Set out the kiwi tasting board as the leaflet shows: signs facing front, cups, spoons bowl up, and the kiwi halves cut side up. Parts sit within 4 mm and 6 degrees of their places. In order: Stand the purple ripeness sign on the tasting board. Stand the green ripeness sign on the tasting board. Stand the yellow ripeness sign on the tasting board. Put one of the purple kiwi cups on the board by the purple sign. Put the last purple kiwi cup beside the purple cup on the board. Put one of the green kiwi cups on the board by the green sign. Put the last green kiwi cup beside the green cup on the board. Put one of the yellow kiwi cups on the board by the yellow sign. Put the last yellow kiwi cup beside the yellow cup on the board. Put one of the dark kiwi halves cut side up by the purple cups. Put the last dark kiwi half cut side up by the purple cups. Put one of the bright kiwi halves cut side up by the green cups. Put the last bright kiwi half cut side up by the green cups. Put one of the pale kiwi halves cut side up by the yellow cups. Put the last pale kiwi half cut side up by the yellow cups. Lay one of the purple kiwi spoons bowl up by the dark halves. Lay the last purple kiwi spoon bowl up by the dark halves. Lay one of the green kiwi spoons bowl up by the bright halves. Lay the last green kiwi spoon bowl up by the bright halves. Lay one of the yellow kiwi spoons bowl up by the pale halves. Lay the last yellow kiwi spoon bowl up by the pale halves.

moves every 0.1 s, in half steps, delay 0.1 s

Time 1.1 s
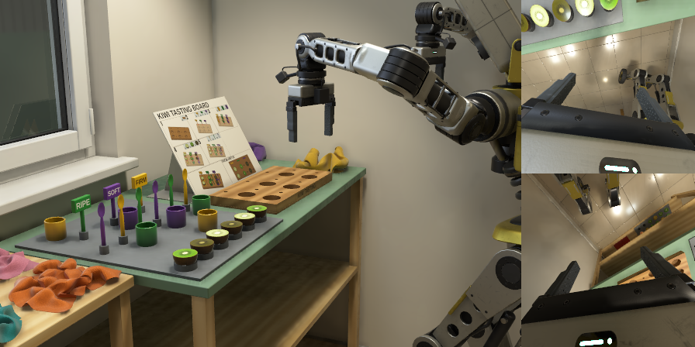C514 R613556694500600500425500434110e666515740 L529574630500600500575500566110e571530572

hold
R500494500 L500494500
R500480500e500482500 L500482500e500482500
R500464500e500464500 L500464500e500464500
R500454500e500454500 L500452500e500454500
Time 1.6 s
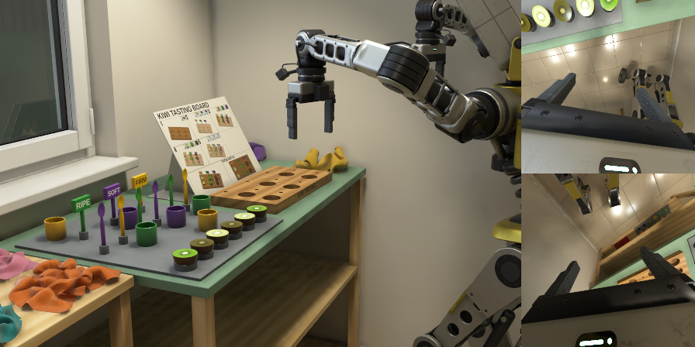C514 R613553694500600500425500434110e666514740 L529571630500600500575500566110e571528572

R500450500e499454498 L500450500e501454502
R500452500e499456498 L500454500e501456502
R500462500e500460500 L500460500e500460500
R500476500e500466504 L500474500e499466498
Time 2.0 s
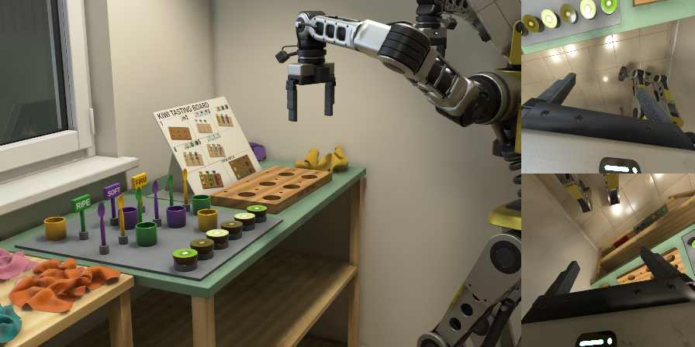C514 R613543694500600500425500434110e666504740 L529561630500600500575500566110e571518572

hold
hold
hold
hold
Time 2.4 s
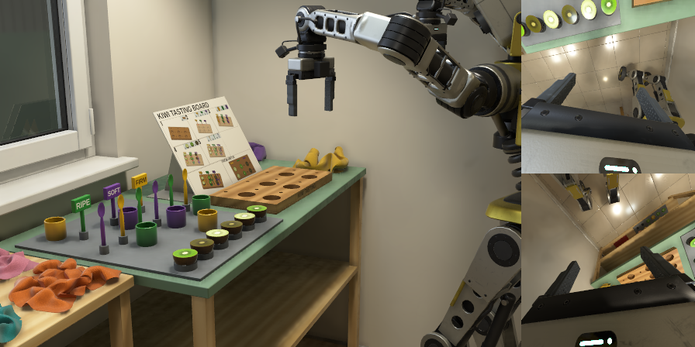C514 R613541694500600500425500434110e666499741 L529559630500600500575500566110e571514572

hold
B500500501
B500500505
B500500512
B500500520
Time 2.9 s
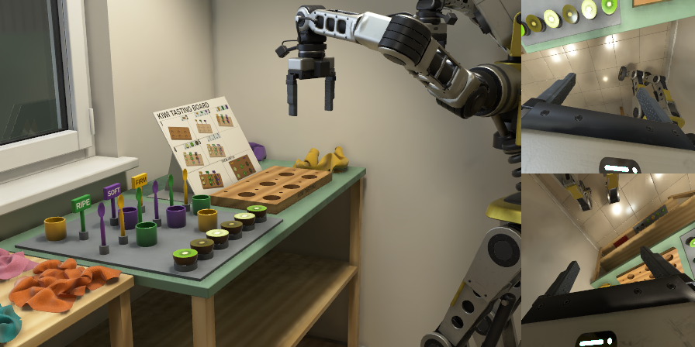C514 R612541693500600500425500434110e665499740 L529558629500600500575500566110e571514571

B500500527
B500500534
L501500497 B500500540
R499500498 B500500546
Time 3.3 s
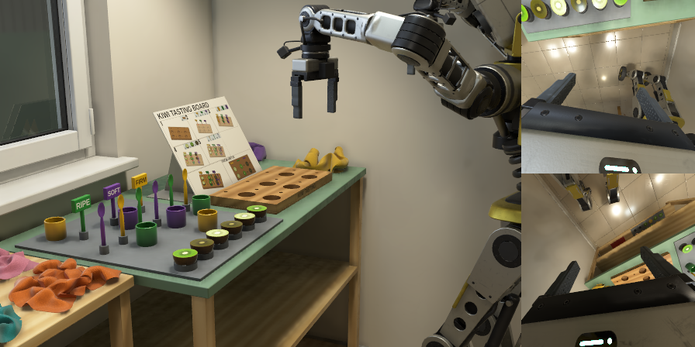C514 R609541689500600500431500428110e658499740 L531558618500600500570500572110e577514564

B500500552
B500500558
B500500563
B500500568
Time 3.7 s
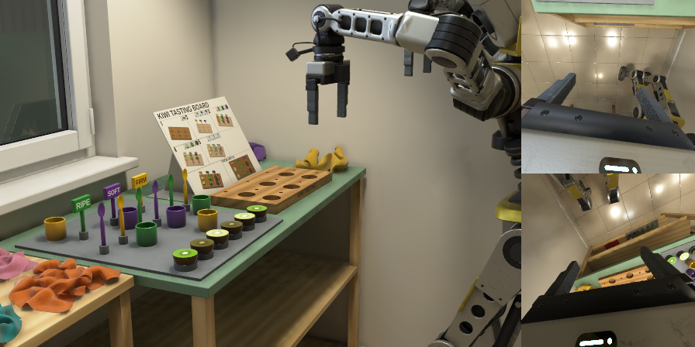C514 R603541680500600500442500418110e644499738 L538558598500600500558500582110e592514551

B500500572
B500500575
B500500578
L502500499 B500500581
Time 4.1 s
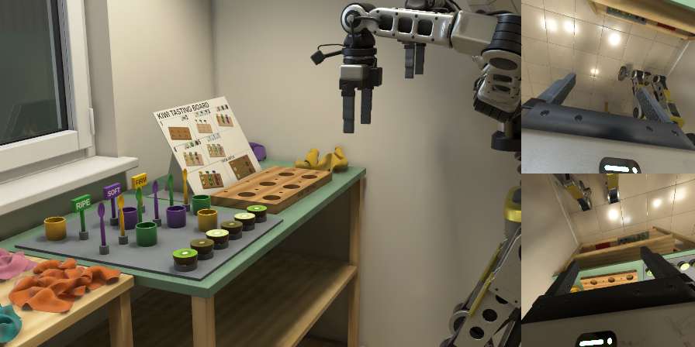C514 R598541666500600500461500408110e625499731 L551558571500600500539500592110e614514538

B500500583
B500500583
B500500584
B500500584
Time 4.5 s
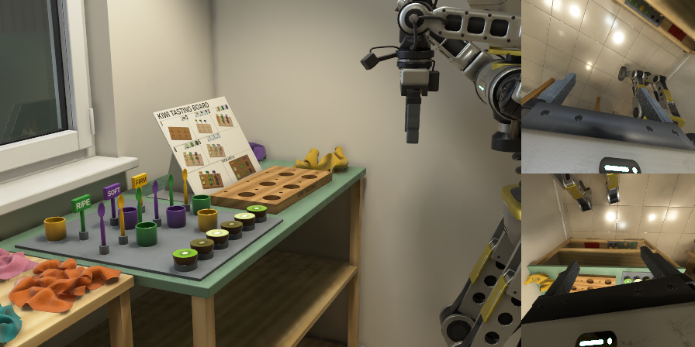C514 R596541648500600500485500401110e606499718 L574558545500600500515500599110e643514528

B500500583
B500500582
B500500580
B500500577
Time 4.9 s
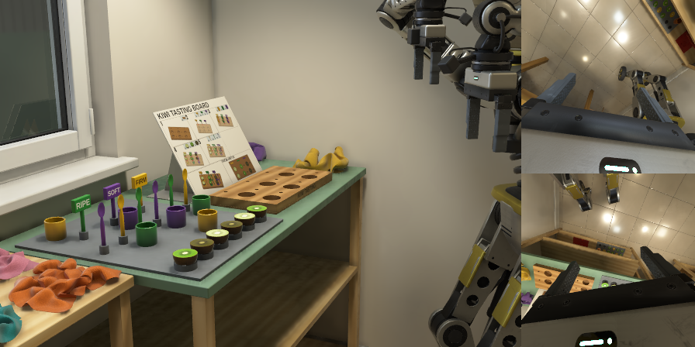C514 R598541631500600500511500401110e590499701 L603558526500600500490500599110e674514527

B500500574
B500500570
B500500566
B500500561
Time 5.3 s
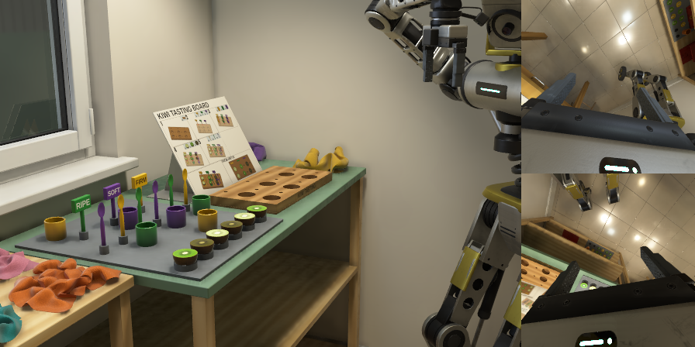C514 R604541616500600500533500406110e580499683 L632558515500600500468500595110e701514532

B500500556
B500500550
L497500499 B500500544
B500500537
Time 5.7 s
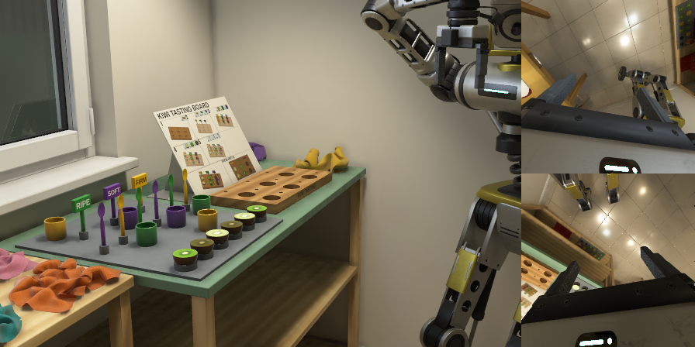C514 R610541606499600500548500413110e576499668 L656558511500600500452500588110e721514539

B500500531
B500500524
B500500517
R498500501 L498500501 B500500510
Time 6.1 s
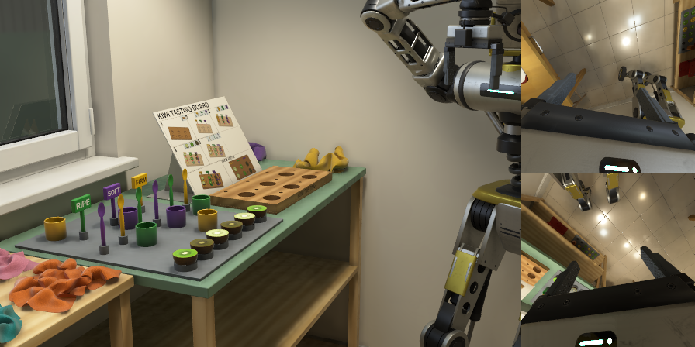C514 R615541601499600500557500418110e574499659 L669558510500600500443500582110e731514545

B501500503
B506500500
B514500500
B523500500
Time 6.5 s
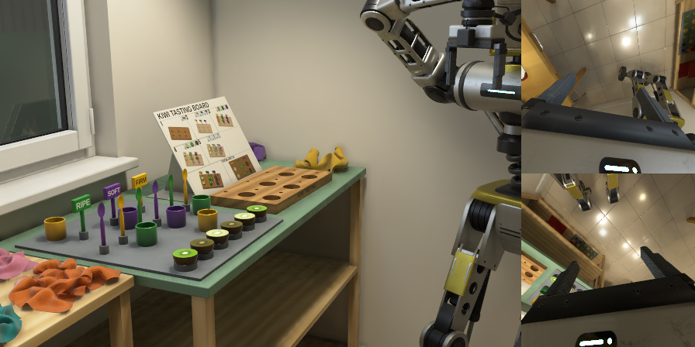C514 R615541600499600500558500419110e573499657 L670558510500600500442500582110e732514546

B532500500
B539500500
B546500501
B552500501
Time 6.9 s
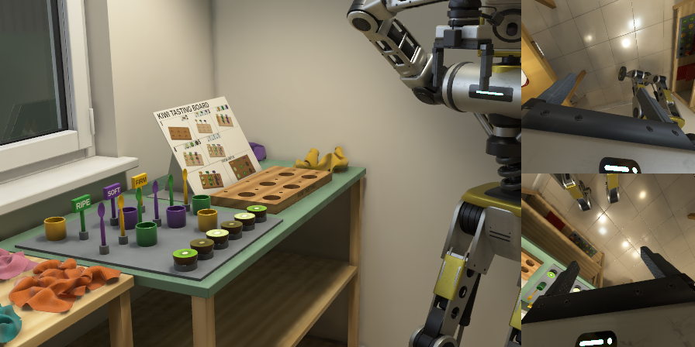C514 R604541592499600500558500419110e563499650 L660558503500600500442500582110e721514538

B557500501
B562500500
R500500500 B566500500
B568500501
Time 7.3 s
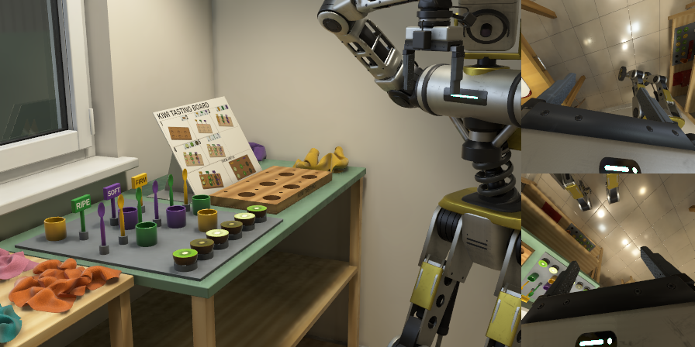C514 R584541578499600500558500419110e543499635 L640558489500600500442500581110e702514524

B569500501
B570500501
B570500501
B569500501
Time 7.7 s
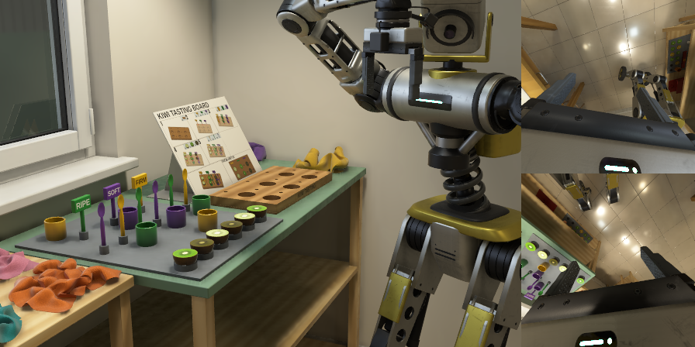C514 R560541560500600500558500419110e518499618 L616558471500600500442500581110e677514507

B566500500
B562500500
B557500500
B552500501
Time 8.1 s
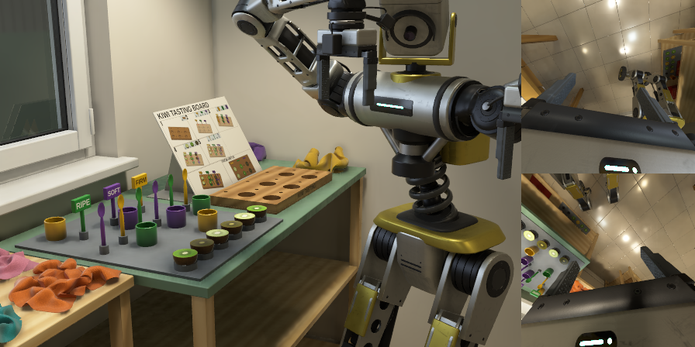C514 R536541543500600500559500419110e495499601 L592558454500600500442500581110e654514490

B546500501
B539500500
B532500500
B524500500
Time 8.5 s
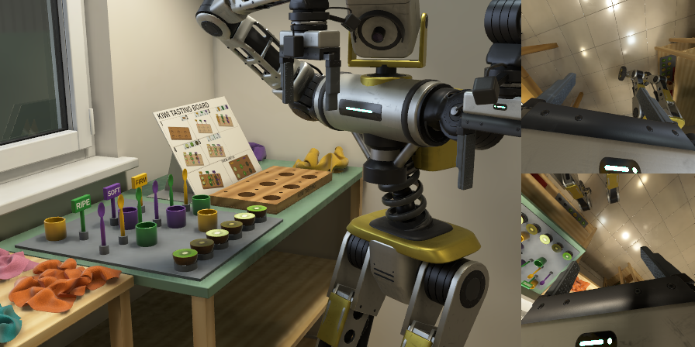C514 R521541532500600500559500419110e478499588 L577559443500600500441500581110e637514478

B515500500
B507500500
B501500494
B499500481
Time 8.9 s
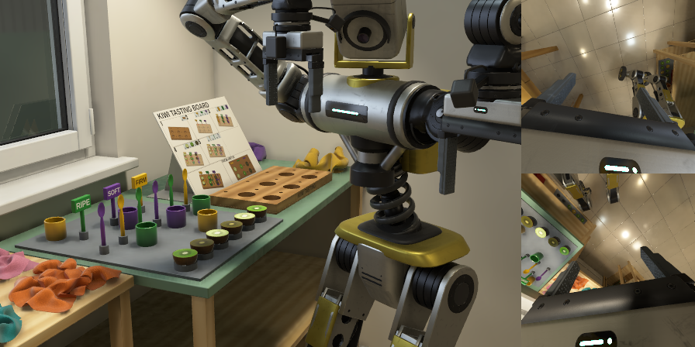C514 R514541527500600500559500419110e472499584 L570559438500600500441500581110e631514474

L498498501 B500500466
L496500500 B501500452
R496500502 B501500440
L498500501 B500500433
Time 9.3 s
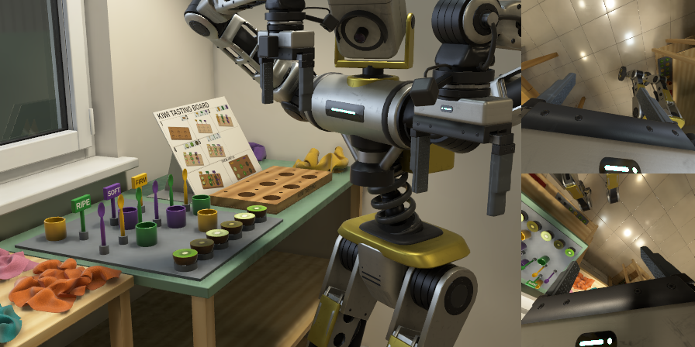C514 R510541532499600500551500414110e473499593 L557558438500600500449500586110e622514468

L498498501 B500500430
R500500500 B500500430
B500500434
B500500441
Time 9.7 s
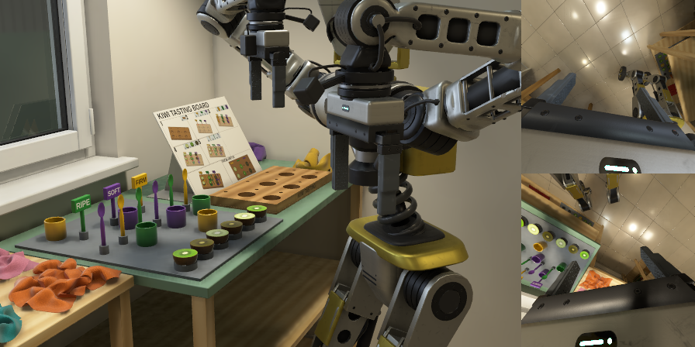C514 R502541544500600500532500405110e479499611 L528558442500600500468500595110e598514458

B500500452
L502500499 B500500466
B500500482
L504500498
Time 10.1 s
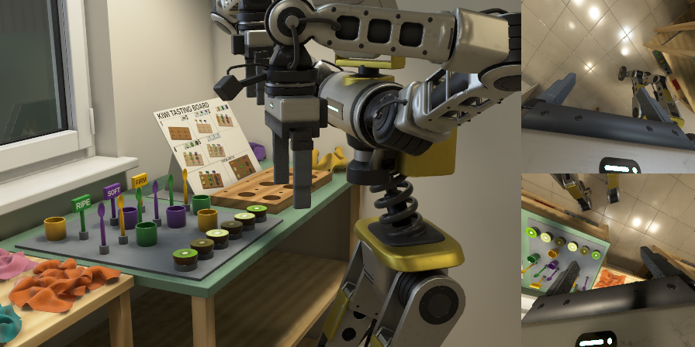C514 R498541554500600500518500402110e485499624 L509558449500600500483500598110e580514455

R501500497
hold
hold
hold
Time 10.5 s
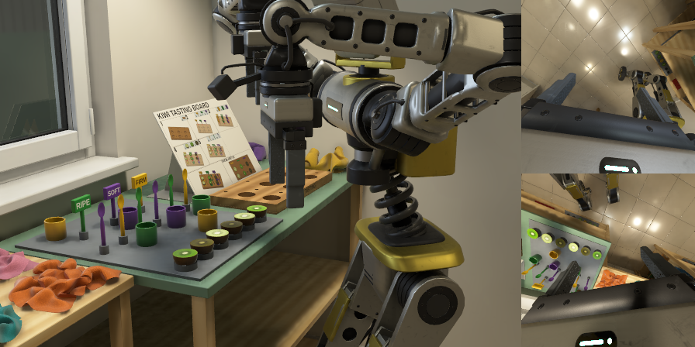C514 R498541554500600500517500401110e485499624 L508558449500600500484500599110e579514455

R490492512500504500500
R478488527500512500500
R462504547501538497500
R447528562500564496500
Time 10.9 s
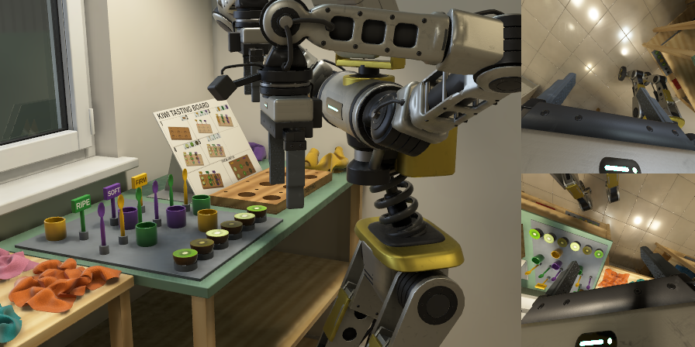C514 R495539557499600500513500401110e485499627 L508558449500600500484500599110e579514455

R440538570499576494500e495516582
R438538571499578494466e503516582
R437538569499578494500e505520579
R436540568498578496500e507522573
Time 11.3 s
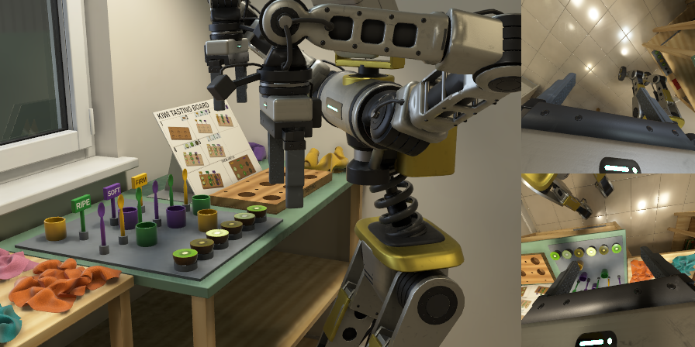C514 R485545569503600499468500405110e485503643 L508558450500600500484500599110e579514454

R436540568498576496500e510524570
R436538568496576497500e514526565
R435538566496578497500e516526560
R432538565495578498500e515524555
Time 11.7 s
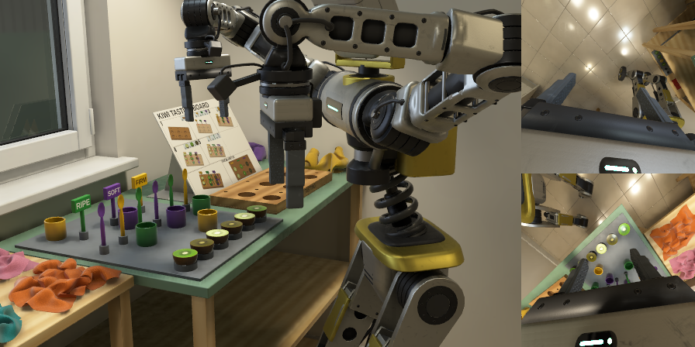C514 R469555586505600493416500445076e487508659 L508558450500600500484500599110e579514454

R432538563496578500500
R431538566496578500500
R430538564496576500500
R430538564496576500500
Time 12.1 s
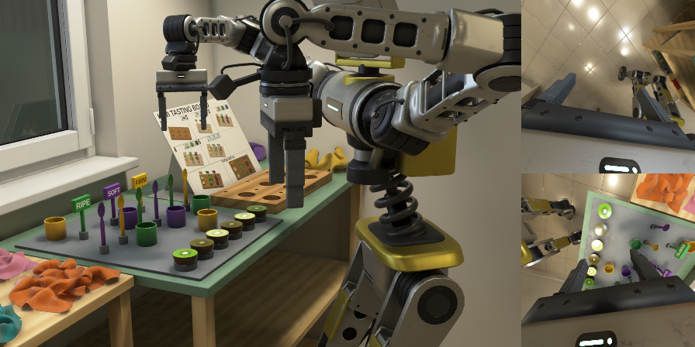C514 R456562599501599488400500494076e490514670 L508558450500600500484500599110e579514454

R429538562495578503500e513516525
R427538563496578505500
R425538564497578504500
R425540564497578504500
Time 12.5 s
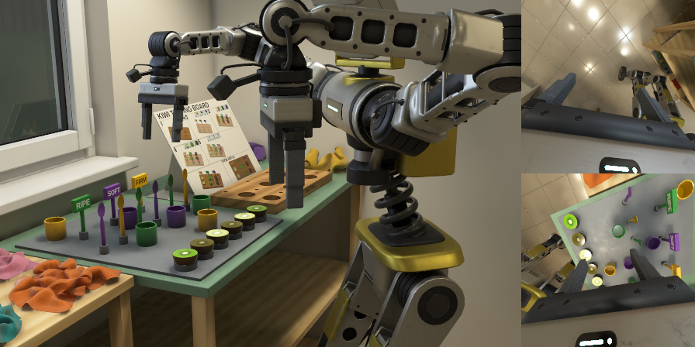C514 R439571614491599486417500556076e492518675 L508558450500600500484500599110e579514455

R425538564498578505500
R425538564499578507500
R425538564499576507500
R425538564499576507500
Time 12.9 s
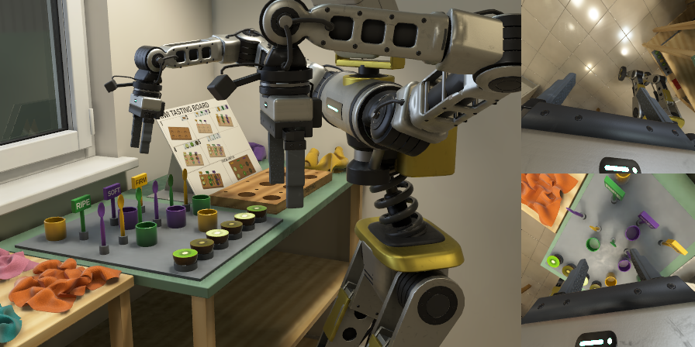C514 R423580629482598493463500593076e491522676 L508558450500600500484500599110e579514455

R425538564501578506500
R426542562501576506500
R431554554501564506500e462540466
R443568546502548504500e465554469
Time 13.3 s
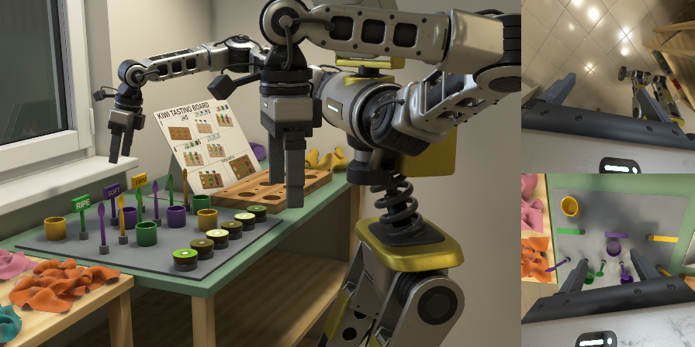C514 R407589643477597505520500598076e485526670 L508558449500600500484500599110e579514455

R465570528501526502500
R485560510501508502500
R496534500
hold
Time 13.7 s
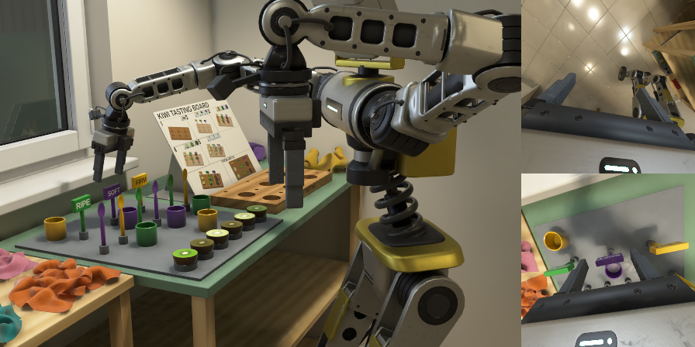C514 R399603650477597511542500591076e479535665 L508558450500600500484500599110e579514455

hold
hold
hold
hold
R504518498
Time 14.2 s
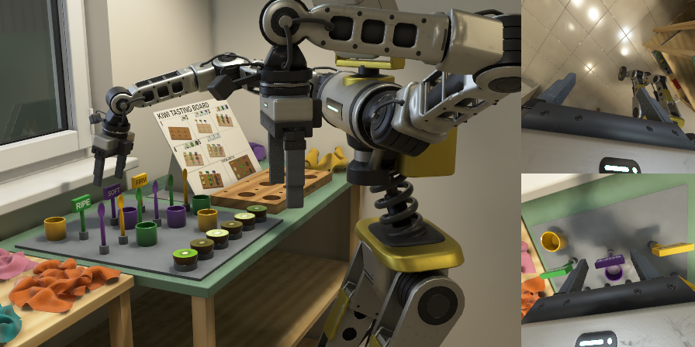C514 R398604650476597511541500591076e479536665 L508558449500600500484500599110e579514455

R505538497
R504556498
R502562499
R502552499
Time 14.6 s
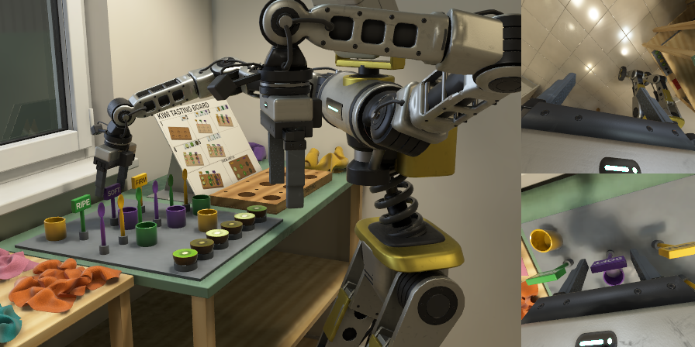C514 R399613650477597511541500591076e478539665 L508558450500600500484500599110e579514455

R502536499
R500518500
hold
hold
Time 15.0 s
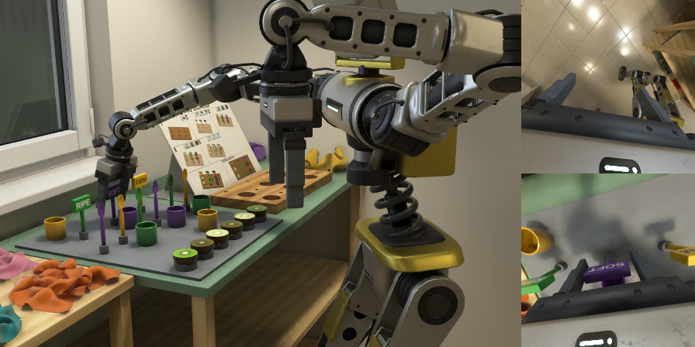C514 R399620650476597511541500591076e477543664 L508558450500600500484500599110e579514455

R500500500500500500477
hold
hold
hold
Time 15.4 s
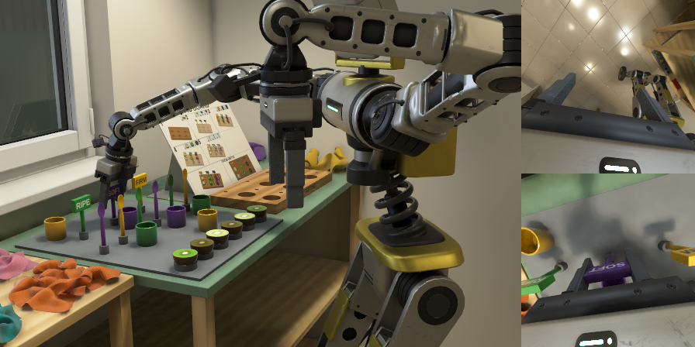C514 R399620650476597511541500591058e477543664 L508558449500600500484500599110e579514455

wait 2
R500474500
R501448502
R511424512
R523414526
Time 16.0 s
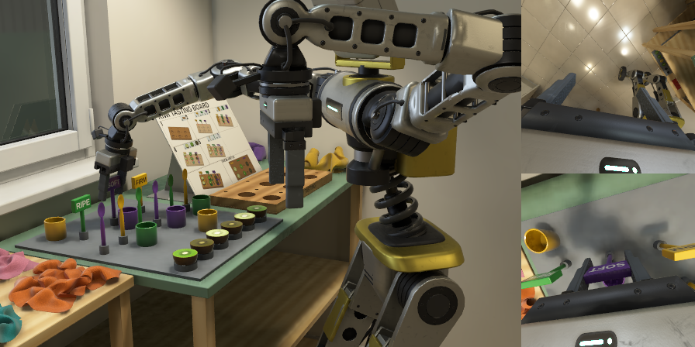C514 R400612650476597511541500591058e478540665 L508558449500600500484500599110e579514455

R540426549
R556446568500502500500
R566464578
R568470582
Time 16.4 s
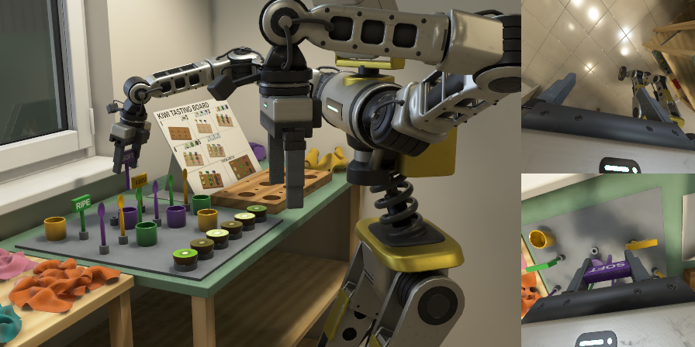C514 R409598662476596511542500591058e488533677 L508558450500600500484500599110e579514455

R567472584
R567470584
R569470584
R568472582499502498500
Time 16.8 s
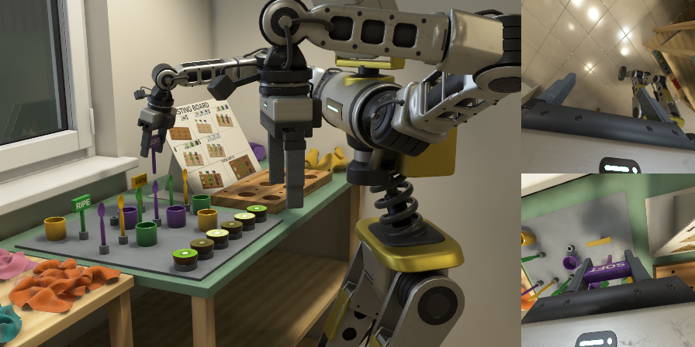C514 R423592677476596511542500591058e505535692 L508558449500600500484500599110e579514455

R566472583
R567472584
R569476584502502499500
R569484584
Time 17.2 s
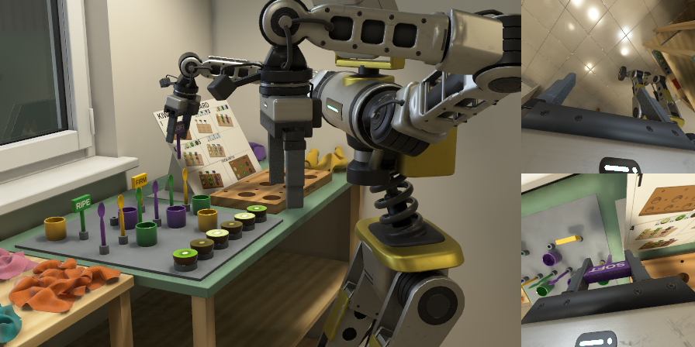C514 R440585697476597511543501590058e521543700 L508558449500600500484500599110e579514455

R568498586
R568510586
R570516585
R570518585e546544498
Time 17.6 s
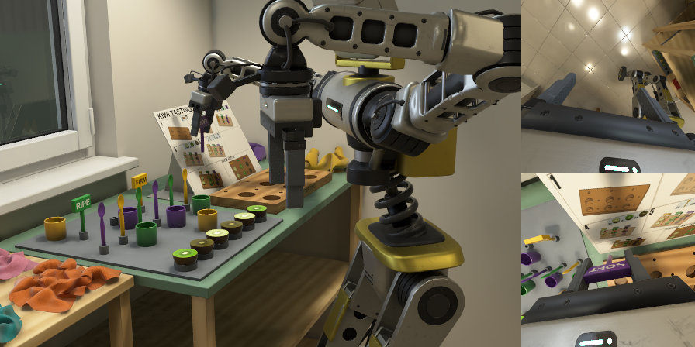C514 R455585716476597511543500590058e535553702 L508558450500600500484500599110e579514455

R570520585502502499500
R567520584
R570520585
R570518585500502500500e527520495
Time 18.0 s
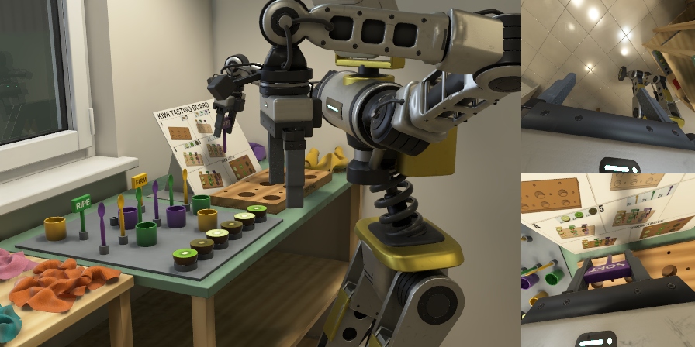C514 R470590734477597511544500590058e544561702 L508558450500600500484500599110e579514454

R570518585e518518495
R569518584
R569518584
R567520584
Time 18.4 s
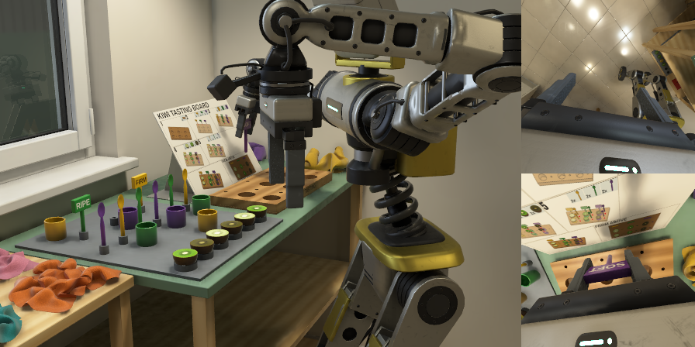C514 R486594752477597511545501589058e549565701 L508558450500600500484500599110e579514454

R561536577
R552554565502502499500e493502499
R534562543
R514556522
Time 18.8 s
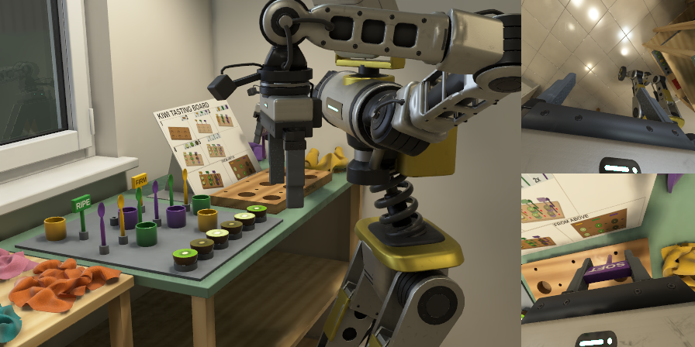C514 R497601766477597511545501589058e549563701 L508558449500600500484500599110e579514454

R504532507
hold
R498500501
hold
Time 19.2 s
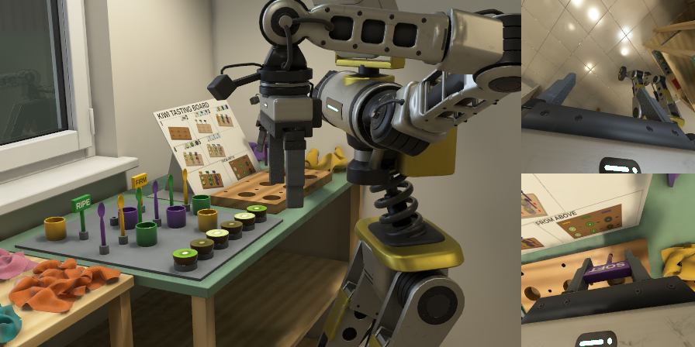C514 R499609769477597512545500589058e548565701 L508558449500600500484500599110e579514454

hold
hold
hold
R503512496499500498500
R506524495498500496500
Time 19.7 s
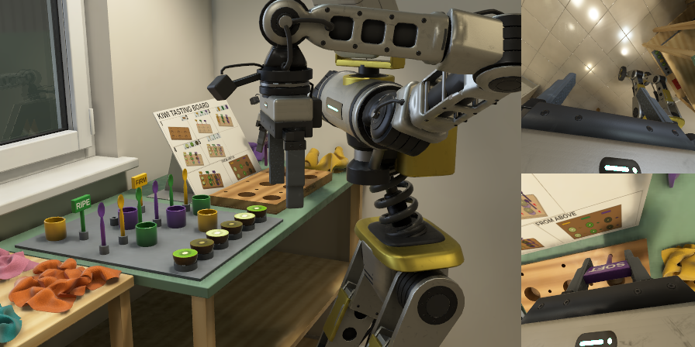C514 R499609769477597512545500589058e548564701 L508558449500600500484500599110e579514454

R507534496498500496500
R502536499
R500536500
R502530499
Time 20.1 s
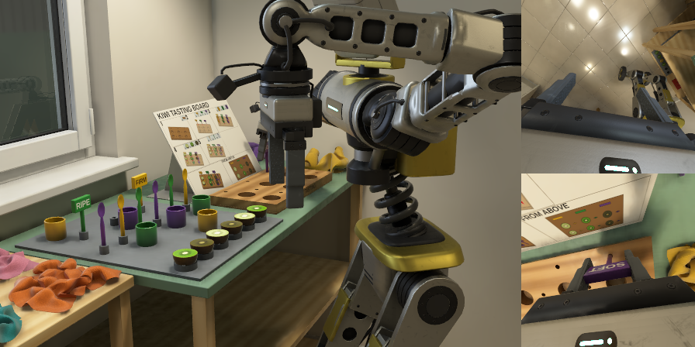C514 R500616768479597511545500589058e548566700 L508558449500600500484500599110e579514454

R502518499
hold
hold
hold
R500500500500500500517
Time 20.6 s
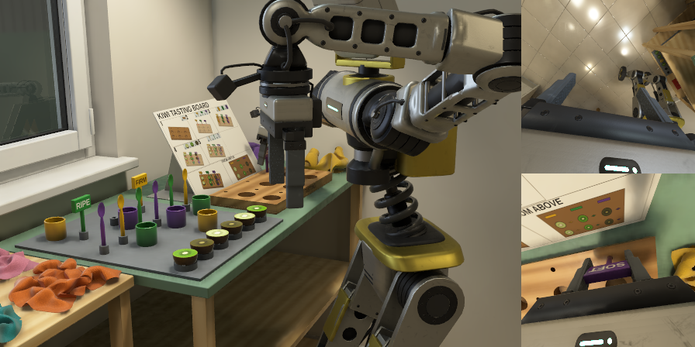C514 R500620768479597511545500589058e548567700 L508558450500600500484500599110e579514454

hold
hold
hold
hold
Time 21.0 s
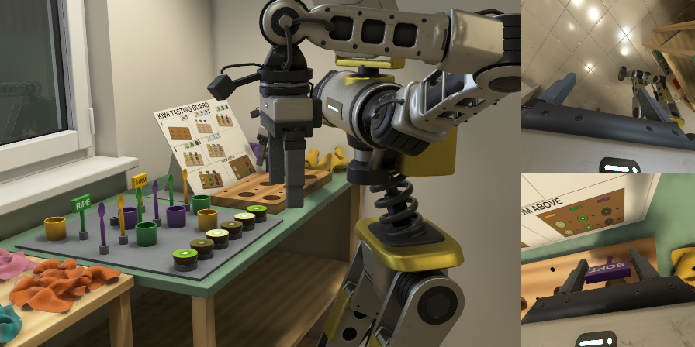C514 R500620768479597511545500589075e548567700 L508558449500600500484500599110e579514454

hold
hold
hold
hold
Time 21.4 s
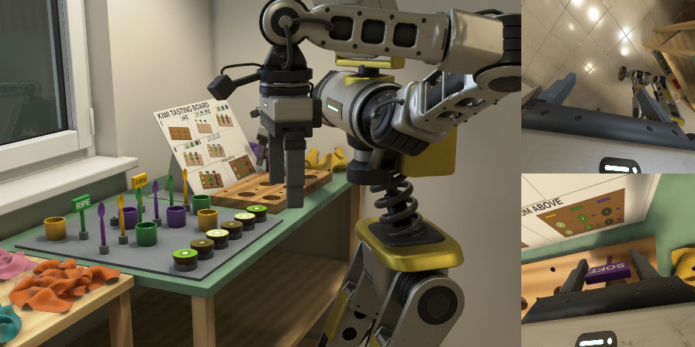C514 R500620768479597511545500589075e548567700 L508558449500600500484500599110e579514454

hold
hold
R500470500e499496503
R500438500e500486504
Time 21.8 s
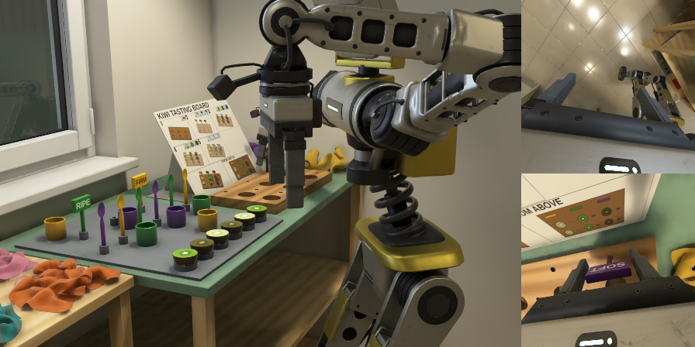C514 R500620768479597511545500589075e548567700 L508558449500600500484500599110e579514454

R498412496e499476507
R494402492e495474507
R479408473
R460424451
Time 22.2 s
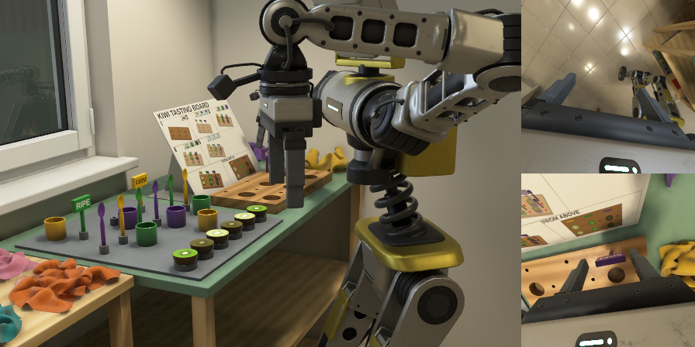C514 R500603768478597511545500589075e548563701 L508558449500600500484500599110e579514454

R446452431
R437478420501498502500
R435494415e504518495
R434500413499500503500e496514497
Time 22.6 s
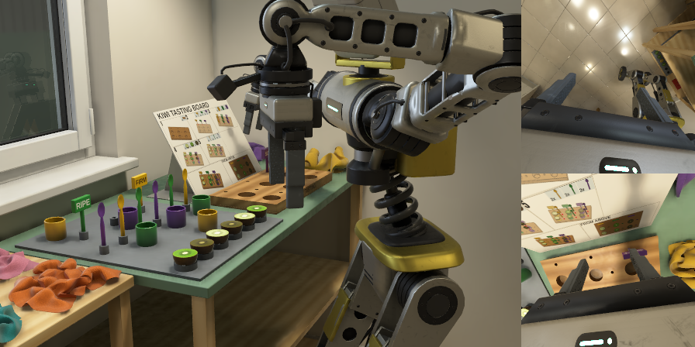C514 R489591754478597512545499589075e550563701 L508558449500600500484500599110e579514455

R431500412499500503500e490508498
R431502412499498503500
R431500412499498503500
R432500414499498503500
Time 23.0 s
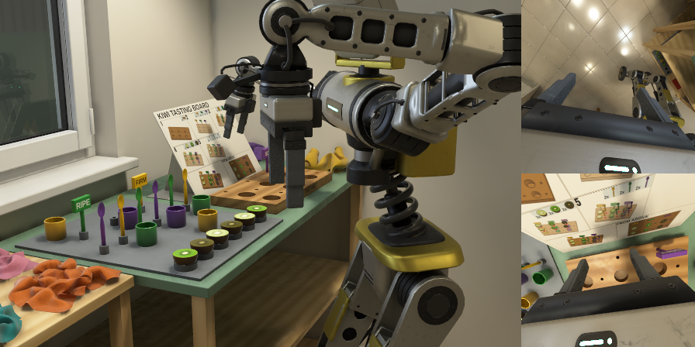C514 R474591735477596512545499589075e548564701 L508558449500600500484500599110e579514455

R432500414500498504500
R432500414e462476504
R432500414e454470504
R432498414501500502500e449462502
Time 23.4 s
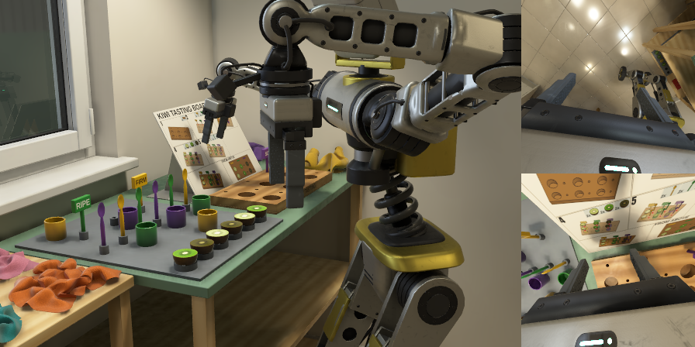C514 R459591717475596513544499590075e542560702 L508558450500600500484500599110e579514455

R434500413502498504500
R432498414500498504500
R432500414
R432498414499500503500
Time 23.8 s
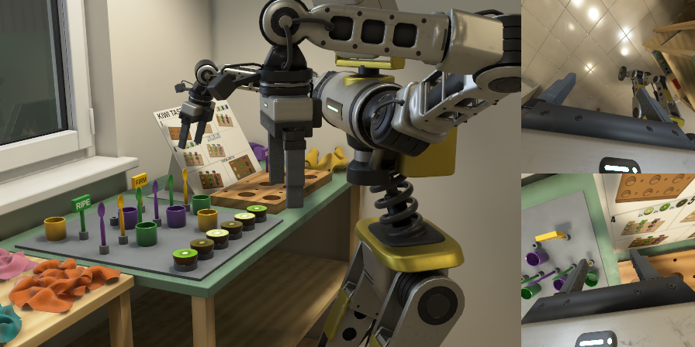C514 R444591698473595514543499590075e530550702 L508558450500600500484500599110e579514455

R435498415502498504500
R435498415502498504500
R434500413
R432500414500500504500
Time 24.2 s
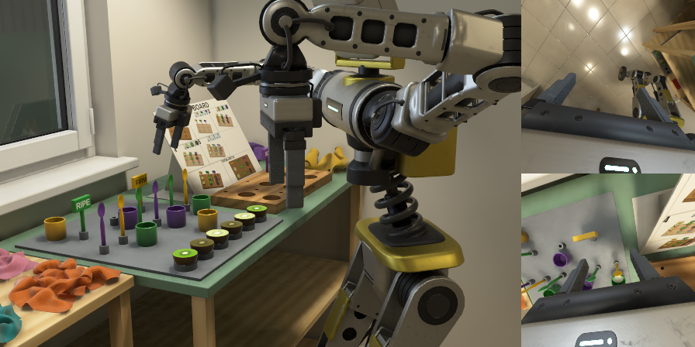C514 R430590679471595515543499590075e513539696 L508558450500600500484500599110e579514455

R432498414
R433498416500498504500
R434498413
R434498413
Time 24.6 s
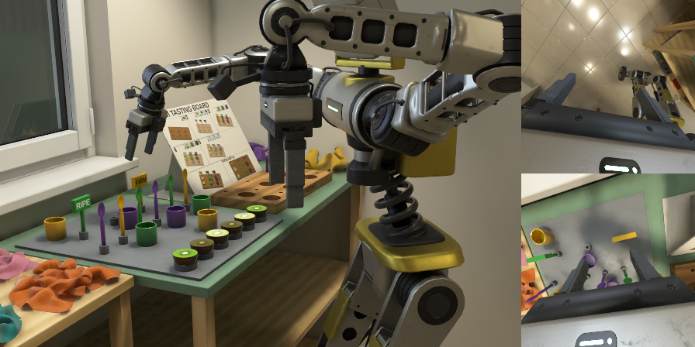C514 R415590661469594515543500590075e496533685 L508558450500600500484500599110e579514455

R432498414502498504500
R433500416e438492413
R435502415
R436506416502500504500
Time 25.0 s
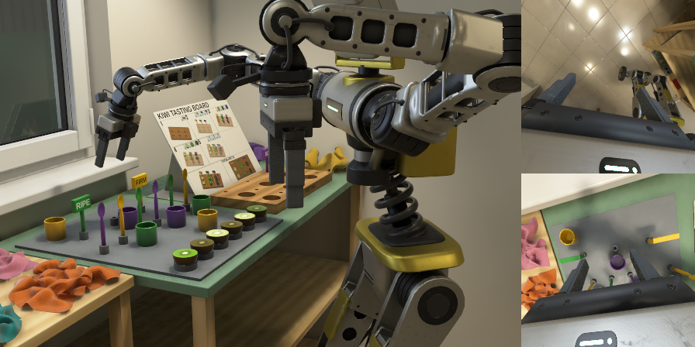C514 R400590642468593515542500591075e481531667 L508558450500600500484500599110e579514455

R439530423
R449552437
R468560460499498503500
R484554482
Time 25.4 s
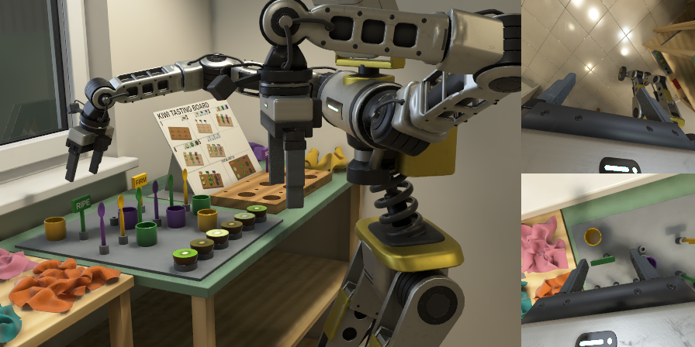C514 R387596625467593516542499591075e471537646 L508558449500600500484500599110e579514454

R494532497501500502500
hold
R500500500
hold
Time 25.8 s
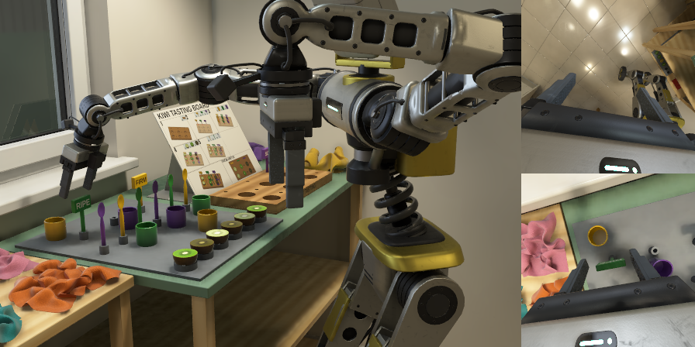C514 R385604623466593516542500591075e469541642 L508558450500600500484500599110e579514454

R501504502
R503518501
R504536498
R504552498
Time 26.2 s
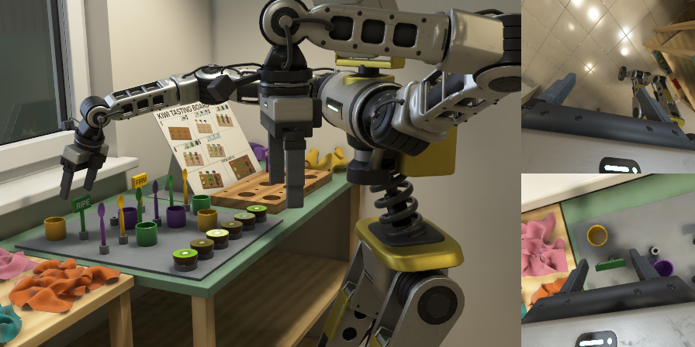C514 R385605623466593516542500591075e469542642 L508558449500600500484500599110e579514454

R502560499
R500552500
R500536500
R500518500
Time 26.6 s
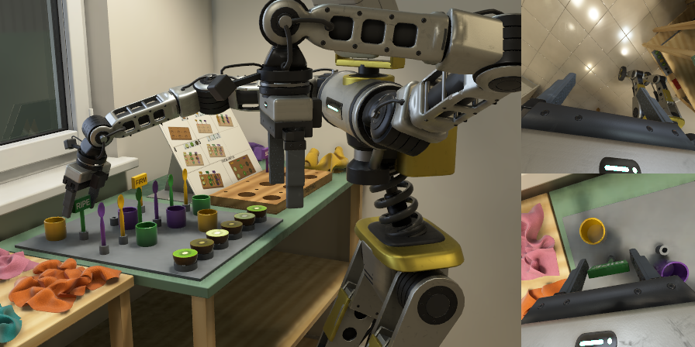C514 R386617623466593516542500591075e469548641 L508558450500600500484500599110e579514454

hold
hold
R500500500500500500478
hold
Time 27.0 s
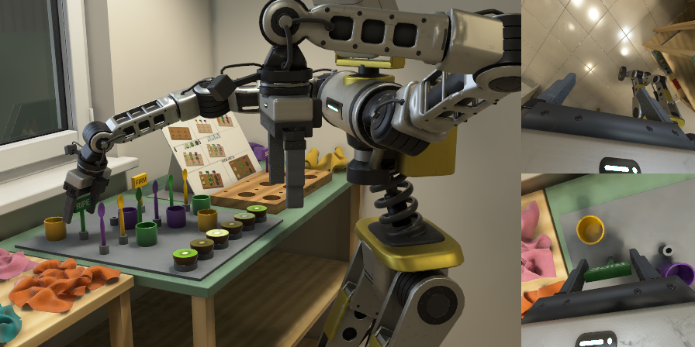C514 R386619623466593516542500591075e469549640 L508558450500600500484500599110e579514454

hold
hold
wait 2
R500476500
R501448502
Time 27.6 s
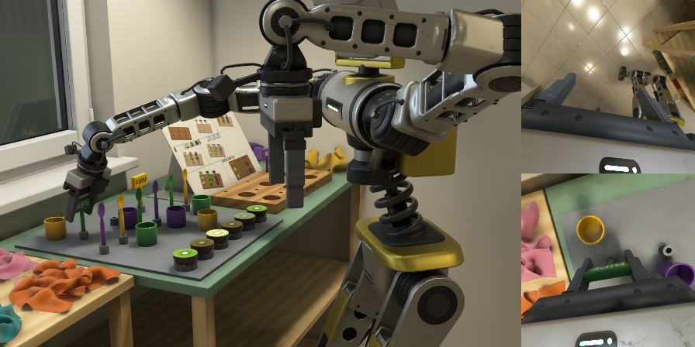C514 R386619623466593516542500591058e469549640 L508558449500600500484500599110e579514454

R510424511
R522416525
R539428547
R553448567500502500500
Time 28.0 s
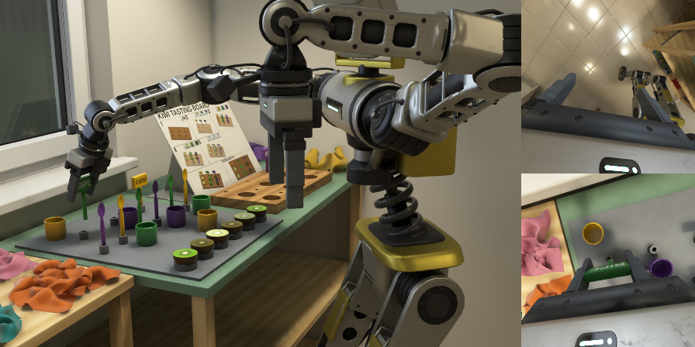C514 R388605625466593516541500591058e471540647 L508558449500600500484500599110e579514454

R563466577
R568476582e557472595
R569480584
R569480584
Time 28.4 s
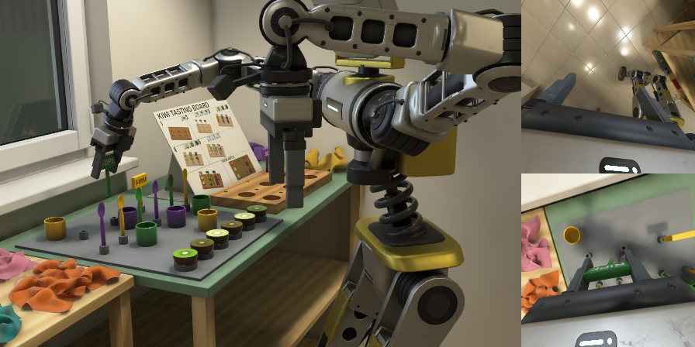C514 R401596641465592516542500591058e481532668 L508558450500600500484500599110e579514454

R567482584499502498500
R566482583
R568480582
R569480584
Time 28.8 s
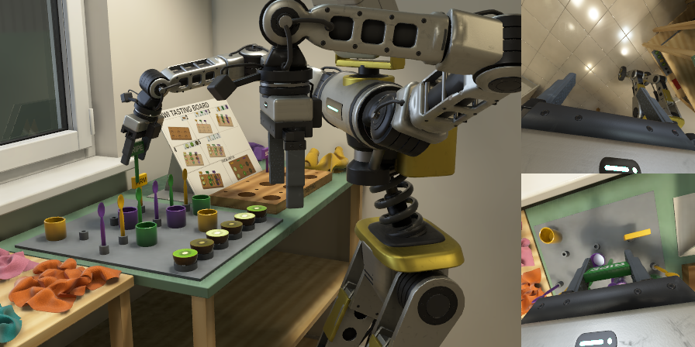C514 R416591658465592516543501590058e497533685 L508558450500600500484500599110e579514454

R567480584
R567482584
R568484582502502499500
R569490584
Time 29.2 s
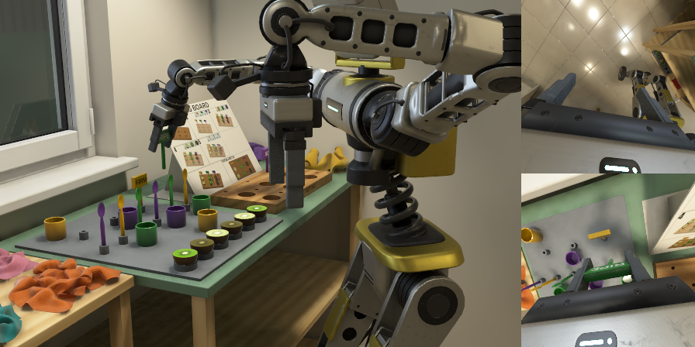C514 R431587676465593516543501590058e515540697 L508558450500600500484500599110e579514454

R567502584
R567512584
R566518583e573564505
R568518582499502498500
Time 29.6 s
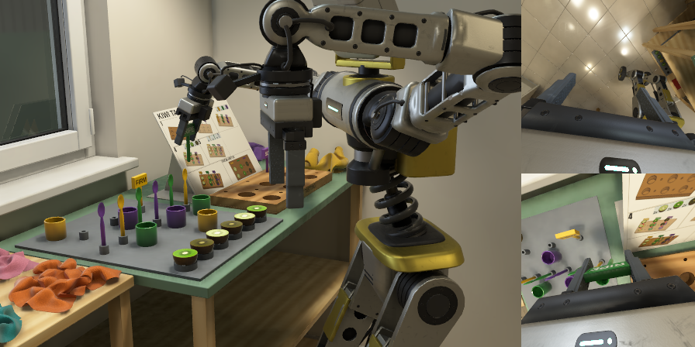C514 R446587694466592516543500590058e533552702 L508558450500600500484500599110e579514454

R568518582
R569518584502502499500
R569518584e556542486
R568518582e549538486
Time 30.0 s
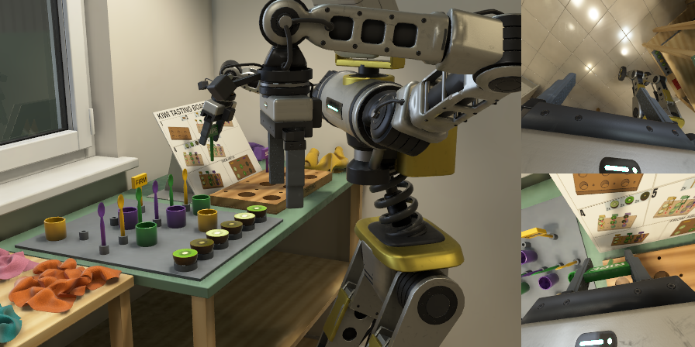C514 R459590709466593516544501590058e548564701 L508558450500600500484500599110e579514454

R566518583500502500500e544528486
R565520581e540522486
R562538574e535520486
R553556562e533520485
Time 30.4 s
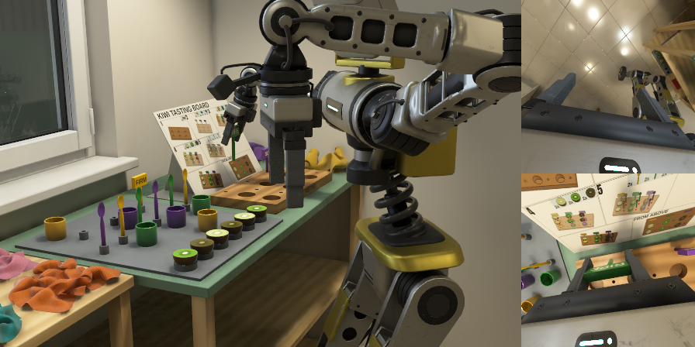C514 R475595729466593517545500589058e557571698 L508558449500600500484500599110e579514454

R533560541e523518488
R515554519e513514491
R505532506
hold
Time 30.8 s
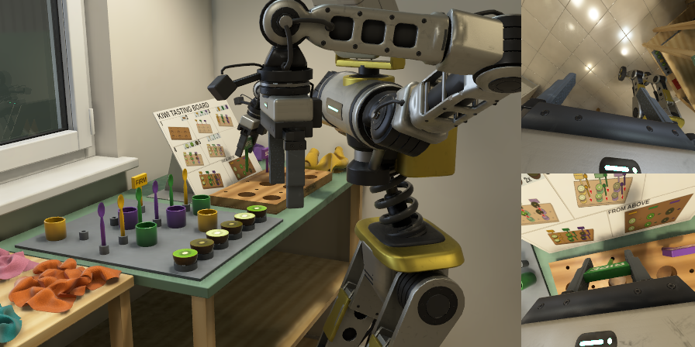C514 R483607739466593517545500589058e563575695 L508558450500600500484500599110e579514455

hold
R499500498
R499502498
R500516500
R501530502
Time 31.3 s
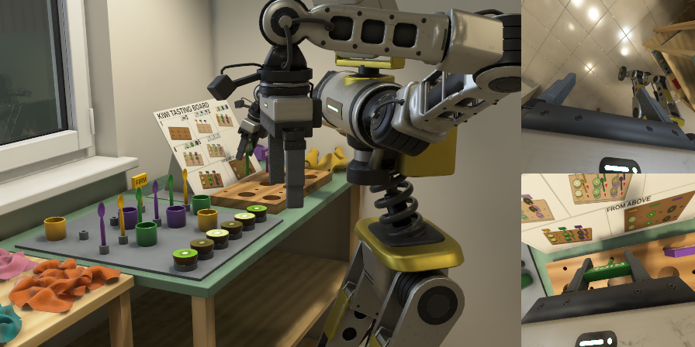C514 R484609739466593517545500589058e563575694 L508558449500600500484500599110e579514454

R501536502
R500534500e502512495
R502530499e501514493
R502526499
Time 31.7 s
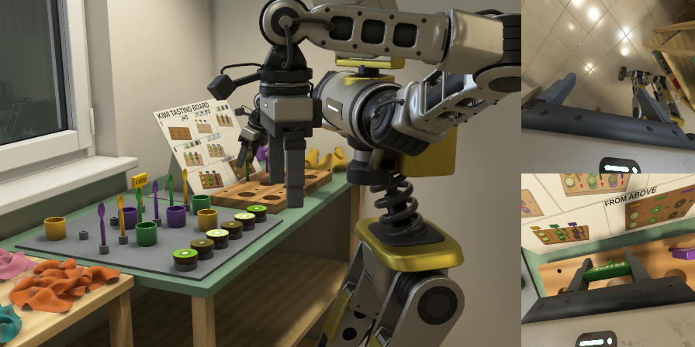C514 R484616739466593517545500589058e564576694 L508558450500600500484500599110e579514454

R500516500
hold
hold
hold
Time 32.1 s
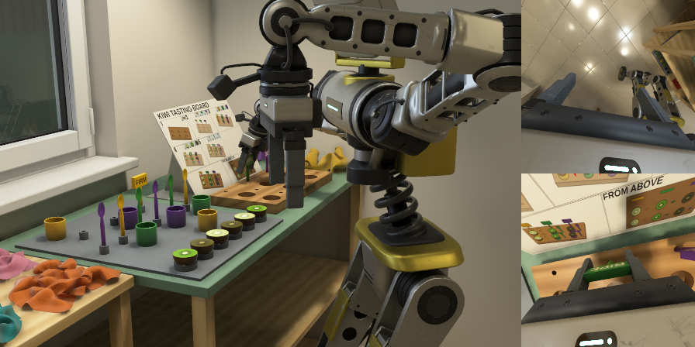C514 R484619739466593517545500589058e564578693 L508558450500600500484500599110e579514454

R500498500500500500517
hold
hold
hold
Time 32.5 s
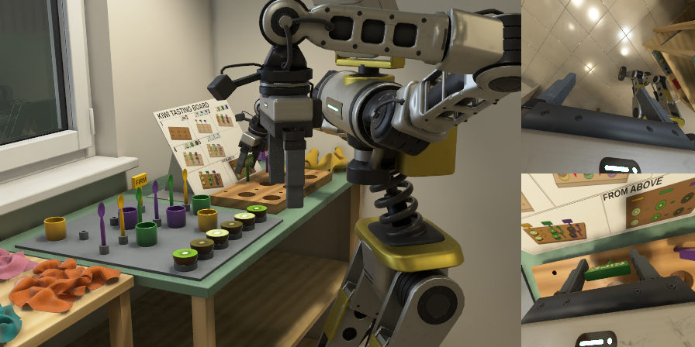C514 R484619739466593517545500589075e564578693 L508558450500600500484500599110e579514454

hold
hold
hold
hold
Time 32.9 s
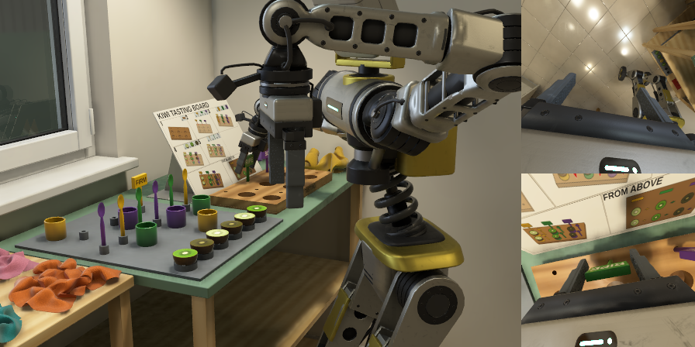C514 R484619739466593517545500589075e564578693 L508558450500600500484500599110e579514454

R500472500
R499442498
R495416496e489480513
R489404492e479478516
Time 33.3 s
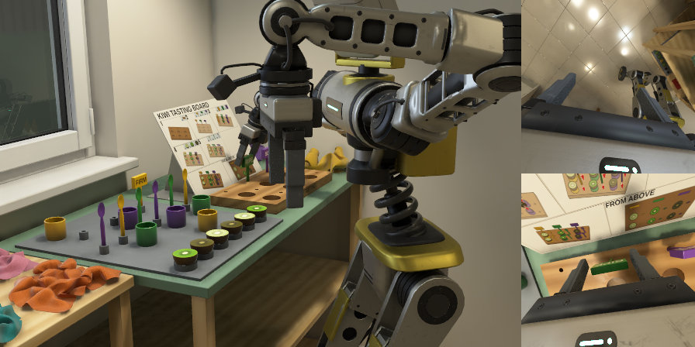C514 R484611739466593517545500589075e564575694 L508558450500600500484500599110e579514454

R469410476498500496500e464470521
R450428456496500493500e450462524
R435450441495500491500e438460524
R427466434494498489500e434456521
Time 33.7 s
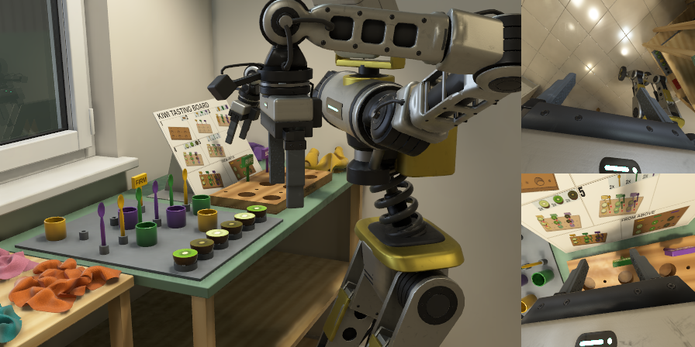C514 R476593732469594515545500589075e557569698 L508558449500600500484500599110e579514454

R423474432495498487500e430452517
R423476432493498488500
R423474432494498489500
R425474431494498489500
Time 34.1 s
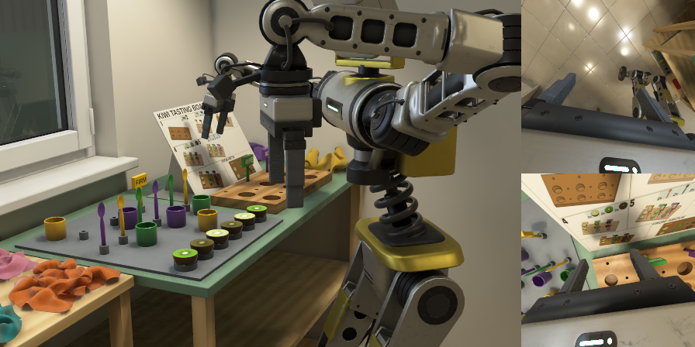C514 R461588719477597512544500590075e541559702 L508558449500600500484500599110e579514455

R425474431494498489500
R423474432494498489500
R423480432494498489500
R422488430494500489500
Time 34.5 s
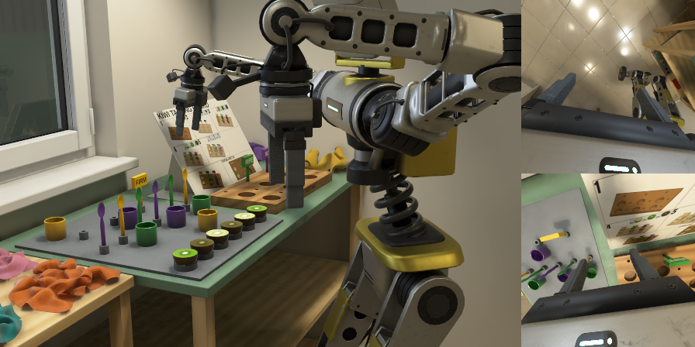C514 R443581703486599507543500590075e523544700 L508558450500600500484500599110e579514454

R425504431494500489500
R426520433495498491500e416464447
R432542439495498491500
R439558444495498491500
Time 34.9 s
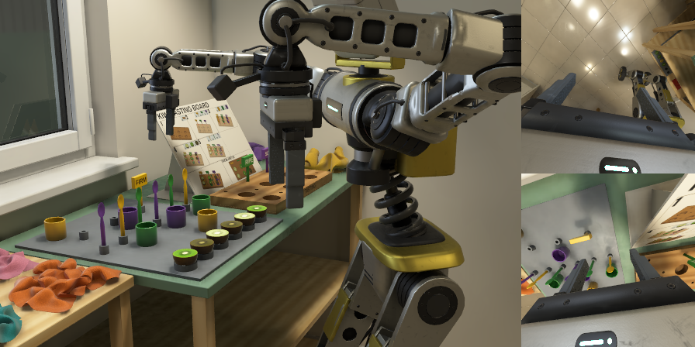C514 R426584688494600503542500591075e504534691 L508558450500600500484500599110e579514454

R443572448496498493500
R449574455497500495500
R465566469
R483554484
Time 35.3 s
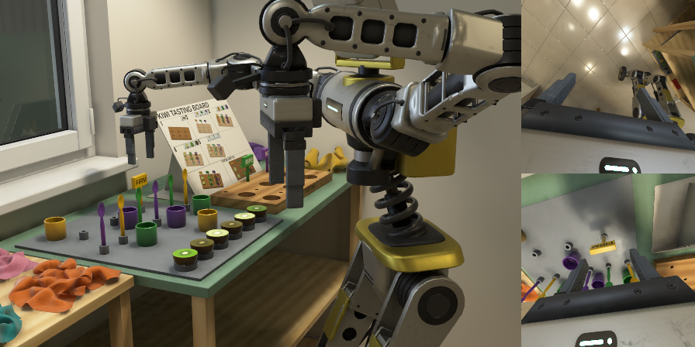C514 R414599677500600500542500591075e488537678 L508558449500600500484500599110e579514455

R494530497
R498510501
hold
hold
R503516501
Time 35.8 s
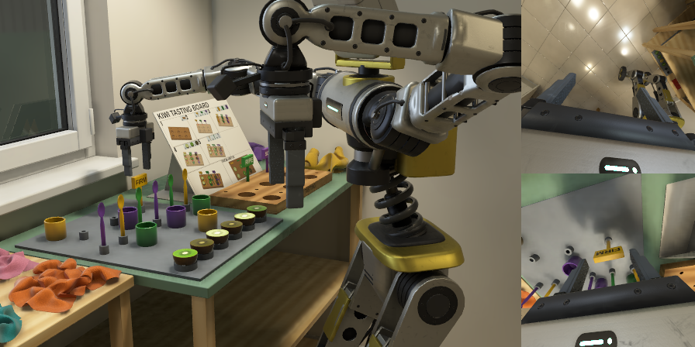C514 R413604676500600500542500591075e485541675 L508558449500600500484500599110e579514455

R504536498500502500500
R504552498
R502558499
R500550500
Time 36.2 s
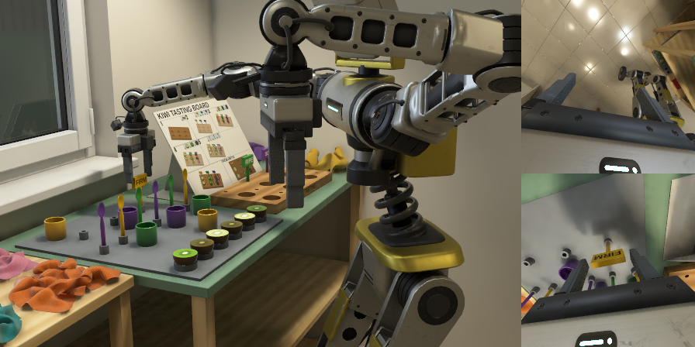C514 R414611676500600500543500590075e485543675 L508558450500600500484500599110e579514455

R500536500
R500518500
hold
R500500500
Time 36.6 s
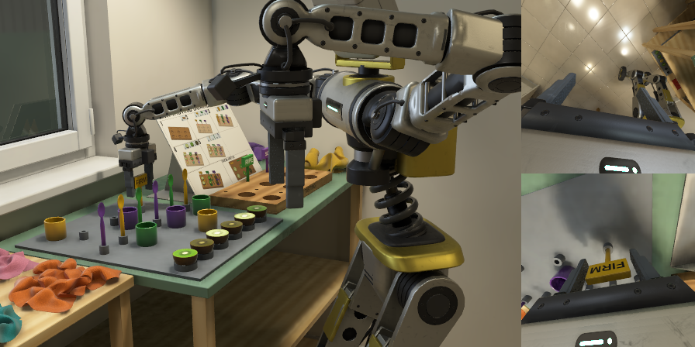C514 R414619676500600500543500591075e484547674 L508558450500600500484500599110e579514454

R500500500500500500478
hold
hold
hold
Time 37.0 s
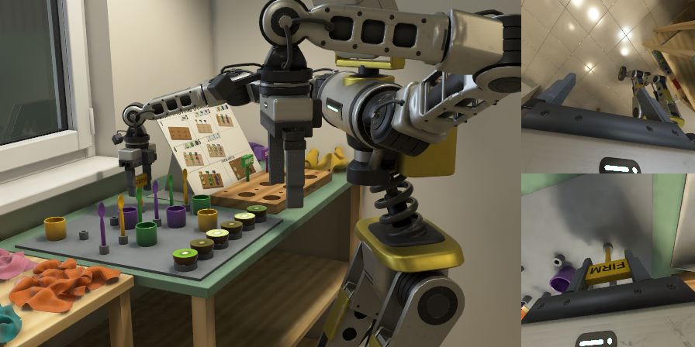C514 R414619676500600500543500591058e484547674 L508558450500600500484500599110e579514454

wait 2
R500478500
R503454501
R514432509
R529424516
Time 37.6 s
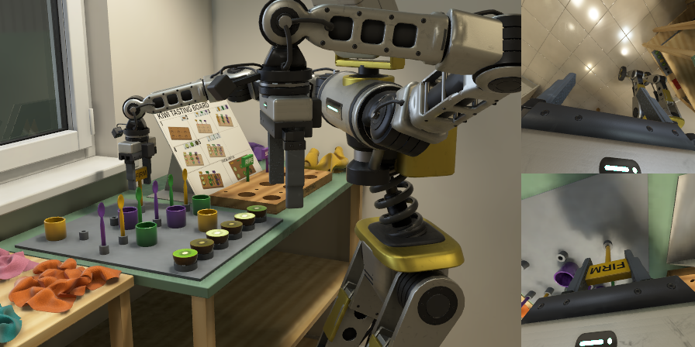C514 R414613676499600500543500591058e485545675 L508558449500600500484500599110e579514454

R552432529
R570446538499502498500e570474560
R578452545
R578454545
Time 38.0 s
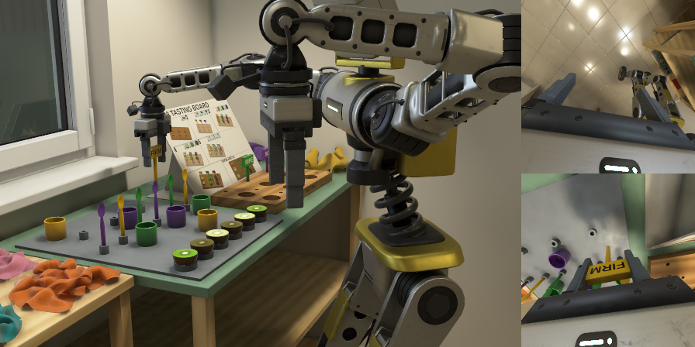C514 R426599683499600500543500590058e496538686 L508558450500600500484500599110e579514454

R582466545
R586480547499502498500
R587496549
R587510549
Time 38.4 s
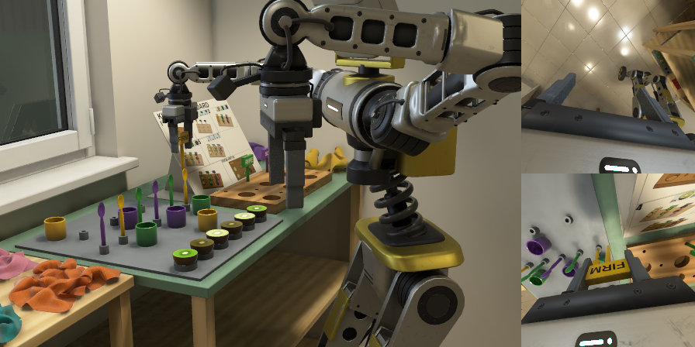C514 R444592693499600500544500590058e514541697 L508558449500600500484500599110e579514454

R584528548502502499500
R581542546
R574552542e576550507
R568554539
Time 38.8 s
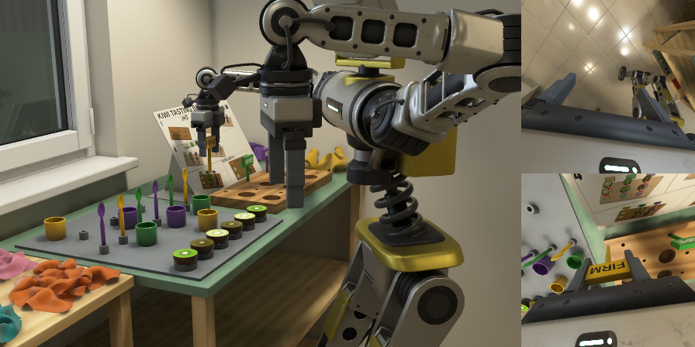C514 R462599703499600501545500589058e532551702 L508558450500600500484500599110e579514454

R547554525
R525548514
R507528505
hold
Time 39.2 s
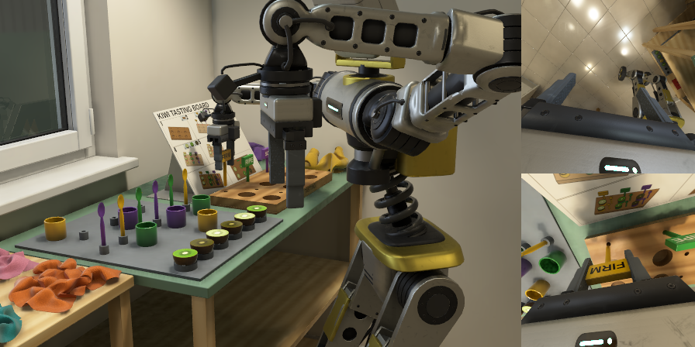C514 R471610707500600500545500589058e543557702 L508558450500600500484500599110e579514454

R500500500
hold
R500502500
R500514500
R500526500
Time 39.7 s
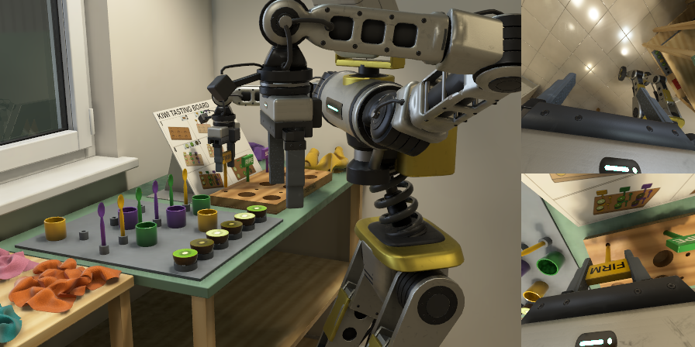C514 R471611708500600500545500589058e543557702 L508558449500600500484500599110e579514454

R500528500
R500528500
R500526500
R500522500
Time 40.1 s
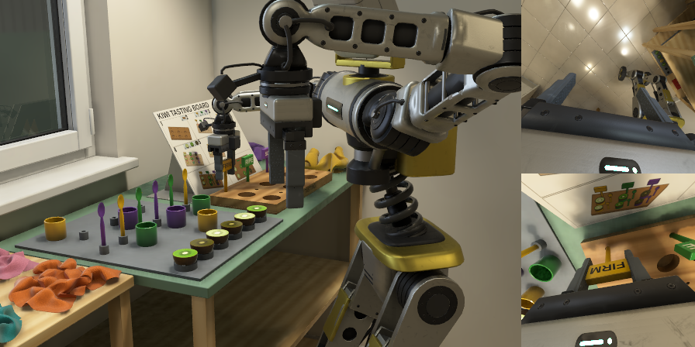C514 R471617708500600500545500589058e543557702 L508558449500600500484500599110e579514454

R500512500
R500504500
hold
hold
R500500500500500500517
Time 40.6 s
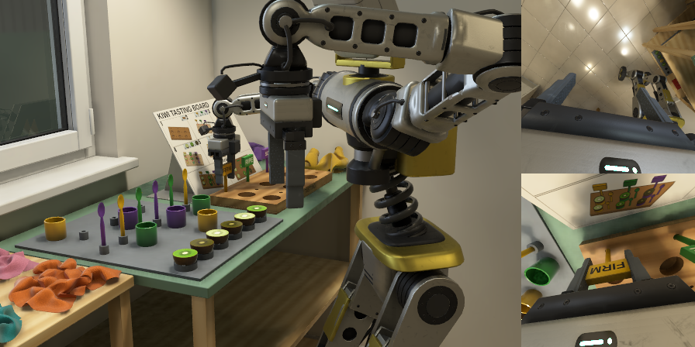C514 R471620708500600500545500589058e543556702 L508558449500600500484500599110e579514454

hold
hold
hold
hold
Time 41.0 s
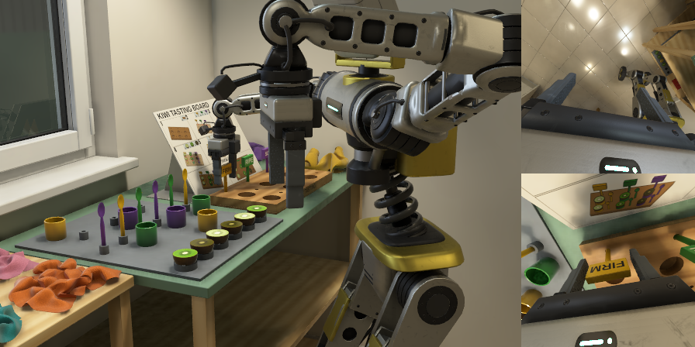C514 R471620708500600500545500589075e543556702 L508558449500600500484500599110e579514454

hold
R500472500e502508499
R500442500e502508499
R496416497e496500500
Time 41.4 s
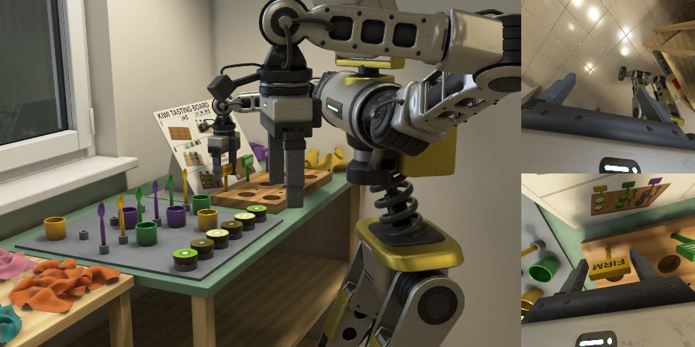C514 R471615708500600500545500589075e543557702 L508558450500600500484500599110e579514454

R491406491e485490501
R474412473e467482502
R457430453499502498500
R441460436
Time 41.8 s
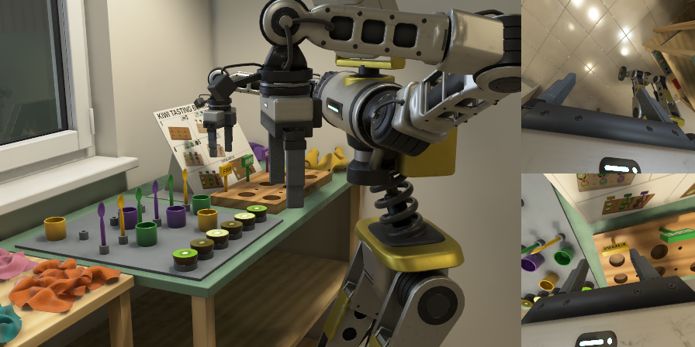C514 R467597704499600500545500589075e540556702 L508558450500600500484500599110e579514454

R432490427500502500492
R429508422
R429512422
R429514422
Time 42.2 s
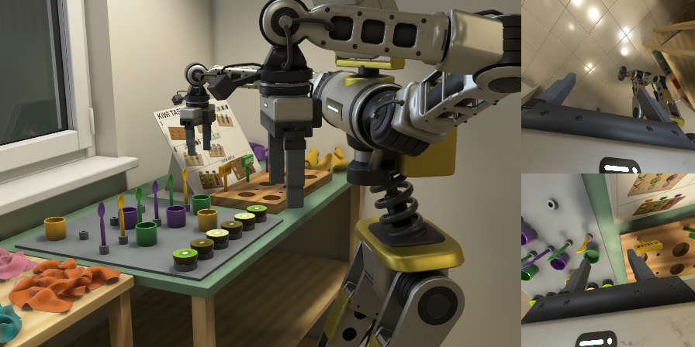C514 R454594690500600501546499589067e525547701 L508558450500600500484500599110e579514454

R429514422498502501500e421462467
R429512422e420462459
R428512423
R428514423
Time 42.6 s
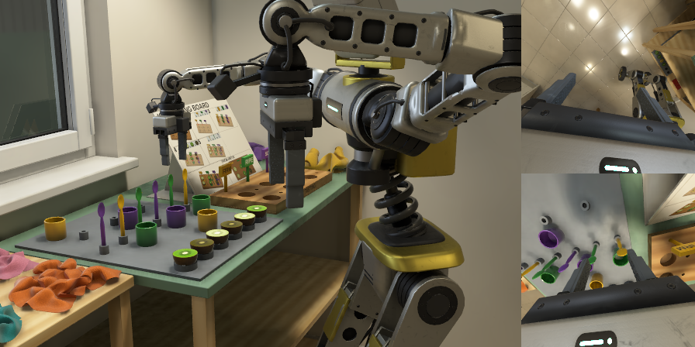C514 R437597671500600500547500588067e508539694 L508558450500600500484500599110e579514455

R430516424500502500500
R432528427
R436542430
R441556436
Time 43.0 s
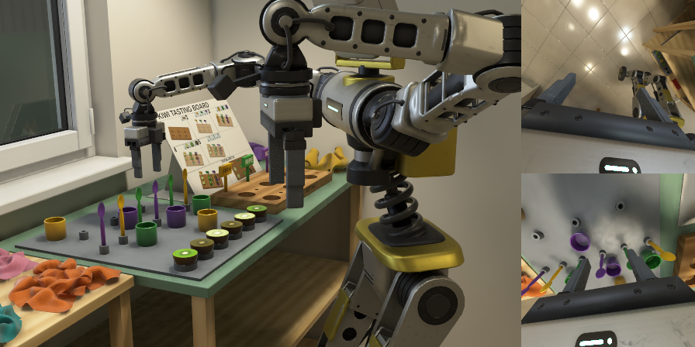C514 R424601657501600500548499588067e490536681 L508558449500600500484500599110e579514455

R448562444
R465560464499502503500
R483552484
R494530497
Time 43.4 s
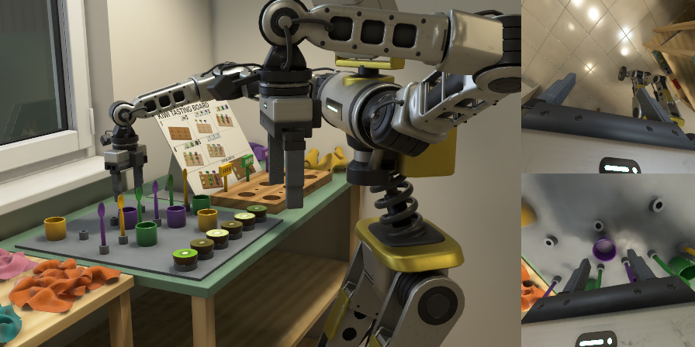C514 R412615644500600500549500587067e479542667 L508558449500600500484500599110e579514455

hold
R500500500
hold
R501504502
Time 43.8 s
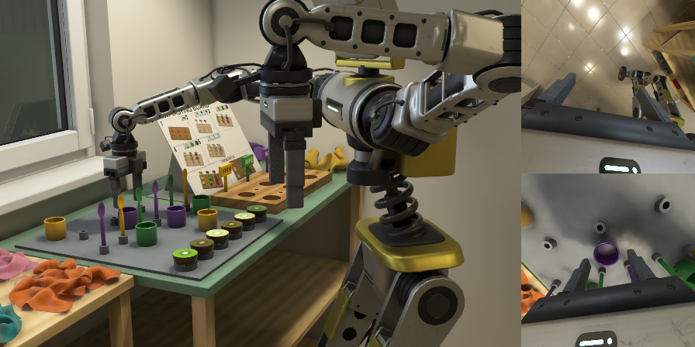C514 R412618644500600500549500587067e478544666 L508558449500600500484500599110e579514454

R499518498
R498532496
R497536495
R499532498
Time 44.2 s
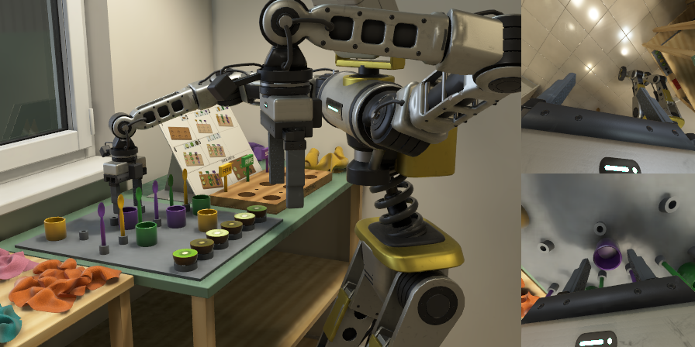C514 R412622644500600500549500587067e478546665 L508558449500600500484500599110e579514454

R500520500
hold
hold
R500498500500500500478
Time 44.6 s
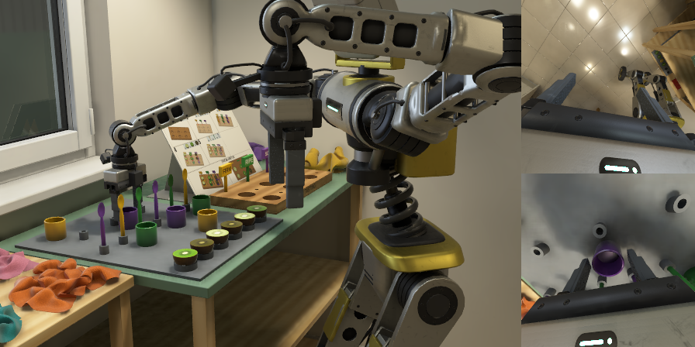C514 R412626643500600500549500587067e477548664 L508558450500600500484500599110e579514454

hold
hold
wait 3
R501472502
R505442504
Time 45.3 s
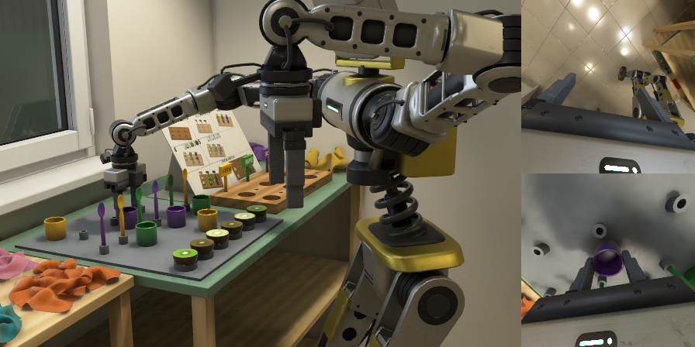C514 R412626643500600500549500587050e477548664 L508558450500600500484500599110e579514454

R516418517
R527408529e531448542
R530404536
R537408539
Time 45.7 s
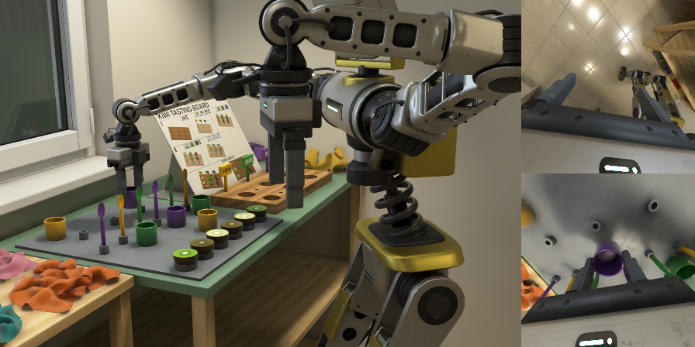C514 R415610647499600500549500587050e482540671 L508558449500600500484500599110e579514454

R547424550
R556444563
R563470573
R569490579
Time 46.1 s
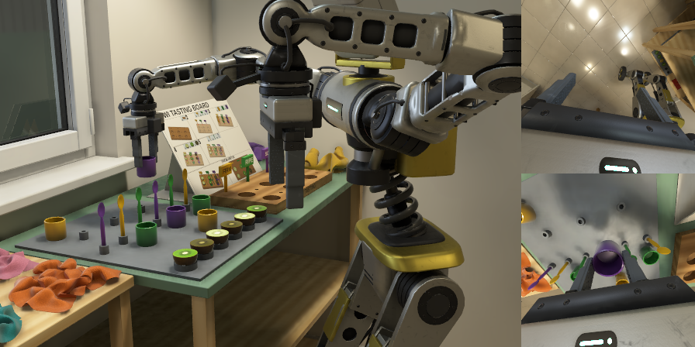C514 R423595656499600500549500587050e493534682 L508558449500600500484500599110e579514454

R571500580
R571500580
R571500580
R571500580
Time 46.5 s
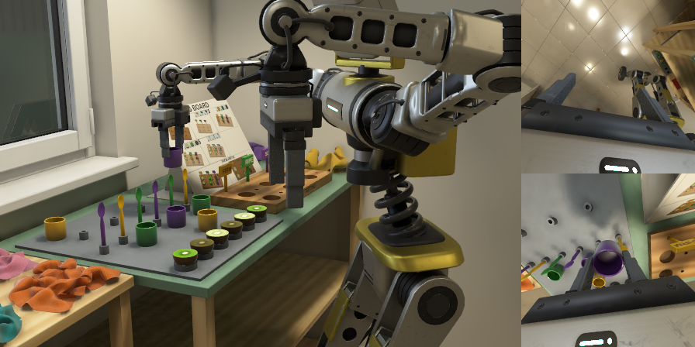C514 R440592675499600500549501587050e510539695 L508558450500600500484500599110e579514454

R571502578
R571504578
R571504580
R571506580e570548508
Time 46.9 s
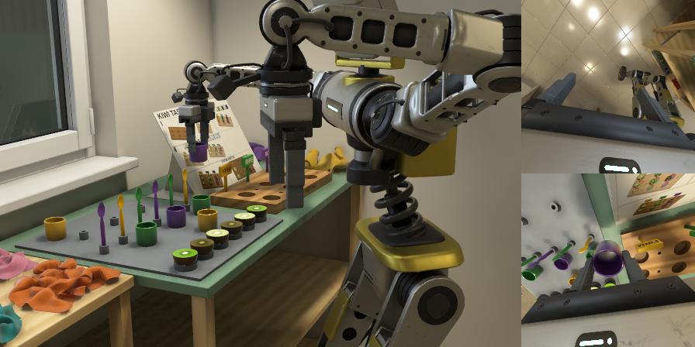C514 R456593692499600500549501587050e527548701 L508558450500600500484500599110e579514454

R571506580e563548503
R571506578
R571506578e560522498
R571506580e558500499
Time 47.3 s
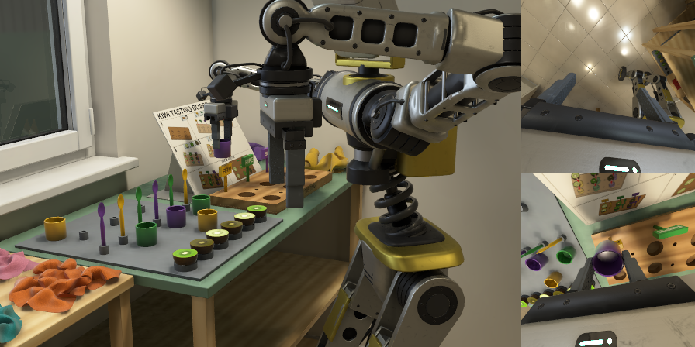C514 R471594709499600499549501587050e541557702 L508558450500600500484500599110e579514454

R571506580e555490498
R571504580e553480497
R571504580e546478496
R571506580e538480496
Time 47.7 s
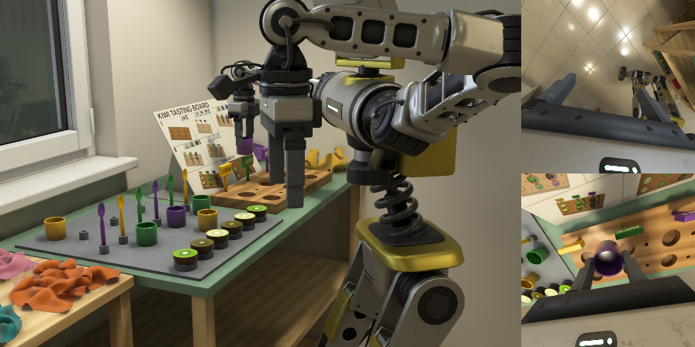C514 R487595726500600499549501587050e553556702 L508558450500600500484500599110e579514454

R569512579e529492494
R568518577
R565534572
R561550569
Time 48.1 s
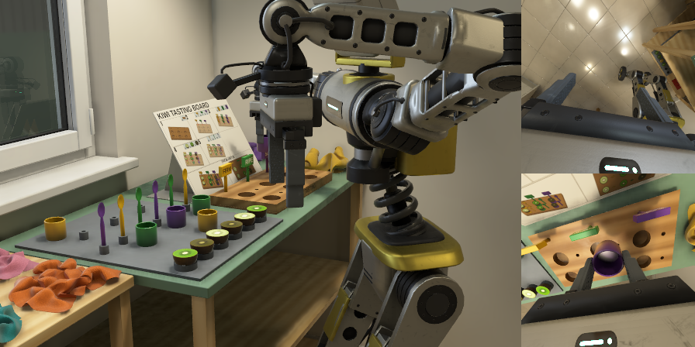C514 R501597741499600499549501587050e560553701 L508558449500600500484500599110e579514454

R557560565
R550564557e493518499
R533562537
R514554518
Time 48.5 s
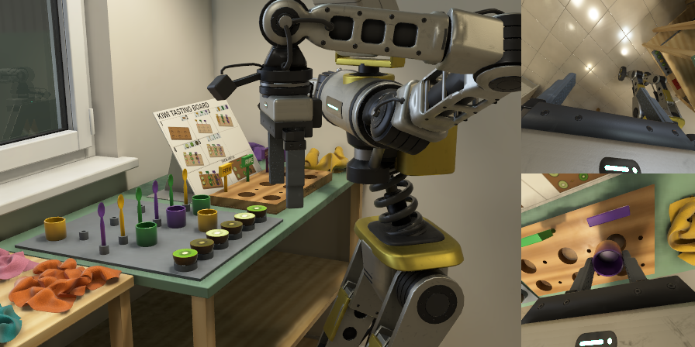C514 R515610757500600499549501587050e560555700 L508558450500600500484500599110e579514454

R503530505
R500510500
hold
hold
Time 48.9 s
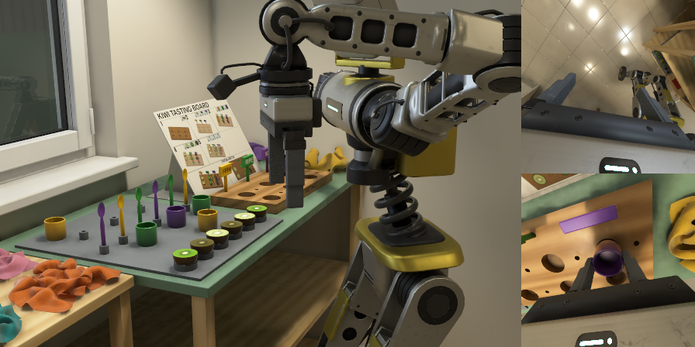C514 R517618760500600500549500587050e558557701 L508558450500600500484500599110e579514454

hold
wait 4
R501506497502498504500
R503512496505498504500
R504516498503500505500
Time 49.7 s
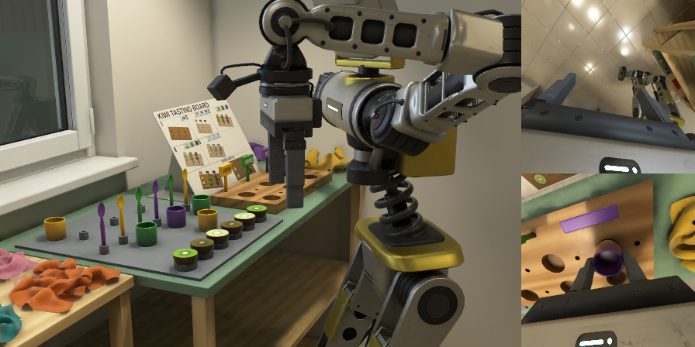C514 R517618759499600500548500588050e559557700 L508558450500600500484500599110e579514454

R502516499
R500516500
R502514499
hold
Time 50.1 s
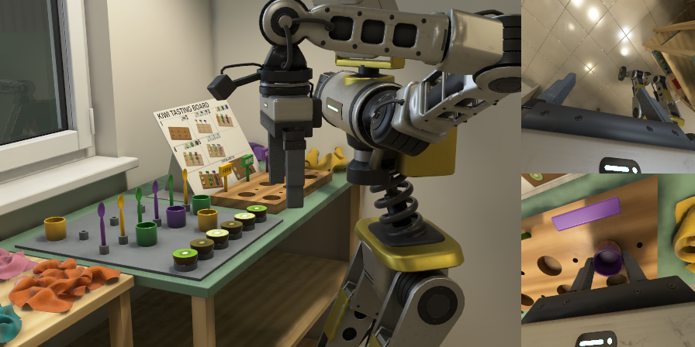C514 R518622759497600501548500588050e561559700 L508558450500600500484500599110e579514454

R500502500
hold
hold
R500508500
R500518500
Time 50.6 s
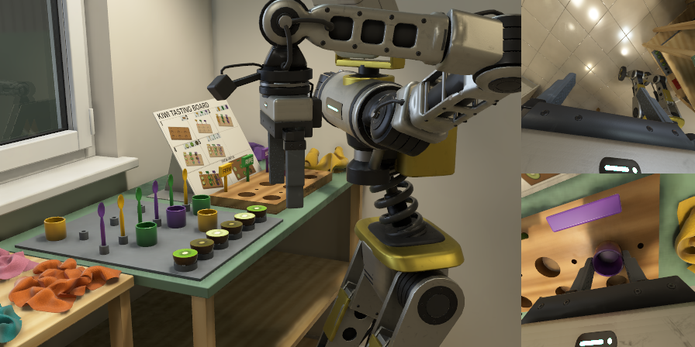C514 R518623759497600501548500588050e561559700 L508558450500600500484500599110e579514454

R500520500
R500514500
R500506500
R500502500
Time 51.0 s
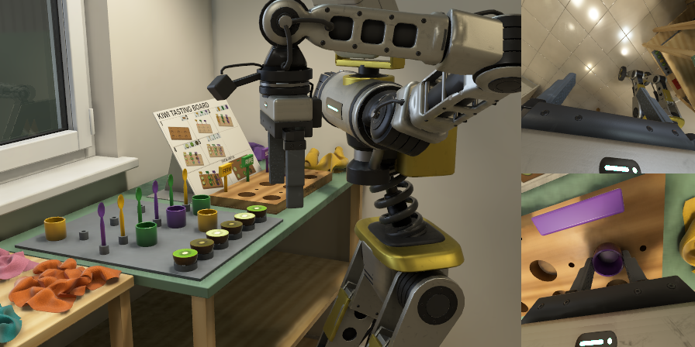C514 R518627759497600501548500588050e560560700 L508558450500600500484500599110e579514454

hold
hold
R500502500500500500515
hold
hold
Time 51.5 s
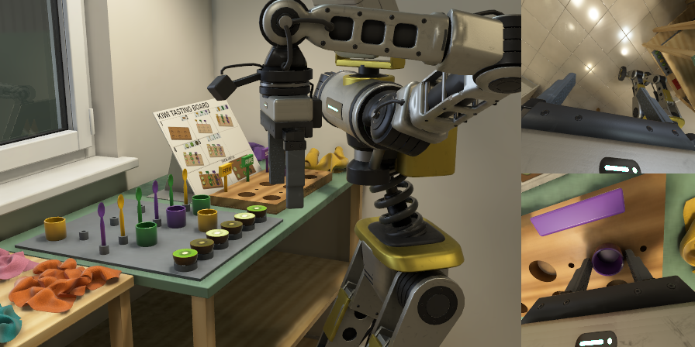C514 R518627759497600501548500588061e560560700 L508558449500600500484500599110e579514454

hold
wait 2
R499472498
R496440493e513486500
R484424474e520482499
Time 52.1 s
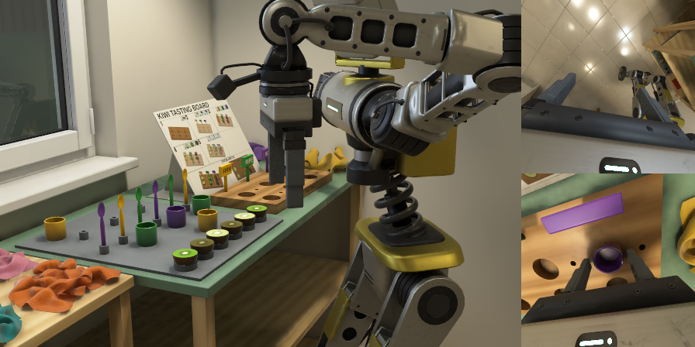C514 R518623759497600502548500588065e561559700 L508558450500600500484500599110e579514454

R469426453e524486494
R455446431
R445470416499500498500
R441484409
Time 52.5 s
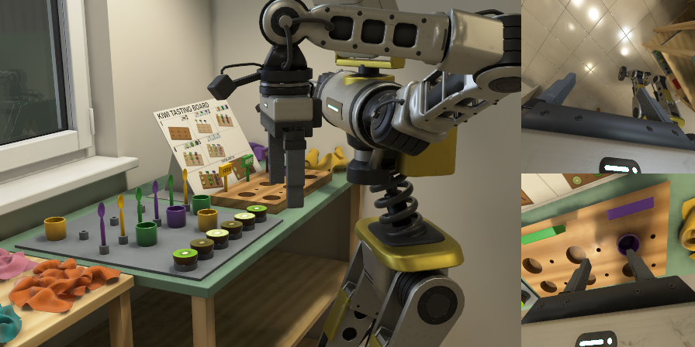C514 R510609747497600502548500588065e566556699 L508558449500600500484500599110e579514454

R438488408499500498503e492506502
R440490407
R440492407497500499500
R440492407
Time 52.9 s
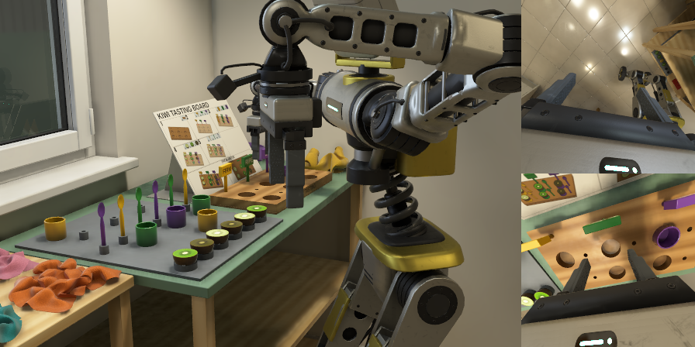C514 R497606728498600502548499588068e565557699 L508558450500600500484500599110e579514454

R438490408
R440490407e454494511
R441490409e451496510
R441490409e444492509
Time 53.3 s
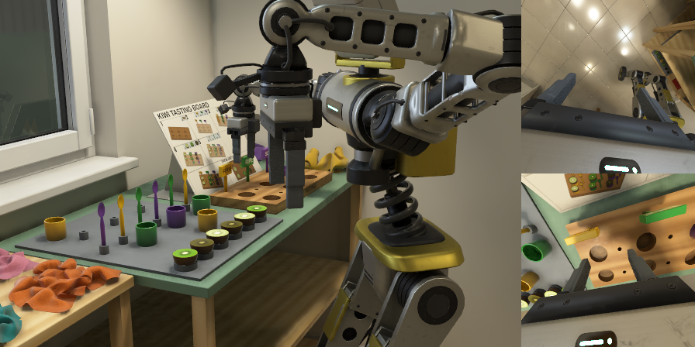C514 R483604708498600502548499588068e558555701 L508558450500600500484500599110e579514454

R441490409497500499500e434486508
R441494409e428484504
R439498410
R438502408
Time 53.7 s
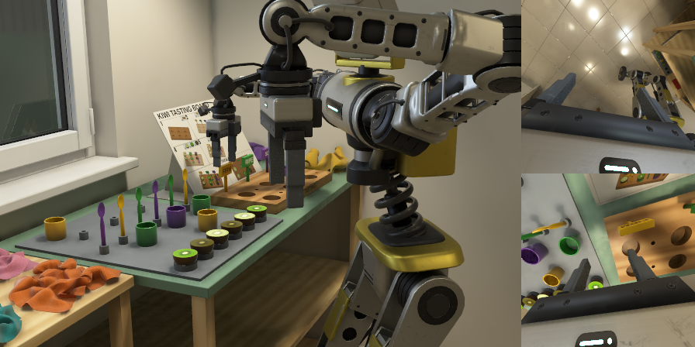C514 R470603688499600501548500588068e544552703 L508558450500600500484500599110e579514454

R440504407
R441504409499500498500
R441506409
R439506410
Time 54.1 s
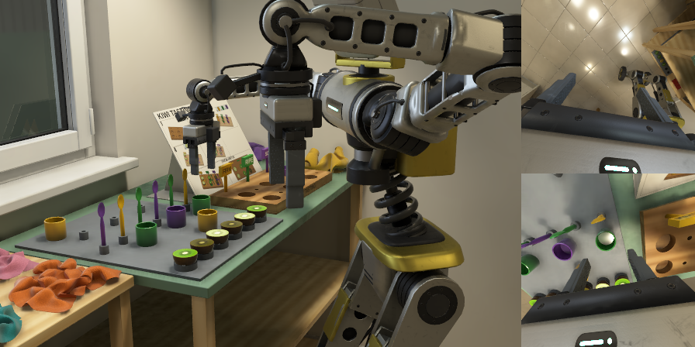C514 R457603668500600501548499588068e524547701 L508558450500600500484500599110e579514454

R442512411
R445532418498500501500
R455552431e430500458
R470560457e451504467
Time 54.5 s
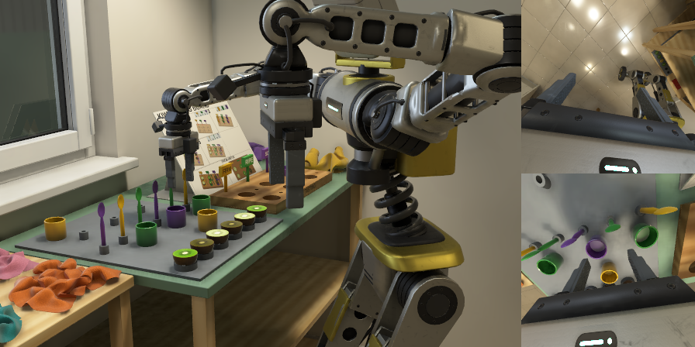C514 R445609650500600500548500588068e505544693 L508558449500600500484500599110e579514454

R485554481
R497534495
hold
hold
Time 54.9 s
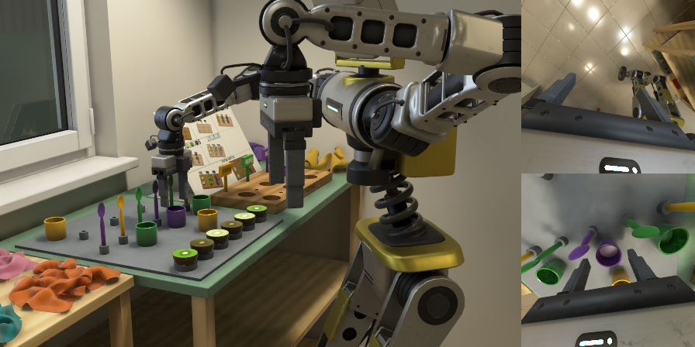C514 R442618646500600500548500587068e498546688 L508558450500600500484500599110e579514454

hold
hold
hold
R502518499
R505534497
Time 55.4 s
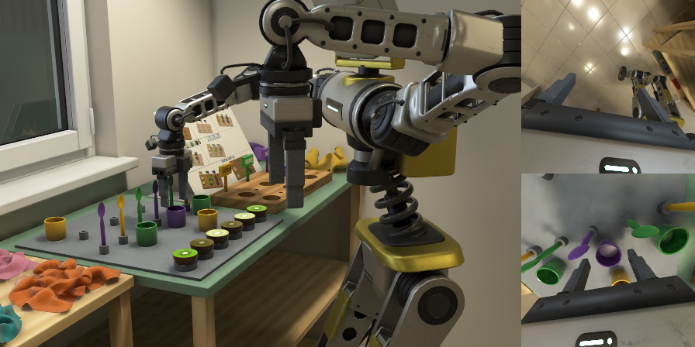C514 R442618646500600500548500588068e498546688 L508558449500600500484500599110e579514454

R504538498
R502532499
R500520500
hold
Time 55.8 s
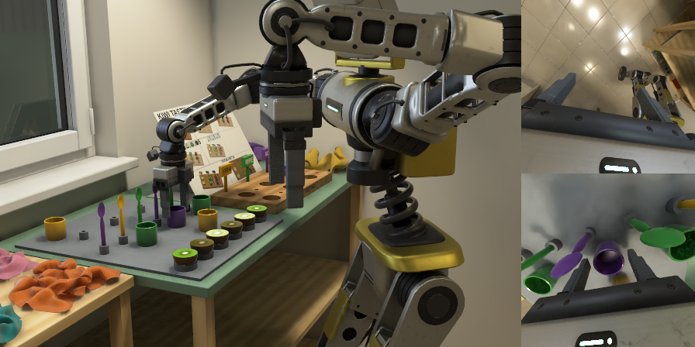C514 R442626645500600500548500588068e497548687 L508558449500600500484500599110e579514454

hold
R500500500500500500477
hold
hold
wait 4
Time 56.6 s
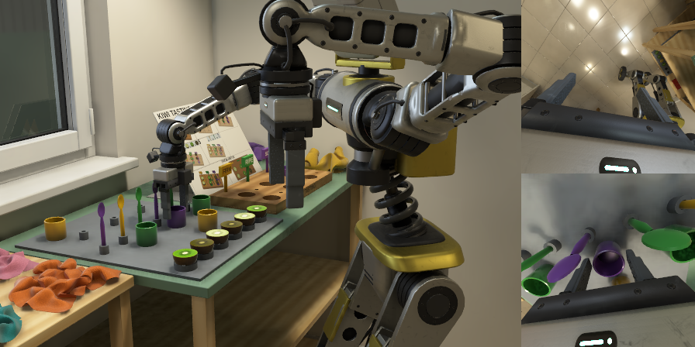C514 R442626645500600500548500588050e497548687 L508558449500600500484500599110e579514454

hold
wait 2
R503468501
R506438508
R523424526
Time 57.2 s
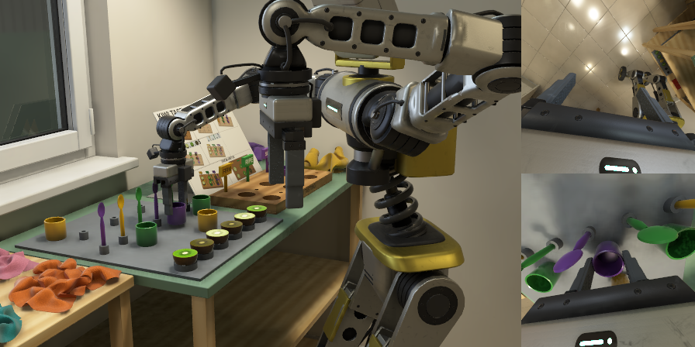C514 R443622645500600500548500588050e497548688 L508558450500600500484500599110e579514454

R540426547
R557448565
R568476577
R573492583
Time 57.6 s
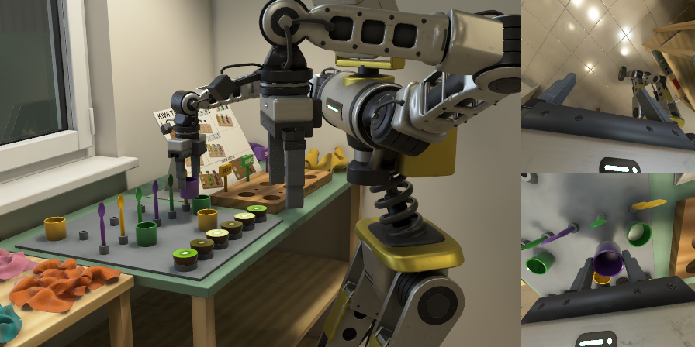C514 R453609657499600500548500588050e510545695 L508558449500600500484500599110e579514454

R574494585
R574494585
R572496584
R572496584e599524504
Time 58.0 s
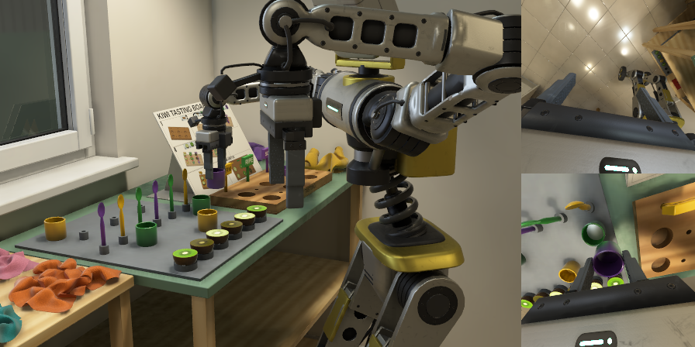C514 R467607673499600500548501588050e533549702 L508558450500600500484500599110e579514454

R573496583e597528496
R572496582e592524490
R573496583e585516485
R573496583e578514481
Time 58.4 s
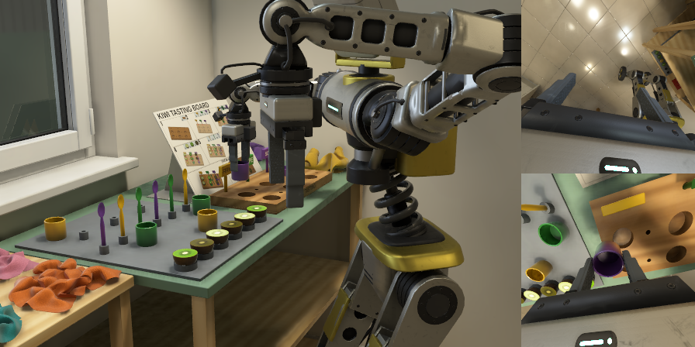C514 R485607693499600500548501588050e554554702 L508558450500600500484500599110e579514454

R572496584e568508480
R572496584e563508478
R573494583e554504478
R573494583e548500479
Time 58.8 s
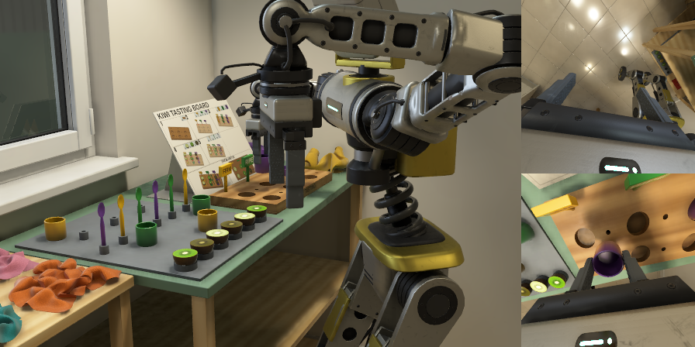C514 R501606711499600500548501588050e570557697 L508558450500600500484500599110e579514454

R573496583e536498483
R572496584e528500485
R572496584e521496489
R573498583e516494492
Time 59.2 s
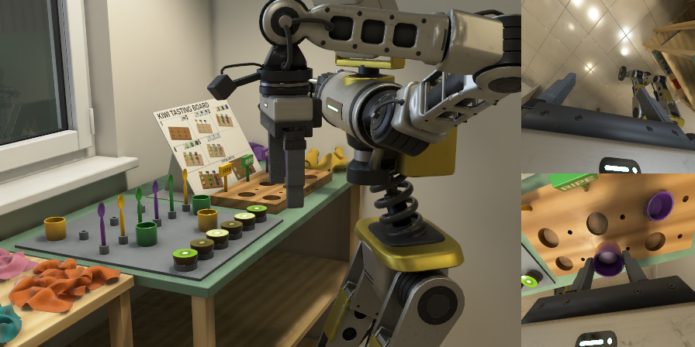C514 R517605729500600499548501587050e578557693 L508558449500600500484500599110e579514454

R571502583e509494495
R564526575e500500500
R554550564e496512500
R536560542
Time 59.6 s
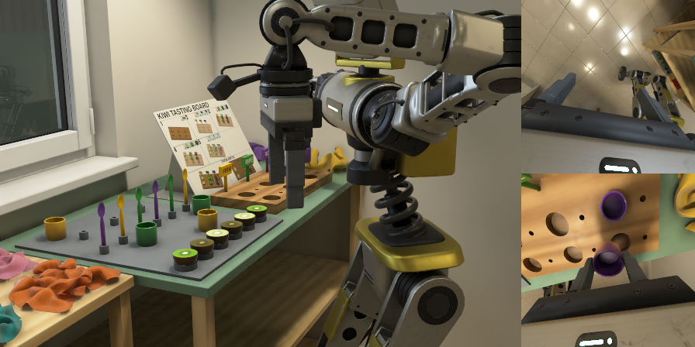C514 R532609746500600499548501587050e580556692 L508558449500600500484500599110e579514454

R516556521
R504534507
hold
hold
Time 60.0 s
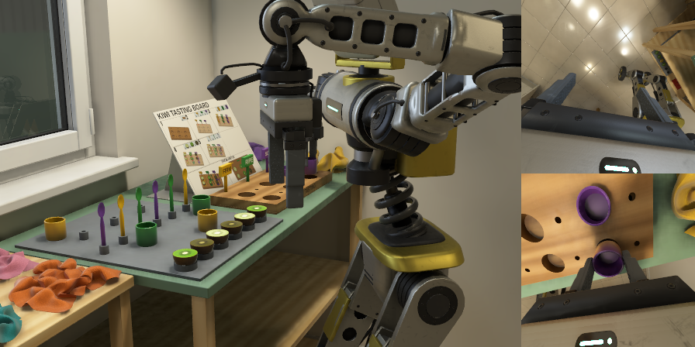C514 R536618750500600500548500588050e579559692 L508558450500600500484500599110e579515454

R499500498
R500504500
R500518500
R499534498
R500540500
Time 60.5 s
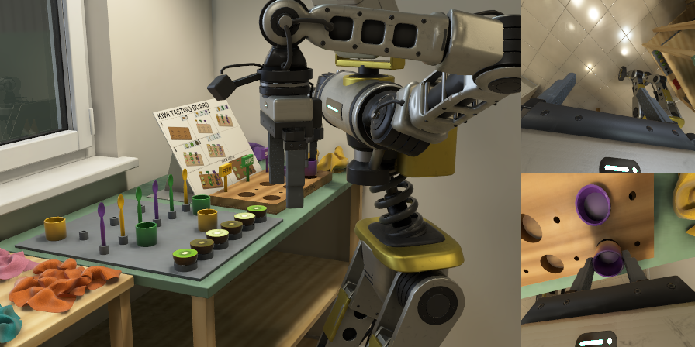C514 R536620750500600500548500588050e579559692 L508558449500600500484500599110e579514454

R500534500
R500518500e498516496
Re499510498
hold
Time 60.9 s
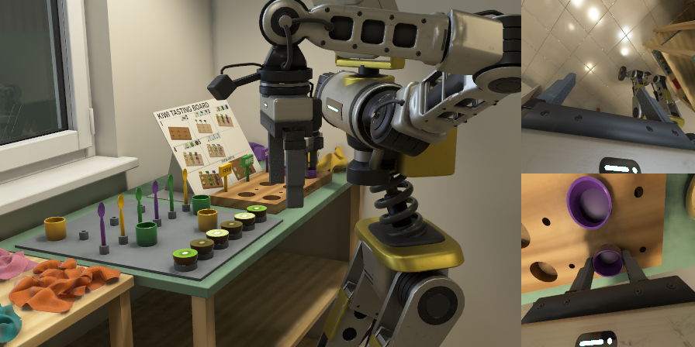C514 R535627750500600500548500588050e578562692 L508558450500600500484500599110e579514454

hold
R500500500500500500515
hold
hold
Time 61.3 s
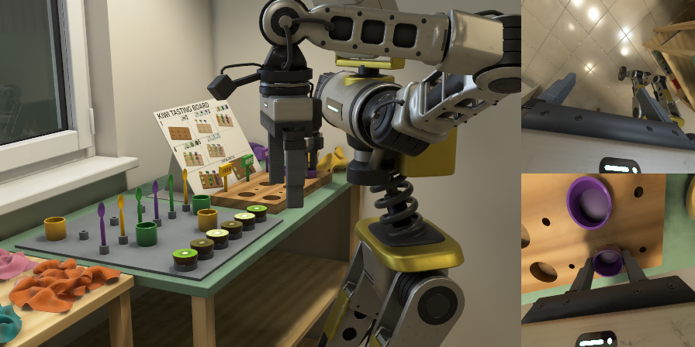C514 R536627750500600500548500588050e578563692 L508558450500600500484500599110e579514454

hold
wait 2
R499470498
R495440496
R483422480
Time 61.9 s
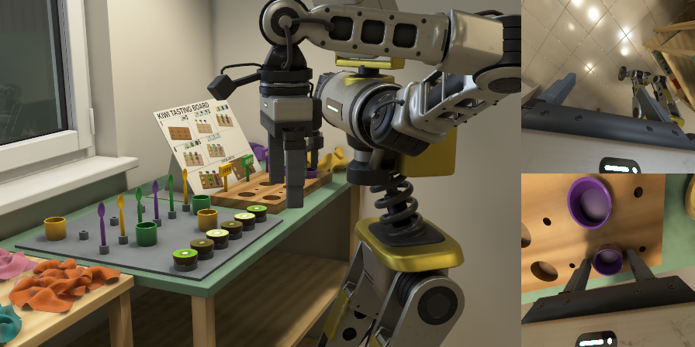C514 R535624750500600500548500588065e578562692 L508558450500600500484500599110e579514454

R464422462e510480497
R445444443
R432470432
R424486425e488502507
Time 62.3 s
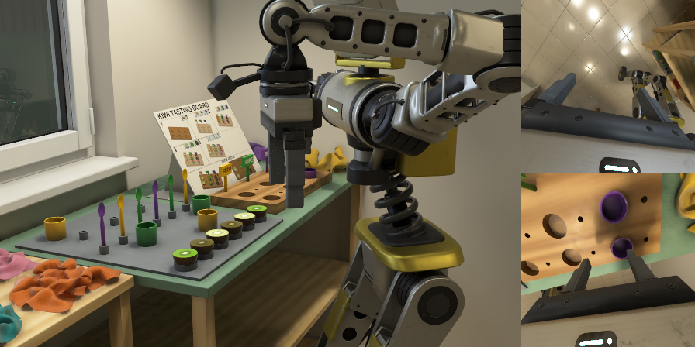C514 R528609742500600500548500588065e580557692 L508558449500600500484500599110e579514454

R423494423e481504510
R423496423e475502513
R422496421e465504516
R422496421
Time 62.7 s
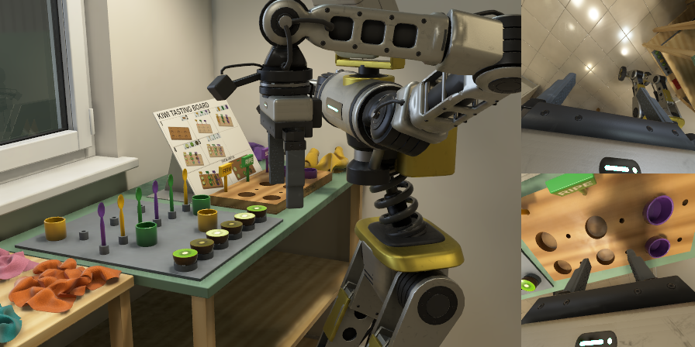C514 R514607728500600500548500587065e576557694 L508558450500600500484500599110e579515454

R423496423
R425496422
R423496423e434494521
R423496423e431498518
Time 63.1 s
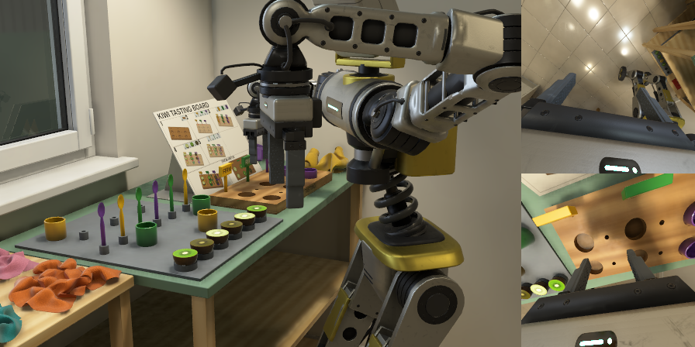C514 R497606711500600500548500587065e566555699 L508558450500600500484500599110e579514454

R423496423
R423494423
R423496423
R423498423
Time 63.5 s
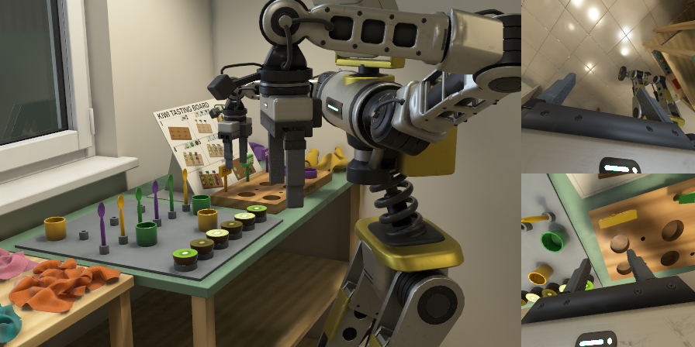C514 R478605693500600500548500587065e549553702 L508558450500600500484500599110e579514454

R426504424
R432528432
R442552442
R463562463
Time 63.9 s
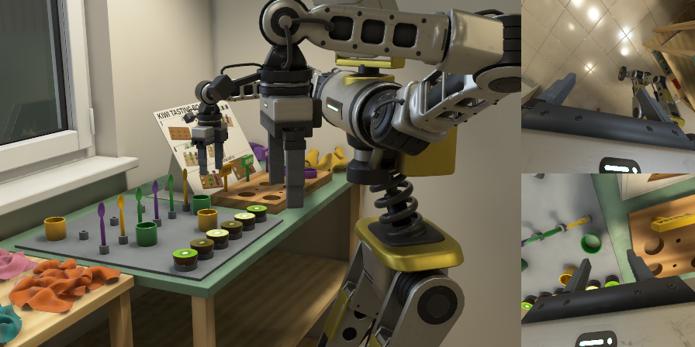C514 R464605678500600500548500588065e529548702 L508558449500600500484500599110e579514454

R483556484
R495532496
R500510500
hold
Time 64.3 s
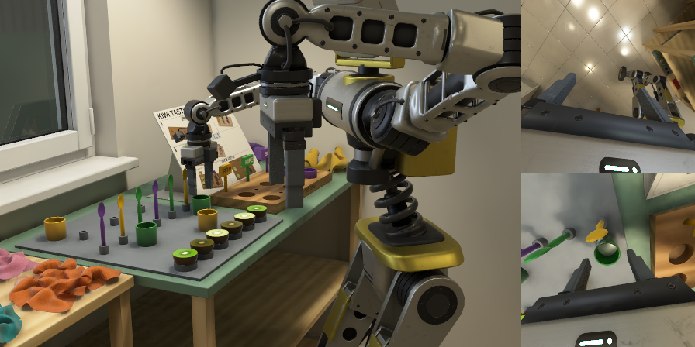C514 R457618671500600500549500587065e521548700 L508558450500600500484500599110e579514454

hold
hold
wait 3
R500518500
R499534498
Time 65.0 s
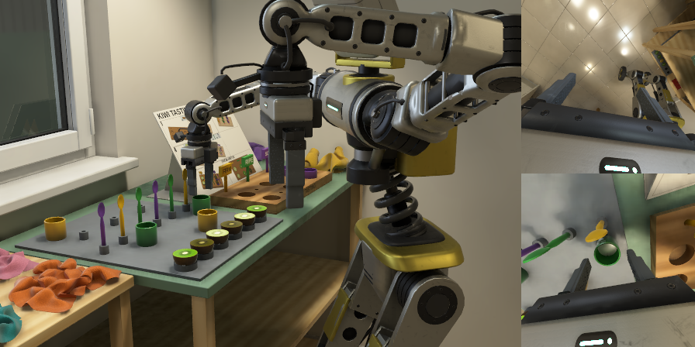C514 R457618671500600500548500588065e521548700 L508558449500600500484500599110e579514454

R499538498
R499532498
R500520500
hold
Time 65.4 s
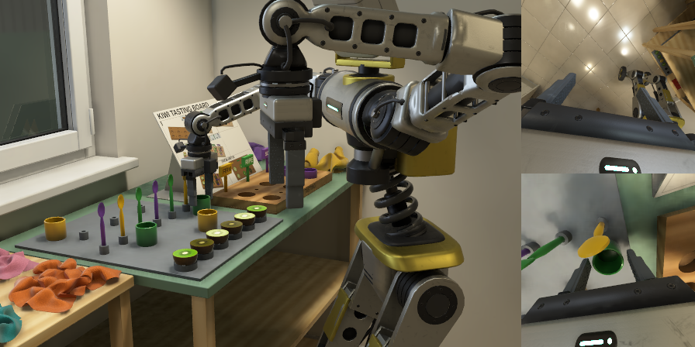C514 R456625671500600500548500588065e519548699 L508558449500600500484500599110e579514454

hold
R500500500500500500480
hold
hold
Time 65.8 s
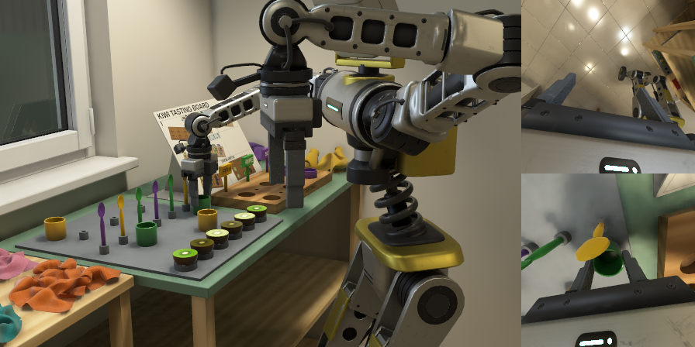C514 R456626671500600500548500587050e519548699 L508558449500600500484500599110e579514454

hold
R500500500500500500494
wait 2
R501470502
R506440508
R521422527
R536420547
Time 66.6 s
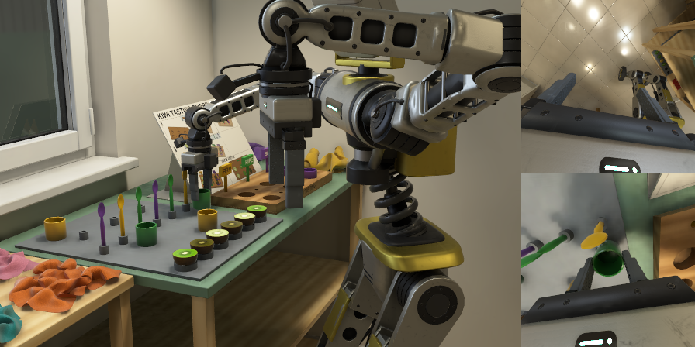C514 R457620672500600500548500587050e522548700 L508558450500600500484500599110e579514454

R545422560e572510512
R550426564e567518508
R554438569e568524505
R558454576
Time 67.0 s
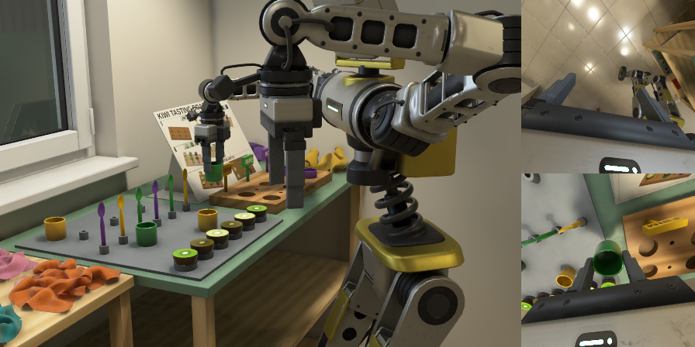C514 R466603684499600500549500587050e536550703 L508558450500600500484500599110e579515454

R563476582
R565494585
R565514585
R563530582
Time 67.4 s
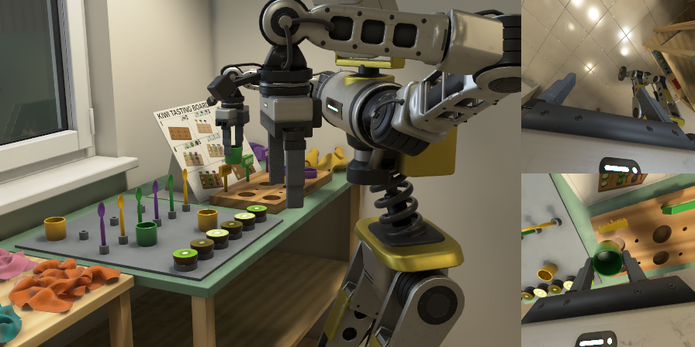C514 R478597698500600500548501587050e551554702 L508558449500600500484500599110e579514454

R563540580e554516487
R562546578e547518486
R558550576e536516488
R553554571
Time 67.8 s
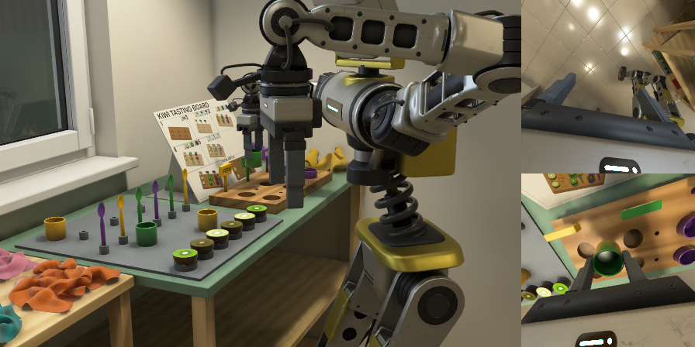C514 R494605718500600499548501587050e563557699 L508558450500600500484500599110e579515454

R537556548
R520552526
R507532510
hold
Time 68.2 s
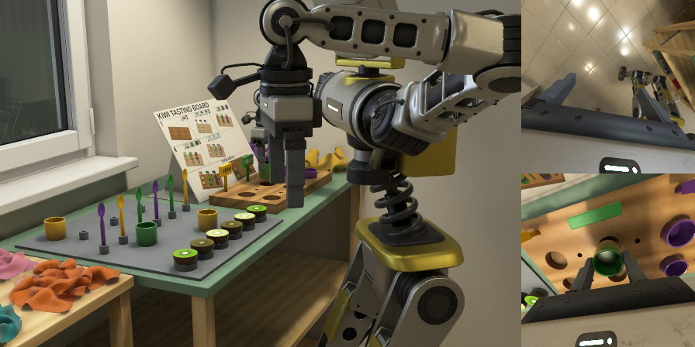C514 R502617729500600500548500587050e567559698 L508558450500600500484500599110e579514454

hold
hold
hold
R499518498
R499534498
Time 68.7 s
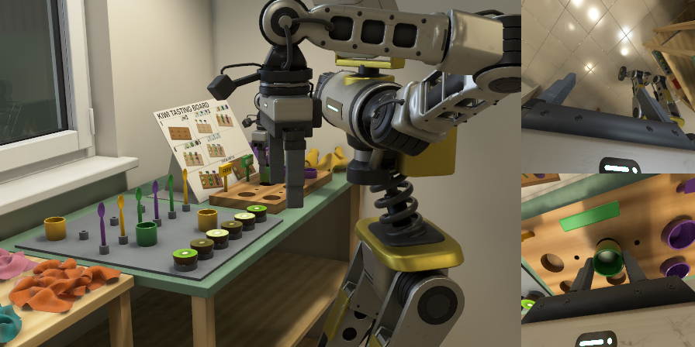C514 R502618729500600500548500587050e567559698 L508558450500600500484500599110e579514454

R500538500e497512499
R500532500
R500518500
R500506500
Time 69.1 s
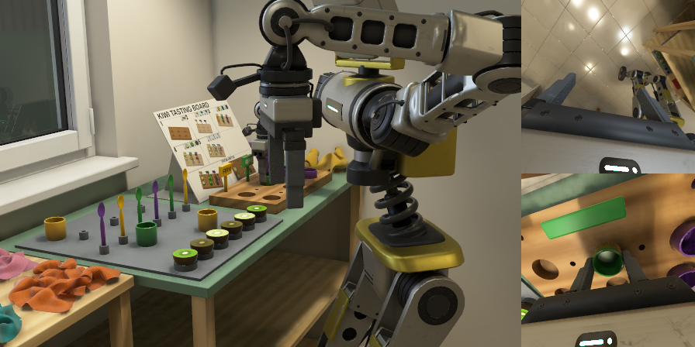C514 R502626729500600500548500587050e566561698 L508558450500600500484500599110e579515454

hold
hold
R500498500500500500515
hold
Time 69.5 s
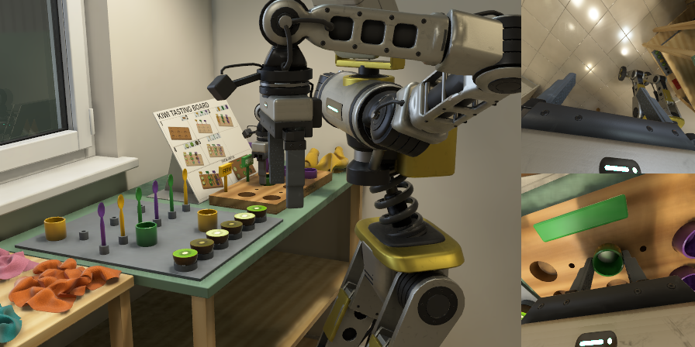C514 R502626729500600500548500587050e566561698 L508558450500600500484500599110e579515454

R500500500
hold
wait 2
R500470500
R497438495
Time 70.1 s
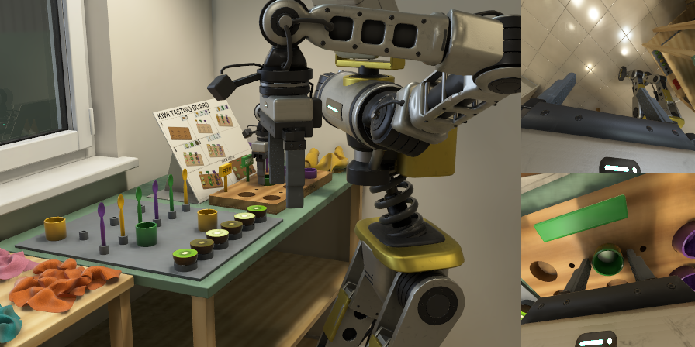C514 R502626729500600500548500587065e566561698 L508558450500600500484500599110e579515454

R484422474e503488501
R470422452499500498500e487496505
R456444428498500496500
R447472413497500495500
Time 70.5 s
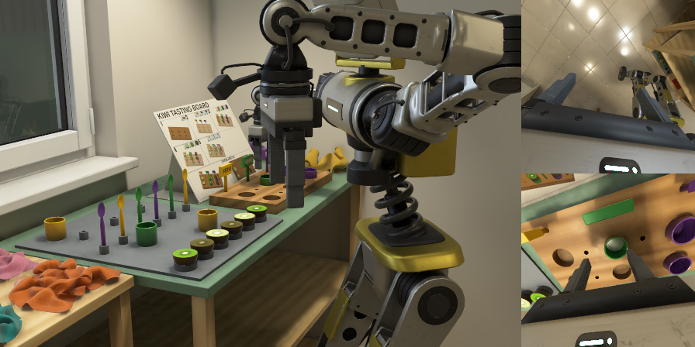C514 R499611724500600500549500587065e566559698 L508558449500600500484500599110e579514454

R443490405497500495500
R443496405497500495500e446494513
R443496405495500496500
R442496404495500496500
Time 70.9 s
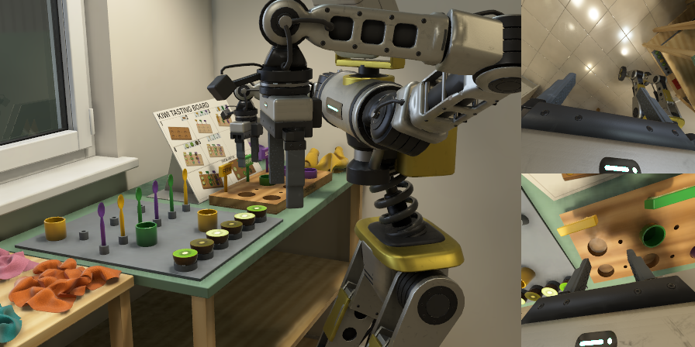C514 R487607704504600499549499587065e557556701 L508558449500600500484500599110e579514454

R442498404
R442496404498500496500
R442496404495500496500
R443496405495500496500
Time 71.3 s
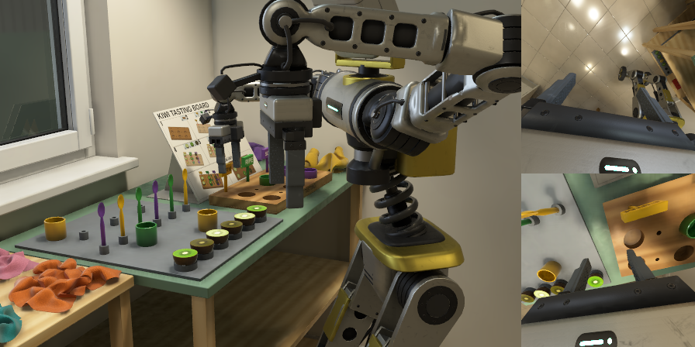C514 R474606684507600497549500587065e541552703 L508558450500600500484500599110e579514454

R443496405498500496500
R443496405498500496500
R442496404495500496500
R442496404495500496500e405472457
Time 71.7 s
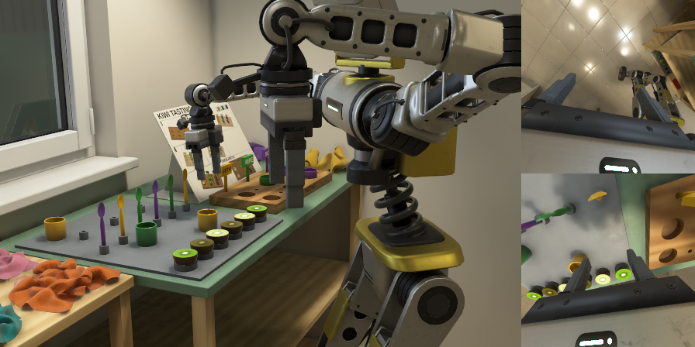C514 R463606666510599495549499587065e520546699 L508558450500600500484500599110e579514454

R443496405496500497500
R442494406498500496500
R443498405498500496500
R442498404496500497500
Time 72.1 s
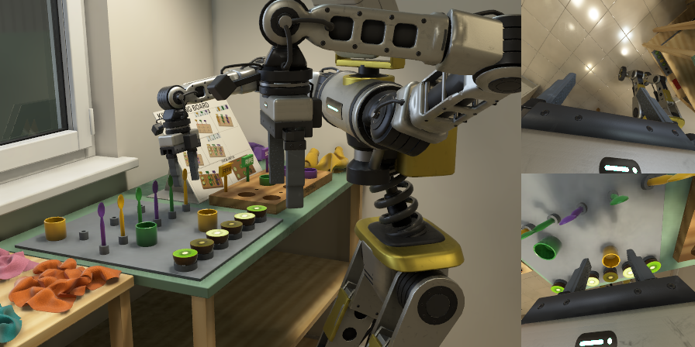C514 R449604642514599493549499587065e499541689 L508558450500600500484500599110e579514454

R442498404496500497500
R444502407496498497500
R448526414498500496500
R456552428498500496500
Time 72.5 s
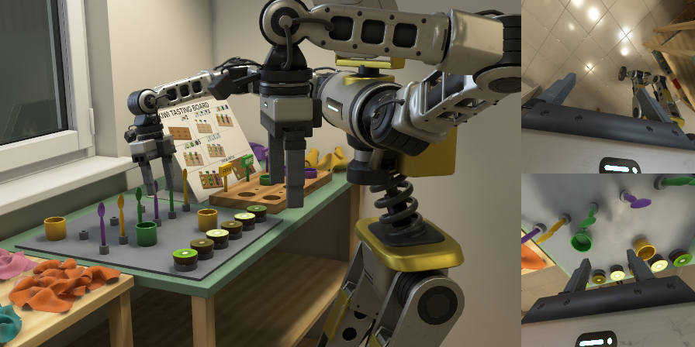C514 R436604622517598491548500588065e483540672 L508558449500600500484500599110e579514454

R471562454
R486558478
R495536496
hold
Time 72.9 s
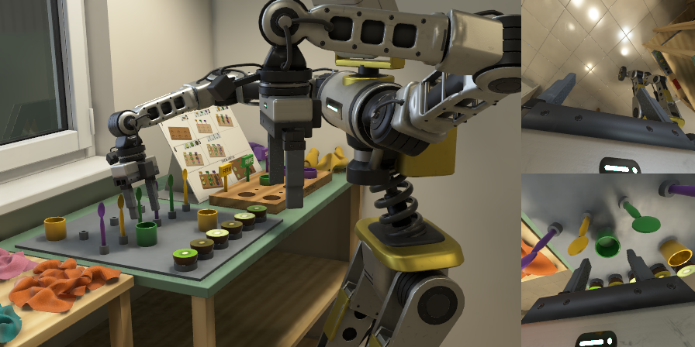C514 R430616611519598490548500588065e475546659 L508558449500600500484500599110e579514454

hold
hold
R501516502e499500503
R502534504e498508496
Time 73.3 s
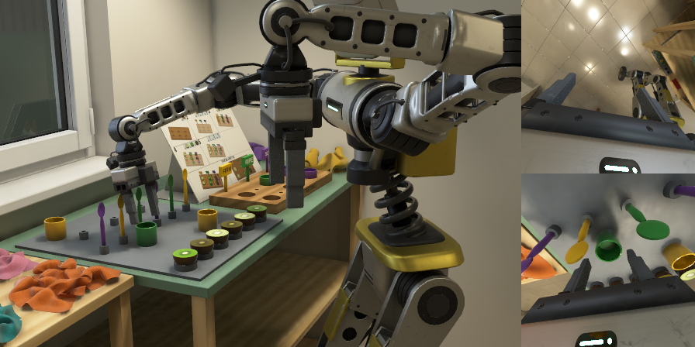C514 R430618611518598490548500588065e475547659 L508558449500600500484500599110e579514454

R502538504
R501532502
R500520500
hold
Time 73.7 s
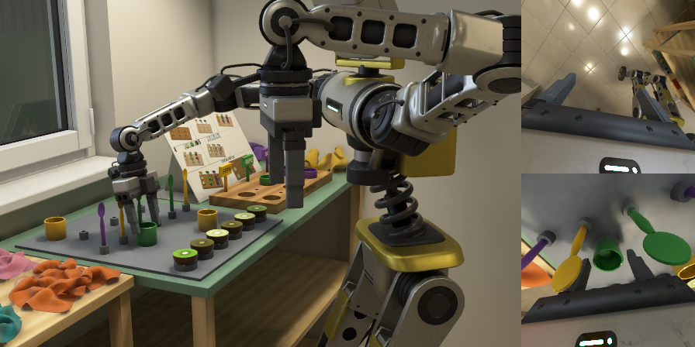C514 R430625611518598490548500588065e474549659 L508558450500600500484500599110e579515454

hold
R500500500500500500480
hold
hold
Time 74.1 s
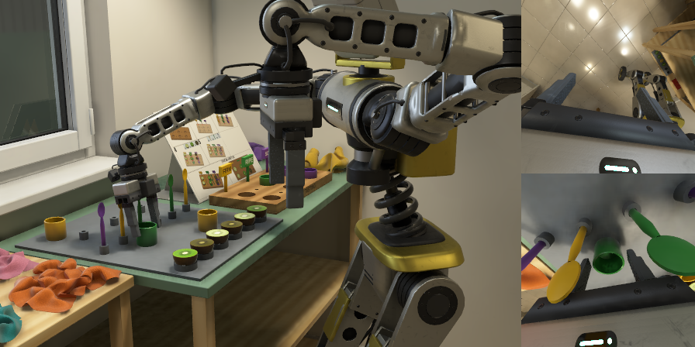C514 R430626611518598490548500588054e474550658 L508558449500600500484500599110e579514454

hold
hold
R500500500500500500495
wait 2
R501468502
R506438508
R521422527
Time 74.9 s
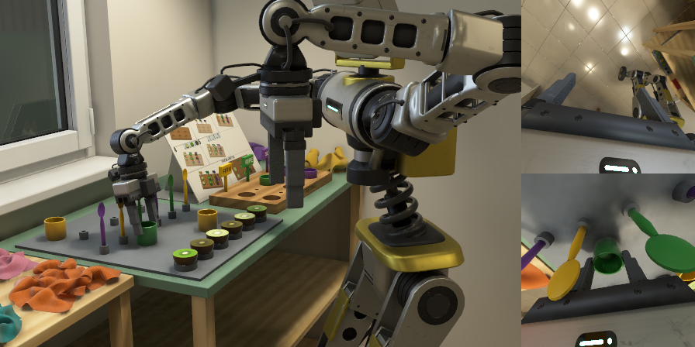C514 R430623611518598490548500588050e475549659 L508558450500600500484500599110e579515454

R541426548500500500500
R557448569
R568474582
R571490587
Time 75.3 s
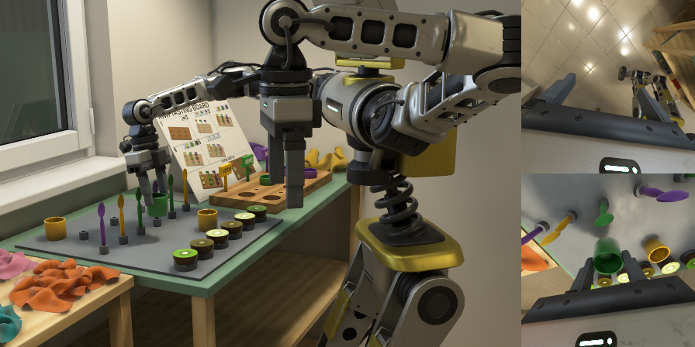C514 R438609621517598490548500588050e482542672 L508558449500600500484500599110e579514454

R571496587
R573498586
R573496588
R573496588
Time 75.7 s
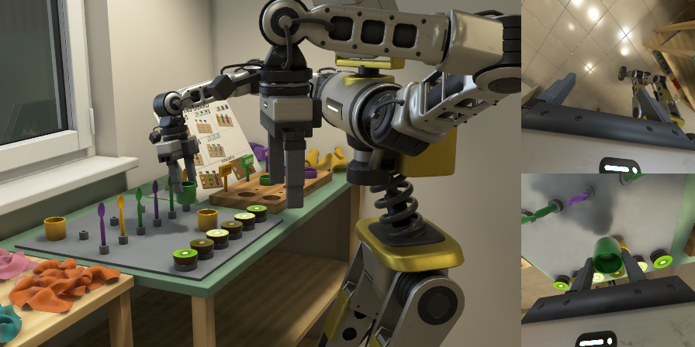C514 R451607637517598490548500588050e500543689 L508558450500600500484500599110e579515454

R571496587
R571494587
R573494586
R571496587
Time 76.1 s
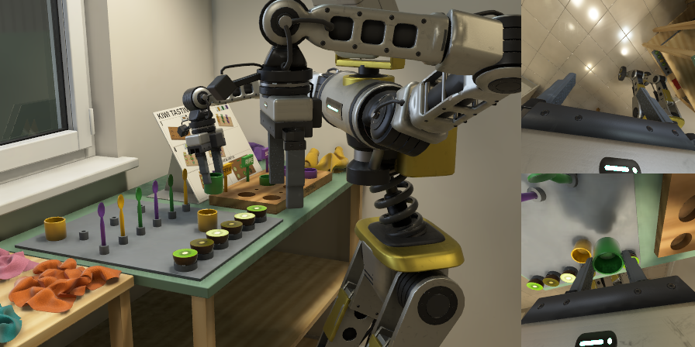C514 R469606658518598490548500588050e522547700 L508558450500600500484500599110e579515454

R571496587e603528511
R571496587e601534503
R572496584
R573496586e590506491
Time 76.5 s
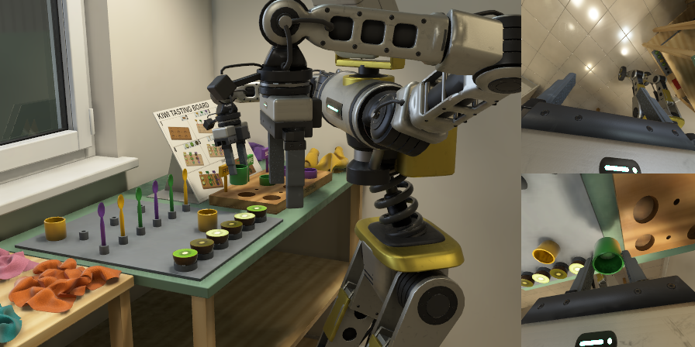C514 R485605677517598490548501588050e545553703 L508558450500600500484500599110e579515454

R571496587e582482488
R571496587e578464486
R571496587e570460483
R571494587e559466483
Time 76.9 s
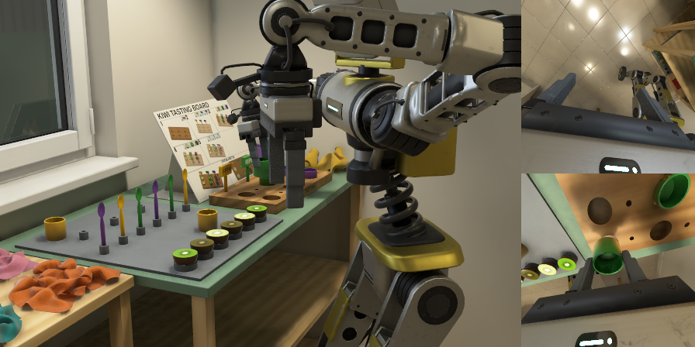C514 R501605695518598490548500588050e563551700 L508558450500600500484500599110e579515454

R568500586
R564526579
R556552568
R537562544
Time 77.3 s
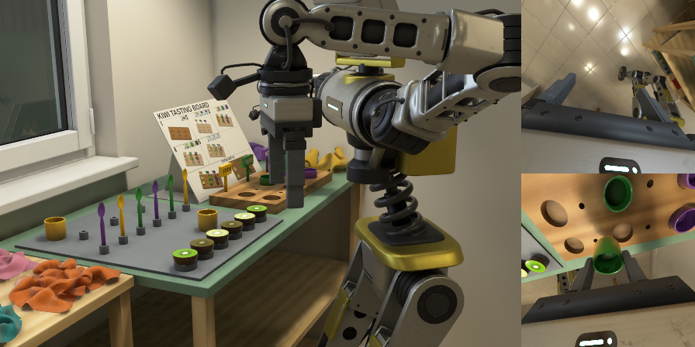C514 R516606714518598490548501588050e574546696 L508558449500600500484500599110e579514454

R517556520e503514496
R504534507
hold
hold
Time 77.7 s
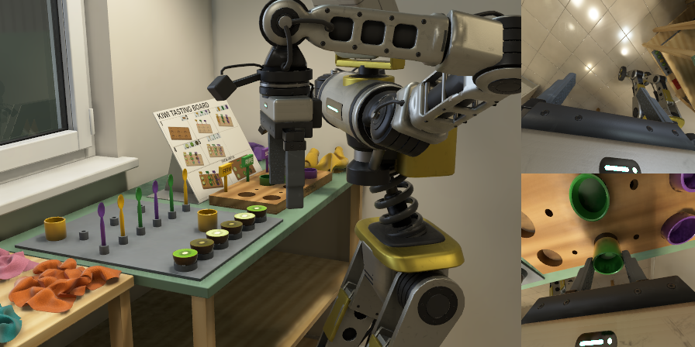C514 R521618720518598490548500588050e575548695 L508558450500600500484500599110e579515454

hold
hold
R500518500
R499536498
R499540498
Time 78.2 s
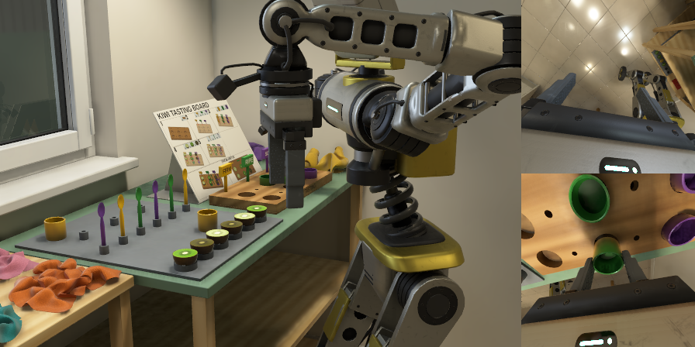C514 R521619720518598490548500588050e575548696 L508558449500600500484500599110e579515454

R500532500
R500518500
R500506500
hold
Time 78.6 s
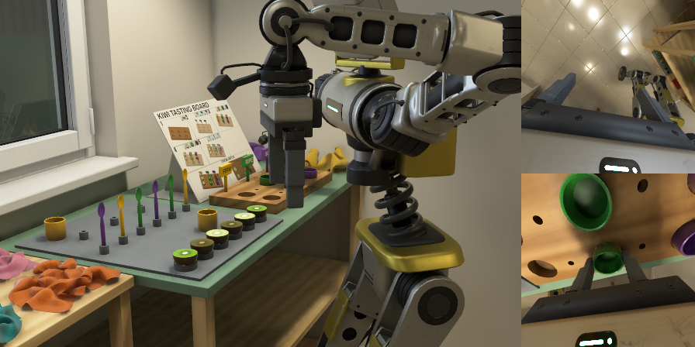C514 R521626720518598490548500588050e573549696 L508558450500600500484500599110e579515454

hold
R500500500500500500515
hold
hold
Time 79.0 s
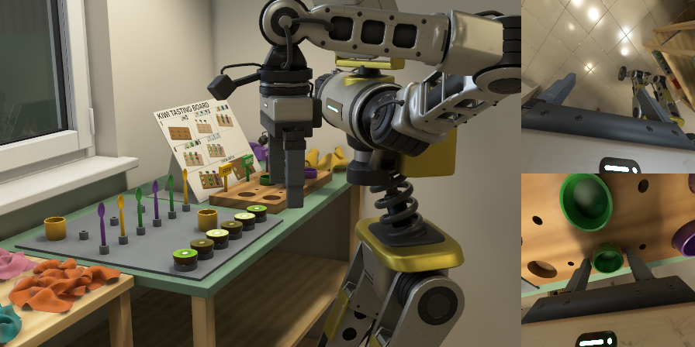C514 R521626720518598490548500588064e573549696 L508558450500600500484500599110e579515454

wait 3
R500470500e510496497
R495438496e512492493 Le501496502
R477420483501500502500e504488500
R453420471503498505500e492490506
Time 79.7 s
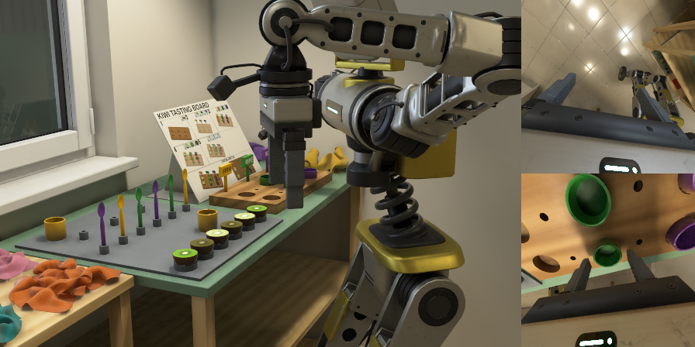C514 R521622720518598490548500588065e575548696 L508558450500600500484500599110e579515455

R429442456505494509500e477498512
R412464445507490512500e461504516
R405478439506490515500e453504518
R405484439506490515500e450504517
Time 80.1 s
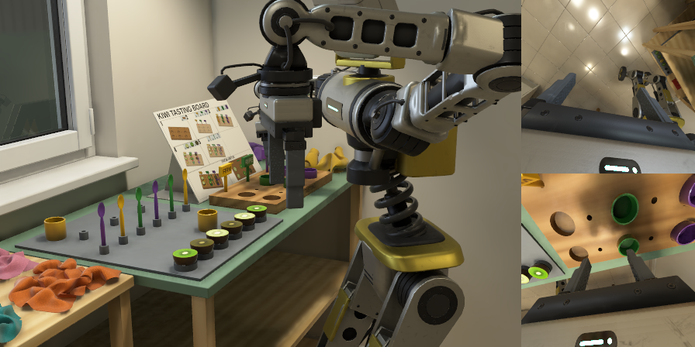C514 R507607711512599495545500590065e570547698 L508558449500600500484500599110e579514455

R405484439507490517500e443504516
R405484439507490517503e438504515
R405484439507490517500e432502513
R403484440505490518500e426500510
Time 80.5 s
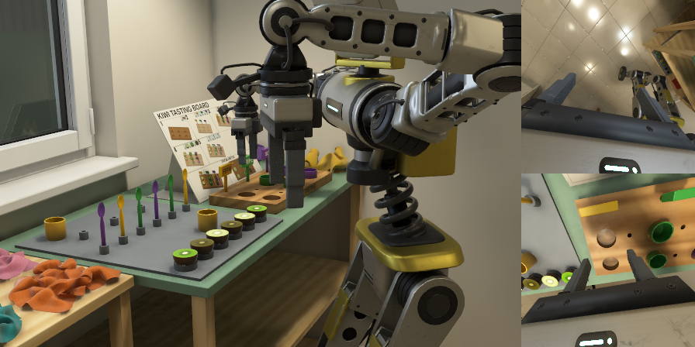C514 R486603698500600500538500593068e558548701 L508558449500600500484500599110e579514455

R404484438504490516500
R404484438505490518500
R405486439505490518500
R405486439505490518500
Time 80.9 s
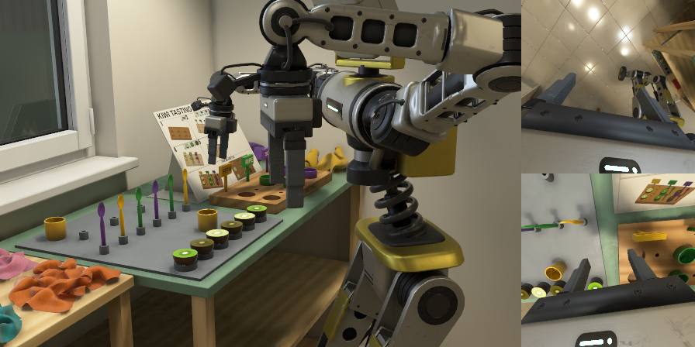C514 R465599684488599504531500595068e541548703 L508558450500600500484500599110e579514455

R405486439505490518500
R404488438505490518500
R404494438503490519500
R404498438503490519500
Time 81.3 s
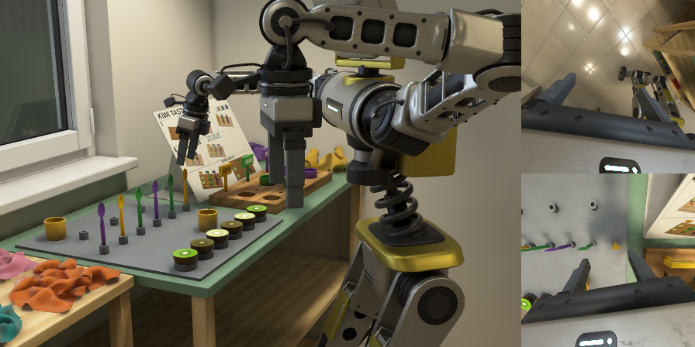C514 R444596671475597506523500597068e522547700 L508558450500600500484500599110e579514455

R402500439503490519500e422494464 Le500500500
R402502439503490519500
R405506439503490519500
R407516438502490517500
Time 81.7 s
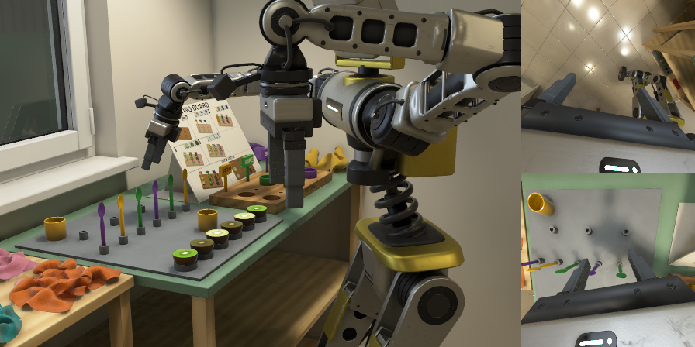C514 R422596658462592506516500599068e505546693 L508558449500600500484500599110e579514455

R405518439503490519500
R404518438501490520500
R404516438501490520500
R405516439500490518500e444512432
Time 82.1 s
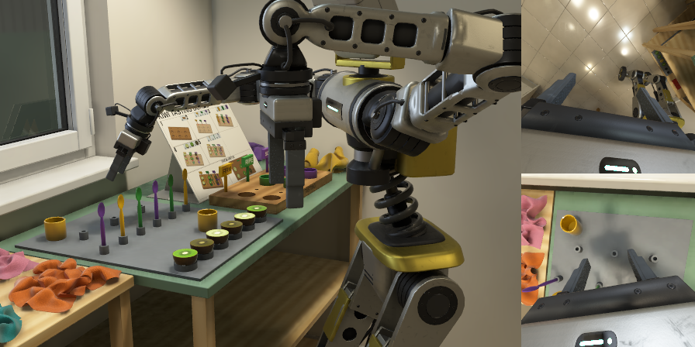C514 R401600644450586504509500600068e490549681 L508558449500600500484500599110e579514455

R405516439500490518500e447512426
R407520440501490520500e452518421
R415538445502492517500
R427554455500494513500
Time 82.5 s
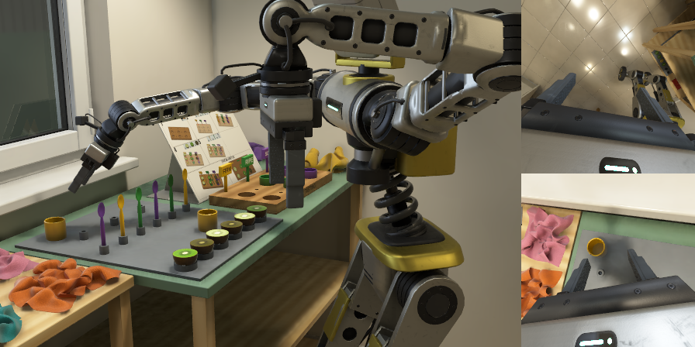C514 R381603631439579501501500600068e478552665 L508558449500600500484500599110e579514455

R453560471499496507500
R477556487
R491534500501500502500
R497512504
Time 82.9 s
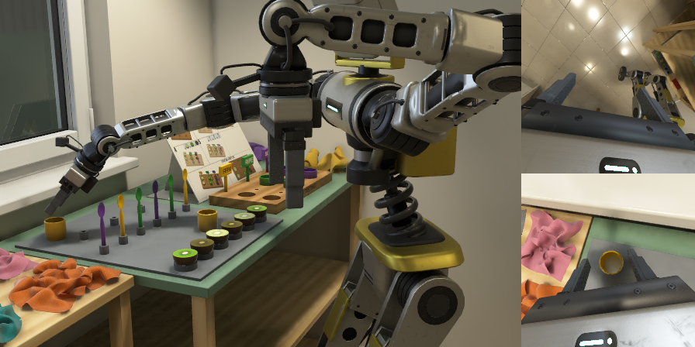C514 R370615623435576498498500600068e472560649 L508558449500600500484500599110e579514455

hold
hold
R500518500
R500536500
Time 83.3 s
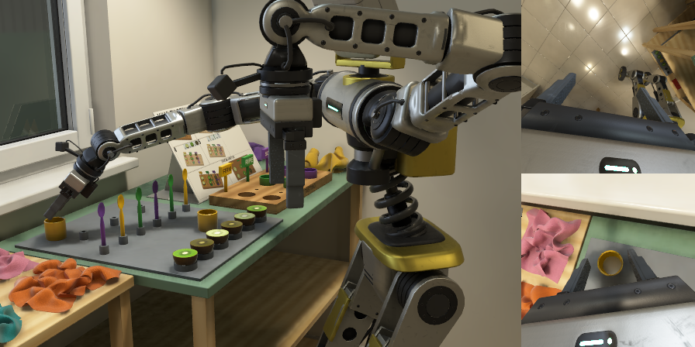C514 R369616623434575499498500600068e472561649 L508558449500600500484500599110e579514455

R500540500
R501532502
R502518499
hold
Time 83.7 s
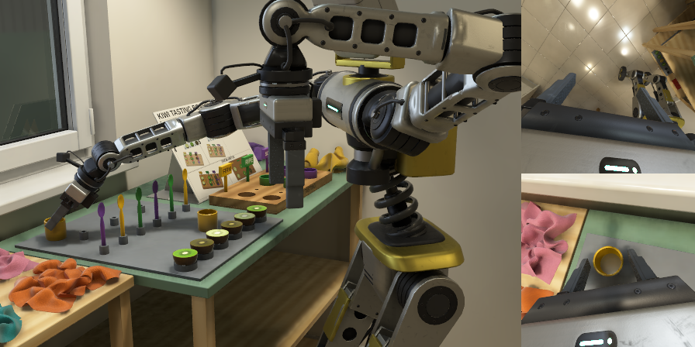C514 R369623624434575499498500600068e472564646 L508558449500600500484500599110e579514455

hold
R500500500500500500477
hold
hold
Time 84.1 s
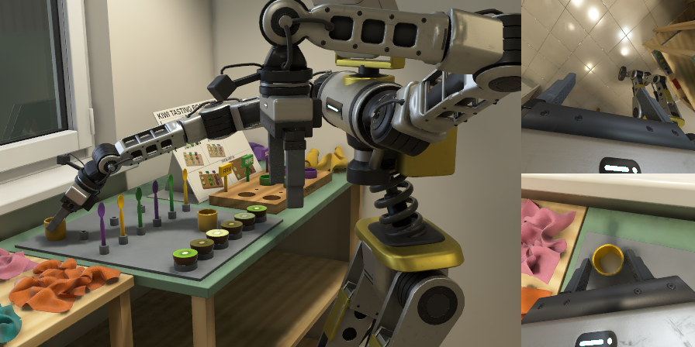C514 R370625623434575499498500600050e472565646 L508558449500600500484500599110e579514455

hold
R500500500500500500495
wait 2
R501472502
R505442506
R523424517500498500500
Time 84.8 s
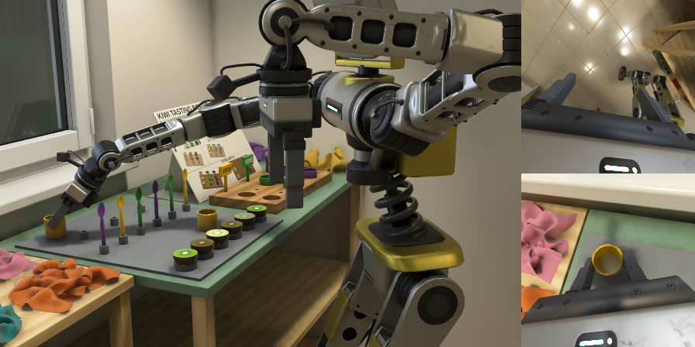C514 R370621624434575499498500600050e472564647 L508558449500600500484500599110e579514455

R545424530500494500500
R566438544500488500500
R580458553500486500500
R583468555499484498500
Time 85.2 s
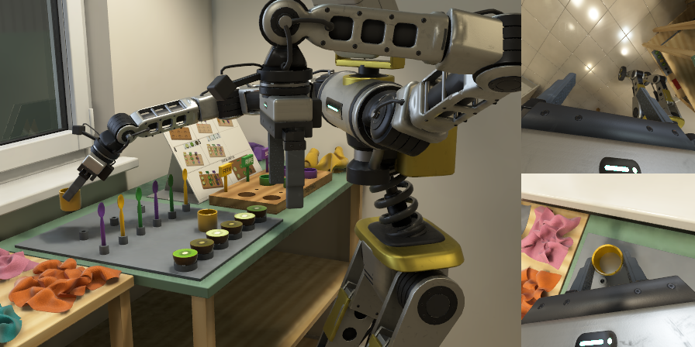C514 R381607631434575495492500600050e478555665 L508558449500600500484500599110e579514455

R583468555499484498500
R585468555500484500500
R586470556500484500500
R586470556499484498500
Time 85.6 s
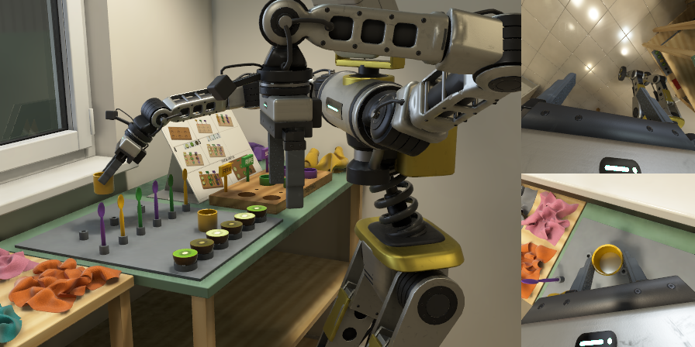C514 R399600643435575488481499598050e494552685 L508558449500600500484500599110e579514455

R585470555499484498500
R585470555500484500500
R586470556500484500500
R586478556499484498500
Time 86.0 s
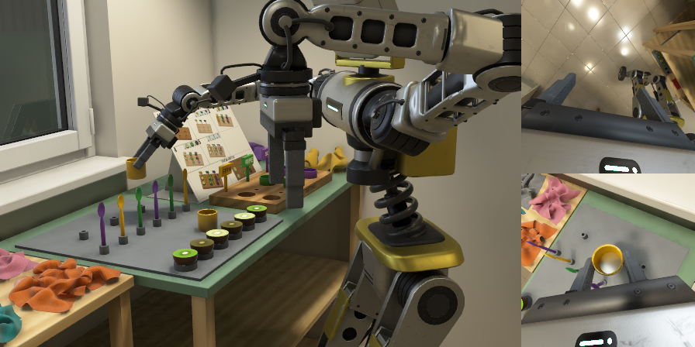C514 R418593655437575481470499595050e514549697 L508558450500600500484500599110e579514455

R587488558499484498500
R587496558500482500500e604496517
R590498559500482500500e604502509 Le497504499
R590500559500484500500e603502502
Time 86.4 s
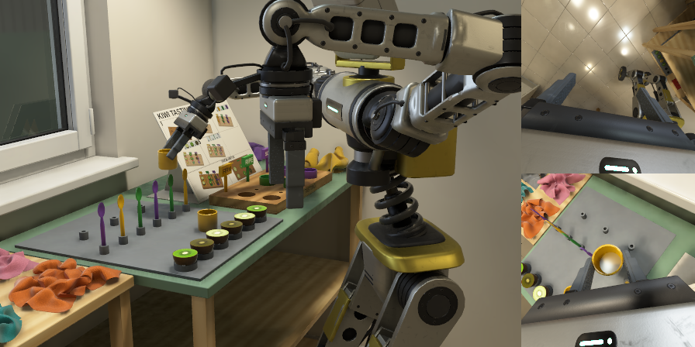C514 R437591667440575473459499591050e536547703 L508558450500600500484500599110e579514455

R590502559500484500500e597502494
R590510559499484498500e588508487
R586518556499484498500e584514483
R583530555500484500500
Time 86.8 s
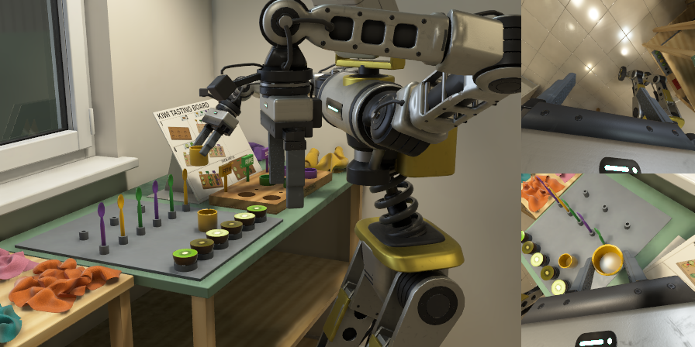C514 R457592679444575466448500586050e558548701 L508558450500600500484500599110e579515454

R582540556500484500500
R582544556500484500500
R580544553500486500500e550520478
R574554547500488500500e535526481
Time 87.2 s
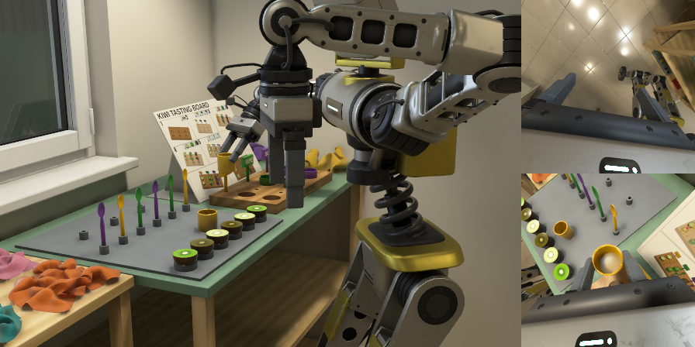C514 R475601691448575460439500579050e572551697 L508558450500600500484500599110e579514454

R562564540499490498500e522528486
R539566527e510518493
R518556513502498499500e499516498
R506532503e499510498
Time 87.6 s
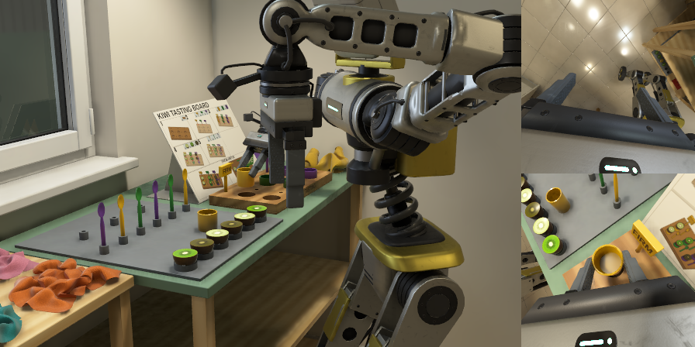C514 R486614698450575456434500575050e578556694 L508558450500600500484500599110e579514454

Re500502500
hold
hold
hold
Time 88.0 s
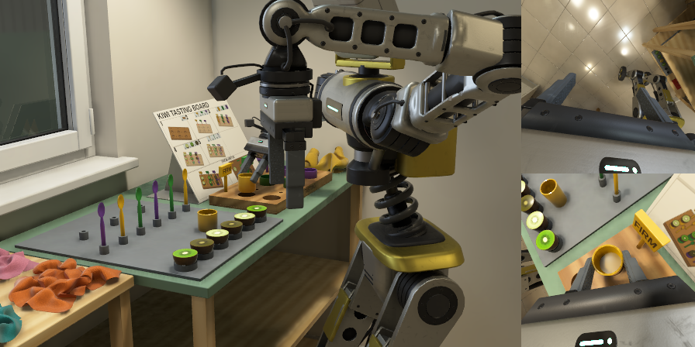C514 R486617698451575457434500575050e577557693 L508558450500600500484500599110e579515454

hold
R498506501504500495500
R497512504507500492500
R499514503
R501516502
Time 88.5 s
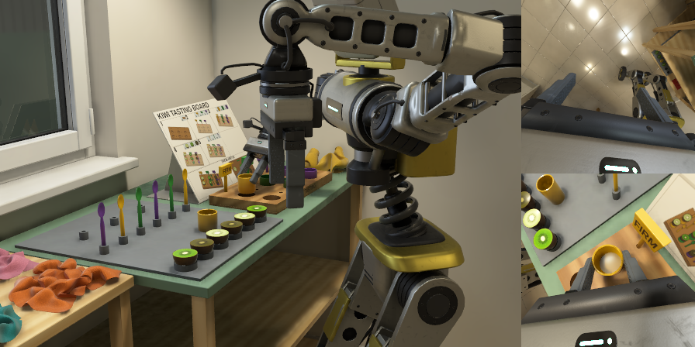C514 R486618699453578459434500575050e576556694 L508558449500600500484500599110e579515454

R500516500
R500514500502500499500
R500508500
hold
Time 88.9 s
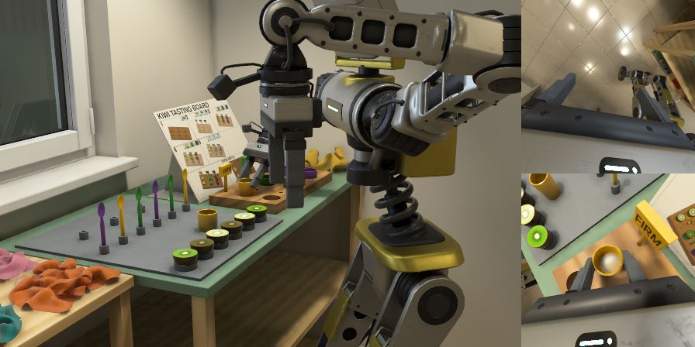C514 R486621699453579459434500575050e575557695 L508558449500600500484500599110e579515454

hold
hold
R501510502
R501518502
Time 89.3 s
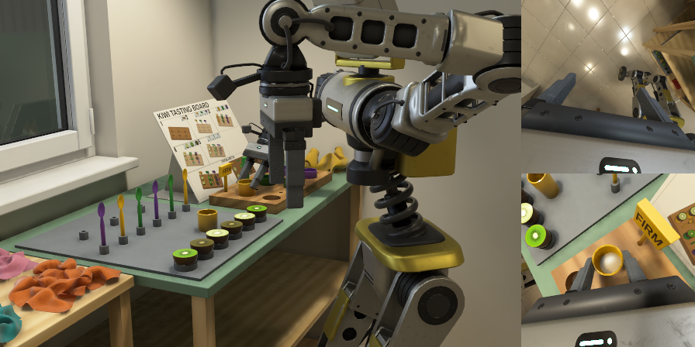C514 R486622699454579460434500575050e575556695 L508558449500600500484500599110e579515454

R501520502
R501516502
hold
hold
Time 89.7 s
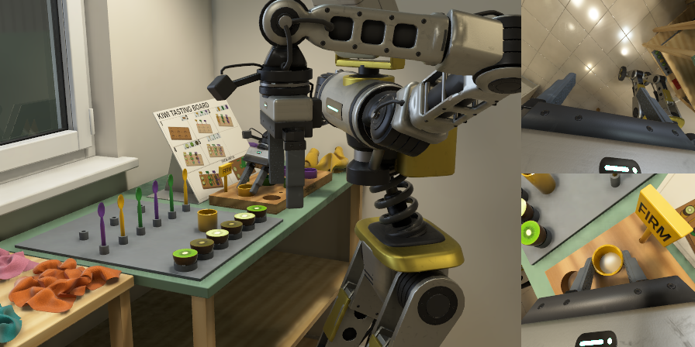C514 R486625699454579459434500575050e574558695 L508558449500600500484500599110e579515454

R501502502
hold
R501502502500500500515
hold
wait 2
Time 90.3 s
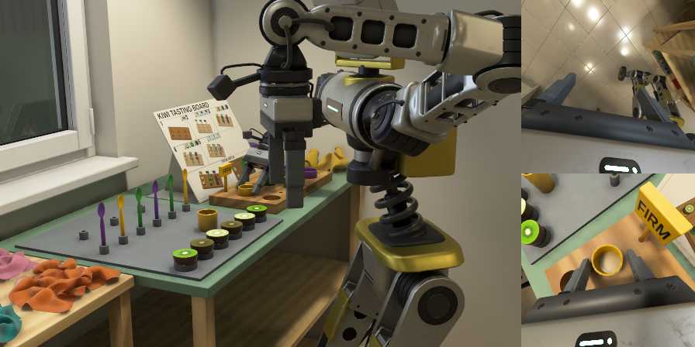C514 R486626699453579459434500575065e574558695 L508558450500600500484500599110e579515454

hold
hold
R497472495
R494444485501502497500
R486440460507504492500e507462501
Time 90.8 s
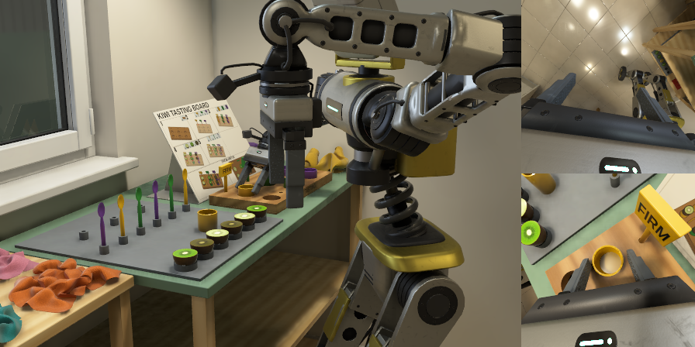C514 R486624698453579459434500575065e575557695 L508558450500600500484500599110e579515454

R475450432514504484503e493456508
R468468413517506480500
R466482405517508477500
R465488403517508477500
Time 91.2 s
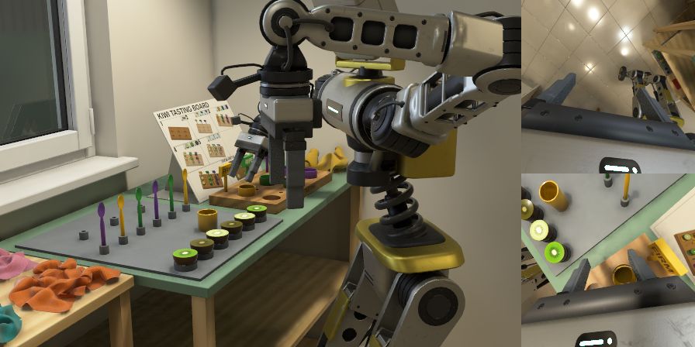C514 R481613686461586468437500577068e572547697 L508558449500600500484500599110e579515454

R467490402517508477500e408490526
R468488404518510475500e385508522
R466486405518510475500e365516514
R467488402516510475500
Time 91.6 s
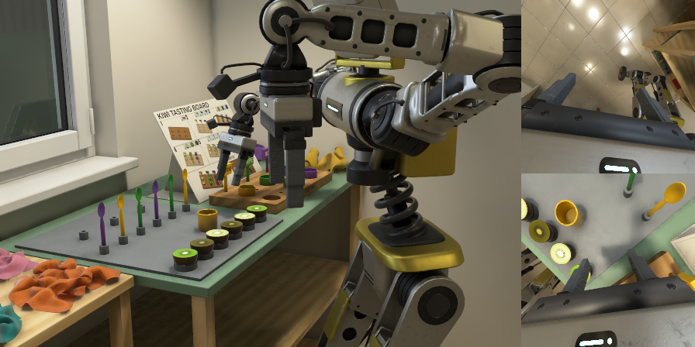C514 R474610665476595483441500581068e552544702 L508558450500600500484500599110e579514454

R467490402516510475500
R469508408515508476500
R471528416513506477500
R481544442508504485500
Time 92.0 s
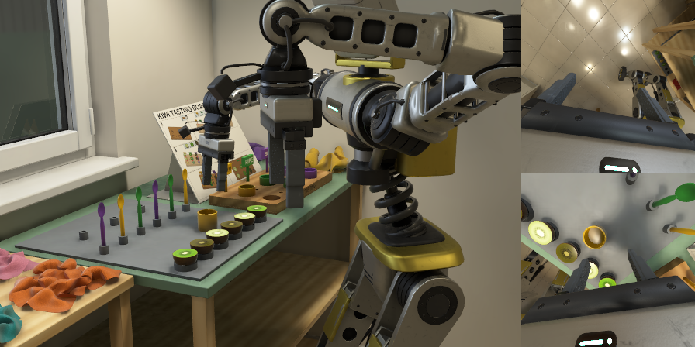C514 R467608646491599495446500584068e519549699 L508558450500600500484500599110e579514454

R491550471
R499532489
R501510497
hold
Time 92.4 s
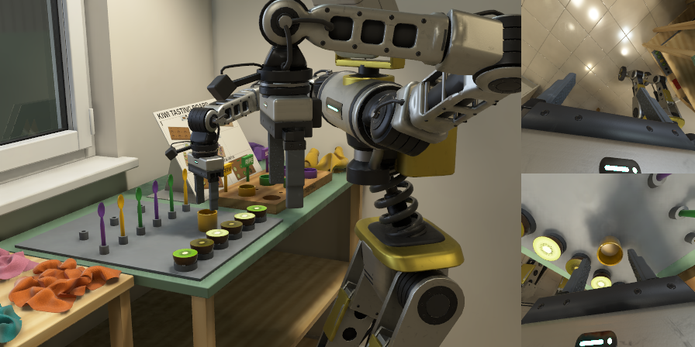C514 R464618636500600500448500586068e506553693 L508558450500600500484500599110e579514454

R500500500
R500504500
R500518504
R501532506
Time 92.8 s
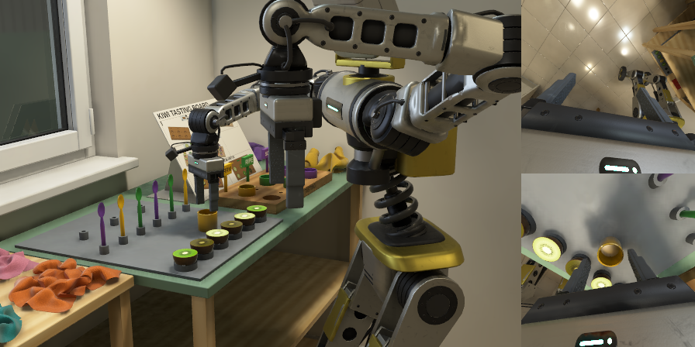C514 R464618636500600499448500586068e506553693 L508558450500600500484500599110e579514454

R501536506
R501532502
R500520500
hold
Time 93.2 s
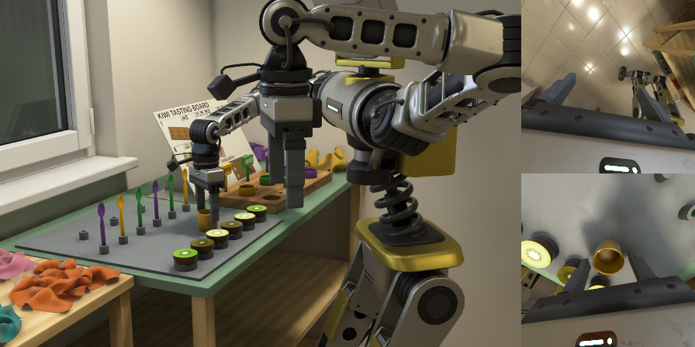C514 R464626637500600499448501585068e507555693 L508558450500600500484500599110e579514454

hold
R502500499500500500477
hold
hold
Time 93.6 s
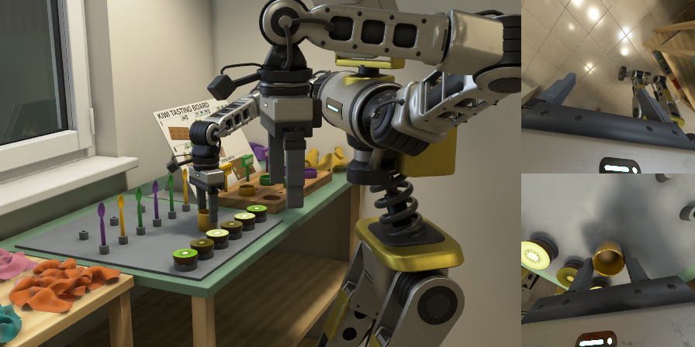C514 R464626637500600499448500586050e506555693 L508558450500600500484500599110e579514454

hold
hold
R500500500500500500494
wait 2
R501472502
R505444509
R520434530
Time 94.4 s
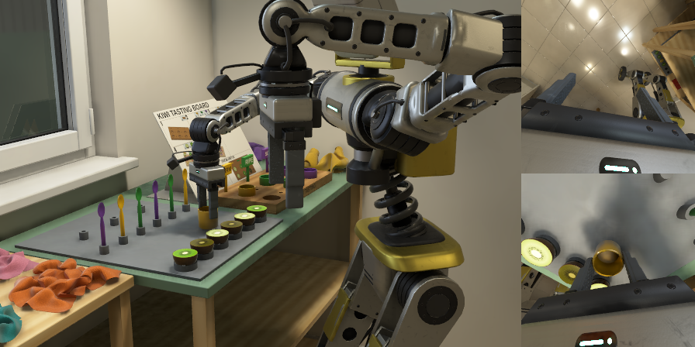C514 R464622637500600499448500586050e507554693 L508558450500600500484500599110e579514454

R541442553
R553462571
R561482581
R564490584
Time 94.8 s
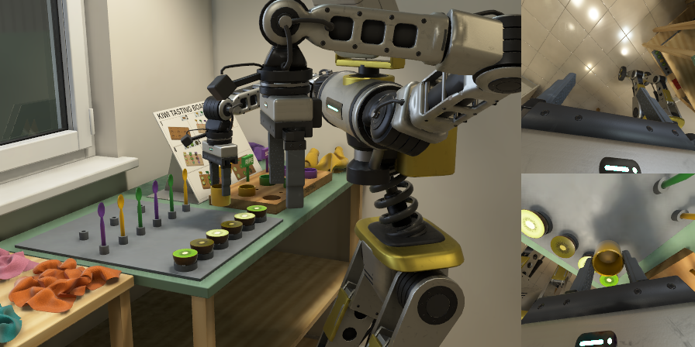C514 R473612649499600499448500586050e521549700 L508558450500600500484500599110e579514454

R564490584e616482514
R563492585
R563492585
R564492584
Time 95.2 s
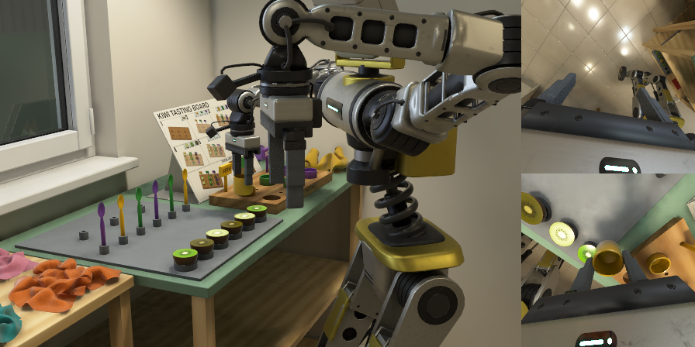C514 R486610665499600499448500585050e547544703 L508558450500600500484500599110e579515454

R564494584
R561508581e583488472
R554526573502500499500e568494475
R537540548e537498485
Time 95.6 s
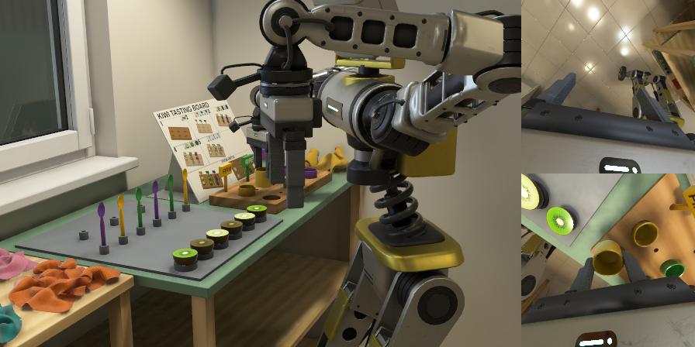C514 R501611685500600499448501586050e569540698 L508558449500600500484500599110e579515454

R519544524
R507530510
hold
hold
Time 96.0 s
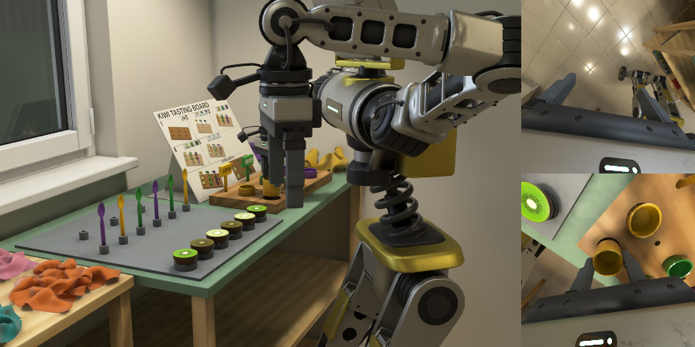C514 R505618690500600500448500585050e573540696 L508558450500600500484500599110e579515454

hold
hold
R497518499
R498534501
R500538500
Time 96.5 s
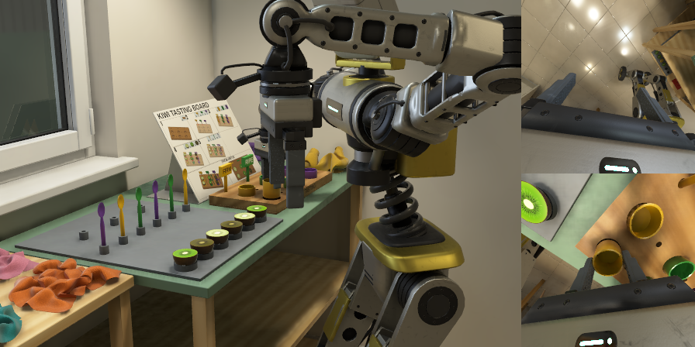C514 R505621690500600500448500586050e573540696 L508558449500600500484500599110e579515454

R500532500
R500520500
hold
hold
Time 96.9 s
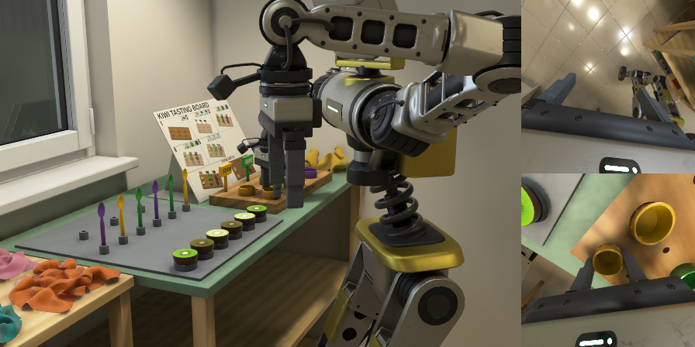C514 R505626690500600500448500585050e570540697 L508558450500600500484500599110e579515454

hold
R500500500500500500515
hold
hold
hold
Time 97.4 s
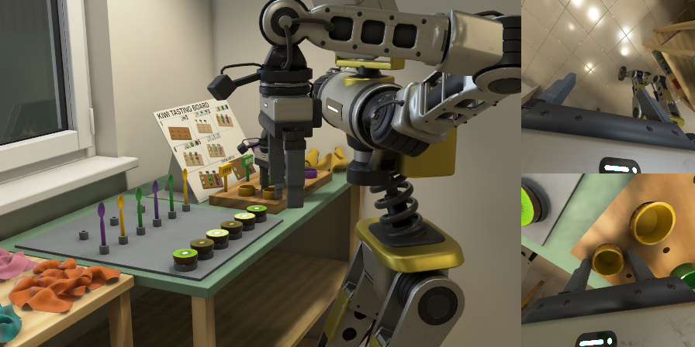C514 R505626690500600500448500585065e570540697 L508558449500600500484500599110e579515454

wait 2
R498474496e512502496
R494448492e515498494
R477438474e496500502
R460444451500498500503e465506511
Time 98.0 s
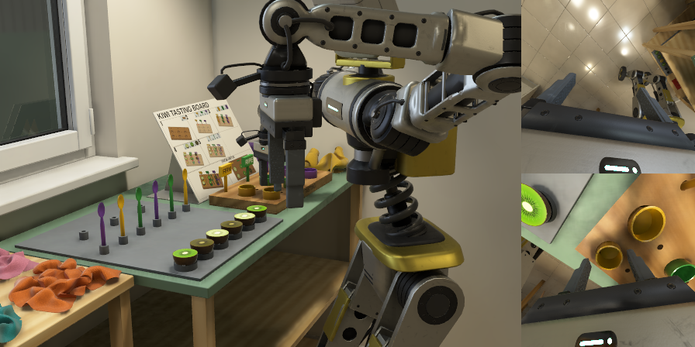C514 R504621689500600500448500586065e572540697 L508558450500600500484500599110e579514454

R448466432e443514521
R443486422500498500500
R446496415500496500500
R451496411
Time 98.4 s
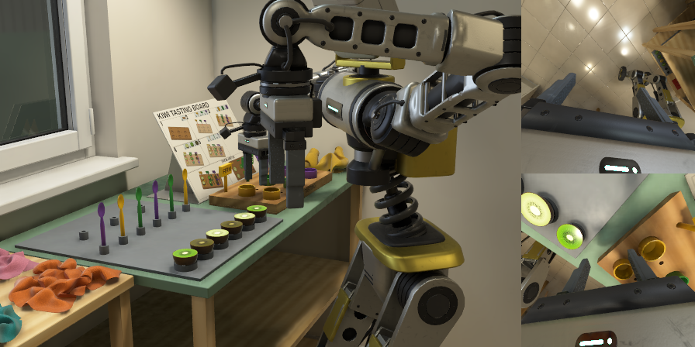C514 R492613674500600500447500585068e560543701 L508558450500600500484500599110e579515454

R459496409500498500500
R464498406498496501500
R470498405
R474496403500496500500
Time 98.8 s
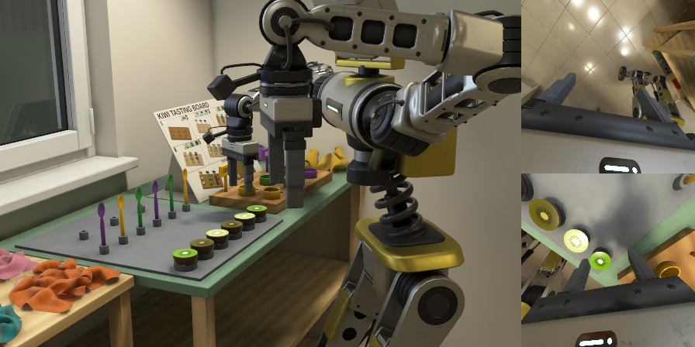C514 R484612654500600500445500583068e539546703 L508558450500600500484500599110e579515454

R480496402
R486500401500498500500
R493518409498498501500e403516458
R497538420497496499500e419518457
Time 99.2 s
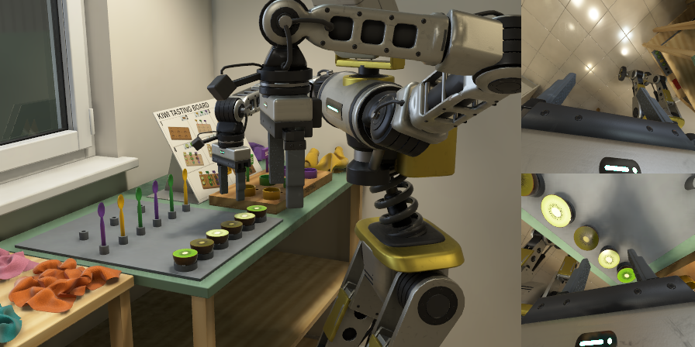C514 R480612632500600500443499582068e515550698 L508558449500600500484500599110e579515454

R500548448e447520469
R502546474500500500500e472520481
R501528493e489508492
Re498504496
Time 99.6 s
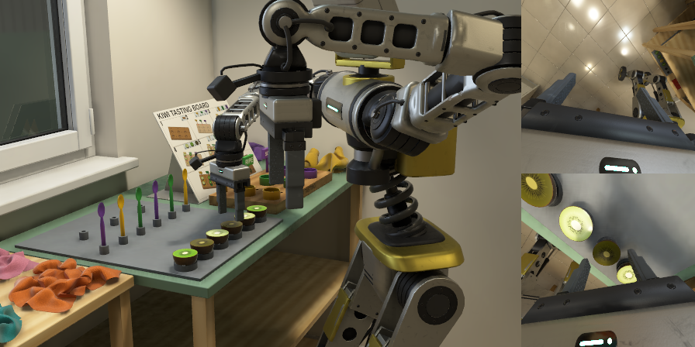C514 R480621623500600500442500581068e502554691 L508558450500600500484500599110e579515454

hold
R500500500
R500502500
R502514499
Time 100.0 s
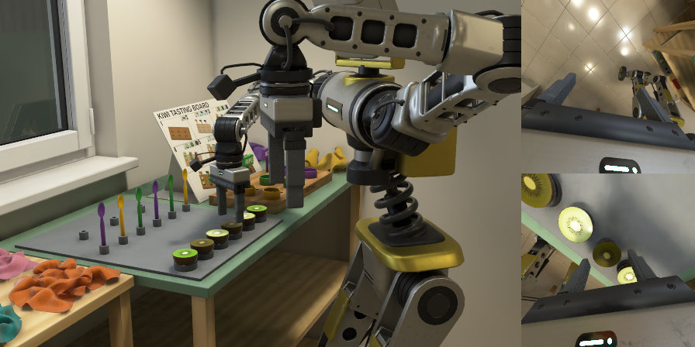C514 R479622623500600500442500582068e502555690 L508558449500600500484500599110e579515454

R504528498500500500497
R504532498
R501528497500500500497
R502516499
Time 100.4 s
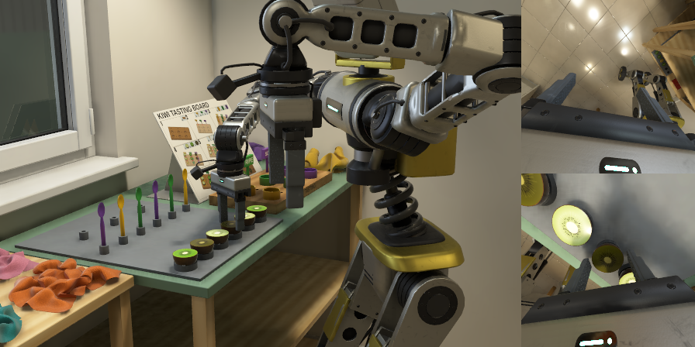C514 R480626622500600500442500582065e501557690 L508558450500600500484500599110e579515454

R500506500
hold
hold
R500500500500500500497
hold
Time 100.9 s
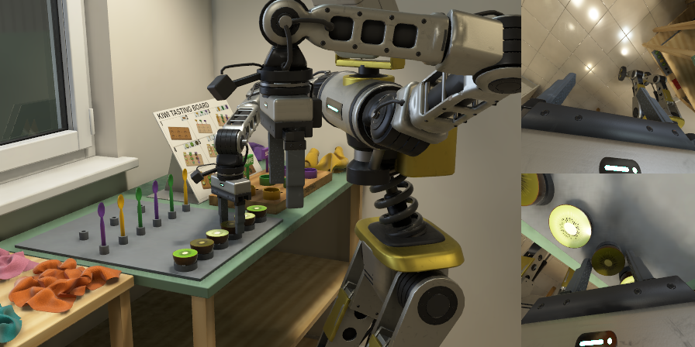C514 R480629622500600500442500582062e501558689 L508558449500600500484500599110e579515454

R500500500500500500497
hold
R500500500500500500497
hold
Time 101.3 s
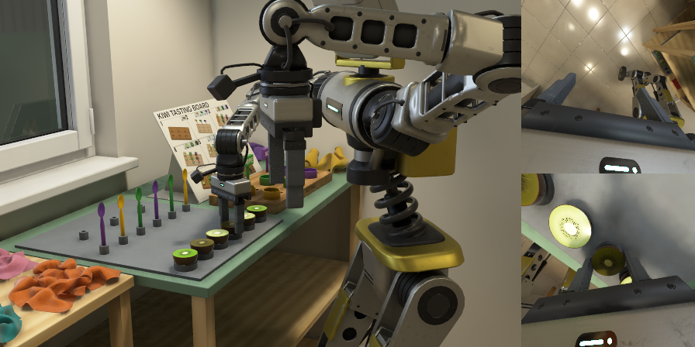C514 R480629622500600500442500581056e501558689 L508558450500600500484500599110e579515454

R500500500500500500497
hold
hold
R500500500500500500497
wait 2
R501472502
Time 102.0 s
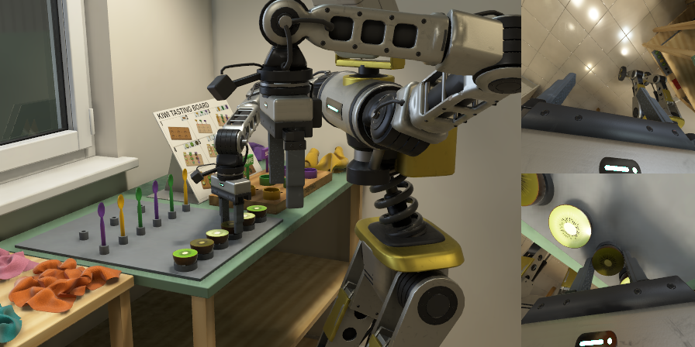C514 R480629622500600500442500582051e501558689 L508558449500600500484500599110e579515454

R500442509
R500426530
R502428555
R506448580
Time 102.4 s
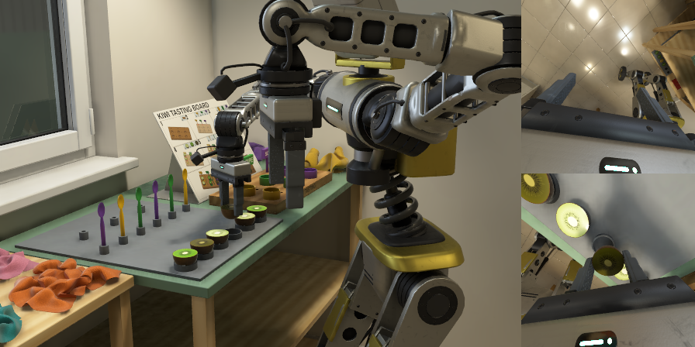C514 R480616627500600500442500582051e505554692 L508558449500600500484500599110e579515454

R510470596
R511484603
R512490604500502500500
R512492604
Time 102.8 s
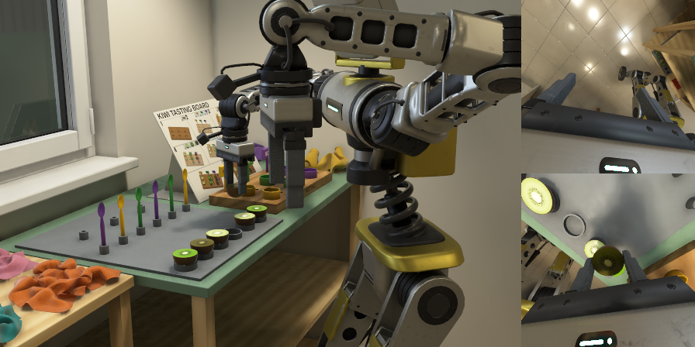C514 R482610645500600500442500582051e527548701 L508558450500600500484500599110e579515454

R515492605e593490505
R518492603e588496499
R520490602
R520490602
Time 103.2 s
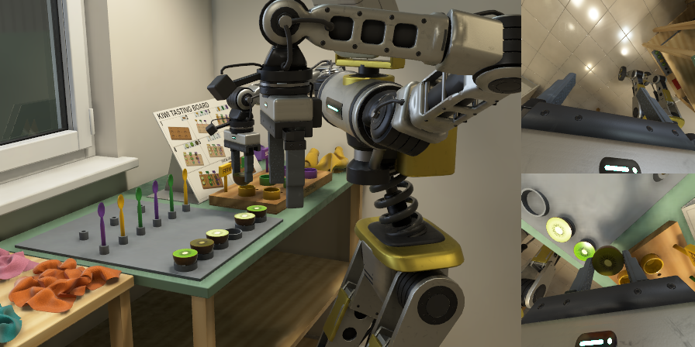C514 R485609667500600499443500582051e548545703 L508558450500600500484500599110e579514454

R523492603502502499500
R525492602e551498489
R525490602e542502489
R526490601e536500490
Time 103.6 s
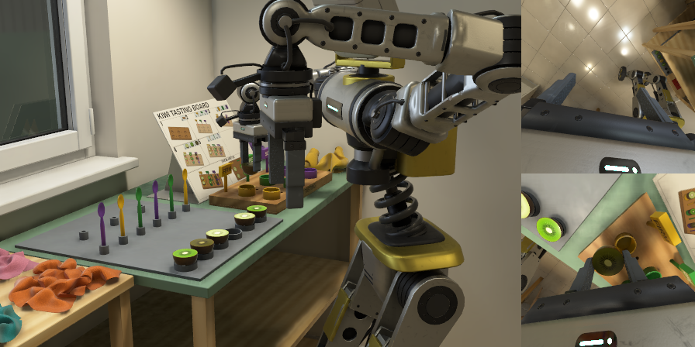C514 R491606692500600500444500583051e562543700 L508558450500600500484500599110e579515454

R528490600e529498491
R530490600500502500500
R533490600
R534490599
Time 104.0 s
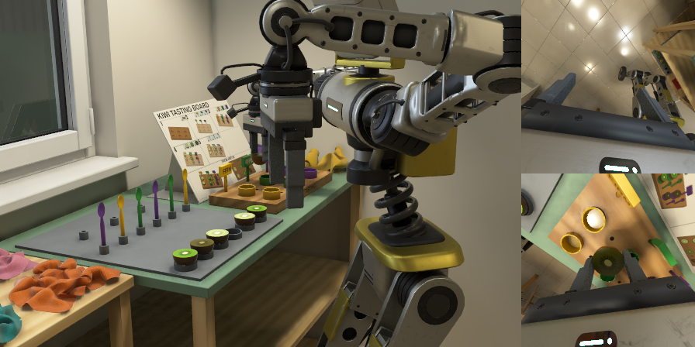C514 R498604714500600499444501583051e568543698 L508558450500600500484500599110e579515454

R536492599e500502500
R538492598e496508502
R540492597
R541496596502502499500
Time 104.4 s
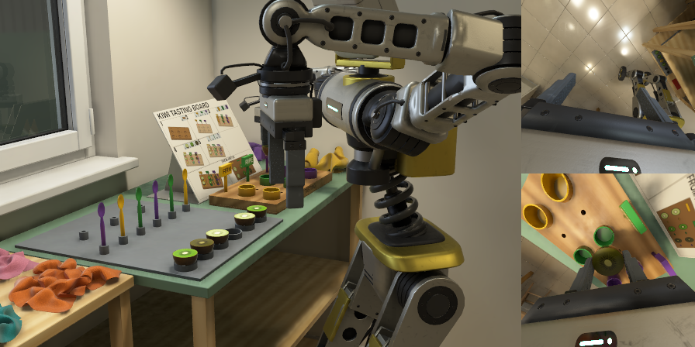C514 R506602736500600499444501583051e568543698 L508558449500600500484500599110e579515454

R540504594
R536528585
R531552572
R520560546e474526507
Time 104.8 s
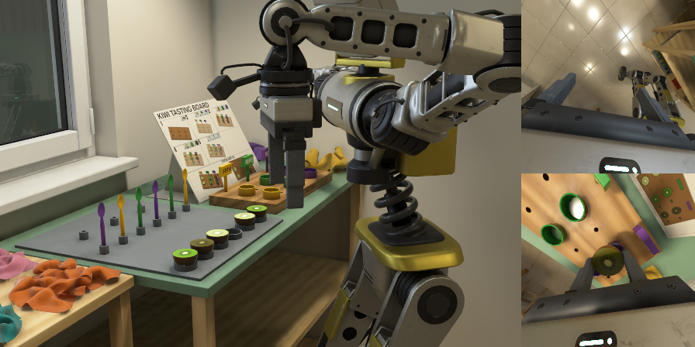C514 R514605753500600499445501584051e562544700 L508558449500600500484500599110e579514454

R509552522
R501530506
R500510500
hold
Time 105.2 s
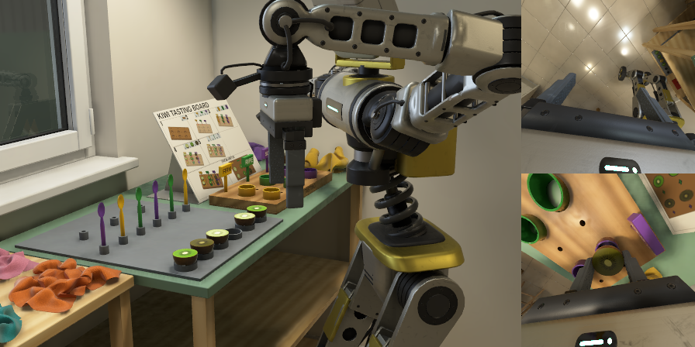C514 R517615759500600499445501584051e558548701 L508558450500600500484500599110e579515454

R500500500
R498502501
R500508500
R502516499
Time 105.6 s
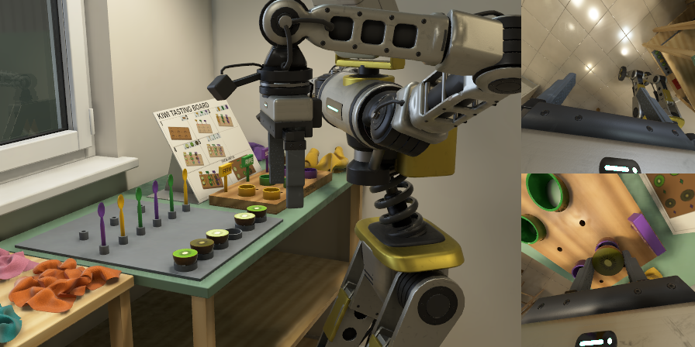C514 R517616759500600500445500584051e558548701 L508558450500600500484500599110e579515454

R502520499
R500518500
R500516500
R500514500
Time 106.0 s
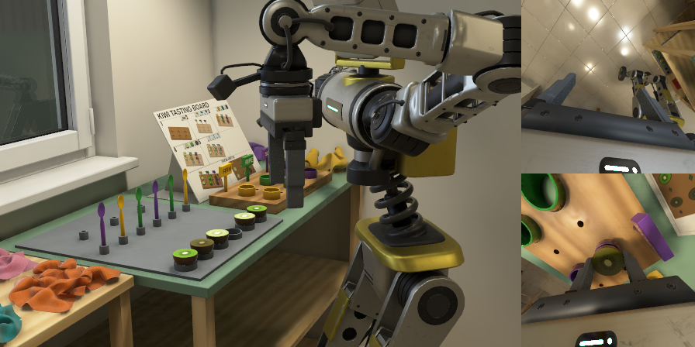C514 R517620759500600500445500584051e557549701 L508558450500600500484500599110e579515454

hold
R500502500
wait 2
R500502500500500500517
hold
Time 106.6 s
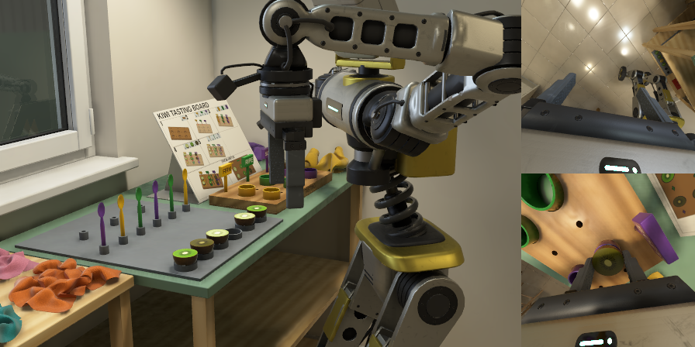C514 R517621759500600500445500584051e557549701 L508558449500600500484500599110e579515454

hold
hold
hold
hold
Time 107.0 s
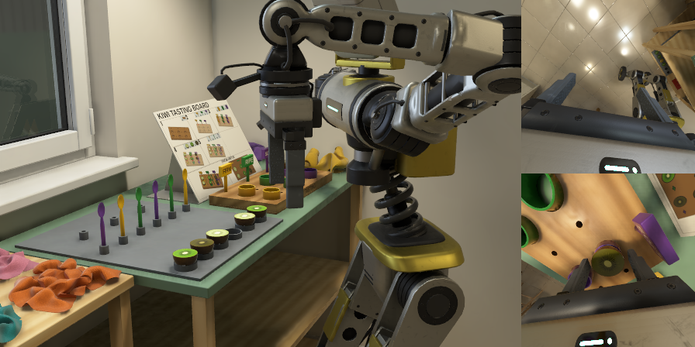C514 R517621759500600500445500584068e557550701 L508558450500600500484500599110e579515454

R498470496
R496440488
R490426464
R483430437e551478485
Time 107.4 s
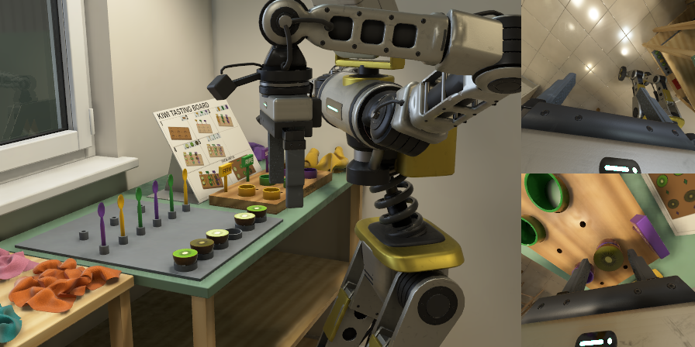C514 R517617759500600500445500584068e559547701 L508558450500600500484500599110e579515454

R475454414e549488486
R470480400e543490484
R466496393e534492487 Le501494502
R467502391e524494490
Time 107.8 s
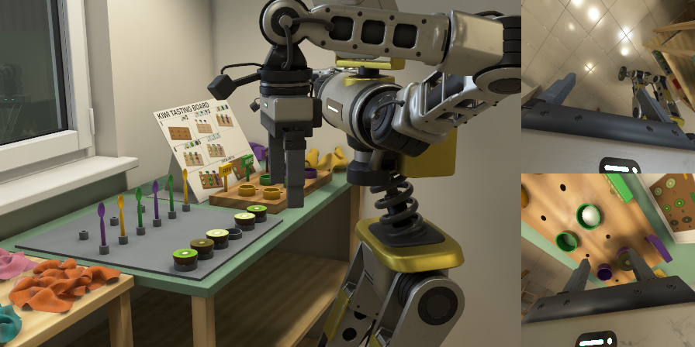C514 R512605741500600501445500584068e569543698 L508558449500600500484500599110e579515454

R467504391498498501500e519496492
R467506391e510502497
R465504392e498496501
R468506392e487502505
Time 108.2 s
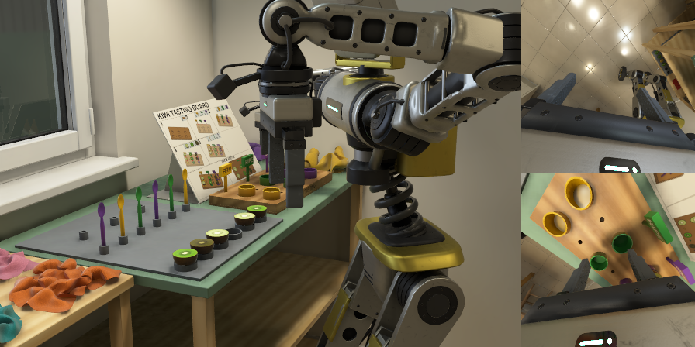C514 R505605721500600501444499583068e573542696 L508558449500600500484500599110e579513455

R468502392
R466500393
R466504393
R466504393498498501500e448508516
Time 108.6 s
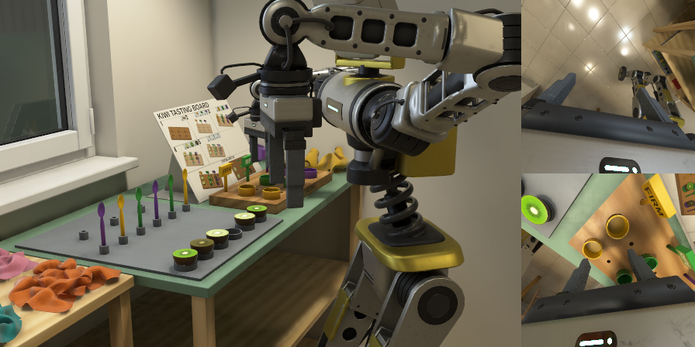C514 R498605698500600501444499583068e569542698 L508558450500600500484500599110e579514455

R468504392e439510517
R468502392e423512516
R468502392
R466502393
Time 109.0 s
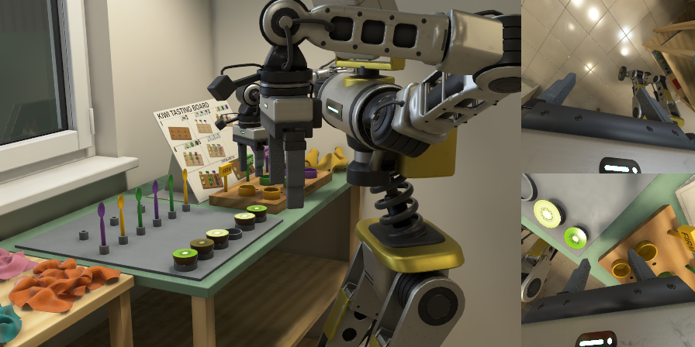C514 R490606672500600500444500583068e555544702 L508558449500600500484500599110e579514455

R469504394
R467504395499498498500
R466504393
R466502393
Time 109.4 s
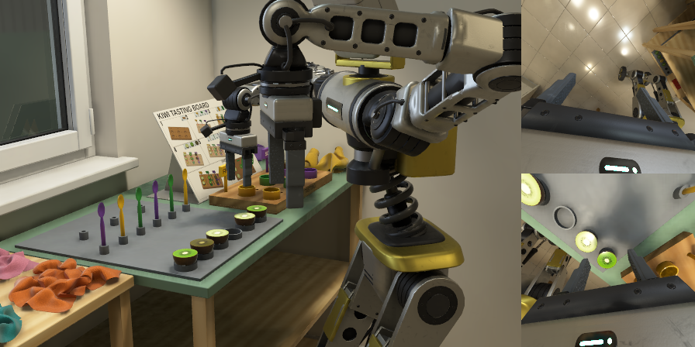C514 R483607649500600500443500582068e531547702 L508558450500600500484500599110e579514455

R468502392
R469502394e381510438
R468502392
R466502393
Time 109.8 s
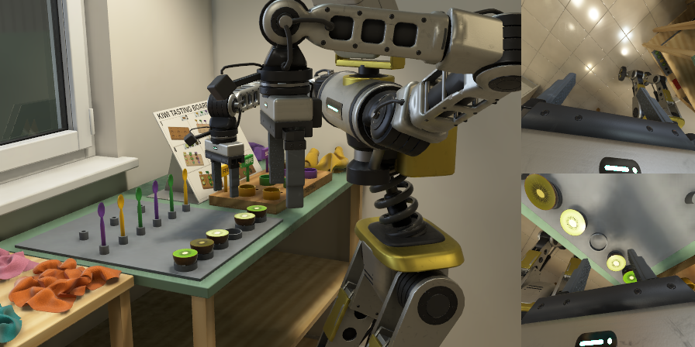C514 R475607625501600500443500582068e503551692 L508558450500600500484500599110e579514455

R468504392498498501500
R468508397
R470530405
R475554418
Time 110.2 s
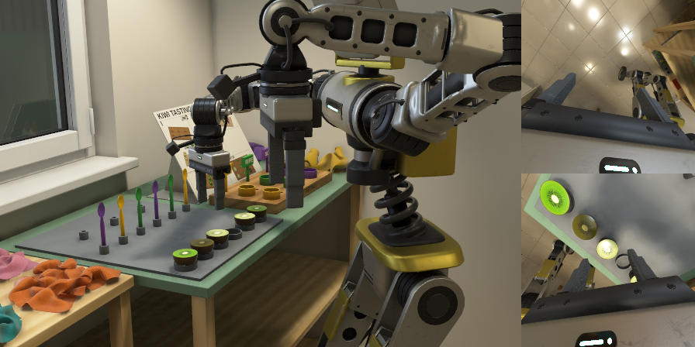C514 R469608605500600500442500582068e483553673 L508558450500600500484500599110e579514455

R485562447
R493558474
R496536493
hold
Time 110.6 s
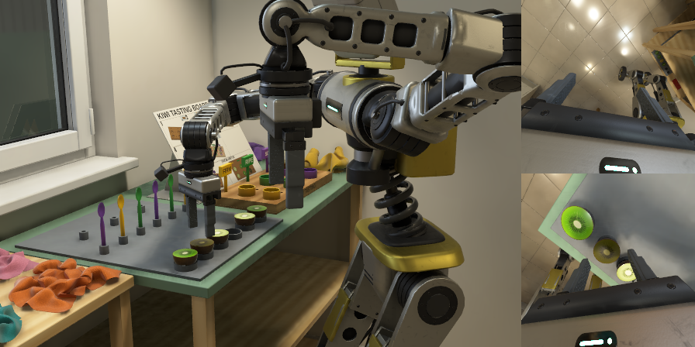C514 R464620590500600500442500582068e477560661 L508558449500600500484500599110e579514455

hold
hold
R503514501
R504530500500500500497
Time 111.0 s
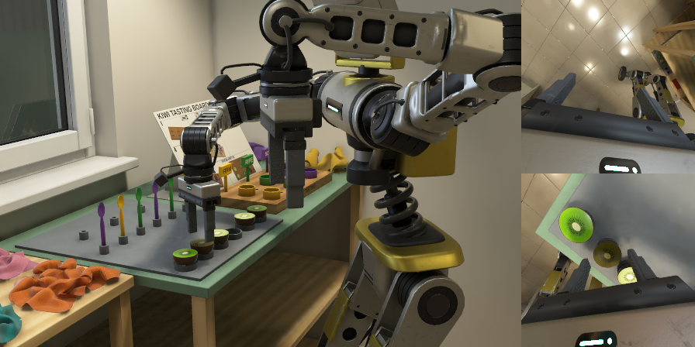C514 R464622590500600500442500582068e477561661 L508558449500600500484500599110e579514455

R504534498
R500528500
R500516500500500500497
R500506500
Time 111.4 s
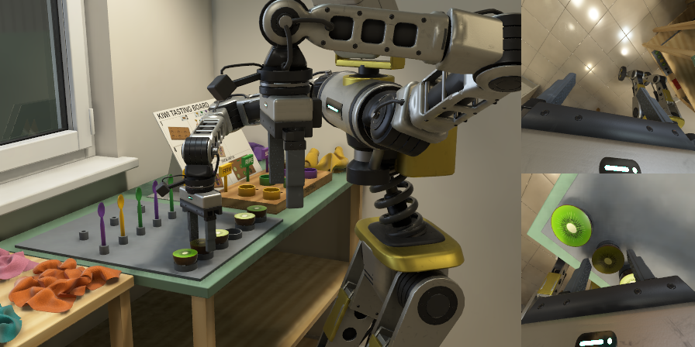C514 R465628590500600500442500582065e477564660 L508558449500600500484500599110e579514455

hold
hold
R500498500500500500497
hold
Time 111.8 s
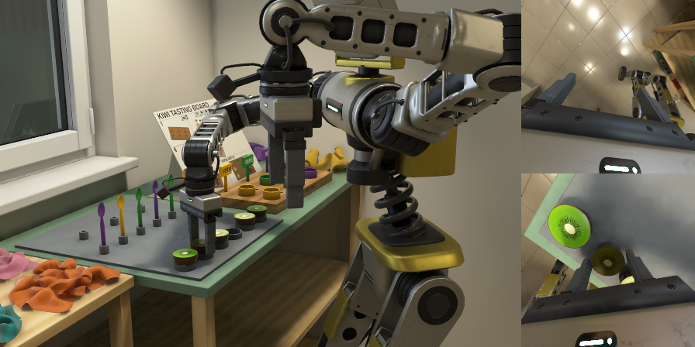C514 R465629590500600500442500582059e477564660 L508558450500600500484500599110e579514455

R500500500500500500497
hold
R500500500500500500497
hold
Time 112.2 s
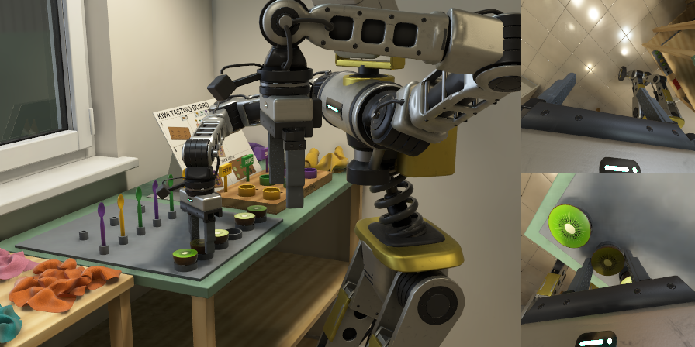C514 R465629590500600500442500582054e477564660 L508558450500600500484500599110e579514455

R500500500500500500497
hold
hold
R500500500500500500497
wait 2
R501470502e496478502
R503440510
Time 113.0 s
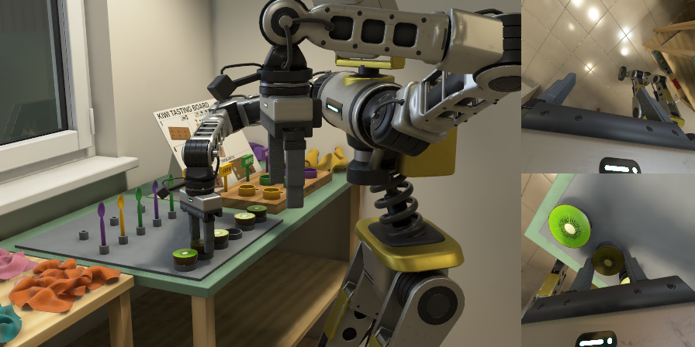C514 R465629590500600500442500582051e477564660 L508558449500600500484500599110e579514455

R506424533
R514426561
R522448585
R528474600
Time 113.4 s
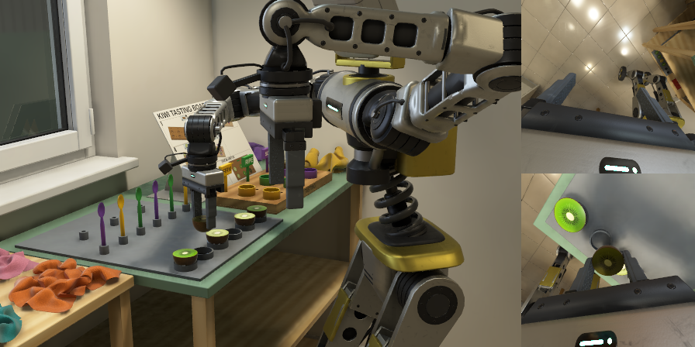C514 R466614597500600500442500582051e480556668 L508558449500600500484500599110e579514455

R531488606
R531492606
R534494607
R534492607
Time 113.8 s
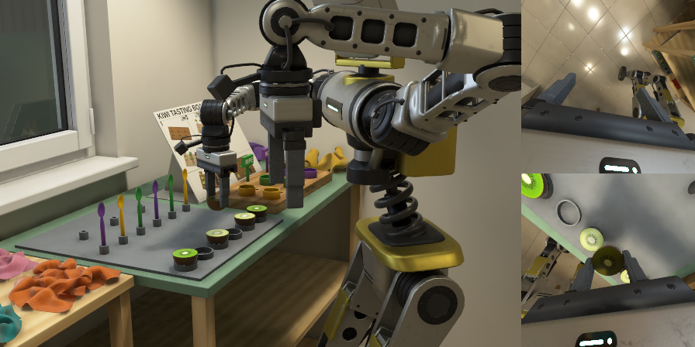C514 R473610619500600499442500582051e497552687 L508558450500600500484500599110e579514455

R534492604500502500500
R536492603
R539492604
R539492604e626482520
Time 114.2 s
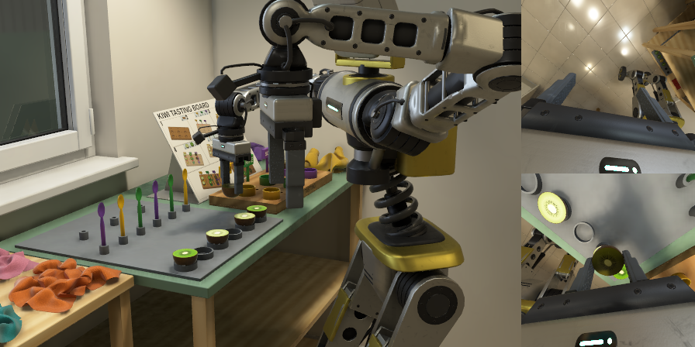C514 R481608642500600499443501582051e524548700 L508558450500600500484500599110e579514455

R539494604e624486507
R541494603502502499500e615488496
R543492604e611484487
R543492604e601488481
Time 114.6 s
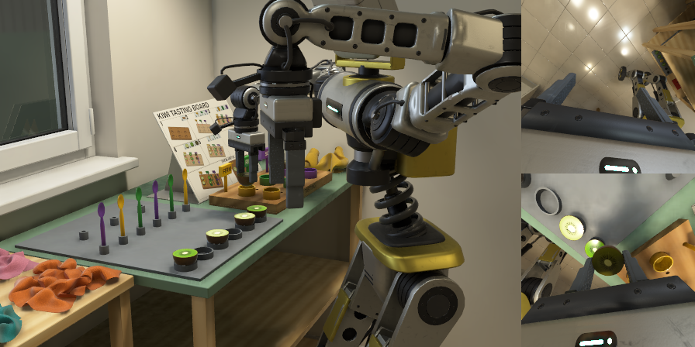C514 R490607664500600499443500582051e551544702 L508558450500600500484500599110e579514455

R544492601e584490476
R544492601e575488474
R546492600e567494474
R548492599e557494475
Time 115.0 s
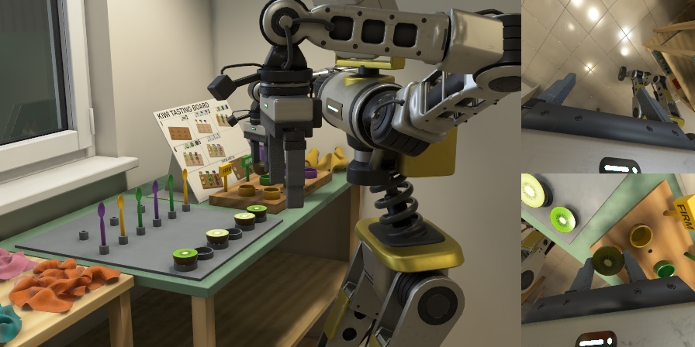C514 R500605686500600499444500583051e571542697 L508558450500600500484500599110e579514455

R550492598500502500500e542496478
R550492598e537498480
R551492597e524500485
R554492598502500499500e517498489
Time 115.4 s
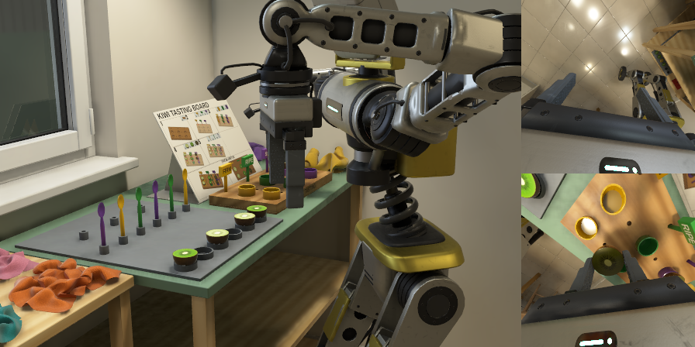C514 R511604708499600499445501583051e581541692 L508558449500600500484500599110e579514455

R554492598e511504494
R555492595
R555496595
R556502593502502499500
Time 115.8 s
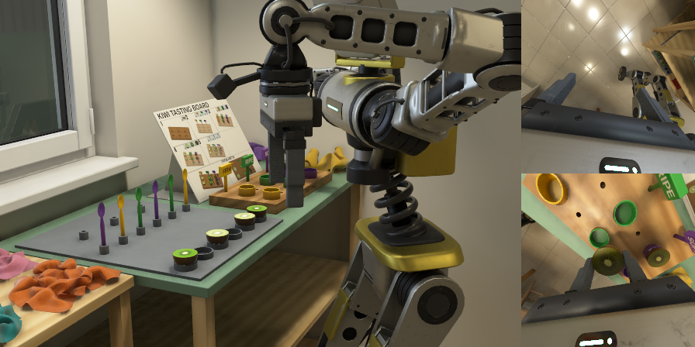C514 R523602729500600499445501583051e583541690 L508558450500600500484500599110e579514455

R551526584
R544552572e483526511
R528562549e483530511
R513556525e489526508
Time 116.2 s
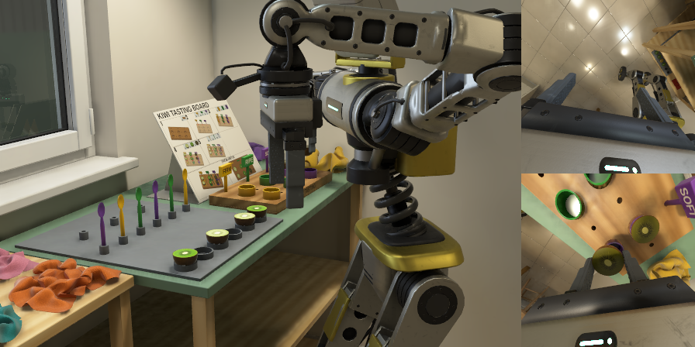C514 R534607747500600499445501584051e580544693 L508558449500600500484500599110e579514455

R502532508
R498510501
hold
hold
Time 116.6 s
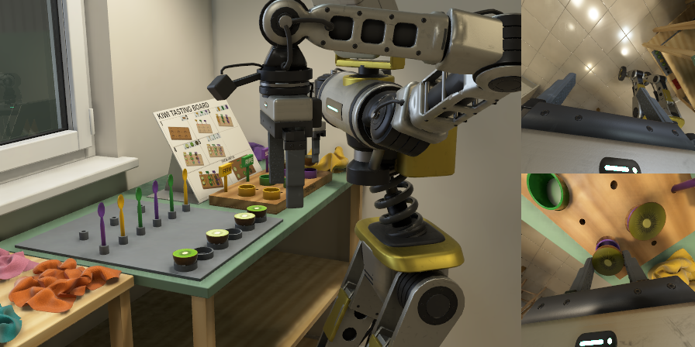C514 R536615750500600500445500584051e579548694 L508558450500600500484500599110e579514455

R500508500
R500518500
R497520499
R497518499
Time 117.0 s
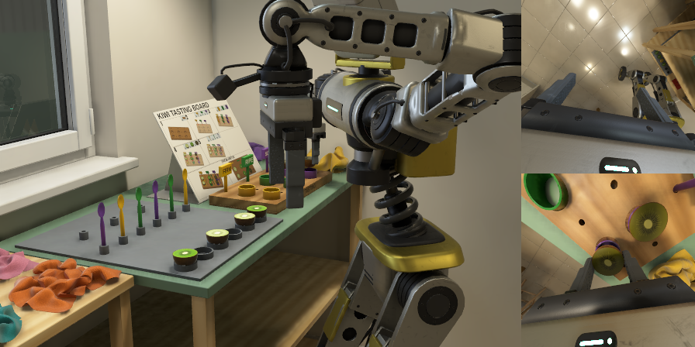C514 R536616750500600500445500584051e579548694 L508558449500600500484500599110e579514455

R500516500
R500514500
R500508500
hold
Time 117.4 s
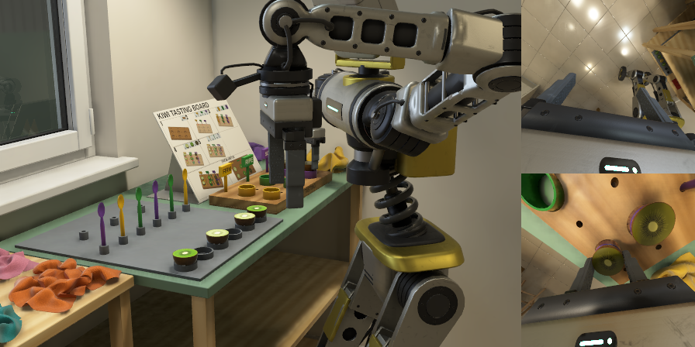C514 R536620750500600500445500584051e578549694 L508558450500600500484500599110e579514455

hold
R500500500500500500517
hold
hold
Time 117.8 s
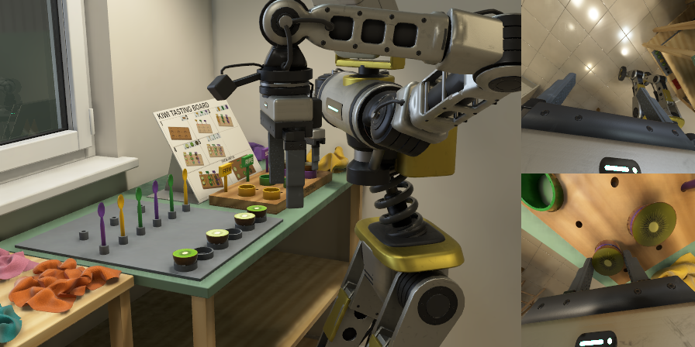C514 R536621750500600500445500584067e578549694 L508558449500600500484500599110e579514455

hold
hold
hold
R495472494
R487444484
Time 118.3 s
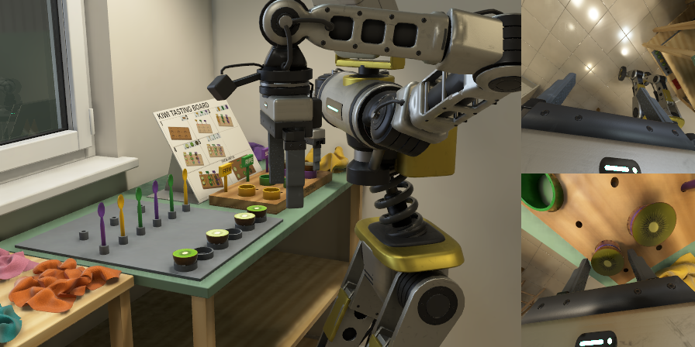C514 R536621750500600500445500584068e578549694 L508558449500600500484500599110e579514455

R471436461502502499500e514474493
R455444440503502496500e515476490
R446466422502502495500e508478494
R443488413502504495500e498488501
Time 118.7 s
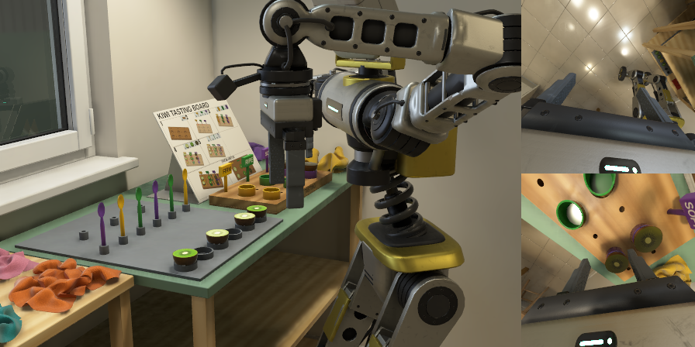C514 R528608740502600502446500584068e581544692 L508558450500600500484500599110e579514455

R441500409502506495500e491490505
R443504408502504495500e484490508
R448502405503504494500e481496510
R451500404503504496500e477500512
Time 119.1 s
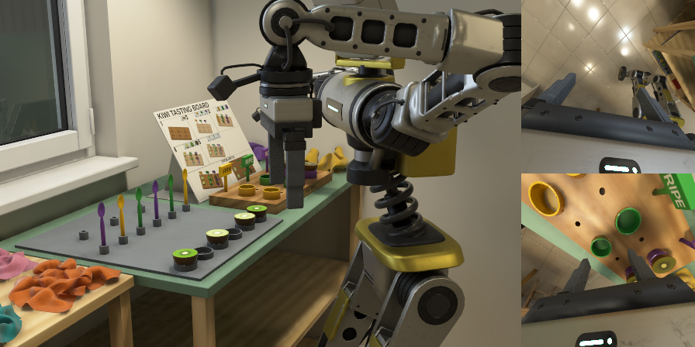C514 R515607720506600504449500586068e579541693 L508558450500600500484500599110e579514455

R455502402502504495500
R457502401502504495500
R460502399502504495500
R465500399502506495500e443508521
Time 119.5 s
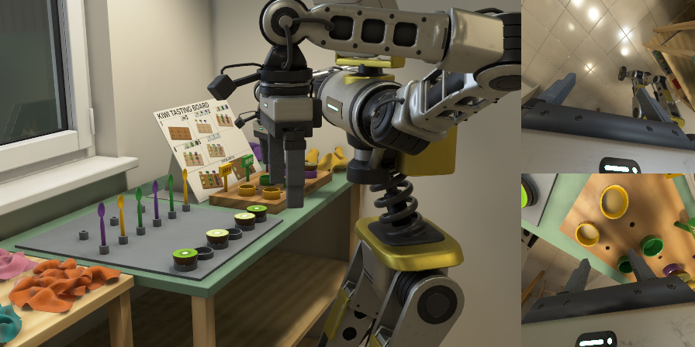C514 R507608702510599506451500587068e572540696 L508558450500600500484500599110e579514454

R468500397502506495500e434514521
R470502396502504495500e420514520
R475504396503504494500e413514519
R479508396502504495500
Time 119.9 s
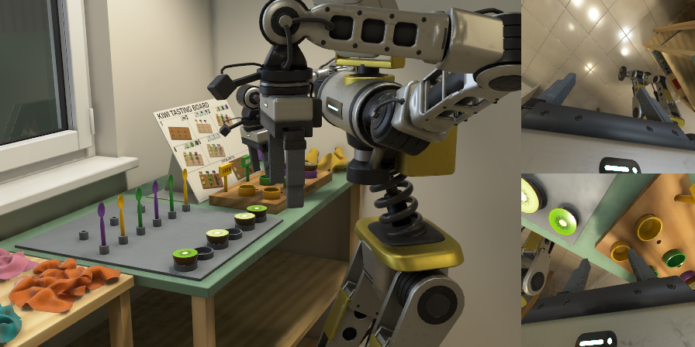C514 R499608677515599508454500589068e558542701 L508558449500600500484500599110e579514455

R484530405502504495500
R487552419502504495500
R493560447
R498556474
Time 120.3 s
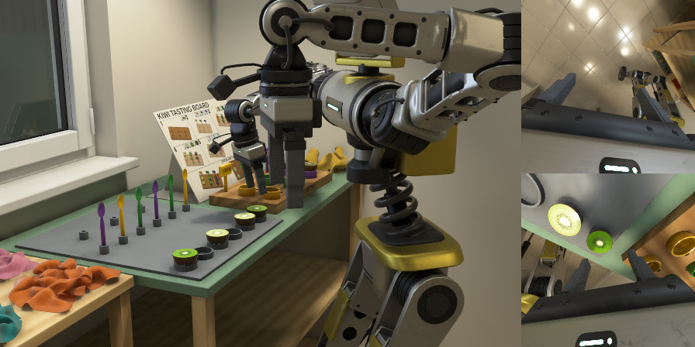C514 R495616657519598509457500590068e536546703 L508558449500600500484500599110e579514454

R500534491
hold
hold
hold
R502514499
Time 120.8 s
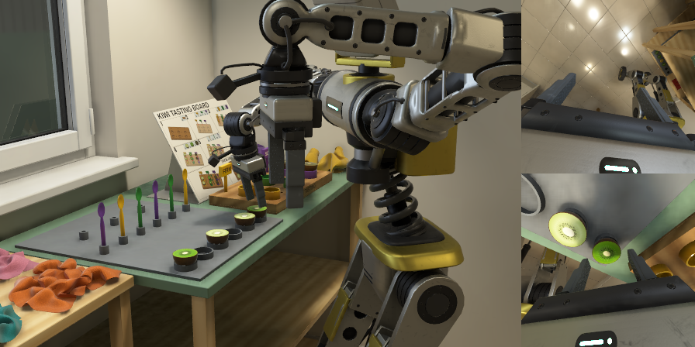C514 R495621656519598509457500590068e531547702 L508558449500600500484500599110e579514454

R504530498500500500497
R504534498
R502528499498500501497
R500516500
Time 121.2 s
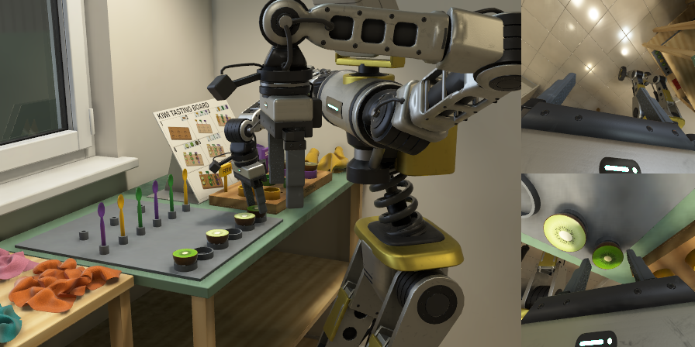C514 R495626655519598509457500590065e529548702 L508558450500600500484500599110e579514454

hold
hold
R500500500500500500497
hold
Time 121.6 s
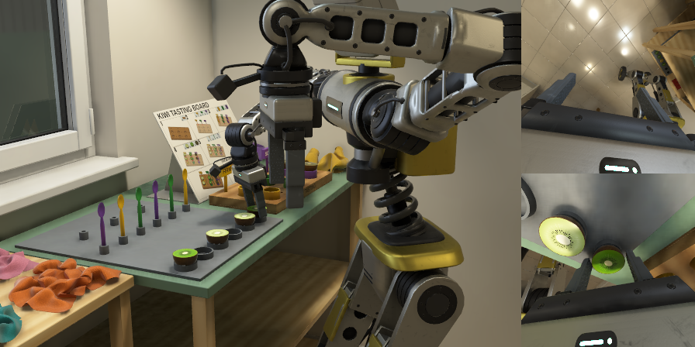C514 R495628655519598508457501590062e529548702 L508558449500600500484500599110e579514454

R500500500500500500497
hold
R500500500500500500497
hold
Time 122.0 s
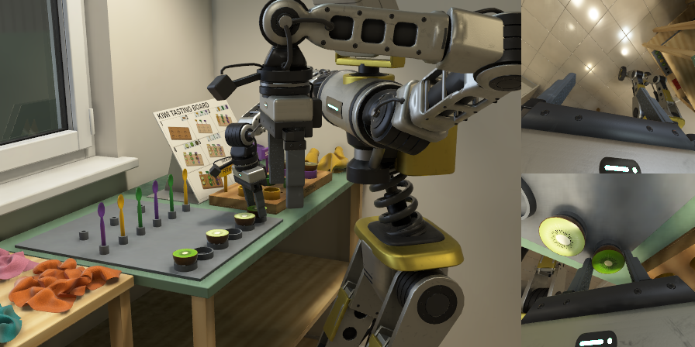C514 R495628655519598508457501590056e529548702 L508558449500600500484500599110e579514454

R500500500500500500497
hold
hold
R500500500500500500497
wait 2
R501474502
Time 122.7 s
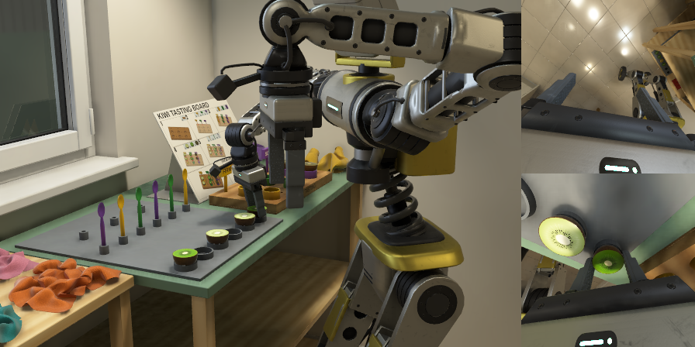C514 R495629655519598508457501590050e529548702 L508558449500600500484500599110e579514454

R500446509
R504434534
R506438563502502499500e574486508
R508456584
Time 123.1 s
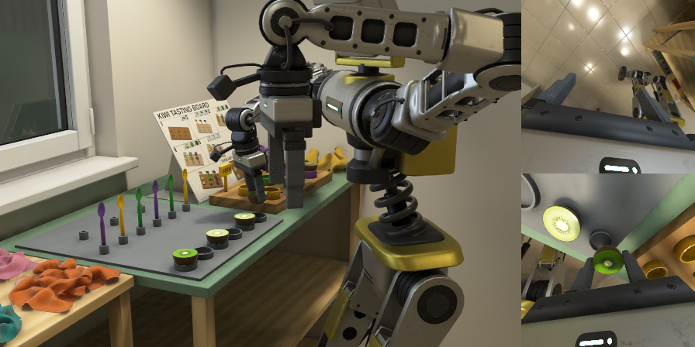C514 R496618660518598508457500590050e535546703 L508558449500600500484500599110e579514454

R507474596500502500500
R507480600
R509480599
R510482601e545494492
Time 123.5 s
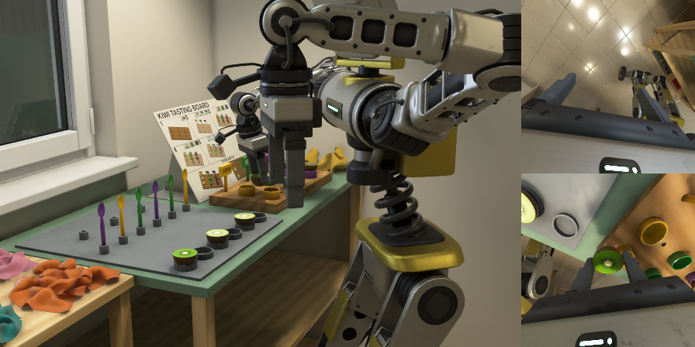C514 R498611681519598508458501591050e552542702 L508558450500600500484500599110e579514455

R508482602502502499500e535498493
R508482602e529496494
R507480600500502500500e518496495
R507480600e508500498
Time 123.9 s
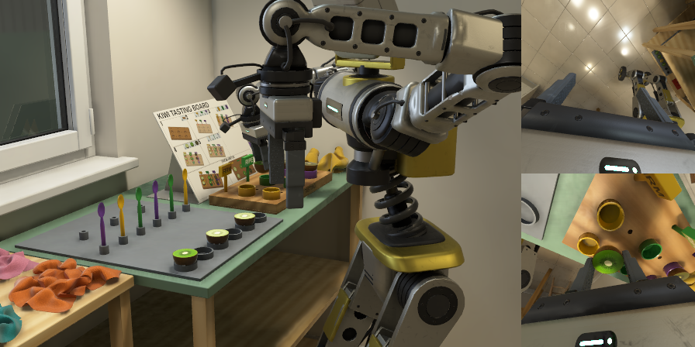C514 R500607703519598508459501591050e560541701 L508558450500600500484500599110e579514455

R509486599503502501500
R508510593503502501500
R507534582
R504548554
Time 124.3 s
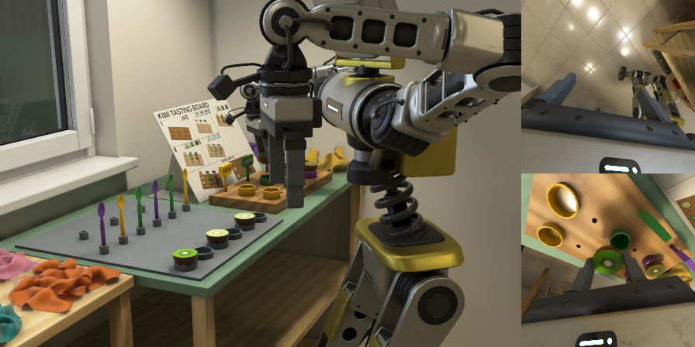C514 R502607723519598507461501592050e561541700 L508558449500600500484500599110e579514455

R501548527
R500530509
hold
hold
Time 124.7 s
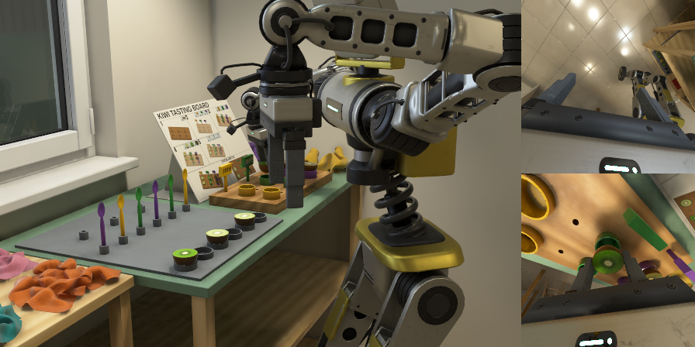C514 R503615729519598508461500592050e557541701 L508558450500600500484500599110e579514455

R499500498
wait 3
R499500498
hold
hold
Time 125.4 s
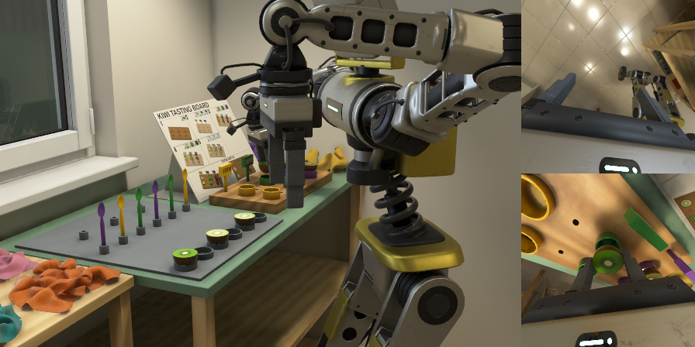C514 R502615729519598508461500592050e558541701 L508558450500600500484500599110e579514455

hold
R499510503
R499518503e496512502
R499520503e496512502
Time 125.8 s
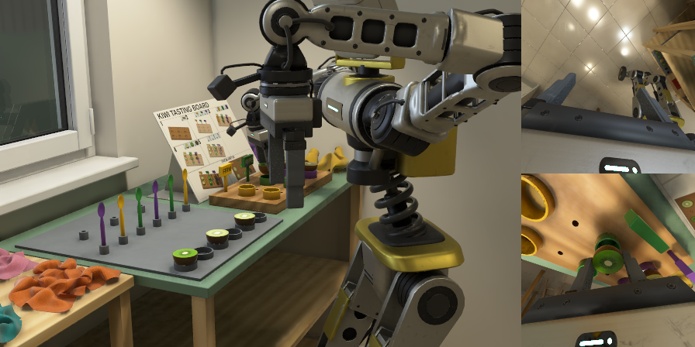C514 R502617729519598508461500592050e557541701 L508558449500600500484500599110e579514455

R498518501e494502501
R500516500e494500501
R500512500
hold
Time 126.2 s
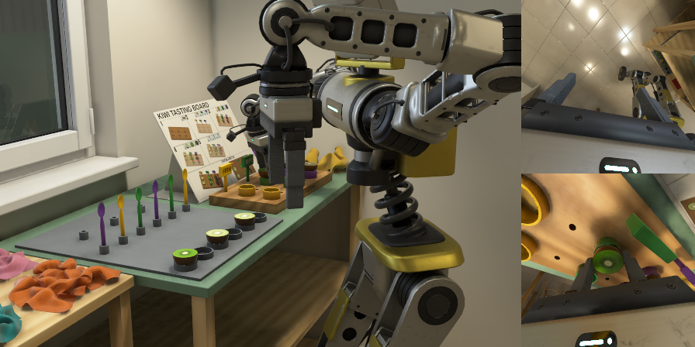C514 R502620729519598508461500592050e556543702 L508558449500600500484500599110e579514455

R500502500
R500502500
hold
R500502500500500500518
hold
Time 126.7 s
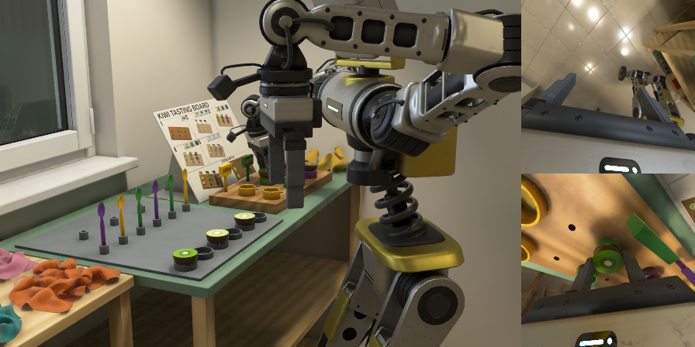C514 R502621729519598508461500592050e556543702 L508558449500600500484500599110e579514455

hold
hold
hold
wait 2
R499472498
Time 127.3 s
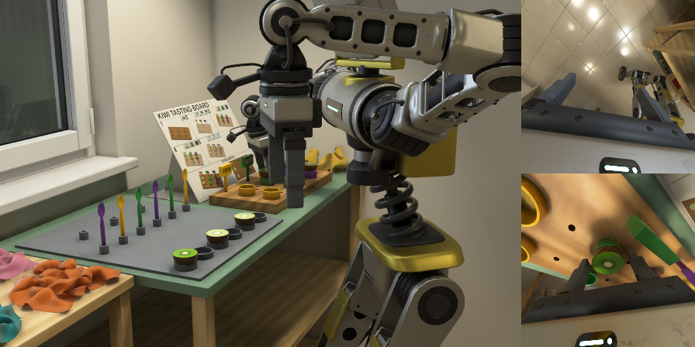C514 R502621729519598508461500592068e556543702 L508558449500600500484500599110e579514455

R497442490
R490426464
R483430439
R476454416e500500500
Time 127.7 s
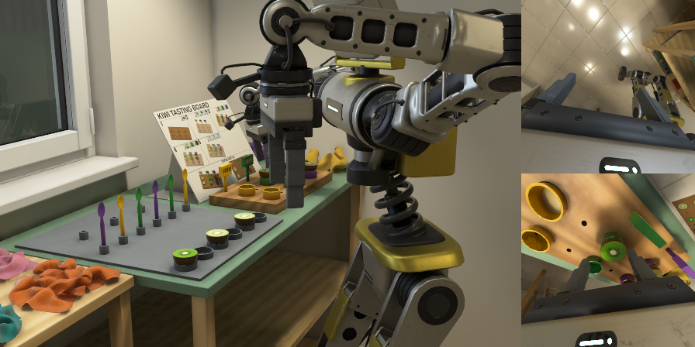C514 R501609724518598508460500592068e558541701 L508558450500600500484500599110e579514455

R473482401e490508503
R469498394e478506505
R469502394e470508507
R471504393497498499500e461510507
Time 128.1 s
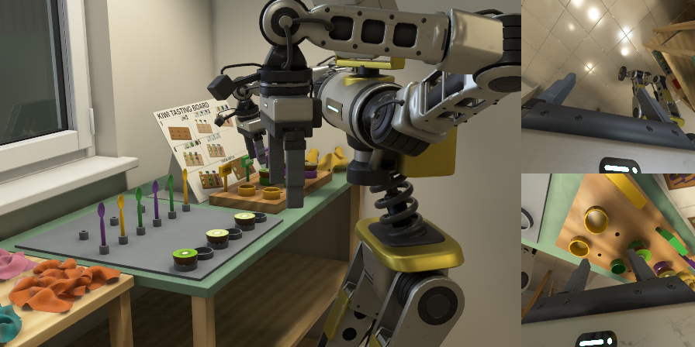C514 R495605703519598509460499592068e557541701 L508558450500600500484500599110e579514455

R469504394e449510506
R472504395
R471502393
R471502393500500500500
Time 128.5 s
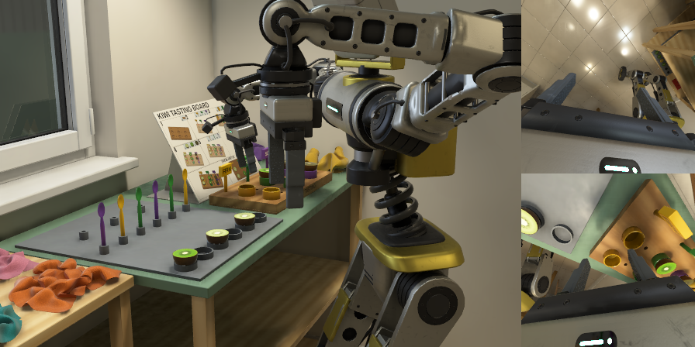C514 R488605680519598508460500592068e546544703 L508558450500600500484500599110e579514455

R470504396
R470504396
R469504394498498501500
R471504393
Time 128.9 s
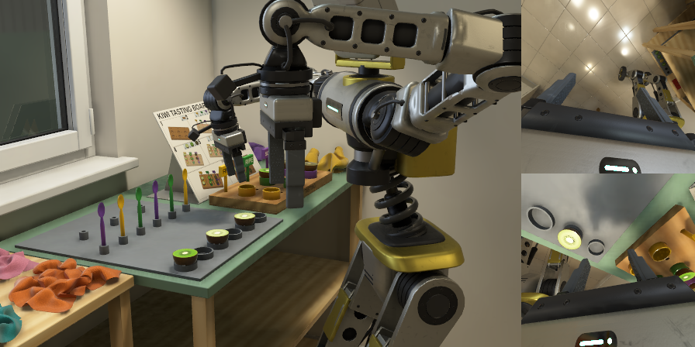C514 R481606657519598509459500591068e527547701 L508558450500600500484500599110e579514455

R472502395e399516458
R470502396499500498500e398512448
R470502396
R472504395500498500500
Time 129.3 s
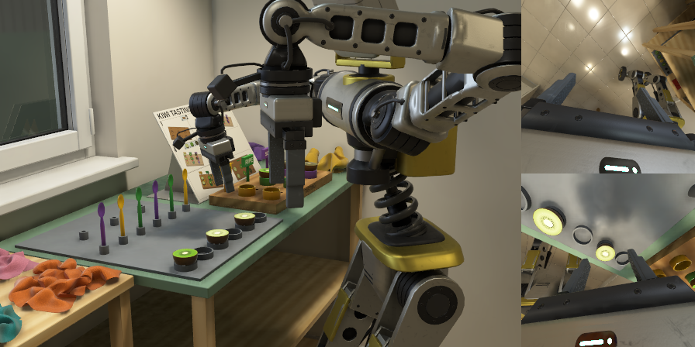C514 R475606637519598509459500591068e505551693 L508558450500600500484500599110e579514455

R472504395
R469504394
R469502394
R472502395
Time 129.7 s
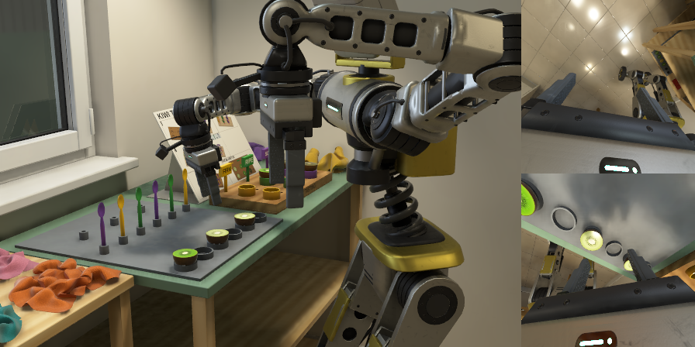C514 R468607611519598509458500591068e486555676 L508558450500600500484500599110e579514455

R472502395e448500410
R470504396498498501500
R470510396
R473532406
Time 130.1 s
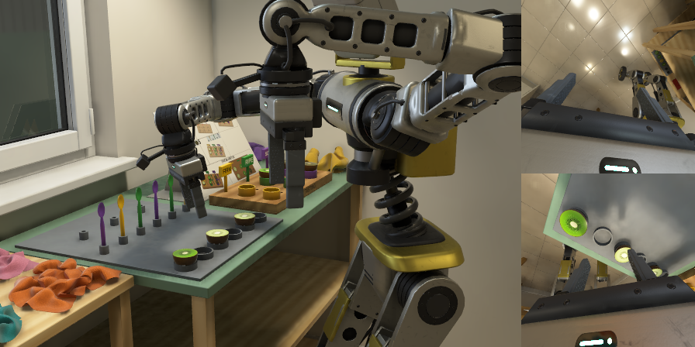C514 R462608591519598509458500591068e474556655 L508558450500600500484500599110e579514455

R477554422
R486562451
R492558477
R497536495
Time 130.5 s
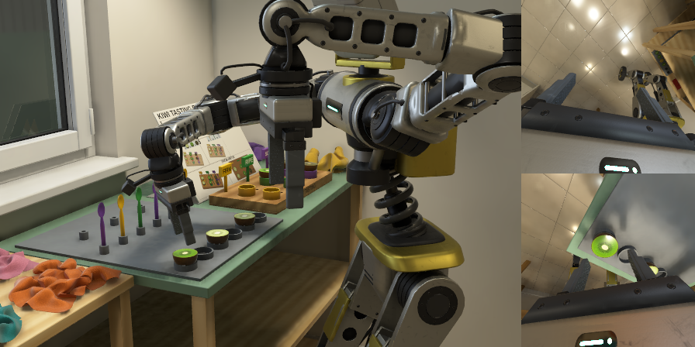C514 R457618574519598509457500590068e470560638 L508558449500600500484500599110e579514455

hold
R500502500
hold
R500502500
R502514499
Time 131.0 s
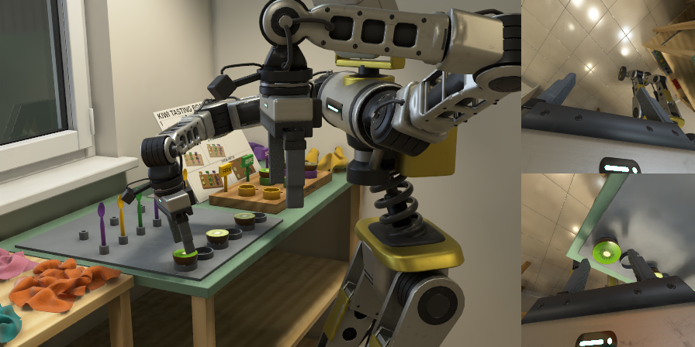C514 R457622574519598509457500590068e470563637 L508558449500600500484500599110e579514455

R505528497500500500497
R504534498
R502530499
R500518500500500500497
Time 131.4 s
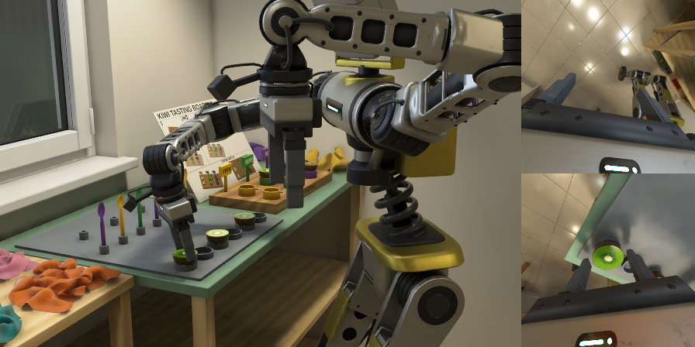C514 R458626573519598509457500590065e471565637 L508558449500600500484500599110e579514455

hold
hold
R500498500500500500497
hold
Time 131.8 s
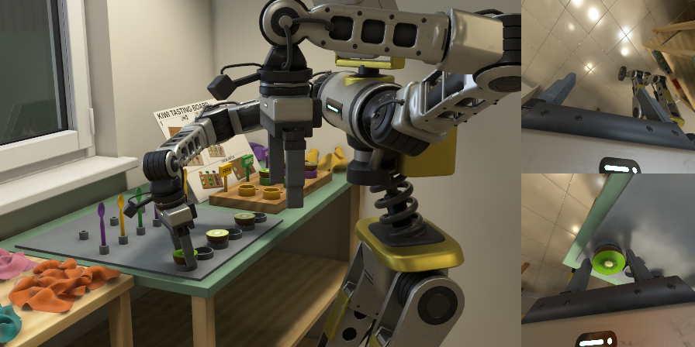C514 R458629573519598509457500590062e471566636 L508558449500600500484500599110e579514455

R500500500500500500497
hold
R500500500500500500497
hold
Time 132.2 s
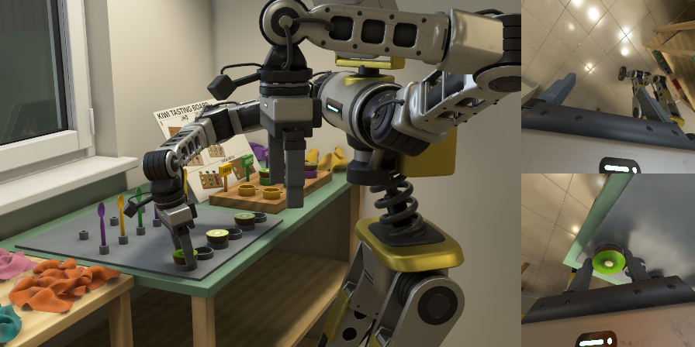C514 R458629573519598509457500590056e471566636 L508558449500600500484500599110e579514455

R502500499500500500497
hold
hold
R500500500500500500497
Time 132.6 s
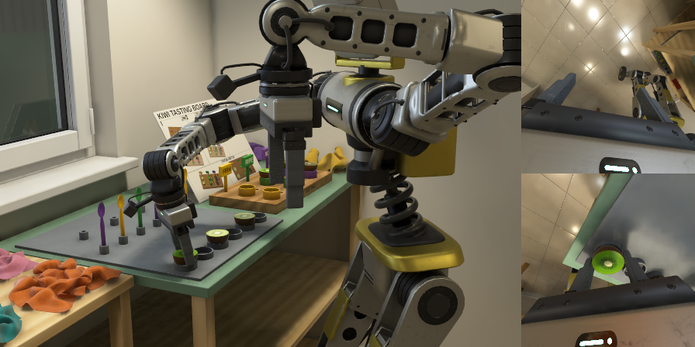C514 R458629573519598509457500590051e471566636 L508558450500600500484500599110e579514455

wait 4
R503500501
hold
hold
R502472504
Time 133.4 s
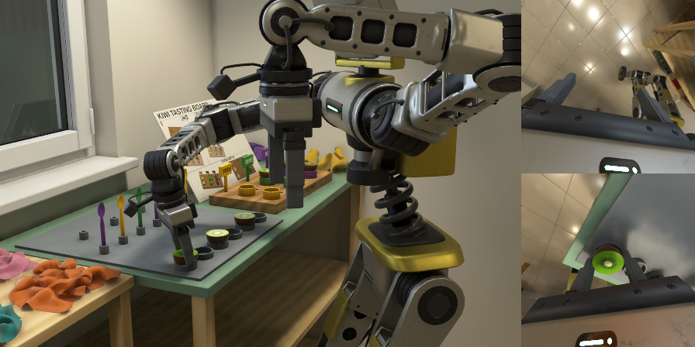C514 R458628573518598509457500590050e471566636 L508558449500600500484500599110e579514455

R505442509
R510424528
R522426554
R532448578
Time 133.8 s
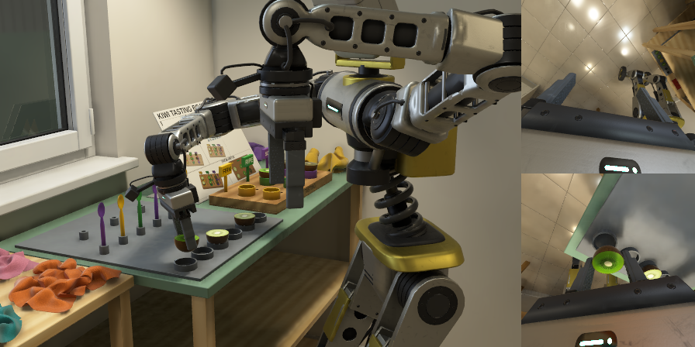C514 R459618576518598509457500590050e470561640 L508558449500600500484500599110e579514455

R540472592
R541486600
R541490600
R541492600
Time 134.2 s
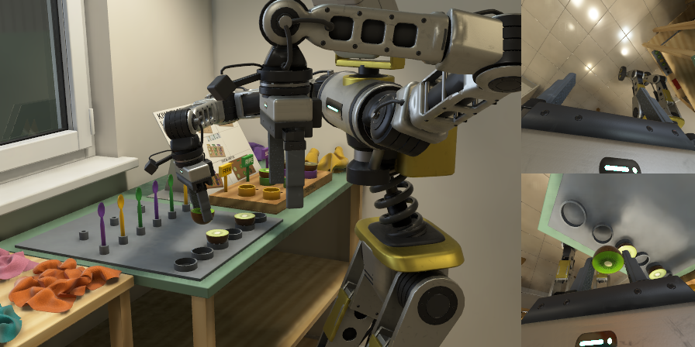C514 R466611592518598509457500590050e476557660 L508558450500600500484500599110e579514455

R542492602499502498500
R544492601
R543492599
R541492600502500499500
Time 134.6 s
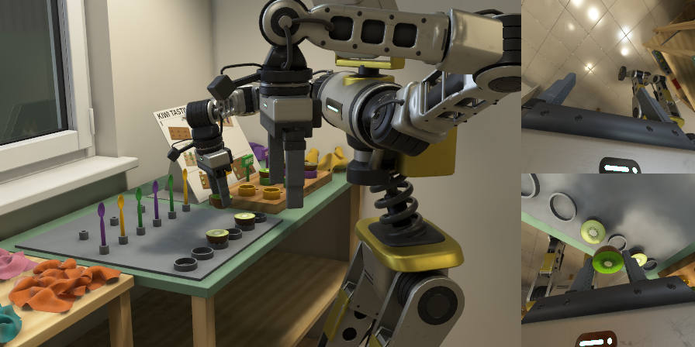C514 R477609617518598508458501591050e490555681 L508558450500600500484500599110e579514455

R541492600
R541492600
R541492600502502499500
R541492600
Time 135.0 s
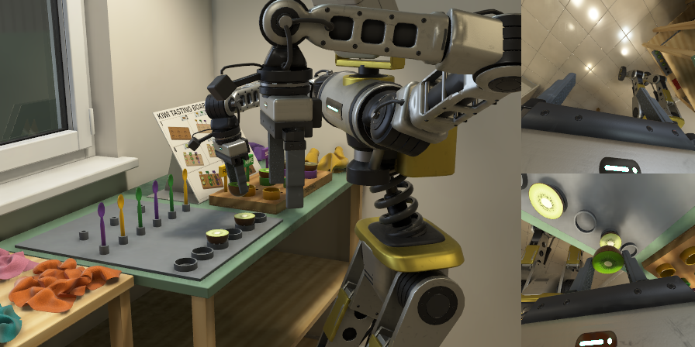C514 R486607638518598508458500591050e512551696 L508558450500600500484500599110e579514455

R541492600
R541492600
R541490600e621482506
R541490600500502500500e614486494
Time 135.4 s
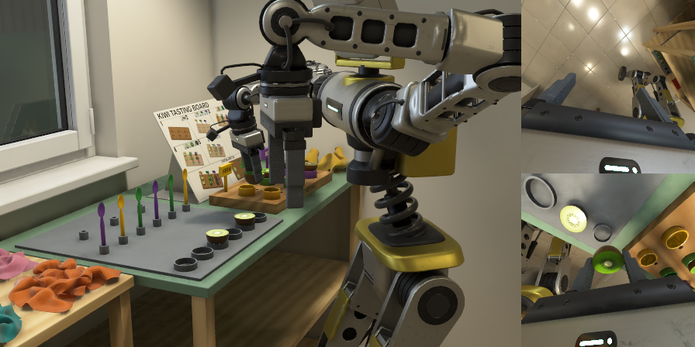C514 R495605660519598508459500591050e539544703 L508558450500600500484500599110e579514455

R541492600
R541492600
R541490600
R541490600e567490476
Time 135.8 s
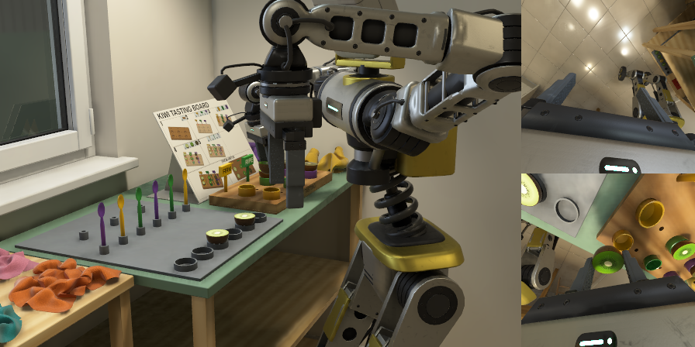C514 R504603682519598507460501592050e562541700 L508558450500600500484500599110e579514455

R541492600e554498478
R541494598e546494480
R540502597502502499500e535492484
R538526589502502499500e516502492
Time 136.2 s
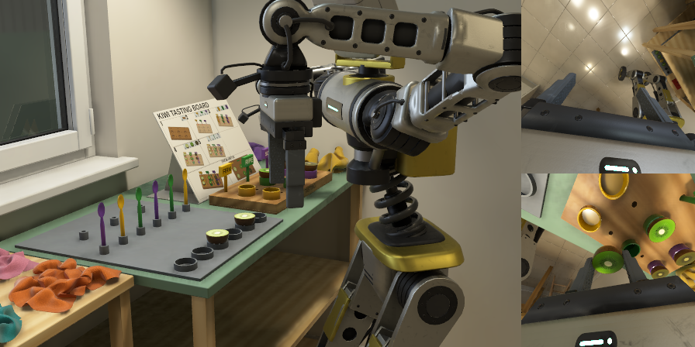C514 R514602704519598507460501592050e575539695 L508558450500600500484500599110e579514455

R531552576e510510497
R519560549
R508554523
R501532506
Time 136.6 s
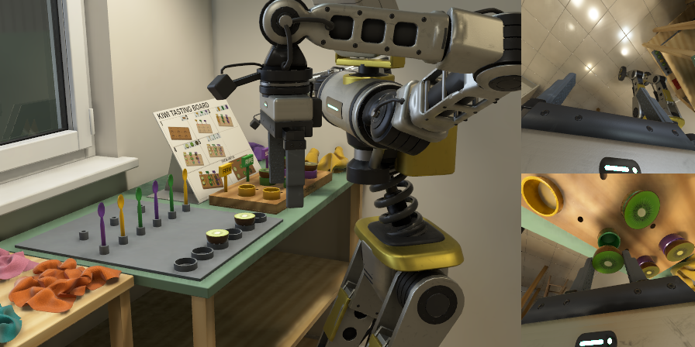C514 R521611720519598507461501592050e577540694 L508558450500600500484500599110e579514454

R500510500
hold
R500500500
hold
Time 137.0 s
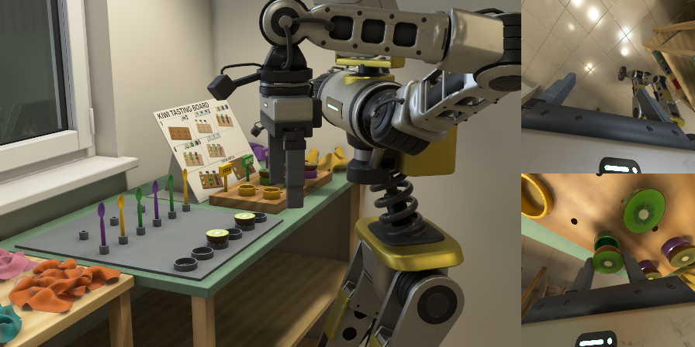C514 R521615720519598508461500592050e576540694 L508558450500600500484500599110e579514454

R497504499
R496508497
R497514499
R500520500
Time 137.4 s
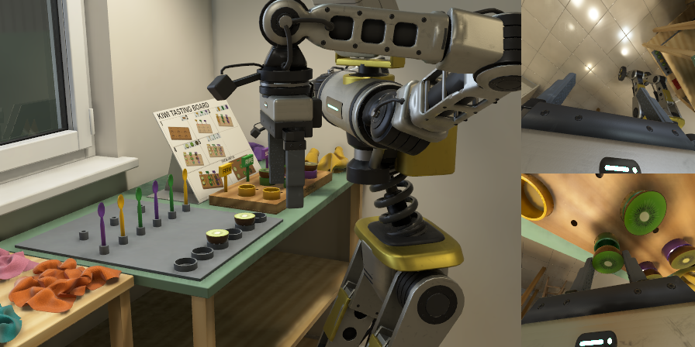C514 R521616720519598508461500592050e576540695 L508558450500600500484500599110e579514454

R500522500
R499520498
R497512499
hold
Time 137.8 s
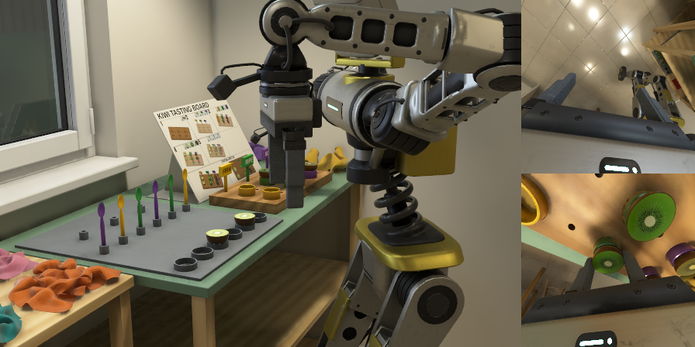C514 R521620720519598508461500592050e575541695 L508558450500600500484500599110e579514454

hold
hold
R502500499500500500518
hold
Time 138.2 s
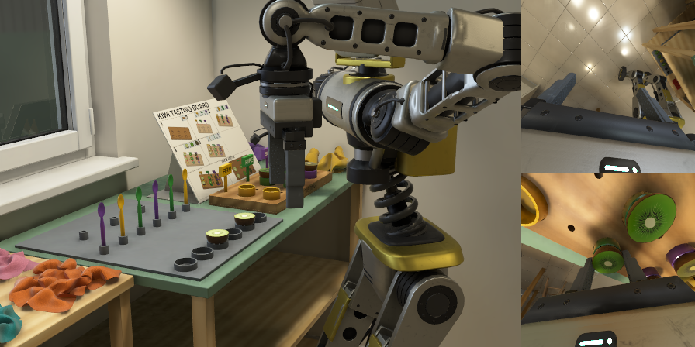C514 R520621720519598508461500592055e574541696 L508558450500600500484500599110e579514454

hold
hold
hold
hold
R500476500e507502496
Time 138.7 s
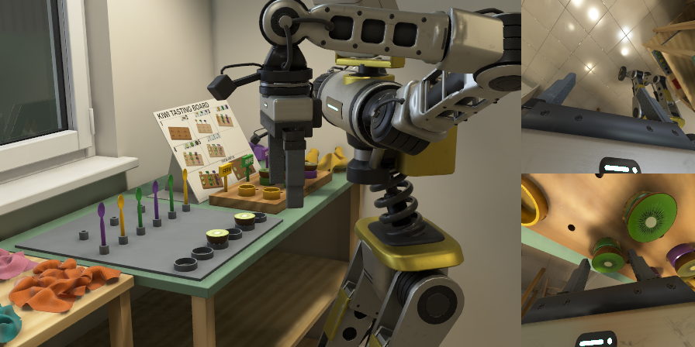C514 R520621720519598508461500592068e574541695 L508558450500600500484500599110e579514454

R500456500499500503500e516498492
R503456501498500510500e528498485
R505470502499498516500
R504486500499498519500
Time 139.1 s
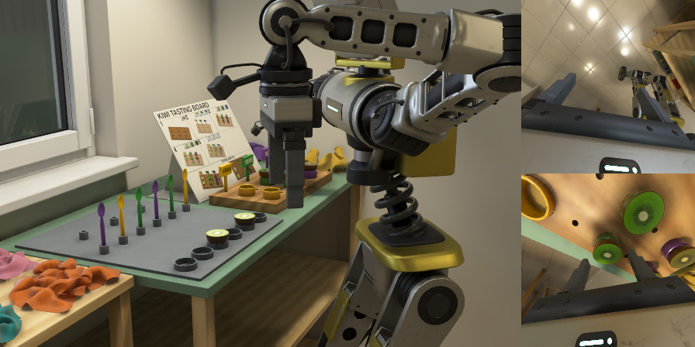C514 R521614720516598508461499592068e578541694 L508558449500600500484500599110e579514455

R503498501498498517500
R501506502499500514500
R502508499497500511500
R502506499498500505500
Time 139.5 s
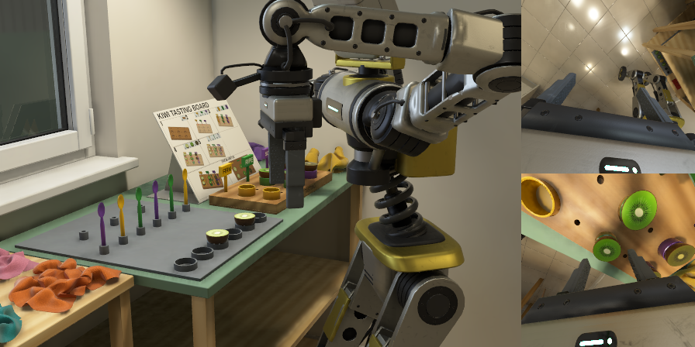C514 R521613720503600507460495592068e585542690 L508558449500600500484500599110e579514455

hold
hold
hold
R500512500499500494500
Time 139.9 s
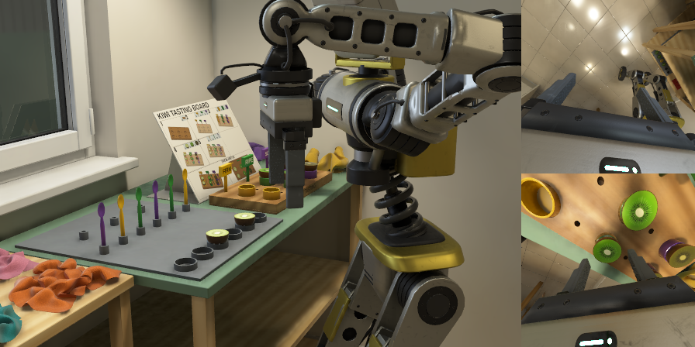C514 R522613720501600506460495592068e586543689 L508558449500600500484500599110e579514455

R497524499496498488497
R495534498497498490500
R495534498498500496497e485512510
R497522499
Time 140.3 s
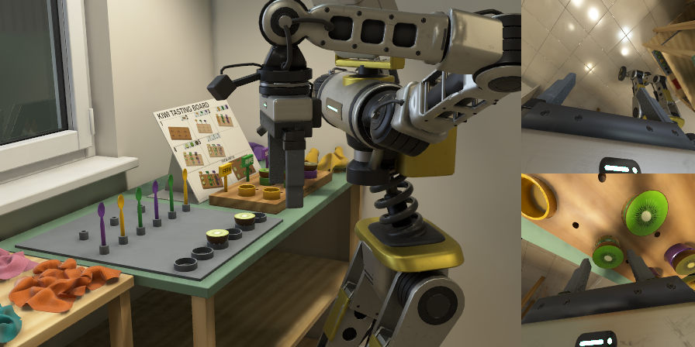C514 R521619720507600504459499591062e582543692 L508558450500600500484500599110e579514455

hold
hold
R500498500502500499497
hold
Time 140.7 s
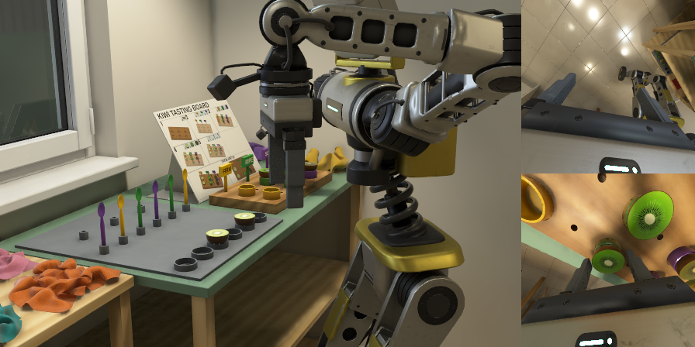C514 R521621720507600504460499591059e581544692 L508558449500600500484500599110e579514455

R500500500500500500497
hold
R500500500500500500497
R500500500
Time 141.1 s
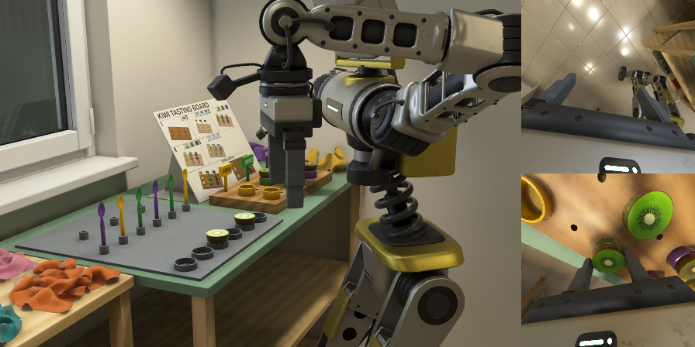C514 R521621720507600504459499591053e581544692 L508558450500600500484500599110e579514455

R500500500500500500497
hold
hold
R500500500500500500497
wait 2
R500482500502500495500
R503466501503502489500
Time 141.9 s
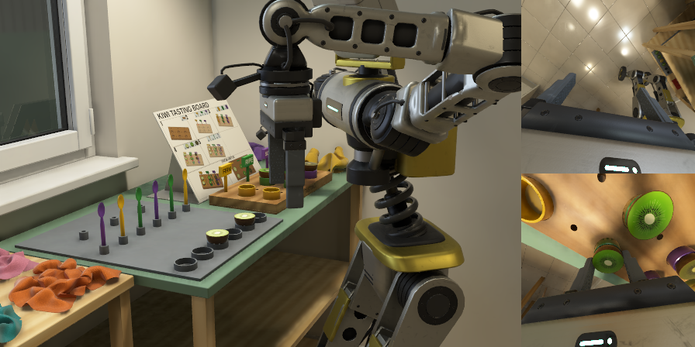C514 R521621720507600504459499591050e581544692 L508558450500600500484500599110e579514455

R503470501505502484500
R501484502505502484500
R498496501503500489500
hold
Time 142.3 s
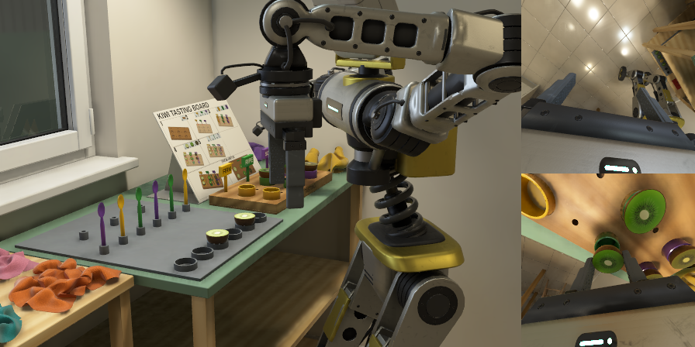C514 R521615720517598507461500592050e577541694 L508558449500600500484500599110e579514455

hold
hold
R500508500
R500516500
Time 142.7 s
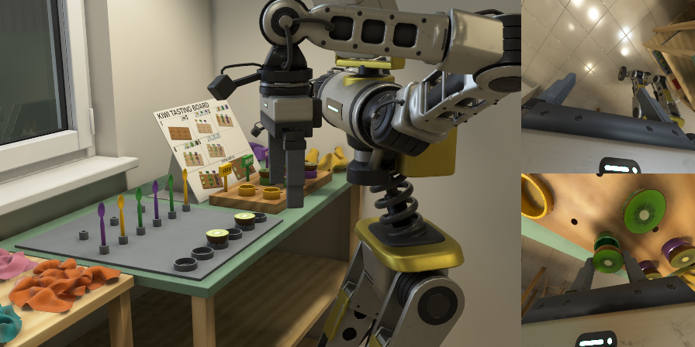C514 R521615720519598508460500592050e576540694 L508558449500600500484500599110e579514455

R500518500e495508503
R500516500e496508502
R500516500e495506503
R500514500e495504503
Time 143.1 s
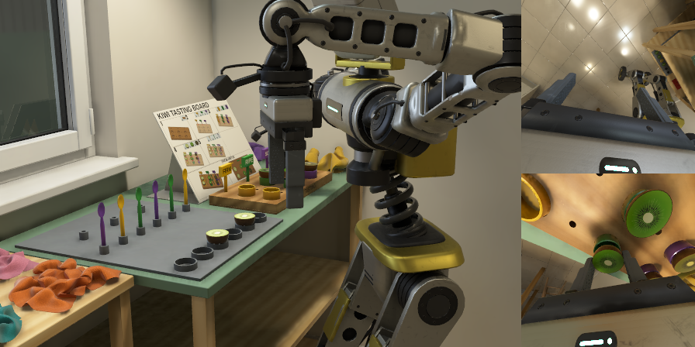C514 R521619720519598508460500592050e576541695 L508558450500600500484500599110e579514455

R500508500e496504502
hold
hold
hold
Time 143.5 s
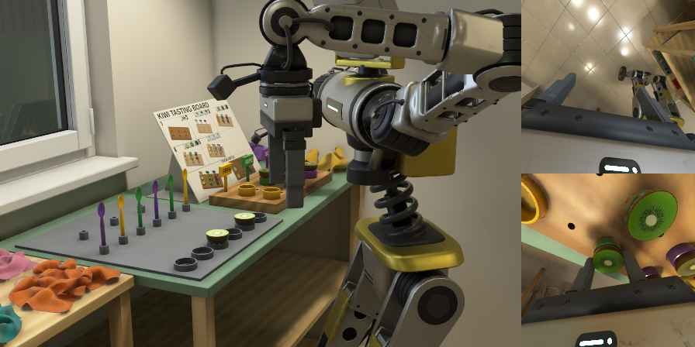C514 R521621720519598508460500592050e575542695 L508558449500600500484500599110e579514455

R500502500500500500518
hold
hold
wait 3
R500470500
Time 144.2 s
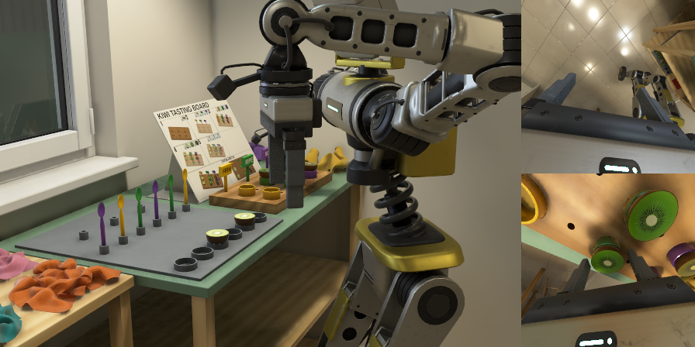C514 R521621720519598508460500592068e575542695 L508558449500600500484500599110e579514455

R497442495
R490426472e514490493
R479428448
R470452425
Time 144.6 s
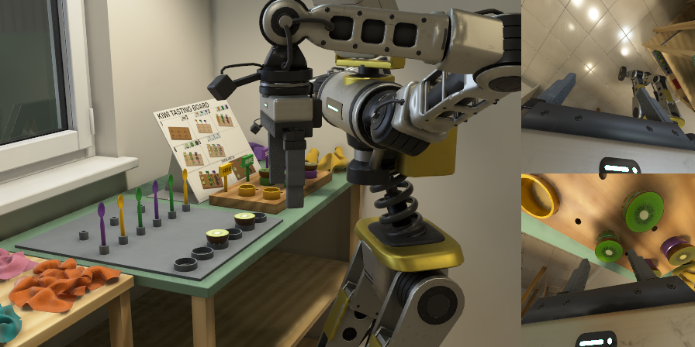C514 R521613719519598508460500592068e577540694 L508558450500600500484500599110e579514455

R464482410
R459500402499498498500e464504517
R460508399e452512521
R460510399e444514523
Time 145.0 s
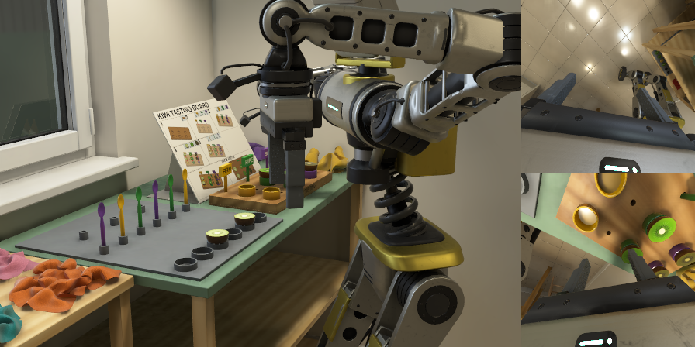C514 R512604700519598509460500592068e573539696 L508558449500600500484500599110e579514454

R459510402498498501500e435512523
R459510402e424514522
R459510402
R459508402
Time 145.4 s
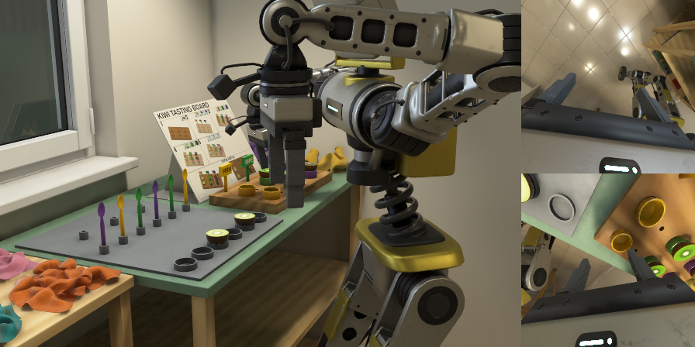C514 R503606678519598509459500591068e559542701 L508558449500600500484500599110e579514455

R459508402500498500500
R461510401
R462514402
R464530410
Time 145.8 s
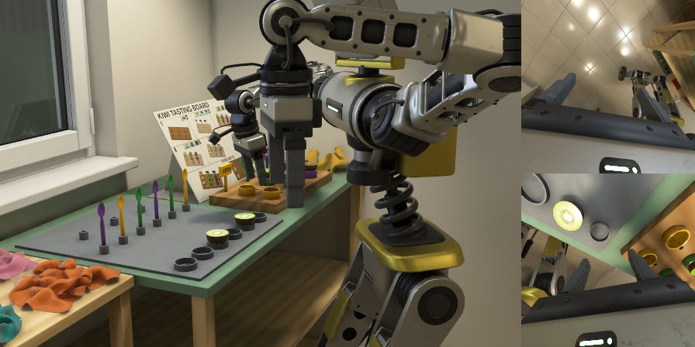C514 R494608657519598509458500591068e535546702 L508558450500600500484500599110e579514455

R469548424498498501500
R480556449
R490552476
R496532493
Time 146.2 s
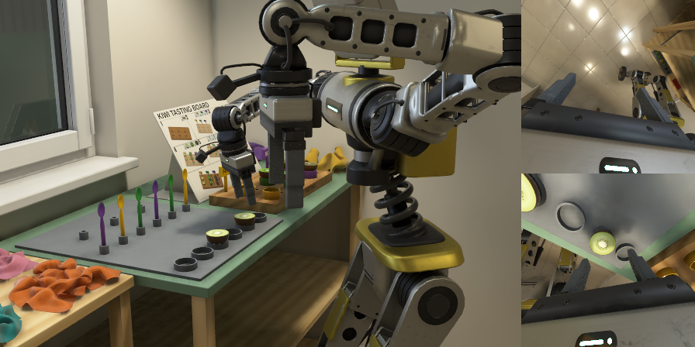C514 R488616641519598509457500590068e514552697 L508558449500600500484500599110e579514455

hold
hold
R500500500
R500502500
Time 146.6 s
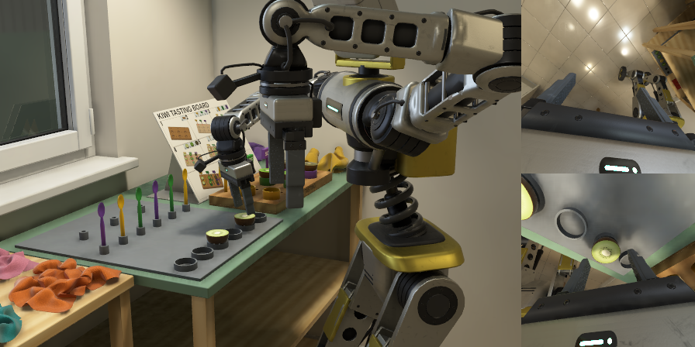C514 R487621639518598509457500590068e512554696 L508558449500600500484500599110e579514455

R501516497
R503530496500500500497e491502496
R503532496
R499528498500500500497
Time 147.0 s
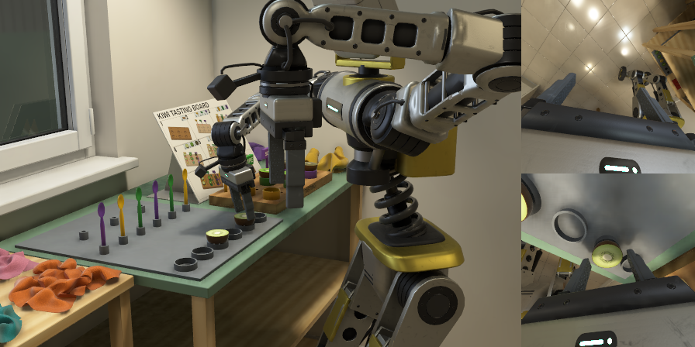C514 R488626639518598509457500590065e511554696 L508558449500600500484500599110e579514455

R500518500
hold
hold
R501500502500500500497
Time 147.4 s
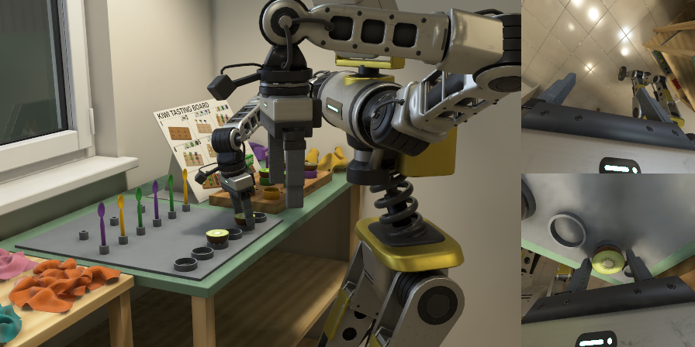C514 R488629639519598509457500590062e510555695 L508558450500600500484500599110e579514455

hold
R500500500500500500497
hold
R500500500500500500497
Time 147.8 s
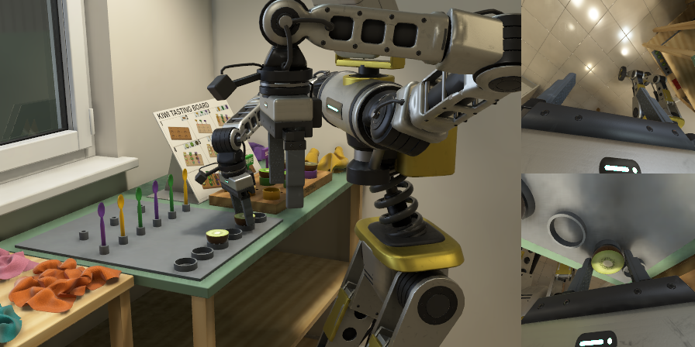C514 R488629639519598509457500590056e510555695 L508558450500600500484500599110e579514455

hold
R500500500500500500497
hold
hold
R500500500500500500497
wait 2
R500470504
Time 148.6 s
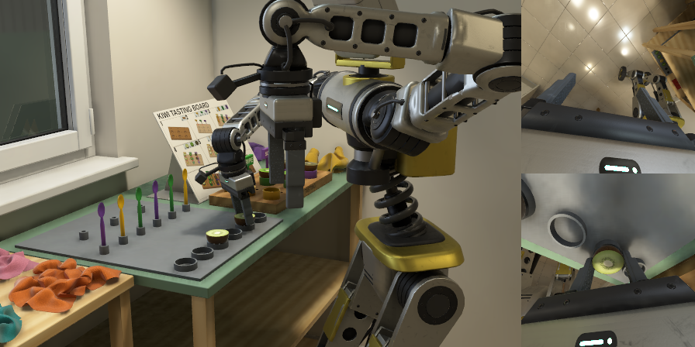C514 R488629639519598509457500590050e510555695 L508558449500600500484500599110e579514455

R500442513
R499436546500502500500
R498448578
R498460598500502500500
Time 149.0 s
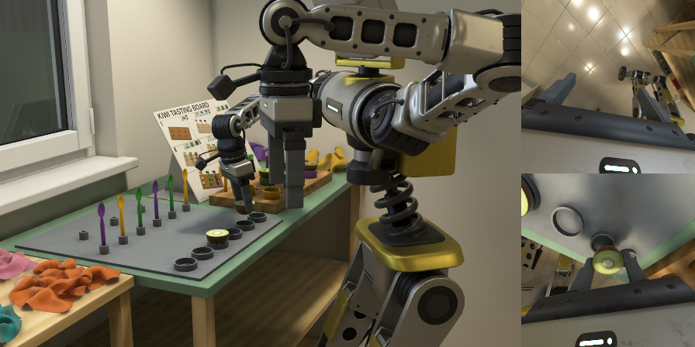C514 R488621641518598509457500590050e516551698 L508558449500600500484500599110e579514455

R500470606500502500500
R499476609500502500497
R499476609
R499476609502502499500e558490503
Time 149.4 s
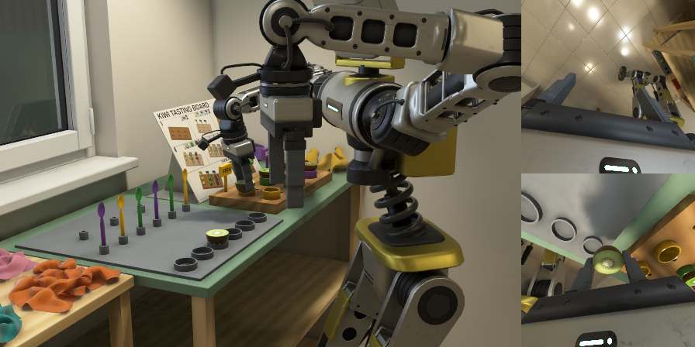C514 R488612666518598508459501591050e536546703 L508558449500600500484500599110e579514455

R499478609e548500502
R497492606500502500500
R498510598
R500532568
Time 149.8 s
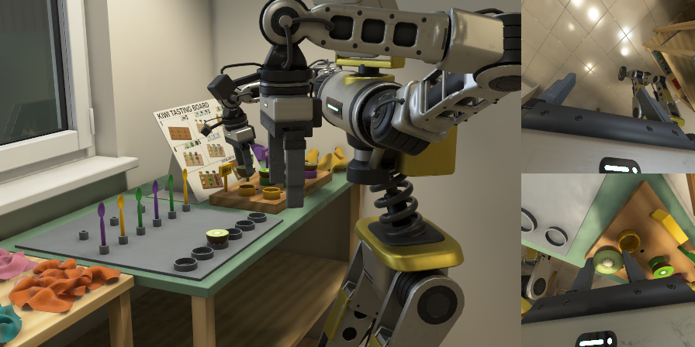C514 R487608689519598507460501592049e546544703 L508558449500600500484500599110e579514454

R501544536503500501500
R500532513
hold
hold
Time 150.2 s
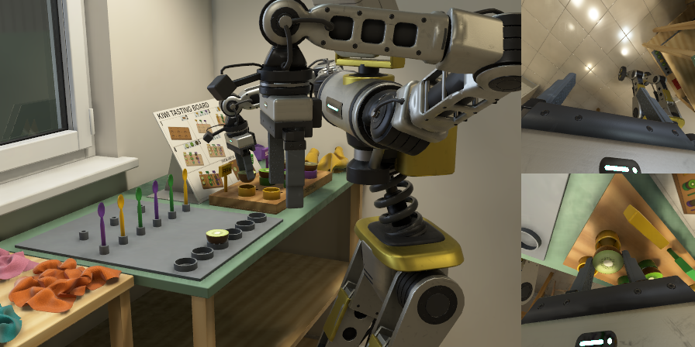C514 R488615699519598508460500592049e547544703 L508558450500600500484500599110e579514454

hold
hold
R498508501
R499518503
R499520503
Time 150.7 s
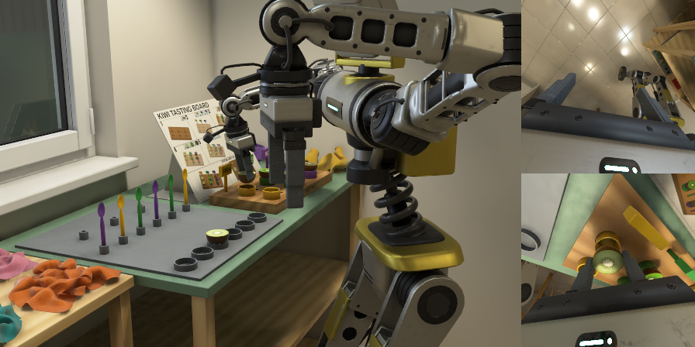C514 R488616699519598508460500592049e547544703 L508558449500600500484500599110e579514454

R498518501
R500516500
R500514500
hold
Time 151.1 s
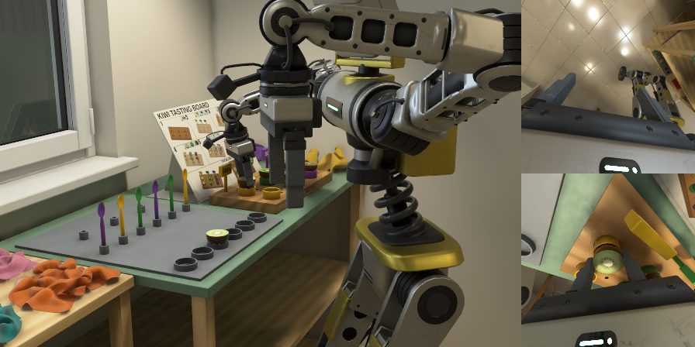C514 R487620700519598508460500592049e545544703 L508558449500600500484500599110e579514454

R500502500
hold
hold
R500502500500500500519
hold
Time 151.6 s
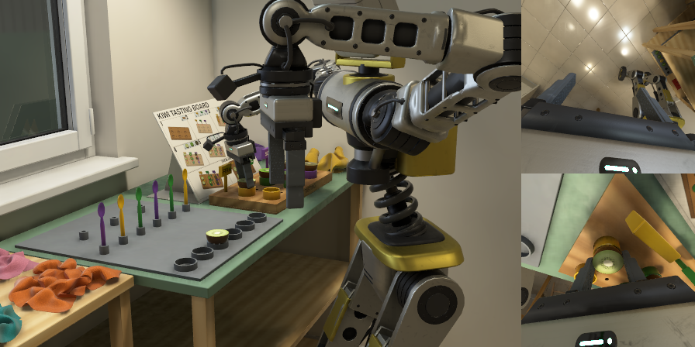C514 R487621700519598508460500592051e545544703 L508558449500600500484500599110e579514454

hold
hold
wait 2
R499472498
R498446492500502500500
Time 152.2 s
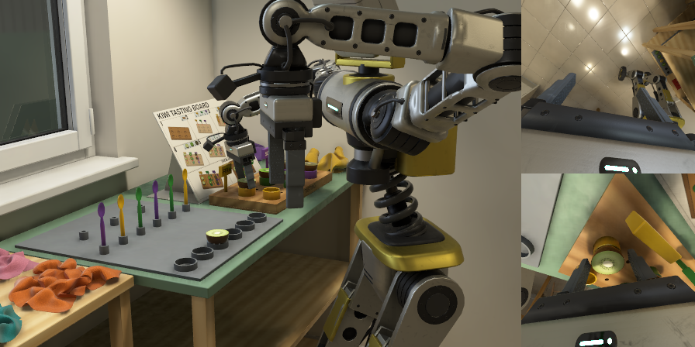C514 R487620700519598508460500592068e545544703 L508558450500600500484500599110e579514454

R496430471498508501500
R493430447499514503500
R489450422499522503500e489508501
R486476405498528505500e476512501
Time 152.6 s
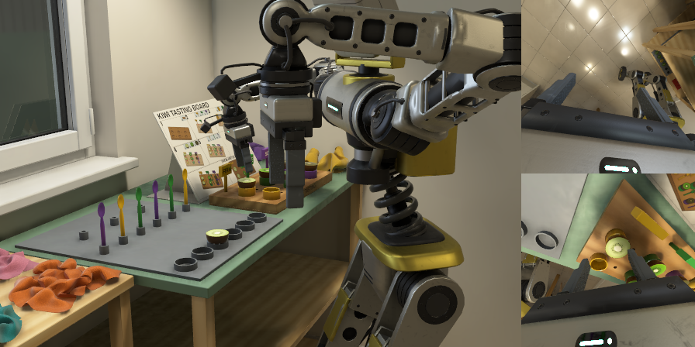C514 R486607694518598507465500594068e547543703 L508558450500600500484500599110e579514454

R484496397498532505500e464512501
R484504397498534505500
R483506396498534505500
R483506396499534507500
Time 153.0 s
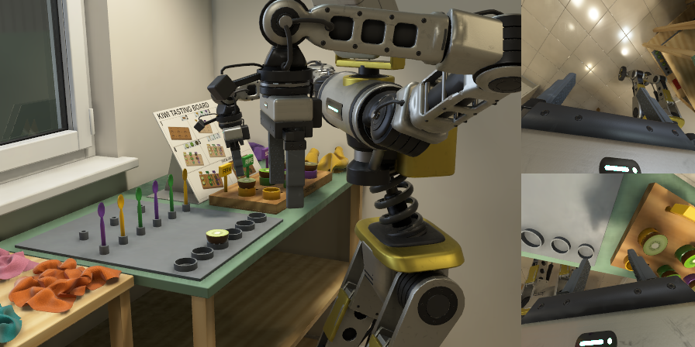C514 R483605670514599502491499600068e540545703 L508558450500600500484500599110e579514455

R484506397499534507500
R484506397499532507500
R484508397499532507500
R484508397499534507500
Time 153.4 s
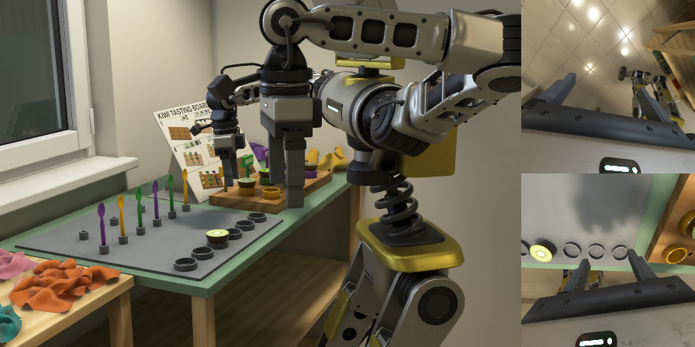C514 R479606650510600499512499599068e525548701 L508558450500600500484500599110e579514455

R484506397501534506500e410510466
R484504400501534506500
R484506400502534508500
R486514401503532505500
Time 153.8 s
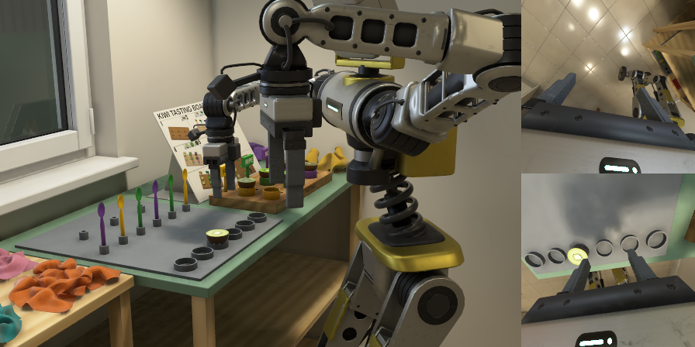C514 R475607625504600499539500592068e506550693 L508558449500600500484500599110e579514455

R486534410503528505500
R489554427502524504500
R495560455499514503500
R498552479
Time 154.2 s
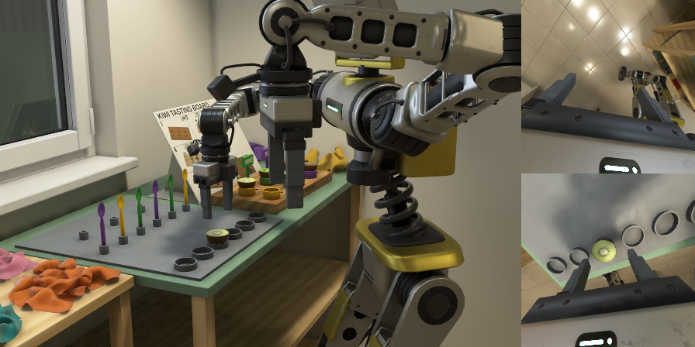C514 R473616607500600500556499583068e488556679 L508558449500600500484500599110e579514455

R499530494
hold
hold
hold
R500516500
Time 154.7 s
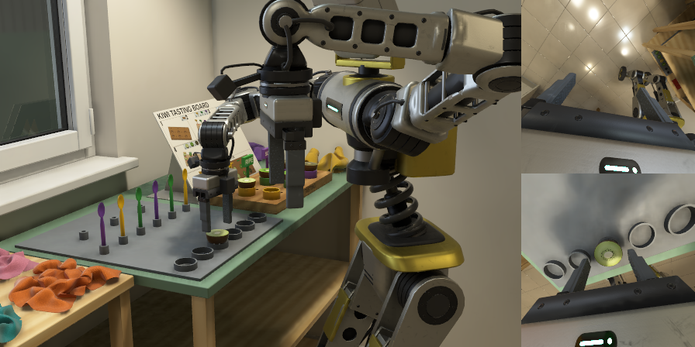C514 R472621606500600500557500582068e487560676 L508558449500600500484500599110e579514455

R498532501500500500497
R500536500
R501528502500500500497
R500516500
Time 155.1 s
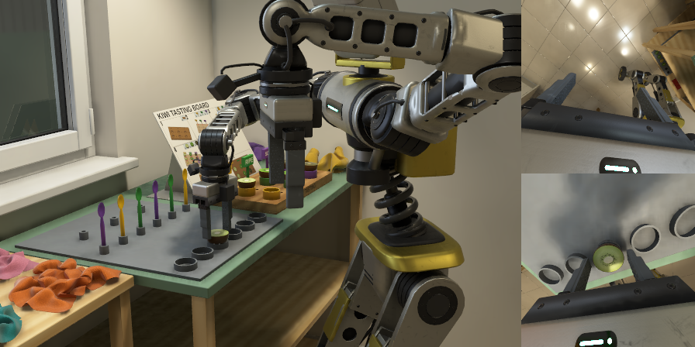C514 R472627606500600500557500582065e487562676 L508558450500600500484500599110e579514455

hold
hold
R500500500500500500497
hold
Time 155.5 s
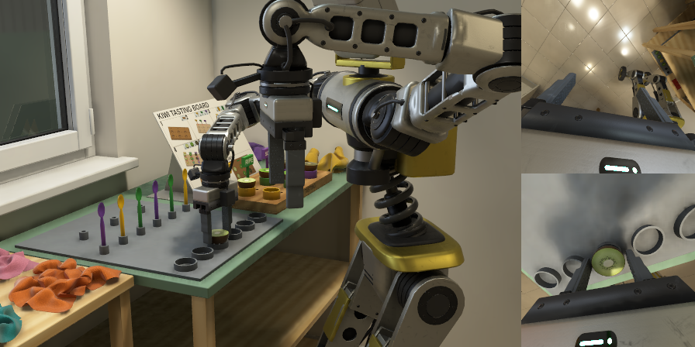C514 R472629606500600500557500582062e487563676 L508558449500600500484500599110e579514455

R500500500500500500497
hold
R500500500500500500497
hold
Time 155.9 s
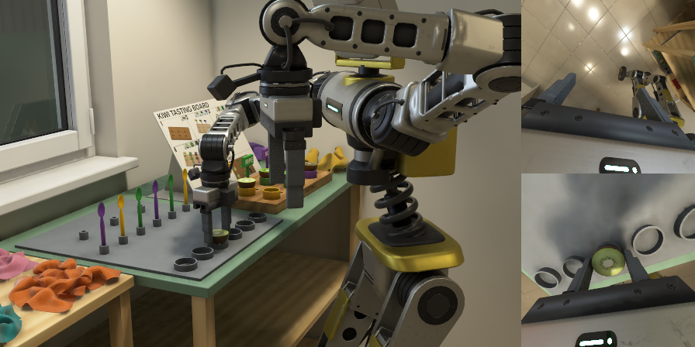C514 R472629606500600500557500582056e487563676 L508558450500600500484500599110e579514455

R500500500500500500497
hold
hold
R500498500500500500497
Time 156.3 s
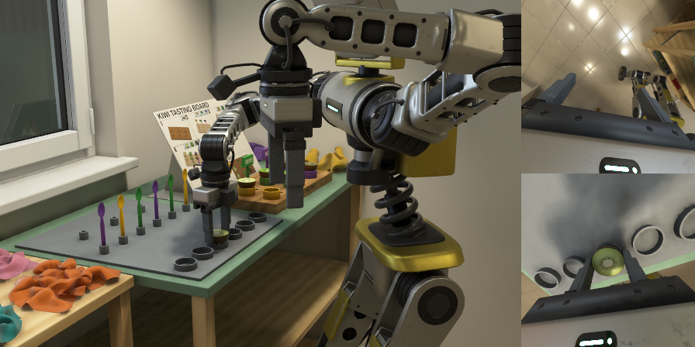C514 R472629606500600500557500582051e487563676 L508558449500600500484500599110e579514455

hold
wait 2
R499470503e498478505
R501440511
R503426535
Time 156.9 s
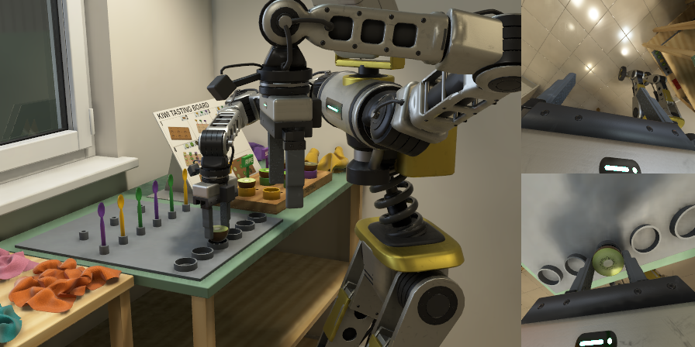C514 R472624606500600500557500582050e487561676 L508558450500600500484500599110e579514455

R504430563
R508448588500502500500
R514470603
R518482608
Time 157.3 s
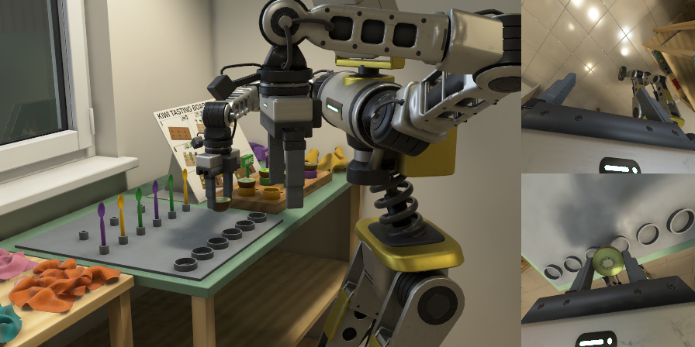C514 R474611622499600500557501582050e497554687 L508558449500600500484500599110e579514455

R525484607
R528484605502502499500
R533484605
R537484605
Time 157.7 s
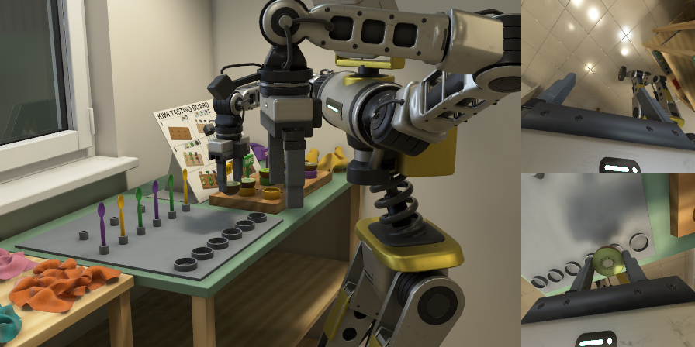C514 R479608645500600500558500581050e522549700 L508558450500600500484500599110e579514455

R541482603500502500500e624482512
R545482598e620488500
R549484596
R553486596502502499500
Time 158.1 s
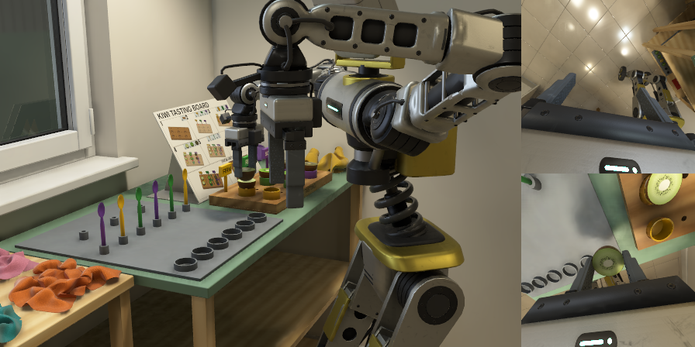C514 R489604667499600499559501581050e549544703 L508558450500600500484500599110e579514455

R557492592
R555518584
R551546570e564498475
R534558548e535504486
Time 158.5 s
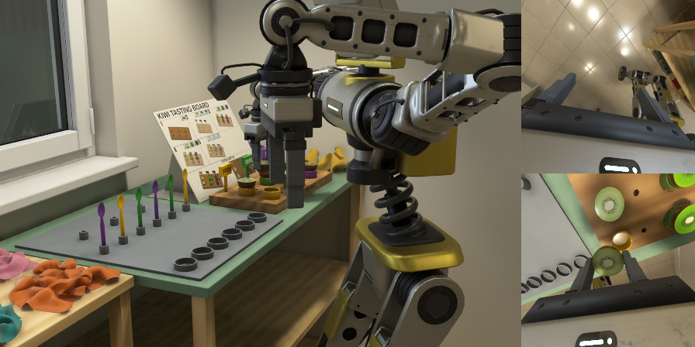C514 R501606686500600500560500580050e570541697 L508558449500600500484500599110e579514454

R517554523
R506534508
hold
hold
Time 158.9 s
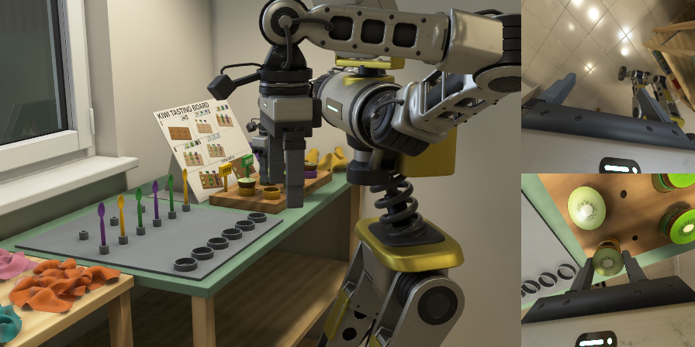C514 R505615690500600500559500580050e574542696 L508558450500600500484500599110e579514455

hold
R500508500
R500516500
R500518500
R500518500
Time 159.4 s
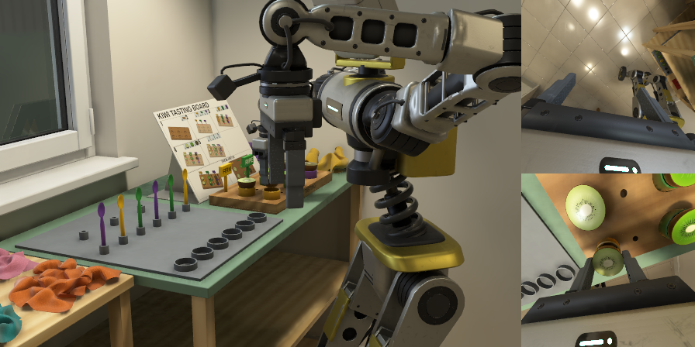C514 R505617690500600500559500580050e574542696 L508558449500600500484500599110e579514455

R500516500
R498512501
R500508500
hold
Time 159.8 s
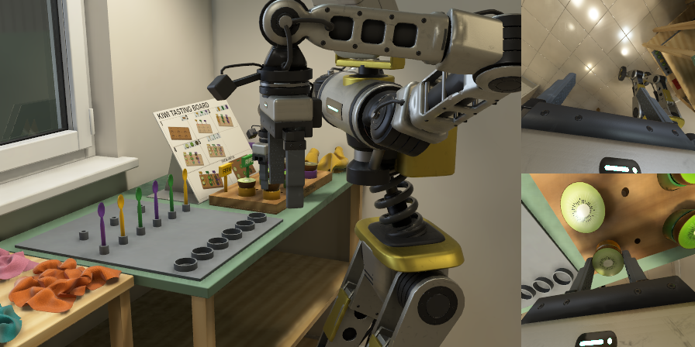C514 R505620690500600500559500580050e573542696 L508558450500600500484500599110e579514455

hold
hold
hold
R500500500500502500518
hold
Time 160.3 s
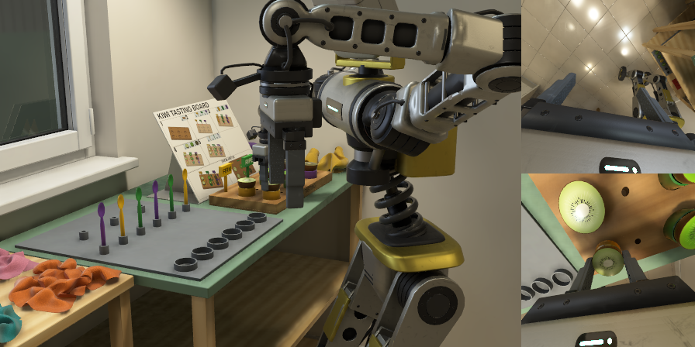C514 R505621690500600500560500580050e572542696 L508558450500600500484500599110e579514455

hold
hold
hold
hold
R497470499e512504496
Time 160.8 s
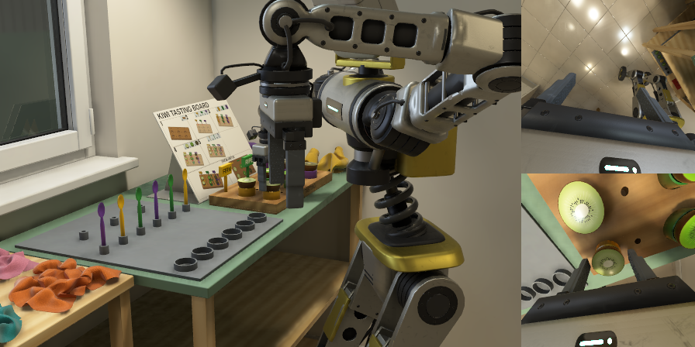C514 R505621690500600500560500580068e572542696 L508558449500600500484500599110e579514455

R494438497
R476424485501508502500
R456426473501520502500
R438446465501530502500
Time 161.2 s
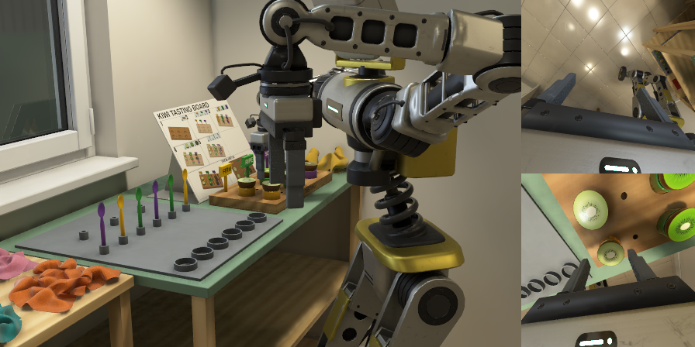C514 R502610689499600500562500578068e573542696 L508558449500600500484500599110e579514455

R431466459503536501466
R429478456503538501500e411514524
R429480456501536502500
R428482459501536502500
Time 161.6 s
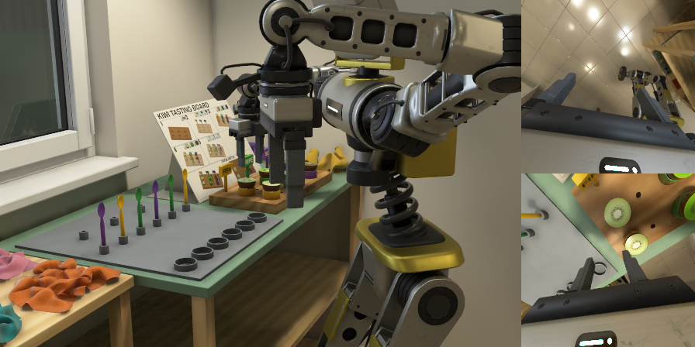C514 R490602682499600502577500563051e558543701 L508558450500600500484500599110e579514455

R431482459503538501500
R431480459503538501500
R430480458503538501500
R430482458503538501500
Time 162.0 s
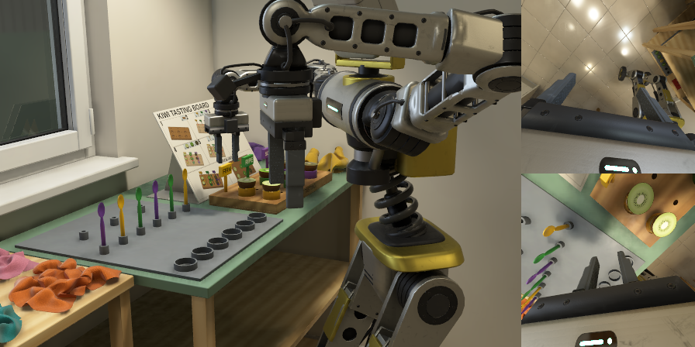C514 R473597672499600504593500536034e538545703 L508558449500600500484500599110e579514455

R431482459504538503500
R431480459504538503500
R433480458503538501500
R430480458503536501500e416500465
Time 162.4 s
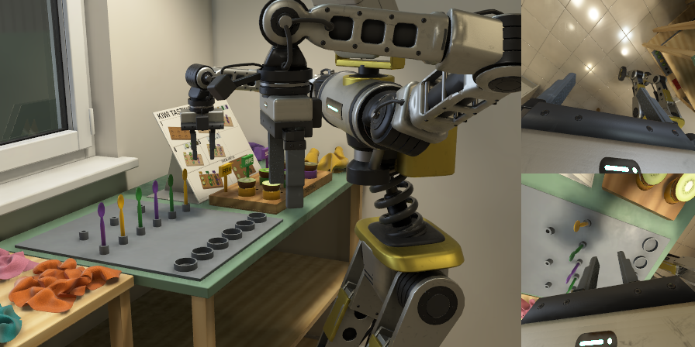C514 R460593664499600507599500512034e518548699 L508558450500600500484500599110e579514455

R430482458503536501500e420496459
R433486458503538501500e424496454
R433496458504538500500
R434518460504536500500
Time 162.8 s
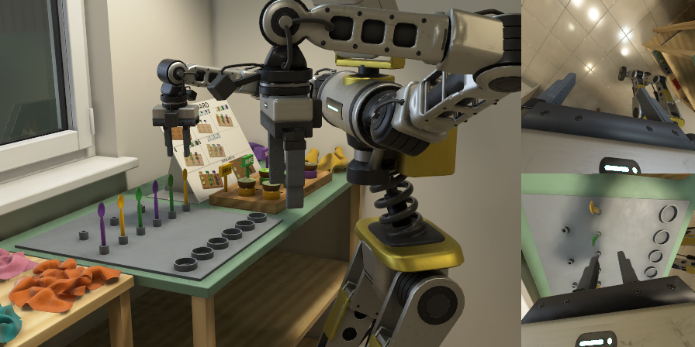C514 R443589654502600509598500480034e500547690 L508558449500600500484500599110e579514454

R439542462502532499500
R457556475500520500500
R477556487
R491536496
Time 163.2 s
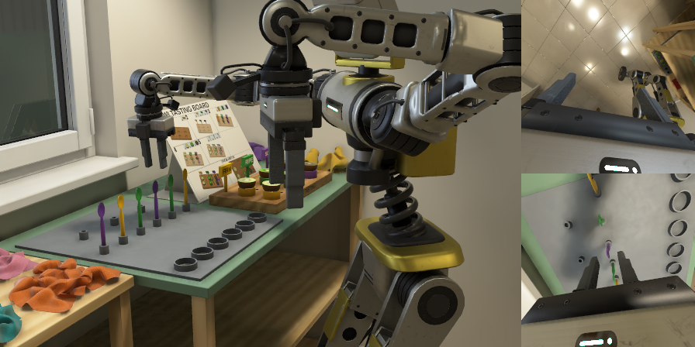C514 R430596646505599510591499459034e488550679 L508558449500600500484500599110e579514454

hold
hold
hold
R503522501
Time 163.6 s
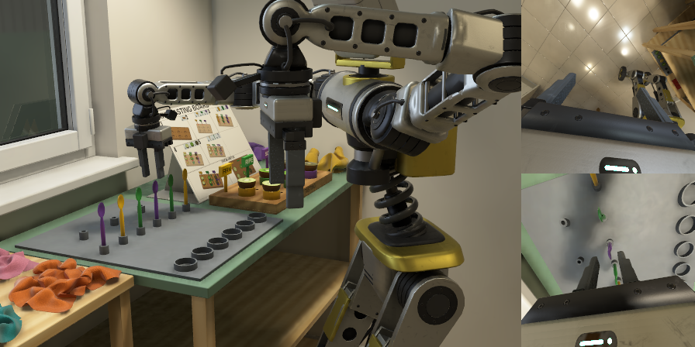C514 R429600646505599510591500458034e488552679 L508558449500600500484500599110e579514455

R504548500
R504570498
R502576499
R500566500
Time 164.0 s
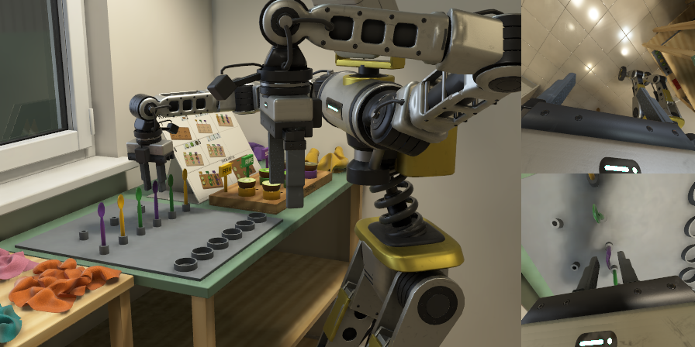C514 R430611646505599510591500459034e488555679 L508558450500600500484500599110e579514455

R500546500
R500524500
hold
hold
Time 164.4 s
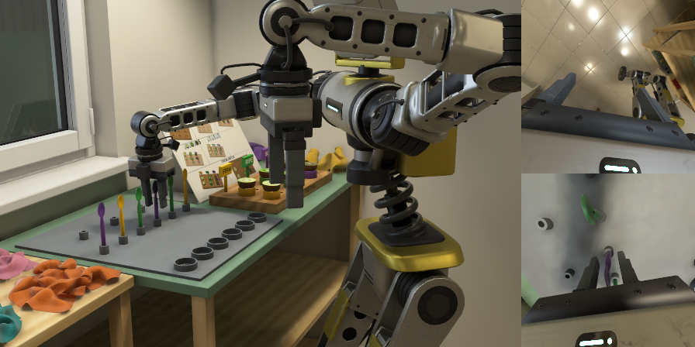C514 R430620646505599510591500459034e488559678 L508558450500600500484500599110e579514455

R500500500500500500473
hold
hold
hold
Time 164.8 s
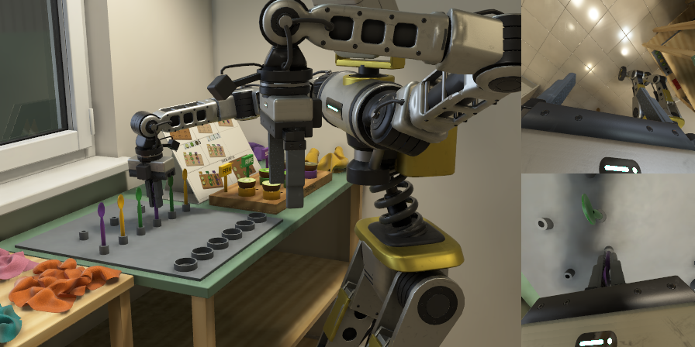C514 R430620646505599510591500459009e488559678 L508558449500600500484500599110e579514455

hold
R500500500500500500497
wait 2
R500474500
R500446500
R500418500
R501400502
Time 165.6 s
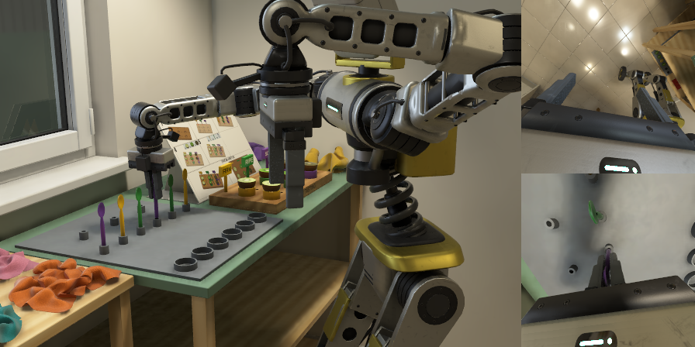C514 R430612646505599510591500459009e489557679 L508558450500600500484500599110e579514455

R505392509e501456506
R514398522
R534420548
R552446568
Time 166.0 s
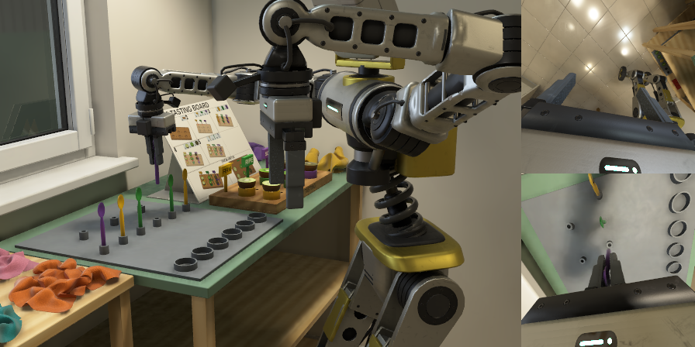C514 R432590649504599509591500459009e490548681 L508558449500600500484500599110e579514455

R560472584
R564492588
R566504592500502500500
R566508592
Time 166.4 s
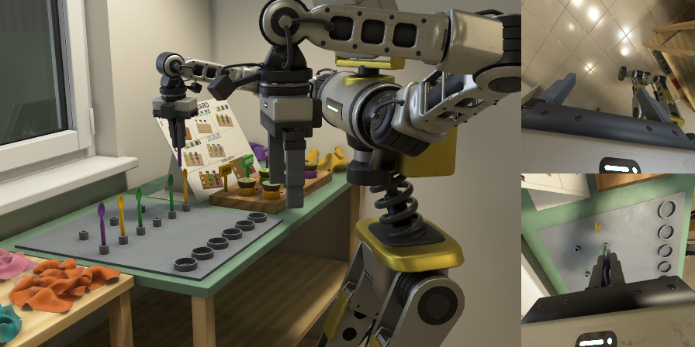C514 R446585667504599509591500458009e504547692 L508558449500600500484500599110e579514455

R566508592
R565508590
R565506590
R566506592502502499504
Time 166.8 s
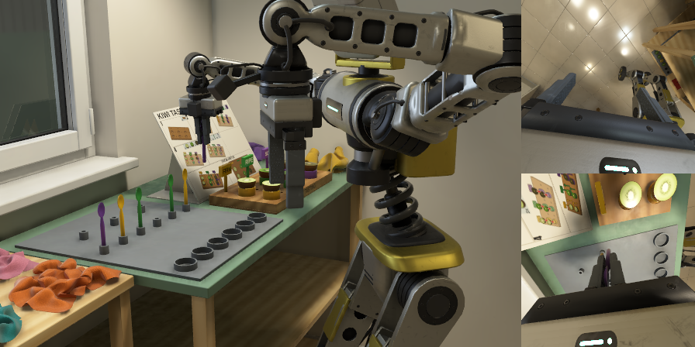C514 R460587687504599509591500458009e524546701 L508558449500600500484500599110e579514455

R565506590
R565506590
R566508592e573500502
R566508592e564502498
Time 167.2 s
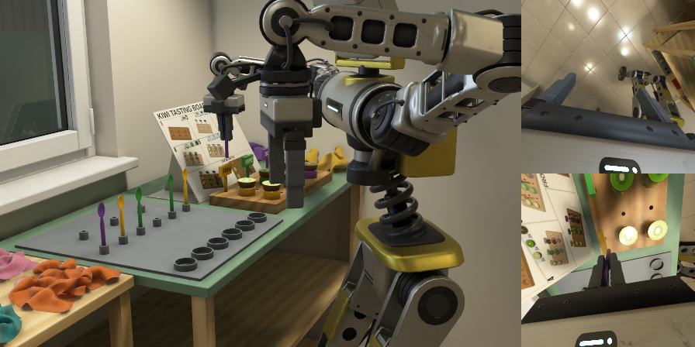C514 R475588706504599510590500457009e542545703 L508558449500600500484500599110e579514455

R564510591500502500500e556500495
R565512590e549498494
R565514590e542500494
R565514590
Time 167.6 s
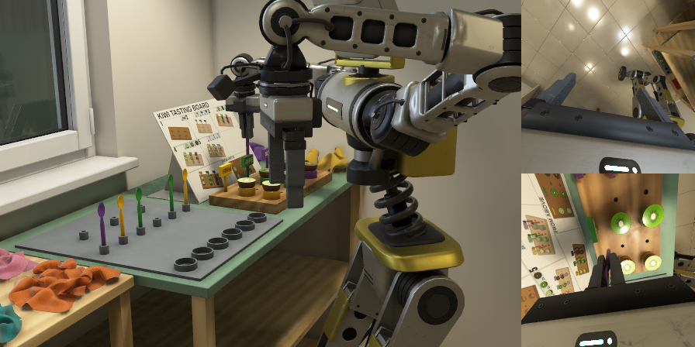C514 R489591726504599509590500456009e555545702 L508558449500600500484500599110e579514455

R566514592502502499500
R565514590
R565514590
R565512590e499506503
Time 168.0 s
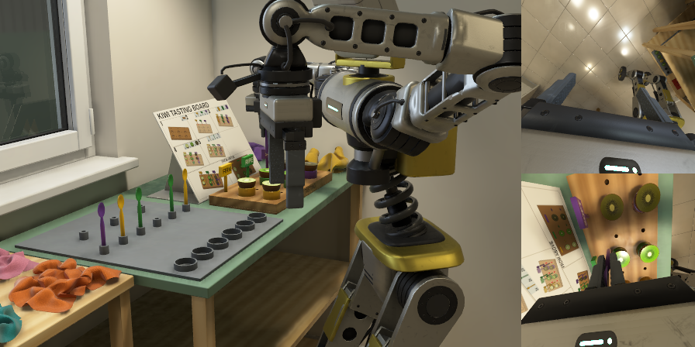C514 R504594746505599509590500456009e561545701 L508558450500600500484500599110e579514454

R565514590
R563518589
R557536583502502499500
R548554570
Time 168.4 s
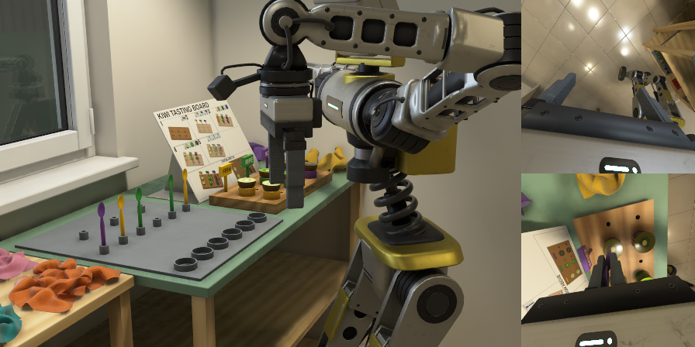C514 R518598765505599509590500455009e559545701 L508558449500600500484500599110e579514454

R530560548
R513554525
R502534508
hold
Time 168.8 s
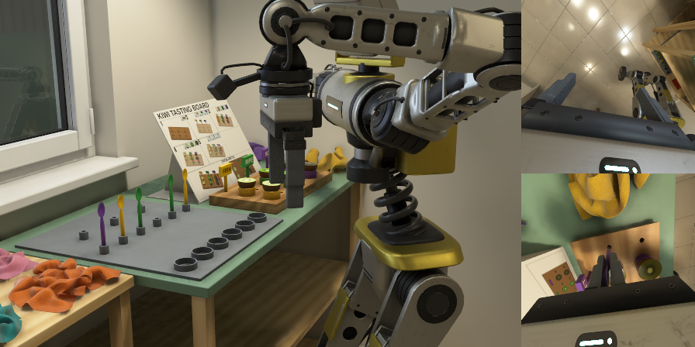C514 R525610774505599509589499455009e551548702 L508558450500600500484500599110e579514454

hold
hold
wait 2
R502510499
R504520498
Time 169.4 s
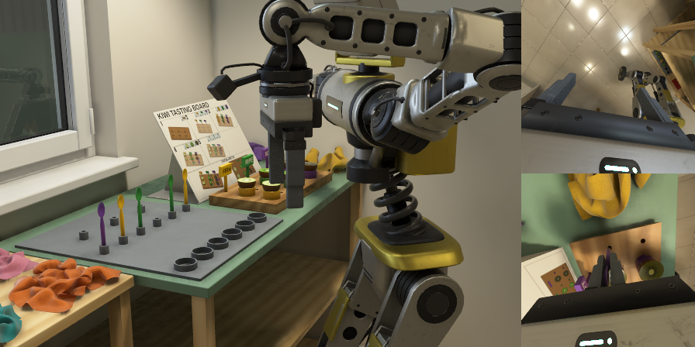C514 R524610774505599510589500455009e551549702 L508558450500600500484500599110e579514454

R502528499e500518500
R500534500
R498534501
R500530500
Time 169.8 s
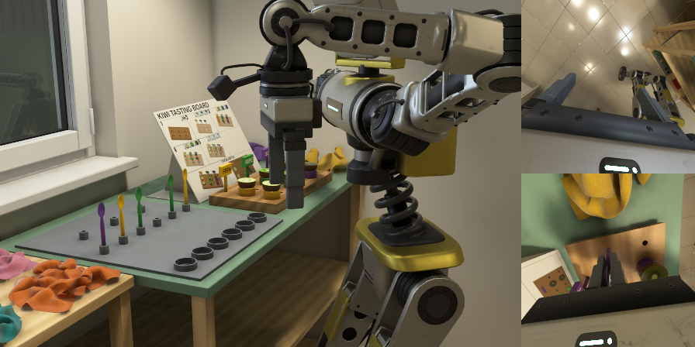C514 R525616773505599510589500455009e550552702 L508558450500600500484500599110e579514454

R500518500
hold
hold
hold
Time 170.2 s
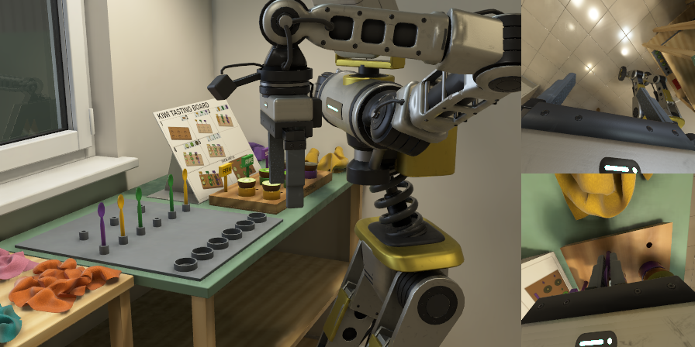C514 R525620773505599510589500455009e549553702 L508558449500600500484500599110e579514454

R502500499500500500519
hold
R500500500
hold
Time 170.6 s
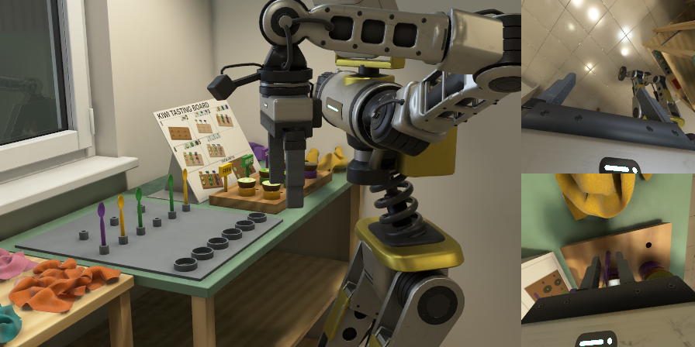C514 R525620773505599510589500455028e550553702 L508558449500600500484500599110e579514454

hold
hold
hold
hold
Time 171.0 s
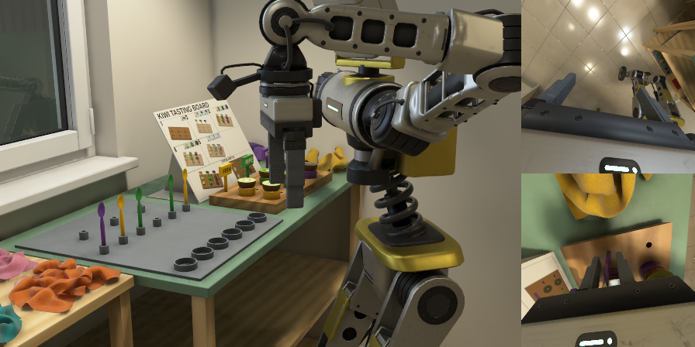C514 R525620773505599510589500455028e549553702 L508558450500600500484500599110e579514454

hold
R500468500
R500436500
R502410499
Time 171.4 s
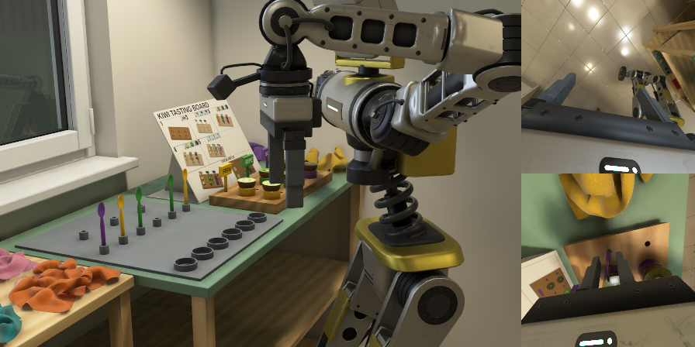C514 R525618773505599510589500455028e550552702 L508558450500600500484500599110e579514454

R495398496
R481398481e513472500
R463410463
R445440443498500501500
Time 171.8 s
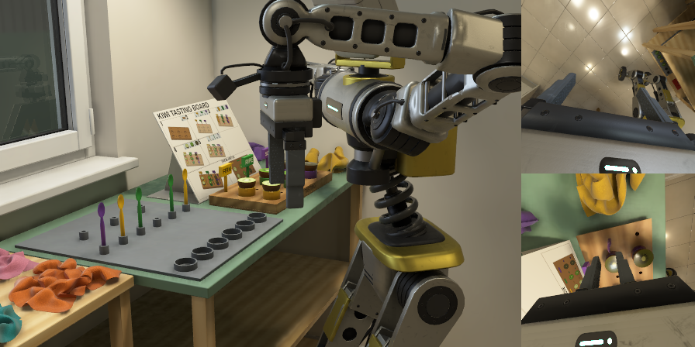C514 R523597772505599510589500455028e553545702 L508558450500600500484500599110e579514454

R431468425
R423488418
R421496415498500501500
R423500414496498502500
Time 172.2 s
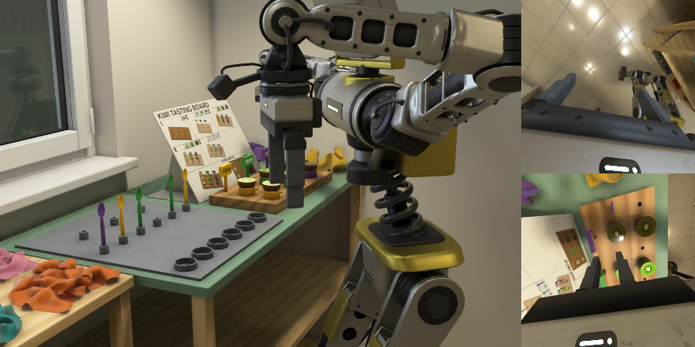C514 R509588757505599510589500455028e557543701 L508558449500600500484500599110e579514455

R425500413496498502506e484508504
R427500412e478510505
R427500412e471508504
R428500411496500500500
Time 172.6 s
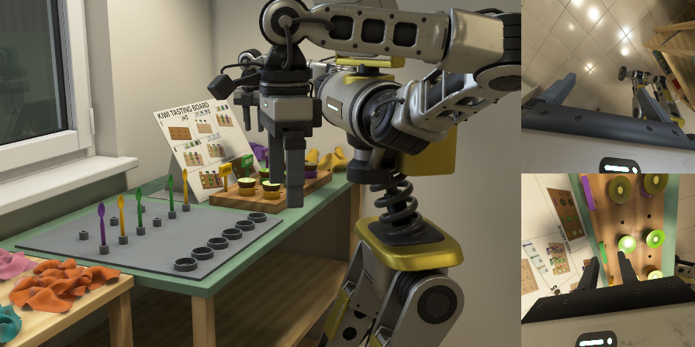C514 R491588737504600509590501456034e554544702 L508558450500600500484500599110e579514454

R430500410
R430500410
R432500409498498501500
R432498409496498502500
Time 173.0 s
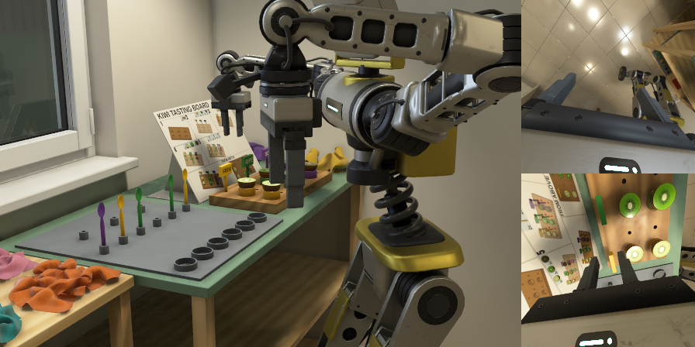C514 R477588720504600507590500456034e545544703 L508558450500600500484500599110e579514455

R434500408
R435500407
R437500407498500501500
R437500407
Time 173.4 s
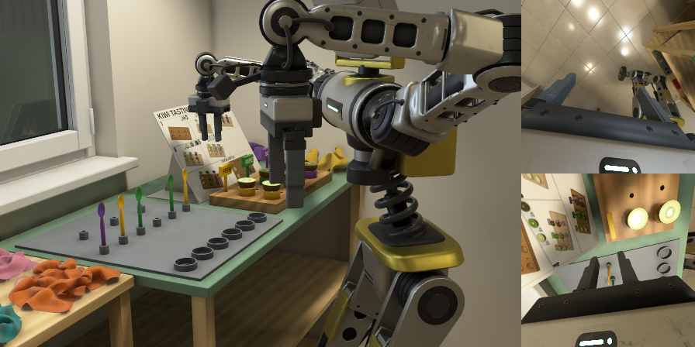C514 R461587697503600506590500456034e532546702 L508558450500600500484500599110e579514455

R439500406496498502500
R439498406
R441498405e422502469
R442498402498500501500e422500464
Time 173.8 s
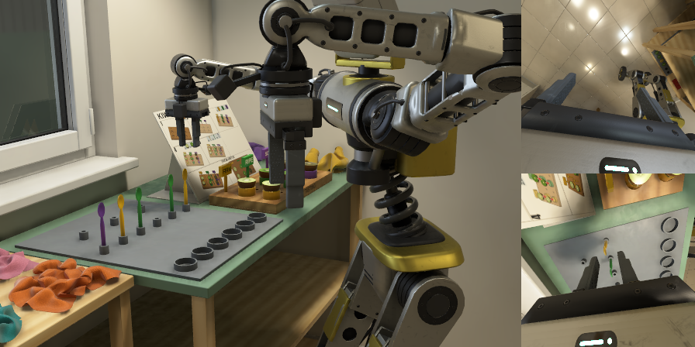C514 R447587677502600504590500457034e515548698 L508558450500600500484500599110e579514455

R444500403e424500459
R446500402498498501500
R446498402
R446500402
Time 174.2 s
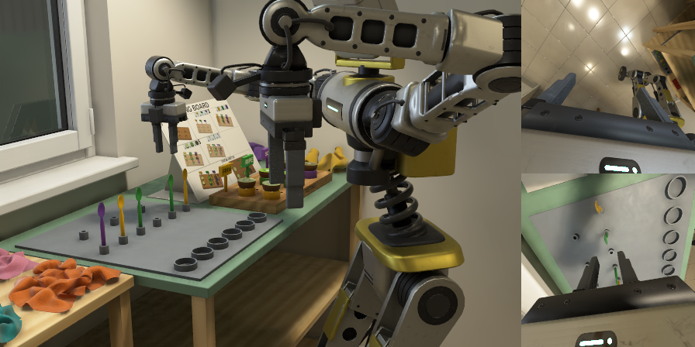C514 R435587656502600503591500458034e498548688 L508558450500600500484500599110e579514454

R448500401496500502500
R449498398
R450498397
R453500398499498503500
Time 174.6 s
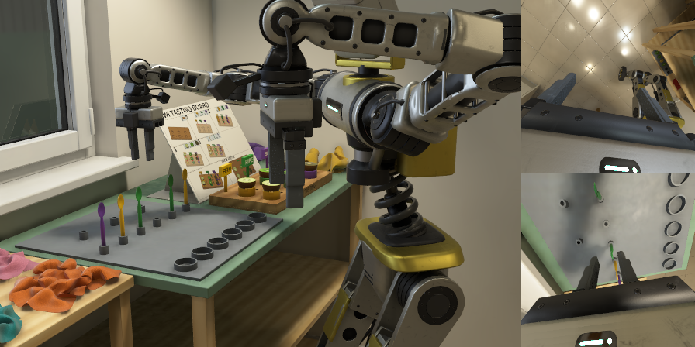C514 R423587634502600502591499458034e483548674 L508558450500600500484500599110e579514455

R453500398
R455500397
R456506399498500501500
R460528406496500502500
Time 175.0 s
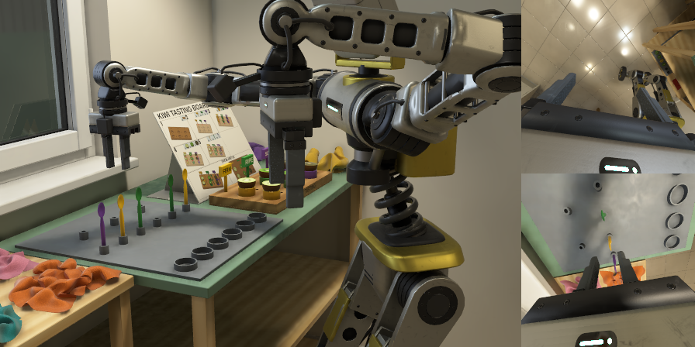C514 R413587612501600502591500458034e472547653 L508558450500600500484500599110e579514455

R467552420
R479564448
R490558476
R496536493
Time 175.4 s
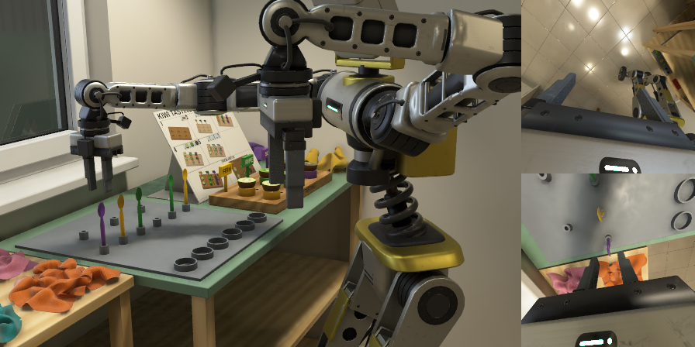C514 R407597597501600500591499458034e468549635 L508558449500600500484500599110e579514455

R497512499
hold
hold
R501522502
R503548501
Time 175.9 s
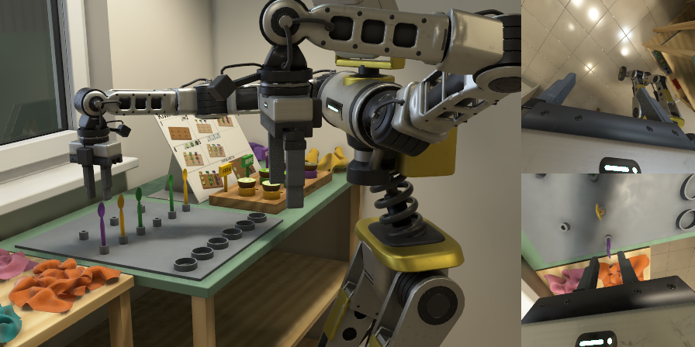C514 R407600596500600500591500458034e468551634 L508558449500600500484500599110e579514455

R502568499
R502576499
R502566499
R500548500
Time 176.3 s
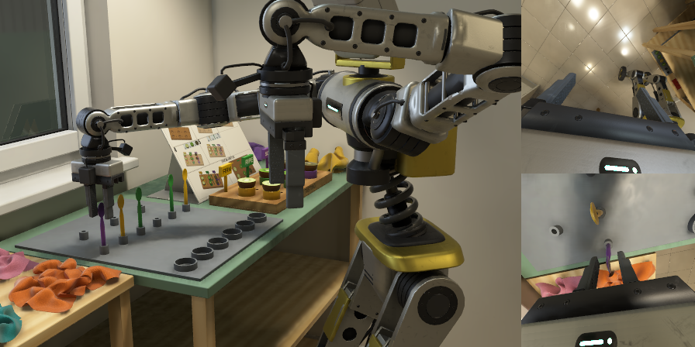C514 R407613596500600500591500458034e469557634 L508558449500600500484500599110e579514454

R498524501
R500508500
hold
R500500500500500500473
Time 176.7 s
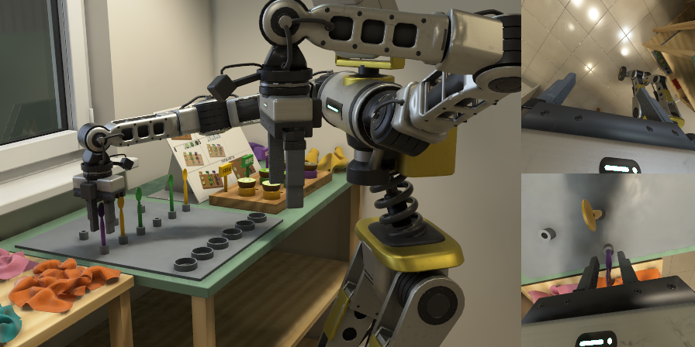C514 R407620596500600500591500458034e469560633 L508558450500600500484500599110e579514454

hold
hold
hold
hold
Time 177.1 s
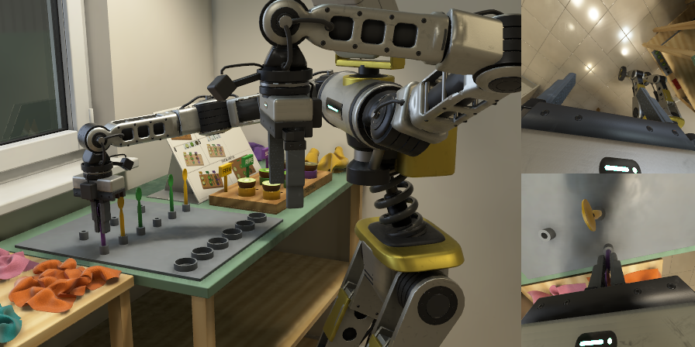C514 R407620596500600500591500458009e469560633 L508558450500600500484500599110e579514454

hold
R500474500
R500444500
R500418500
R501402502
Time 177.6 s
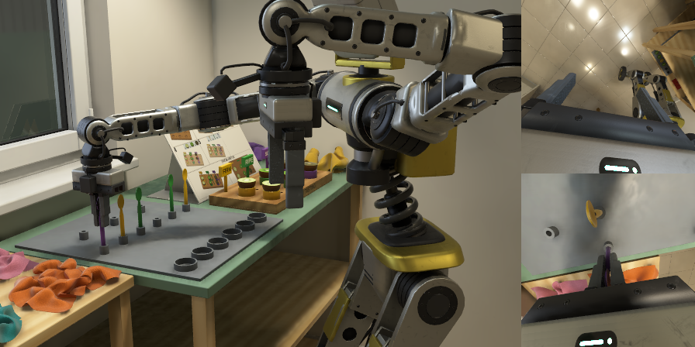C514 R407616596500600500591500458009e469558634 L508558450500600500484500599110e579514454

R505394513
R511400533
R521426561500500500500
R531454585
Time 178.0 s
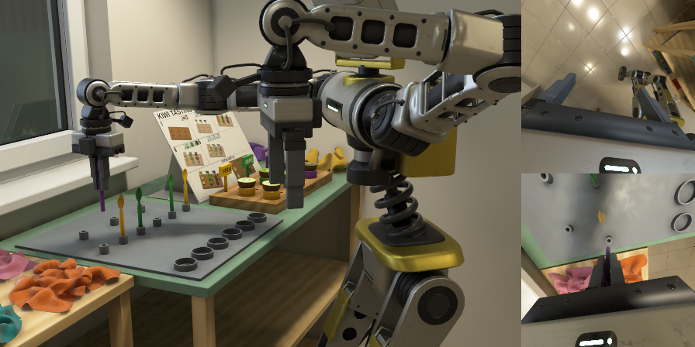C514 R408593600500600500591500458009e469548638 L508558449500600500484500599110e579514454

R536478599
R541494603
R543502604
R545500603
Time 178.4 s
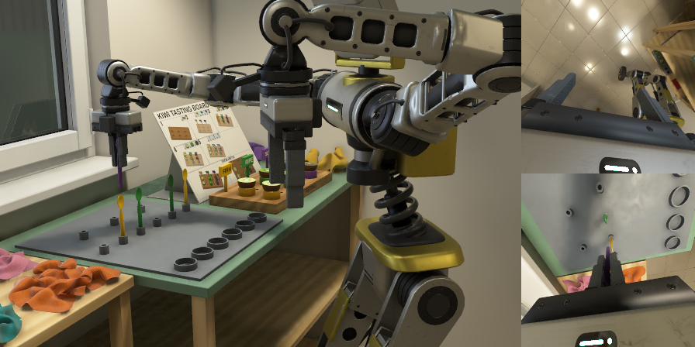C514 R416586620500600500591500458009e475547659 L508558449500600500484500599110e579514454

R547500602
R549500601
R550500600500502500500
R554500598
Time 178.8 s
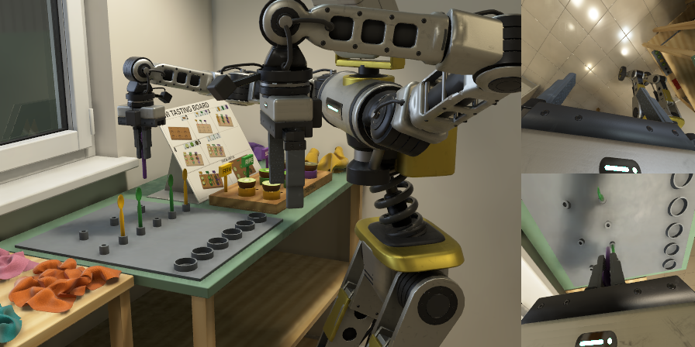C514 R426586642500600500591500458009e487548678 L508558449500600500484500599110e579514454

R556500597
R556500597
R558500596
R561500594
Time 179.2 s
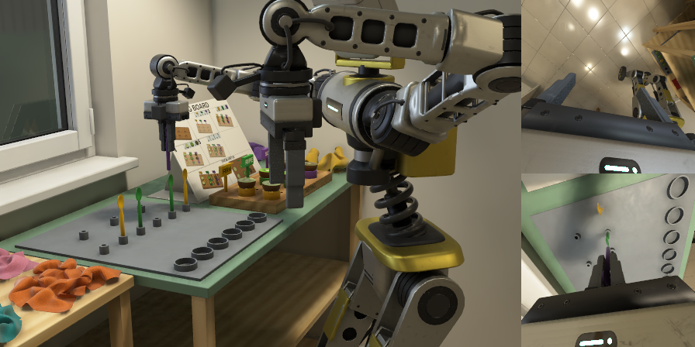C514 R439586663499600500591501458009e503548692 L508558450500600500484500599110e579514454

R562502592
R564504591501502497500
R567506589
R569508588
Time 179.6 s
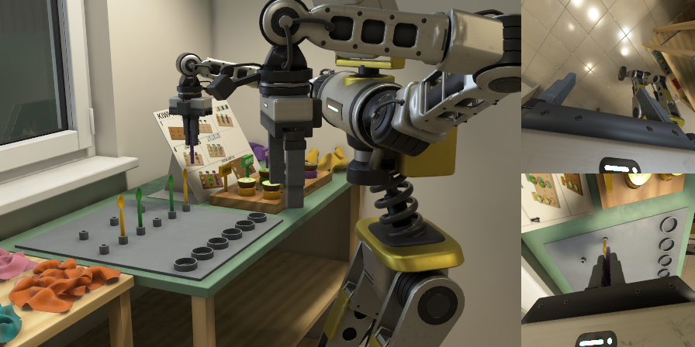C514 R452587683500600500590500457009e521547700 L508558450500600500484500599110e579514454

R571512587
R572512584e580494510
R572510584
R573510583501502502500
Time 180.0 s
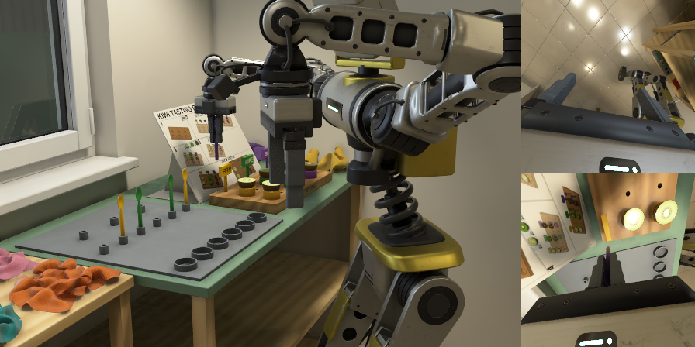C514 R468589702500600500590500457009e539545703 L508558450500600500484500599110e579514454

R577510582
R579510578
R579510578e554498492
R581510577e553504490
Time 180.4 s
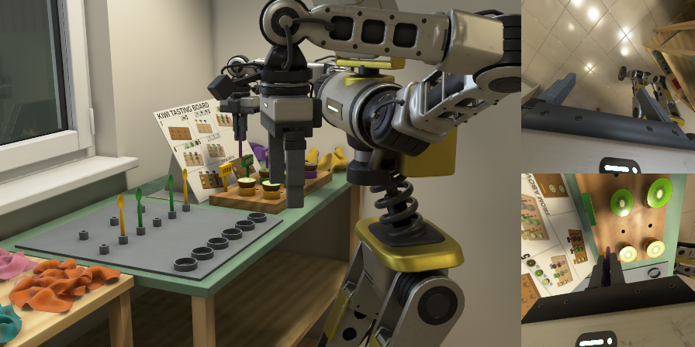C514 R485592720499600500590501456009e555543702 L508558450500600500484500599110e579514454

R582510574e545500490
R586512572e542500489
R586512570501502497500
R586510570
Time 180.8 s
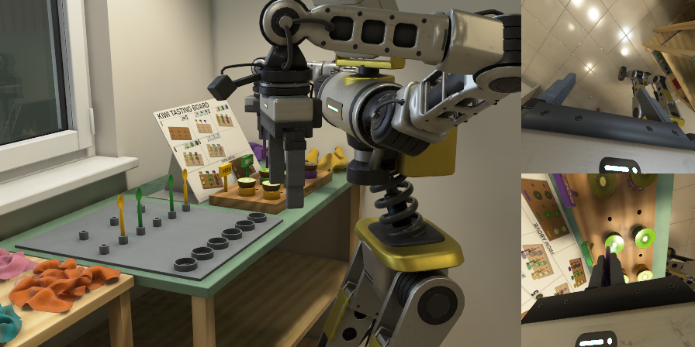C514 R500594734500600500590500456009e565543699 L508558450500600500484500599110e579514454

R588510569
R589510566e524504490
R592510562e517506493
R591514561e512508493
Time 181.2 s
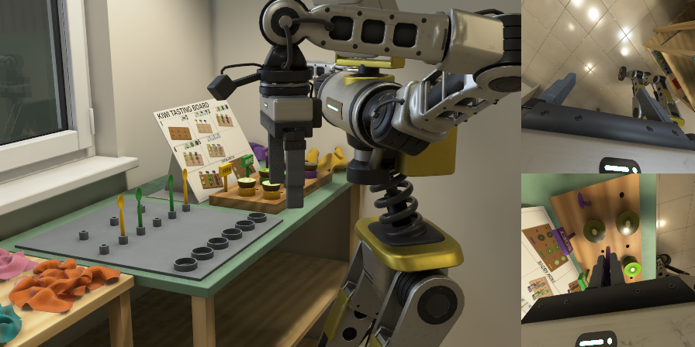C514 R522596750500600500589500455009e571543697 L508558449500600500484500599110e579514454

R583532555e504514498
R573554548e496524502
R548562531
R522556516
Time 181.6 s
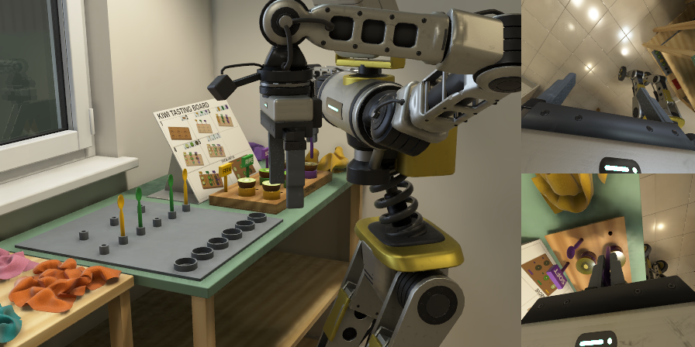C514 R541604762500600500589500455009e571546697 L508558449500600500484500599110e579514454

R505534504
hold
hold
hold
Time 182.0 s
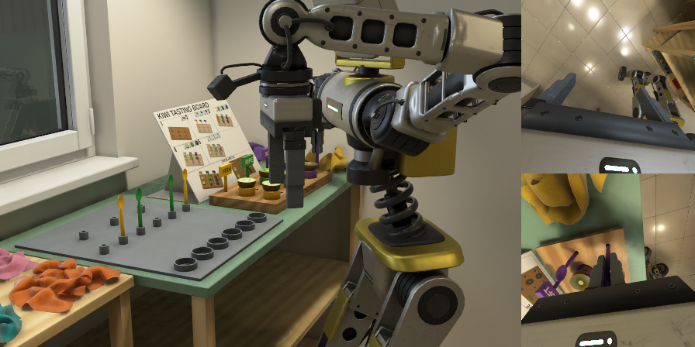C514 R543611764500600500590500455009e571549697 L508558450500600500484500599110e579514454

R500514500500502500500
R499526498
R497530499
R498528501
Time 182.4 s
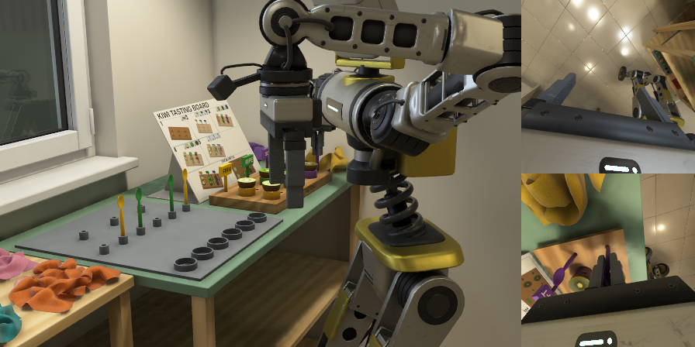C514 R543614764500600500589500455009e570551697 L508558449500600500484500599110e579514454

R500526500
R500522500
R500512500
hold
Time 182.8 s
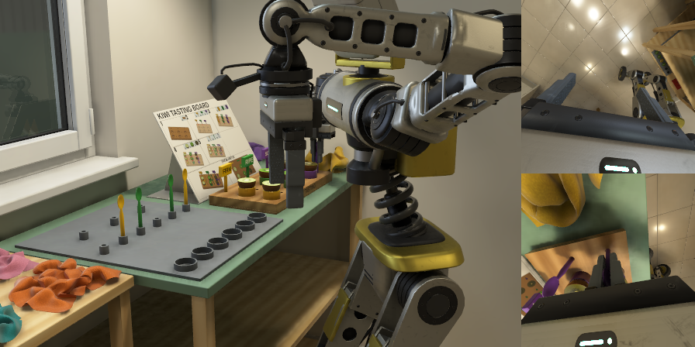C514 R543620764500600500589500455009e570553698 L508558450500600500484500599110e579514454

hold
R500500500500500500519
hold
hold
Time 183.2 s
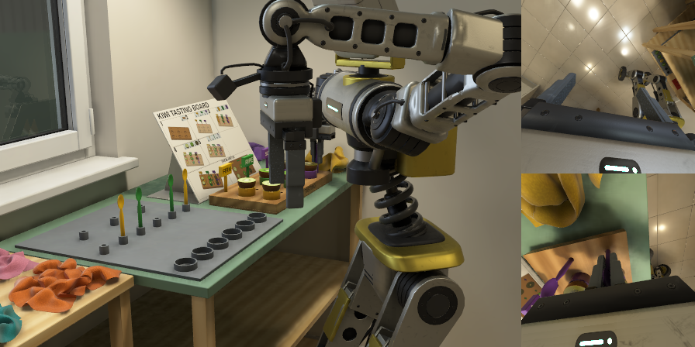C514 R543620764500600500589500455023e569553698 L508558449500600500484500599110e579514454

hold
hold
hold
hold
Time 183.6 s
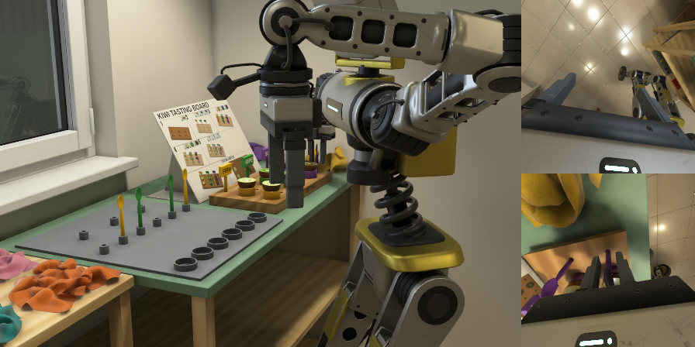C514 R543620764500600500589500455028e569553698 L508558449500600500484500599110e579514454

R500470500
R500438500
R499412498e512464496
R498400496e509464495
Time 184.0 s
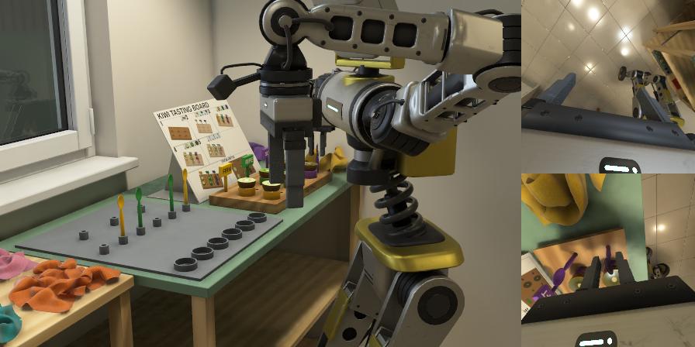C514 R543611764500600500589500455028e570550697 L508558450500600500484500599110e579514454

R484400483
R467410468
R445438447500498500500
R431466433
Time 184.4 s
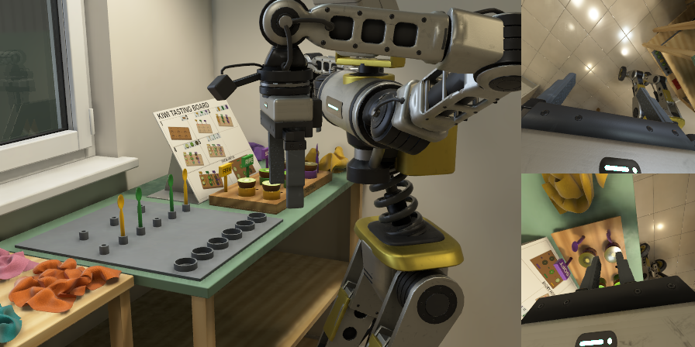C514 R538591759500600501589500455028e573541696 L508558449500600500484500599110e579514454

R424486425e511498494
R423496423498500501506e504504498
R421498422e495504503
R420500420e484502508
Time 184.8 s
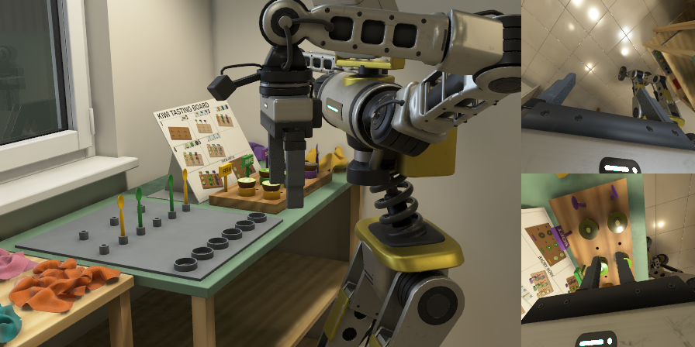C514 R522588743500600501590500455034e575540695 L508558450500600500484500599110e579514454

R420500420498498501500
R421500422
R421500424
R421498424e457504516
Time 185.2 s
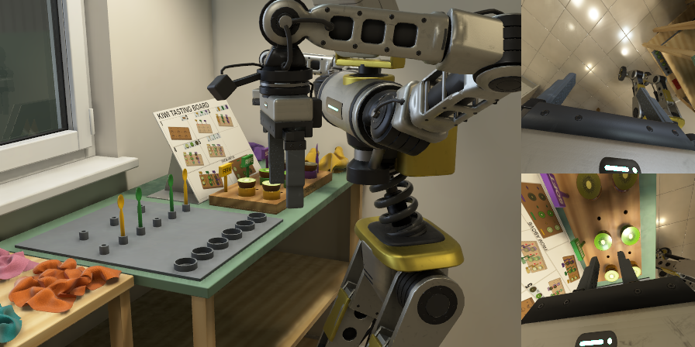C514 R504588726500600501590500456034e571539697 L508558449500600500484500599110e579514454

R421498424e450510517
R421500424
R421500422500498500500
R422500421
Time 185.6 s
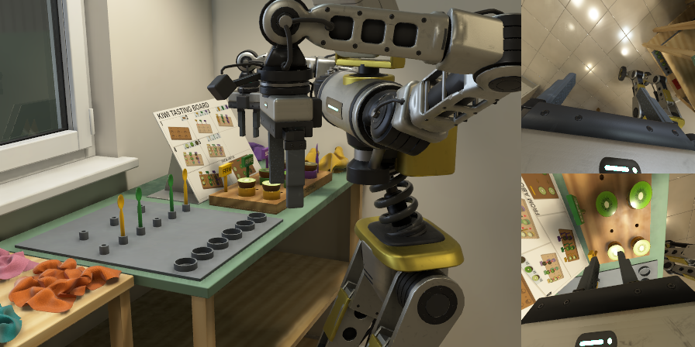C514 R487587710500600501590500456034e560540700 L508558450500600500484500599110e579514454

R421498424
R421498424
R421500424498498501500
R421500424
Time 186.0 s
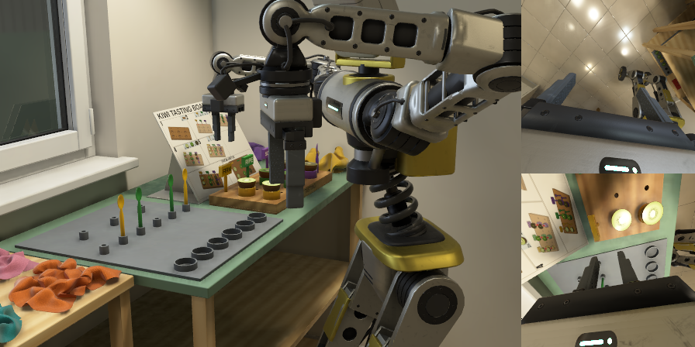C514 R472587695500600501590500457034e543542703 L508558450500600500484500599110e579514454

R423498423
R423498423
R421500424
R422506426500498500500
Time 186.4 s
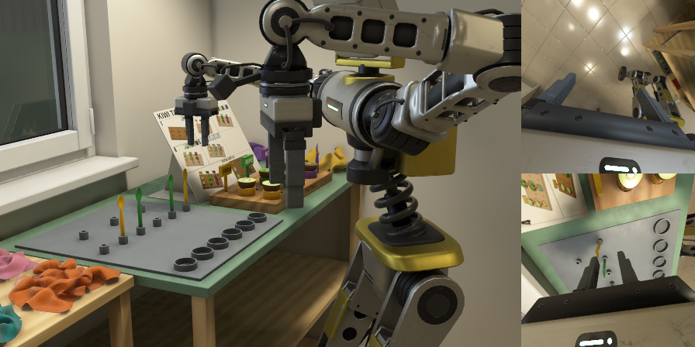C514 R455587679500600500591500458034e522547700 L508558450500600500484500599110e579514454

R431530433
R442554442e443514469
R463562463
R482554482
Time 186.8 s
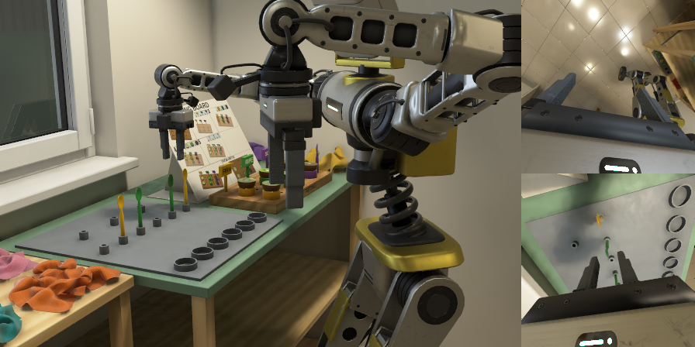C514 R439594663501600500591500458034e504551692 L508558449500600500484500599110e579514454

R495534496
R497512499
hold
hold
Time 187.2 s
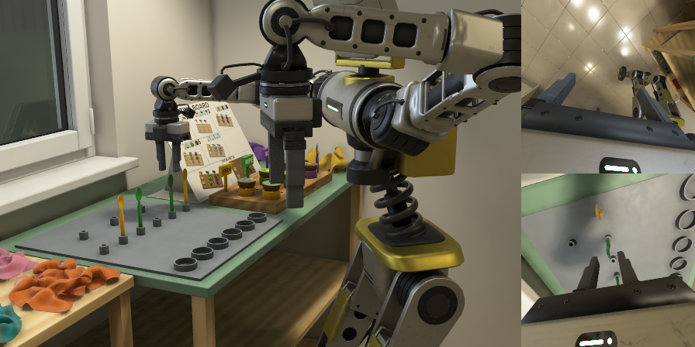C514 R437600662500600500591500458034e503553691 L508558450500600500484500599110e579514454

R502522499
R502546499
R501568502
R500576500
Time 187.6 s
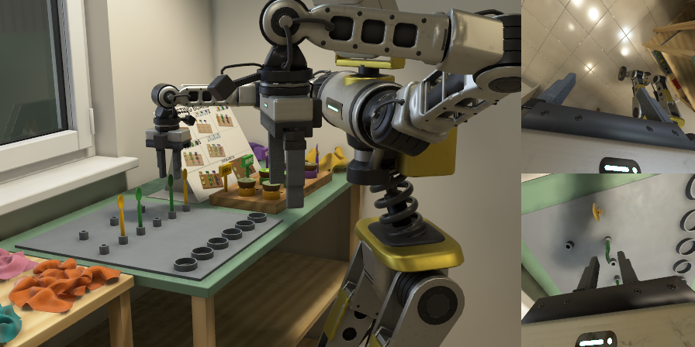C514 R437607661500600500591500458034e503554691 L508558449500600500484500599110e579514454

R500566500
R500548500
R500524500
hold
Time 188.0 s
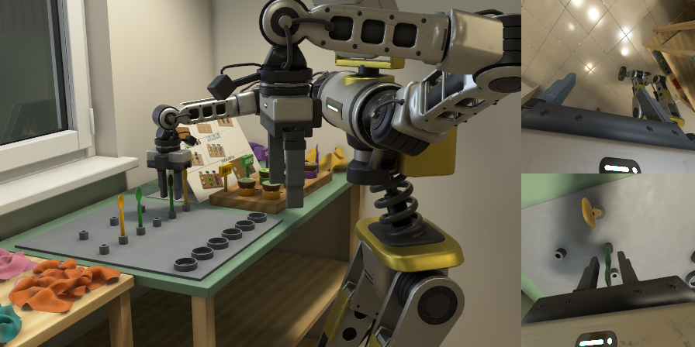C514 R437620661500600500591500458034e503558691 L508558450500600500484500599110e579514454

hold
R500500500500500500473
hold
hold
hold
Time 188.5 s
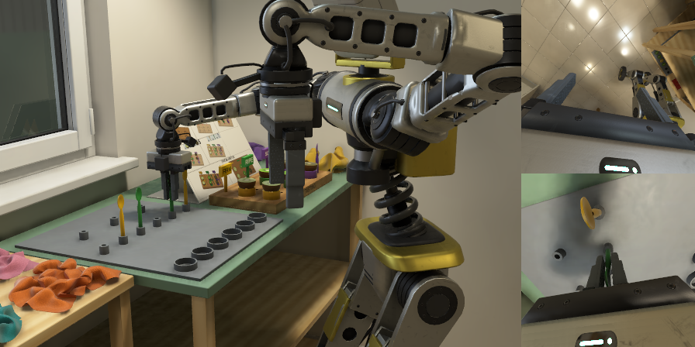C514 R437620661500600500591500458009e503558691 L508558450500600500484500599110e579514454

hold
hold
R500474500
R500446500
R500418500
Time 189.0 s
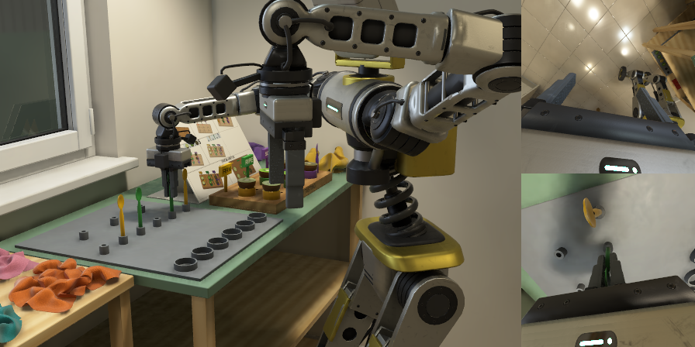C514 R437616661500600500591500459009e503558691 L508558450500600500484500599110e579514454

R503402501
R507394510
R519398524
R540418547
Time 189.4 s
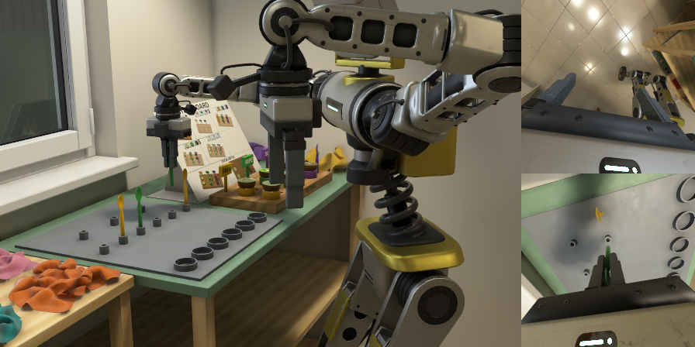C514 R438598662500600500591500458009e503553692 L508558449500600500484500599110e579514454

R557444565
R568474577500502500500
R572496582
R574506585
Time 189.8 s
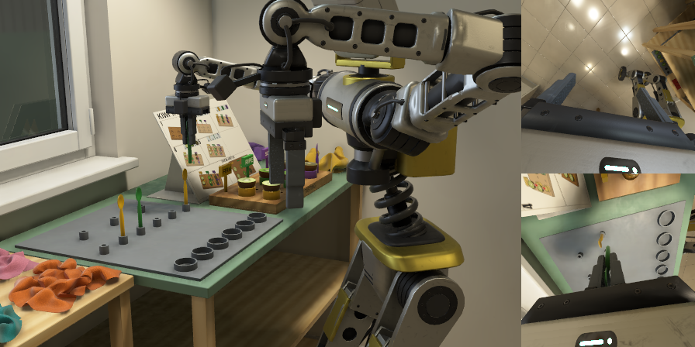C514 R449585675500600500591500458009e516548698 L508558449500600500484500599110e579514454

R574508585
R573510583500502500500
R573510583e585484507
R574510585e580488501
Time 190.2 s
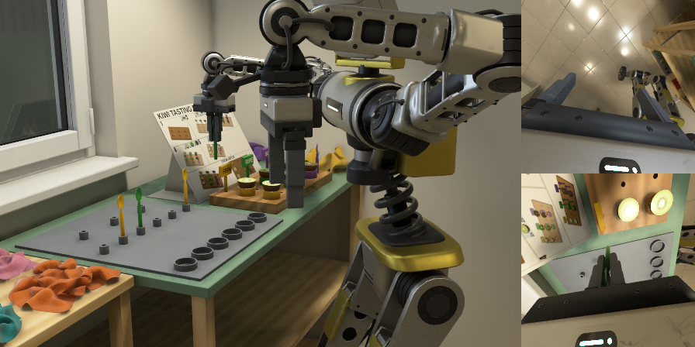C514 R468587696500600500590500457009e537543703 L508558449500600500484500599110e579514454

R573510586500502500500e575490497
R573514583e569490493
R572518582e559494492
R573524583
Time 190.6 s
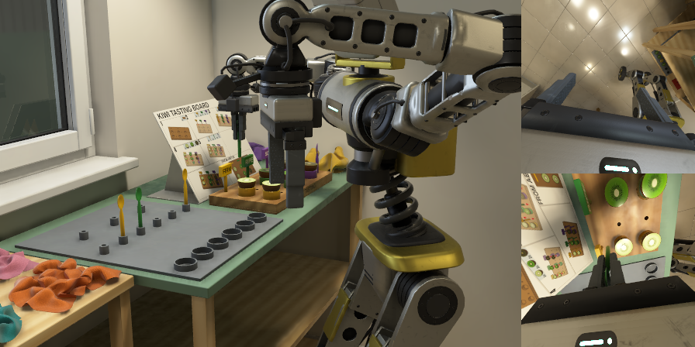C514 R484590714500600500590500456009e553541702 L508558449500600500484500599110e579514454

R572526584502502499500
R571524583
R570528581500502500500
R565546572
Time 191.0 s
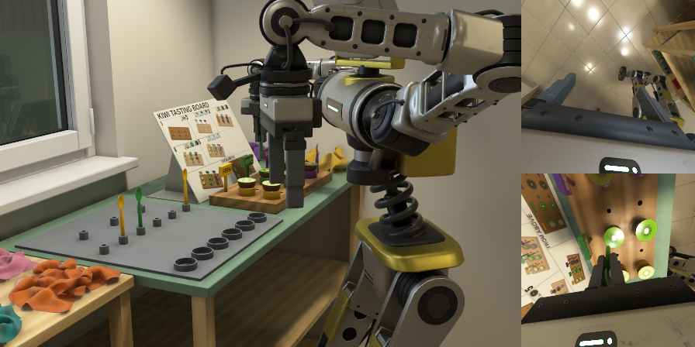C514 R500595732500600500590500455009e563540700 L508558449500600500484500599110e579514454

R555562561e511518499
R534566539
R514558518
R503534505502500499500
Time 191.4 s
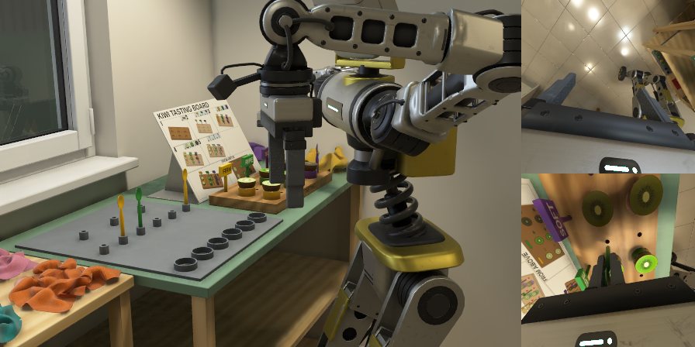C514 R510608743500600500589500455009e566542699 L508558450500600500484500599110e579514454

hold
hold
hold
R500514500
R498528501
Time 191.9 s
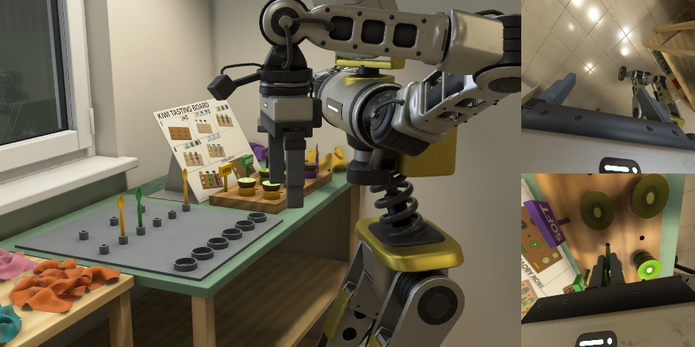C514 R510611743500600500589500455009e566543699 L508558449500600500484500599110e579514454

R498530501
R499528498
R499526498
R500522500
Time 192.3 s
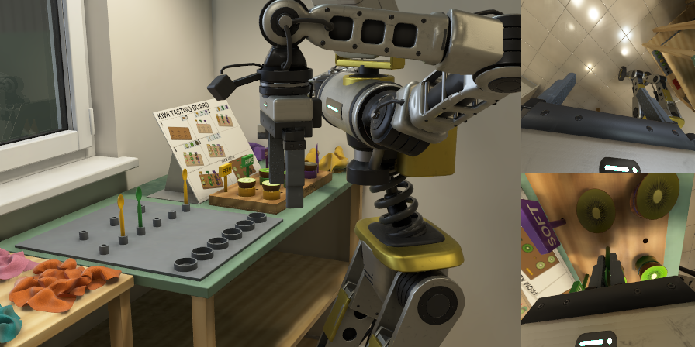C514 R509617743500600500589500455009e564544700 L508558450500600500484500599110e579514454

R500512500
R500504500
hold
hold
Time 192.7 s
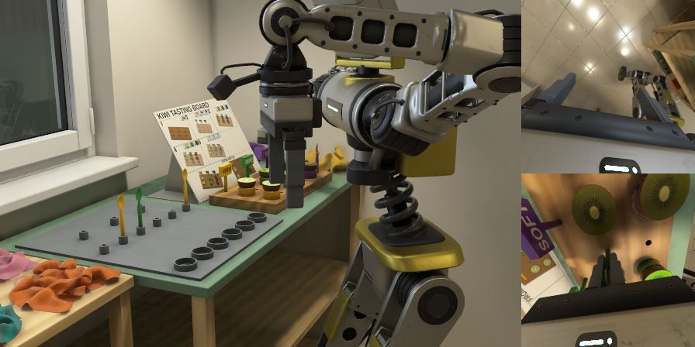C514 R509620743500600500589500455009e564544700 L508558449500600500484500599110e579514454

R500500500500500500519
hold
hold
hold
hold
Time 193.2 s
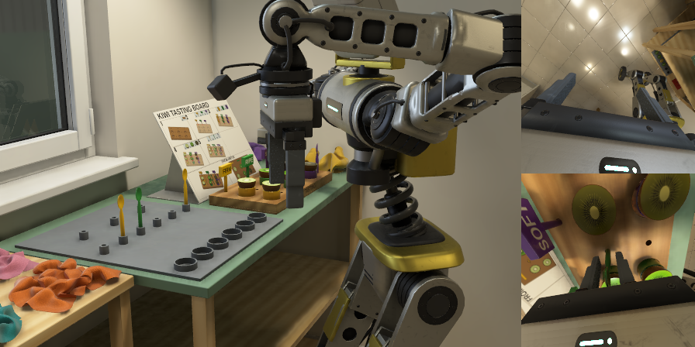C514 R509620743500600500589500455028e564544700 L508558449500600500484500599110e579514454

hold
hold
hold
R500468500e508500498
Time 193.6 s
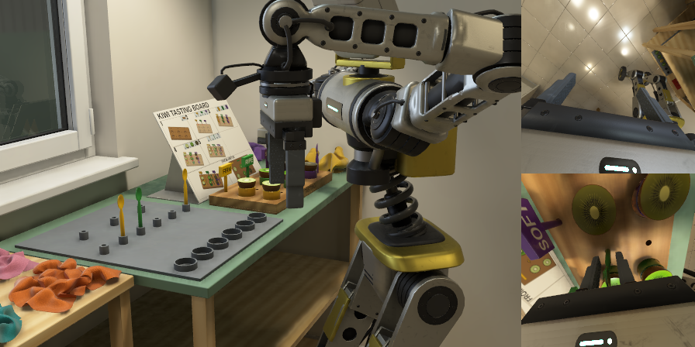C514 R509620743500600500589500455028e564544700 L508558449500600500484500599110e579514454

R500436500
R498410496
R492400489
R474406468e502486499
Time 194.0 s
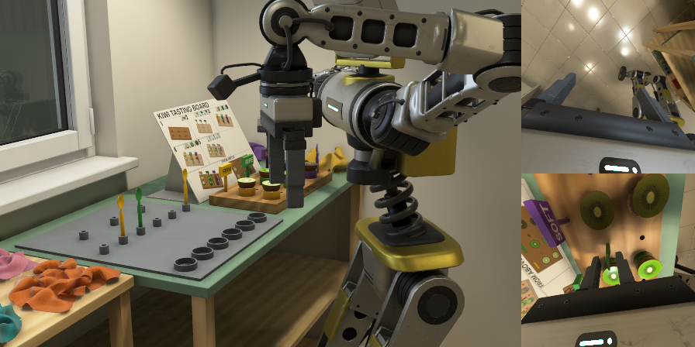C514 R509608743500600500589500455028e566542699 L508558450500600500484500599110e579514454

R457426444e496490500
R442456424e484490504
R434480413e474496507
R430492410e469506510
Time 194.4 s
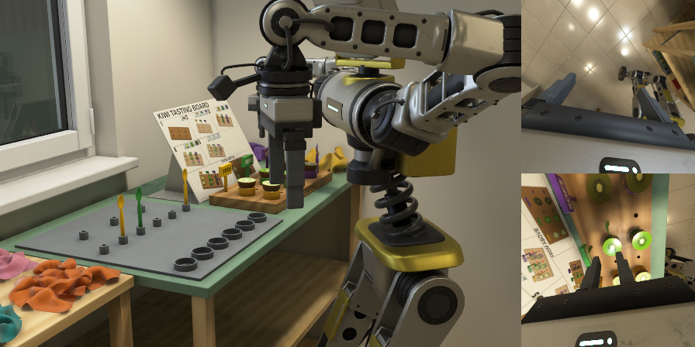C514 R501592732500600501589500455028e565539699 L508558450500600500484500599110e579514454

R433496411500498500506
R432496409
R434496408
R432496409
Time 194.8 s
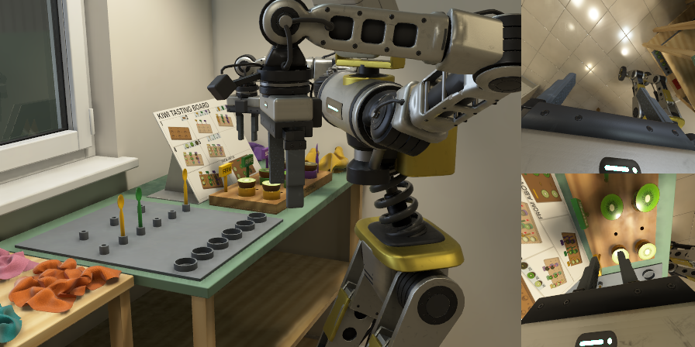C514 R486591713500600501590501456034e557540701 L508558450500600500484500599110e579514454

R433496411497498499500
R433496411
R432496409
R432496409
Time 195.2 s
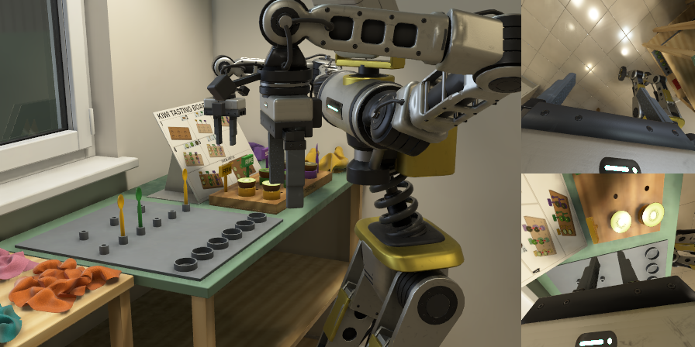C514 R471590693501600500590500456034e542542703 L508558450500600500484500599110e579514454

R433496411
R431496412500498500500
R431496412
R432494409
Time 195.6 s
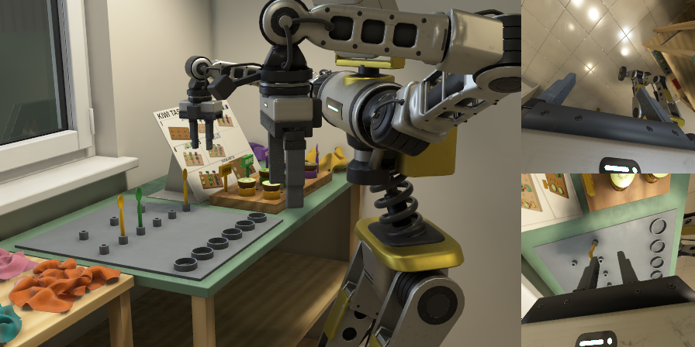C514 R456589674501600501590500457034e522547700 L508558450500600500484500599110e579514454

R432494409e409512455
R433496411499498503500e411504447
R433496411
R433498411
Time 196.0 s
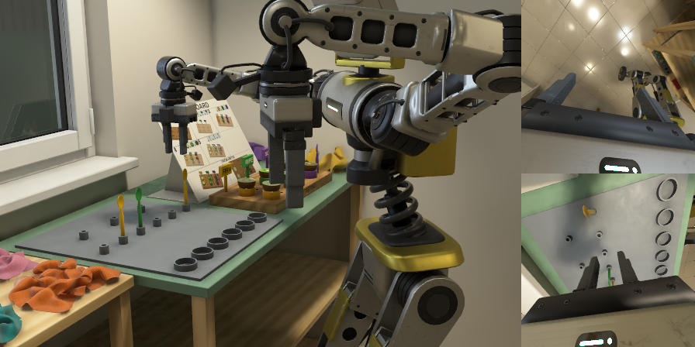C514 R443587657501600501590500457034e501550690 L508558450500600500484500599110e579514454

R433502411
R439526419500498500500
R448552430
R466564457
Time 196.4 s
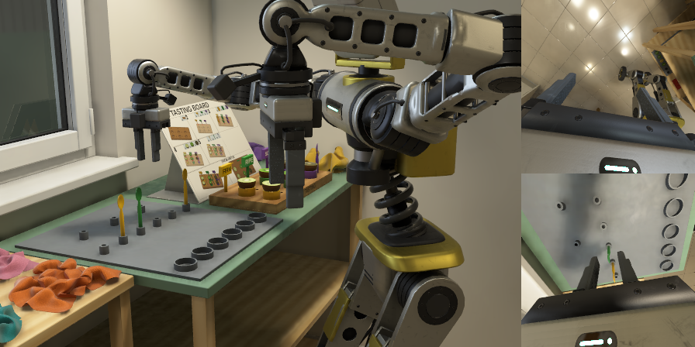C514 R427589635500600500591500458034e484552675 L508558449500600500484500599110e579514454

R483558480
R495536496
R500514500
hold
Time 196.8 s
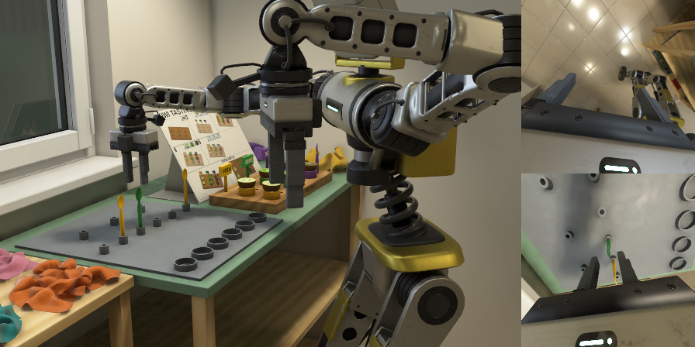C514 R422600629500600500591500459034e481556669 L508558450500600500484500599110e579514454

hold
R500522500
R502546499
R502568499
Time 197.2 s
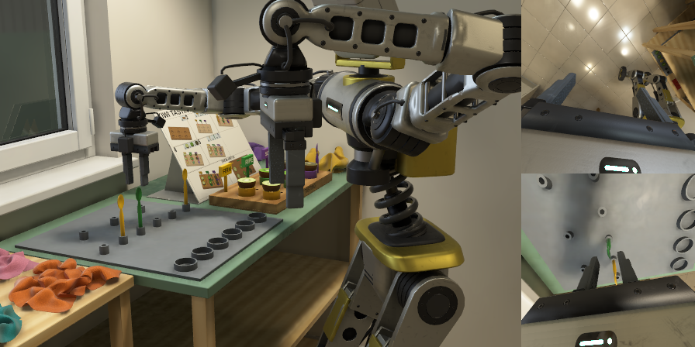C514 R422602629500600500591500459034e481557669 L508558449500600500484500599110e579514454

R502576499
R500566500
R500546500
R500524500
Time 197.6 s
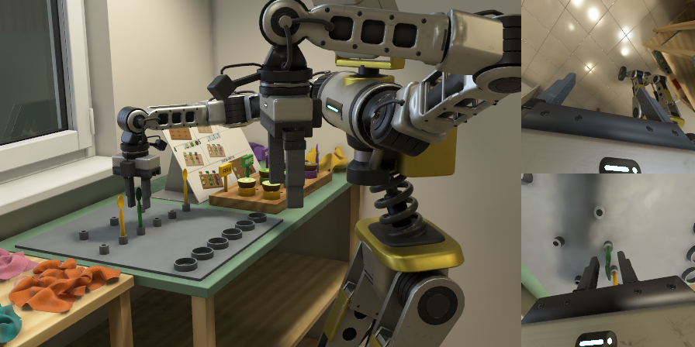C514 R422615629500600500591500459034e482563669 L508558450500600500484500599110e579514454

hold
R500500500
R500500500500500500473
hold
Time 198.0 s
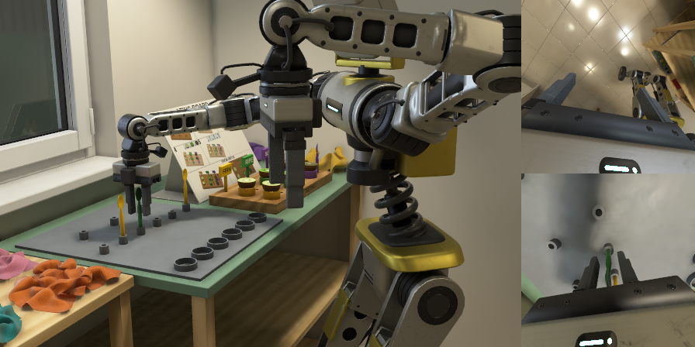C514 R422620629500600500591500459034e482564669 L508558450500600500484500599110e579514454

hold
hold
hold
hold
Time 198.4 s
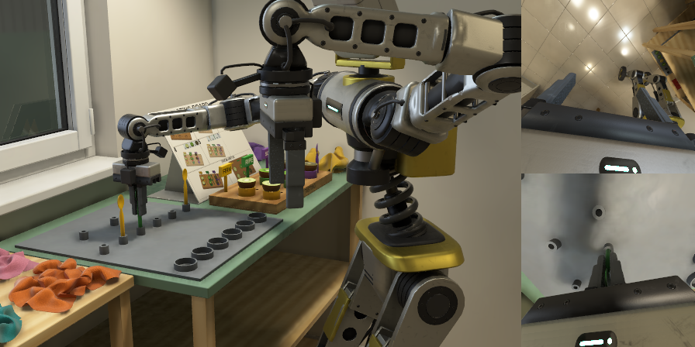C514 R422620629500600500591500459009e482564669 L508558450500600500484500599110e579514454

R500474500
R501446502
R509422513
R524414528
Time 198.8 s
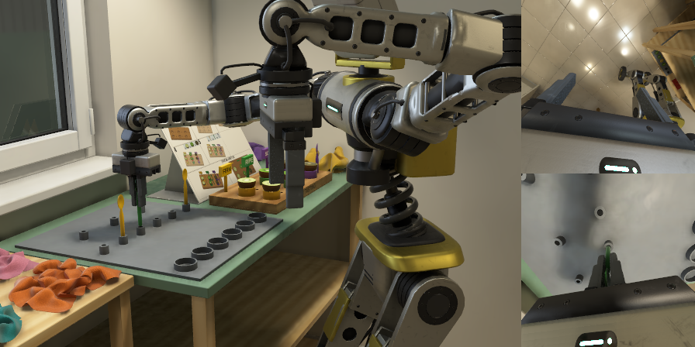C514 R422612629500600500591500459009e482562669 L508558449500600500484500599110e579514454

R543430552
R560456570
R568480582500502500500
R573494586
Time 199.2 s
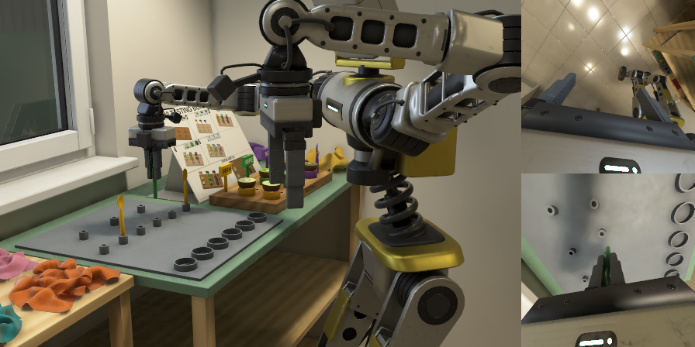C514 R433599641499600500591501458009e490556680 L508558450500600500484500599110e579514454

R574500585
R576500584
R576498584
R576498584499502498500
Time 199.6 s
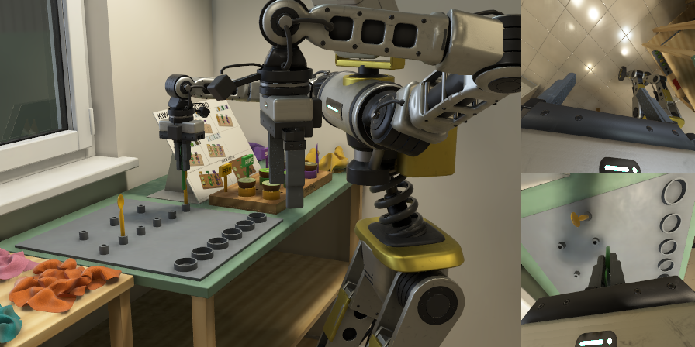C514 R449599660499600500591501458009e509553695 L508558450500600500484500599110e579514454

R575498583
R577498582
R579498581
R579498581502502499500e603468507
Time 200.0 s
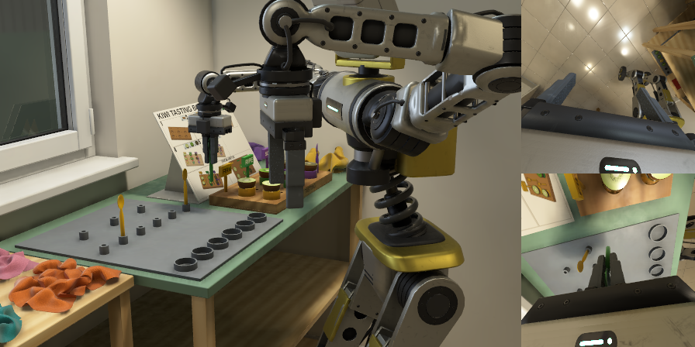C514 R466598678500600500590500457009e531545702 L508558450500600500484500599110e579514454

R578498579e597476499
R579498578
R580500580
R581500577
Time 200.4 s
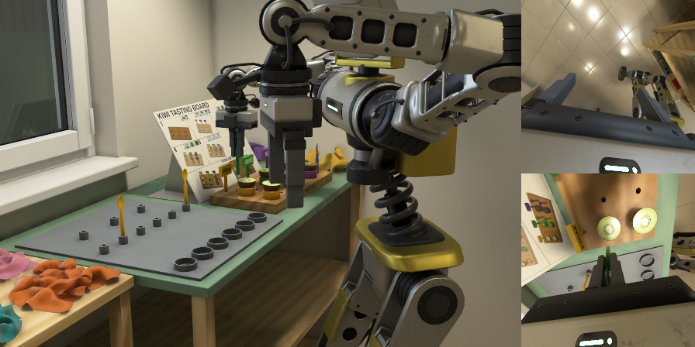C514 R483598695500600501590500456009e553538702 L508558450500600500484500599110e579514454

R581498577500502500500
R581496577e568492475
R583498576e559498475
R583498576e557500475
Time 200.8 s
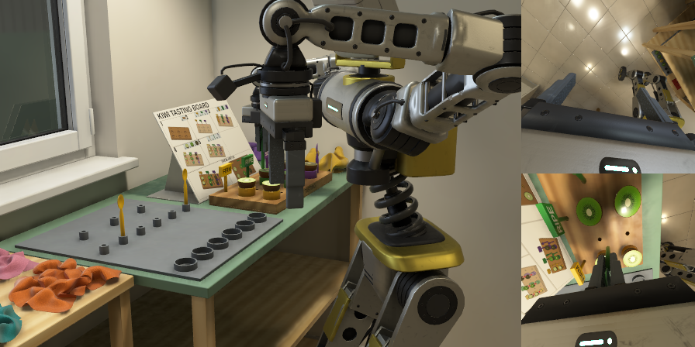C514 R501598711499600500590501456009e570534696 L508558449500600500484500599110e579514454

R585498575
R583504572
R577528565501502497500
R566552556e519520492
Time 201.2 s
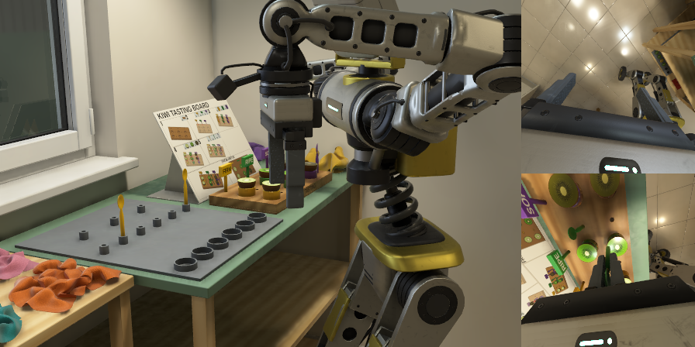C514 R520599727500600500590500455009e581534691 L508558449500600500484500599110e579514454

R542562537
R521556518
R508532507
R501510502
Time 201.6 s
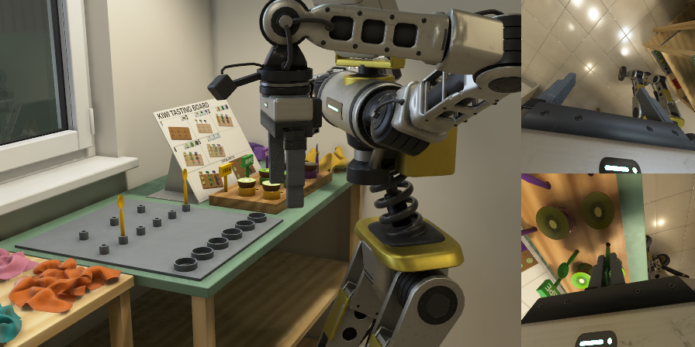C514 R528611734501600500589500455009e583538691 L508558450500600500484500599110e579514454

hold
hold
R499506498
R499514498
R499524498
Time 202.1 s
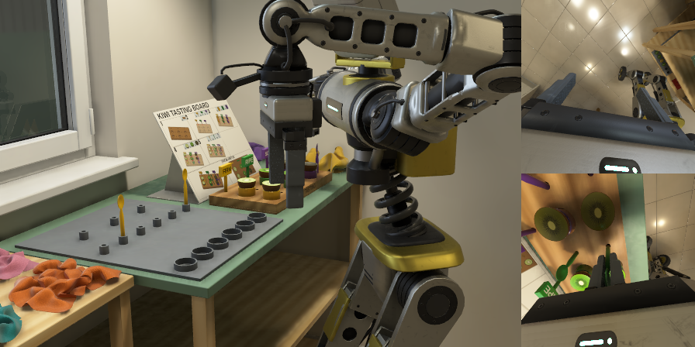C514 R528612734501600500589500455009e582538691 L508558449500600500484500599110e579514454

R500532500
R500534500
R500530500
R500518500
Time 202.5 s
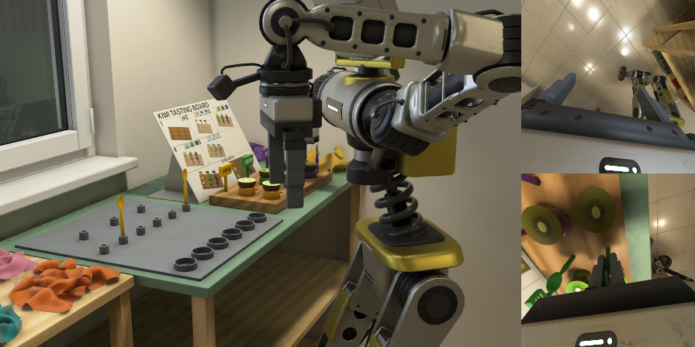C514 R528618734501600500589500455009e581540692 L508558450500600500484500599110e579514454

hold
hold
hold
R500500500501500502519
hold
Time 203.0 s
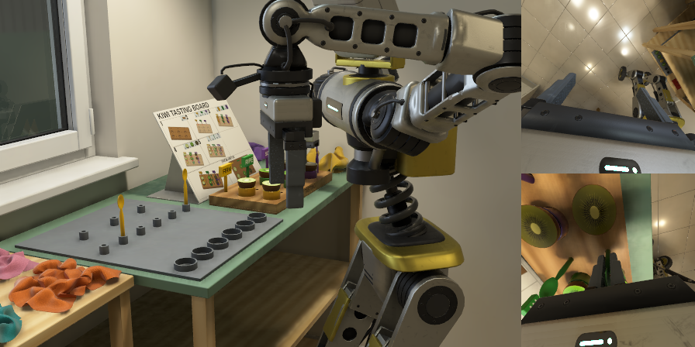C514 R528620734501600500589500455009e581540692 L508558449500600500484500599110e579514454

hold
hold
hold
hold
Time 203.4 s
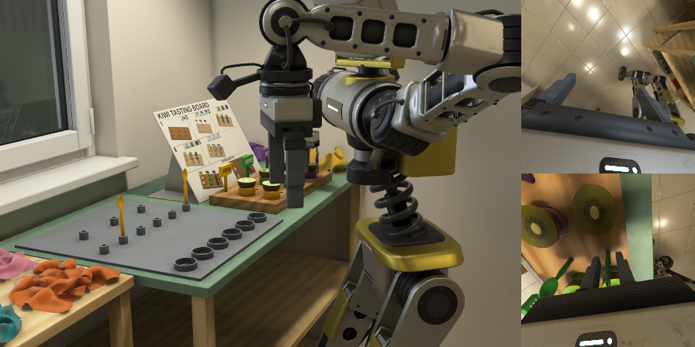C514 R528621734500600501589500455028e581540692 L508558450500600500484500599110e579514454

hold
hold
hold
hold
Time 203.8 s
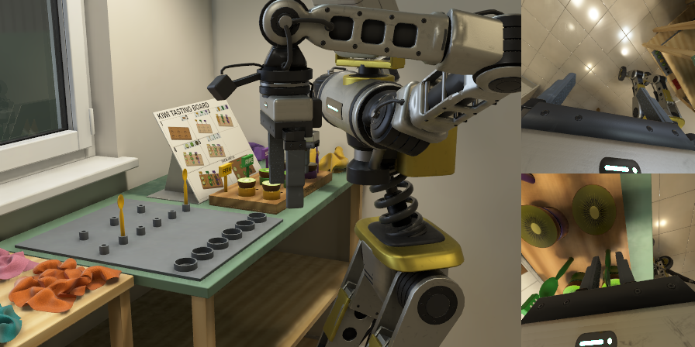C514 R528621734500600501589500455028e581540692 L508558449500600500484500599110e579514454

hold
R500468500e505498497
R500436500e510488493
R500410500e509474491
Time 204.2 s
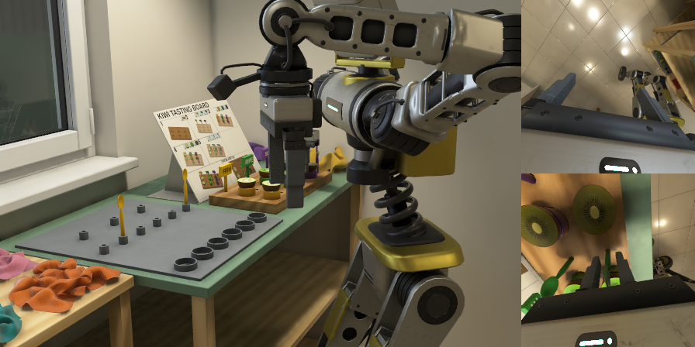C514 R527618734500600501589500455028e582540691 L508558450500600500484500599110e579514454

R498396496e508466489
R485394490e501464493
R468404478e489472501
R443430460
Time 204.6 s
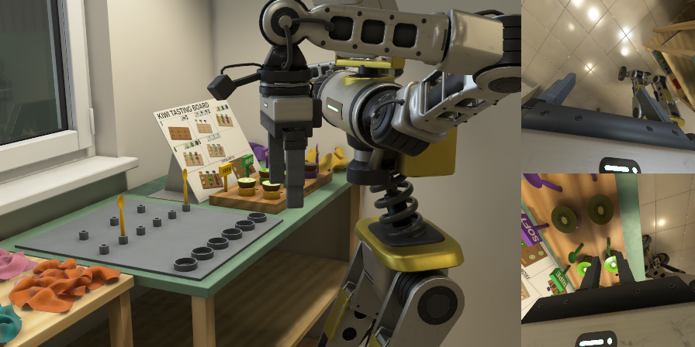C514 R526597733500600501589501455028e584533689 L508558449500600500484500599110e579514454

R422458446497498499506
R409482439
R406496437
R407500436e442510528
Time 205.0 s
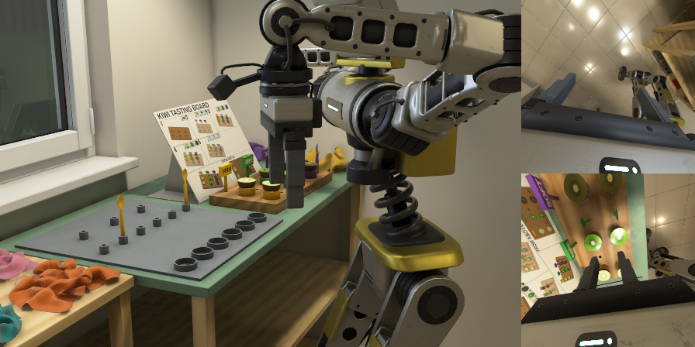C514 R511586723500600500590500456034e576529692 L508558449500600500484500599110e579514454

R407500436500498500500
R406500437
R407502436
R408502438
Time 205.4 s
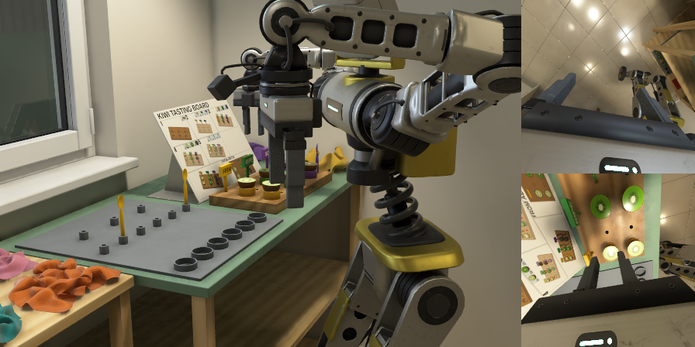C514 R490586709501600501590500456034e562531699 L508558450500600500484500599110e579514454

R408500438501498502500
R407500436
R406502437498498501500
R407504438
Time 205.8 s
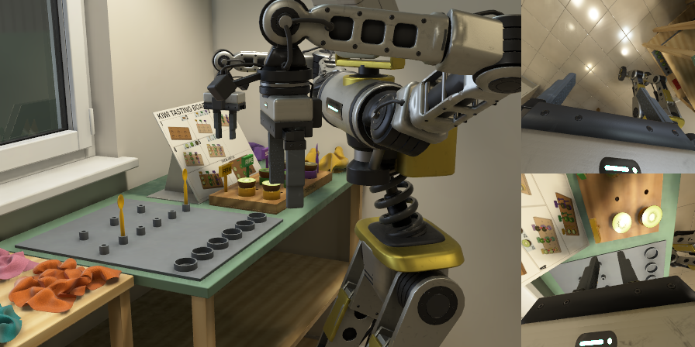C514 R470586695500600501590500457034e542537702 L508558450500600500484500599110e579514454

R409508439500498500500
R418532444
R432556452e432534477
R457566470e462522484
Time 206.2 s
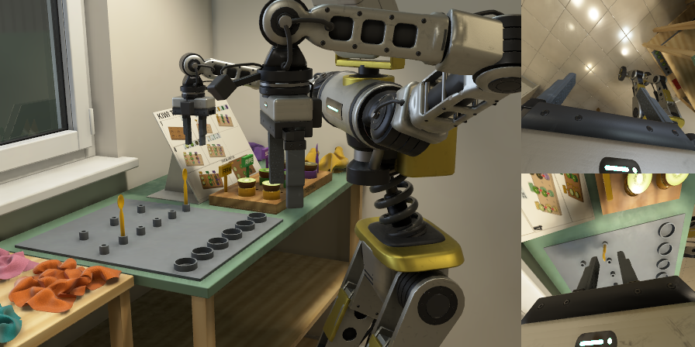C514 R453587684500600500591500458034e519550699 L508558450500600500484500599110e579514454

R479556486
R494536497
R500512500
hold
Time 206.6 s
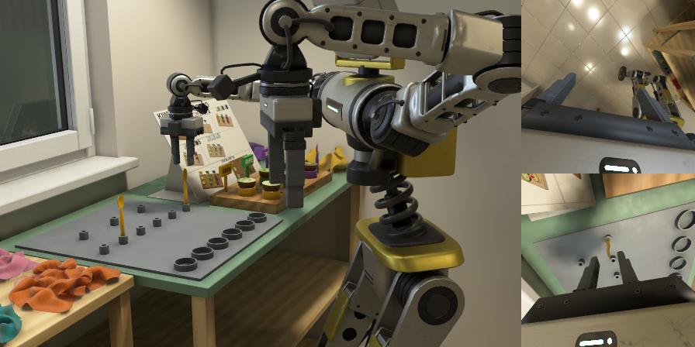C514 R445600678501600500591500458034e513554697 L508558450500600500484500599110e579515454

hold
R500522500
R500548500
R500568500
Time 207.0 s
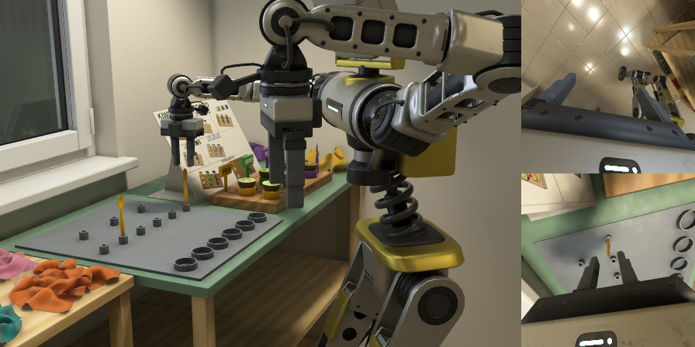C514 R445602678500600500591500458034e514554697 L508558449500600500484500599110e579515454

R500576500
R500566500
R500546500
R500522500
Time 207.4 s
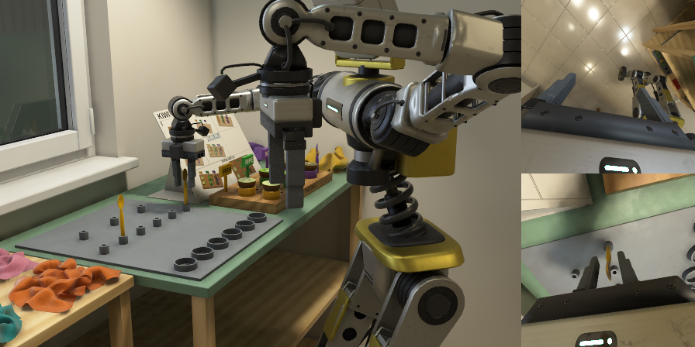C514 R445617678501600500591500458034e514557697 L508558450500600500484500599110e579515454

hold
hold
R500500500500500500473
hold
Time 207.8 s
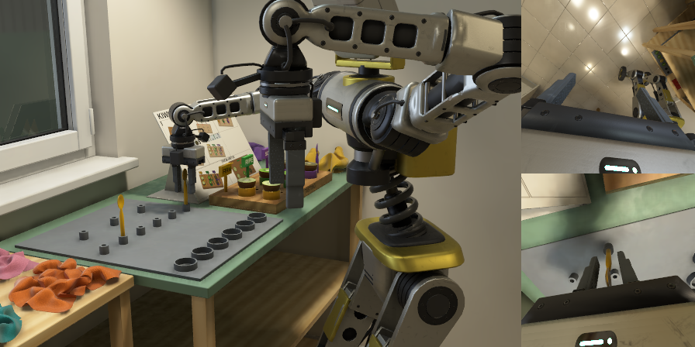C514 R445620678500600500591500458034e514557697 L508558449500600500484500599110e579515454

hold
hold
hold
hold
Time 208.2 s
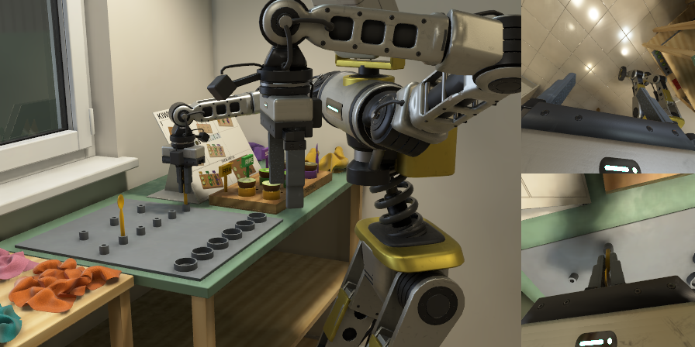C514 R445620678500600500591500458009e514557696 L508558449500600500484500599110e579515454

R500478500
R503452501
R512432510
R525424518
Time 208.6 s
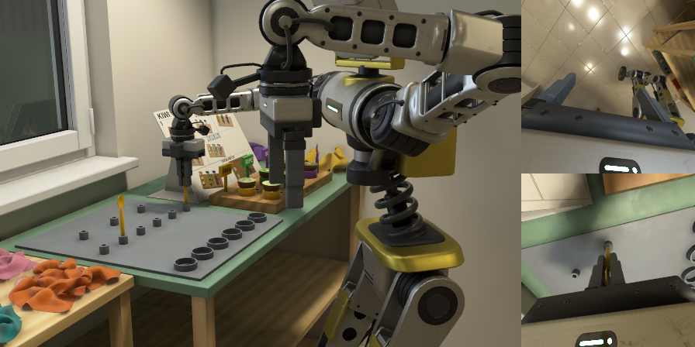C514 R445615678500600500591500458009e514556697 L508558450500600500484500599110e579515454

R545428535
R563438546500502500500
R569444550
R572446550
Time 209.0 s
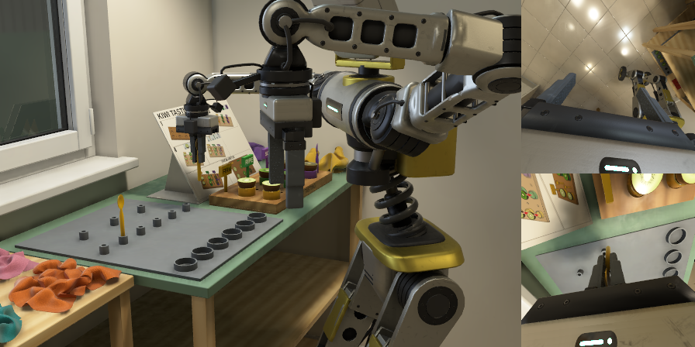C514 R454600685500600501591500458009e525548701 L508558449500600500484500599110e579515454

R573452552
R575464553499502498500
R576492555e579460495
R577518557500502500500e579468490
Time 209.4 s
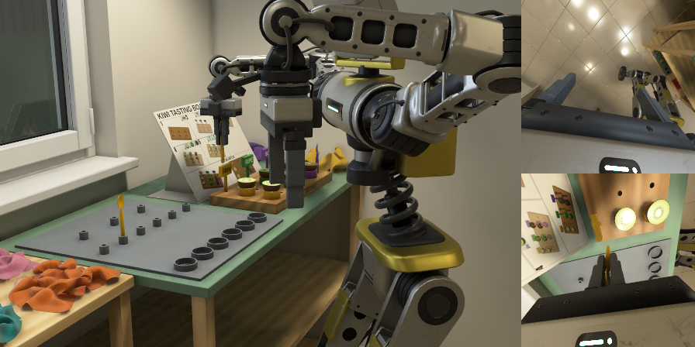C514 R472590698500600500590500457009e542536702 L508558449500600500484500599110e579515454

R575536557500502500500
R574546554500504500500
R564558545
R552566538
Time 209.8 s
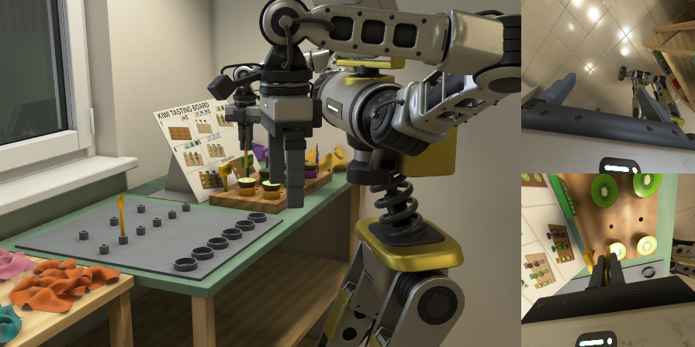C514 R489598709500600500589500455009e557529699 L508558449500600500484500599110e579514454

R530564523
R511554508
R503530501
R500510500
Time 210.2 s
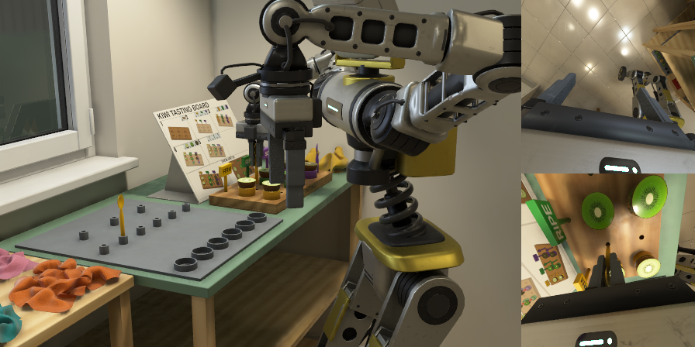C514 R494611713500600500589500455009e560529698 L508558450500600500484500599110e579514454

hold
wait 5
R498498501
hold
hold
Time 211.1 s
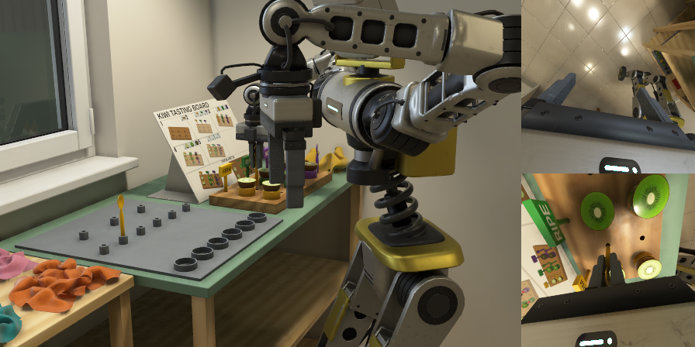C514 R494611713500600500589500455009e559529699 L508558450500600500484500599110e579514454

hold
R500514500e499510503
R500528500
R500532500
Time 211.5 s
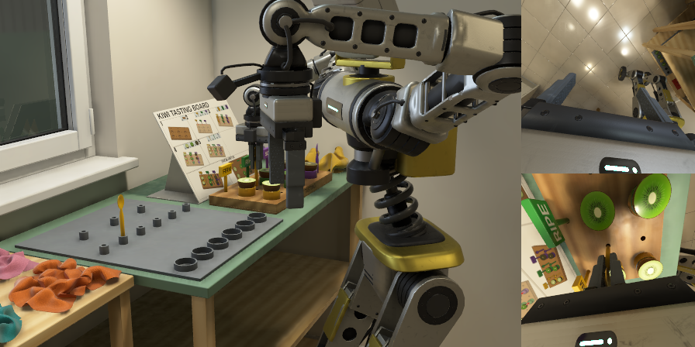C514 R494613713500600500589500455009e559530699 L508558449500600500484500599110e579514454

R503528501
R500526500
R500522500
R500514500
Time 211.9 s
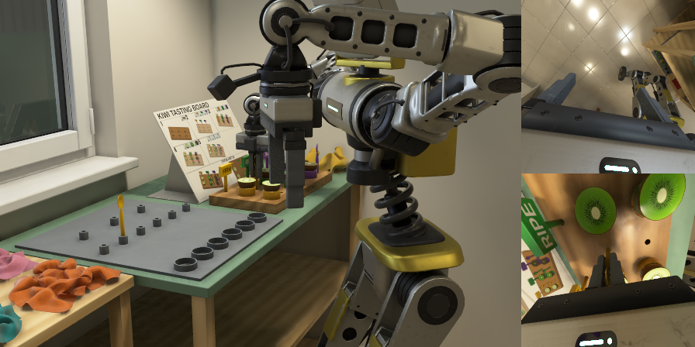C514 R494619713500600500589500455009e557531700 L508558449500600500484500599110e579514454

hold
hold
hold
R500500500500500500519
hold
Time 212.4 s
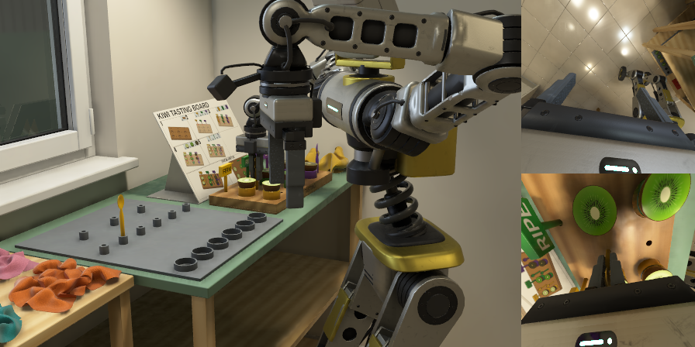C514 R494620713500600500589500455009e557532700 L508558449500600500484500599110e579514454

hold
hold
hold
hold
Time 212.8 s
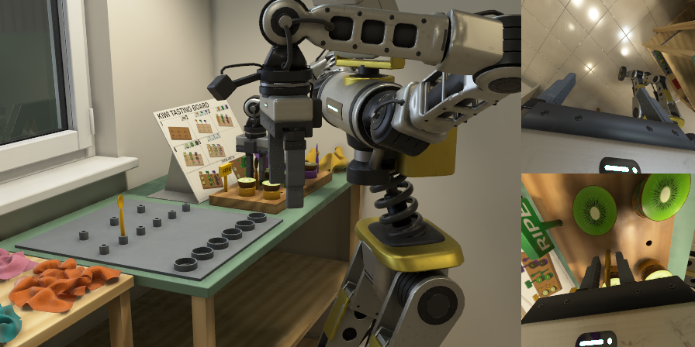C514 R494620713500600500589500455028e557532700 L508558449500600500484500599110e579514454

hold
R500470500
R500440500
R500414500e527486490
R496402497e525490491
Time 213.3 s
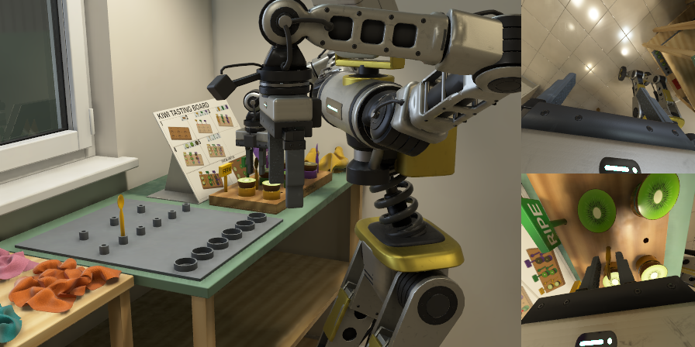C514 R494614713500600500589500455028e559530699 L508558450500600500484500599110e579514454

R483400489
R465410476
R442438458501500497500
R425464447
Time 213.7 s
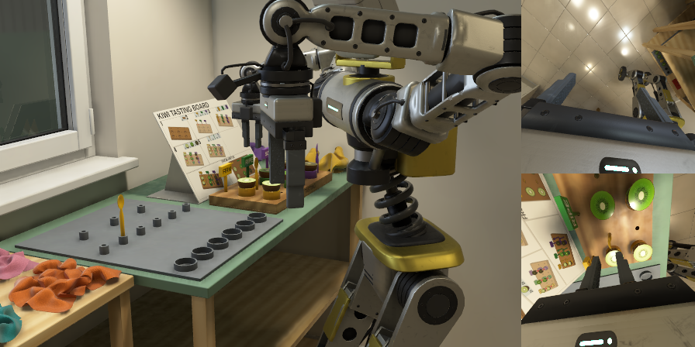C514 R492595712499600501589501455028e561528698 L508558450500600500484500599110e579514454

R415484438502498499500
R415496434502498499506
R418500430
R422500428502500499500
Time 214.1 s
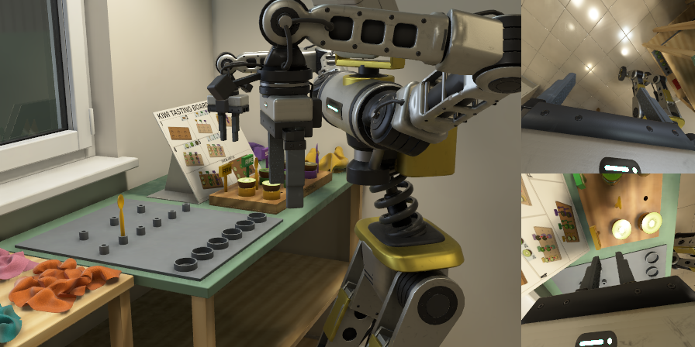C514 R473588698501600502590500456032e545533702 L508558450500600500484500599110e579514454

R423500427504500498500
R424500425
R427498421503498501500e398564470
R430498419503498501500
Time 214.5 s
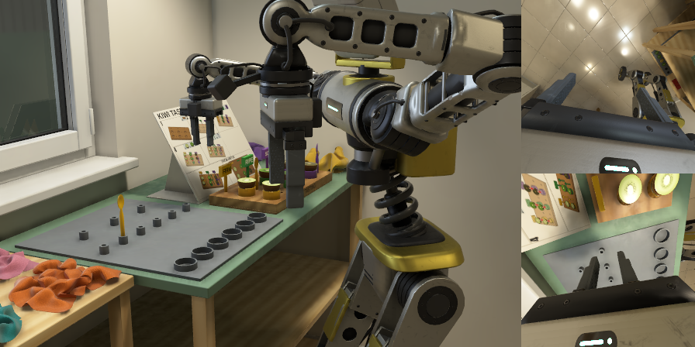C514 R456588682502600503590499456034e522549700 L508558450500600500484500599110e579514454

R433498416502498499500
R435502415502498499500e411512447
R438500413e424488450
R443496413503500501500e429478447
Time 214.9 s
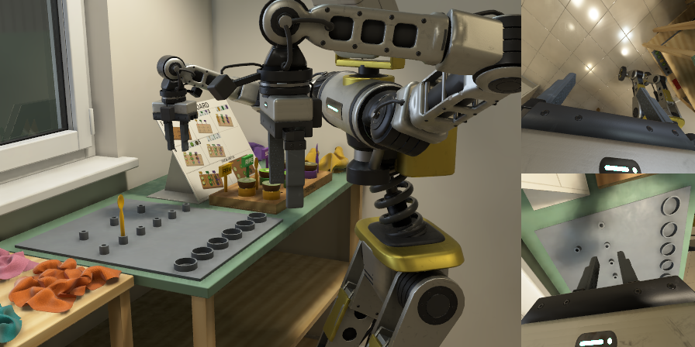C514 R441588664503600505590499457034e502556690 L508558450500600500484500599110e579514454

R445498409504500498500e433476441
R447500408e435464437
R449500407502498499500e442466433
R453498407503498501500e445480425
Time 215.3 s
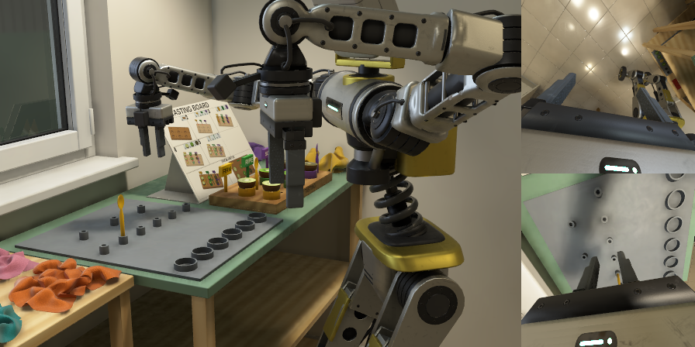C514 R430587647504600507590499457034e486550677 L508558450500600500484500599110e579515454

R456500403e447492417
R459508404502498499500e453498412
R465530412
R472554426
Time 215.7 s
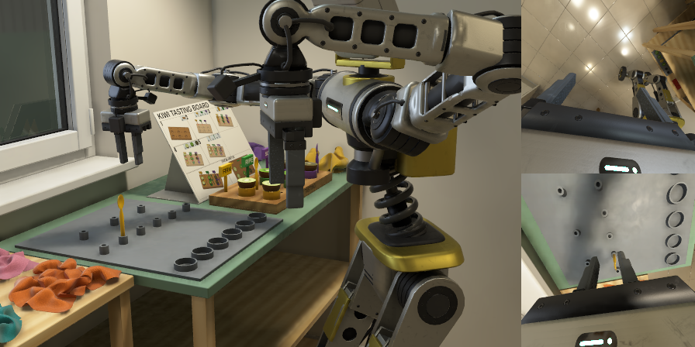C514 R420587627504600509591500458034e475547659 L508558450500600500484500599110e579515454

R482562453
R491554478
R499532494
R502512499
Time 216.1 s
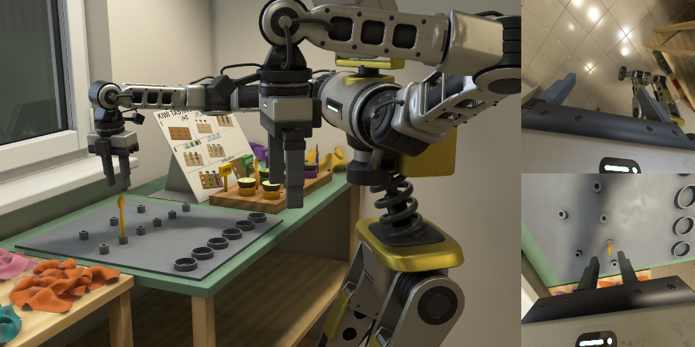C514 R415597613505599510591499458034e471552649 L508558449500600500484500599110e579515454

R500502500
hold
R500504500
R500522500
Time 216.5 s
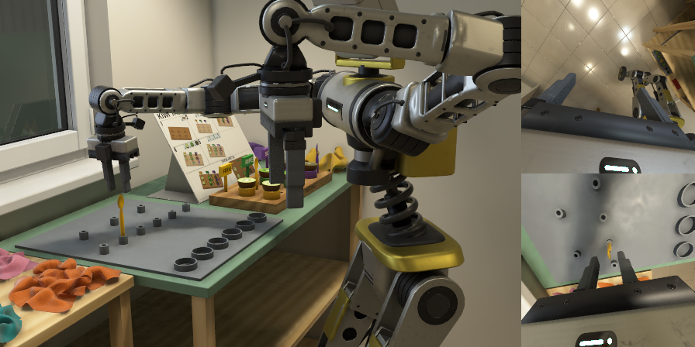C514 R414600613505599509591500458034e471553649 L508558449500600500484500599110e579515454

R500544500
R500566500
R502576499
R502566499
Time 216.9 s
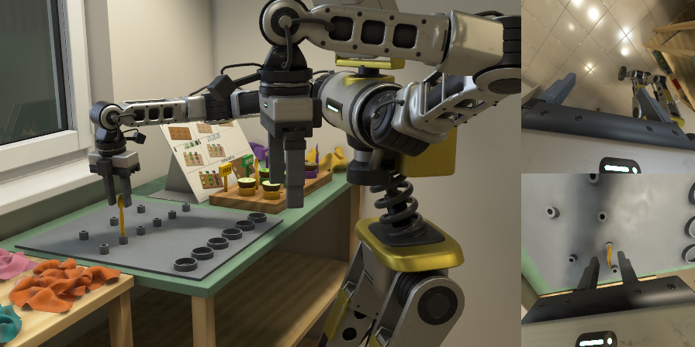C514 R414609613505599510591500459034e471557649 L508558449500600500484500599110e579515454

R500548500
R500524500
R500508500
hold
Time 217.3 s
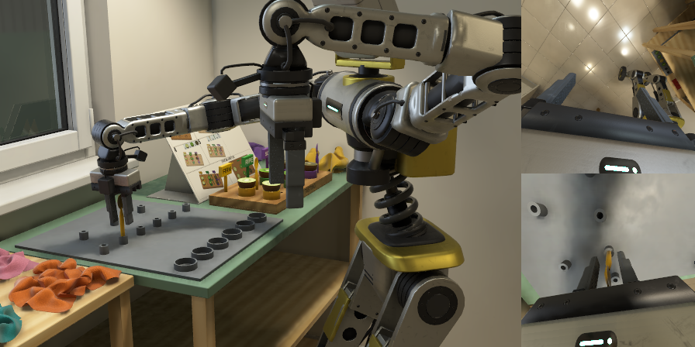C514 R415620613505599509591500459034e472561648 L508558449500600500484500599110e579515454

R500500500500500500473
hold
hold
hold
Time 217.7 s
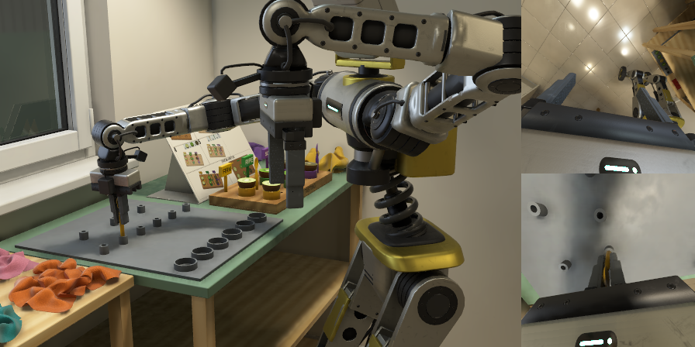C514 R415620613505599509591500459009e472561648 L508558450500600500484500599110e579515454

hold
hold
R500476500
R501448502
R503426514
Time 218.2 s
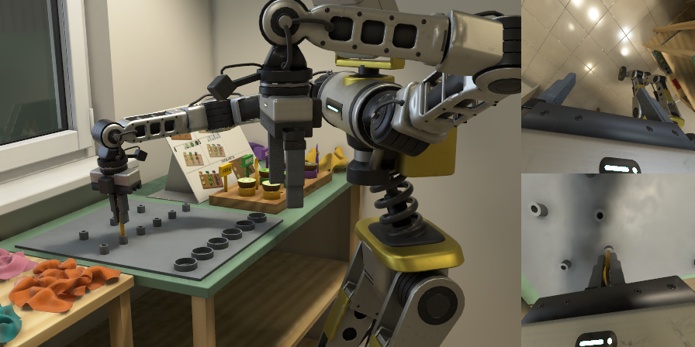C514 R415618613505599509591500459009e472561648 L508558450500600500484500599110e579515454

R509418529
R518430556
R527450581
R534474595
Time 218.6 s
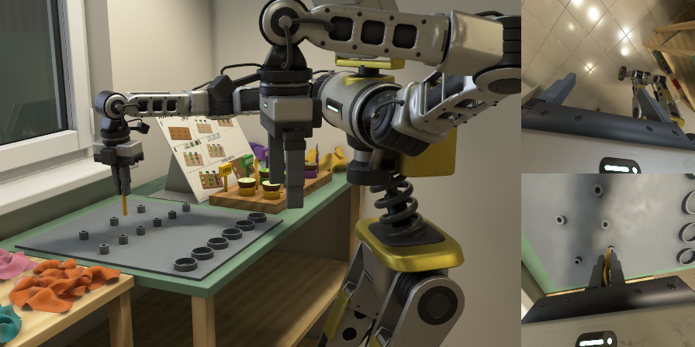C514 R417602619504599509591500459009e473554656 L508558449500600500484500599110e579515454

R541490598500502500500
R545498598
R549498596
R553498592
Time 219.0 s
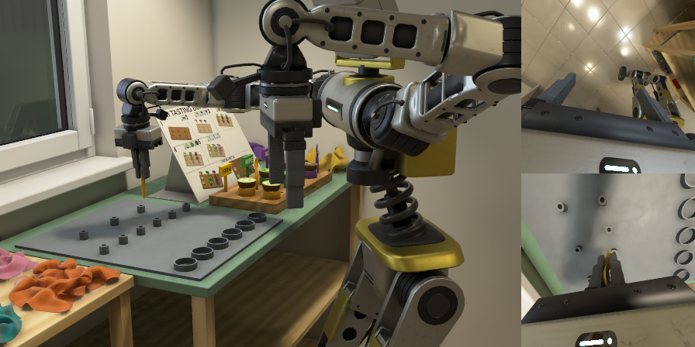C514 R425599640504599509591500458009e484553674 L508558450500600500484500599110e579515454

R558498589
R562498587502502499500
R565496585
R570496581
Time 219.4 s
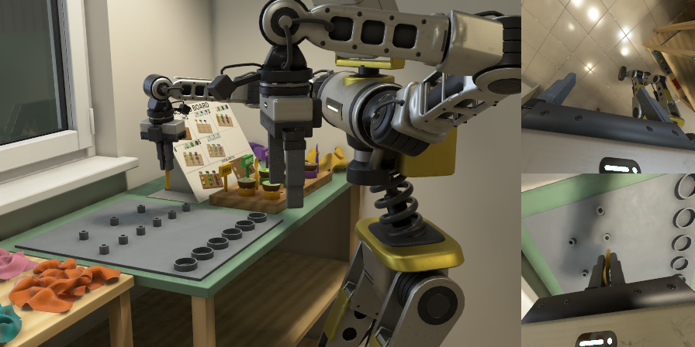C514 R436598658504599510591500458009e499552689 L508558449500600500484500599110e579515454

R574498576499502498500
R577498573
R582498570
R586496565
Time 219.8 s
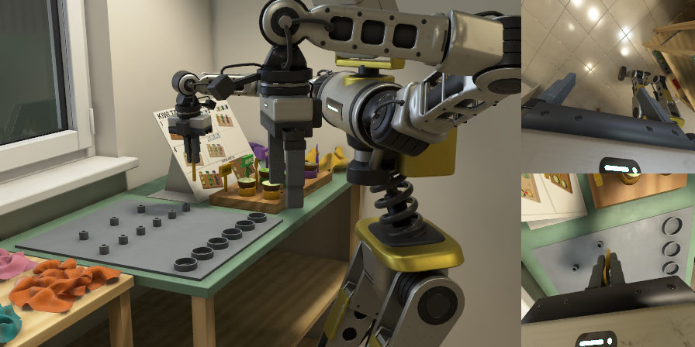C514 R454598677504599510590500456009e518549699 L508558450500600500484500599110e579515454

R588496560
R591496556
R594498550500502500500e602480501
R597498546e605486492
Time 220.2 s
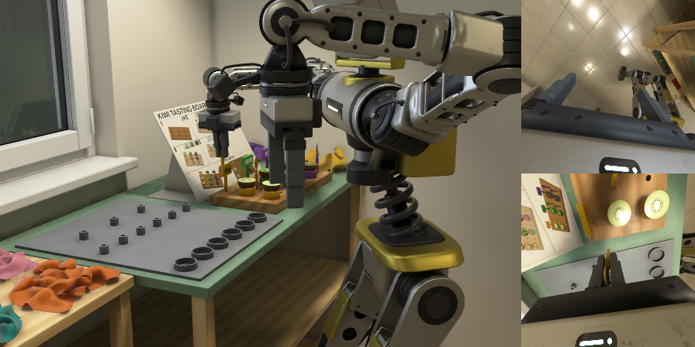C514 R473597690504599510590500456009e541543703 L508558450500600500484500599110e579515454

R598498544e604484483
R599498538e604482475
R599504534e600488467
R591528527499502498500e586492466
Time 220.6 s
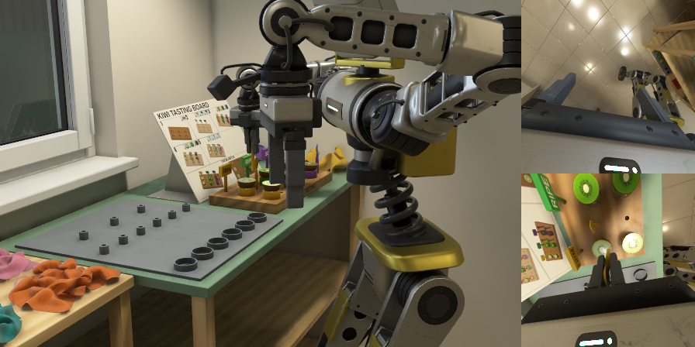C514 R495597699504599510590501456009e564539699 L508558450500600500484500599110e579515454

R577552523e569494468
R550560514e537500480
R523554506e512502493
R507532501e500502500
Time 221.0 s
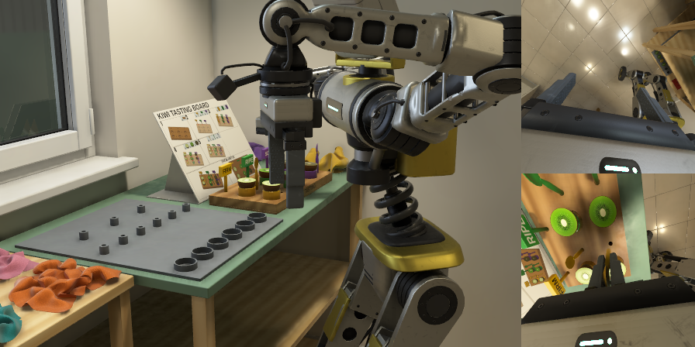C514 R511606704505599509589500455009e579538693 L508558450500600500484500599110e579515454

R503510501
hold
hold
R498514501
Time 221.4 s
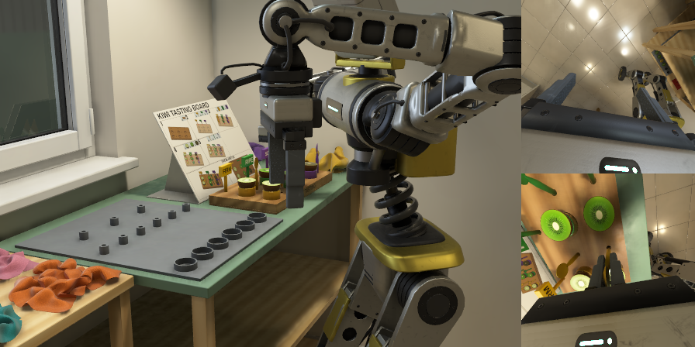C514 R512610704505599509589500455009e579538693 L508558449500600500484500599110e579515454

R498530501
R500534500
R500530500
R500528500
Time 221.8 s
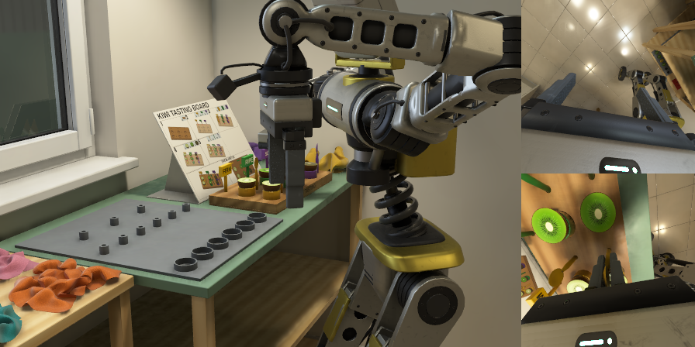C514 R512616704505599509589500455009e578539693 L508558450500600500484500599110e579515454

R500524500
R500514500
R500504500
hold
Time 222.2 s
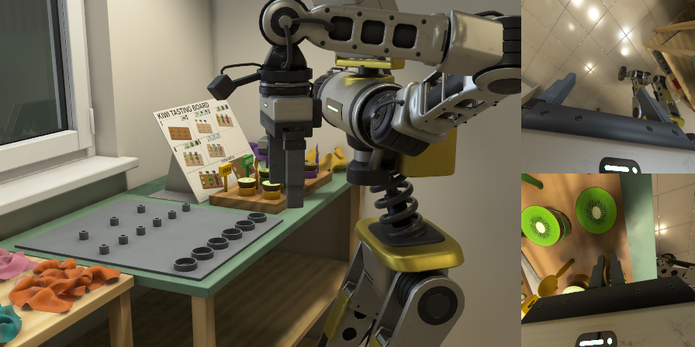C514 R512620704505599509589500455009e576539694 L508558449500600500484500599110e579515454

hold
R500500500500500500519
hold
hold
hold
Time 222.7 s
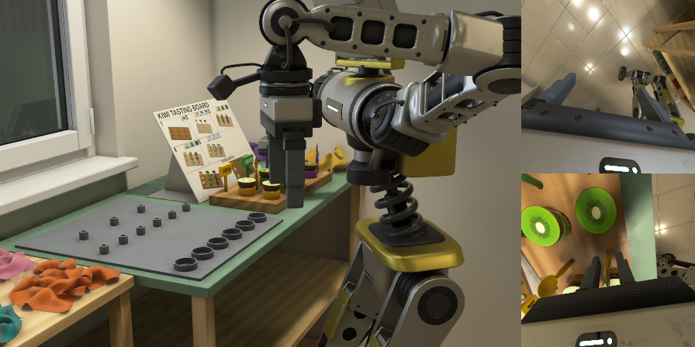C514 R512620704505599509589500455028e576539694 L508558449500600500484500599110e579515454

hold
hold
hold
hold
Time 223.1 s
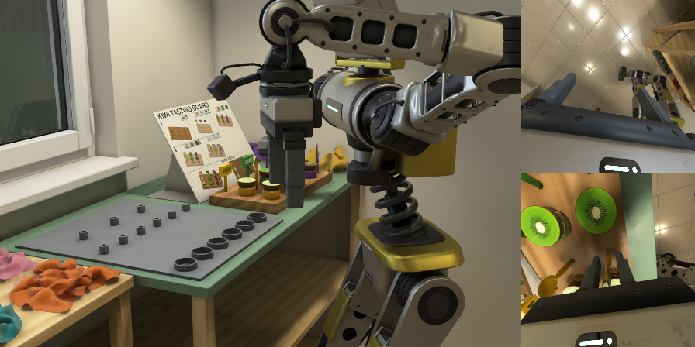C514 R512620704505599509589500455028e576539694 L508558449500600500484500599110e579515454

R500476500e509502495
R500450500e516496492
R500426500e521490489
R500414500e515488490
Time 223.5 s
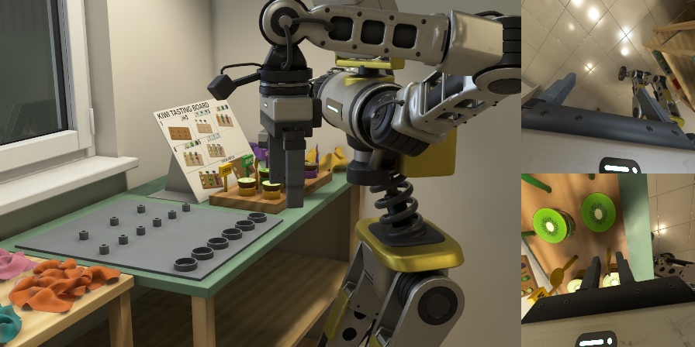C514 R512615704505599509589500455028e578539693 L508558450500600500484500599110e579515454

R500408500e511490492
R500406500e506490495
R500404500500500500500e503488496
R501406497500500500540e499488498
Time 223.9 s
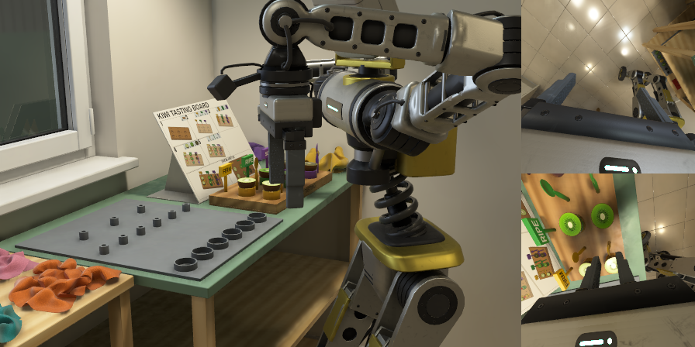C514 R512593704505599509589500455028e581537691 L508558450500600500484500599110e579515454

R506422481495500503540
R511442465488500507540
R511480465485500506540
R508514473488500504540
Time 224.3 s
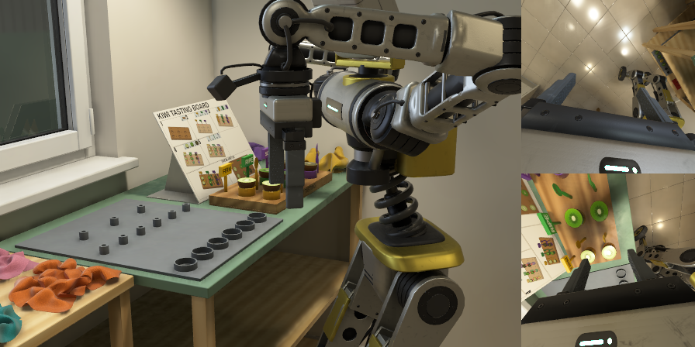C514 R514577699501600504589501455068e583535690 L508558449500600500484500599110e579515454

R505518484495500503528
hold
hold
R498502501
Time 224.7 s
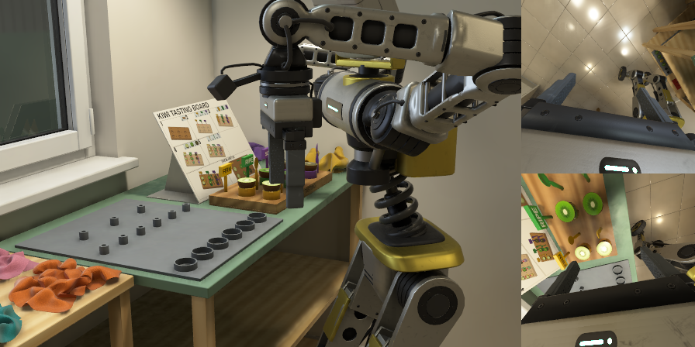C514 R515580696500600501589500455110e586537688 L508558449500600500484500599110e579515454

hold
hold
hold
hold
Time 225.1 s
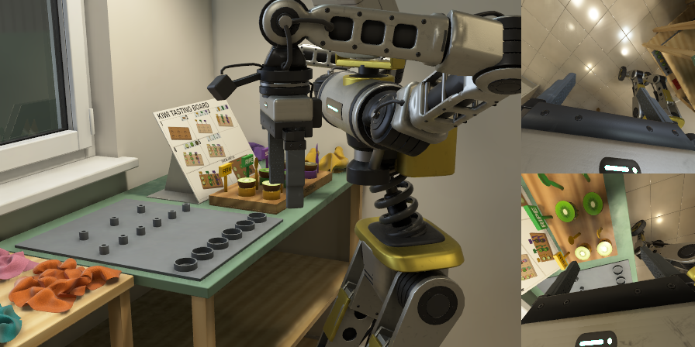C514 R514580696500600501589500455110e585537688 L508558449500600500484500599110e579515454

hold
hold
hold
hold
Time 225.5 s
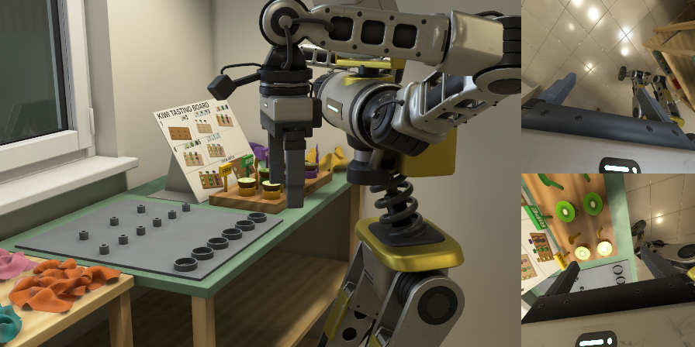C514 R514580696500600501589500455110e585537688 L508558449500600500484500599110e579515454

hold
hold
hold
hold
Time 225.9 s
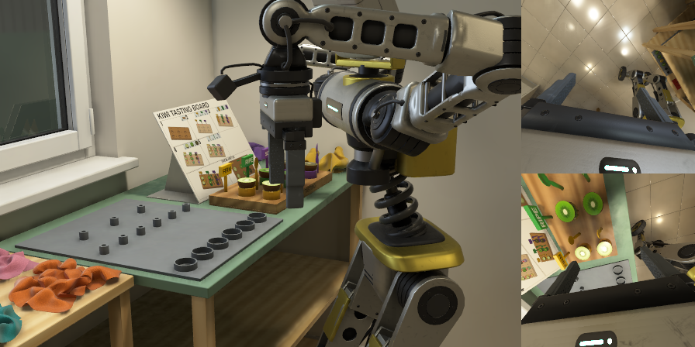C514 R514580696500600501589500455110e585537688 L508558449500600500484500599110e579515454

done
